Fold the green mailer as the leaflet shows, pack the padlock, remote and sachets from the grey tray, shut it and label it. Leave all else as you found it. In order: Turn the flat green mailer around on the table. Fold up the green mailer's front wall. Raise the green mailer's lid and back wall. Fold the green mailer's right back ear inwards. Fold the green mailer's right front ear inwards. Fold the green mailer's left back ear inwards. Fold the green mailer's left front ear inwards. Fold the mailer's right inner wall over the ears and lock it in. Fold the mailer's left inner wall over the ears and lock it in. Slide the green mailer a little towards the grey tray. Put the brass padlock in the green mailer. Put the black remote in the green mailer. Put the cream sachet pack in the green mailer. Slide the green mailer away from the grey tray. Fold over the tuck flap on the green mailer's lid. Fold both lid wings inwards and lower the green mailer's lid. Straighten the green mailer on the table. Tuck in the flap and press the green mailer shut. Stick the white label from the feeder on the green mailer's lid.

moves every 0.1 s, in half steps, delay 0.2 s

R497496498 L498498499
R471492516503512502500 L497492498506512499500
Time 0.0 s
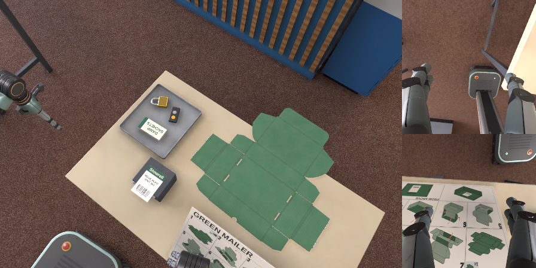C566 R494753253500600500414500551126t500425646i512574647m488574647e463660188 L351773387500600500586500449126t500575645i512426647m488426647e310722319

R432488542508530506500 L497480498511534498500
R407486558512540507500 L497472498517546497500
R404484563512544507500 L498470496517548497500
R405486569513546509500 L496470495517550497500
R408488574514548511500 L497472498518550499500
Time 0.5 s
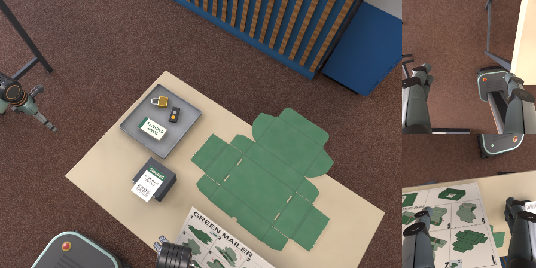C566 R479751264497600507428493569126t500425646i512574647m488574647e461667186 L351769387502600509571505429126t500575645i512426647m488426647e309724316

R423488577514552511500 L497472498518548499500
R440490585514554511500 L497472498517548497500
R457494585514554511500 L497472498517548497500
R468498588516554512500 L497472498517550497500
R477498585517554510500 L497472498517548497500
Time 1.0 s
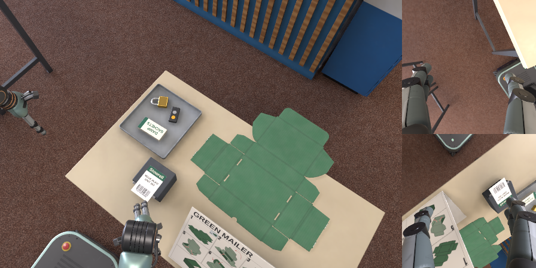C566 R460748286494597523469477592126t500425646i512574647m488574647e447702194 L351761387512597523531518407126t500575645i512426647m488426647e306727309

R483498584516554509500 L497472498517548497500
R481498586514556511500 L497470498518550499500
R482498589517556510500 L497472498518550499500
R482498589517554510500 L497472498517548497500
R481498586516554509500 L497472498517548497500
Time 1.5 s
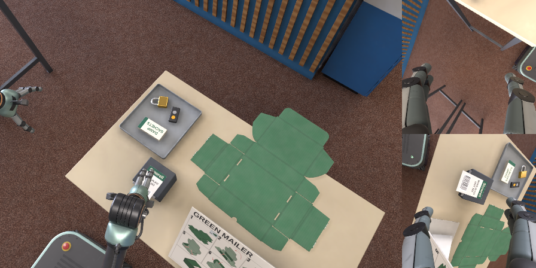C566 R455748310500592538522463590126t500425646i512574647m488574647e429723218 L351753387526592530487534407126t500575645i512426647m488426647e298729306

R486498562512540507500 L497478498513536499500
R494498525506516502500
hold
R502498494500500500500 L502498497500500500500
hold
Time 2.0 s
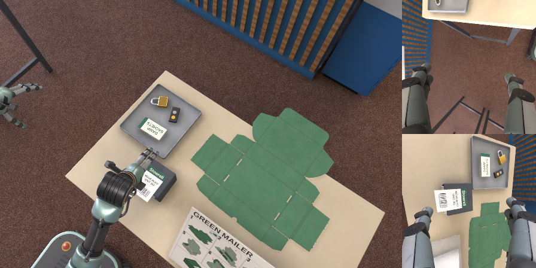C566 R452748327509588546552457573126t500425646i512574647m488574647e413729235 L351749387536588530461543419126t500575645i512426647m488426647e291729308

L498498499
hold
hold
R497496498 L497496498
hold
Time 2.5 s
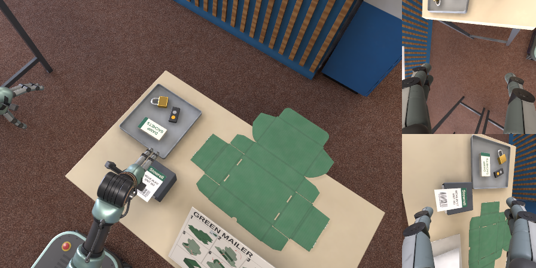C566 R452748326509588546552457574126t500425646i512574647m488574647e413729236 L351749387536589530461543419126t500575645i512426647m488426647e291729308

L497498498
hold
hold
B500501499
B501506495
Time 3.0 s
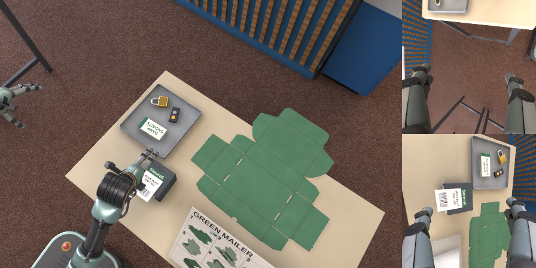C566 R452748326509588546552457574126t500425646i512574647m488574647e413729236 L351748387536589530461543419126t500575645i512426647m488426647e290729308

B502515489
B503525481
B504535473
B506544466
B507551461
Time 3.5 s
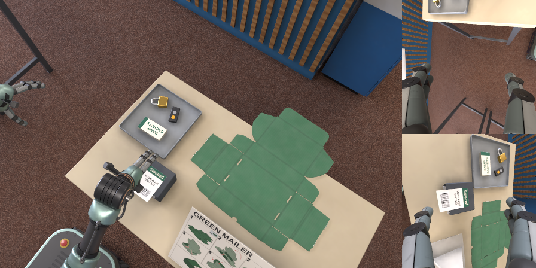C566 R450748325511588545555457571126t500425646i512574647m488574647e408729237 L352748390537589529457543421126t500575645i512426647m488426647e288729313

B508556457
B509561452
B510564450
B511567448
B510566448
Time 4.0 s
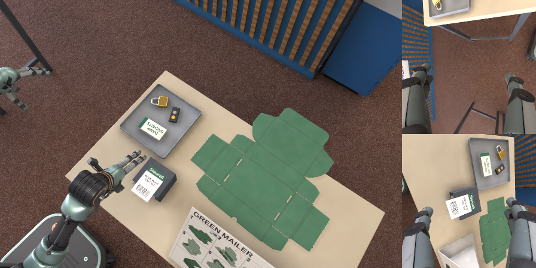C566 R439748326518588543566457561126t500425646i512574647m488574647e385729244 L352748405541589522445543429126t500575645i512426647m488426647e278729338

B510564450
B509561452
B508556456
B507551460
B506544465
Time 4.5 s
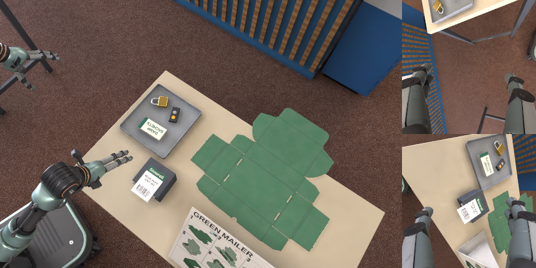C566 R426748328526589538577457547126t500425646i512574647m488574647e357729258 L356749424545589514432543440126t500575645i512426647m488426647e271729372

B505536471
B504528478
B502519486
B501509494
B502505495
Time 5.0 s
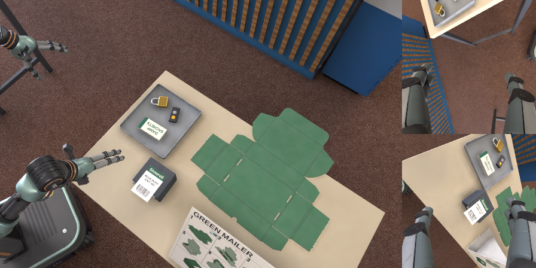C566 R420748331530589535582457538126t500425646i512574647m488574647e342729270 L361749433546589508426543448126t500575645i512426647m488426647e270729393

B506509489
B512519480
B519528471
B524536463
B528543456
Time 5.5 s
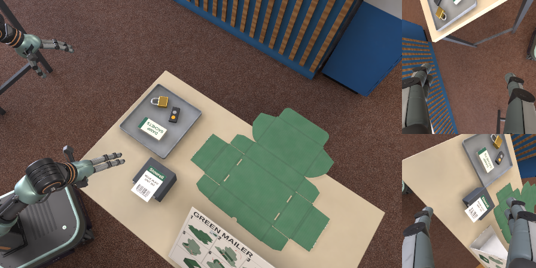C566 R420748329532588535583457534126t500425646i512574647m488574647e339729274 L367748434546588507424544453126t500575645i512426647m488426647e273729400

B532547450
B534550446
B536553443
B538554441
B539555440
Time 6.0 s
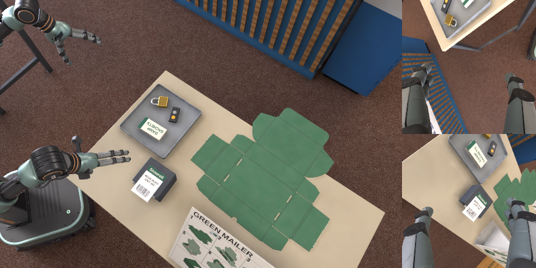C566 R424748333538588527588457518126t500425646i512574647m488574647e335729292 L391748446547588498416543467126t500575645i512426647m488426647e291729427

B538554441
B535550446
B532547450
B528543454
B524536461
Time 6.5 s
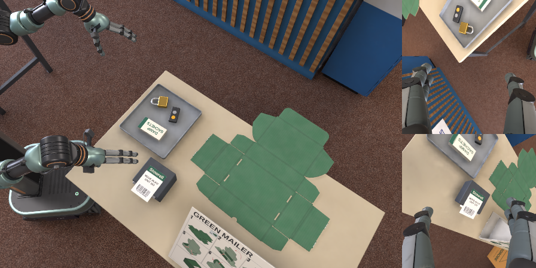C566 R431748336543589518590457499126t500425646i512574647m488574647e333729314 L423749453545589487411543486126t500575645i512426647m488426647e321729456

B520529468
B514521478
B508513486
B503505494
R494498495 B502505497
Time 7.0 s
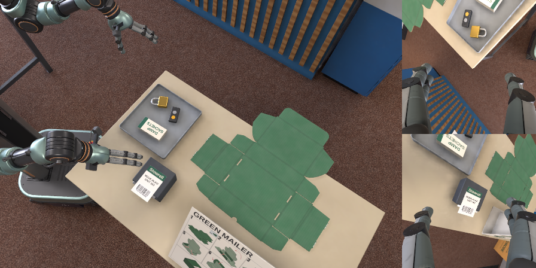C566 R434748336545589513589457488126t500425646i512574647m488574647e335729328 L441749453543589482410543497126t500575645i512426647m488426647e342729470

B505512495
B510522489
B515530485
B519538481
B522544478
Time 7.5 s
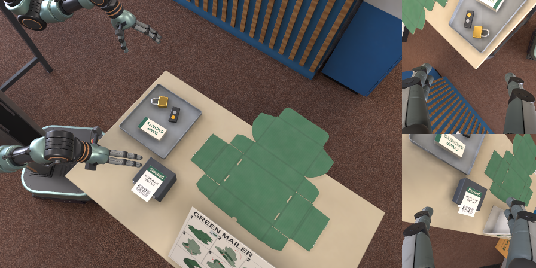C566 R434748337545588512589456485126t500425646i512574647m488574647e336729333 L445748454543588482410544500126t500575645i512426647m488426647e347729475

B525550475
B527553473
B528557471
B529559470
B530560470
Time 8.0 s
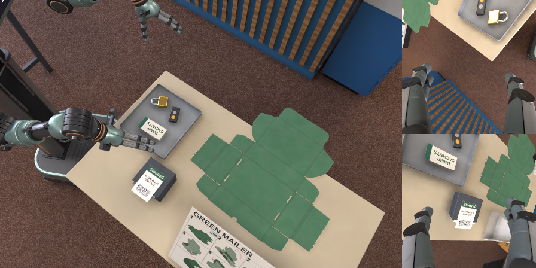C566 R444748351546588508587457477126t500425646i512574647m488574647e344729354 L465748467541588477410543508126t500575645i512426647m488426647e368729494

B532561468
B530559470
B529558471
B527554472
B525549474
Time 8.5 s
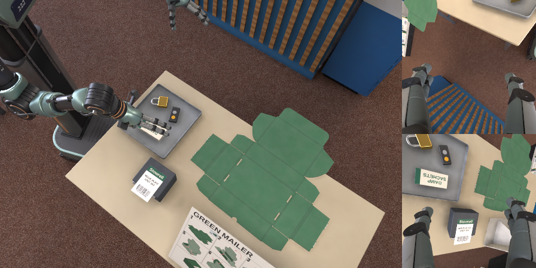C566 R457748367546589502584457467126t500425646i512574647m488574647e358729381 L492749479538589473412543519126t500575645i512426647m488426647e398729517

B522543478
B518537481
B515531484
B511523489
B507514493
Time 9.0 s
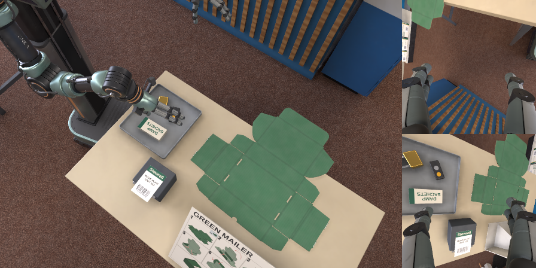C566 R468748377546589498581457460126t500425646i512574647m488574647e371729400 L512749486535589469414543526126t500575645i512426647m488426647e423729533

B502506497
hold
hold
hold
hold
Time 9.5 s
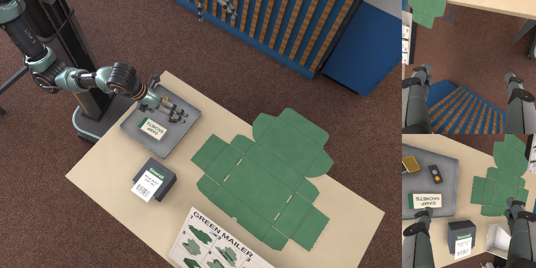C566 R470748379546588497580457458126t500425646i512574647m488574647e374729406 L516748487534589469414543528126t500575645i512426647m488426647e430729537

hold
hold
hold
hold
hold
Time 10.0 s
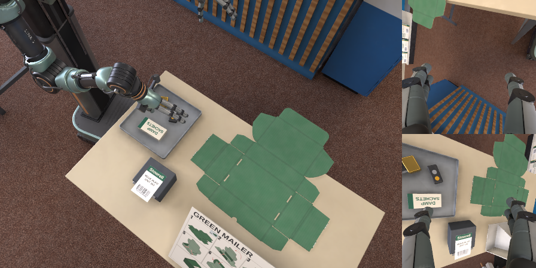C566 R470748379546589497580457458126t500425646i512574647m488574647e375729406 L516748487534589469414543528126t500575645i512426647m488426647e430729537

hold
B500502496
B499507489
B498513480
B498518472
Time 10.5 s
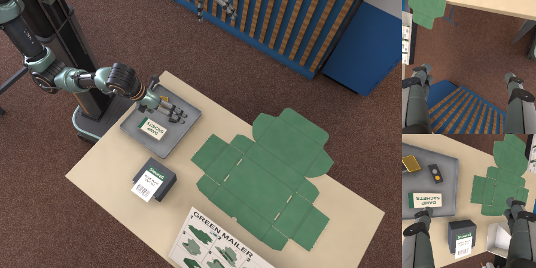C566 R469748378546588497579457457126t500425646i512574647m488574647e374729406 L516748486534589469415543529126t500575645i512426647m488426647e431729537

B498523464
B497528457
B496532451
B497536444
B497540437
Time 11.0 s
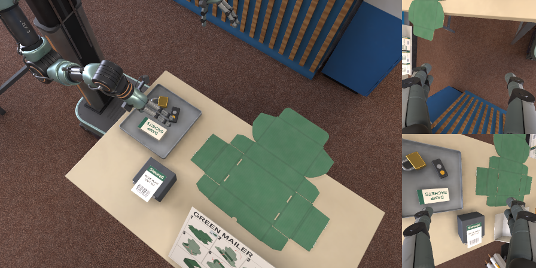C566 R458748378546588491573457447126t500425646i512574647m488574647e368729416 L519748478530589464419543540126t500575645i512426647m488426647e439729539

B497543433
B496547427
B497549424
B497550421
B497551419
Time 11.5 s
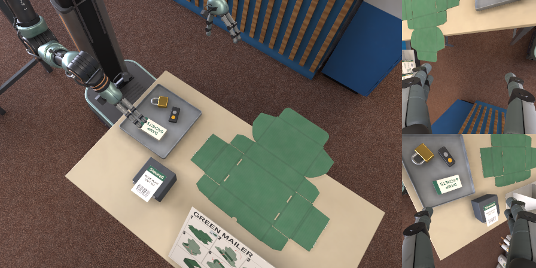C566 R437748380542588480558457431126t500425646i512574647m488574647e360729439 L521748462520589458432543559126t500575645i512426647m488426647e459729541

B496552419
B497552419
B497551420
B497550421
B496550422
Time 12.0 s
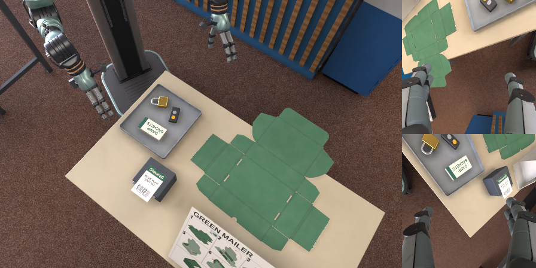C566 R413748391534588468534457416126t500425646i512574647m488574647e358729469 L518748443506589454453543577126t500575645i512426647m488426647e483729537

B497547427
B497543432
B497541435
B497536443
B497532450
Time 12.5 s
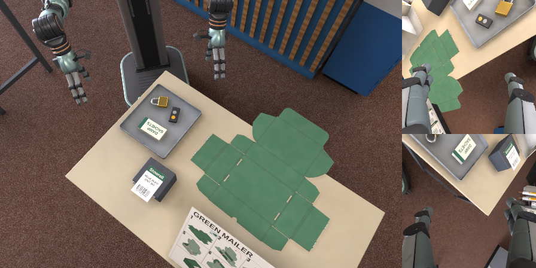C566 R395748406523588460509457410126t500425646i512574647m488574647e364729497 L511748427493589454476543587126t500575645i512426647m488426647e503729526

B497528456
B497524463
B498519471
B498513479
B499508487
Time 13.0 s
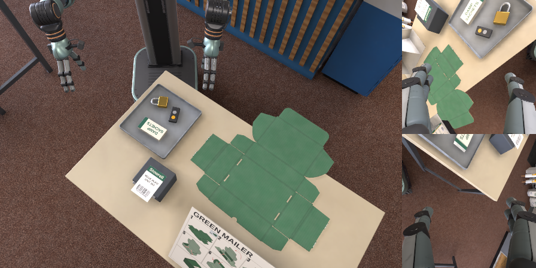C566 R386748417516588456493457410126t500425646i512574647m488574647e372729514 L504748418485589456491543590126t500575645i512426647m488426647e515729517

B500503494
B501505494
B501512488
B502521478
B504529469
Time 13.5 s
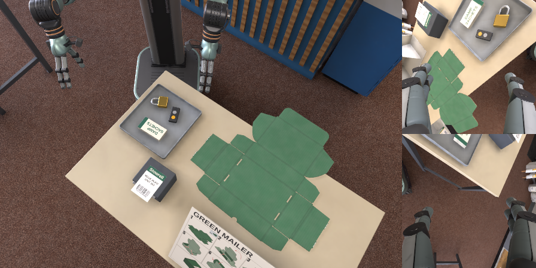C566 R384748420514588456489457410126t500425646i512574647m488574647e375729518 L501748415483589457496543590126t500575645i512426647m488426647e517729514

B506537462
B507545454
B508550448
B509555441
B511560435
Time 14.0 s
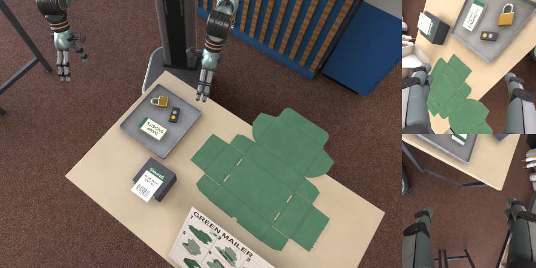C566 R385748426508588454477457413126t500425646i512574647m488574647e388729524 L501748405477589459508543590126t500575645i512426647m488426647e529729502

B512563433
B512567430
B512568428
B513567428
B513568427
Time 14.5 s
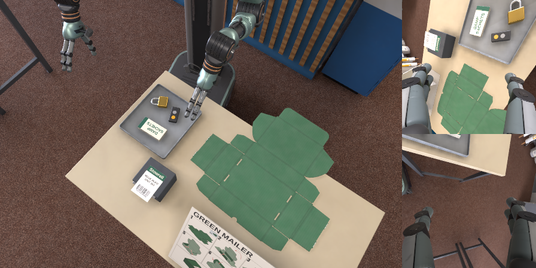C566 R389748437496588454456457422126t500425646i512574647m488574647e416729530 L496748387468589466531543585126t500575645i512426647m488426647e546729474

B512566429
B512564432
B511561434
B510557439
B509552444
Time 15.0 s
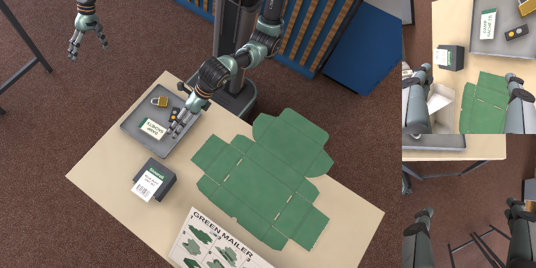C566 R396748446483588456436457436126t500425646i512574647m488574647e447729529 L485748369460589476552543573126t500575645i512426647m488426647e557729440

B508546452
B506541457
B505532465
B504524473
B502518481
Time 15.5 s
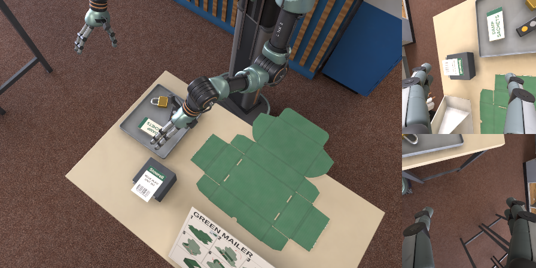C566 R402748451475589461425457450126t500425646i512574647m488574647e469729523 L475749359456589485565543562126t500575645i512426647m488426647e559729413

B500509491
hold
hold
hold
hold
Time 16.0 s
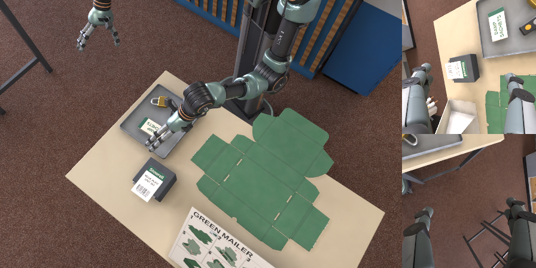C566 R403748453473588462423457454126t500425646i512574647m488574647e476729521 L472748357455589487568543559126t500575645i512426647m488426647e559729405

hold
hold
hold
hold
hold
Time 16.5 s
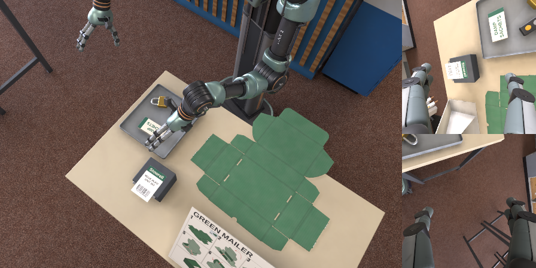C566 R403748453474589462423457453126t500425646i512574647m488574647e475729521 L472748357455589487568543559126t500575645i512426647m488426647e559729405

R502502501 L502502501
R502514501e498516499 L502514501e498516499
R502530501e498534499 L502530501e497534498
R502544501e498542499 L502544501e497542500
R500550500e503542500 L500550500e500542503
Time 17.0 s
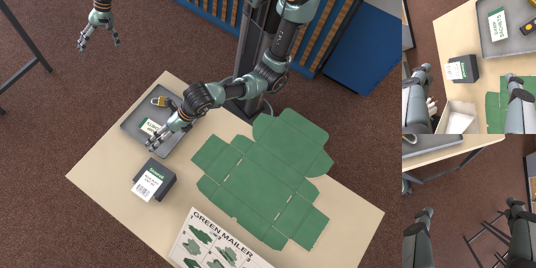C566 R403751453474588462423457454126t500425646i512574647m488574647e476730521 L472751357455589487568543559126t500575645i512426647m488426647e559730405

R502546501e503540500 L502546501e500540503
R503538502e500540500 L503538502e500540500
R502534501e498540499 L502534501e498540499
R502538501e498540499 L502538501e498540499
R502534501e497540498 L502534501e497540498
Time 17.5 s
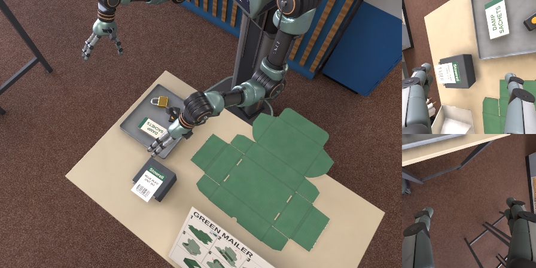C566 R403763453474588462423457454126t500425646i512574647m488574647e476742521 L472764357455589487568543559126t500575645i512426647m488426647e559742406

R502518501e492532497 L502518501e494532495
hold
L502496501
hold
hold
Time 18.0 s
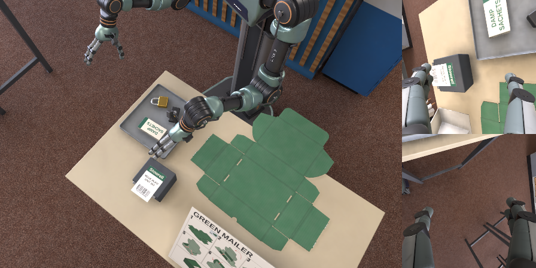C566 R403769453474588462423457453126t500425646i512574647m488574647e475751520 L472770357455589487568543559126t500575645i512426647m488426647e559751405

hold
Lt500502499i500498499m500498499
Lt500509495i500491496m500491496
Lt500518488i500481489m500481489
Lt500524483i500476485m500476485
Lt500520484i500479485m500479485
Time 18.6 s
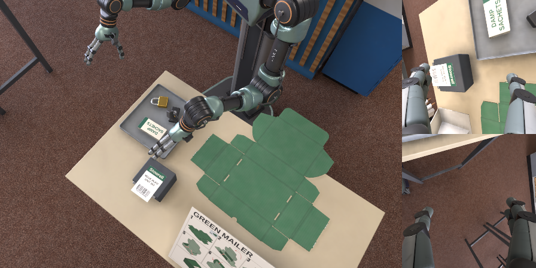C566 R403769453474589462423457454126t500425646i512574647m488574647e475750520 L472770357455589487568543559126t500580643i512421645m488421645e558750405

Li500487490m500487490
Lt500504495
hold
hold
L546506482510470493500t500495505i500509506m500509506
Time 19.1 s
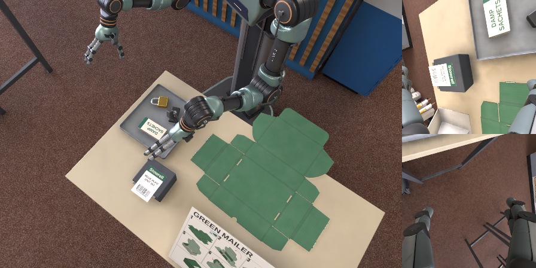C566 R403769453474588462423457454126t500425646i512574647m488574647e475750520 L472770357455589487568543559126t500602626i512398629m488398629e559750405

L591514460521440485500i500511507m500511507
L607516452522430484500t500495505i500505503m500505503
R503496500 L608518451523428482500t500494505i500504502m500504502
L604516453525428483500t500496503i500501500m500501500
L604516453525428483500t500488507i500509505m500509505
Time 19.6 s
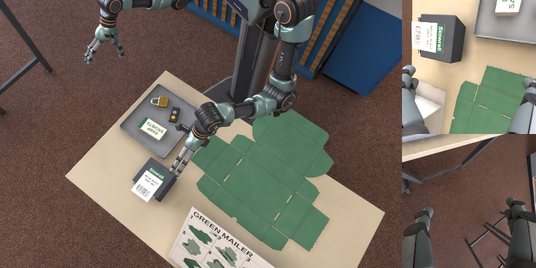C566 R403769453474588462423457454126t500425646i512574647m488574647e475750521 L490773349471594484540527587126t500597630i512406634m488406634e569748396

L606516451522428484500t500497502i500501501m500501501
L608518451522426484500t500488507i500509505m500509505
L604518450519426487500t500503499i500498499m500498499
L602518446516422492500t500504498
L597516442511418496500
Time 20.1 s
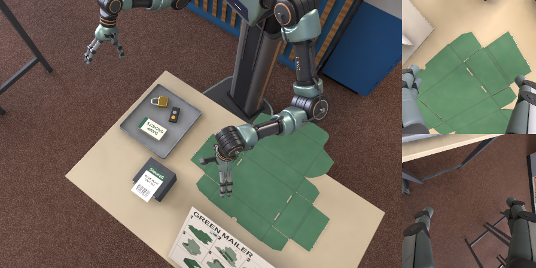C566 R403769453474588462423457454126t500425646i512574647m488574647e475750520 L520778335495600494476505597126t500586638i512413638m488413638e590734378

L598516438505414496500
L595516438501412498500
L596518437500410500500
L593518437500412500500
L593516437500412500500
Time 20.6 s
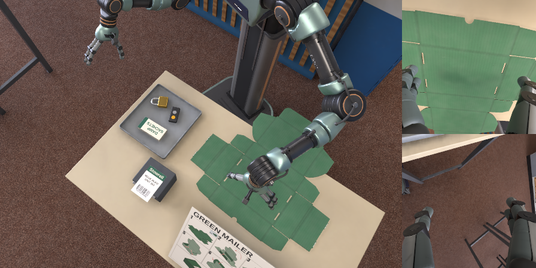C566 R403769453474588462423457453126t500425646i512574647m488574647e475750520 L546784318500600500413500550126t500592634i512409636m488409636e607713368

L593516442498414499500
L596516444498416499500
L600514452498420499500
L603512462498428499500
L608512468498430499500
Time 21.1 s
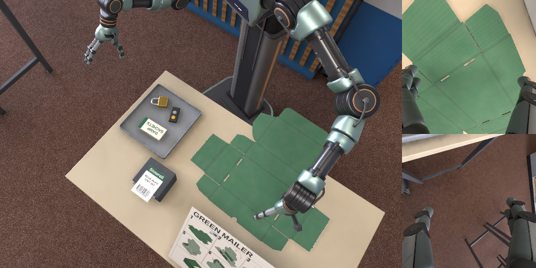C566 R403769453474589462423457453126t500425646i512574647m488574647e475750520 L572789301500600501404500471126t500592634i512409636m488409636e611702365

L601514475500438500500
L579528481500454500500
L544540490498472499500
L518530499498486499500
hold
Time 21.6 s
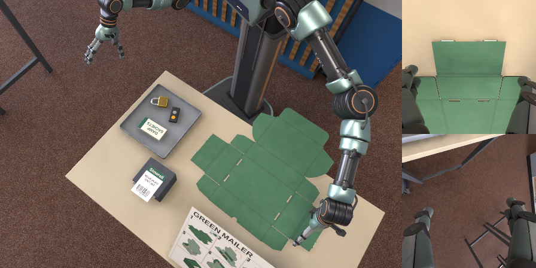C566 R403769453473588462423457453126t500425646i512574647m488574647e475750520 L597795292499600500435500424126t500592634i512409636m488409636e610704364

L500498503
hold
L500500503
L498510499500502500500
L496520495501502498500
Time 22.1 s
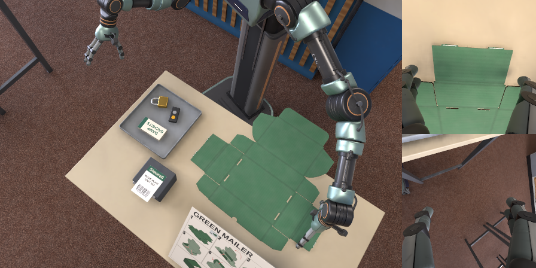C566 R403769453473588462423457453126t500425646i512574647m488574647e475750520 L599798292500600500437500422126t500592634i512409636m488409636e607708365

L495522496
L497518500
L500508503
hold
hold
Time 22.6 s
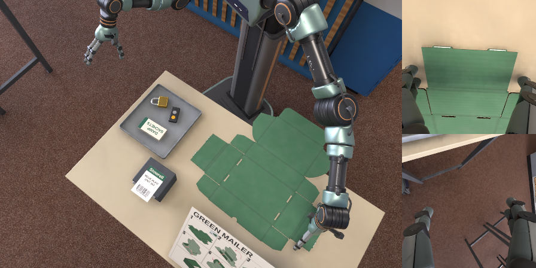C566 R403769453474589462423457453126t500425646i512574647m488574647e475750520 L598804291500600501437501423126t500592634i512409636m488409636e600713364

hold
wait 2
L499496504
L498496506
hold
L499496504
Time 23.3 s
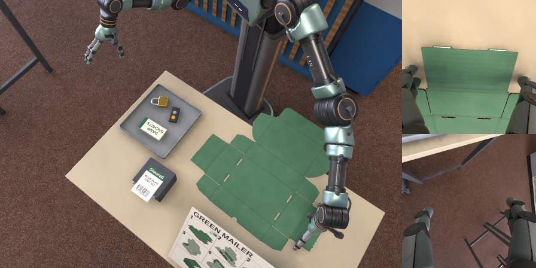C566 R403769453474589462423457453126t500425646i512574647m488574647e475750520 L598804291500600500437501423126t500592634i512409636m488409636e600713364

hold
hold
Lt500493505i500508505m500508505
Lt500487509i500513509m500513509
hold
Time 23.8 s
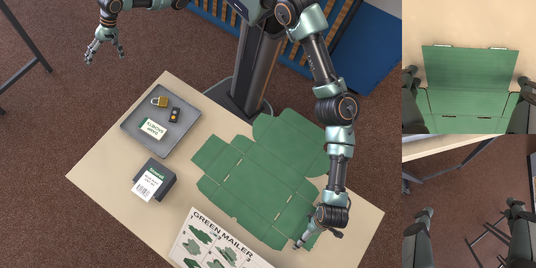C566 R403769453473589462423457453126t500425646i512574647m488574647e475750520 L598803291500600500437501423126t500592634i512409636m488409636e601713364

Lt500487507i500512507m500512507
Lt500495503i500504502m500504502
Lt500492504i500507503m500507503
Lt500493503i500505502m500506502
hold
Li500506502
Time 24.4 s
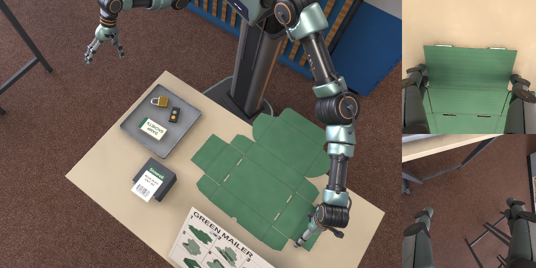C566 R403769453474588462423457454126t500425646i512574647m488574647e475750520 L598802291500600500437500423126t500582642i512419643m488419643e601713364

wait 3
L500502503
hold
hold
L493502500500512500500
L482502494500522500500
L467502491500534500500
L456502490500544500500
L446502495500550500500
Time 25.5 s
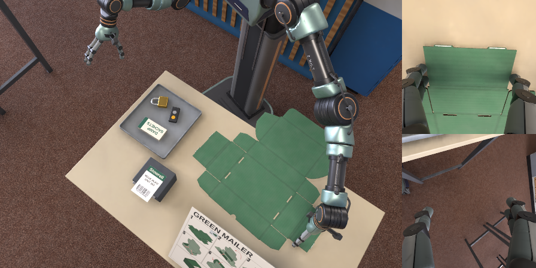C566 R403769453473588462423457454126t500425646i512574647m488574647e475750520 L596802290500600500431500428126t500581642i512420643m488420643e599713364

L442502502500550500500
L440502510500550500500
L434502516502550501500
L427502521502550501500
L422502525500550500500
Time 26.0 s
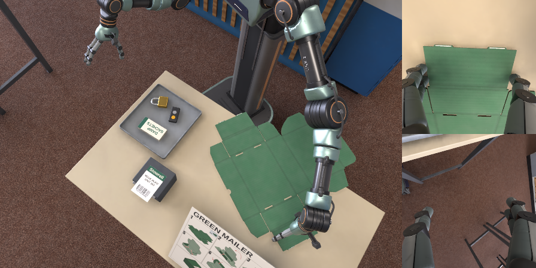C566 R403769453473588462423457453126t500425646i512574647m488574647e475750520 L582802289501600500407500463126t500581642i512420643m488420643e594716363

L421502529500550500500
L421502536500550500500
L421504546500550500500
L424502553502550501500
L424502563502550501500m500506503
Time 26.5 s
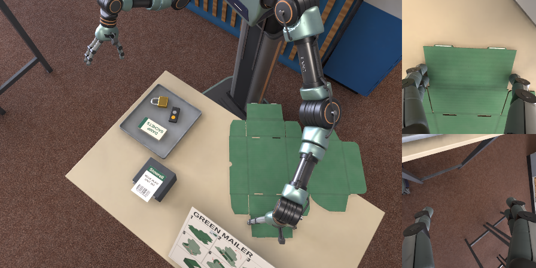C566 R403769453474589462423457453126t500425646i512574647m488574647e475750520 L562802295500600499400500508126t500581642i512420643m488420643e591722366

L428504571501550498500
L430504578501550498500
L435504581502550501500
L443504587502550501500
L451504590501550498500
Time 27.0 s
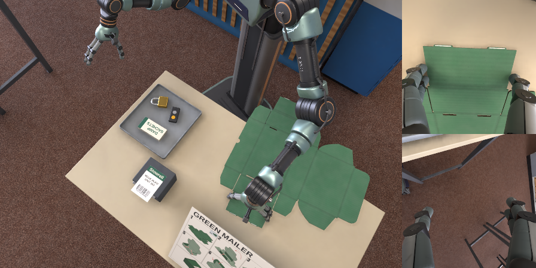C566 R403769453473588462423457454126t500425646i512574647m488574647e475750520 L542802311501600499414501551126t500580642i512420643m488420643e591729373

L453504597501550498500
L461504600502548501500
L467504605502550501500
L474504605501550498500t500496502i500506503m500507503
L480504602501550498500
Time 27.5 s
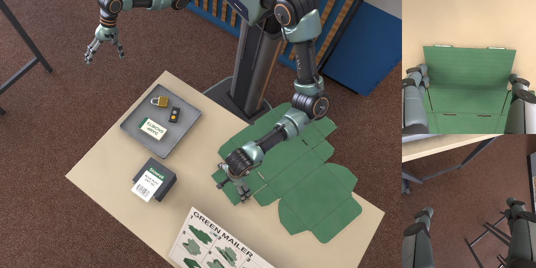C566 R403769453474589462423457453126t500425646i512574647m488574647e475750520 L529802335500600499446501584126t500580642i512420643m488420643e592737384

L485504598503550500500
L493504597503548500500
L499504599500550500500
L509504599500550500500
L519504596503548500500
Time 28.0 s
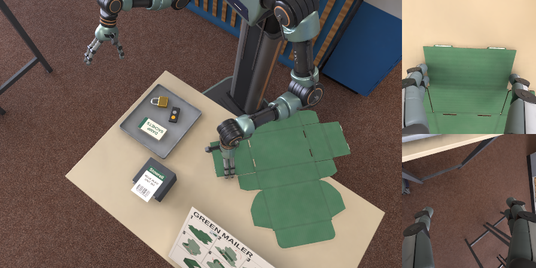C566 R403769453474589462423457454126t500425646i512574647m488574647e475750520 L524802361500600499488501599126t500581642i512420643m488420643e593746401

L527504595503550500500
L535504588501550498500
L540504577501550498500
L544504565501548498500
L540504550501538498500
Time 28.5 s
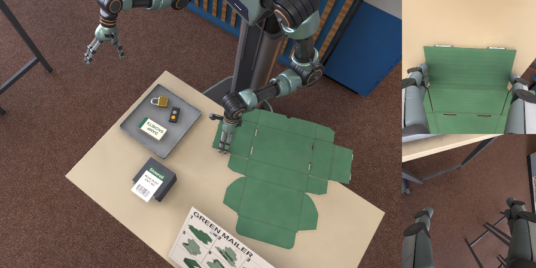C566 R403769453474588462423457454126t500425646i512574647m488574647e475750520 L529802386500600499534501594126t500581642i512421644m488420643e598748426

L532504534501528498500
L519504519503516500500
hold
hold
L502504501501504498500
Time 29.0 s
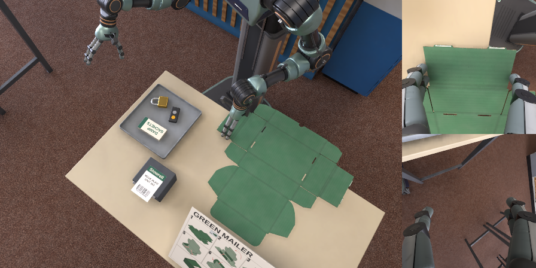C566 R403769453474588462423457454126t500425646i512574647m488574647e475750520 L537802397499600499560501580126t500581642i512421644m488420643e605743438

L503504500501508498500
L503504500
L502504501501504498500i500505502m500505502
hold
hold
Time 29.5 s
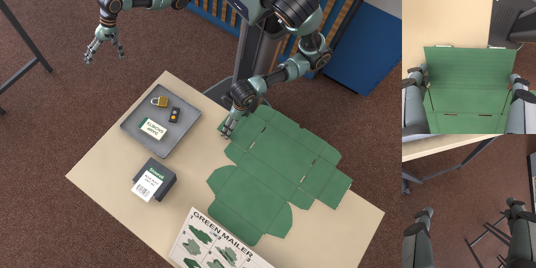C566 R403769453474588462423457454126t500425646i512574647m488574647e475750520 L537802397500600499563501578126t500581642i512421644m488421644e605743438

Lt500496502i500503502m500503502
Lt500499501i500501501m500501501
Lt500501500i500499500m500499500
Lt500502498i500498498m500498498
Lt500503497i500497497m500497497
Lt500504497i500496497m500496497
Lt500507495i500491494m500491494
Li500490493m500490493
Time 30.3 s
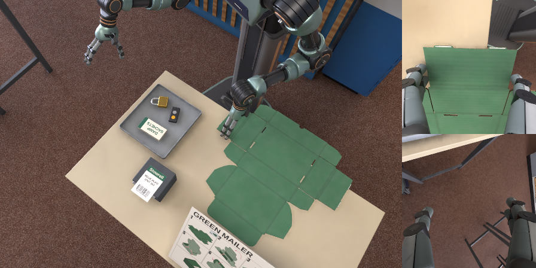C566 R403769453474588462423457454126t500425646i512574647m488574647e475750520 L537803397500600499564500577126t500584640i512419642m488419642e605743438

Lm500493495
Lt500501499i500498498m500498498
L503498500i500501501m500501501
L503492500
L502484501
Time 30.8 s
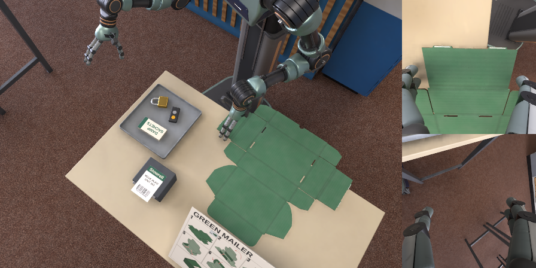C566 R403769453474589462423457454126t500425646i512574647m488574647e475750520 L537803397500600500564500577126t500590636i512409635m488409636e605744438

L500468503
L502452501
L502440501
L502440501
L502460501
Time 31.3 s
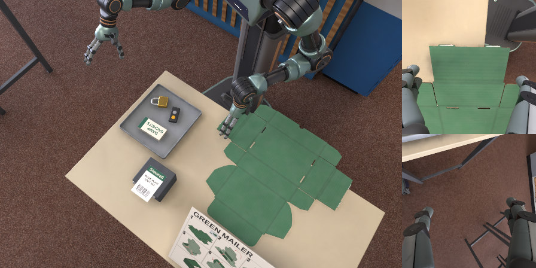C566 R403769453474588462423457454126t500425646i512574647m488574647e475750520 L537796397500600500564500577126t500590636i512411637m488411637e606743436

hold
L502498501
hold
hold
hold
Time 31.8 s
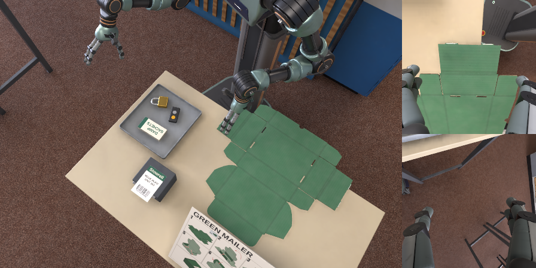C566 R403769453474588462423457454126t500425646i512574647m488574647e475750520 L537788397500600500564500577126t500590636i512411637m488411637e606743433

L502500501
L503502500
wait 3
Lt500499501i500501501m500501501
Lt500496503i500504503m500505503
Lt500491507i500510507m500510507
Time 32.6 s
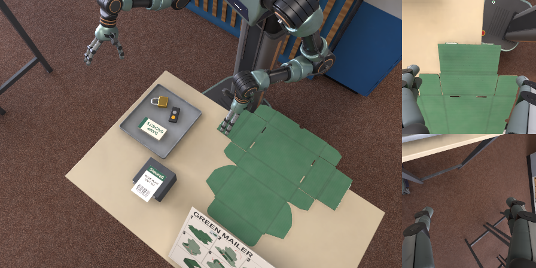C566 R403769453474588462423457454126t500425646i512574647m488574647e475750520 L537788397500600500564500577126t500590636i512411637m488411637e607743432

Lt500487508i500513508m500513508
Lt500489507i500512507m500511507
hold
Lm500504502
hold
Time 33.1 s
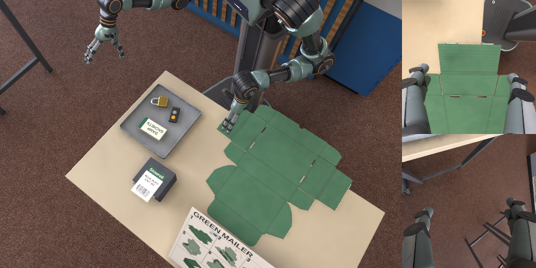C566 R403769453474588462423457454126t500425646i512574647m488574647e475750520 L537788397500600500564500577126t500577644i512424645m488423645e607743432

Lt500499500
R503470502495500496500 L488478493502500507500
R507418508487498488500 L464444481505502516500
R517396515478498479500 L455426474507504520500
R533408527473496470500 L453424473509504522500
R544426535468494466500 L456428475509504522500
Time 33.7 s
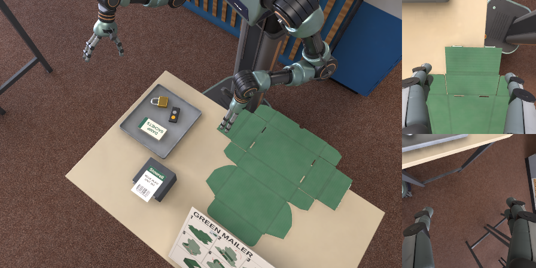C566 R404761454477588457421458455126t500425646i512574647m488574647e470749523 L533783395495600502564502577126t500575645i512426647m488426646e608743422

R550450540469496467500 L463436483509502519500
R553468539471496469500 L466442485508502516500
R551478535471496471500 L469448485507502515500
R535484523480498480500 L461440479509504519500
L455428474509504522500
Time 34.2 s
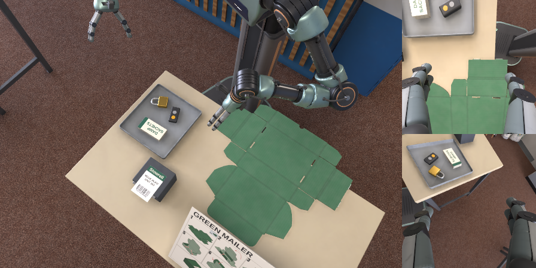C566 R415744461502576435413470462126t500425646i512574647m488574647e456732559 L521764388478597510566508575126t500575645i512426647m488426646e612726384

L465446479505502516500
L486478492504500508500
hold
L502498504
hold
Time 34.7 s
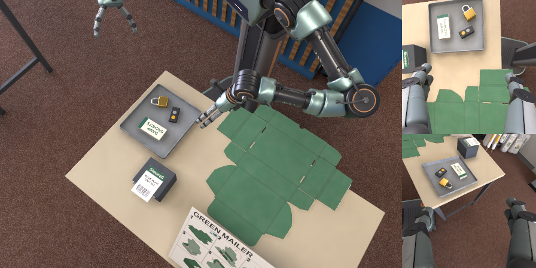C566 R420742463509570429410474464126t500425646i512574647m488574647e455721571 L512751383465592516566512574126t500575645i512426647m488426646e611701364

hold
hold
hold
hold
L492496494502502504500
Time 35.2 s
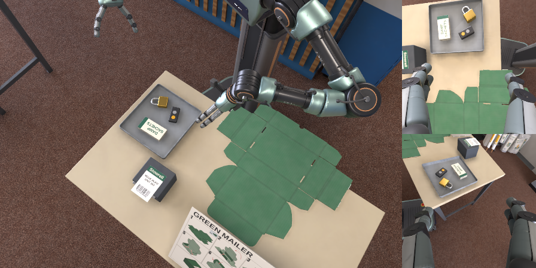C566 R420742464509570429410474464126t500425646i512574647m488574647e455721571 L512751384465592516566512574126t500575645i512426647m488426646e611702364

L471492481506502512500
L449486468509502522500
L432480457511504528500
L426474455512506534500
L428470459513504537500
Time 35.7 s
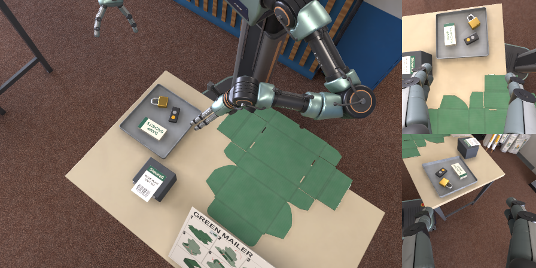C566 R420742464509570429411474464126t500425646i512574647m488574647e455721571 L505749380457588520565515574126t500575645i512426647m488426646e609708366

L442472467510504530500
L464480481505502521500
L485490494
L498496499500500503500
hold
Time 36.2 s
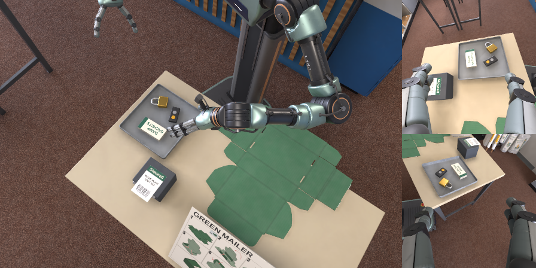C566 R420742464509570429410474464126t500425646i512574647m488574647e455721571 L488742370436571531563525573126t500575645i512426647m488426646e600721370

hold
hold
B499503501
B496510504
B491519508
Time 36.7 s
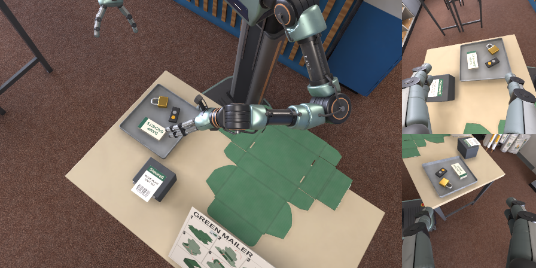C566 R420742464509570429411474464126t500425646i512574647m488574647e455721571 L487742370436570531563525573126t500575645i512426647m488426646e600721370

R508496499500500500500 B487529512
B484537515
B481544518
B479549521
B477553523
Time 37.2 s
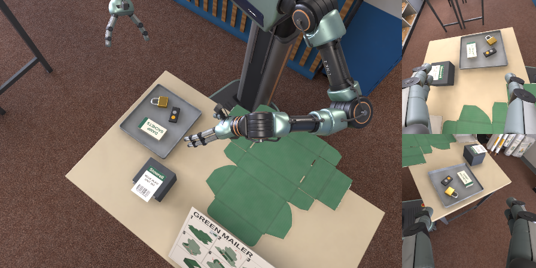C566 R434742451512570429412475460126t500425646i512574647m488574647e463720562 L505742360434570528560525576126t500575645i512426647m488426646e615720365

L503498502 B475557524
B473560525
B472562526
B472562527
B472562526
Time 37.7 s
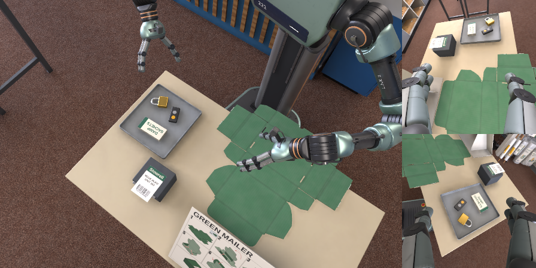C566 R467742424518570431416475452126t500425646i512574647m488574647e485720538 L546742340432570522553525581126t500575645i512426647m488426646e654721355

B473560525
B475556524
B477551522
B480546519
B483539517
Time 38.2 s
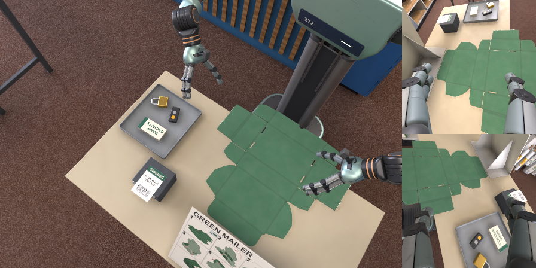C566 R505742399525570433421474444126t500425646i512574647m488574647e512720514 L593742323430570516545525586126t500575645i512426647m488426646e698721349

B486533514
B489525511
B493516507
B497508503
hold
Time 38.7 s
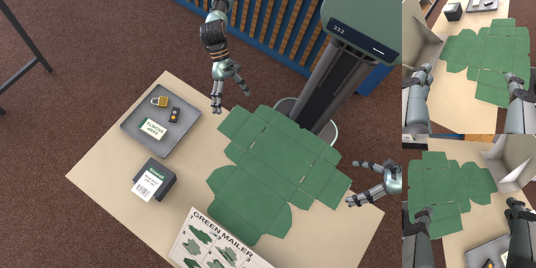C566 R528742387528570434424474440126t500425646i512574647m488574647e530721501 L619742316429570512540525588126t500575645i512426647m488426646e725721347

R495500504
hold
hold
hold
R533522512493496502500t500506500i500494500m500494500 L486524512503504500500
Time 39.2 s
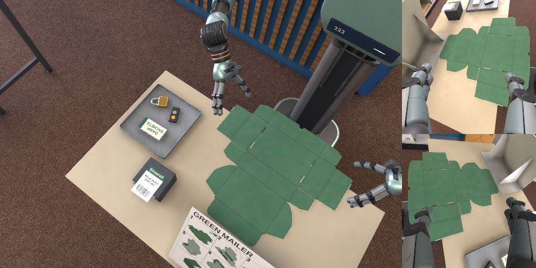C566 R528742387529570434424475440126t500425646i512574647m488574647e532721499 L619742316430570512540525588126t500575645i512426647m488426646e727721347

R561548522488492506500t500512500i500488500m500488500 L462548524506506499500
R573560529484488508500t500511500i500489500m500489500 L448558534506508499500
R581564532481486509500t500510499i500490499m500490499 L444564538507510498500
R589570534480486510500t500507500i500489500m500489500 L442572539508510496500
R593572532480486510500t500506500i500489500m500489500 L442574539508510496500
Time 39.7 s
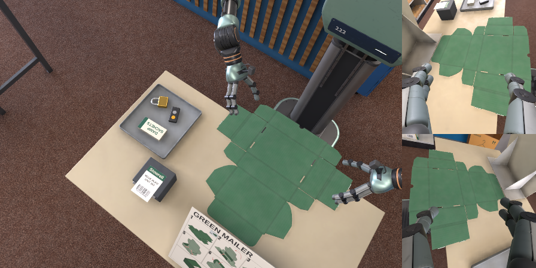C566 R541752391530565430430465438109t500436646i512562647m488562647e537719508 L611753321431570518544522587126t500575645i512426647m488426646e713737355

R592570530481486509500t500505500i500488500m500488500 L443572537508510499500
R593572532481486509500t500506500i500489500m500489500 L442574539508512499500
R593574532480486510500t500507500i500489500m500489500 L442574539507512498500
R593574532480484510500t500508500i500488500m500488500 L442574539507510498500
R593572532480484510500t500509500i500489500m500489500 L442574539510510497500
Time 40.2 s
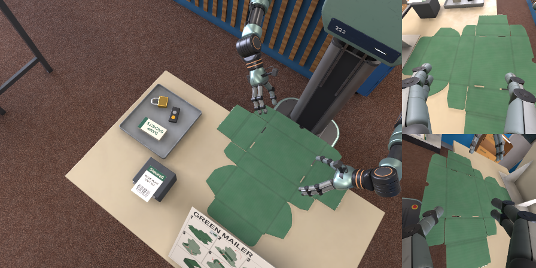C566 R566772399534554423442448438083t500446646i512546647m488546647e569731518 L595773332435569531554513583126t500575645i512426647m488426646e684751372

R592572530480484510500t500509500i500495500m500495500 L440574538510510497500
R574556525486488509500t500509500i500495500m500495500 L454558528506508499500
R536526512494494505500t500509500 L479528515501504498500
R509506504t500501500
R499500502t500512498i500489498m500489498
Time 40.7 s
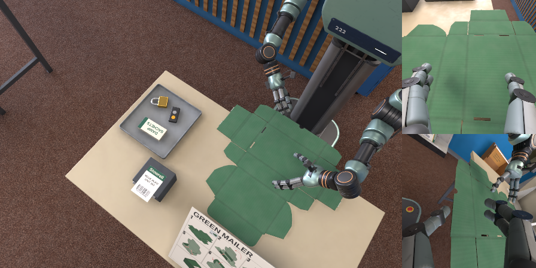C566 R589790406539544419454433442059t500458646i512535647m488535647e605734515 L580792341439567542562506579126t500575645i512426647m488426646e666751379

Rt500505500i500499500m500499500 L502498501
R503510500t500512498i500493499m500493499 L502508501
R506534495t500499501i500505501m500505501 L502530501
R508550489t500498500 L502544501
R506552485 L503542500
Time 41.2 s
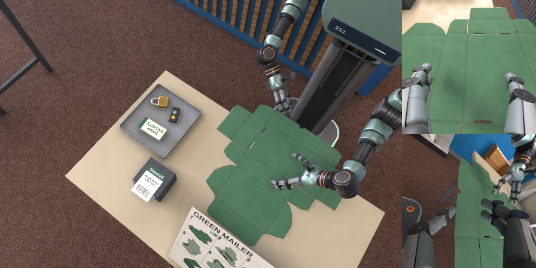C566 R589792406539544419454433441042t500469645i512528646m488528646e606734514 L580794342440568542562506579126t500575645i512426647m488426646e665751379

R497540480 L503528500
R486520475 L502514501
R482498474
R484476481506502499500 Lt500498501
R488460486508504499500
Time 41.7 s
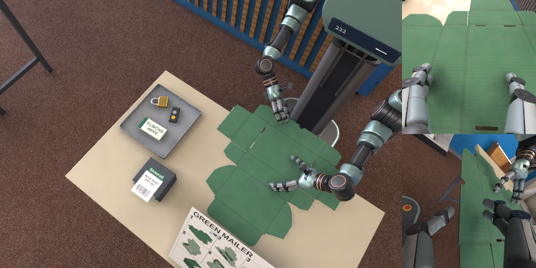C566 R588802400539544419454433442050t500466645i512533647m488533647e607740505 L580800341440567543561505579126t500576645i512426647m488426646e664751378

R492456487511504498500
R489456482514504498500
R483456473518506496500t500505500 Lt500497502
R477460463522508494500
R470466456526508492500t500508500 Lm500501501
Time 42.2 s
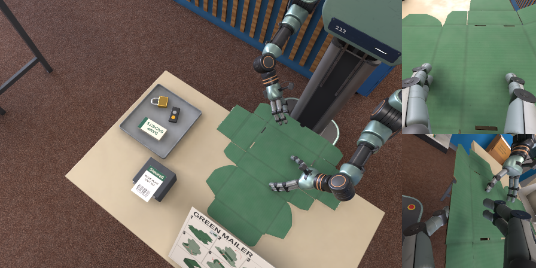C566 R584793396538552423451440436055t500461646i512533647m488533647e607741504 L580800341440568543561505579126t500576645i512426647m488425646e664751378

R466474452530506490500t500509500
R464480448530506490500t500510499 Lm500502501
R464492448526504489500t500510499 L503512502496500502500m500503501
R464504451518502489500t500510499
R466512455514500491500t500508499 Lm500504501
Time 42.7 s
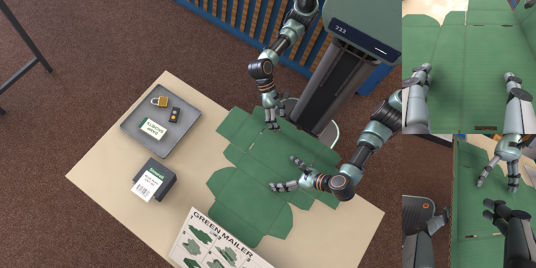C566 R576787386539567436443463427052t500464646i512533647m488533647e603749488 L580800341440568543561505579126t500574646i512426647m488424646e664751377

R472518464512500491500 Lt500500499
R480518473508500493500 L505512504
R487514483505500496500 Lm500504502
Rt500504499
R502498501498500503500
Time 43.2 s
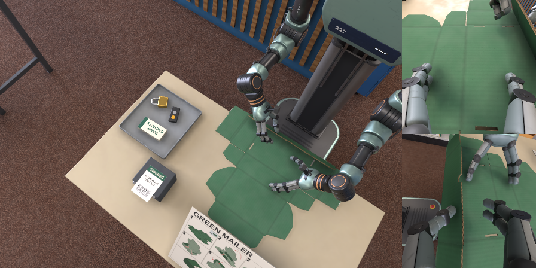C566 R570790377545570444440477423048t500468646i512533647m488533647e592753473 L580800341439567542561505579126t500575645i512426647m488425646e664751378

R509486514492500507500t500503499
R523474532487500511500 Lt500498501m500504502
R537472547481500513500t500502499
R544476555478498513500
R544480558477496511500t500500499 Lm500504501
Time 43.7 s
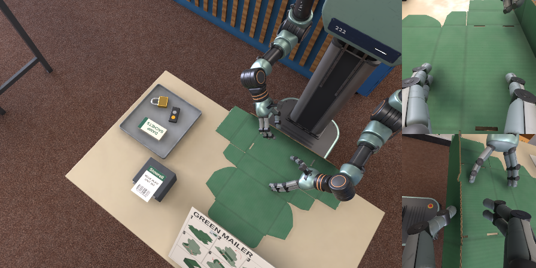C566 R573787381541569440441469425047t500469645i512533647m488533647e596752477 L580800341439567542561505579126t500576645i512426647m488426647e665751378

R541480552478496509500t500499501
R529482539484498505500t500497501 Lt500498501m500505501
R514490518t500497501 Lt500498502
hold
hold
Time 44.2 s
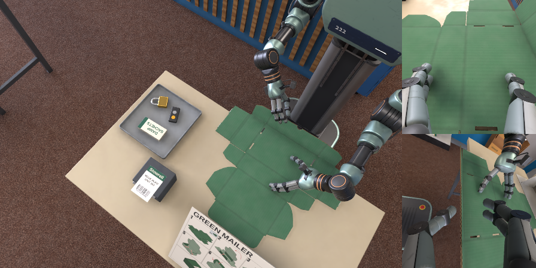C566 R583782394537560429446452431048t500468645i512533647m488533647e608743498 L580800341439567542561505579126t500575645i512426647m488426646e664751378

Rt500499500 Lm500504502
hold
Lt500498500
R499500502
hold
hold
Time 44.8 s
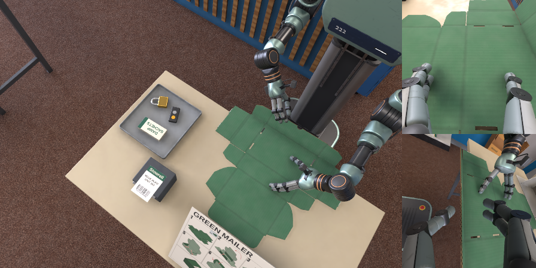C566 R583782394537560429446452431049t500466645i512533647m488533647e608743499 L580800341439567542561505579126t500575646i512426647m488426647e664751378

hold
R474462505501502498500t500492500i500507500m500507500 L515488506496492499500
R447428511502504494500t500484500i500516500m500516500 L527466510497482498500
R431438506508512479500t500481500i500519500m500519500 L544466515497466498500t500500499m500501500
R424466496515524459500 L565486520497448498500t500501500m500498499
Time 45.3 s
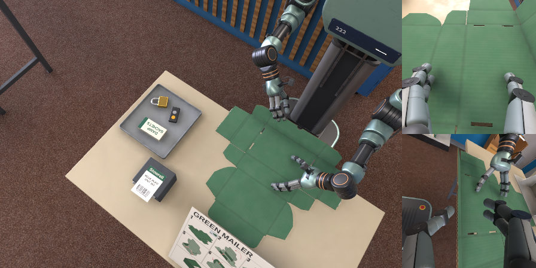C566 R578776394537560429445453431056t500463645i512536647m488536647e603743502 L582799342438568539557505582126t500574646i512426647m488429648e666752380

R423488486521532448500 L578496523500440497500m500497499
R429498482520532445500 L579498521500438497500t500501500m500497499
R433504480519532447500 L569506518500446497500
R428504479522532447500 L560516517500452497500
R431506479522532449500 L536524512498472499500
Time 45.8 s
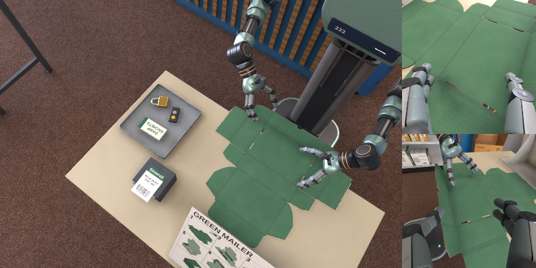C566 R558770392544554429418492443089t500446645i512552647m488552647e567739507 L599796346430571504511505599126t500575646i512426647m488427647e687753403

R430508473522532449500 L516532509
R432510460524532448500 L505524504495498504500
R433514446527532450500 L505510504490500507500
R435520430530530453500 L505508506483502510500
R436522415533530452500 L505508506478502513500
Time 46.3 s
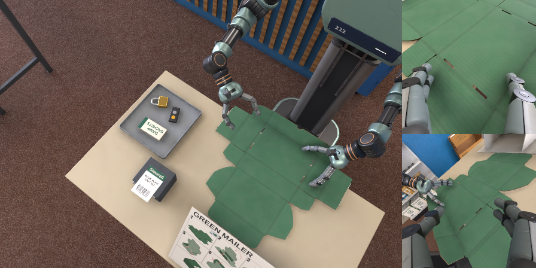C566 R539772384548547426415545474089t500446645i512552647m488552647e556741495 L606800347429569490493508599126t500576645i512426647m488426647e695749416

R438524409533530452500 L504508505478502513500
R441528412530530455500 L505508504483500510500
R457544426524522468500 L503508502489500504500t500498501
R483560443515512483500
R519546454504504495500
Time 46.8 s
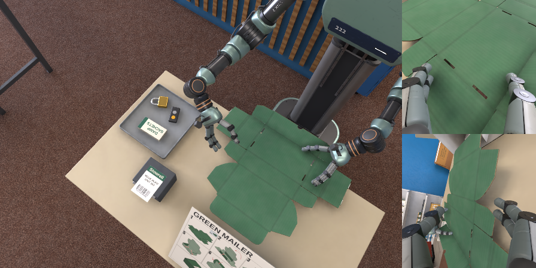C566 R521779361549546426442580511089t500446645i512552647m488552647e550745463 L606799348421558480491521597126t500576645i512426647m488426647e699746421

R546518462498500503500 Lt500497501
R559506464496498505500
R561502465496498502500
R562500464494498501500 Lt500496502
R555500466496498502500
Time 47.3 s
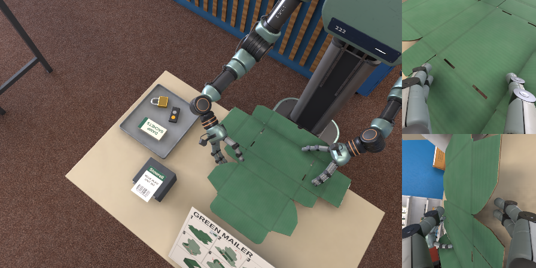C566 R530788349549545426445582513089t500446645i512552647m488552647e554745449 L606799348421558480491522597126t500576645i512426647m488426646e699746421

R537502477 Lm500501500
hold
R507498500498502499500m500499500
Lt500495502
R504500501i500499500
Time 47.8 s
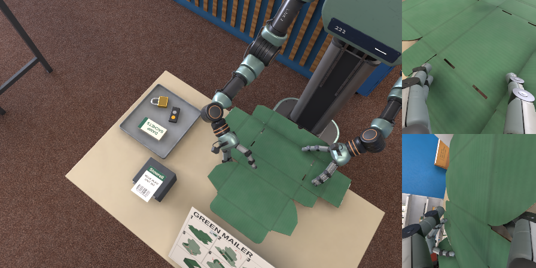C566 R539788343550544425443582511090t500446645i512554647m488554647e561747445 L607799348421558480492522597126t500576645i512426647m488425646e699746421

Lm500502501
hold
R506496502 L500510500500500497500t500495502
R506490505497498500500m500498500 L498512499510500490500
R508484509494494505500 L496516495520500483500t500494502
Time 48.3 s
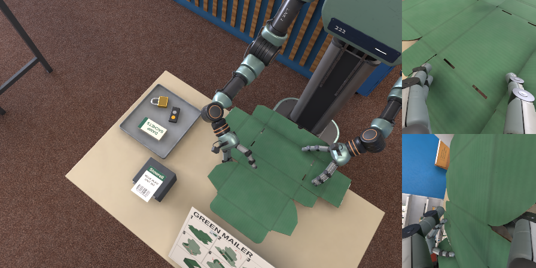C566 R539788343549544425443582510090t500446645i512553647m488554646e561747445 L607799348421558480492522597126t500576645i512426647m488425646e699746421

R513480517487486511500 L496518495525500479500m500503502
R515474523480480517500 L498518496523500482500
R517472530475474524500i500498500 L500520497514500488500m500504502
R520468537469470529500
R523470547462466532500i500497500
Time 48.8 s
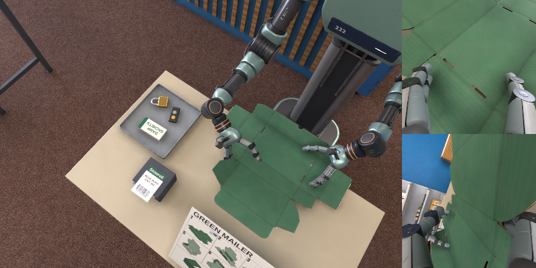C566 R542783347555541427435575493090t500446645i512554646m488552646e561748448 L606800348430570491494507600126t500575645i512426647m488425646e695749416

R524476552459464532500m500499500
R525482553459464532500 Lm500505502
R525490553459464532500i500497500
R526498556457464531500i500496501 Lt500494502
R526504556456466530500m500496501
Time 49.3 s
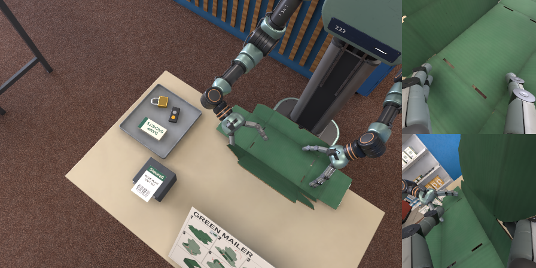C566 R548777361566533433426543448091t500446645i512554646m488555646e561749458 L606800348430571491493507600126t500576645i512426647m488425647e694749416

R527512555455472531500 Lm500505501
R526518549453476530500m500495501
R526524546456480530500 Lm500505501
R524530542461484529500i500497500m500495500 Lt500493503m500506502
R521532535464488528500m500495500 Lt500492503
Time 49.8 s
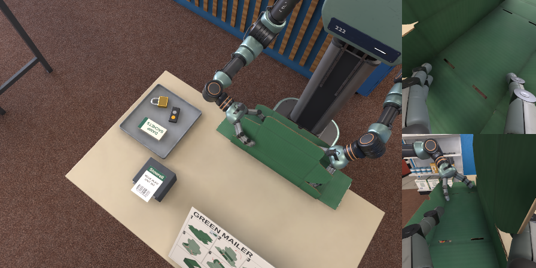C566 R555780376575526439439494421090t500446645i512552647m488555647e563750468 L606800347430571492494506600126t500576645i512426647m488425646e694749415

R517530527468490526500i500498500
R512528524473490523500i500499500m500495500
R507520515483494513500 Lm500506503
R498496496504500498500i500501500 Lt500491503
R489474477527508480500
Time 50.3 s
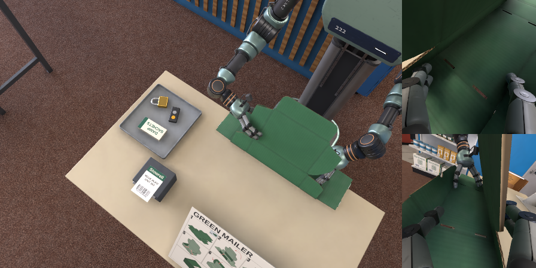C566 R560788384575526440452458423090t500446645i512551647m488554646e566750475 L606800347430571492494505600126t500576645i512426647m488425646e694749415

R477456453549516464500i500501500m500495500
R469450437563524455500 Lm500507502
R467460426566532454500m500497501 Lm500507503
R467474423564538457500 Lt500491504m500508503
R470488426558540461500m500500501
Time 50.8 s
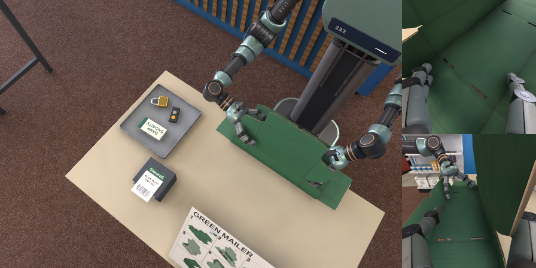C566 R554779373574528439436504423088t500446645i512552647m488551646e563750469 L606800348430571492494505600126t500576645i512426647m488425646e694749414

R474500431552538464500m500503500
R476510438547538467500
R474514448541536471500m500503499 Lt500491503
R461516476532530477500i500501500 Lm500508503
R444514506521520485500
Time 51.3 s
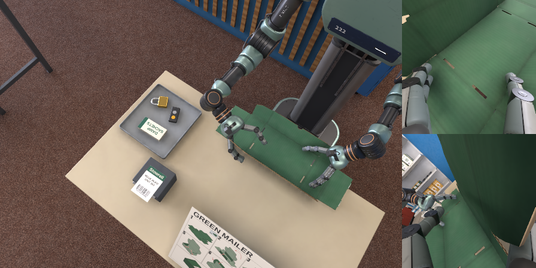C566 R545778355562536430427559465089t500446645i512553647m488552647e561749456 L606800347430571492494505600126t500575646i512426647m488425646e694749415

R433510527513512489500 Lm500509503
R428506537508510493500
R428504544505506496500
R438500541504504498500
R466500522 Lt500490503
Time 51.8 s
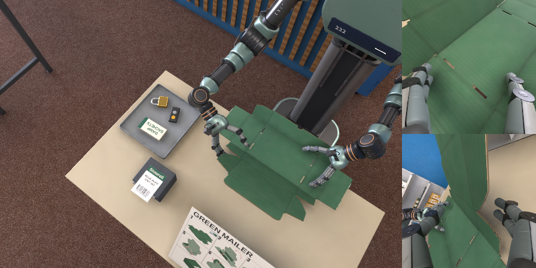C566 R528781359556540427432572486090t500446645i512553647m488553646e553746456 L606800347430571492494505600126t500576645i512426647m488425646e694749415

R490500507
Lm500510503
hold
hold
hold
R502500497
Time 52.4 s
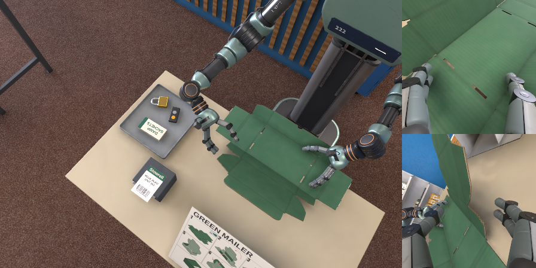C566 R522781364556540427432572488090t500446645i512553647m488553646e547743459 L606800347430571492494505600126t500576645i512426647m488425646e694749415

Lm500511503
hold
Lt500490504
Lm500511504
Rt500499500
R515512513508488499500t500491500i500509500m500509500
R536530539521470495500t500490500i500510500m500510500
R556532529521468495500i500508500 Lm500511504
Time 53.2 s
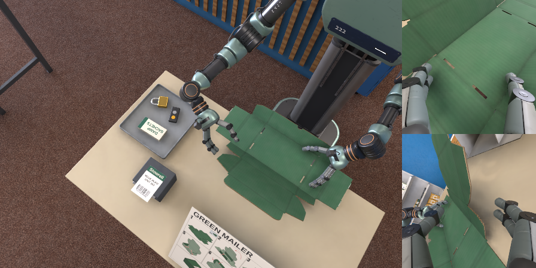C566 R522782364556541428432572488091t500446645i512554647m488553646e547743458 L606800347430571492494505600126t500576645i512426647m488425646e694749415

R571522495514478498500
R564496490506488502500 Lm500512504
R544468515498494506500
R540462537490494510500
R547470544486494512500 Lm500511504
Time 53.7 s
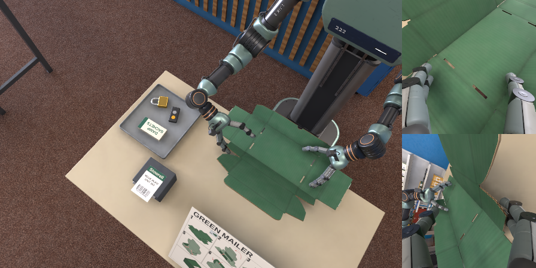C566 R538786368570548446436575483109t500436645i512563647m488563646e551745454 L606800347430571492493505600126t500576645i512426647m488426646e694749415

R557482537485494514500
R564492525485492514500m500498501
R567498510487494515500
R565502493488496516500
R559504474492498514500 Lm500512504
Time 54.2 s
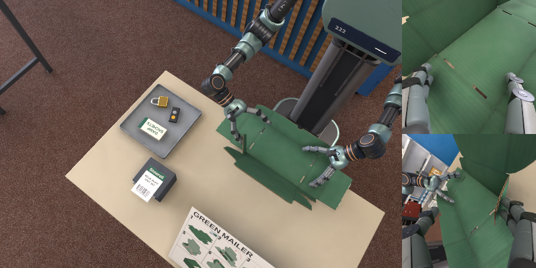C566 R552780377566550444428563471111t500436645i512565646m488563647e561749471 L606800347430571492494505600126t500575646i512426647m488426646e694749415

R550504455498504513500i500497500
R540512445502506514500
R533522442504506515500i500497500 Lt500491503
R523530445505506514500i500498501
R512532454504506511500
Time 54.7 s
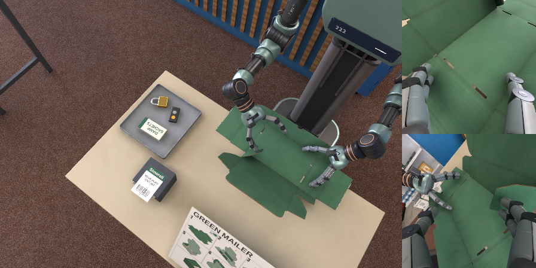C566 R565783368557557441419551470110t500436645i512563646m488563647e578753466 L606800347430571492494505600126t500575646i512426647m488426647e694749415

R505526469
R499512487i500501500
R488488516498498496500m500501499
R470462550497494488500
R455460564496490482500 Lt500491503
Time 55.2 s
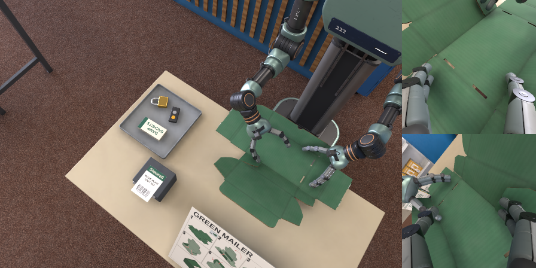C566 R567788359552561440415547474109t500436645i512562647m488562647e586753456 L606800347430571492493505600126t500576645i512426647m488426647e694749415

R442474559495488479500
R434486539501494478500
R427490518508502479500
R438502534507498488500
R457518572496490499500 Lt500492503
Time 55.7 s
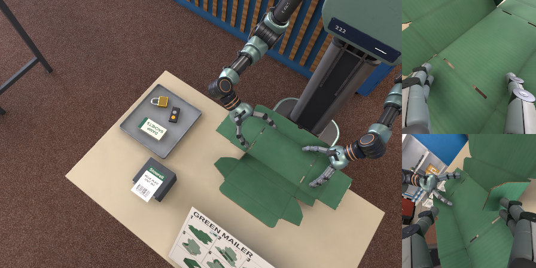C566 R553781373565550443426560468110t500436645i512562647m488563646e567751468 L606800347430571492493505600126t500575645i512426647m488426647e694749415

R470528597478480513500
R476530599463472523500
R485520571469476522500 Lm500510504
R494508528484488511500
hold
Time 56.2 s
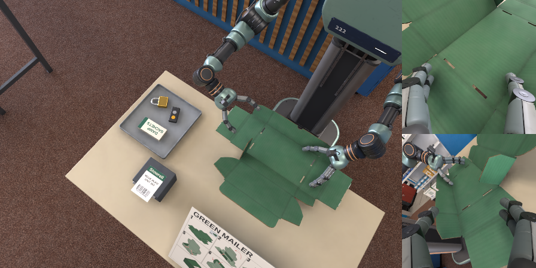C566 R543786394570547446429547448110t500436645i512562647m488563646e555745481 L606800347430571492493505600126t500575645i512426647m488427647e694749415

Lm500510503
hold
hold
R497508518472480521500 Lt500493503
R495516536444462543500
R502516538433456550500
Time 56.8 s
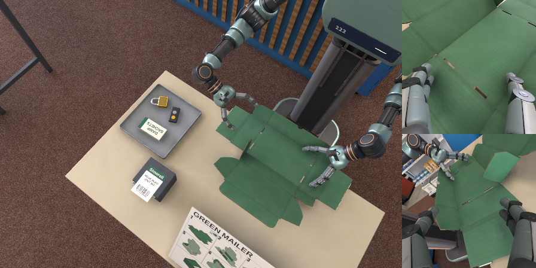C566 R542787396570547447429543444110t500436645i512562647m488563646e554744484 L606800347430571492493505600126t500575646i512426647m488427647e694749415

R513510532429454552500
R536498519429454552500 Lt500493502m500509502
R559490504433456550500
R577488480450466538500 Lt500494502
R580488459468478523500 Lm500509503
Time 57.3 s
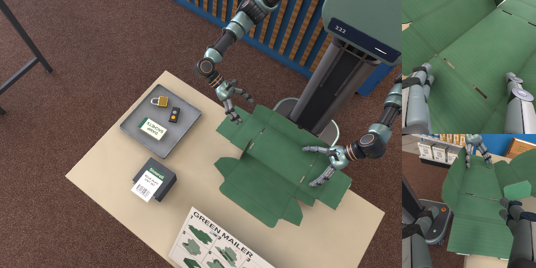C566 R546789405570547447456470416110t500436645i512562647m488563646e556742493 L606800347430571492493505600126t500575646i512426647m488427647e694749415

R535484449486488512500
R486480448496494505500 Lm500508503
R469482445502494501500
R478488442502494501500 Lm500508503
R496492438502496501500
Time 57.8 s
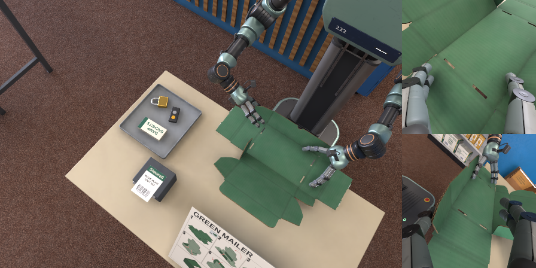C566 R557785395571547447482441422110t500436645i512562647m488563646e563747488 L606800347430571492493505600126t500575645i512426647m488427646e694749415

R511496438503496502500
R526496442504494505500 Lm500508503
R539498447504494505500t500502501
R554500458508494506500 Lm500507503
R563502469512492507500
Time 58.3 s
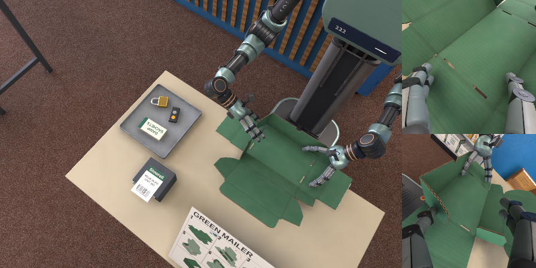C566 R557784379572550453487442419111t500435645i512562647m488563646e565751468 L606800347430571492493505600126t500575646i512426647m488427647e694749415

R566508484512492507500t500503501 Lt500495502
R570516497512494507500
R560524507511496506500t500502500
R546524512508496506500
R524516511 Lm500506502
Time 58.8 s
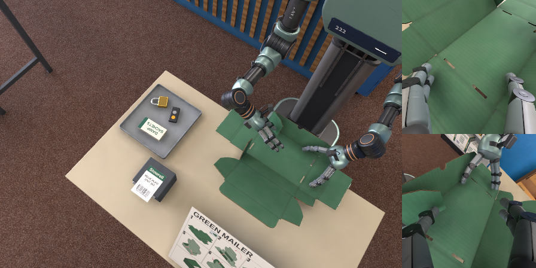C566 R573786373572559463496450413109t500437646i512563647m488563646e580753457 L606800347430571491493505600126t500575645i512426647m488427647e694749415

R504502505t500498500
R463482500494504495500t500497500
R424464501486508489500t500497499 Lm500505502
R414468519481510489500t500497499
R425482537483510490500t500498500
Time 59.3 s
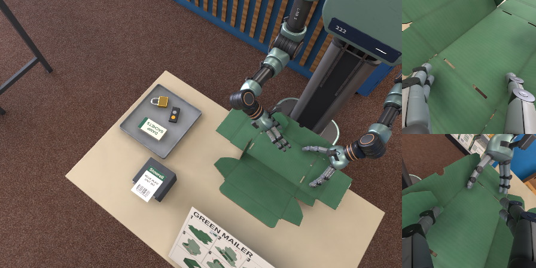C566 R577787375571560465498452412108t500438646i512563647m488563646e583753458 L606800347430571491493505600126t500575645i512426647m488427647e694749415

R440492550489510492500t500499500 Lt500495502
R456496552494508495500t500501500 Lm500504502
R478500533t500501500
Lm500504501
Lt500496501
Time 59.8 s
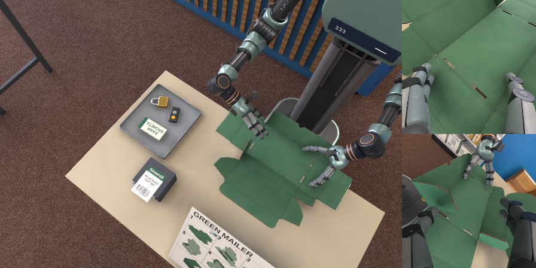C566 R558782385572550452486442420110t500435646i512563647m488563646e565750475 L606800347430571492493505600126t500575646i512426647m488427647e694749415

R501500496500500500500
Lt500496501
R499500502503504500500 L502510501t500494501i500504500m500506500
R484506511516524492500 L503474500501502498500t500489501i500509500m500509500
R470510520531544485500 L506436495504504498500t500485504i500510503m500511503
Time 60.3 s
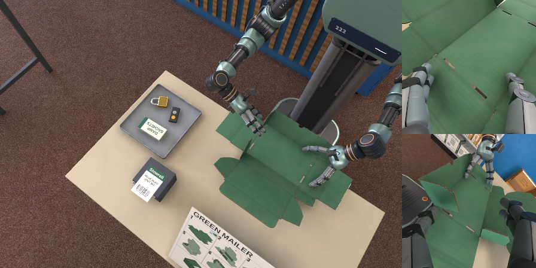C566 R557783386572549451486442420110t500436646i512563647m488563646e564749476 L606800347430571492493505600126t500575645i512426647m488427647e694749415

R467512525536550482500 L513424475516510502500t500472504i500521504m500520504
R469510525535548483500 L524440458529516504500t500505498i500499499m500499499
R469512522535550483500 L535458439539522504500t500506497i500498498m500499498
R467512521537552483500 L542476429545526503500t500510498i500493498m500494498
R469514519536554485500 L543480425548526503500t500486501i500510501m500510501
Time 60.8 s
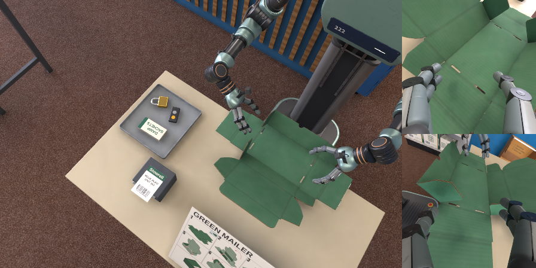C566 R549785391559555441451467420110t500436646i512563647m488563646e562746489 L608787343430571505500493600093t500554649i512443650m488443650e702751399

R468514516534556488500 L539478427549526504500t500499499i500498499m500499499
R476514505534556495500 L512490439548510503500t500502498i500499499m500498499
R487516491533558502500 L476512448546488494500
R494516478530560510500 L454528458545476486500
R495516474528558513500 L450530463543474485500
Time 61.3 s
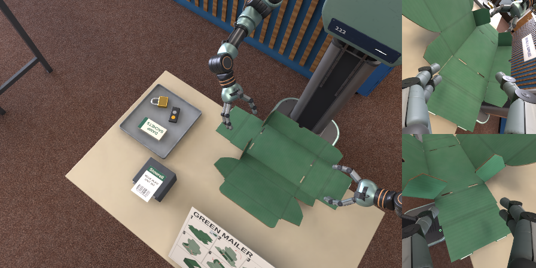C566 R540790394534570437414498450110t500436646i512563647m488563646e562742499 L617782324433557548520451585103t500560647i512439648m488440647e702745361

R493522475525552513500 L444524481534478488500
R496530482520538510500 L438514514518488493500
R499536492512524507500 L452496534
R498536499 L489472534493500502500
R500526503 L516464542485502507500
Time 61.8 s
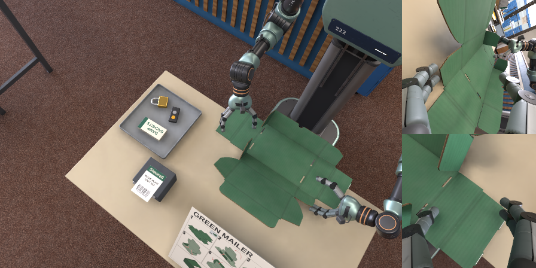C566 R538796388499585448400496496110t500436646i512563647m488563646e583751484 L602788318429546554499424565109t500564645i512437647m488437647e682745355

R501518506 L525468553483504510500
Rm500499501 L519478561483506510500
L506486566483508510500
L490490564481506509500m500502500
Rt500501501 L473496560482504507500
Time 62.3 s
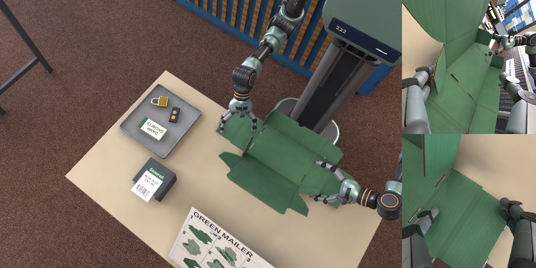C566 R537800387496586449400496500111t500435645i512563647m488564646e585752482 L604781330428549549505432574110t500564645i512437647m488435646e692749366

Rt500502501 L458502551483502503500
L445506537485498497500i500503500
Rm500498501 L439512525486494495500
L435524517488494493500i500504500
L443532510490494493500
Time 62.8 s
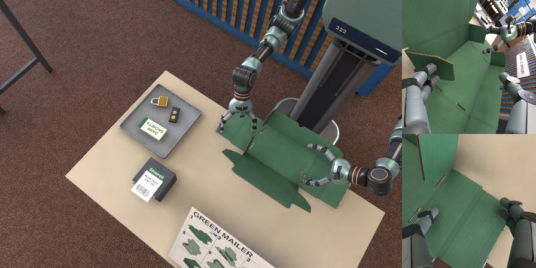C566 R537800387496586449400496500111t500435645i512563647m488564646e585752482 L597781345427554542509446584110t500564645i512435646m488438647e689753381

L453536503492494494500
Rt500503501 L471528499494496495500i500501501
L485516497i500499500m500499500
L513490492503502502500
Rm500498500 L549464484512508507500
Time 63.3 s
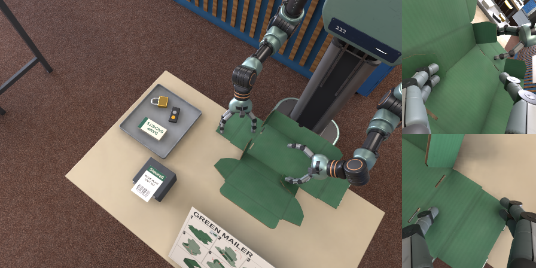C566 R537800387496586449400495500111t500435645i512563647m488563647e586752481 L583789347428561533501453588108t500564645i512439646m488438647e674753390

L570456472516510509500i500499500m500498500
Rt500504501m500498500 L574470460519510511500
L560484450520506507500
Rm500497501 L541492438521500498500
L524496448519498494500m500501500
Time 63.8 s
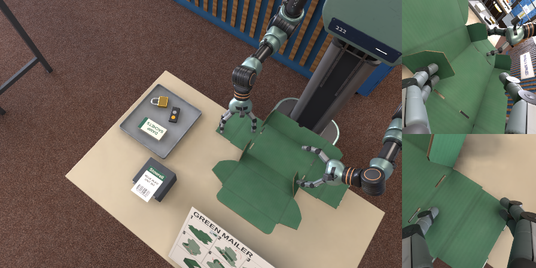C566 R537800387496586449400496500111t500435645i512563647m488564646e585752482 L596782341427553543509445583110t500564645i512437646m488437647e687752378

L508498476510498497500
Rt500504501m500496501
hold
hold
L499500502
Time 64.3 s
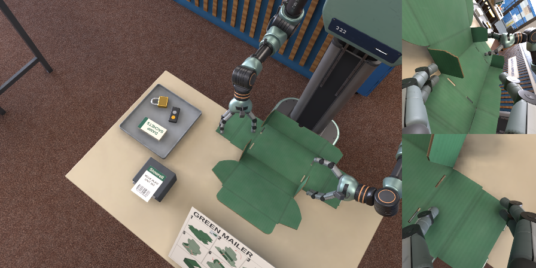C566 R537800387496586449400496500111t500435645i512563647m488564646e585752482 L602781331428548549508435576109t500564645i512437646m488437647e690749367

hold
L497502500
Rm500495502
Rt500505502 L497500500
hold
Rt500505501
Rt500505501m500495501 L506500502500502500500
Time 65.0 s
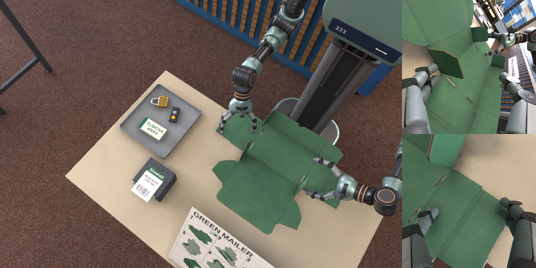C566 R537800387496586449400495500111t500435645i512563647m488564647e585752482 L602781331427549549508435576109t500564645i512437646m488437647e690749367

L546510504494508505500
L590522509487514511500
Rt500506501m500495501 L608528512477522521500
L602526513463530530500
L580524509448538541500
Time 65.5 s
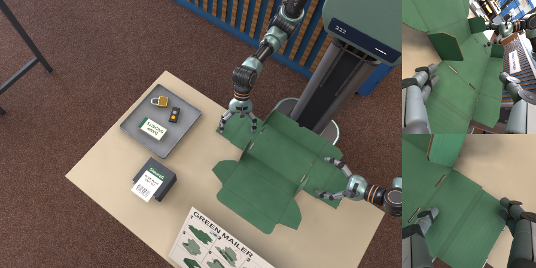C566 R537800387496586449400495500111t500435645i512563647m488564647e586752482 L614784333429548551517441579109t500564645i512437646m488437647e699748367

Rm500494501 L554520508436544547500
L535518513430548551500
Rt500506502m500493501 L527516525428548551500
Rt500506502 L511506543429548552500
L490500560432544549500
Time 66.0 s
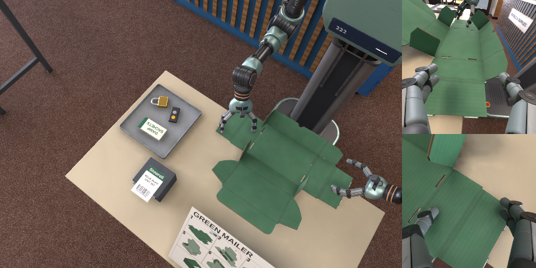C566 R537800387496586449400496500111t500435645i512563647m488564646e585752482 L632790336429547553562505579109t500564645i512437646m488437647e715742368

L462498572447534538500
Rm500493502 L440494568468522523500
L444480526483512513500
L459466478496506502500
L458468459500506497500
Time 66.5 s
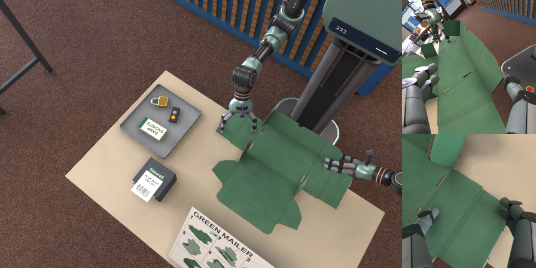C566 R537800387496586449400496500110t500436646i512563647m488563646e585752482 L625790352429547553569559542109t500564645i512437646m488437647e716745380

L452474464500506497500
L444480478498504499500
L439484492497504498500t500499501
L438490509498506496500
L439494525499506494500t500498501
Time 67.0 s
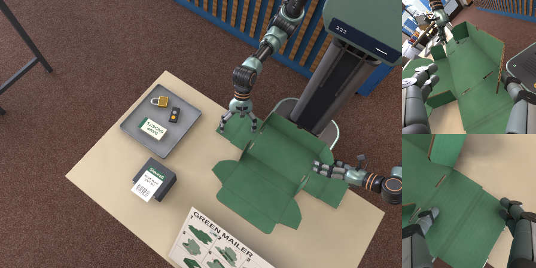C566 R537800387496586449400495500110t500436646i512563647m488563647e585752482 L612783344432549555572559537111t500565645i512437646m488437647e702749374

L443500540497506490500
L453506550498508486500
Rm500495501 L463514560496508485500t500498500
L475524561496506485500
Rt500507501 L485532554497504488500
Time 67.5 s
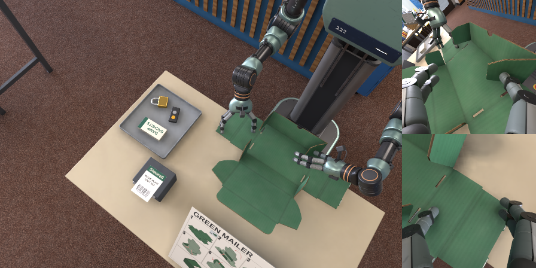C566 R537800387496586449400495500110t500436646i512563647m488563647e585752482 L598783354441555559579553530110t500565646i512437646m488437647e683753381

L494532542499504492500
L499522524
L503506502500500500500t500501500
L515480469501496508500t500502500
Rt500507502 L528456439504492515500t500503500
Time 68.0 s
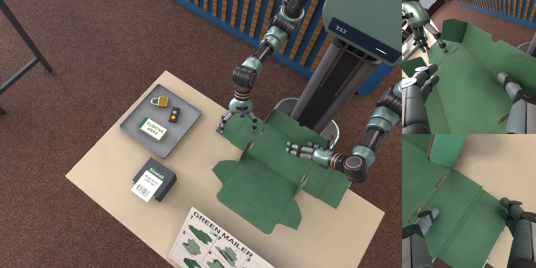C566 R537800387496586449400495500110t500436645i512563647m488563647e586752481 L596789365448561560585547526107t500561646i512437646m488437647e674753392

L547460430506490519500
L558478441505490521500
L566494457504490515500
L563500475501492508500
L537502487
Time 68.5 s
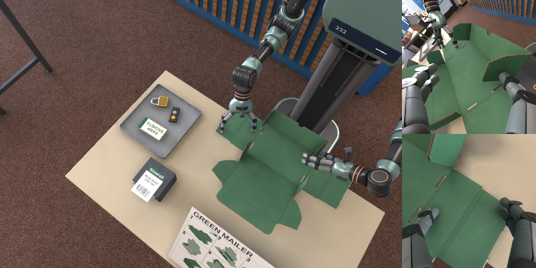C566 R537800387496586449400496500110t500436645i512563647m488563647e586752482 L607782350435551557575557534110t500564646i512437646m488437647e691752380

L510502497502498501500
L497500500
hold
hold
Rm500496502
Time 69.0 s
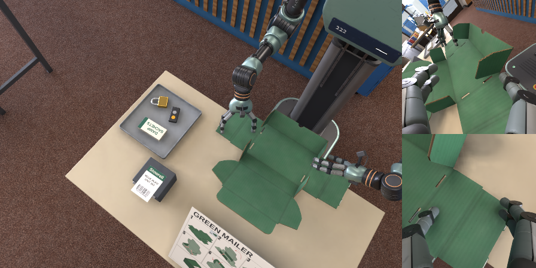C566 R537800387496586449400496500109t500436646i512563647m488563647e585752482 L614782347432548555572559537110t500564646i512437646m488437647e703749376

R499518504 L513500485514494495500t500508500i500492500m500492500
L539496454538480488500i500489500m500489500
Rm500496501 L553494432556470484500t500509500
L552492426563466485500
L515494439561472488500
Rt500506501 L463496453559482491500
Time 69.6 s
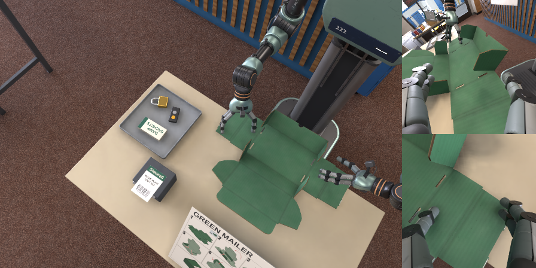C566 R538800387496586449400495500109t500436646i512563647m488563647e586752481 L621781339428539557570541559126t500572646i512427646m488427646e708745369

Rt500505501 L421496466554490498500
L402498475550492500500
Rm500495500 L401498496537494500500
L405498527520498500500
L432504539510498497500
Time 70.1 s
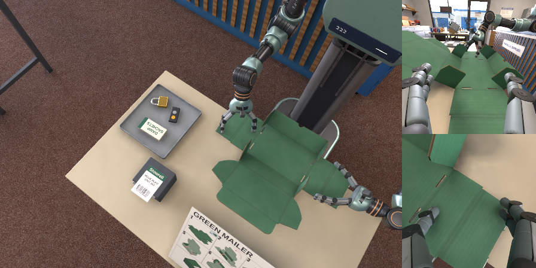C566 R537800387496586449400495500109t500436645i512563647m488563647e586752482 L610779326420512559560497580126t500575646i512426646m488426647e690746358

Rm500496501 L474512528508498493500
L504514515508500493500
L507510508506500495500
L507502510501500498500
L513496519495500504500
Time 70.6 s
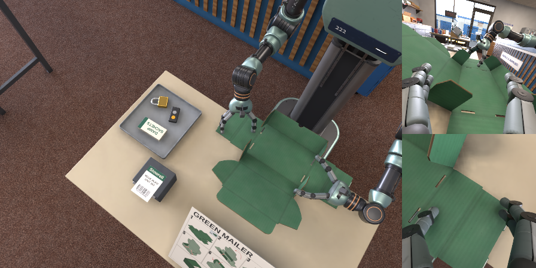C566 R537800387496586449400496500109t500436645i512563647m488563646e586752481 L597781333420506560558484580126t500575646i512426646m488426647e680748362

Rm500496502 L518494526491500506500
L520494530491500506500
L520496530495500504500
L520498530498500503500
Rm500497501 L520500530499500502500m500502501
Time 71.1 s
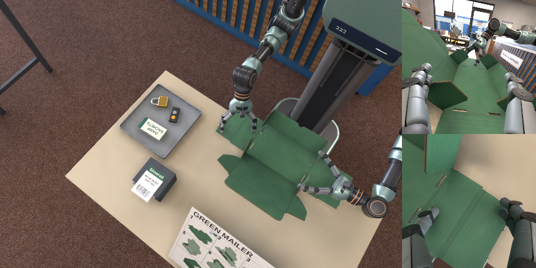C566 R537800387496586449400495500109t500436645i512563647m488563647e586752481 L601780338420507559558489580126t500575646i512426646m488425646e686750367

L520500530
L519502529504500498500
Rt500505502 L519504529506500495500m500503501
L513506522
L506506509
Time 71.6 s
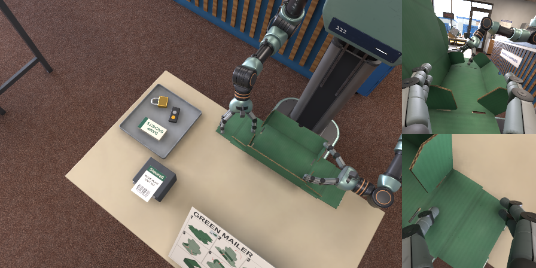C566 R538800387496586449400495500109t500436645i512563647m488563647e586752481 L607780346419507559558491581126t500575646i512426646m488425646e694751375

L500506503495500504500m500503501
Rt500505501 L499510502488500509500
L499512502487500511500m500502501
L499508502490500507500
Rm500497500 L500504500495500504500m500501501
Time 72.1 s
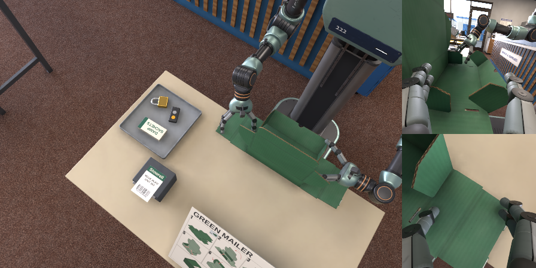C566 R537800387496586449400496500109t500436646i512563647m488563647e585752481 L609782349419507559558494581126t500575646i512426646m488427647e697751377

hold
hold
Rt500504501m500497501 L497500500m500501500
hold
L496500499t500492499i500509500m500508499
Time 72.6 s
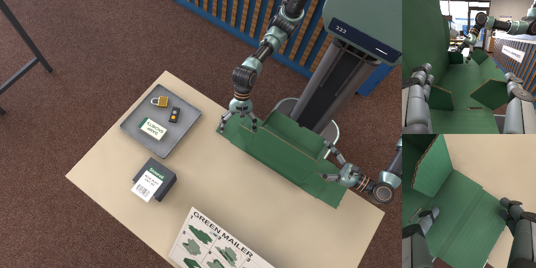C566 R537800387496586449400496500109t500436646i512563647m488563646e585752481 L609783349419506558558501581126t500575646i512426646m488427647e697751377

L494500498t500488500i500513501m500511500
L494500495i500512500m500511500
Rm500498501 L494500495t500502500i500511500m500512500
L494500495t500508500i500510500m500512500
L494502495i500511500m500511500
L492502494497500500500i500511500m500512500
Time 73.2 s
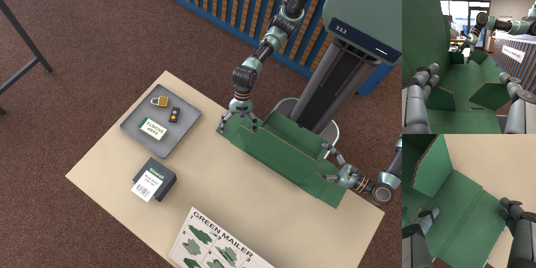C566 R537800387496586449400496500109t500436646i512563647m488563647e585752481 L608783349419506558558501581108t500565646i512440647m488438647e695751377

L492502494i500511500m500512500
L493502492496500502500i500511500m500512500
Rt500503501 L493504492495500504500i500511500m500512500
L493506492494500505500t500496500i500500499m500501500
L493508492491500506500t500488501i500502499m500503500
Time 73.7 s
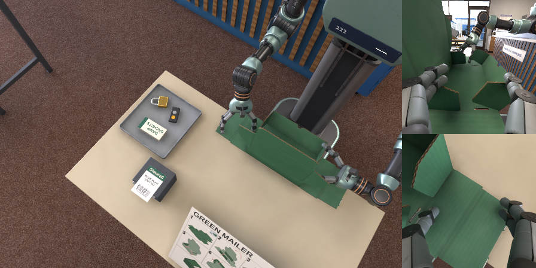C566 R537800387496586449400495500109t500436646i512563647m488563647e586752481 L606783347419507558559503581101t500574646i512456647m488454647e694751375

Rt500503500 L493508492488500506500t500482502i500506499m500507499
L495510494487500508500t500480501i500512499m500512499
L497512498490500507500t500484500i500513499m500514499
L497510500491500506500t500487499i500511499m500513499
Rt500503501m500499500 L497508500494500505500t500490498
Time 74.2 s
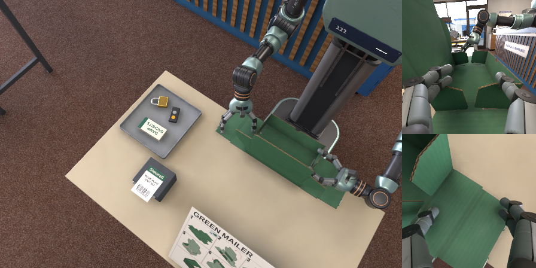C566 R537800387496586449400495500109t500436645i512563647m488563647e586752481 L605783345419507558558512580074t500555648i512465646m488463646e691751373

L498510499t500491498
L498510499t500491498
Lt500494499i500498500m500499500
Rt500503502 L500510500t500498500i500496501m500497501
Lt500502500i500495501m500496501
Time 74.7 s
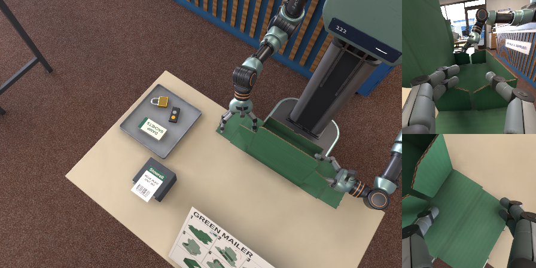C566 R537800387496586449400495500110t500436645i512563647m488563646e586752481 L604785344419506558558517580046t500538645i512476645m488474645e690751373

Lt500504500i500495501m500496501
Lt500505500i500496500m500496500
Lt500505500i500496500m500496500
Lt500505500m500496500
hold
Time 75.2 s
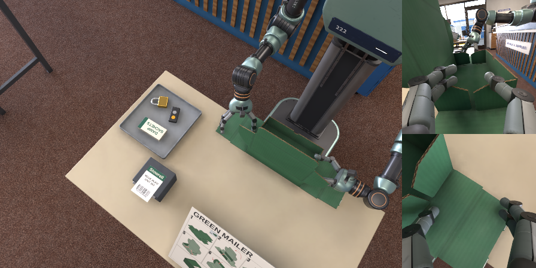C566 R537800387496586449400496500109t500436646i512563647m488563646e585752481 L604785345419506558558517580049t500537645i512470646m488471646e690751373

Lt500505501
Lt500503500m500499500
R498512506t500507500i500495500m500493500 Lt500501500i500501500m500501500
R494496508t500512500i500489500m500487500 Lt500499500i500502500
R490482520499496502500i500489500 Lt500501500
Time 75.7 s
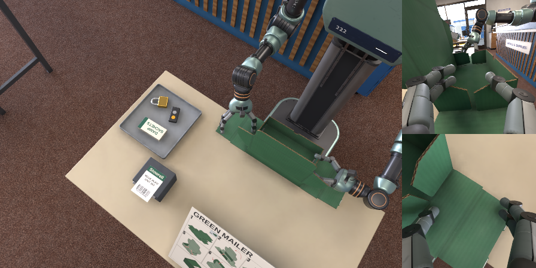C566 R537800387496586449400496500109t500436646i512563647m488563646e585752481 L604784344419506558558517580053t500538645i512468646m488469646e690751373

R492480538485484497500t500509500i500489500m500487500 Lt500502500i500501500m500499500
R496490559474474491500t500505500i500489500m500487500 Lt500503500i500499500
R497496565469470487500i500488500m500487500 Lt500504500m500497500
R496496562472472487500t500505500i500488500m500488501
R496496556474474488500t500507499i500488500m500488500 Li500498501m500497501
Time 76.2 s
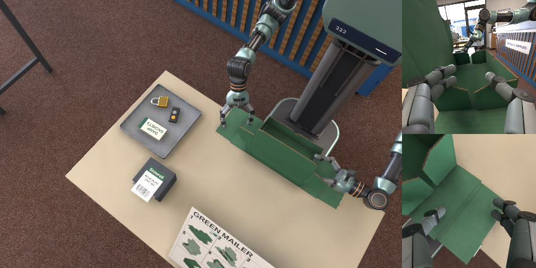C566 R536797395505581441401498490082t500449646i512548647m488546646e574746498 L604784344419506558558517580051t500538645i512469646m488470646e690751373

R498498553474474488500t500509500i500488500m500488500 Lt500503500i500500501m500499500
R498498556474474488500t500509500i500488500m500489500 L503512500t500500501i500502500m500501500
R497496558471472489500t500511500i500494500m500495500 L503516500t500498500i500504499m500502500
R497500558469472487500t500512500i500495500m500496500 Lt500499500i500503499
R496516562468470486500t500512500i500496500 L503516500t500501500i500501500m500499500
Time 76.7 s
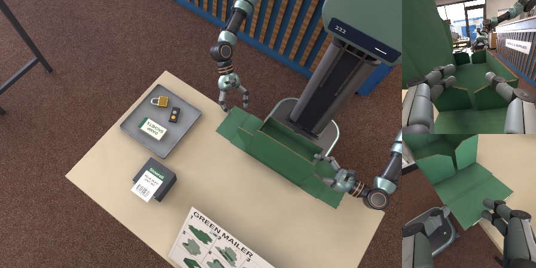C566 R536796412530562428407503464055t500458646i512531647m488529647e557728516 L604784344419506558558517580053t500539645i512468647m488469646e690751373

R497534558468470486500t500506499i500494499m500494499 Lt500504500i500498500m500498500
R502562534479480492500t500503500i500498500m500499500 Lt500505501m500497501
R513580502492490497500t500507499i500495499m500495499 Li500497501m500497501
R536560475t500517495i500488497m500489497 Lt500505501m500496501
R551522461t500502500i500499500m500499500 Lt500505500
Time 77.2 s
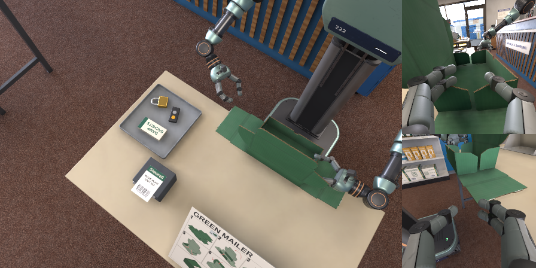C566 R536803427553538424418500443035t500471645i512524646m488523646e556733508 L604785345419506558558517580050t500537645i512469646m488470646e690751373

R536484475505500504500i500504501m500504501 Li500499500
R511460488507498508500
R493446482503488520500i500505501m500505501 Lt500505500
R487442471493474532500i500504500 Lt500504500
R492434467482458549500i500503500 Li500501500m500499500
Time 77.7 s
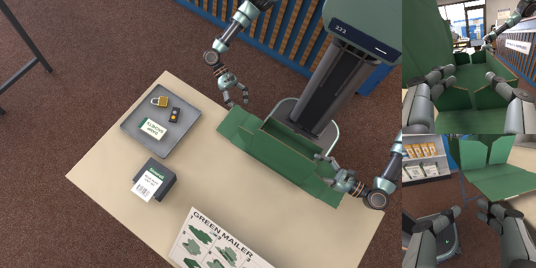C566 R544806421554541426420499440030t500476645i512523646m488522646e561737506 L604785344419506558558517580053t500538645i512467647m488469647e690751373

R503434470470448560500 Lt500502500i500502499
R512434464460438565500 Lt500499500i500503499m500501499
R516440457454434563500
R521448448449436559500
R527454440447436558500 Lt500502500m500499500
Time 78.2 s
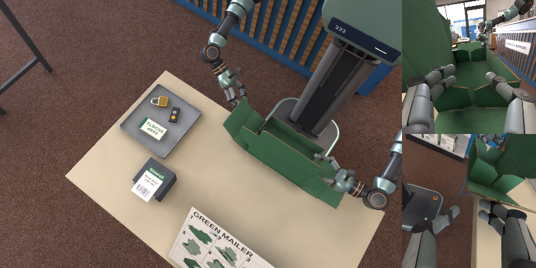C566 R543790414559554440461454420033t500475645i512526647m488524647e553732509 L604784345419506558558517580053t500539645i512468646m488469646e690751373

R531462431451444556500i500499500 Lt500504501i500499501m500498501
R535472426456454552500 Lm500497501
R540480422471464546500 Lt500505501i500498501
R539486424488474541500i500501501
R532494429501486533500 Lt500505500m500497500
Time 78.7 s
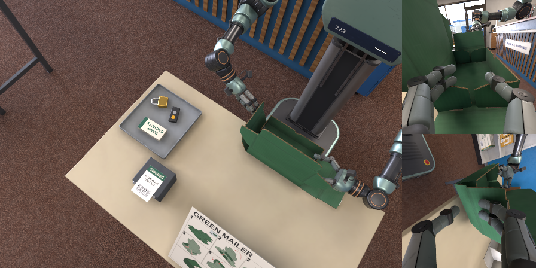C566 R550778398558561446536421450032t500475645i512524646m488524647e557741497 L604785345419506558558517580052t500538645i512468646m488470646e690751373

R526504442513496527500 Li500499500
R520512455518502523500
R515518466518502523500i500505501 Lt500504500
R510514480514502515500i500506502 Lt500502499i500501499m500499500
Ri500506502
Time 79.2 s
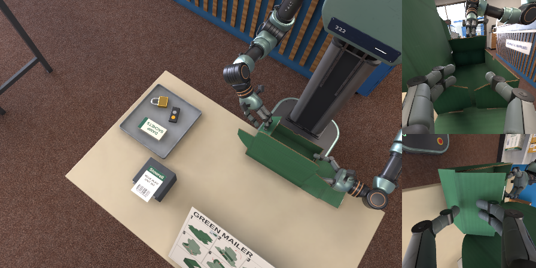C566 R558778381544577454564437455031t500475645i512521646m488524647e576753470 L604785345418506558558517580054t500539646i512467647m488469646e690751373

R501504498i500506502 L506516499t500502500
hold
Ri500506501
R502504497 Lt500504500
R502512491506498509500 L506508499i500499500m500498500
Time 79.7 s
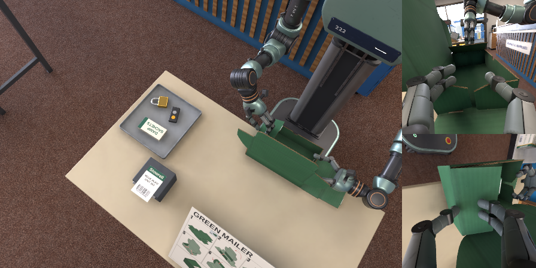C566 R559780379539582459567444451032t500475645i512524647m488524647e582754463 L604785345418506558558517580052t500538645i512468646m488469646e690751373

R501524486513494519500 L504500501501500498500
R503532485515496521500 L503500500503500500500m500499500
R506540492513498517500i500499500 L502500501t500501500i500501500m500501500
R504544501507500510500i500497500 Lt500496500i500504500m500504500
R503550502505500506500i500496499 Lt500491499i500507499m500507499
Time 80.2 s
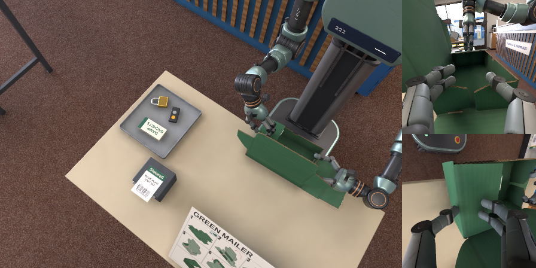C566 R558784377531589466574455450036t500474645i512530647m488524647e589753456 L604784344418506558558516580055t500540645i512468646m488468646e691751373

R503552502i500496499 Li500507499m500507499
R503552502t500502500i500496499 Lt500497500i500503500m500504500
R502536504i500496500m500498500 L502500501t500503500i500498500m500499500
R502516504499502502500 Lt500506501i500496501m500497501
Rm500497500 Lt500506501i500495501m500496501
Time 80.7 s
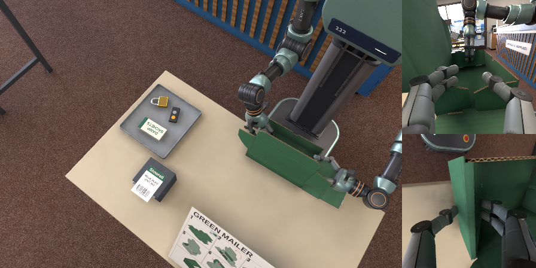C566 R559796376527592470576461448036t500473645i512527647m488526647e593753455 L604784344418506558558516580042t500532644i512474645m488473646e691751373

R502504501500500500500t500502500i500497499 Lt500505501i500496501
Lt500504500i500497500m500498500
Rt500503500 Lt500504500i500498500
R500504503t500510497i500493498m500492497 Li500498500m500499500
R498506506t500522492i500484495m500483494 Lt500501500i500499500m500501500
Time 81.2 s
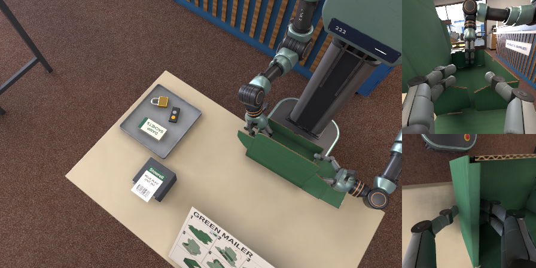C566 R559797376526592469576461448034t500473646i512524646m488524647e593753456 L604784345418506558558516580053t500538645i512469646m488468647e691751373

R495506506t500531485i500476491m500475490 Lt500497500i500503500m500503500
R496504505500500497500t500528486i500479492 Lt500494499i500506499m500506499
R498500503496500495500t500522489i500483494m500482493 Lt500493499
R498498503493500492500t500520491i500486496m500484495 Lt500497499i500502499m500504499
R496496505491500488500 Lt500502501i500498501m500501500
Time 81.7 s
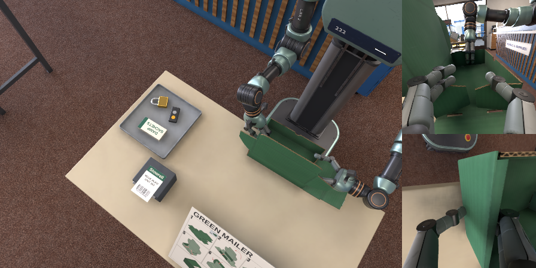C566 R558799377526592470576461448005t500489640i512510642m488511642e592753457 L604784344418506558558516580052t500538645i512470646m488468647e691751373

R494496505489500484500t500520490i500484494m500482493 Lt500504501i500497501m500499500
R494494505489500482500t500521489i500482492m500480491 Lt500505501i500496501m500498501
R495494506489500482500 Lt500505500m500498500
R496494505489500484500 Li500497500m500497500
R499492502489500487500 Lt500504500
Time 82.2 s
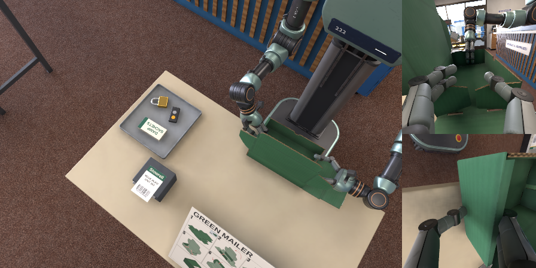C566 R557798378536585463571449452005t500489642i512511644m488512645e584754463 L604784344418506558558516580050t500537645i512470646m488470646e691751373

Rt500524487
R503492500493500492500 Lt500501500i500501500m500499500
Lt500498500i500503500m500502500
Lt500497500
Lt500498500
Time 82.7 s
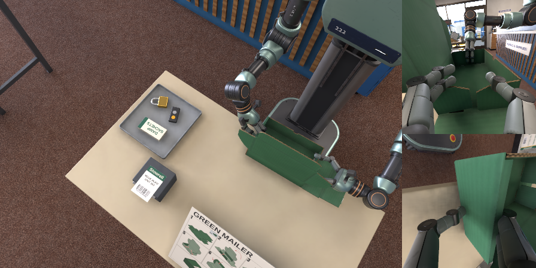C566 R556798378540582460568444453006t500487642i512510644m488511645e581754465 L604784344418506558558516580054t500539645i512467646m488469646e691751373

R502496501493500492500 Lt500501500i500500499m500499500
R504500501490506503500 Lt500503500i500499500
R509502502485512514500 Lt500504500i500498500m500498500
R509504504480516517500 Li500498500
R505508506475518517500t500523488m500479489 Lt500503500i500498500
R502514504478512509500 Lt500499500i500501500m500501500
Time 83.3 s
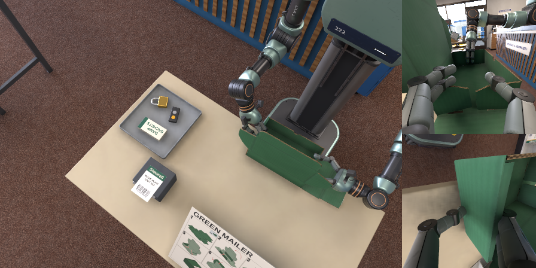C566 R556798378532583455570447452005t500488642i512509644m488511645e586754468 L604784344418506558558516580052t500539645i512469646m488468646e691751373

R499518502486506502500 Lt500495500i500503500m500504500
R499520502i500485494m500477488 Lt500490499i500507499m500508499
R499522502 Lt500491499i500507499
R499522502t500523488i500483493m500479489 Lt500497499i500503499m500504499
Lt500503500i500498500m500499500
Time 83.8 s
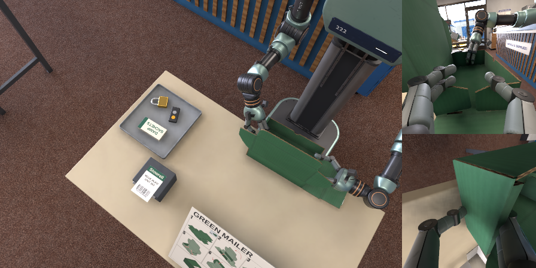C566 R557799378521580443569447451005t500489642i512509643m488513646e593753474 L604784345418506558558517580049t500536645i512471646m488469646e691751373

Lt500506501i500495501m500497501
Lt500506501i500495501m500496501
Lt500506501i500496501
Rt500512495i500491497m500488495 Lt500505500i500497500m500496500
Rt500499500i500499500m500499500 Lt500505500i500497500
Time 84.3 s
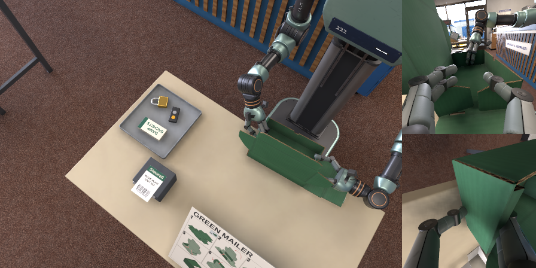C566 R557800378520580444569448450005t500489641i512510643m488513646e593753474 L604784345418506558558516580048t500536645i512471646m488471646e691751373

Rt500498500i500501500m500501500
Rt500497500i500502500m500502500 Lt500502500i500499500
Rt500497501i500502500m500503500 Lt500498500i500502500m500502500
Rt500490502i500507501m500510500 Lt500494500i500505500m500505500
Rt500478503i500518501m500519499 Lt500489499i500509499m500508499
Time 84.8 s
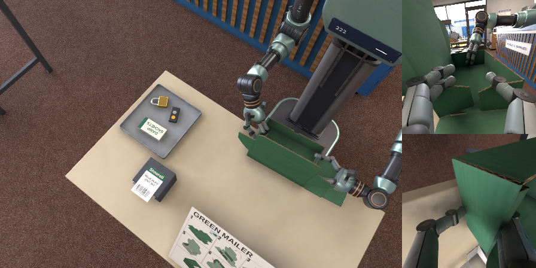C566 R557800378521579442569446452012t500487641i512515644m488517647e593753474 L604784345418506558558516580055t500540645i512467646m488468646e691751373

Rt500473504i500520502m500520499 Lt500493499i500506499m500506499
Rt500468504i500519501m500511499 Lt500499500i500501500m500502500
Rt500466505i500507501m500502500 Lt500505500i500497500m500498500
Rt500464504i500499500 Lt500507501i500495501m500497501
Rt500462504 Lt500507501i500495501m500497501
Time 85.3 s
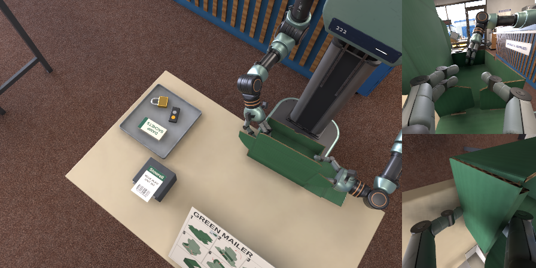C566 R557800377521578440569445453039t500480640i512536646m488536646e593753475 L604784344418506558558516580041t500531644i512474646m488472646e691751373

R497514510t500461503 L498504503t500507501m500497501
R497504510t500459503m500499500 L498506503i500497500
R497496510507498498500t500460501 L498508503t500506500
R496490509508496496500t500464500 L499508502t500506500m500498500
R491476508513492492500t500472499 Lt500507500i500499500
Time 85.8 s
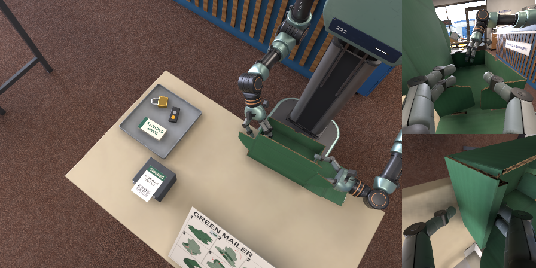C566 R558797377521578440570445453052t500465644i512534646m488534646e593753475 L604784344418505558558516580049t500535645i512468647m488469647e690751373

R490450507519486487500t500481499
R486420505517484480500t500502501 Li500499500m500497500
R484400508512484474500t500525502
R487416511514500461500t500528501
R491454508524532441500t500522500
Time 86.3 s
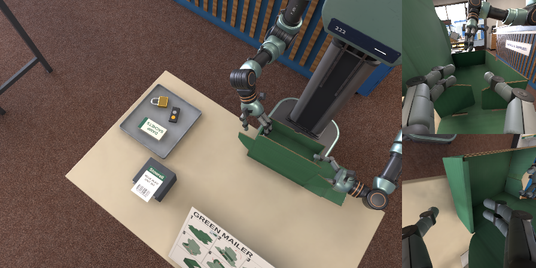C566 R555782379536581453568443453077t500439645i512534646m488533646e583754469 L603784344419505558558515580051t500536645i512467646m488469647e690751373

R497486508533554428500
R501496506537560426500
R507504500543558425500t500502500
R515516493547554426500
R518524489550552425500
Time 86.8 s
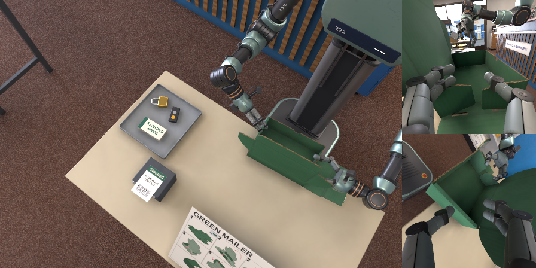C566 R555773380562562452505436423051t500465645i512534646m488533646e564750472 L603784344418506558558516580052t500536645i512467646m488468647e690751373

R521526488551550428500
R516520492539538444500
R510510497519518471500
R503502500505504494500
hold
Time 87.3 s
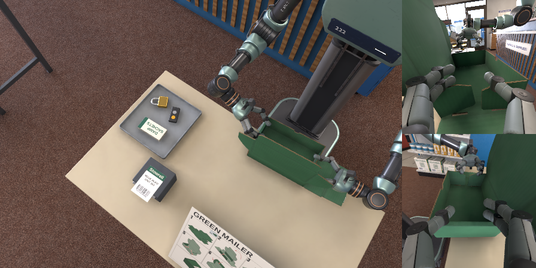C566 R559778377573541445445487418051t500466646i512534646m488533646e566751472 L604784344418506558558516580052t500536645i512467646m488468647e690751373

hold
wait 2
R500498503
hold
R500498503
hold
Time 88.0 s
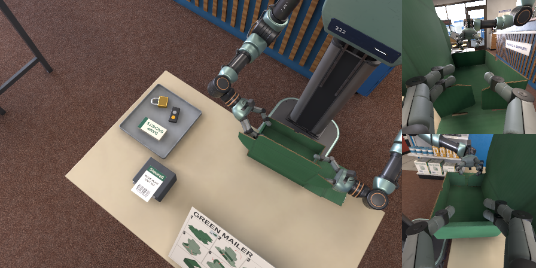C566 R559778377573540445444488418051t500466646i512534646m488533646e566751472 L604784344418506558558516580052t500536645i512467646m488468647e690751373

R502498501
R503500500
R508514496500496500500 Lt500505501i500499500m500498500
R514528491500492500500 Lt500503501i500498500m500497500
R512530491500494500500 Lt500502501i500497500m500496500
R505526496 Lm500496500
R502522501 L502496504m500496500
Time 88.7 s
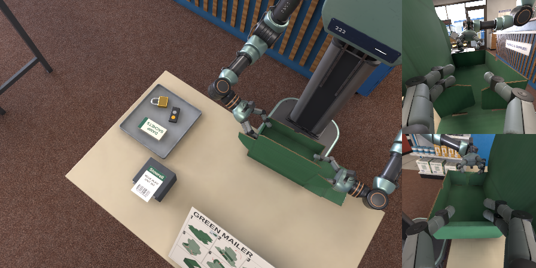C566 R560781377574540447447488416051t500466646i512534646m488533646e567751469 L604784344418506558558516580052t500536645i512466646m488467647e690751373

R500524503 L502484504t500504500m500496500
R500522503 L502468501
L509458494t500501500m500499500
R499520504 L557468467m500501500
L602482443t500499500m500501500
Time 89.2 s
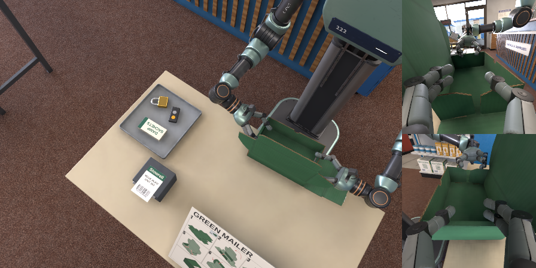C566 R561785376575540447447487416050t500467645i512534646m488534646e567751467 L604781345419506558558516580058t500538646i512464646m488463647e692751374

Rm500498501 L576490457
Rt500498501 L527494483
hold
Rm500497500
hold
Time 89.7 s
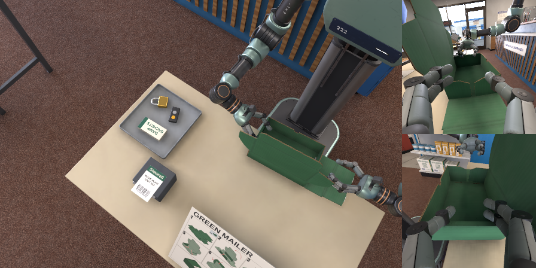C566 R561785375575541447448487416050t500467645i512534646m488534647e567751467 L620776336418506558558516580057t500538646i512464646m488463647e704746368

Rm500497500
Rm500497500 L498500499
L498500499
Rm500496500
hold
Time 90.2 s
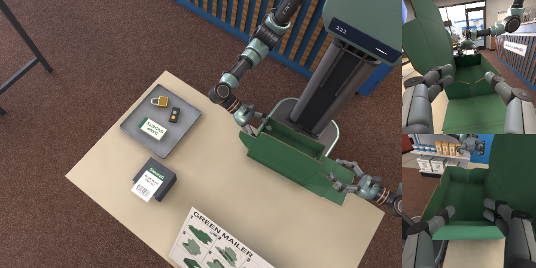C566 R561785376575541447448487416051t500466646i512534646m488534647e567751467 L620776336418506558558516580057t500538646i512464646m488463647e704746368

Rt500498500
hold
R501518506 L525512503500492493500t500492500i500508500m500508500
R501514506m500496499 L574534507500478480500t500497500i500502500m500502500
Rt500499500 L609550514501468471500t500486497i500510498m500510498
L620552516501464468500t500495500i500505500m500505500
L615554515500464470500t500496500
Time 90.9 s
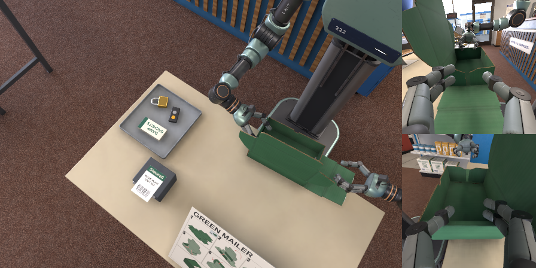C566 R561785375575541447448487416051t500465645i512534646m488532647e567751467 L630781337414514548550510586049t500533646i512468646m488467647e714744370

Rt500499500 L609562514501466471500t500498501i500503501m500503501
Rm500497500 L583578512502474477500t500499500i500501500m500501500
L541602508499486487500t500486496i500510498m500511497
L491590516498494496500t500499500i500502500m500502500
L450552530t500493498i500506499m500506499
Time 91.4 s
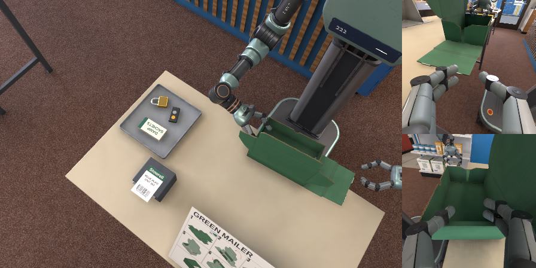C566 R561785376575541447448487416050t500466645i512534646m488533646e567751467 L658801339410536523525500597036t500526645i512473646m488473646e740727378

L447510531501500496500t500506502i500498501m500497501
Rt500499501 L471472516499500492500i500498501m500498501
L492450504490508490500
L495442496476522492500
Rm500497501 L486438495458536494500
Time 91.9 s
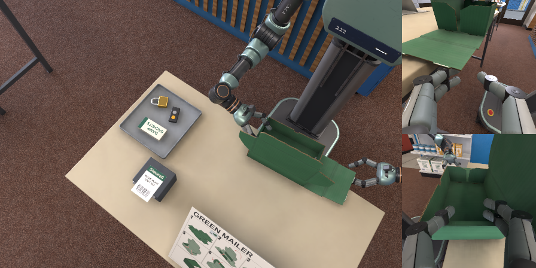C566 R561785376575541447448487416050t500466645i512534646m488533646e568751467 L650807345411540521524501597031t500524645i512477646m488476646e732735386

L476436495440546500500i500499500
L468434496428556509500
L461436499424564516500
L450440500422566522500
Rm500496499 L437448501422566525500
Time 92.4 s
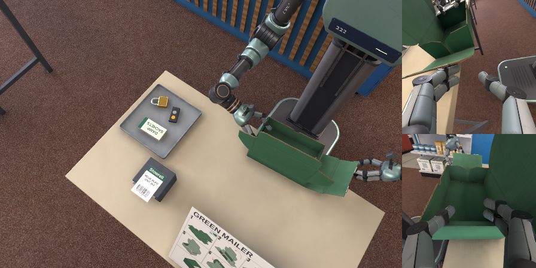C566 R561785376575541447448487416051t500466646i512534646m488534647e567751467 L645790344421553531558546568033t500526645i512475646m488476647e741724376

L429458505426560523500
L427468511432552522500
R501514506 L423476513442540514500i500499501
L418482509454528501500
L422488505466518489500
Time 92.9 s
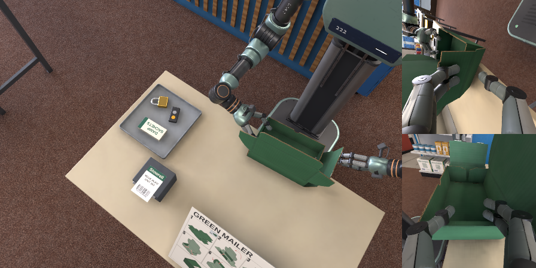C566 R561785376575541447448487416050t500466646i512534646m488533646e567751467 L628779345428561534560579486033t500526645i512476646m488476647e732733375

Rt500499500 L433498503477508481500
L447510501485500479500
L456520500490498480500
L470526500490500480500i500496501
L483526503487500478500
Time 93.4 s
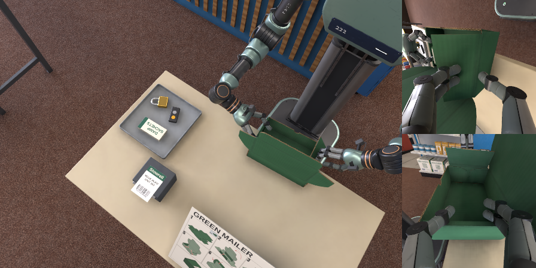C566 R561785376575541447447487416050t500466646i512534646m488533646e567751467 L610778346439576524565565460032t500526645i512477646m488476647e700751388

L492528504487498478500
Rm500497500 L498536503490498483500i500498500
L499546502494500488500
L500552500496500492500
L502550501496498495500i500501500
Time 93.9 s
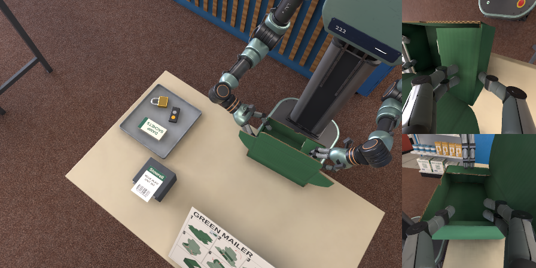C566 R561785376575541447447487416050t500466646i512534646m488533646e568751467 L606786346453587516574549454034t500526645i512473647m488476647e680753398

L502550501i500502500
L502542501t500497499i500503499m500503499
L503522500t500494499i500506499m500507499
Lt500493498m500508498
Lt500493499i500506499
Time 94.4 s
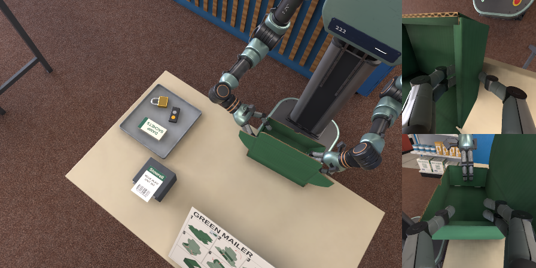C566 R561785376575541447447487416050t500466646i512534646m488533646e568751467 L606797347455588515576546453035t500525645i512473647m488474647e679753401

Lt500493498i500506499m500508498
Lt500492498i500506499
L504504498t500491498i500506499m500508499
L505506496t500490497m500508498
L505506496502500501500t500490497i500506498m500509498
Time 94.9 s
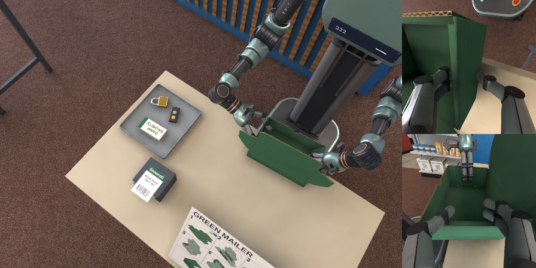C566 R561785376575541447447487416050t500466646i512534646m488533646e567751467 L607797346456588514576546453025t500521644i512479646m488479646e679753401

L507506498503500502500t500490497i500508498m500511497
L507504498505500506500i500510497m500513497
L508504496509500512500t500491497i500511497m500514496
L509502494509500514500t500490497i500512497m500515496
L509500494510500517500t500490496i500512496m500515495
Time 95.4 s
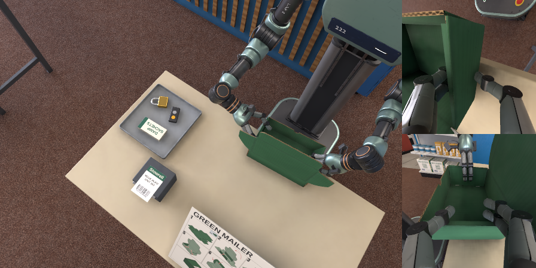C566 R561785376575540447447487416050t500466646i512534646m488533646e568751467 L608798346452586517574550455022t500517644i512478646m488478646e683753399

L509498494510500517500t500489496i500513495m500517494
L509496494509500514500i500515495m500518494
Rm500497501 L506494495506500512500t500489496i500516494m500519493
L505494496504500508500t500489496i500517494m500521492
hold
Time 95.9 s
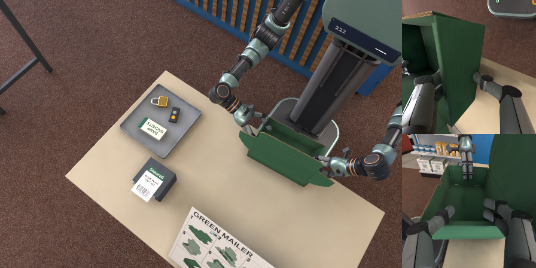C566 R561785376575540447447487416050t500466646i512534646m488533647e568751467 L608798345441577524566563459022t500516643i512477647m488476648e693753393

Rm500497500 Lt500488495i500519493m500523491
hold
Lt500487495i500520492m500524490
Rm500496499 L502496497500500500500t500491497i500514495m500516494
L498494499493500490500t500498499i500503499m500504499
L493492502487500481500t500501500i500499500m500499500
Rm500497499 L492496504485498477500t500501500
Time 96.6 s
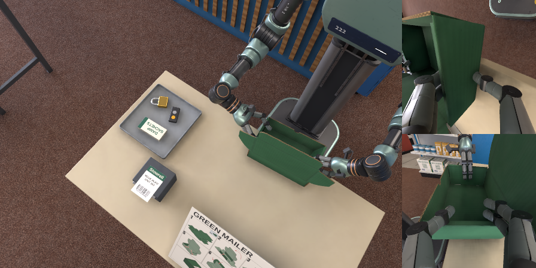C566 R561785376575540447447487416051t500466646i512534646m488533647e568751467 L609797346441577525566564460021t500515643i512477647m488476647e694753392

L493498502485498477500i500499500
hold
L497500500498500496500t500498499
Lt500497499
hold
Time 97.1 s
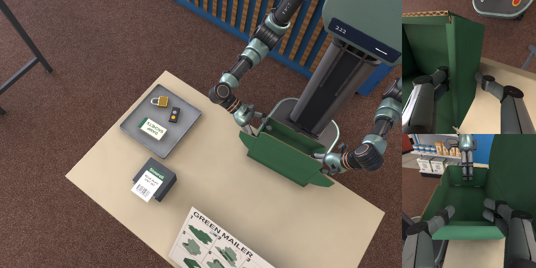C566 R561785376575540447447487416050t500466646i512534646m488533646e568751467 L608797346455588515576546454027t500519644i512475647m488475648e681753400

L500502500t500497500i500508498m500509498
L500504500t500485495i500518494m500518494
Rm500498501 L500508500t500475488i500526490m500526490
L502506501502500501500t500474486m500524490
L503504500503500502500t500474486i500524491m500525490
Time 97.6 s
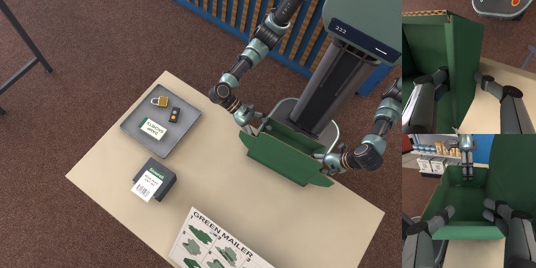C566 R561785376575541447447487416050t500466646i512534646m488533646e568751467 L608797346456588514576546453021t500517643i512479646m488478647e681753400

L503504500507500508500
L504502498508500513500t500475487
L507500498509500514500
L507498498510500517500
L506498495511500518500t500477488i500526489m500527489
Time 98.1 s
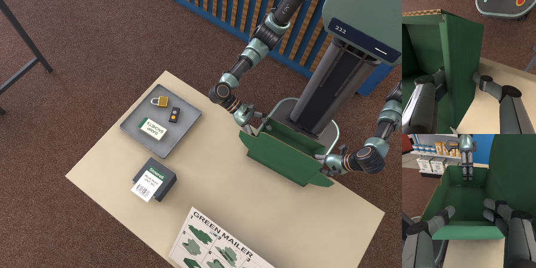C566 R561785376575540447447487416051t500466646i512534646m488534647e568751467 L608798345451585518573551455018t500514642i512479647m488478647e685753398

L506496495510500517500
Rm500497499 L505494496508500513500t500479489i500528488m500529487
L504494498506500509500
hold
Rm500497500
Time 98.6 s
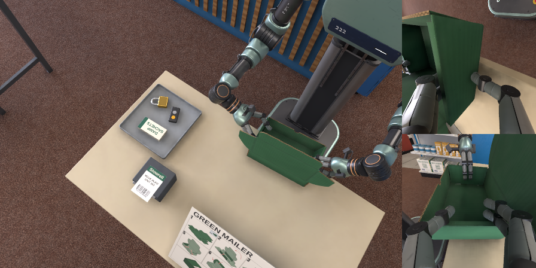C566 R561785376575540447447487416050t500466646i512534646m488533647e568751467 L609798345441577525565564459016t500512642i512479647m488478647e694753392

hold
Rt500500499
L501494498500498500500t500486494i500517494m500518494
L496492502493500490500t500497499i500504499m500504499
Rt500499501 L492494504487500481500t500501500i500499500m500499500
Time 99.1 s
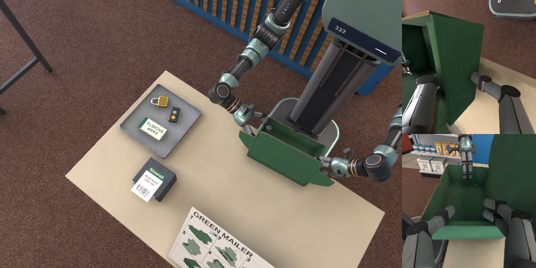C566 R561785376575540447448487416050t500466645i512534646m488533646e568751467 L609798345441576525565564460015t500512642i512480647m488479647e694753392

L489496504485500477500t500502500i500497500m500497500
L492498504488500479500
L493498502492498487500
Lt500498499
L499500502500500500500m500501500
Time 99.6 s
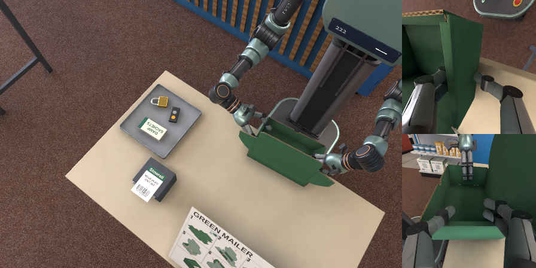C566 R561785376575541447447487416050t500466645i512534646m488533646e568751467 L608797346455588515575546454023t500517643i512477647m488476647e682753399

Lt500496498i500502500
L500502500t500497500i500508498m500508498
L500504500t500486495i500517494m500517494
L500506500t500476489i500525490m500525490
L500506500502500501500t500475487m500522491
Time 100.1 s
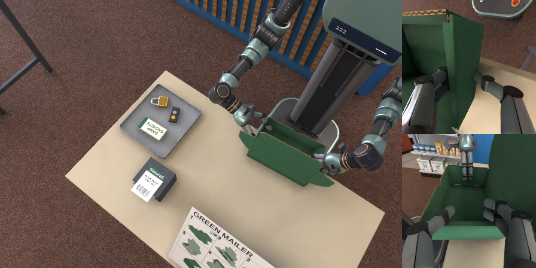C566 R561785376575541447447487416050t500466645i512534646m488533646e568751467 L608797346456588515576546454021t500517643i512479647m488478647e681753400

L500504500502500504500t500475487i500522491m500522491
L501504498506500509500m500522491
Rt500498500 L504502498509500512500
L504500498509500514500
L504498498510500517500
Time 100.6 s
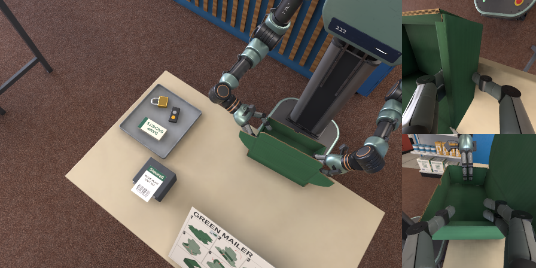C566 R561785376575541447447487416050t500466645i512534646m488533647e568751467 L608798345452586517574550455014t500513642i512482645m488481646e684753399

L505496496511500518500
L505494496510500517500
Rt500499501 L504494498506500512500
L502492497506500509500
hold
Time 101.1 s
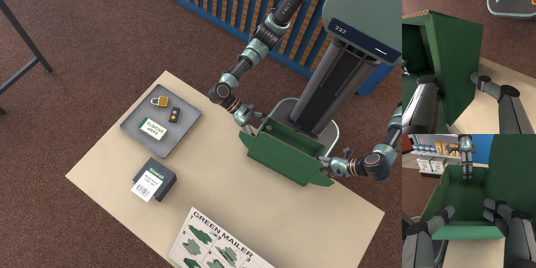C566 R561785375575540447447487416051t500466645i512534646m488533647e568751467 L609798345441578524566563459011t500511641i512483645m488482646e693753393

hold
L496492502495500496500t500481490i500519492m500520492
L491490506489500484500t500491496i500509497m500509497
L491494506488500479500t500501500i500499500m500499500
Rm500498500 L489498504488500479500t500502500i500497500m500497500
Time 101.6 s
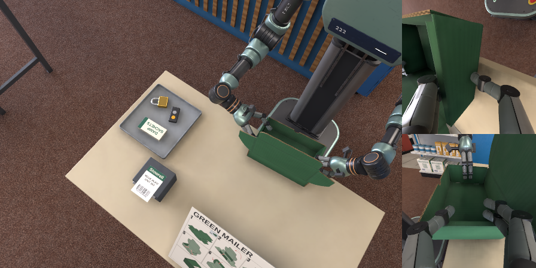C566 R561785375575541447448487416051t500465646i512534646m488533647e568751467 L609797345445581521569558457010t500511641i512484645m488483645e692753394

Rt500500499 L492498504492500487500i500496500m500496500
L495498504496500495500m500497500
Lt500498499m500499500
hold
Lt500506503i500501501m500502501
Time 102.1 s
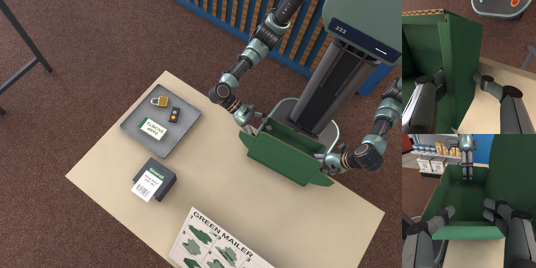C566 R561785376575541447448487416050t500466645i512534646m488533647e568751467 L608797346456589514576545453018t500516642i512481645m488480645e681753400

L497504500i500502501
Rt500499501 L499508502m500503501
L500506500502500501500t500503501i500504500m500504500
L503502500502500504500i500504500m500505500
L504498498504500508500t500501500i500504500m500505500
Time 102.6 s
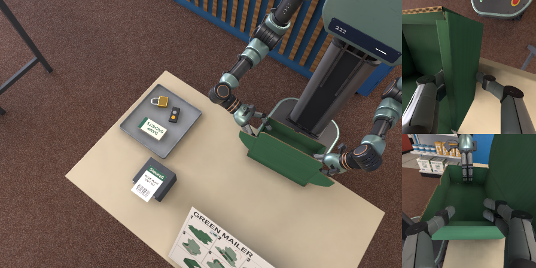C566 R561785376575540447447487416050t500466645i512534646m488533647e568751467 L608798346456588515576546453022t500521645i512482646m488482647e681753400

L504498498507500510500i500504500m500505500
L505498496509500514500i500504500m500501500
L505496496510500517500i500501500m500500499
L505496496510500517500t500492498i500505498m500507497
L506496495509500514500t500481493i500514494m500516493
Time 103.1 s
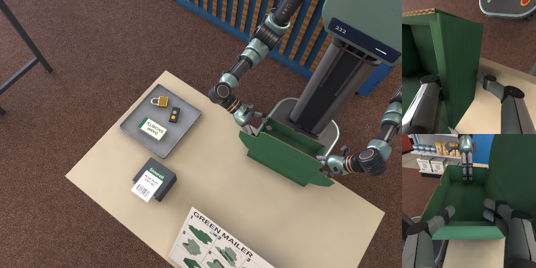C566 R561785376575540447447487416050t500466646i512534646m488533647e568751467 L608798345447583520571556456020t500522645i512486647m488485647e687753396

L506496495506500512500t500472486i500522489m500525489
Rt500499500 L506494495504500508500t500473485i500524488m500527487
Lm500525488
L505494496502500507500t500474486i500522489
Rm500497500 L504494498
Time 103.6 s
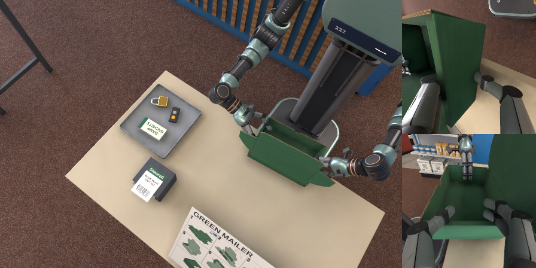C566 R561785375575540447447487416050t500466646i512534646m488533647e568751467 L609798345441577524566563459013t500517643i512488646m488487646e693753393

hold
L502494497504500505500t500480491i500516493m500519492
L498492499496500495500t500493498i500506498m500507498
L495492504489500484500t500501500i500499500m500499500
L492496504487500478500t500502500i500498500m500498500
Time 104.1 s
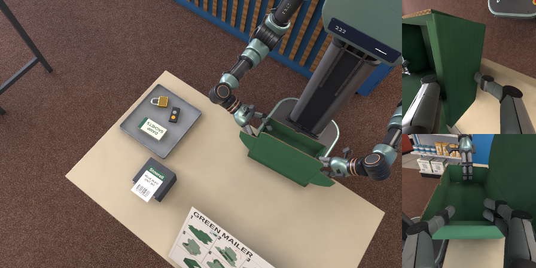C566 R561785375575540447447487416050t500466646i512534646m488533647e568751467 L609798345442578523567562459013t500517643i512488646m488487646e693753393

L492500504487500478500t500503500i500497500m500496500
L493498502492500487500t500502500i500497500
Lt500502500
L499500502
hold
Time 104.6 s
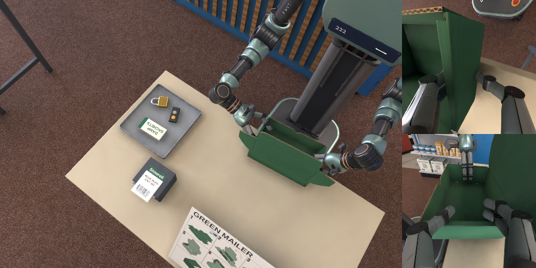C566 R561785375575540447447487416050t500466646i512534646m488533647e568751467 L608797346456588515576546453020t500521644i512485646m488483646e681753400

hold
hold
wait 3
L499504502t500503501i500503500m500505500
L500506503
L502504501i500503500
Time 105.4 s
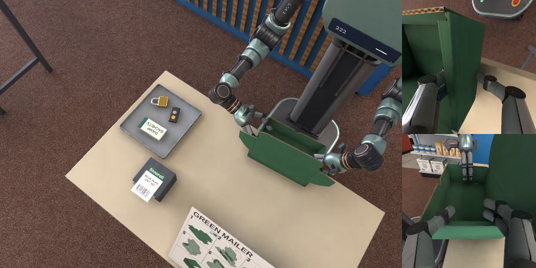C566 R561785375575540447447487416050t500466646i512534646m488533647e568751467 L608797346455588515576546453022t500522644i512484646m488482646e681753400

Rt500498500 L501502498502500501500t500502501i500504501m500505500
L501500498504500508500m500505500
L503498500508500513500i500504500m500505500
L507498498509500514500i500506500m500501500
Rt500499500 L505498496509500514500t500497500i500503499m500503499
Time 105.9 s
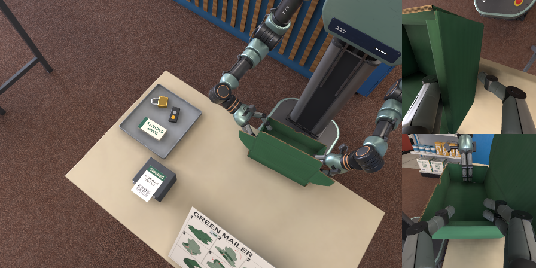C566 R561785375575540447447487416051t500466645i512534646m488533647e568751467 L608798346452586517574550455019t500525645i512489647m488488647e683753399

L505496496510500517500t500487496i500510495m500511495
L508496496510500517500t500477490i500519490m500520490
L508496496508500513500t500471485i500525486m500526486
L506494495506500509500t500472486i500524487
Li500522488
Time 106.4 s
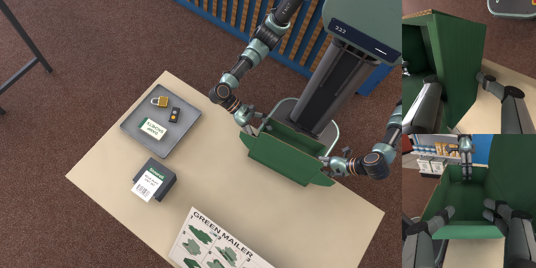C566 R561785375575540447447487416050t500466645i512534646m488533647e568751467 L608798346441578524566563459013t500521644i512491646m488490647e692753394

Li500521489m500523488
hold
Rm500498499
L505492496502500507500t500479491i500516492m500518491
L500492500497500498500t500493498i500506498m500506498
L496492502491502486500t500501500i500499500m500499500
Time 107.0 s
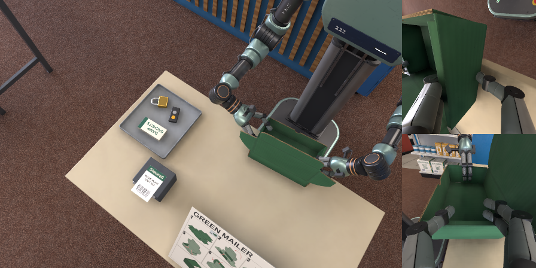C566 R561785375575540447447487416050t500466645i512534646m488533647e568751467 L609798346442578524567563460012t500520644i512492645m488491646e693753393

L493494502487502481500t500502500i500498500m500498500
Rm500498500 L492500504488500479500t500504500i500497500m500497500
L495500504492498487500i500497500m500497500
Rt500499501 Lt500503500m500497500
Rm500498501 Li500496500m500496500
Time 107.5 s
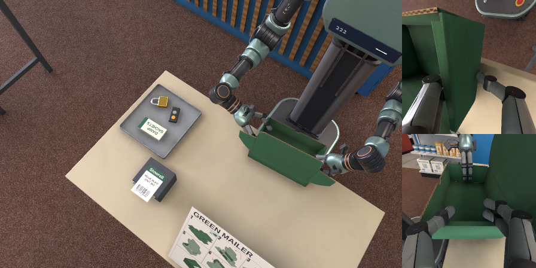C566 R561785375575540447448487416050t500466645i512534646m488533646e568751467 L608797346454587516575548454016t500523644i512490646m488489646e682753400

Lt500500501i500492500m500492500
Lt500501502i500498501m500499501
Rt500499500m500498500 L499502502t500498501i500503501m500504500
L500506500t500496501i500504501m500505500
L500506500t500495500i500505500m500506500
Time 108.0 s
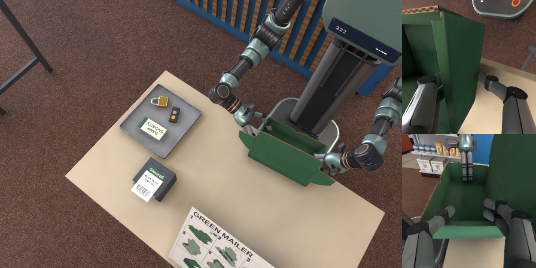C566 R561785375575540447448487416051t500466646i512534646m488534647e568751467 L608797346455588515576546454026t500525645i512483646m488482647e681753401

L500502500502500501500t500495500i500506500m500505500
Rm500497500 L500500500504500505500t500501500i500506500m500505500
L501498498507500510500i500503500m500506500
L504498498509500514500t500491497i500505498m500506498
L505496496510500517500t500477491i500514493m500514493
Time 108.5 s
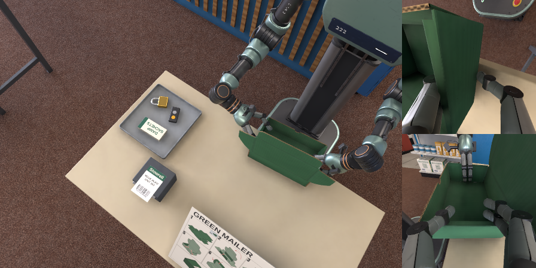C566 R561785375575540447448487416050t500466646i512534646m488533647e568751467 L608798346454587516575548454016t500522646i512490647m488490647e683753400

L506496495510500517500t500467483i500521488m500522487
L508494496510500517500t500466483i500522488m500523487
Rt500499499m500497499 L508492496510500517500t500467483
L506490495508502516500i500518491m500520489
L506490495507502515500
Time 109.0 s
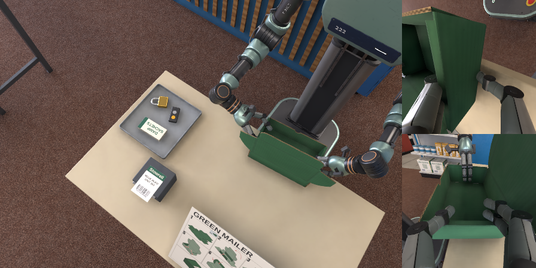C566 R561784375575540447447487416051t500466646i512534646m488533647e568752467 L608798346445580522569559458011t500521645i512494644m488493645e691753395

R496514509 Li500520489m500521488
L505490496507500515500
Rm500499500
hold
Rt500500501 L505492496502500511500
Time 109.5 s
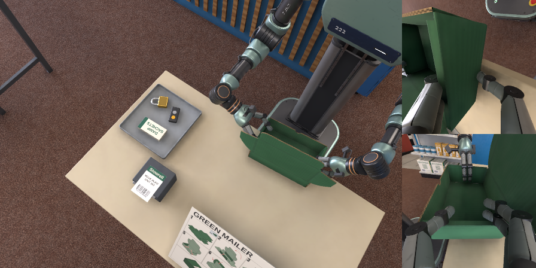C566 R562784375575540447447487416050t500466645i512534646m488532646e568752466 L609798346443579523568561459011t500522645i512494644m488493645e692753394

Rm500499500 L506496499486494505500
L507500500474488501500
L508504503471484509500t500470485
Rm500499500 L506508502474484515500t500473486i500520490m500523487
L504514501484490515500
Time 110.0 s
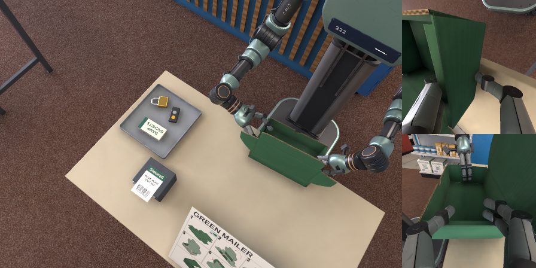C566 R562784375575540447448487416050t500466646i512534646m488533647e568751466 L609798345445583511573554457006t500517644i512494644m488493645e690753401

L504516498493496512500m500525485
L504518498
L504520498t500474486i500519490m500523487
hold
Rm500498499
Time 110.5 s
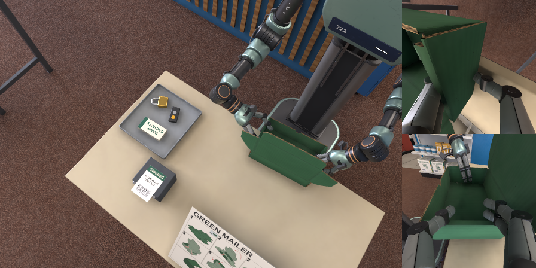C566 R562784375575540447448486416050t500466646i512534646m488534647e568751466 L610799345440580496573553457005t500515643i512494644m488491646e692751410

Rt500499499
hold
Rt500498499 Lt500483492i500513494m500516492
Rt500498500 Lt500496499i500503499m500504499
Lt500501500i500499500m500499500
Rm500497500 Lt500503500i500499500m500498500
Rt500497501 L502518501t500504500i500499499m500498499
Lt500507501i500496500m500495499
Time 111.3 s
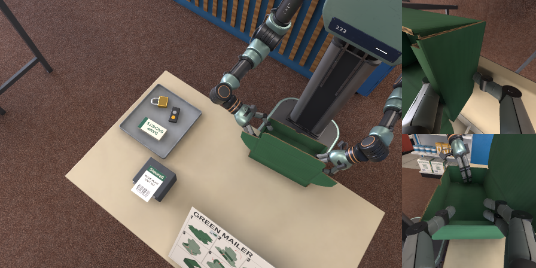C566 R562784375575540447448487416050t500467645i512534646m488533646e568752466 L610800345440580496573553457008t500515643i512490644m488488647e693751410

Lt500521503i500483501m500481499
Lt500529504i500477502m500476499
Lt500534504i500478501m500479499
Lt500537504i500483500m500493500
Lt500540504i500489500m500501501
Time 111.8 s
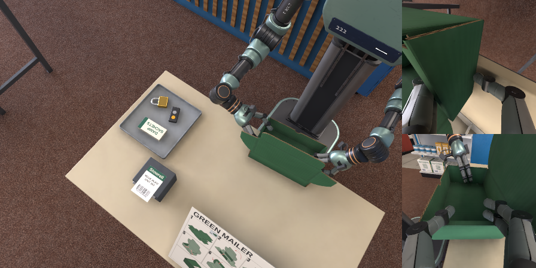C566 R562784375575540447448487416051t500466646i512534646m488533647e568751466 L609800345438578496571555456027t500517640i512474646m488473646e694751410

Rt500498500 Lt500542503i500495500m500504501
L507518500t500544502i500499500
L507508500t500546501i500503500
L504498501t500547500i500506501
L506492499505502496500t500543499i500508501
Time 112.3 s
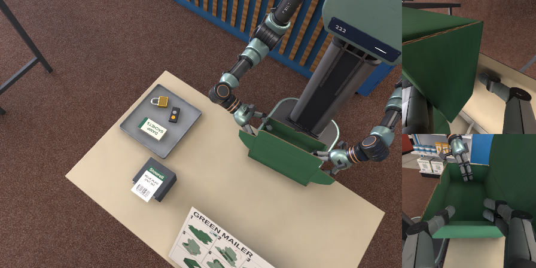C566 R561784376575540447448487416050t500466646i512534646m488533647e568751466 L609799345437577496571555456047t500526641i512457646m488466647e694750410

L508482496510506493500i500507501
L509458494518512489500t500527497i500505500
L507430490524516491500t500514497
L508404486526518499500t500482503
L511408488536508505500t500468504i500501500
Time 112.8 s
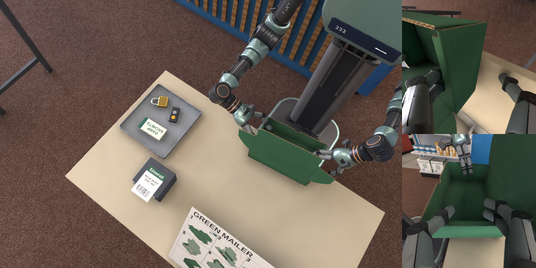C566 R561785376575540447448487416051t500466645i512534646m488533646e568751467 L610791345441581504572554456085t500568643i512465647m488467647e693752405

Rt500499500 L511444496556478504500t500468503
L506478499574450500500t500479500
Rm500499500 L502494501584440497500
L498502506586440494500
L488514509586446491500
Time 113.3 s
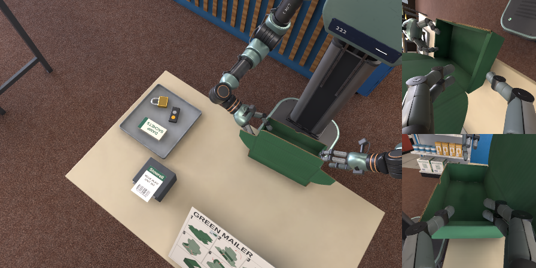C566 R561785375575540447448487416051t500465645i512534646m488532646e568751467 L613773344437571531573568492054t500538646i512467647m488467647e704749380

Rt500500501 L482522511588448488500
L478526513588450485500
L481524513578456485500
L490514507545476493500
Rt500500499 L496504502514492498500
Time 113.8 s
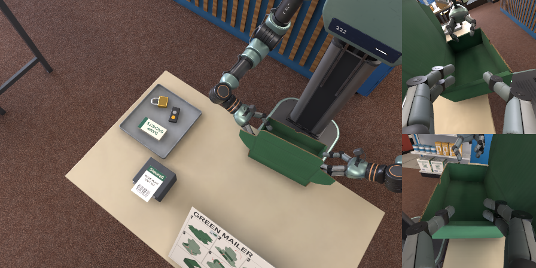C566 R561785375575540447448487416051t500465646i512534646m488533646e568751467 L609776346423546544560530574050t500534646i512467647m488467647e707749380

hold
hold
L495514504
L494530505
Rm500499501 L494534505
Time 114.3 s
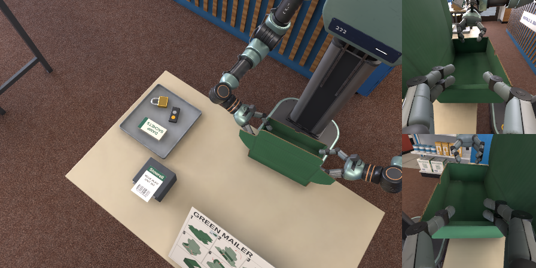C566 R561785375575540447448487416050t500466645i512534646m488533646e568751467 L608778347419540544552511585050t500534646i512467647m488467647e706749382

Rt500499501 L495528504
L496524502
L500526500
L501526498
Rm500497499 L501522498
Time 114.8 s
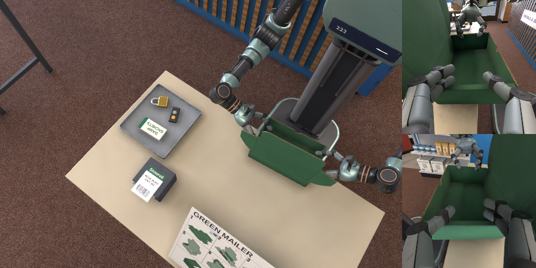C566 R562784375575540447448487416050t500467645i512534646m488534647e568751467 L607784348419539543552513585050t500534645i512467647m488467647e703750383

R495510504t500498500 L503514500t500501500
R495506504 L502508501
R496504505t500498500m500497499 L500506500m500501500
Rt500498500
hold
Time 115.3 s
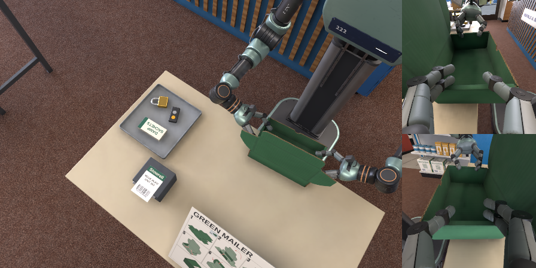C566 R562784375575540447448488416050t500466646i512534646m488533647e568751467 L607784348419540543552513585050t500534645i512467647m488467647e703750383

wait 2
Rt500499500 B502499500
Lt500501501 B503499500
B504498500
Rm500499500 Lm500499500 B506498501
Lt500499500 B507497501
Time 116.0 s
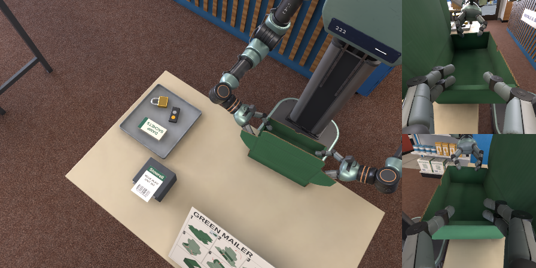C566 R561784375575540447448488416051t500465646i512534646m488532646e567751466 L606784347419540543552513585050t500535645i512467647m488468646e702750383

Rt500501500m500500501 Lt500498500 B508497501
Rm500501501 Lm500497501 B509497500
Rt500502500 B509497500
Rm500501500 Lm500497501 B509497501
Rm500501500 Lt500498499m500497500 B510497501
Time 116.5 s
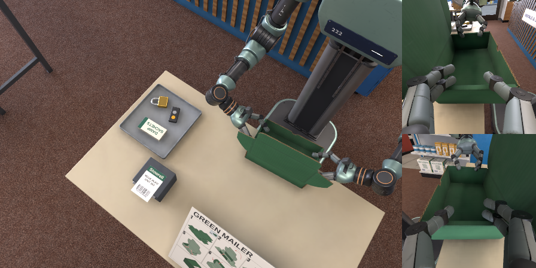C566 R558784373575540448448488416051t500464646i512534646m488532647e564751464 L603784345419540543552513585050t500535646i512467647m488469646e699750381

Rt500502500 B510497501
R494506501m500501500 B509497501
Lm500496501 B508497501
Rm500502499 B508497500
Rt500502499 B507498500
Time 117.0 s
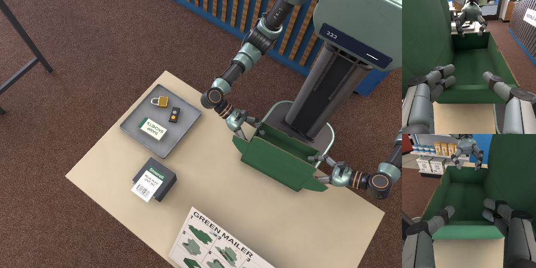C566 R553784370575540448448488416051t500465646i512534646m488532647e559751461 L598784342419540543551513585049t500534645i512467647m488468646e695750378

Lm500497500 B506498501
B504498501
B503499500
Rt500501500
hold
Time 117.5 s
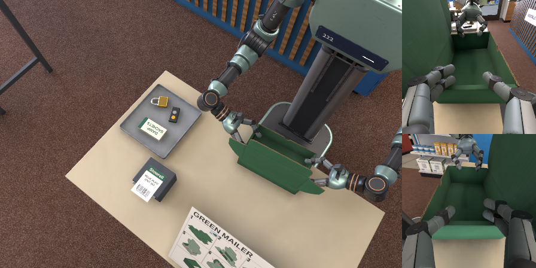C566 R550784368575540448448488415050t500466645i512534646m488533646e556751459 L595784340419540543551513585049t500533645i512467647m488467647e692750377

hold
R483474510500500500500t500494501i500505501m500507501 L510486493500500500500t500506500i500495500m500491500
R463452523t500491501i500507501m500511501 L526474485503500502500t500514500i500489500m500483500
R440450540500500503500 L544488478525500516500t500513500
R418460557502498507500i500504500m500503500 L556514474544498528500t500507500m500495500
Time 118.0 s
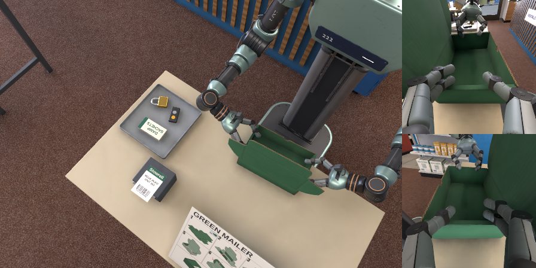C566 R549782368575541448448488415051t500466645i512534646m488534646e554751460 L596783339419540543551513585051t500534645i512466647m488465647e693750376

R405470562509492522500 L538544486533496522500m500501500
R399478560516488539500 L504566505m500504500
R398482557522484548500 L471548519
R398486557522484551500m500499500 L454518518500502500500
R402492555522486548500 L438502516500504500500
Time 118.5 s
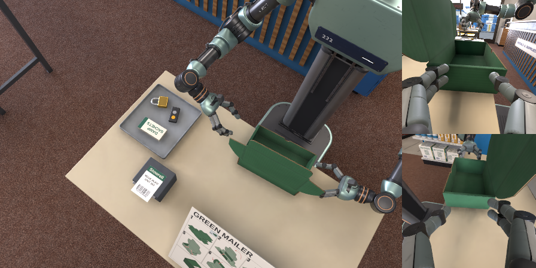C566 R526773382569556455455486412066t500458646i512541647m488542647e535742470 L604789335414517548549500587073t500546645i512456647m488455647e693749370

R406498553521486545500 L424500519498506499500
R409506552518488540500 L417498518498506499500
R412514552515488536500 L417498518500506500500
R412518552515490533500 L417498518500506500500
R415518551513490532500 L417498518498506499500
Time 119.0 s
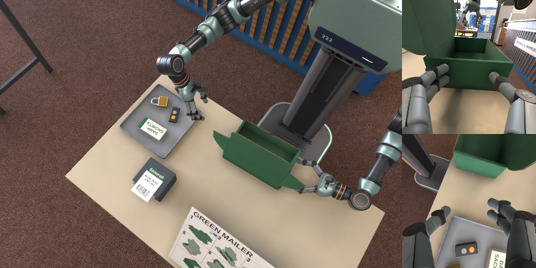C566 R498773398542588477473488404066t500458646i512541647m488541647e523733472 L586792340416517551552500585072t500545645i512456647m488456647e677752372

R415518551513490532500 L415498517498506499500
R415520551513490532500 L418498517500504500500
R415520551513490532500 L435498514500504500500
R420518551513490532500 L453498510
R451510533509494522500 L476498505
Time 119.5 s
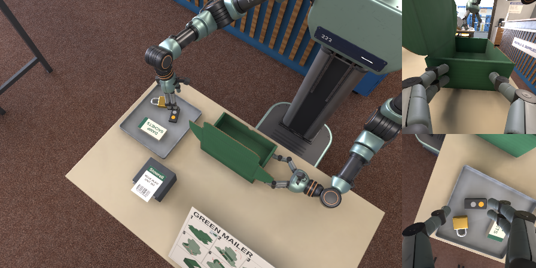C566 R473778413515599493485495401066t500458646i512541647m488541647e519729474 L563792345419517556557500582072t500545645i512456647m488456647e656751370

R486502512
L504498501
hold
hold
hold
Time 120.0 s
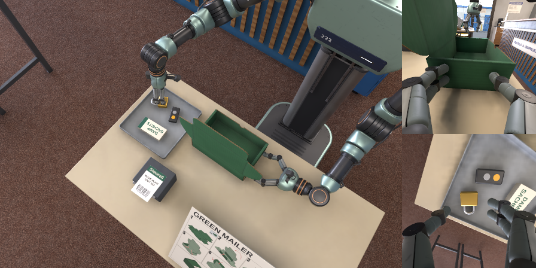C566 R461781420501600500490500400066t500458646i512541647m488541647e518727475 L556792347420517557558500582072t500545645i512456647m488456647e650750369

R503498500
R504498498 L506498499
hold
L506498499
hold
hold
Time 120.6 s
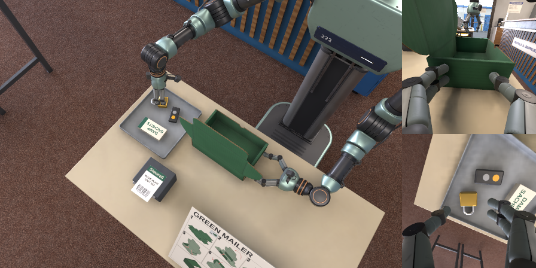C566 R461782420501600500490500400066t500458646i512541647m488541647e518728475 L557792347419517557558500582072t500545645i512456647m488456647e651750369

R502522501500506503500
R500546503500510503500
R500556503500508500500
R502552501500504500500
R502542501
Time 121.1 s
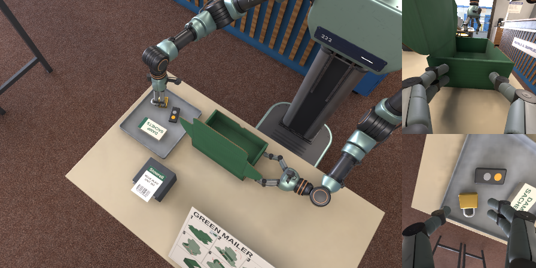C566 R461787420500600500487500401066t500458646i512541647m488541647e520729474 L557792346419517557558500582072t500545645i512456647m488456647e651750369

R503536502
R503524500
R503514500
R502504501
hold
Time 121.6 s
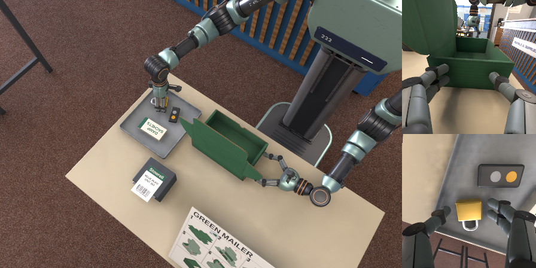C566 R461798420500600500485500401066t500458646i512541647m488541647e523733470 L557792346419517557558500582072t500545645i512456647m488456647e651750369

hold
R503498500
Rt500504500i500496500m500496500
Rt500512500i500488500m500488500
hold
Rt500512500i500488500m500488500
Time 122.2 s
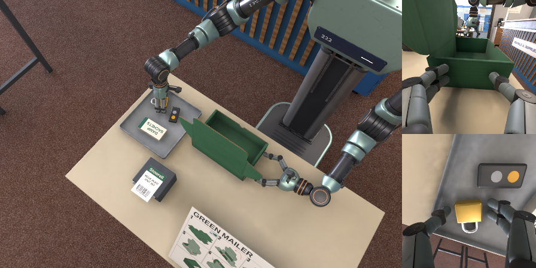C566 R461800420500600500485500401063t500460646i512539647m488539647e523733470 L557792346419517557558500582072t500545645i512456647m488456647e651750369

Rt500504499i500497499m500497499
Rt500510497i500493498m500493498
Rt500518494i500488496m500487496
Rt500522492i500484495m500483495
Rt500521493i500484496
Rt500522493i500483496m500482496
R503494502
R503484502
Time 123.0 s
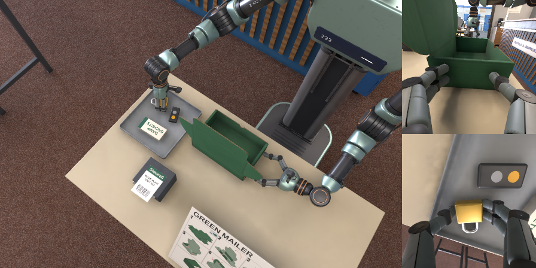C566 R461800420500600500485500401042t500470645i512529646m488530646e523733470 L557792346419517557558500582072t500545645i512456647m488456647e651750369

R503466500500502500500
R504430498
R515398493497506500500
R550406472494520498500
R587436452491536496500
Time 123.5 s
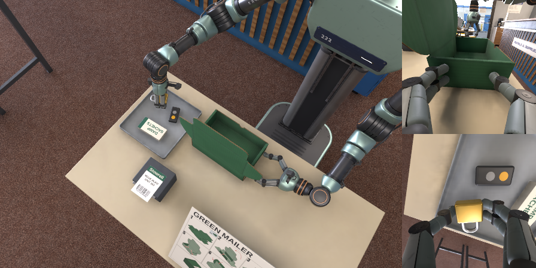C566 R461789420500600500483500401042t500470645i512529646m488530647e521731472 L557792346419517557558500582072t500545645i512456647m488456647e651750369

R606460437489542494500
R612474429489540494500
R611486423489530494500
R609492419491522496500
R607494415494516498500
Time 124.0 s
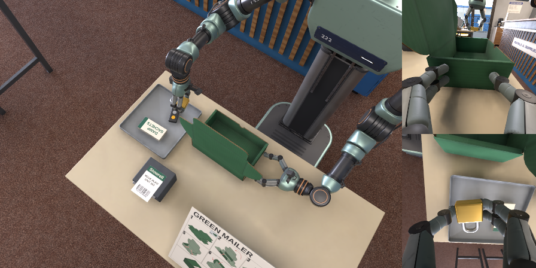C566 R486776404501600491453492412042t500470645i512529646m488530647e525734476 L557792346419517557558500582072t500545645i512456647m488456647e651750369

R606494414494512498500
R605496416494512498500
R600506422497512498500
R566538447507506500500
R531576475516502502500
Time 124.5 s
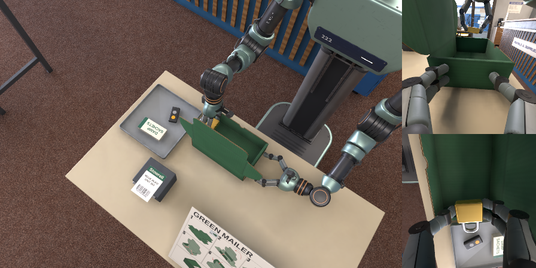C566 R514776380502599484441488420042t500470645i512529646m488530647e551750452 L557792346419517557558500582072t500545645i512456647m488456647e651750369

R508594493520500503500
R502592501520500503500
R502560501
R502528501503500502500
R502508501
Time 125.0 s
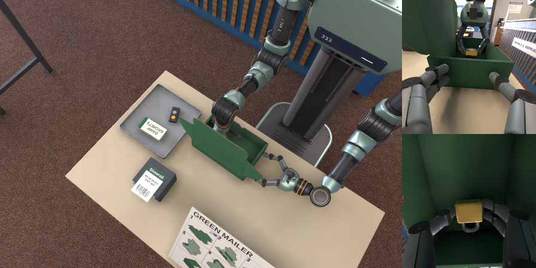C566 R520797375501600500439500421042t500470645i512529646m488530647e568751438 L557792346419517557558500582072t500545645i512456647m488456647e651750369

R502500501
hold
hold
hold
hold
R500496503
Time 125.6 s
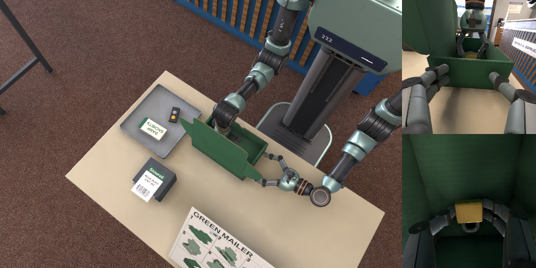C566 R520800375500600500439500421042t500470645i512529646m488530647e568751438 L557792346419517557558500582072t500545645i512456647m488456647e651750369

hold
R500496503
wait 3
R502498501t500511497i500491498m500490498
Rt500499500i500499500m500499500
Rt500498500i500501500m500502500
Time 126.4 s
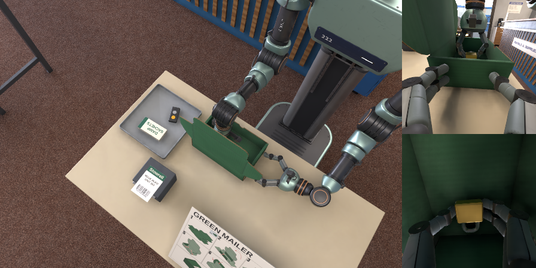C566 R520800375500600500439500421042t500470645i512529646m488530647e568751438 L557792346419517557558500582072t500545645i512456647m488456647e651750369

Rt500498500i500503500m500503500
Rt500498500i500504500m500504500
Rt500498500
hold
Rt500498500
R502494501
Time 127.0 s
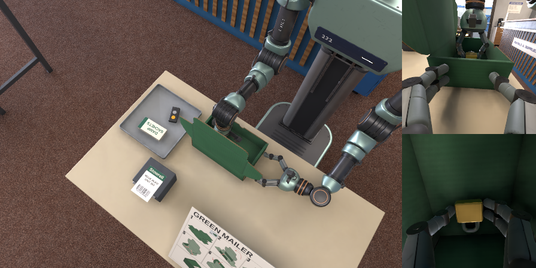C566 R520800375500600500439500421051t500466645i512534647m488534647e568751438 L557792346419517557558500582072t500545645i512456647m488456647e651750369

R502486501
R499462502496500499500
R499426502484500498500
R494404508480504497500
R484400518481514496500
R462426539488530496500
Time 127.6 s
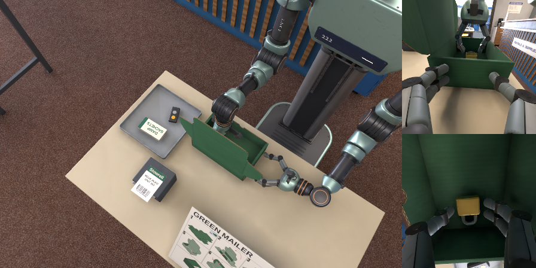C566 R520791375500600495439496421052t500465645i512534647m488534647e567752440 L557792346419517557558500582072t500545645i512456647m488456647e651750369

R433472565501550496500
R409500580509566494500
R403510578511570496500
R401510566511570496500
R404512553510570497500
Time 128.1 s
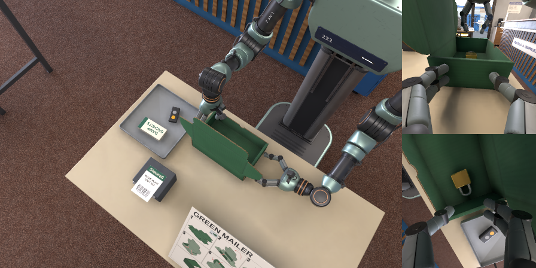C566 R506777388499599489415494447052t500465645i512534647m488534647e546749456 L557792346419517557558500582072t500545645i512456647m488456647e651750369

R402512545510568497500
R402514542508566496500
R422510535506552499500
R468504516502524501500
R495498504502506501500
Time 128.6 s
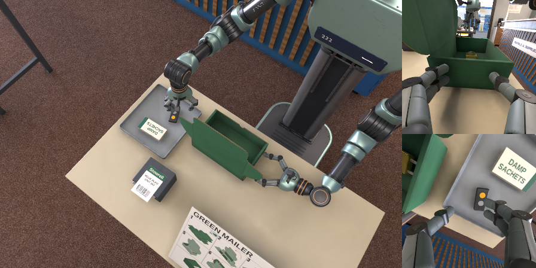C566 R478781403500600499401500511052t500465645i512534647m488535647e527737465 L557792346419517557558500582072t500545645i512456647m488456647e651750369

L504498501
hold
R503512500t500502500i500498500m500498500
R503534500t500507499i500495499m500494499
R503550500t500503500i500497500m500497500
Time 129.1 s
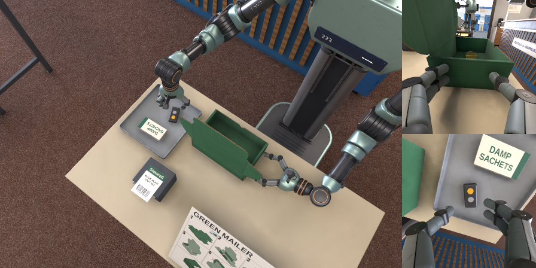C566 R473782405500600500402500521052t500465645i512534647m488535647e525736464 L557792346419517557558500582072t500545645i512456647m488456647e651750369

R501554498t500499500i500500501m500499500
R501550498i500502500m500502500
R503542500t500498500
R503528500499500502500i500501500m500501500
R502516501
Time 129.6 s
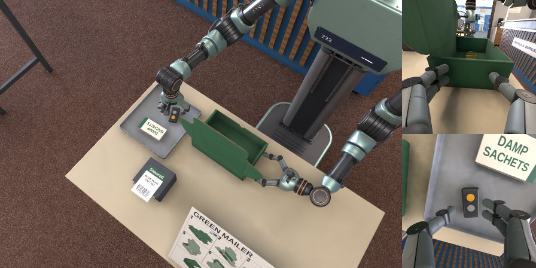C566 R473795405500600500402500521048t500467645i512532647m488532647e528739462 L557792346419517557558500582072t500545645i512456647m488456647e651750369

R502510501
hold
hold
hold
hold
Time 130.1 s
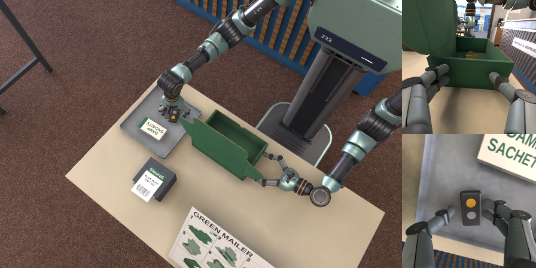C566 R473800405500600500402500521049t500466645i512533647m488533647e530740461 L557792346419517557558500582072t500545645i512456647m488456647e651750369

hold
R504496501
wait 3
Rt500508500i500491500m500492500
Rt500512500i500488500m500488500
Ri500488500m500488500
Rt500505500i500496500m500496500
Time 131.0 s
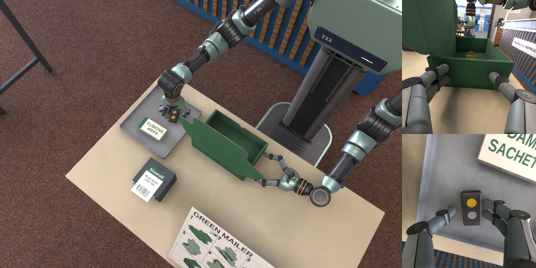C566 R473800405500600500402500521043t500470645i512530647m488530647e530740461 L557792346419517557558500582072t500545645i512456647m488456647e651750369

Rt500504499i500497499m500498499
Rt500510496i500493497m500493497
Rt500516494i500488496m500488496
hold
Rt500516495i500487496m500487497
hold
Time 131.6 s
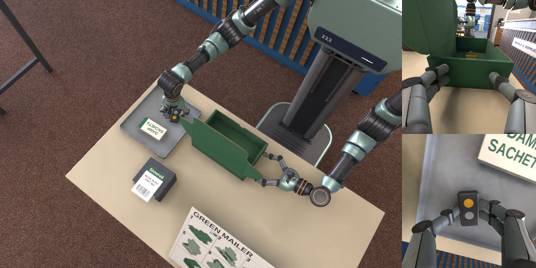C566 R473800405500600500402500521031t500476645i512524647m488524646e530740461 L557792346419517557558500582072t500545645i512456647m488456647e651750369

R503490500
R503480500m500487496
R504452501500498500500
R508412499500496500500
R530402490497478500500
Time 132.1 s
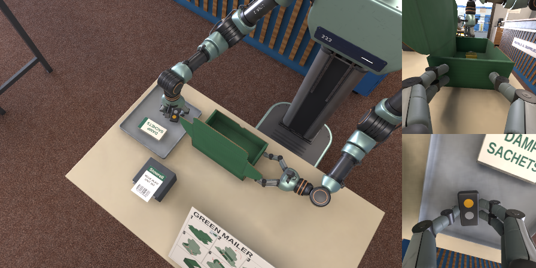C566 R473797405500600500402500521031t500476645i512524646m488524647e530740461 L557792346419517557558500582072t500545645i512456647m488456647e651750369

R565426476493448502500
R592456466492428504500
R602472459489422504500
R607480450489424502500
R610486439489432502500
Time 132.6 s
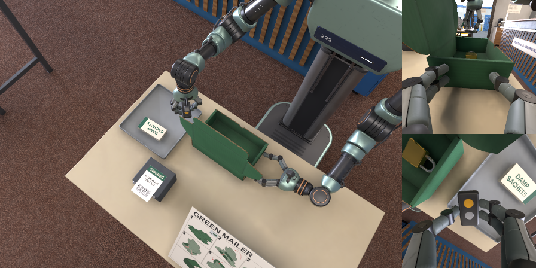C566 R488778398498600494402497479031t500476645i512524646m488524647e531740466 L557792347419517557558500582072t500545645i512456647m488456647e651750369

R609492429487444501500
R608496421487456498500
R605496416488464496500
R602498416489470494500
R581522433495476494500
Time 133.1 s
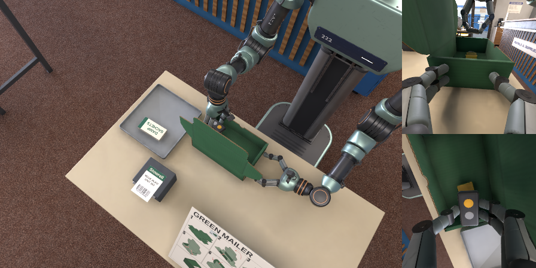C566 R517776379504598482427490432031t500476645i512524646m488524647e554751451 L557792346419517557558500582072t500545645i512456647m488456647e651750369

R543560465505484496500
R515588486512492497500
R502594497514496495500
R500578500511498496500
R500546503506500499500
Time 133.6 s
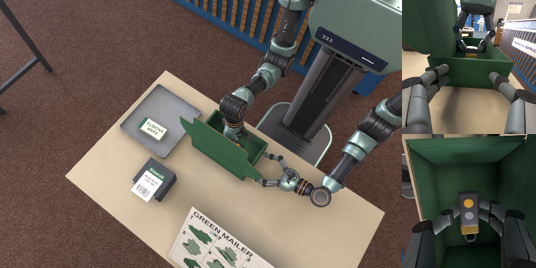C566 R532790367511599487439496421031t500476645i512524646m488524647e574751435 L557792346419517557558500582072t500545645i512456647m488456647e651750369

R500520503
hold
hold
hold
hold
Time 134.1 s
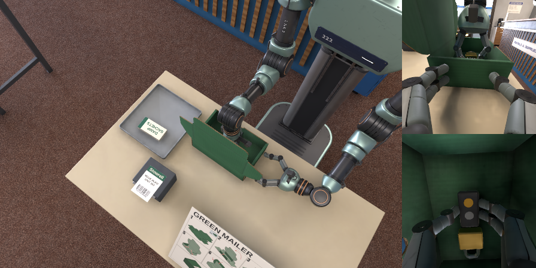C566 R532799367512599491440500420030t500476645i512524646m488523646e572751435 L557792346419517557558500582072t500545645i512456647m488456647e651750369

Rt500508498i500493499m500494499 Lt500499500i500501500
Rt500501500i500499500m500500501 Lt500490500i500507500m500507500
Rt500499500i500501500m500501500 Lt500496500i500503500m500503500
Rt500497500i500503500m500503500 Lt500491499i500507499m500507499
Rt500496499i500504499m500504499 Lt500480496i500517497m500517497
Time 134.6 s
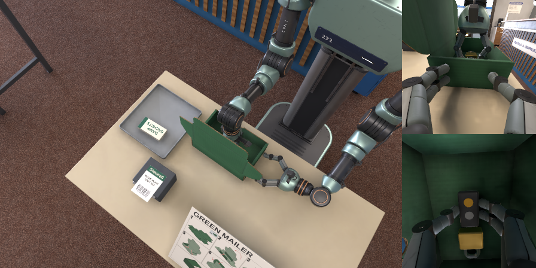C566 R532799367512599491440500420033t500475645i512524647m488525647e573751435 L557792346419517557558500582065t500541645i512459647m488459647e651750369

Rt500492500i500508500m500508500 Lt500501500i500501500m500501500
Rt500485500i500515500m500516500 Li500496501
Rt500486500i500514500
Rt500490500m500511500
hold
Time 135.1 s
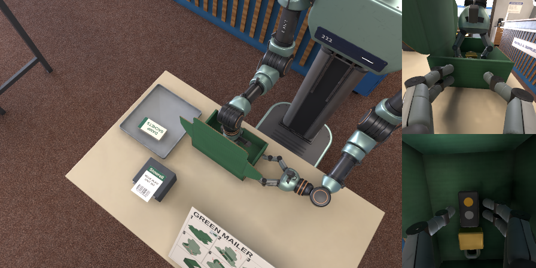C566 R532800367512599491440500420055t500463645i512535647m488535647e572751435 L557792346419517557558500582056t500537645i512464647m488464646e651750369

Rm500502500
hold
R502494501i500501500
R502486501
R496460505498500503500
R486420512493502510500
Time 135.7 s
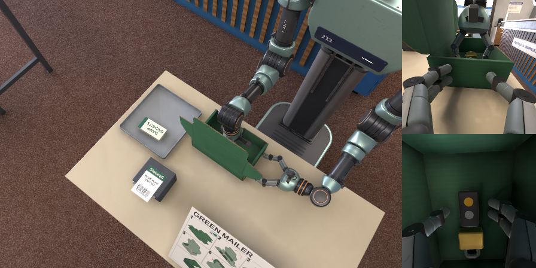C566 R532799367512599491440500420069t500457645i512542647m488543646e572751435 L557792346419517557558500582061t500540645i512461647m488462647e651750369

R472398524491502513500
R458404536492502511500
R436430553496500509500 L501494498
R412470572501498506500 L502490494
R395496584506498502500 L502474494
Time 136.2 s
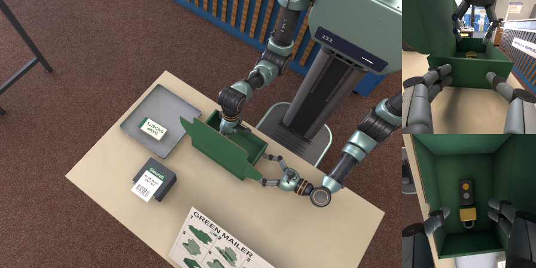C566 R526780371504599485439490421069t500457645i512542647m488543646e569751438 L557792346419517557558500582061t500540645i512461647m488462647e651750369

R391504591 L504446498
R390502592504498501500 L501436516496502502500
R392500592506498502500 L490452547486506509500
R389500577506498502500 L485478561483508513500
R385504545507498500500 L485502544
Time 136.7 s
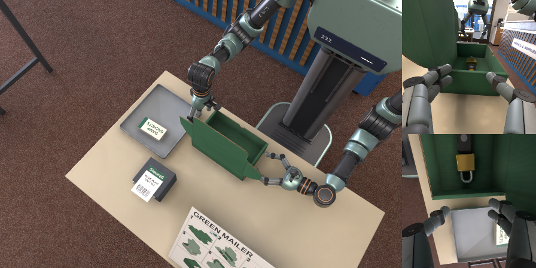C566 R498777394501599488440491420069t500457645i512542647m488543646e537744465 L557782346420518557558502581061t500540645i512461647m488462647e653751373

R385508505509498502500 L490514520
R398510460509498504500 L498518506
R415508433508496503500 L503514500
R431506432508496503500 L504510498
R442506440508496503500 L504506501
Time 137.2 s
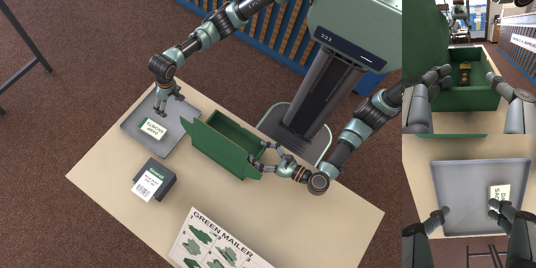C566 R466779402501600495442496419069t500457645i512542647m488543646e521733461 L554782356421518558560511579062t500540645i512461647m488462647e650751380

R456504452 L503506502m500499500
R479500472502498504500 Lm500499500
hold
Lm500499500
Lt500500501
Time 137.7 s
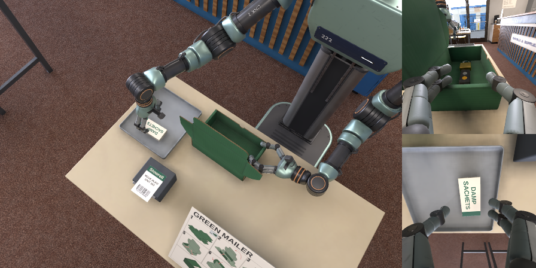C566 R451781389500600500444500417069t500457645i512542647m488543646e516724436 L553783356421517559561511579062t500540645i512461647m488462647e650751380

Lm500499500
hold
R504498498
R504498498
Lm500499500
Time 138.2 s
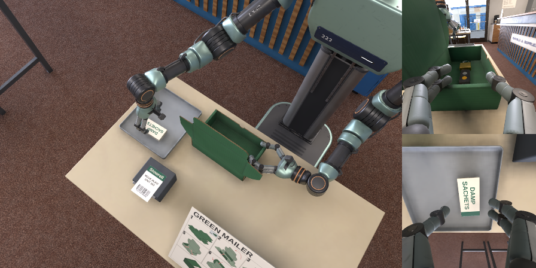C566 R452781388500600500444499417069t500457645i512542647m488543646e516724436 L554783356421517559561511579062t500540646i512461647m488461647e650751380

Lt500501500
hold
R503500500
R502518501
R502540501 Lt500501499
R502552501500498500500
R502554501
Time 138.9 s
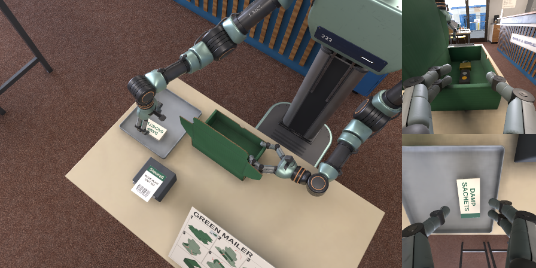C566 R452784388500600500444500417069t500457645i512542647m488543646e516724435 L554783356421517559561511579062t500540646i512461647m488461647e650751380

R502548501
R503538500
R503526500
R503514500
R502506501 Lt500500501
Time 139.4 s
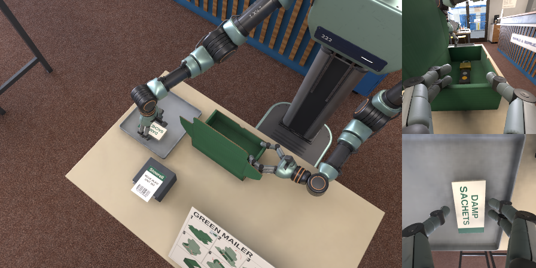C566 R452797388500600500445500417069t500457645i512542647m488543646e517724432 L553783356421517558561511579062t500540645i512461647m488461646e650751380

Lm500498501
hold
hold
Lt500501500m500499500
hold
hold
R502498501
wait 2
Rt500503500i500497500m500497500 Lm500499499
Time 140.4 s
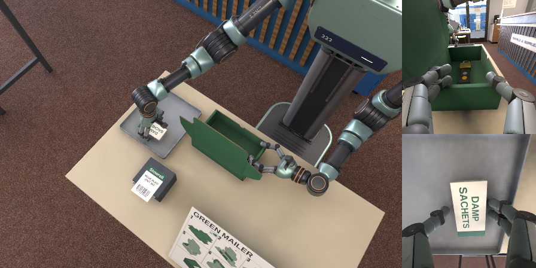C566 R452799388500600500445500417069t500457645i512542647m488543646e517723431 L554783356421517559561511579062t500540646i512461647m488461647e650751380

Rt500511500i500489500m500489500
R502498501t500512500i500488500m500488500
Rt500512500i500488500m500488500
Rt500501500i500499500m500499500
Rt500504499i500498499m500498499 Lm500498500
Rt500506499i500497499m500497499
Rt500508499i500494499m500494499
Rt500507499
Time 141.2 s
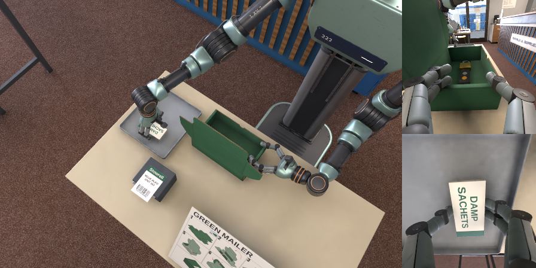C566 R451799388500600500445500417052t500465645i512534647m488534646e517723431 L554783356421517559561511579062t500540646i512461647m488461646e650751380

Lm500498501
R503496500
R503488500
R502474501
R503442502 Lm500499500
R508408506
R525416521498502499500
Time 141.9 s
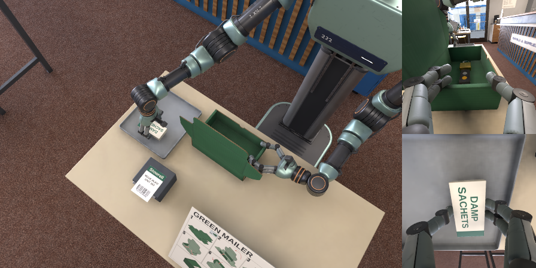C566 R452795388500600500445500417051t500466646i512534647m488534646e517724432 L554783356421517559561511579062t500540646i512461647m488461647e650751380

R545446540497504498500
R558464553494504498500
R570474564491504498500 Lt500501499
R583484569490504497500
R602488548491504496500
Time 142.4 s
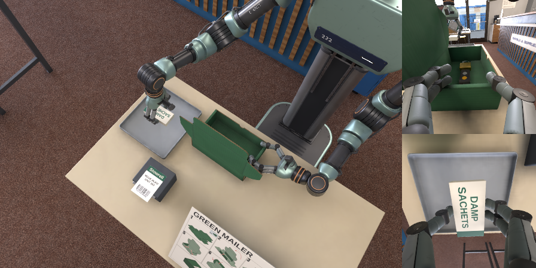C566 R462778397499600496443496418051t500466646i512534647m488534646e519731450 L554783356421517559561511579062t500540646i512461647m488461647e650751380

R615488513491504496500
R616492471494504495500
R612496436494502495500 Lt500501501
R602498419495502496500
R601498418495502496500
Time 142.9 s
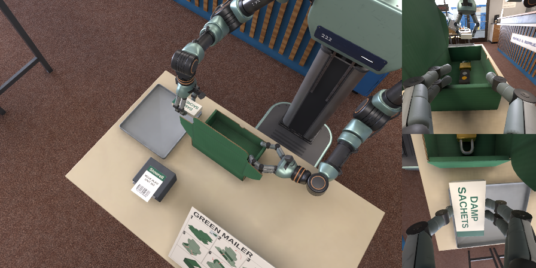C566 R490776401501599488440491420051t500466646i512534647m488534646e528736475 L554783356421517558560511579062t500540645i512461647m488460647e650751379

R602498419494500498500
R600498422496500499500
R588514431501502498500
R569536444508500499500
R541560465516500502500 Lm500499499
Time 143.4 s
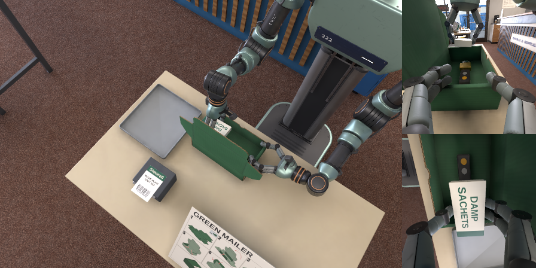C566 R517776378503599484439489422051t500466646i512534647m488534646e554751449 L554783356421517559561511579062t500540645i512461647m488461647e650751379

R516580485524498505500
R503568500519498504500 Lt500501500
R500538503 Lm500499500
R500516503
hold
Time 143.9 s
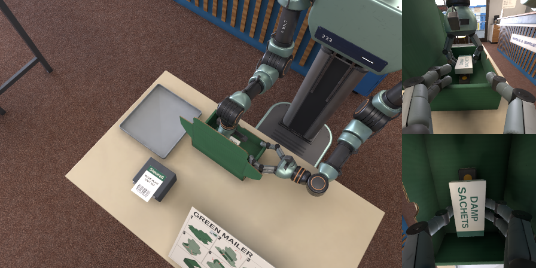C566 R524793372501600499440500420051t500466646i512534647m488534646e571750434 L554783356421517559561511579062t500540645i512461647m488461646e650751379

R500498500
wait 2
Lm500499501
Rt500505499i500496500m500496500
Rt500501500i500499500m500499500
Rt500499500i500501500m500501500
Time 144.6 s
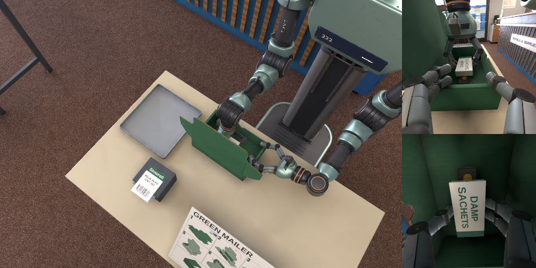C566 R524794372501600499440500420051t500466646i512534647m488534646e571751434 L554783356421517559561511579062t500540645i512461647m488461646e650751379

Rt500497500i500502500m500502500
Rt500497500i500504500m500504500 Lm500499500
Rt500496500i500504500m500504500
hold
hold
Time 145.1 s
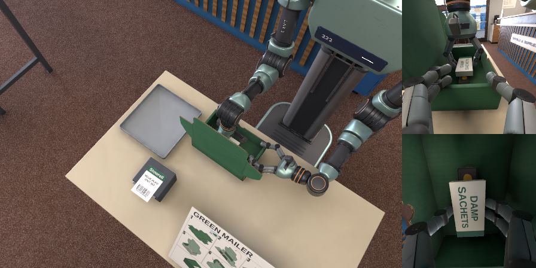C566 R524794372501600499440500420055t500463646i512536647m488536647e571751434 L554783356421517559561511579062t500540645i512461647m488461647e650751379

R502496501
R502490501
R499472502495500496500 Lm500499499
R495436506480502490500
R490412510467504483500
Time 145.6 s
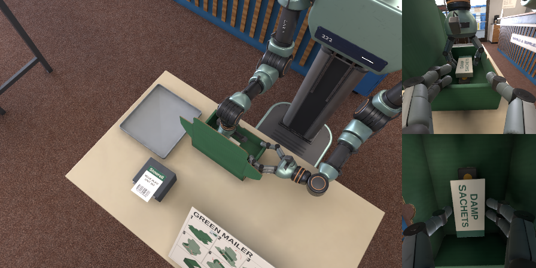C566 R524793372501600499440500420061t500460646i512539647m488539647e571751434 L554783356421517559561511579062t500540645i512461647m488461647e650751379

R487416511467506473500
R482428507471508466500
R480438503471510461500 L506506499
R480444500473514455500 L514506491
R478450499477516451500 L523506482
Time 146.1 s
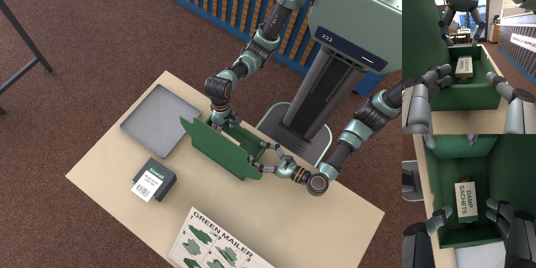C566 R522774373518595474435492424061t500460646i512539647m488539647e553750448 L554783356421517559561511579062t500540645i512461647m488461646e650751379

R478452493482520444500 L537506470m500499501
R483454483492530437500 L556506454
R491458476505536432500 L568506441
R500462470517538430500 L575506436
R507470468527538433500 L573506437
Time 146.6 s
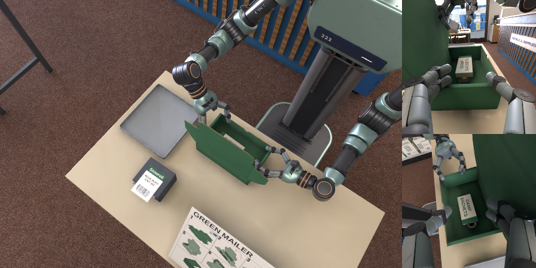C566 R516760372552571452423514438061t500460646i512539647m488539647e531740462 L560783350421517559561511579062t500540645i512461647m488460647e655752375

R512476467533536438500 L572506439m500500499
R514480468540536440500 L573506437
R515480466542536439500 L575506439
R515480466541536441500 L569506444m500501500
R516480465540536440500 L557506453
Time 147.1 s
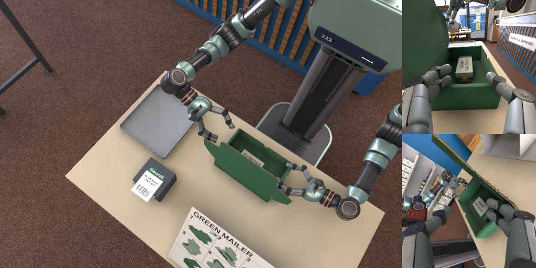C566 R518752363569545444435572478061t500460646i512539647m488539647e529739454 L578783333421517559561511579062t500540645i512461647m488461647e667751362

R515482466540536440500 L538506468
R515482466542536439500 L522506484
R514480468542536439500
R514480468541536438500
R515482473534530448500
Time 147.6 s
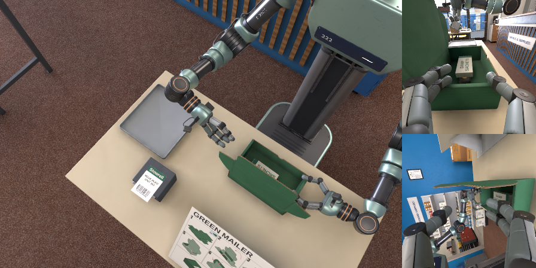C566 R521746353570528434486596526061t500460646i512539647m488539647e533742451 L589783323421517559561511579062t500540646i512461647m488461647e672748354

R511490486519516471500
hold
R501498498
hold
R507498490t500505500i500495500m500495500
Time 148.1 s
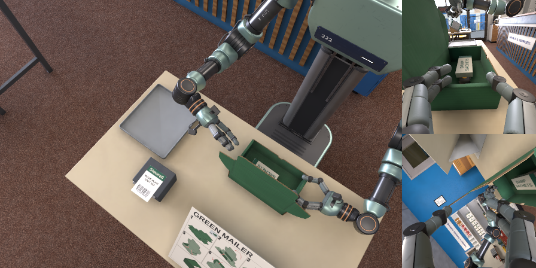C566 R523743348564520426528584546061t500460646i512539647m488539647e536744451 L589783323421517559561511579062t500540646i512461647m488461647e672748354

R521498465502498501500
R533498445503498500500t500502500i500499500m500499500
R543498442t500511498i500492499m500492499 Lm500500499
R542498456498500503500t500504499i500497499m500497499
R527496483487500511500t500501500i500499500m500499500 Lt500500501
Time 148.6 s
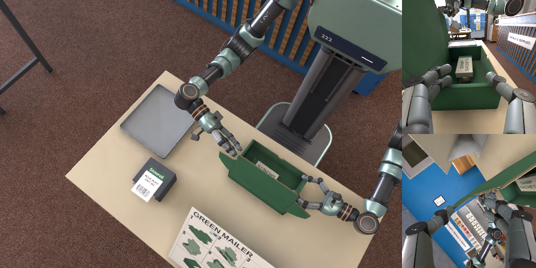C566 R527743341565520427527584547054t500464646i512535647m488535647e539744444 L589783323421517559561511579062t500540646i512461647m488461647e673748354

R515498506471500523500t500496501
R513502519450500538500 Lt500499500
R516508522436500547500t500497500
R515514521430500551500 Lt500500499
R515522521436500547500
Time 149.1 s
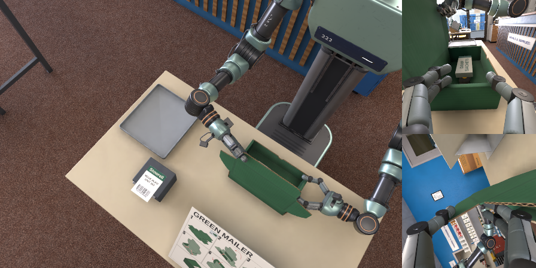C566 R534743337562515423511596527050t500466646i512533647m488533646e546747443 L589783323421517559561511579062t500540646i512461647m488461646e672748354

R515532521463502527500 Lm500501501
R515542521t500501500 Lt500502500
R513554517502500501500t500501500 Lm500502501
R507558508506500499500t500508499i500497499m500496499 Lm500502500
R500554497508500496500t500516497i500491498m500490498
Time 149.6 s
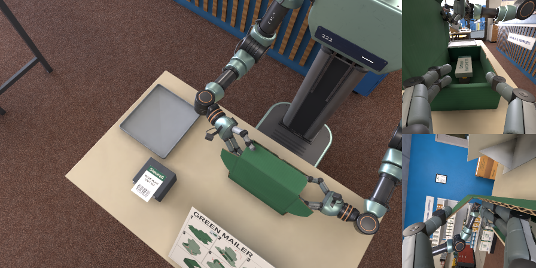C566 R538749343560500420481597486055t500460646i512531646m488533647e553750452 L589783323421517559561511579062t500539645i512461647m488460647e672748354

R495550494512500491500t500528494i500484496m500483496
R492546491518500489500t500540489i500479494m500478494
R490540490518500489500t500507500i500510502m500508502
R494526495512500494500t500499501 Lt500502500m500502499
Rt500486504
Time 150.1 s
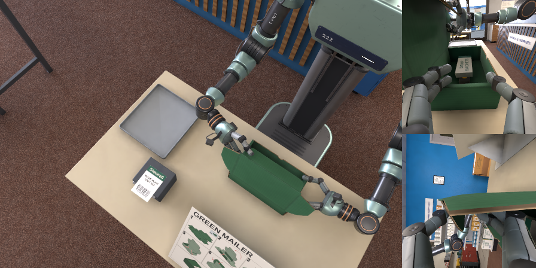C566 R538761343560503420487599494033t500467644i512517643m488518643e553751450 L589783323421517558560512579062t500540645i512461647m488460647e672748354

Rt500492502m500508501
Rt500496501
hold
Rt500501500 L500500500500500500500m500501500
Rt500502500
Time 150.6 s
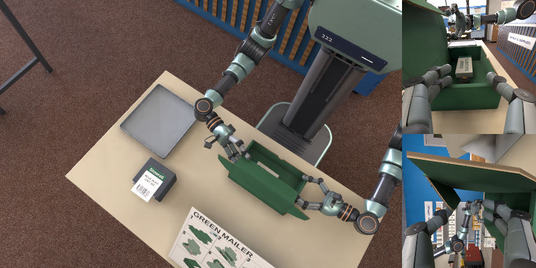C566 R537764342560505420490599498053t500462646i512532646m488533647e553750449 L589783323421517558561511579062t500541645i512461647m488461646e673748354

Rt500504499 L503500500t500500501
R502498501 Lt500499500
Rt500505499 Lt500499500
Rt500505499 Lm500499501
Rt500505499
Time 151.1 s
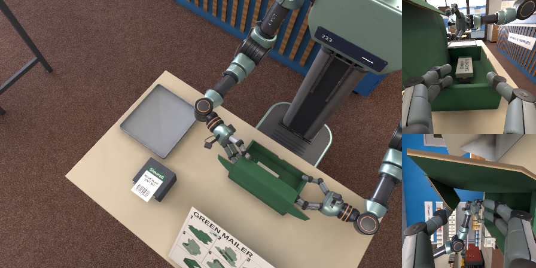C566 R537764342560505420490599499054t500462646i512533646m488533647e553750449 L589783323421517559561512579062t500541646i512461647m488462646e672748354

R500502500t500506500
hold
R500500500t500506500 Lt500499500
hold
Lm500500499
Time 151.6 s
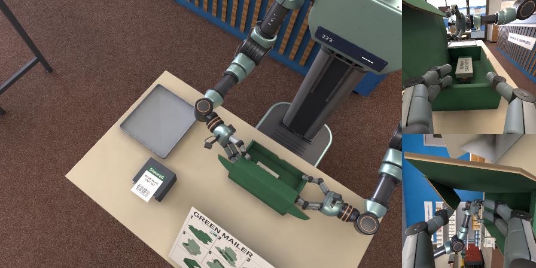C566 R537764342560505420490599499051t500465646i512533646m488533647e553750449 L589783323421517558560512579062t500541646i512461647m488461647e672748354

R502498501t500502499i500503500m500502500 Lt500502500i500497500m500497499
R507492510493500502500t500492499i500511500m500511500 Lt500506500i500494500m500492499
R513480522486500509500t500488499i500512500m500512500 L503500500t500507500m500491500
R510454517488500509500t500488499 L519482491t500507500m500491500
R498428506t500492500 L537460480t500506499m500494500
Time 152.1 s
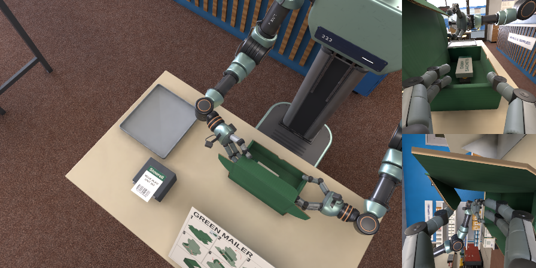C566 R538763343560503420488599495059t500462645i512538647m488538647e553751450 L589783323421517558560512579067t500543646i512458647m488458646e673748354

R463440523t500495500 L560450462502498497500t500502500m500499500
R423472550t500500501 L576454447504496491500t500499500m500502500
R405490562500500507500 L571456433511486476500t500498500m500503500
R406492560501498518500t500503500 L554452423520474455500t500498500
R438490534506492542500 L537448423526466445500
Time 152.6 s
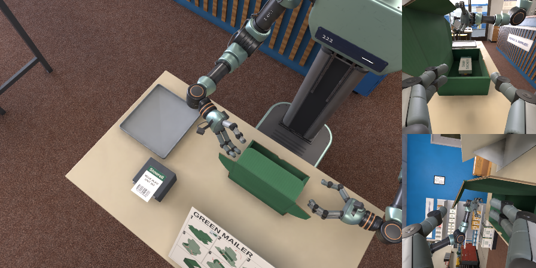C566 R528751352560503420484598492076t500452645i512545646m488545647e546748458 L603773312420521557559506581076t500548646i512455647m488453646e683745350

R479486502509486569500t500501500 L522448429526464442500
R500484483511484583500 L489444454520458445500
R508486479511486583500 L449438485514452451500
R510488480511486583500 L420434508509450457500
R509488482511484583500 L406432520503450462500
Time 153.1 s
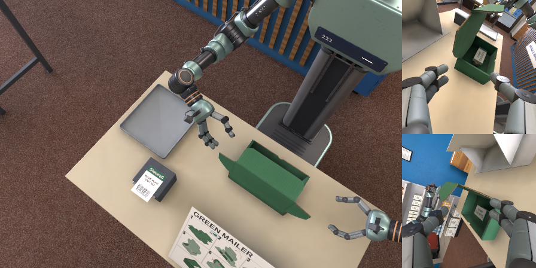C566 R517749355555542428436576495074t500454645i512545646m488545647e532742460 L606760295423552536520467592074t500546645i512455647m488454646e695735340

R502490487508490560500 L428450517500462473500
R499494494504496528500 L468474506501480488500
L496494502
L503500502500500500500
hold
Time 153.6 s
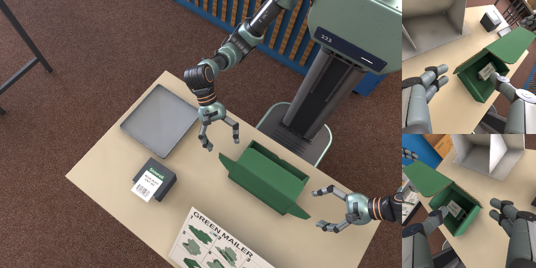C566 R517748352533570436407536491074t500454646i512545646m488545647e538744448 L590748297430570514482464592074t500546645i512455647m488454646e680741342

hold
hold
hold
R500500503 L500498503
hold
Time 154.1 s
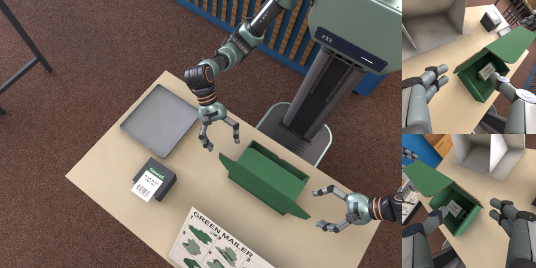C566 R518748352533570436407536491074t500454646i512545646m488545647e538744448 L590748297430570514482464592074t500546645i512455647m488454646e680741342

hold
R501502498 L496502502
R508520476502500497500 L477518501504500498500
R516538455505500496500 L457538501505500496500
R521546448 L449548505
R524544458502506497500 L453546510504494498500
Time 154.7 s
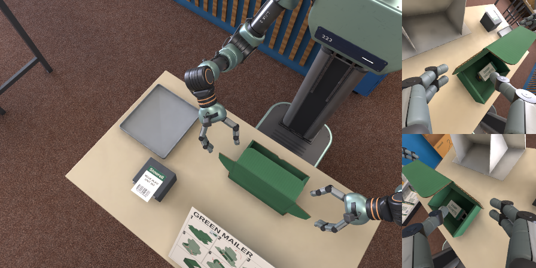C566 R518750350533570436407537492074t500454646i512545646m488545647e539745445 L588750297430570514482463591074t500546645i512455647m488454646e677742343

R522526477506534489500 L471526513512466497500
R518510496511562478500 L489510514524438495500
R513506509519562464500 L505504516538438493500
R509510514520552453500 L511508516551448495500
R512514511504548454500 L508514516546450509500
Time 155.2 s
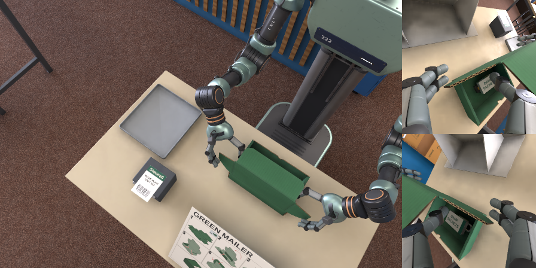C566 R523760340525571434412546516074t500454646i512545646m488545647e553748438 L578760299430571506460454580074t500546645i512455647m488454646e666747353

R517514510490552460500 L505516521535446523500m500501500
R523508512484548468500m500499500 L504510525527452525500
R526502509485538474500 L501502526521462523500
R525502503487536478500 L496502522517466520500t500499500
R522504501485532484500 L495502521513468519500
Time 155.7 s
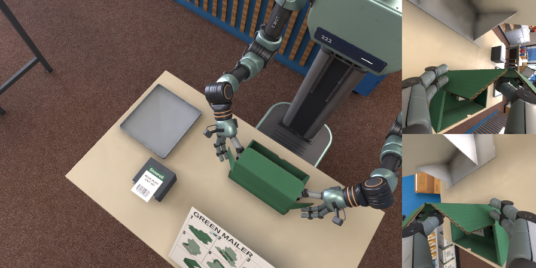C566 R527763343518562424452573548075t500454646i512545646m488546646e561752448 L579763303422562496440427532075t500547645i512455647m488454646e675751363

R520502507470512493500m500498500 L499500522499488529500m500502501
R518498513456490502500 L506500522485510541500m500502501
R513498517450484503500m500497501 L510500517483516547500m500503501
R507500515454484498500 L513500509487514545500
R497504510460484483500 L511504498504514542500m500504500
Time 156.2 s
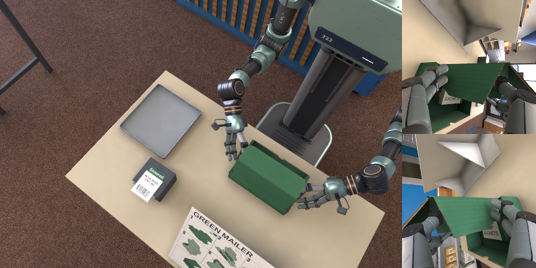C566 R532763344512541409468588535075t500454646i512545646m488547646e571754460 L579763309410541487457412521074t500546645i512455647m488453647e684752376

R488506506469482465500m500496500 L510506490523518539500
R479506505472480454500 L510506483536520539500m500504500
R478508499486478448500t500502500i500499500m500498500 L503508480547522530500t500498500m500503500
R477506483515474439500t500505500i500497500m500497500 L492508474562528504500t500494500i500503500m500504500
R477506473540466435500t500501500i500500501m500501500 L481506471574534480500t500499500i500499500m500499500
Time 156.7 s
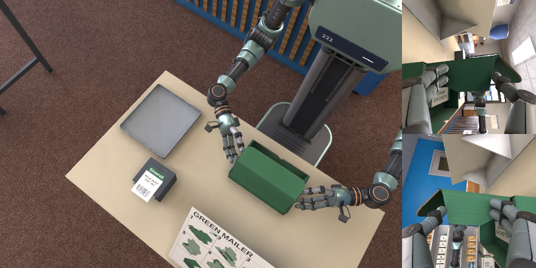C566 R531763347530503405486599499076t500452646i512545646m488545647e561752465 L583763308400504502496401514077t500549645i512455647m488454647e688750370

R485506467557462443500i500501500 L473508475573536462500i500499500m500499500
R493508465564460460500 L469508482558540451500
R508502466561452495500 L465502497523550442500
R521496471546444529500 L466496512486558445500
R528494496512460544500 L485496527462540477500
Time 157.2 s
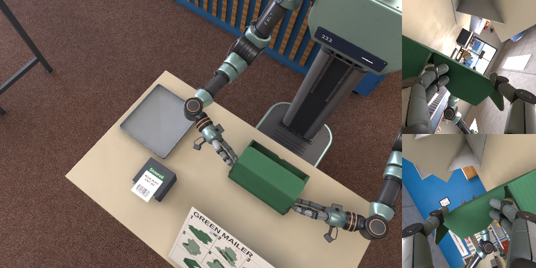C566 R526767340560514421531587538074t500454646i512545647m488545646e544747445 L578767301407513535472413459073t500545645i512455647m488455646e671746349

R529500524474484543500 L513500537451516513500
R535508541453498540500 L530506544449502532500
R532508541448500536500m500499501 L529508541451500536500
R525516533451500533500 L524516535454500536500m500502501
R519522524455500531500 L518522526455500534500t500501500m500503501
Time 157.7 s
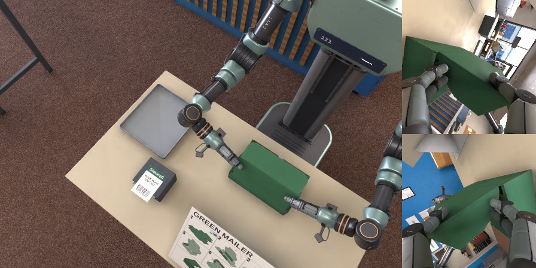C566 R532768341568539438489589544074t500454646i512545646m488546646e544746439 L577768308421539548455411498074t500546645i512455647m488453646e666745347

R516522519460500528500m500497500 L513522522460500530500
R516520519468500526500 L513520519468500523500
R515514523499494519500 L517514520484508495500
R513510527532486511500 L522508521498516466500t500499500
R501504513525476521500 L512504507487524471500m500496500
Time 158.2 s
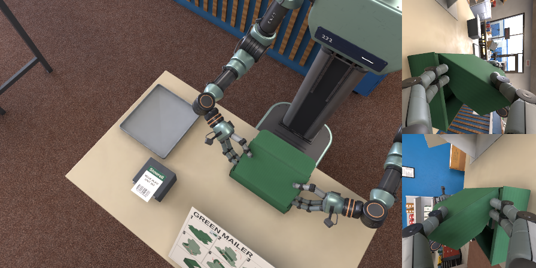C566 R537773348558531424461592507074t500453646i512545646m488543647e553751454 L582773314411531535482408535074t500547645i512455647m488457647e679749359

R492500497498466533500t500502500m500505500 L499500492468532493500m500494500
R490496490480460540500m500505500 L492496487458538506500t500498500m500494499
R492494491478462541500t500503500 L491496488456540510500t500497500m500494499
R495496496485476527500t500504500m500501500 L495496494471526506500m500497500
R500498500494490511500 L500496500489510502500m500499500
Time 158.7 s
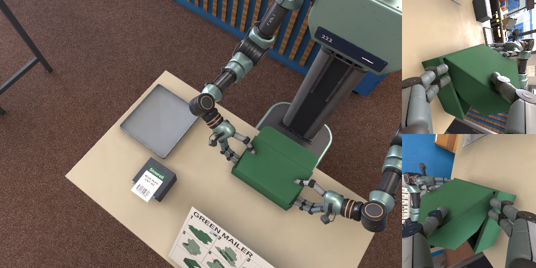C566 R537774350563550441438579501076t500452646i512545646m488544647e550749447 L584774315426551544481421559075t500548645i512455647m488457647e673748354

Rt500504500 Lm500501500
R500498503t500504500 Lt500498500
R498498499499498502500 Lt500496500i500503500m500503500
R494498478482478511500 Lt500495500i500505500m500505500
R489498454463458523500t500503500 Lt500495500m500505500
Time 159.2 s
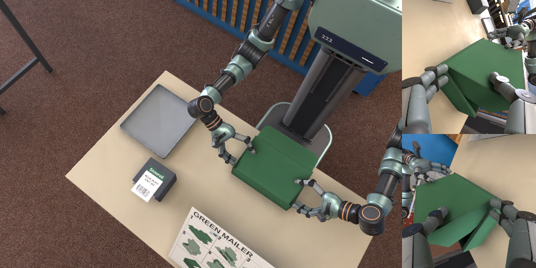C566 R536774349563554445430570488075t500453645i512545646m488545647e549748443 L583774314430554546491429570074t500545645i512455647m488454646e670747352

R496510442466464519500t500501500 Lt500499500i500500499m500501500
R512528444478484509500t500499500 L500496500496502502500t500492500i500505500m500506500
R540530452499504494500t500498500 L488468503475524514500t500483498i500512499m500512499
R561522465519516484500 L473436510450550530500t500475495i500519498m500518498
R551514485526518482500 L457414518434562543500t500504500i500499500m500499500
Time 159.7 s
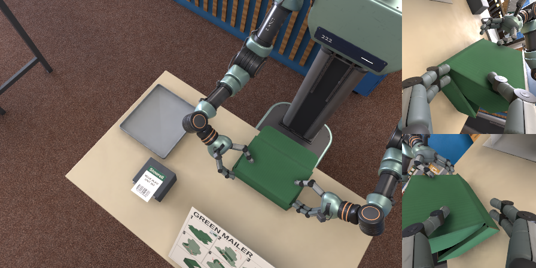C566 R536777338570551449428556458072t500456645i512545646m488545647e546743429 L583774314430555546492430571066t500542645i512459646m488459647e670747352

R526508505521516485500t500498500 L452410532430562548500m500493501
R510502510512510491500 L484434575441552536500
L529468623456538520500
L546494626470524510500
L531516575488514503500
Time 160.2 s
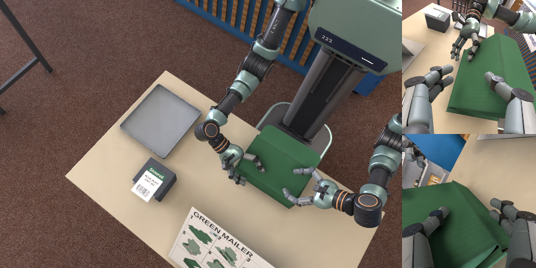C566 R545781333570550448433570477073t500454645i512545646m488545647e553745427 L575755323435558549549483585058t500538645i512463646m488463647e659747354

L511538523496506502500
L497548498482502514500
L498554496464500525500t500502501
L502562504457500531500t500503501
L505566506463498527500
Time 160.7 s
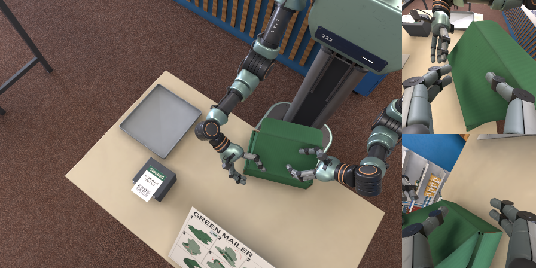C566 R545781334570550448433570477074t500454645i512545646m488545647e553745427 L581761339435562545560504580060t500539645i512462646m488462647e665753371

L503550502477498518500
L500538497486500509500t500505500
L500530497491500506500
L505524504492498504500t500505500
L507516508498498499500
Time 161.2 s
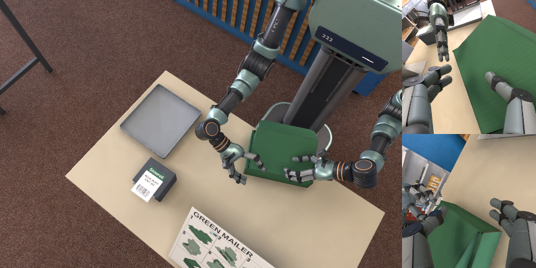C566 R546781334569550448433570477074t500454645i512545646m488545647e553745427 L581774339423557529556537574060t500539646i512462646m488461647e674754383

L512510514512500491500
L525502526533500475500
L535500531548500466500
L523504519544500468500t500504500
R497488500 L507514508533500475500
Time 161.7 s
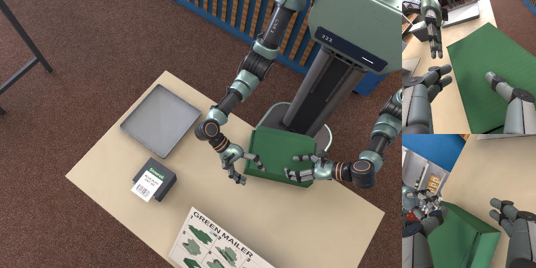C566 R545781334570550448433570477074t500454645i512545646m488545647e553745427 L583778342427559534558526577061t500540645i512462646m488461647e675754384

R486456502502500501500 L499514502523500482500t500501500
R470434507500496510500 L499512502516500489500
R453446523497488530500 L502512504508500493500t500498500
R444468536494480548500 L503502502t500497500m500499501
R443482540494476555500 L506470495499500494500m500499501
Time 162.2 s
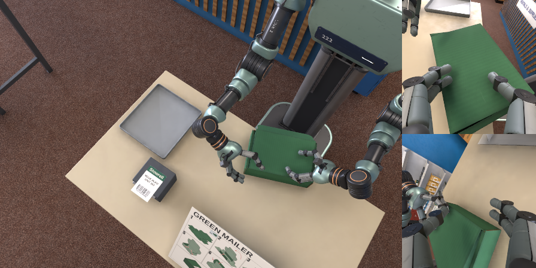C566 R542773334568552449431568477074t500454645i512545646m488545647e551744427 L586779344439561551559492580064t500543645i512462646m488462646e670753377

R444490543493476560500 L509442474489496492500
R448492544494478558500 L513448435468492489500t500499500
R447492545493476560500 L522470402455490484500
R448492544493476560500 L524484391449490482500
R448494544496478559500 L523488388446488482500
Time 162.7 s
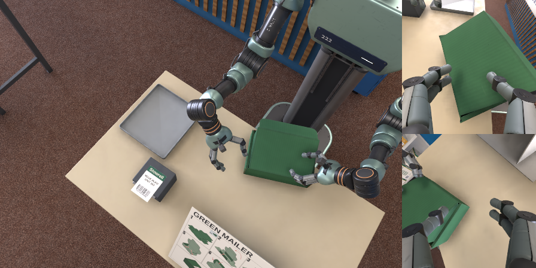C566 R526769345543579457413525458074t500454645i512545646m488545647e548745431 L588771337442570542557497582063t500541646i512462646m488460647e670753372

R447496545496478559500 L524488386446488482500
R448496544494476558500 L525490389447488481500
R447496545493476560500 L523490388444488481500
R453496540495480551500 L520492405452490484500
R476496522499488529500 L511494448473494490500
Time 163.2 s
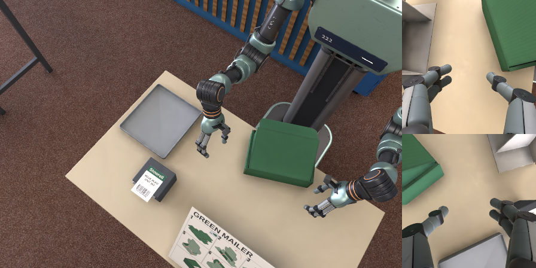C566 R510768357503591458425475439074t500454645i512545646m488545647e551748440 L594768304454589497550529582062t500540646i512462646m488460647e668750361

hold
R501498498499500502500 L500500500
hold
hold
R502498504
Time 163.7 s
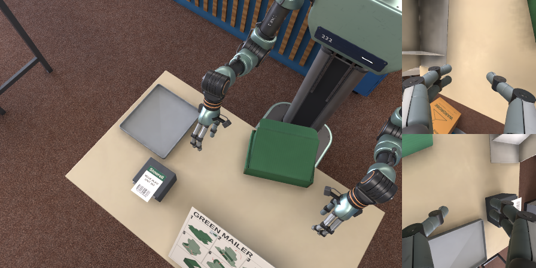C566 R503767362486589456440457433074t500454645i512545646m488545647e553750447 L597767291461589475549543576062t500540646i512462646m488460647e666750360

Rt500501500i500499500m500499500 Lt500502500i500498500m500499500
R508506499495496484500t500503500i500497500m500498500 L517506525511500516500t500505500i500494500m500496500
R518516496486490462500t500501500i500499500m500499500 L536514559525498533500i500495500
R524520498480488450500 L549516581535498543500t500503500
R528520499479486447500 L551514590540498547500m500498500
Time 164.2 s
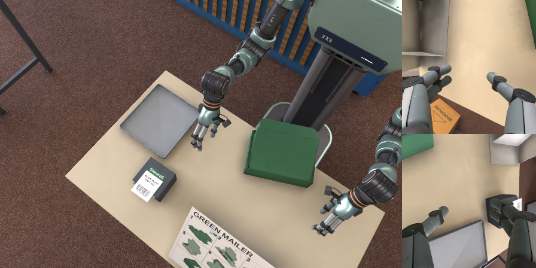C566 R504768362490588454439458433073t500454645i512544646m488545647e551750448 L598768293458588478547542577065t500542646i512460647m488460647e670750360

R527520497479486447500 L549514588542498548500i500499500
R521520495480488450500 L545516583540498547500
R519520494480488453500 L543516579537498545500
R521520495482488454500 L543516574535498541500
R522520497480488456500 L542516571533498539500
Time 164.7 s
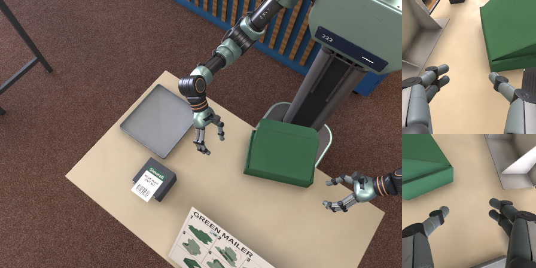C566 R512774360536572440431477431072t500455645i512544646m488544647e539745457 L610772316425566504530528591071t500545646i512456646m488456647e716735363

R522520497480488456500 L541516572533498539500
R525522496483488455500 L538518573533498539500
R530530493485490459500 L520528560525498533500
R540542490486490462500 L502546548520498527500
R547552490491494476500 L481558533511500516500
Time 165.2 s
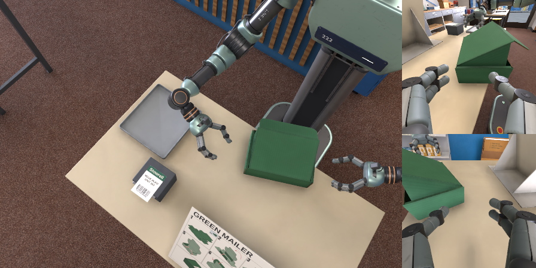C566 R518779359567538436433494426072t500455645i512544646m488544647e536743450 L621777336407531518521507598071t500545646i512456646m488456647e730725374

R552556491 L466566519
R550548492 L458556514
R548528493 L458534514
R536512495 L467514511
R522502497 L479504505
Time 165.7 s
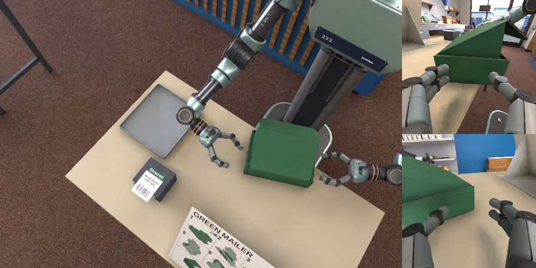C566 R531792355575520437436500423072t500455645i512544646m488544647e539744439 L615792344403517519519500598071t500545646i512456646m488456647e713741388

R507500500 L484500491500506500500
R498500499500502500500 L476498475500510500500
R486500495500506500500t500495501 L459498455501518498500
R480500497500508500500t500494501 L446498438500526500500
R478500496500508500500t500493501 L439498430498530499500i500499501
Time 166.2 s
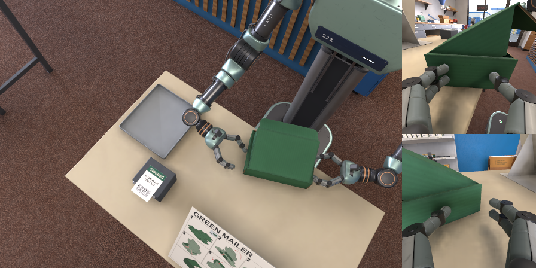C566 R535793355575521437436500423068t500459645i512544646m488544647e542745439 L609794343404517523524500597072t500546645i512457646m488456647e705745386

R479500495500510500500t500493501 L436498428498530499500
R484500495500510500500t500493501 L437498434498528499500
R486500495498510499500t500494500 L438498439498526499500i500498501
R492500494498508499500 L449496458498520499500t500498501
R499500494500506500500 L465496477498512499500t500497501
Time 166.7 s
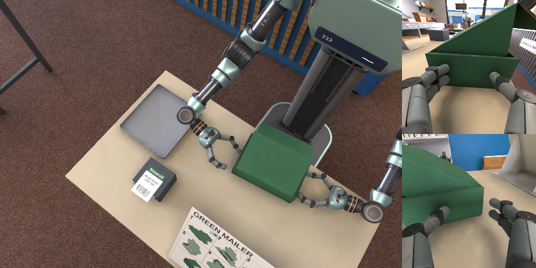C566 R527793355571521433432500427071t500456646i512544646m488544647e539743439 L595794325414517548549500587073t500547645i512457646m488456647e679749360

R504500495 L480496490500504500500
R507500498 Lt500496501
Rt500499501 L492496504t500496500
Rt500499501 Lt500497500i500501500m500502500
R505500496t500501501i500497500m500498500 L493496502t500493500i500505500m500505500
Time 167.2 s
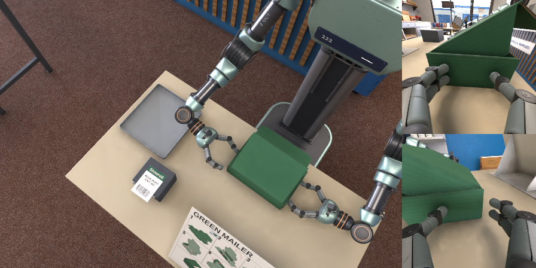C566 R525793354570521431430500429074t500452645i512544646m488544647e538742439 L589794318421517558559500581073t500547646i512456647m488456647e665745347

R492490501506504499500t500511500i500489500m500489500 L509486494498496499500t500482498i500514499m500514499
R475478507514506495500 L529474487498496496500t500469494i500524496m500522496
R476470499523508492500t500511500i500495500m500495500 L542460494494498491500t500466490i500528494m500526494
R489468484531508488500t500505500i500497500m500496500 L538448508489500487500t500510502i500494501m500493501
R497466478535508486500t500505499i500496499m500495499 L533444517488502486500
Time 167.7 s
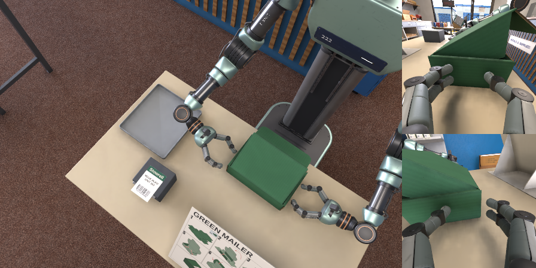C566 R522791354569523431429505430059t500460646i512536647m488537647e537742441 L591791317420519557558500581046t500531644i512467646m488468646e669745348

R499476484524506491500t500501500i500499500m500499500 L521462513493502490500t500524505
Rt500508498i500494499m500494499 L506486505
R500500500t500499500i500500501m500501500 Lt500503500
hold
hold
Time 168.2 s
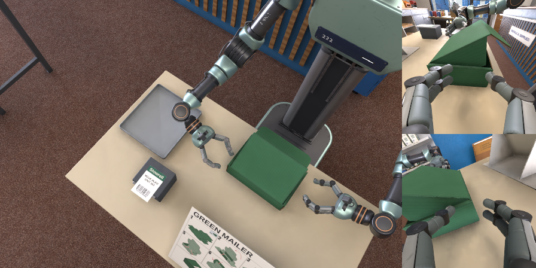C566 R521786351568532434426527438048t500467645i512532646m488532646e537743441 L598782319423531556559500581060t500539645i512463647m488462647e682747353

R503494500503500500500i500501500 L505492504498500499500
R501478486522504491500 L521462513492502491500
R500460470542508484500 L538432523487502483500
R505454459553510479500 L535420536480502483500
R520460453555508479500 L512430554470500490500
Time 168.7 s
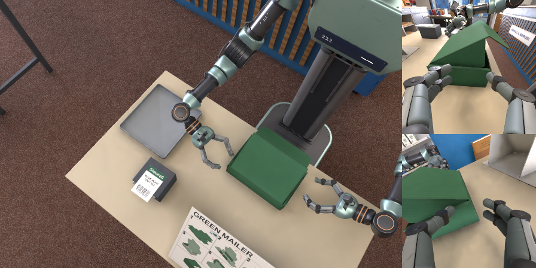C566 R520784349568534435427533441050t500466645i512533647m488533646e537742440 L599778320424534556560500580061t500540646i512462647m488462647e685746354

R533470445557508477500 L489442569458500499500
R556488442548506478500 L461462576453498510500
R572502439540502482500 L443478580451498519500
R581508441535500483500 L437490575457498518500
R579510447529500487500 L442500562471498513500
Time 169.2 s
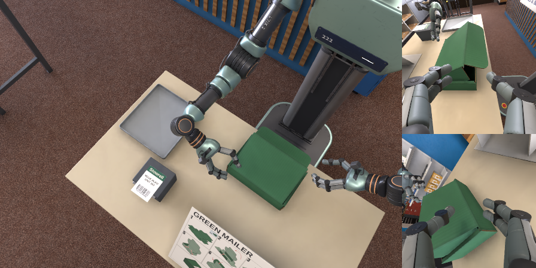C566 R528776335572548451434570472050t500466645i512533647m488533646e538737423 L600763334427555540559522577061t500540646i512462647m488461647e701744364

R569510457519500491500 L446510547485498507500
R563510465508500496500 L454514536
R559510471503502500500 L474508518
R555508476 L492502507
R532504487
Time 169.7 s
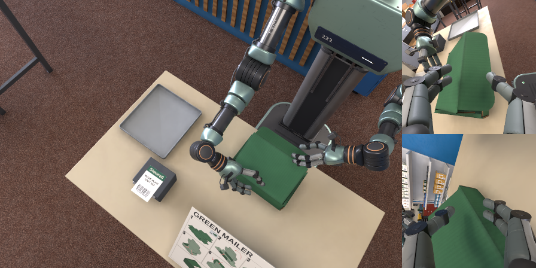C566 R548780322578550462443581489050t500466645i512533647m488533646e545730408 L585764349420554526554546570061t500540646i512462647m488461647e679753394

R510498497
hold
hold
R500498503
hold
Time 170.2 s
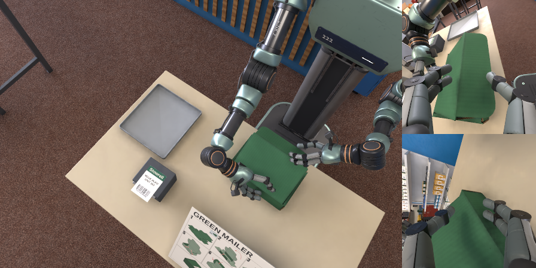C566 R555781318578550462442581490050t500466645i512533647m488533646e549731406 L584764349420554526554546570061t500540646i512462647m488461647e677753396

R503496502
R503496502 L504500501
hold
hold
hold
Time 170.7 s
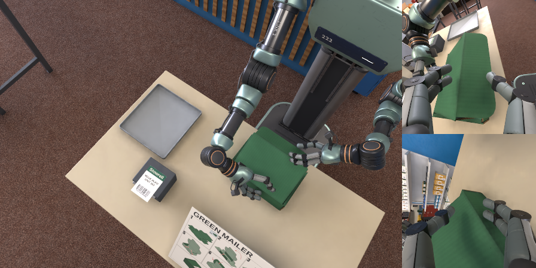C566 R555781318578550462442581490050t500466645i512533647m488533646e550731406 L584764349420555526554546570061t500540646i512462647m488461647e677753396

R503498502 L498506496492502504500
R503498502500502500500 L496512489486504509500
L496516489487502511500
L493518490492500507500
R500498503 L488518486499500502500
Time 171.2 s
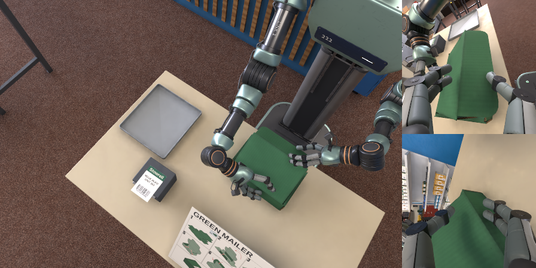C566 R555781318578550462443581490050t500466645i512533647m488533646e550731407 L583766348419553524554551567061t500540646i512462647m488461647e678752395

L484514481505500496500
L482514477510500490500
L481514476515500486500t500499500
L479512477517500487500t500498500
L483510480514500488500
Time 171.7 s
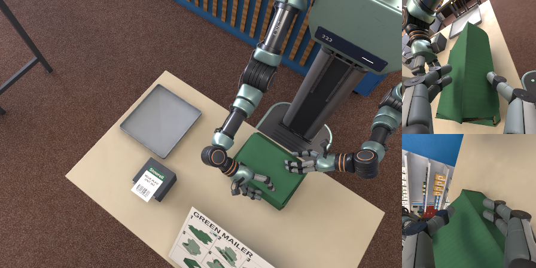C566 R555781318577550461442581490050t500466645i512533647m488533646e550732407 L580771343419553525554550568063t500541646i512462647m488461647e675753391

L491504488508498493500
Rm500499501 L497500498t500497500
L500498503500500500500t500496500
R503498502
Lt500496499
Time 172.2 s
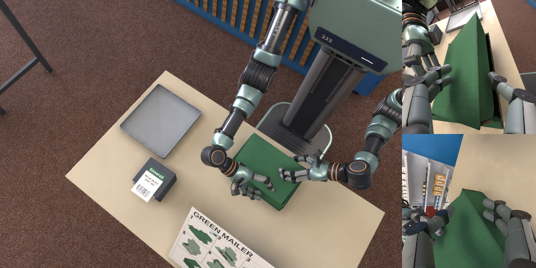C566 R555781318577550461442581490050t500466645i512533647m488534646e550732407 L576773339424557531558538573063t500542646i512462647m488461647e669754383

L498500499
L497506498501500498500
L497512498504502498500
L500514500501502498500t500497500
L503514502496500502500
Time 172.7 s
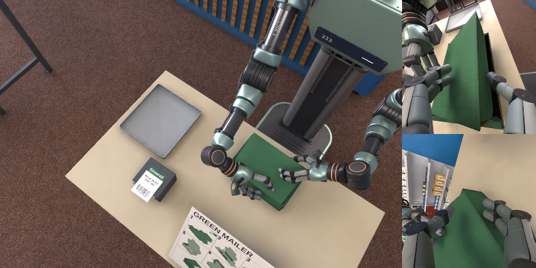C566 R555781318577550461442581490050t500466645i512533647m488534647e550732407 L576774339424557532558537573061t500540645i512462647m488461647e668754383

Rm500498499 L505516506
L507514508
Lt500498500
Lm500503500
Lm500504500
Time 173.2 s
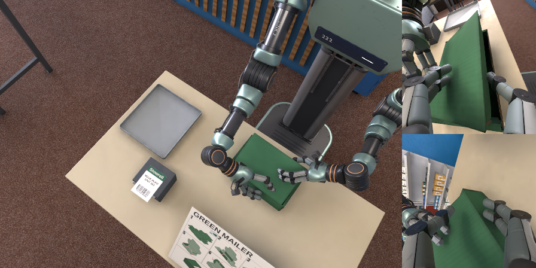C566 R555781318577550461442581490050t500466645i512533647m488534647e550732407 L577777340424557532558538572062t500540645i512462647m488459647e669754384

hold
L502502504504500495500t500502500i500495499m500500501
L506500505521500481500t500512500i500487499m500491500
L510498507540500470500t500513500i500488500m500490500
Rm500497500 L508504509537500470500t500512500m500491500
L511510513531500475500t500504500m500494500
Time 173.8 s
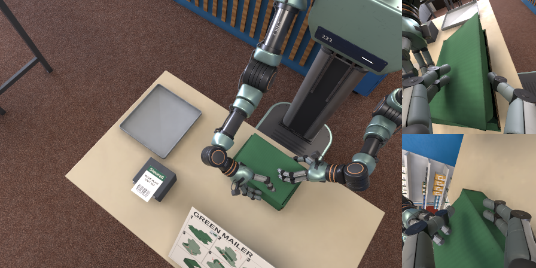C566 R555781318577550461442581490050t500466645i512533647m488534646e550732407 L577777340427559535560530574070t500544645i512458646m488456647e668754382

L509510512524500481500m500497500
L507510508519500484500t500498500
L505514504515500486500m500503500
Rm500498500 L505514504510500490500m500505500
L505510504m500506501
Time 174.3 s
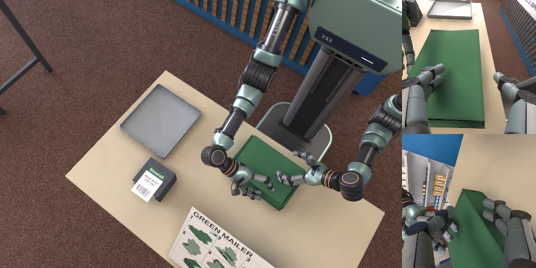C566 R555781318577550461442581490050t500466645i512533647m488533646e550732407 L579779342439561551563498578089t500553645i512449647m488443646e663753375

L505508504m500507501
L505500504m500508501
L505490504501500498500m500509501
L500482503498500503500m500508501
Rm500499500 L497478500495500504500m500501500
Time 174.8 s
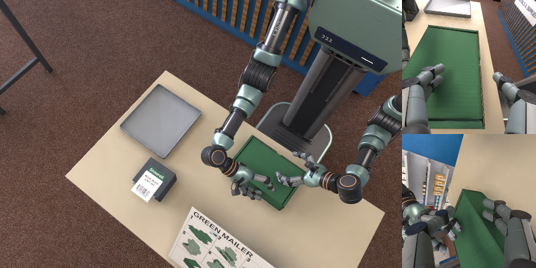C566 R555781318577550461442581490050t500466645i512533647m488533647e550732407 L579780342442562553563493577087t500552645i512449647m488446646e662753374

L499484502496500502500m500498500
hold
L502498501
hold
R499492502t500496500i500505500m500504500 L503494500t500495500i500504500m500504500
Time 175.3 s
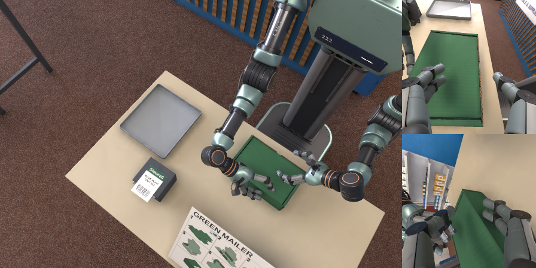C566 R555781318577550461442581490050t500466645i512533647m488533647e550732407 L579777342440562551563496578086t500552645i512449647m488450647e662753375

R485464497t500494500i500506500m500507500 L504466491494498498500t500488500i500511500m500511500
R468438493498498506500m500507500 L511440476486496495500t500497500i500500499m500500499
R447442518493488527500m500504500 L523450442473492490500t500492500i500505500m500505500
R436464547488480546500 L534480413459488485500t500503500i500503500m500503500
R431478566486474557500i500501500 L539492397451484482500t500495500i500505500m500505500
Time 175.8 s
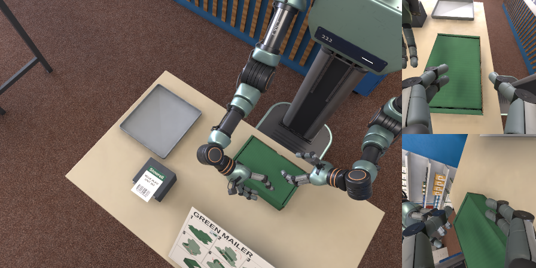C566 R550773317576553462439578488060t500461645i512538647m488538647e549730406 L581769337441567545561500579073t500545646i512455647m488455647e662753372

R432486572485472561500 L540494395451484482500t500497500i500505500m500505500
R435490571485472561500 L538494398451484482500t500489499i500507499m500507499
R431492573484470563500 L537494396450484480500t500476495i500518497m500518497
R431494573484470563500 L538494398450484480500t500495500i500505500m500505500
R433494575484470563500 L536496405454486481500t500507501i500496501m500496501
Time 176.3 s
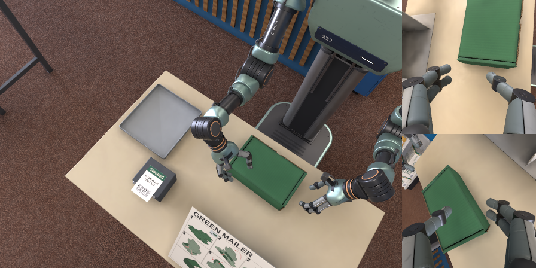C566 R531769335545583468414532462061t500460645i512539647m488539647e550738415 L591767308451587502552527581059t500538645i512462646m488462646e666751362

R435492574485472561500 L523498442471490489500t500513502
R434494573486472562500 L509500482488496496500
R432496572484472563500
R437496568486474557500 L499498504
R461496543491484536500
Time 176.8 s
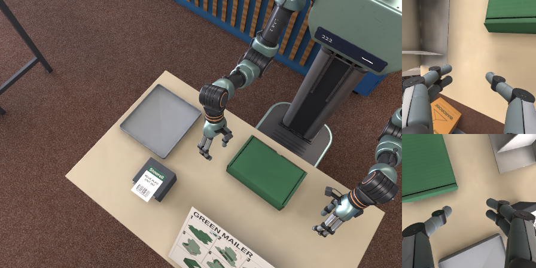C566 R511767355502592461425475438062t500460645i512539647m488539647e553747433 L597767291461588475549543576060t500539645i512462647m488462647e666750360

R488496513498494513500
R500498500
hold
hold
hold
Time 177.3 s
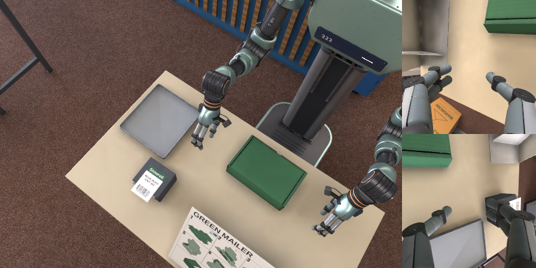C566 R503767362486589456440457433062t500460645i512539647m488539647e553750447 L597767291461588475549543576061t500540645i512461647m488461647e666750360

hold
L502498504
hold
hold
hold
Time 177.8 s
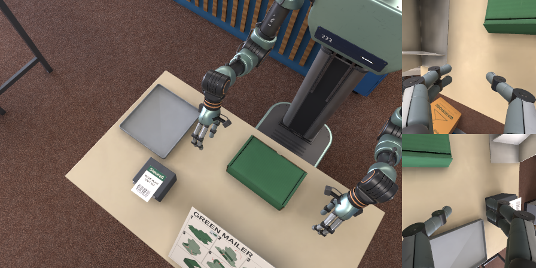C566 R504767362486589456440457433062t500460645i512539647m488539647e553750447 L597767291461588475549543576061t500540645i512461647m488461647e666750360

B500498500
B499494501
B498487503
B497480505
B496473507
B495466508
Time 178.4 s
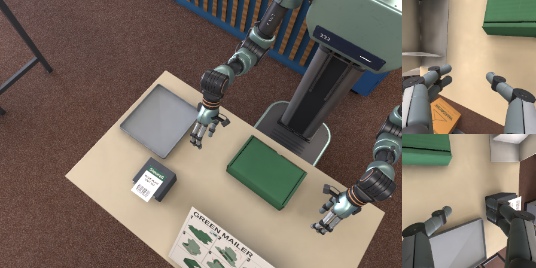C566 R502767364486589456440457432062t500460645i512539647m488539647e551750448 L596767293461588475548543576061t500540645i512461647m488461647e665750363

L498496503 B494460509
B493455510
B492450512
B491445513
B491442514
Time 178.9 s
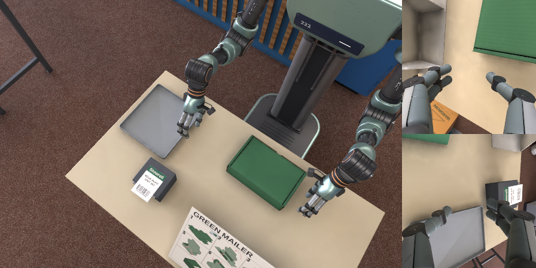C566 R489767375488589456442457431062t500460645i512539647m488539647e537750460 L585767307462588473546543578061t500540645i512461647m488461647e653750377

B491438515
B491433516
B490431516
B490430516
B490431516
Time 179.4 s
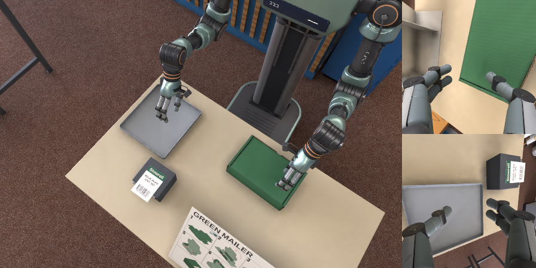C566 R469767391490589455446457427062t500460645i512539647m488539647e512750478 L568767329463588471541543580061t500540645i512461647m488461647e633750402

B490431516
B489429517
B490431516
B490432516
B491435515
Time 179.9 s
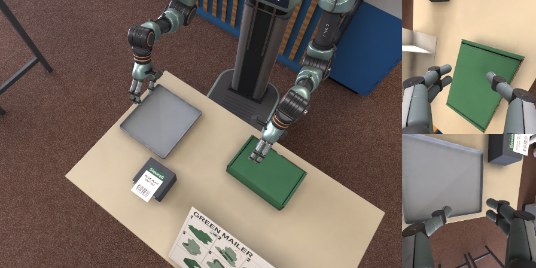C566 R444767409493589454451457424062t500460645i512539647m488539647e482750498 L547767353465588469536543583061t500540645i512461647m488461647e607750430

B491438515
B491441514
B492445513
B493450511
B493455510
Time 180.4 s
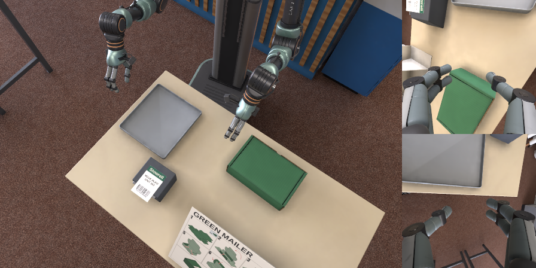C566 R420767423496589454455457421062t500460645i512539647m488539647e453750514 L527767373467588467531543585061t500540645i512461647m488461647e582750454

B494462509
B495468508
B496474507
B497479505
B498487503
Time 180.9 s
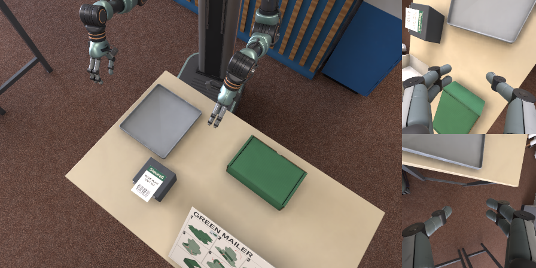C566 R405767431498589454458457420062t500460645i512539647m488539647e433750524 L513767386468588466528543586061t500540645i512461647m488461647e564750469

B499493501
B500496503
B501491509
B502482517
B504471526
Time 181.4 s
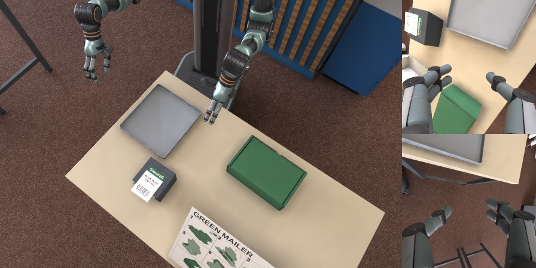C566 R402767432498589454459457419062t500460645i512539647m488539647e427750527 L511767388469588465527543586061t500540645i512461647m488461647e559750473

B505462534
B506455540
B508449546
B509444552
B511439558
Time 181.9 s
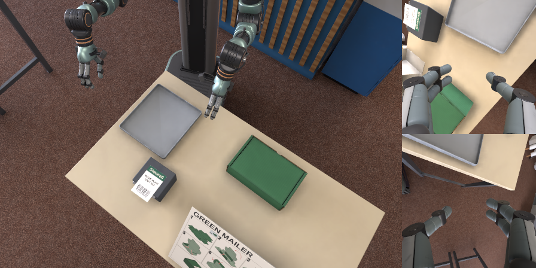C566 R396767425504589454469457415062t500460645i512539647m488539647e412750522 L509767394473588462516543589061t500540645i512461647m488461647e549750483

B511436560
B512433562
L496498502 B512433562
B511434562
B511434561
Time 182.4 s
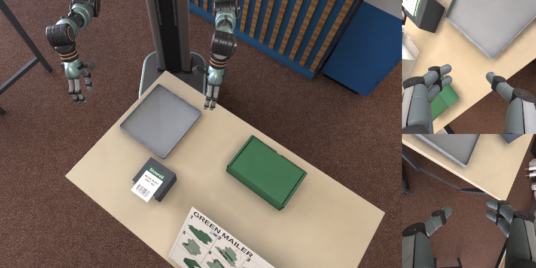C566 R389767408514589456489457410062t500460645i512539647m488539647e383750507 L506767404482588457496543590061t500540645i512461647m488461647e526750499

B510440556
B509444552
B508450547
B507455542
B506464534
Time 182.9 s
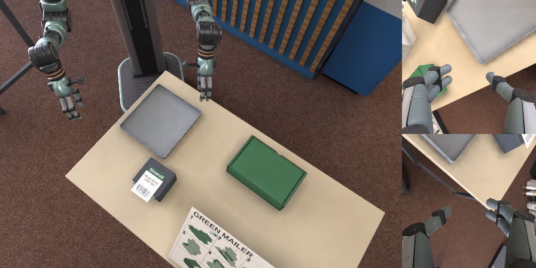C566 R385767391523589460509457410062t500460645i512539647m488539647e358750486 L501767412492588454477543587061t500540645i512461647m488461647e499750510

B504471527
B503480518
B501490510
B500497504
B500495504
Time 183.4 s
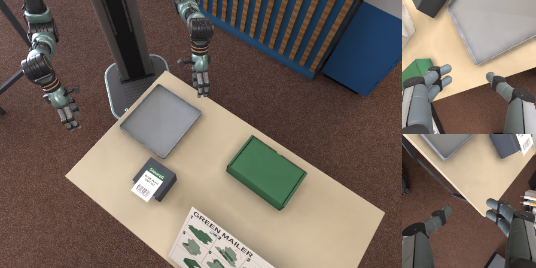C566 R385767382527589463518457412062t500460645i512539647m488539647e347750472 L498767416498588453468543584061t500540645i512461647m488461647e483750513

B501489508
B502482514
B502475519
B503470523
B504465527
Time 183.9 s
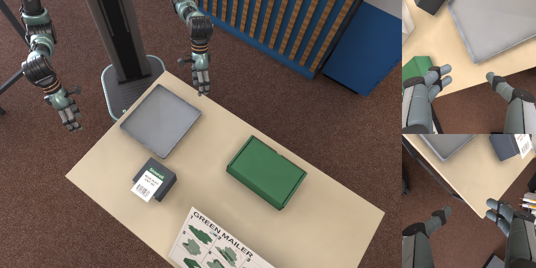C566 R386767380528589463522457412062t500460645i512539647m488539647e344750469 L497767417499588453464543583061t500540645i512461647m488461647e479750513

B505459532
B505454537
B506451540
B506447542
B507443544
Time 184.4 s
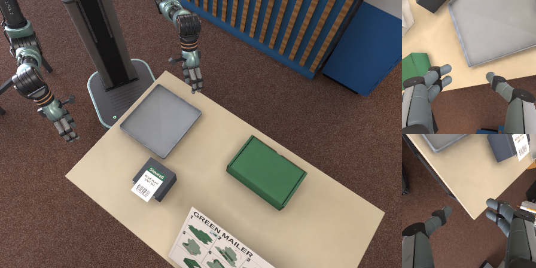C566 R384767370533589467532457416062t500460645i512539647m488539647e332750454 L490767420504588453455543578061t500540645i512461647m488461647e462750513

B508439549
B508437551
B508434552
B509432554
B510429557
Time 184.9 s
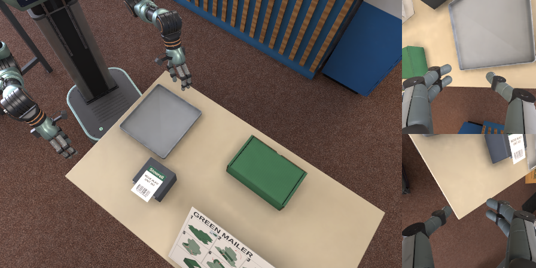C566 R383767354538589474547457423062t500460645i512539647m488539647e318750428 L478767423513588455441543568061t500540645i512461647m488461647e435750510

B510429556
B510429556
B510429557
B509429557
B509430556
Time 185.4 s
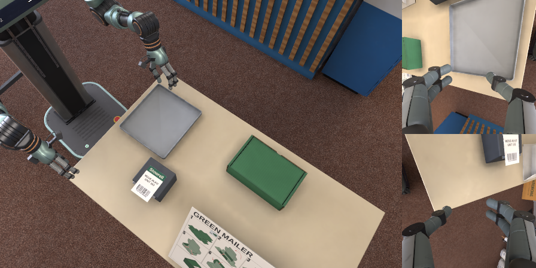C566 R386767335543589483562457435062t500460645i512539647m488539647e307750394 L464767423522588459428543554061t500540645i512461647m488461647e404750498

B509432554
B509432554
B508435552
B508438549
B507443545
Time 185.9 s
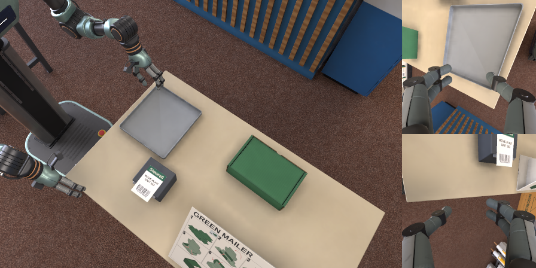C566 R393767319546589492575457449062t500460645i512539647m488539647e303750359 L451767421530588465418543538061t500540645i512461647m488461647e376750482

B507446543
B506450541
B505454537
B504459532
B504465527
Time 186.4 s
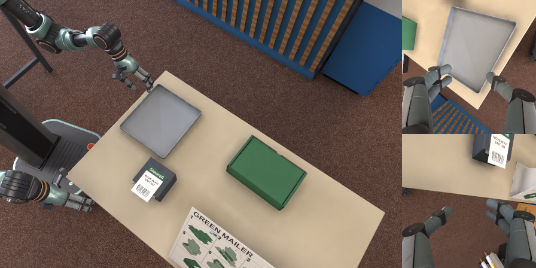C566 R402767306546589500582457462062t500460645i512539647m488539647e306750330 L441767417536588470413543524061t500540645i512461647m488461647e356750463

B503471523
B503476520
B502482515
B501487510
B500493505
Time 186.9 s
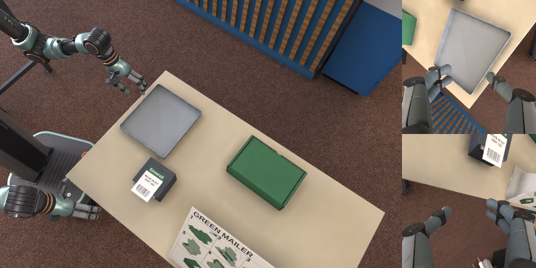C566 R407767300546589504585457470062t500460645i512539647m488539647e310750313 L436767414539588474411543515061t500540645i512461647m488461647e346750451

B500496504
B501492508
B501483517
B502474527
B503465536
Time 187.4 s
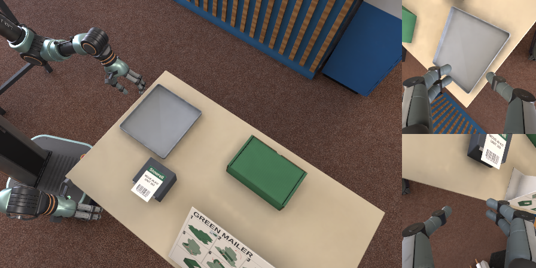C566 R409767300546589505586457473062t500460645i512539647m488539647e311750309 L435767414539588475411543512061t500540645i512461647m488461647e343750448

B503457542
B504450549
B505444557
B507440562
B507437565
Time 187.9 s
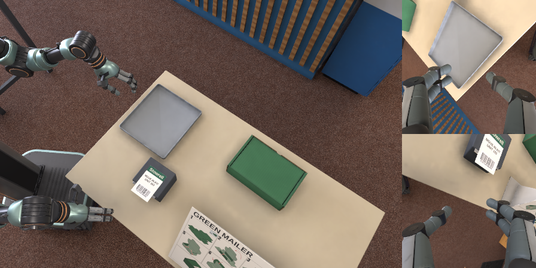C566 R419767297545589513589457487062t500460645i512539647m488539647e320750293 L426767414543588481410543498061t500540645i512461647m488461647e332750435

B508433569
B507433569
B507433569
B507434568
B507436566
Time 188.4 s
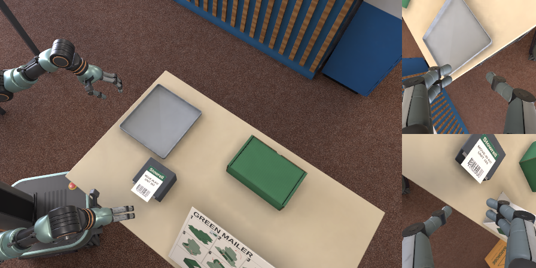C566 R436767296540589524590457510062t500460645i512539647m488539647e341750268 L413767411546588493413543475061t500540645i512461647m488461647e316750408

B507440562
B506443559
B505449553
B504456546
B503462539
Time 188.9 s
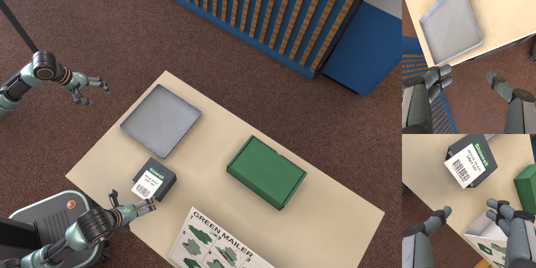C566 R451767300533589533585457531062t500460645i512539647m488539647e366750250 L402767406546588504422543455061t500540645i512461647m488461647e308750380

B502471529
B501479521
B501489512
hold
hold
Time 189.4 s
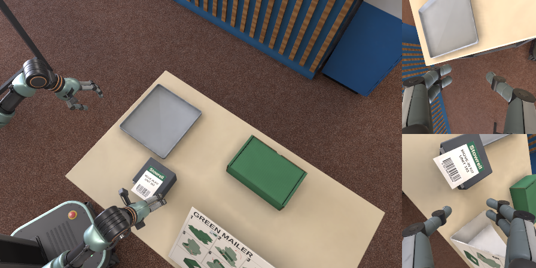C566 R459767303529589536580457541062t500460645i512539647m488539647e382750242 L396767403546588510428543446061t500540645i512461647m488461647e307750363

hold
hold
hold
hold
B495505502
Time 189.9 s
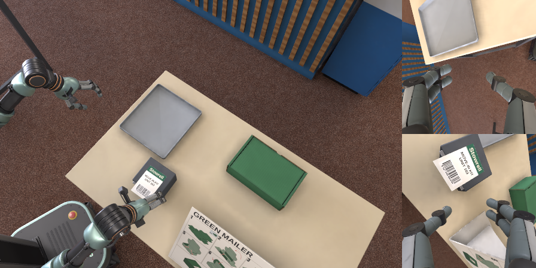C566 R458767304529589536580457542062t500460645i512539647m488539647e383750242 L396767404546588510428543446061t500540645i512461647m488461647e307750363

B487513505
B481518507
B483516506
B491509503
hold
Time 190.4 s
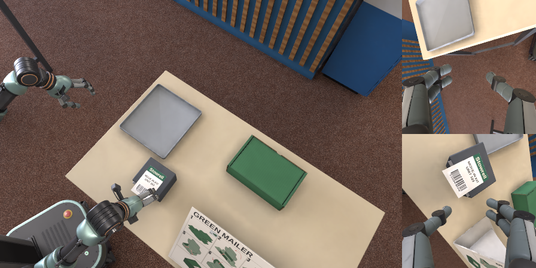C566 R450767308528589537579457543062t500460645i512539647m488539647e377750244 L386767406545588511429543445061t500540645i512461647m488461647e299750364

hold
hold
hold
hold
hold
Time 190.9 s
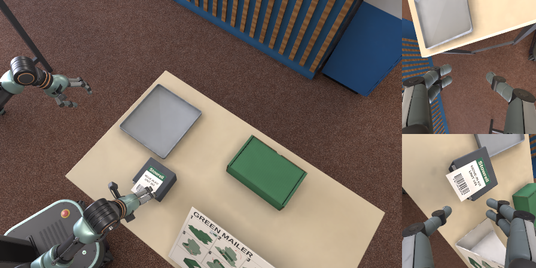C566 R450768308528589537580457543062t500460645i512539647m488539647e374750245 L386767407545589511429543445061t500540645i512461647m488461647e296750364

hold
hold
hold
R499496494509476492500
R497492490520452483500
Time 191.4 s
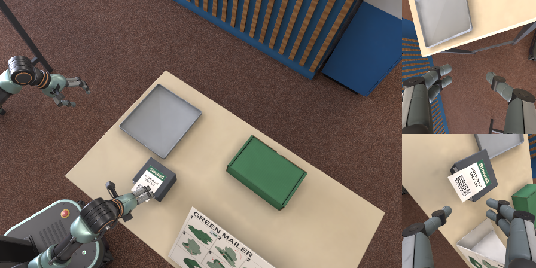C566 R449767309528589537579457543062t500460645i512539647m488539647e374750245 L384767407545588511429543445061t500540645i512461647m488461647e296750364

R497492488524442481500
R499494487524442481500
R502498491524442481500
R502502494524442481500 L499500502
R500508493524442481500
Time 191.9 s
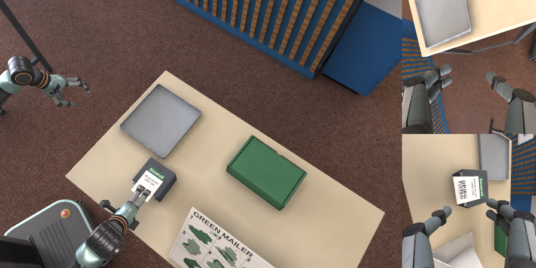C566 R448766307518576562547438563062t500460645i512539647m488539647e379746225 L384767406545588511429543445061t500540645i512461647m488461647e296750364

R500516490524442481500
R500520493524444481500
R500518493524448481500
R500510497515466486500
hold
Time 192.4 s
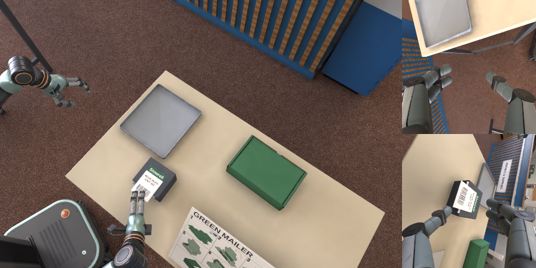C566 R449770305492559580500419559062t500460645i512539647m488539647e385740216 L384767407545588511429543445061t500540645i512461647m488461647e296750364

hold
hold
R496498499500500500500
R497502500503500500500t500504500i500496500m500496500 Lt500496500i500504500m500504500
R497518500518498503500t500512500i500488500m500488500 Lt500488500i500512500m500512500
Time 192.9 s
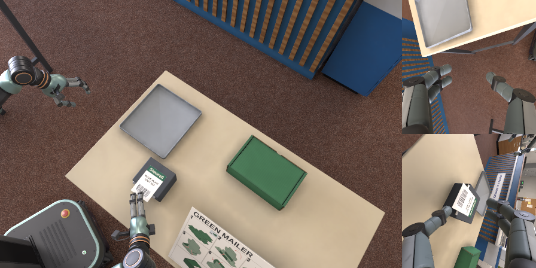C566 R449770305486556582490417555062t500460645i512539647m488539647e387740219 L384767407545588511429543445061t500540645i512461647m488461647e296750364

R496536499534498508500i500488500m500488500 Lt500488500i500512500m500512500
R496544499543500509500t500512500i500488500m500488500 Lt500488500i500512500m500512500
R497544500546502509500t500505500i500496500m500496500 Lt500496499i500504499m500504499
R495540506542502506500t500508498i500493498m500493498 Lt500485496i500512497m500512497
R493538510538500506500t500502500i500497500m500496500 Lt500497499i500503499m500503499
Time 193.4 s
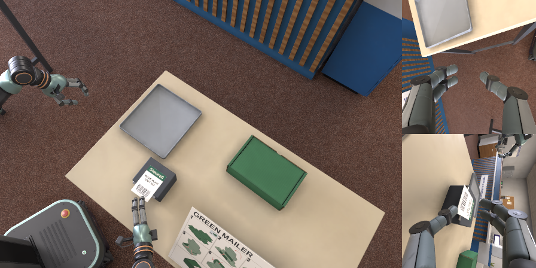C566 R448778305483532593495405531036t500473645i512526647m488526647e386742221 L384767407545588511429543445036t500527645i512474647m488474647e296750364

R492530521531500505500t500504501i500495500m500495500 Lt500488497i500510498m500510498
R490522537524500505500t500500501i500500501m500500501 Lt500505502i500498501m500498501
R489512542513500502500t500514496i500490497m500490497
R491504533t500502500i500498500m500498500
R493500520t500509497i500493498m500493498
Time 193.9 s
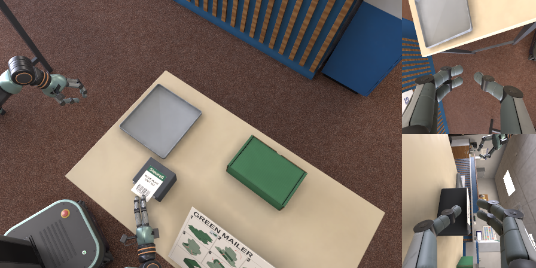C566 R447786312482501598500400501027t500477645i512522647m488522647e391742237 L384767407545588511429543445021t500519644i512481645m488481645e296750364

Rt500495502i500503501m500503501 Li500499501
hold
R498498499500500500500
Rt500497501i500502501m500502501
hold
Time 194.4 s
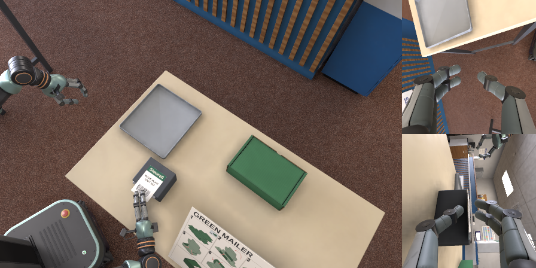C566 R446786316482500598500400500021t500481645i512519646m488519646e392742241 L384767407545588511429543445029t500524645i512477647m488478646e296750364

hold
hold
L497498500
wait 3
Rt500505500i500495500m500495500
hold
Rt500505500i500495500m500495500
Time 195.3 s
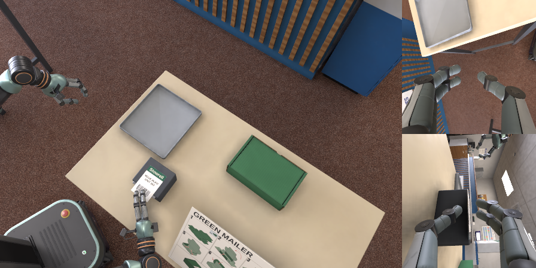C566 R446786316482500598500400500024t500479645i512520647m488520647e392742241 L384767407545588511429543445029t500524645i512477647m488478646e296750365

Rt500505500i500495500m500495500
Rt500505500i500495500m500495500
Rt500505500i500495500m500495500
Rt500505500i500495500m500495500
Rt500505500i500495500m500495500
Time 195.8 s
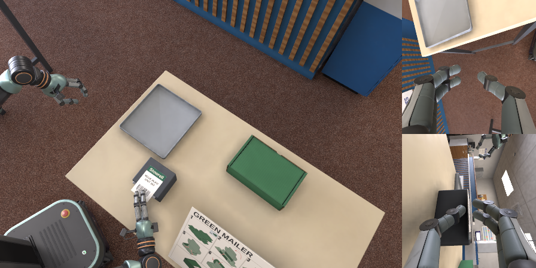C566 R446786316482500598500400500010t500486645i512513647m488513647e392742241 L384767407545588511429543445029t500524645i512477647m488478646e296750365

Rt500505500i500495500m500495500
Rt500504500i500495500m500495500
Rt500504498i500496498m500496498
Rt500510495i500493496m500492496
Rt500515491i500489494m500488494
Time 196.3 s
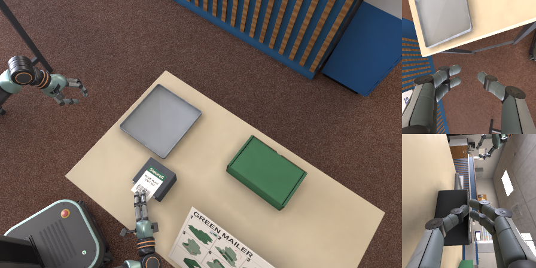C566 R446786316482500598500400500000t500492646i512508647m488507647e392742241 L384767407545588511429543445029t500524645i512477647m488478646e296750365

hold
Rt500515492i500489495
hold
R498496496
R498490496t500514493
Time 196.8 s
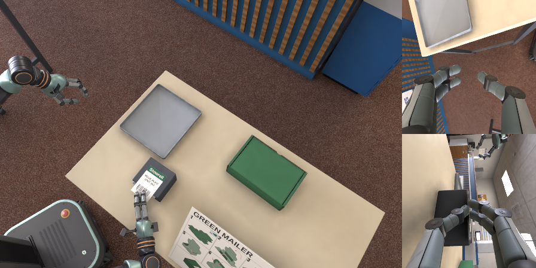C566 R446786316482500598500400500000t500494645i512506646m488506646e392742241 L384767407545588511429543445029t500524645i512477647m488478646e296750365

R496478495
R494462491
R491454486
R487454483
R481458476
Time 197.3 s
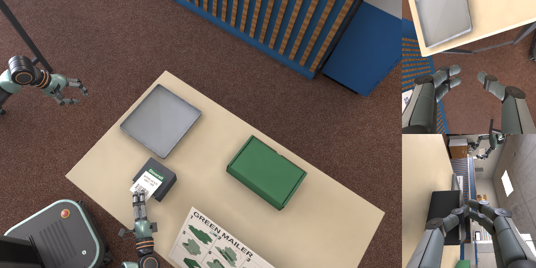C566 R445781315482501598500400501000t500494645i512506646m488506646e389743237 L384767407545588511429543445029t500524645i512477647m488478646e296750365

R473458465
R457464481499506502500
R438472516496514505500
R424478543494520508500 L497498500
R412478559491526508500
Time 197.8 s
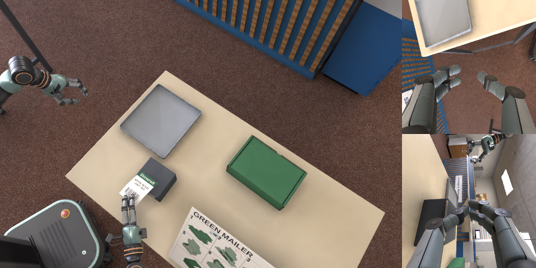C566 R438771310486502599501400502000t500494645i512506646m488506646e379745222 L384767407545588511429543445029t500524645i512477647m488478646e296750365

R401474566491530508500
R400472565491530508500
R406472560491528508500
R431478543494522508500
R470490520498510503500
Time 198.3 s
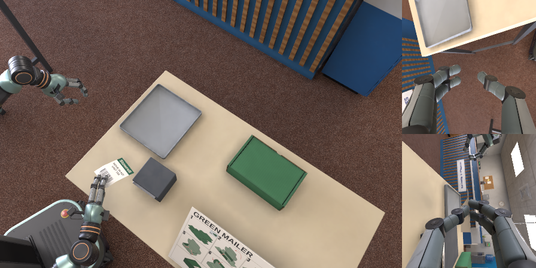C566 R414765327511510599511401509000t500494645i512506646m488506646e347751222 L384767407545588511429543445029t500524645i512477647m488478646e296750365

hold
R502500497
hold
hold
hold
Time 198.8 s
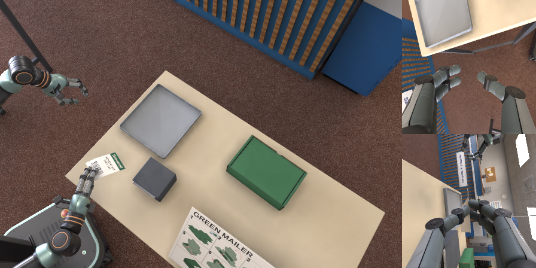C566 R408763331518512598515402510000t500494645i512506646m488506646e331750230 L384767407545588511429543445029t500524645i512477647m488478646e296750365

R496498499
hold
hold
hold
B500505495
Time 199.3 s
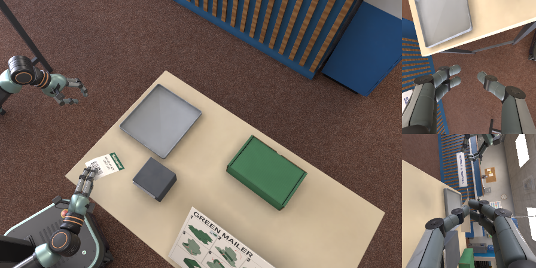C566 R407763331518512598514402510000t500494645i512506646m488506646e331750230 L384767407545588511429543445029t500524645i512477647m488478646e296750365

B499513486
B499523475
B500533466
B500541457
B500549448
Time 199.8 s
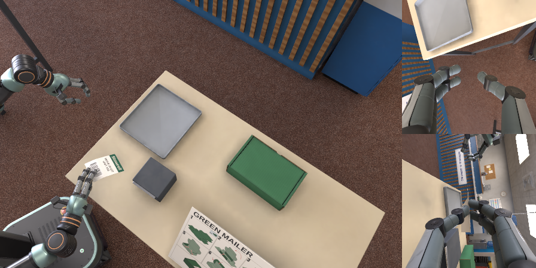C566 R406763330523512597515402508000t500494645i512506646m488506646e326750233 L387767407546588509426543449029t500524645i512477647m488478646e296750369

B500554442
B501560435
B501563432
B501566429
B502568427
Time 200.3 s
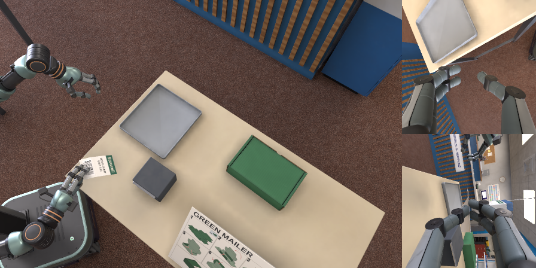C566 R399763333543512589516402505000t500494645i512506646m488506646e301750253 L397767412547588498417543466029t500524645i512477647m488478646e300750392

B502567428
B502568427
B501564431
B501561434
B501555440
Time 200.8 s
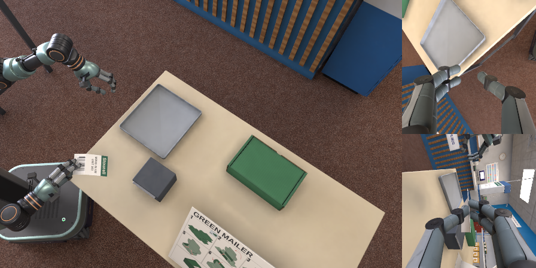C566 R392763338566512574517402501000t500494645i512506646m488506646e276750288 L412767415544588485410543490029t500524645i512477647m488478646e313750422

B500549447
B500543454
B500535462
B500525473
B499516482
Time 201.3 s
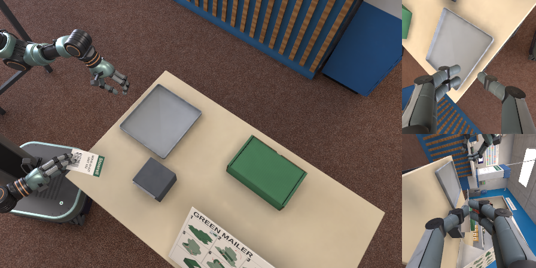C566 R387763342580512559517402497000t500494645i512506646m488506646e263750319 L423767414540588476410543509029t500524645i512477647m488478646e329750442

B499508491
B500504496
B500506495
B499513490
B498520485
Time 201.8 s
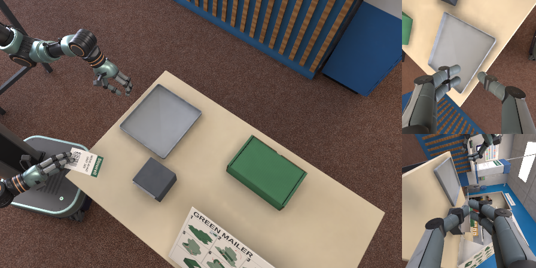C566 R386763343583512555517402496000t500494645i512506646m488506646e261750328 L425767412539588475411543513029t500524645i512477647m488478646e334750447

B498527479
B498532475
B498538471
B498542467
B498547462
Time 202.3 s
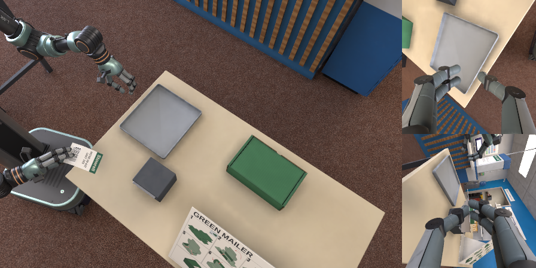C566 R385763349587512548517402495000t500494645i512506646m488506646e259750342 L429767415537588472412543520029t500524645i512477647m488478646e340750455

B498551459
Rm500488494 B497555457
B497560453
B498563450
B498566448
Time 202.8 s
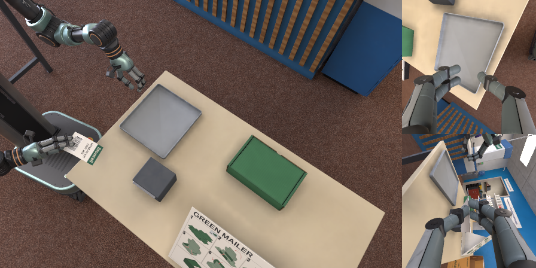C566 R384763360593512535516402492000t500494645i512506646m488506646e259750371 L438767419532588467416543533029t500524645i512477647m488478646e355750471

B498568447
B498569445
B498570444
B498573442
B498572444
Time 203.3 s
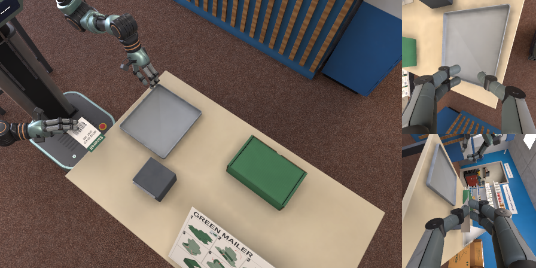C566 R386763375598512515514402489000t500494645i512506646m488506646e265750411 L451767422525588461425543550029t500524645i512477647m488478646e379750490

B498573443
B497570444
B498569445
B498567447
B498566447
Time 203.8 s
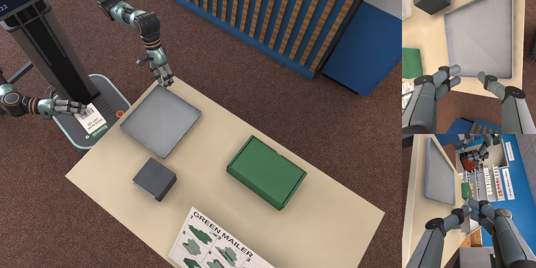C566 R392763391599512493511402487000t500494645i512506646m488506646e281750453 L465767423516588456437543565029t500524645i512477647m488478646e410750504

B498564449
B498560453
B497556456
B497552458
B498546463
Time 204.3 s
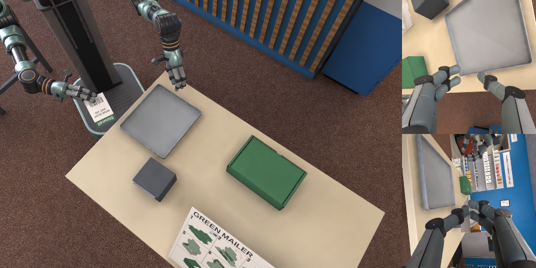C566 R399763404596512474508402485000t500494645i512506646m488506646e303750485 L477767420507588454451543576029t500524645i512477647m488478646e439750511

B498544466
B498538471
B498532474
B498526479
B498521483
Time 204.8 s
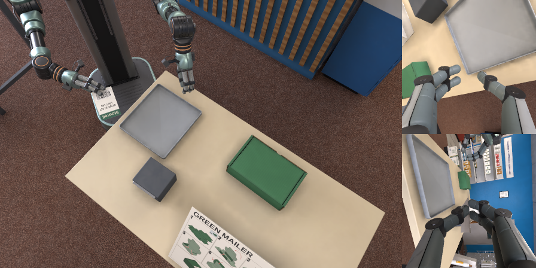C566 R406763411592512462506402484000t500494645i512506646m488506646e322750506 L485767418501588453461543581029t500524645i512477647m488478646e461750513

B499514489
B500508494
B500504497
B499507493
B498515485
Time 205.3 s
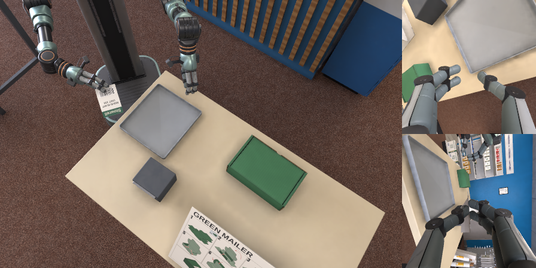C566 R408763414590512457506402484000t500494645i512506646m488506646e330750514 L488767416498588453465543583029t500524645i512477647m488478646e469750512

B498525476
B497534468
B496542461
B496550454
B496556447
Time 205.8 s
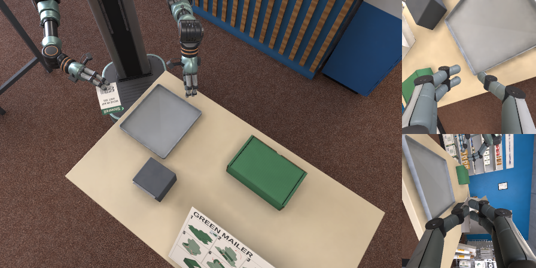C566 R409763417586512450504402483000t500494645i512506646m488506646e339750522 L489767413495588454473543586029t500524645i512477647m488478646e478750511

B496560442
B497563439
B497566437
B496567436
B496567436
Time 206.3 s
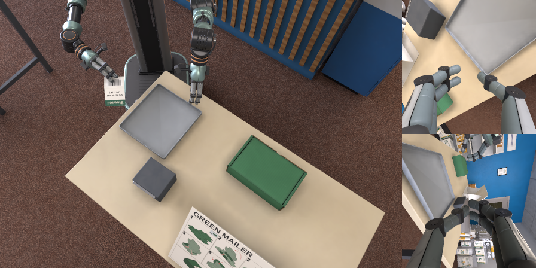C566 R416763426573512433500402483000t500494645i512506646m488506646e369750542 L493767405485588456492543590029t500524645i512477647m488478646e502750503

R499498502 B496567436
B496562440
B497559443
B497552450
B497545457
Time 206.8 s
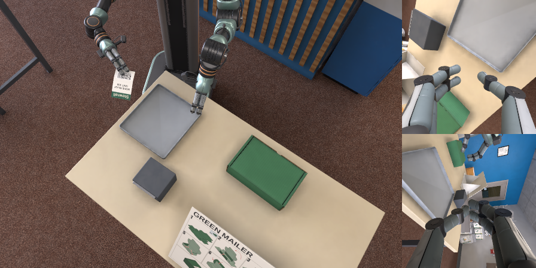C566 R426763433555512417496402483000t500494645i512506646m488506646e408750558 L496767394474588461513543589029t500524645i512477647m488478646e528750487

B497539463
B497530470
B498521479
B499511490
B499505497
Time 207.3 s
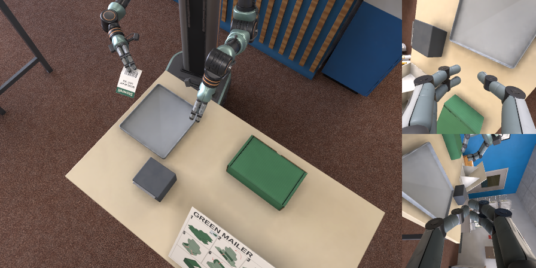C566 R433763436542512410494402484000t500494645i512506646m488506646e435750563 L496767388469588465526543586029t500524645i512477647m488478646e542750474

B500504499
B501510498
B502518496
B503525495
B504531494
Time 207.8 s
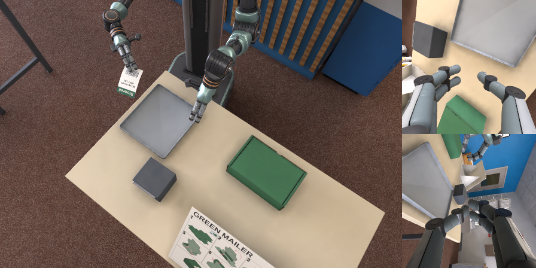C566 R434763436541512409493402484000t500494645i512506646m488506646e440750562 L497767386469589465527543586029t500524645i512477647m488478646e546750471

B505536492
B506541491
B506545490
B506550489
B507554488
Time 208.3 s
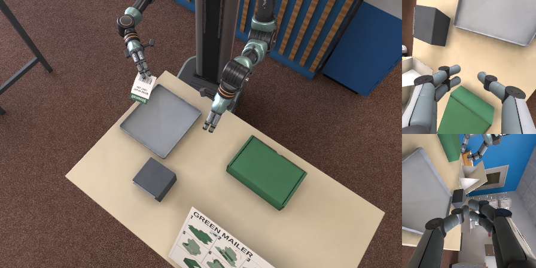C566 R449763427538512408493402484000t500494645i512506646m488506646e457750555 L510767376468588466530543585029t500524645i512477647m488478646e559750461

B508558487
B508563486
B509565486
B509567486
B510569485
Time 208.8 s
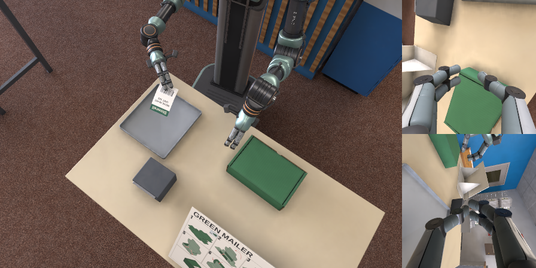C566 R471763414534512407492402484000t500494645i512506646m488506646e484750541 L530767359466588468534543584029t500524645i512477647m488478646e582750442

B510571485
B510571485
B509572484
B509571484
B509569485
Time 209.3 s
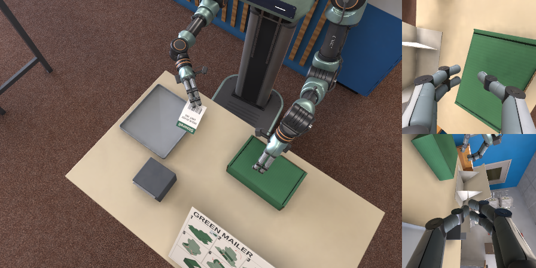C566 R498763395528512405491402485000t500494645i512506646m488506646e518750521 L553767337464588470539543581029t500524645i512477647m488478646e610750417

B510570485
B510568485
B509566485
B508562486
B507557488
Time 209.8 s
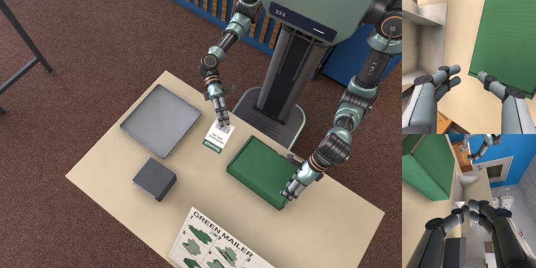C566 R523763375522512403490402485000t500494645i512506646m488506646e550750500 L575767314463588472543543579029t500524645i512477647m488478646e636750391

B507555489
B507550489
B506546489
B505541491
B505536492
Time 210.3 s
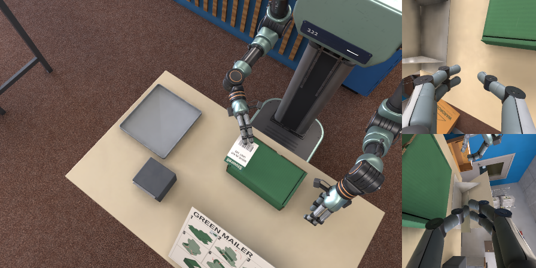C566 R542763358518512402490402486000t500494645i512506646m488506646e576750481 L591767295461588474547543577029t500524645i512477647m488478646e657750368

B504530494
B503524495
B502517496
B502511497
B501506499
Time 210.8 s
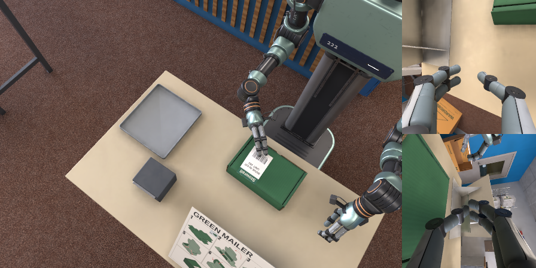C566 R553763348515512402490402486000t500494645i512506646m488506646e591750469 L600767284460588475549543576029t500524645i512477647m488478646e668750354

hold
hold
hold
B498506496
B494516487
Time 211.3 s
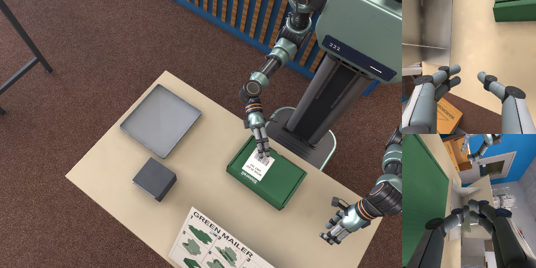C566 R554763347515512402489402486000t500494645i512506646m488506646e593750467 L601767283461588475549543576029t500524645i512477647m488478646e670750352

B491524480
B491522482
B495512491
hold
hold
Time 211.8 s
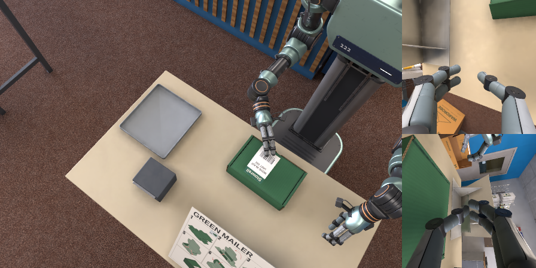C566 R560763348510512401489401487000t500494645i512506646m488506646e604750467 L604767282459588477553543573029t500524645i512477647m488478646e675750348

hold
hold
hold
hold
hold
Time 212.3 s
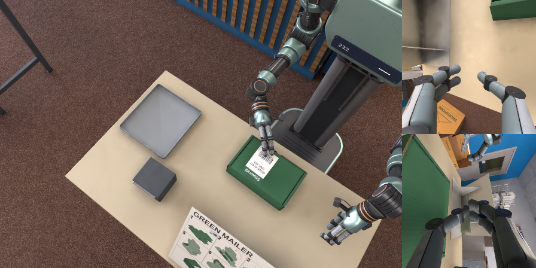C566 R558763349510512401489402487000t500494645i512506646m488506646e604750467 L602767282460589477553543573029t500524645i512477647m488478646e675750347

hold
hold
R502498504 L478502533517512515500
R505498506500498500500 L457504565534526528500
R507498508 L450506575541530532500
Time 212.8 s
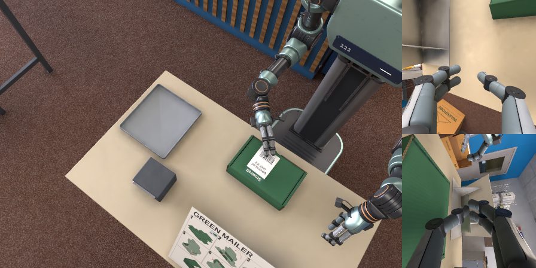C566 R559763349510512401489402487000t500494645i512506646m488506646e604750467 L602767283458588479553543573029t500524645i512477647m488478646e675750347

R507498508500498500500 L446506577542530534500
R504500508500498500500 L446508577542530534500
R504500508500498500500 L446508577542530534500
R504498508500498500500 L444508576542530534500
R505498506500498500500 L444506576541530535500
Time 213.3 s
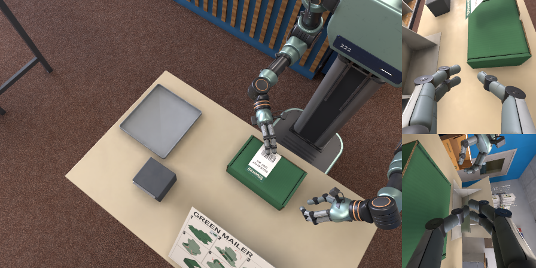C566 R560763350512512401489402486000t500494645i512506646m488506646e604750468 L587769304434571526562532571029t500524645i512477647m488478646e677750346

R507500508500498500500 L445508578541530535500
R505498506 L451508570537526530500
R504498505500498500500 L468504543526516519500
L490500517510506507500
hold
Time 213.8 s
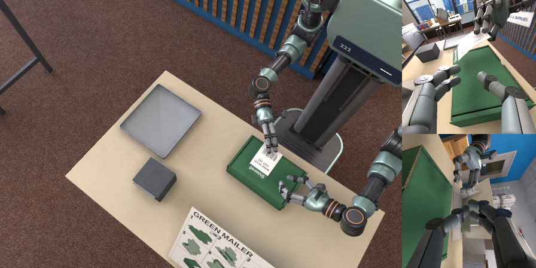C566 R561763352513512402489402486000t500494645i512506646m488506646e604750470 L572771325430533564572526565029t500524645i512477647m488478646e665749348

hold
hold
hold
R497498500 L500500500
R497498500
L500500500
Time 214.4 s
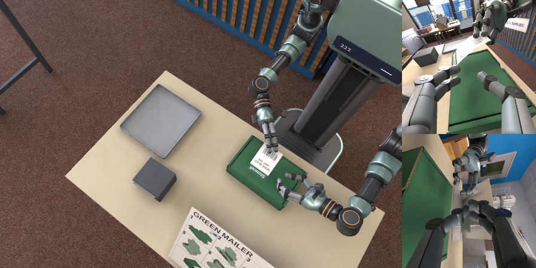C566 R561763352514513402489402486000t500494645i512506646m488506646e604750470 L572771326431531565572526564029t500524645i512477647m488478646e664749348

hold
L502498501
hold
R503508500501500498500
R502524497506500495500
R502530497508500493500
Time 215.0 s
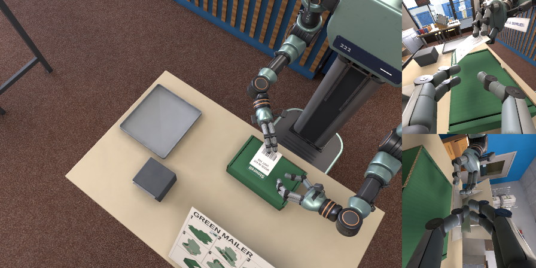C566 R561763352514513402489402486000t500494645i512506646m488506646e603750470 L572771325431531565572526564029t500524645i512477647m488478646e663749348

R504528501508500493500
R505528506506500495500
R506528509505500496500
R505528506509500494500 L488502513
R502524504514500491500 L461508533500502500500
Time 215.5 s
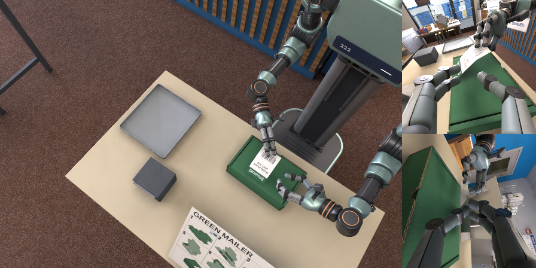C566 R561771351515517403484403480000t500494645i512506646m488506646e604750468 L572771325431531565572526564029t500524645i512477647m488478646e663749348

R500522503519500484500 L441518546
R499520502525500479500 L440524548
R500516500531500475500 L455530537
R503514500532500477500 L477536521
R503510500523500485500 L491534508
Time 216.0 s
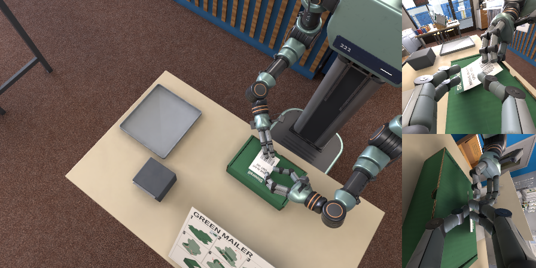C566 R562778352518530406472410466000t500494645i512506646m488506646e603751467 L561775334431531566573526564029t500524645i512477647m488478646e655748353

R502506501510500493500 L499528504
L502518501
hold
hold
Rt500510495i500491496m500491496 Lt500501501
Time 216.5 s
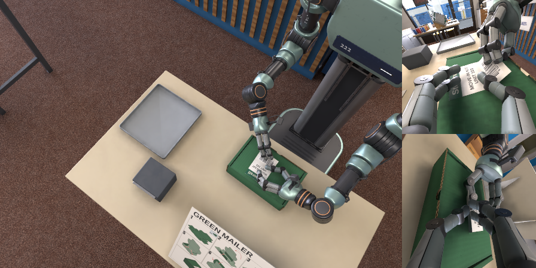C566 R562780352522544413461422451000t500494645i512507646m488506646e600752464 L557782337431530566573526564029t500523645i512477647m488478646e652747353

Rt500504499i500497499m500497499
R503498502t500499500i500501500m500501500
Rt500498500i500502500m500502500
Rt500496500i500503500m500503500 Lt500502501
Rt500495500i500504500m500504500
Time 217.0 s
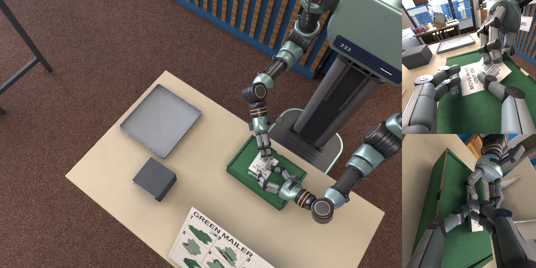C566 R561780352522544413461422451000t500494645i512508647m488507647e600752463 L557782337431530566573525564029t500523645i512477647m488478646e652747353

Rt500485500i500511500m500512500
Rt500473499i500519500m500519500
Rt500470498i500517500m500518500
Rt500471498m500513500 Lt500502501
Rt500477498
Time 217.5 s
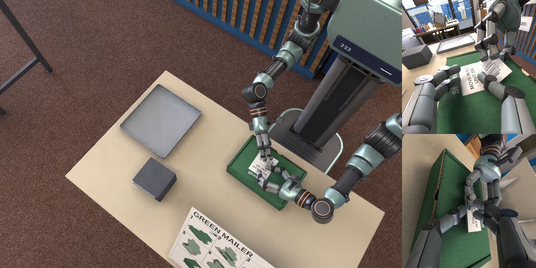C566 R561779351522543412461421452016t500485645i512518647m488517646e600752463 L557782337431530566573525564029t500524645i512477647m488478646e652746353

Rt500480499
hold
R507516510t500484500
R507514508t500485501 Lt500501500
R504512505t500485502
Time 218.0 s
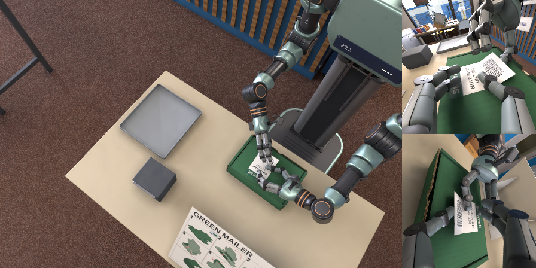C566 R561778351521544413461422451045t500468643i512530647m488530647e600752462 L557782337431530566573525564030t500525646i512477647m488478646e652746353

R504510505
R502508504t500486503
R502506504
R504504505t500487503
R507502508t500488503
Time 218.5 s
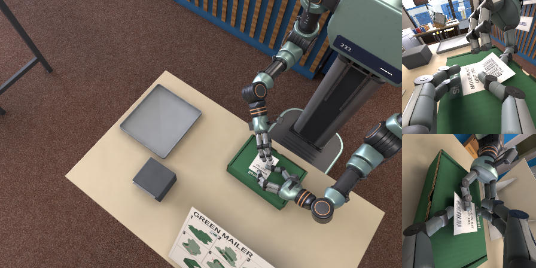C566 R561778351522543412461421452046t500466643i512530647m488530647e599752462 L557782337431530566573525564030t500525646i512477647m488478646e652747353

R509502514t500489502
R513500522t500491502
R514496535 Lt500499500
R512492541t500493501
R509494532t500495500 Lt500497499
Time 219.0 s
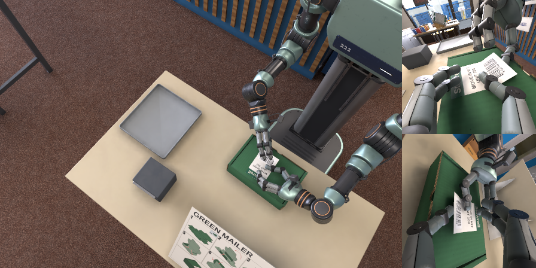C566 R561777353522542412462421452048t500465647i512530647m488530647e600751465 L557782337431530566573525564032t500526646i512477647m488478646e652747353

Rt500498499 Lt500497499
Rt500500499 Lt500497499
Rt500503499
Rt500507499
Rt500508499 Lt500497500
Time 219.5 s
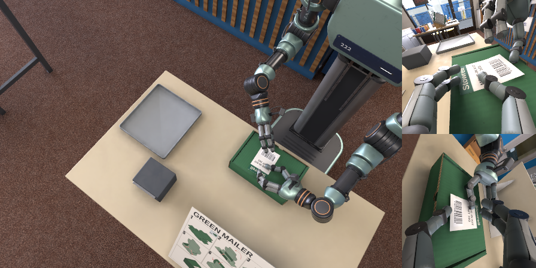C566 R563776359522543412462421452052t500460647i512530647m488530647e600750471 L557782337431530566573525564030t500525645i512477647m488478646e652747353

hold
R498500499
hold
hold
hold
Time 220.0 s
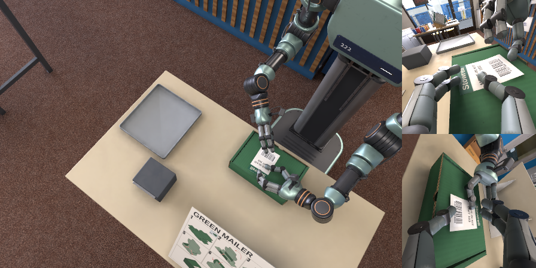C566 R563776358522543412462421452044t500468646i512530647m488530647e600750471 L557782337431530566573525564029t500524646i512477647m488478646e652747353

R495490504497490510500 Lt500498499
R488482509496478522500
R484480511495474526500
R484480511495474524500
R486480509495474524500
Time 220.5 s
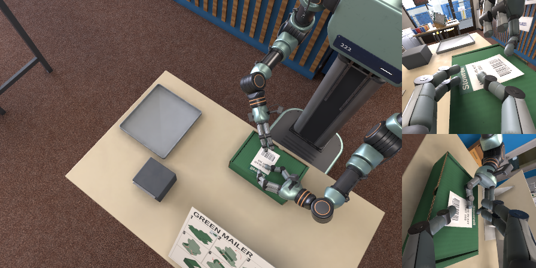C566 R561773359527544414476417450044t500469646i512530647m488530647e595750472 L557782337431530566573525564029t500524645i512477647m488478646e652747353

R487482511495474526500
R487480508495474526500
R484480501495474524500 Lt500499500
R474484481495478521500
R465492457497482518500
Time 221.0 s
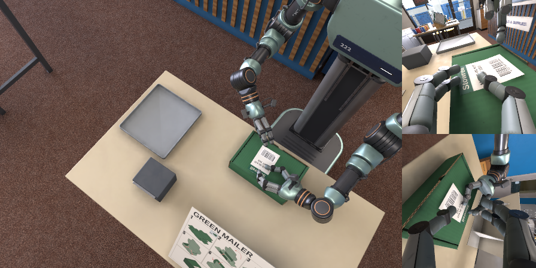C566 R558768362537547420509413452044t500469646i512530647m488530647e582749474 L557782337431530566573525564029t500524645i512477647m488478646e652747353

R459502428499490512500
R459514408
R474532404500500500500
R491548411
R502546447
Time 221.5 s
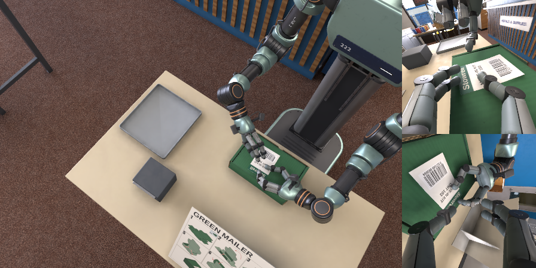C566 R548769345540550423523413456044t500469646i512530647m488530647e574752454 L557782337431530566573525564029t500524645i512477647m488478646e652747353

R505532486 Lt500499501
R511516516
R522508531
R530504540t500495501
R534504542t500494501
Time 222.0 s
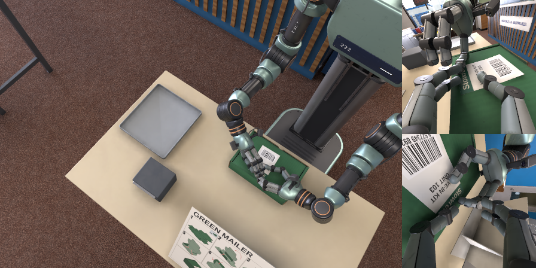C566 R549778337540550423523413456039t500473645i512530647m488530647e576752442 L557782337431530566573525564029t500523646i512477647m488478646e652747353

R539504541t500493501
R547504537t500492501
R551502532t500491502 Lt500500499
R546502529
R537504525t500491502
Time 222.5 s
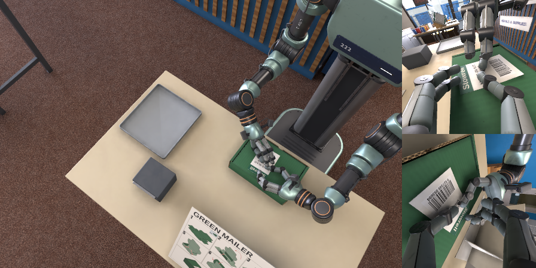C566 R559778347539550423524413456040t500472645i512530647m488530647e586754452 L557782337431530566573525564029t500523646i512477647m488478646e652747353

R527506520t500491501 Lt500501500
R516504512
R508504506t500490501
Rt500490501
Rt500490501
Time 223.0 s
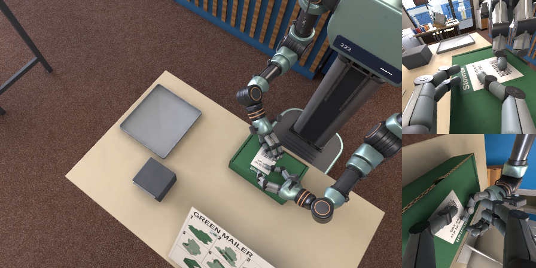C566 R566777351539550423524413456042t500471645i512530647m488530647e594753457 L557782337431530566573525564029t500524645i512477647m488478646e651746353

hold
R503496502t500489501
R504490505
R504490515501498498500t500491501
R507496525t500494501
R507508520500498500500t500497501
R504520511t500499501
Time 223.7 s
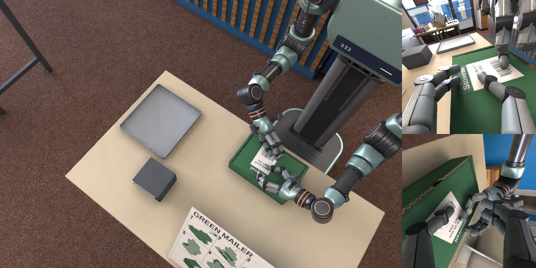C566 R566776352540550423524413456049t500464646i512530647m488530647e594753458 L557782337431530566573525564030t500524645i512477647m488478646e651747353

R504518505t500498501
Rt500495501
hold
Rt500492501 Lt500501501
Rt500491501
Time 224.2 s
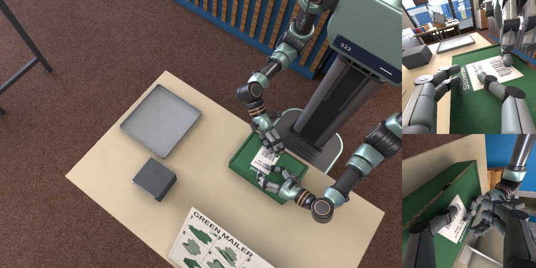C566 R567778355541550424525413456041t500471645i512530647m488530647e594753461 L557782337431530566573525564029t500524645i512477647m488478646e652746353

hold
R502502501t500487501i500504500m500503500 L504502498t500505501i500496500m500495501
R499476504t500476500i500512500m500512500 L513474492t500516501i500487500m500487501
R488448509t500472500i500513500m500513500 L529444484497500500500t500526500i500480500m500480501
R463436523t500477498m500510500 L559438467t500518499m500483500
R435440537t500497500 L590450452t500508499
R418450544t500508501 L603456444500498500500t500500499
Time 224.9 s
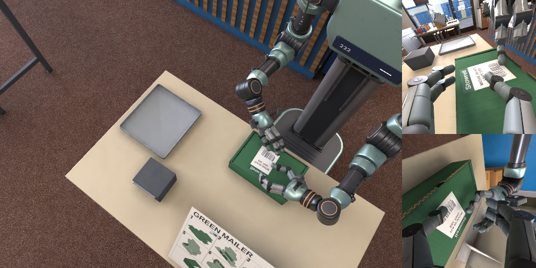C566 R565771356541550424524414456074t500449645i512540647m488540647e592753462 L561775334431531566572526564060t500542647i512464647m488464647e654748354

R414458543t500511501 L600460445
R408460544t500508500 L603462444t500499500
R416464540 L595464448502500501500
R448476526 L561476468
hold
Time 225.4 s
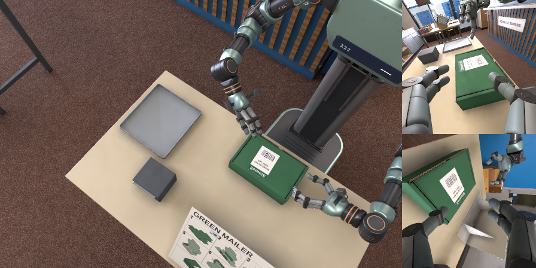C566 R541759368541550424524414456071t500455646i512543647m488543647e559741480 L588764318431532565572526565070t500545645i512457647m488457647e677749344

hold
R502500501
hold
hold
hold
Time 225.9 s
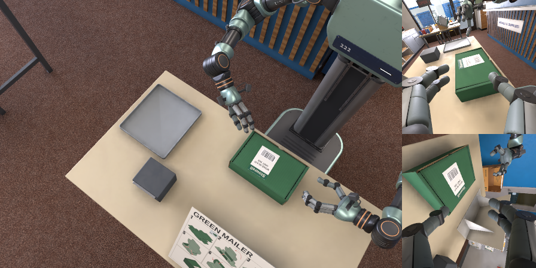C566 R537757370541550424524413456070t500455645i512543647m488543647e551734484 L593762316430531565572526565070t500544646i512457647m488457647e683747340

hold
hold
hold
hold
hold
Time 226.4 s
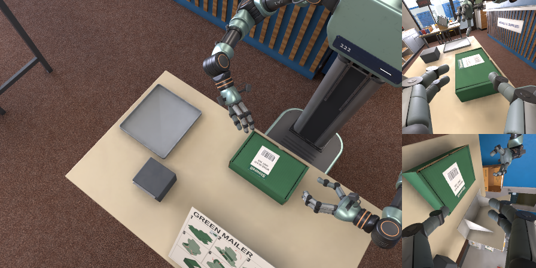C566 R537757370541550424524413456070t500455645i512543647m488543647e551734484 L593762316430531565572526565070t500544646i512457647m488457647e683747340

hold
hold
hold
hold
hold
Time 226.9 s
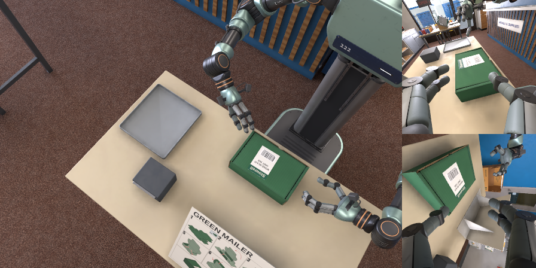C566 R537757370541550424524413456070t500455645i512543647m488543647e551734484 L593762316430531565572526565070t500544646i512457647m488457647e683747340

done
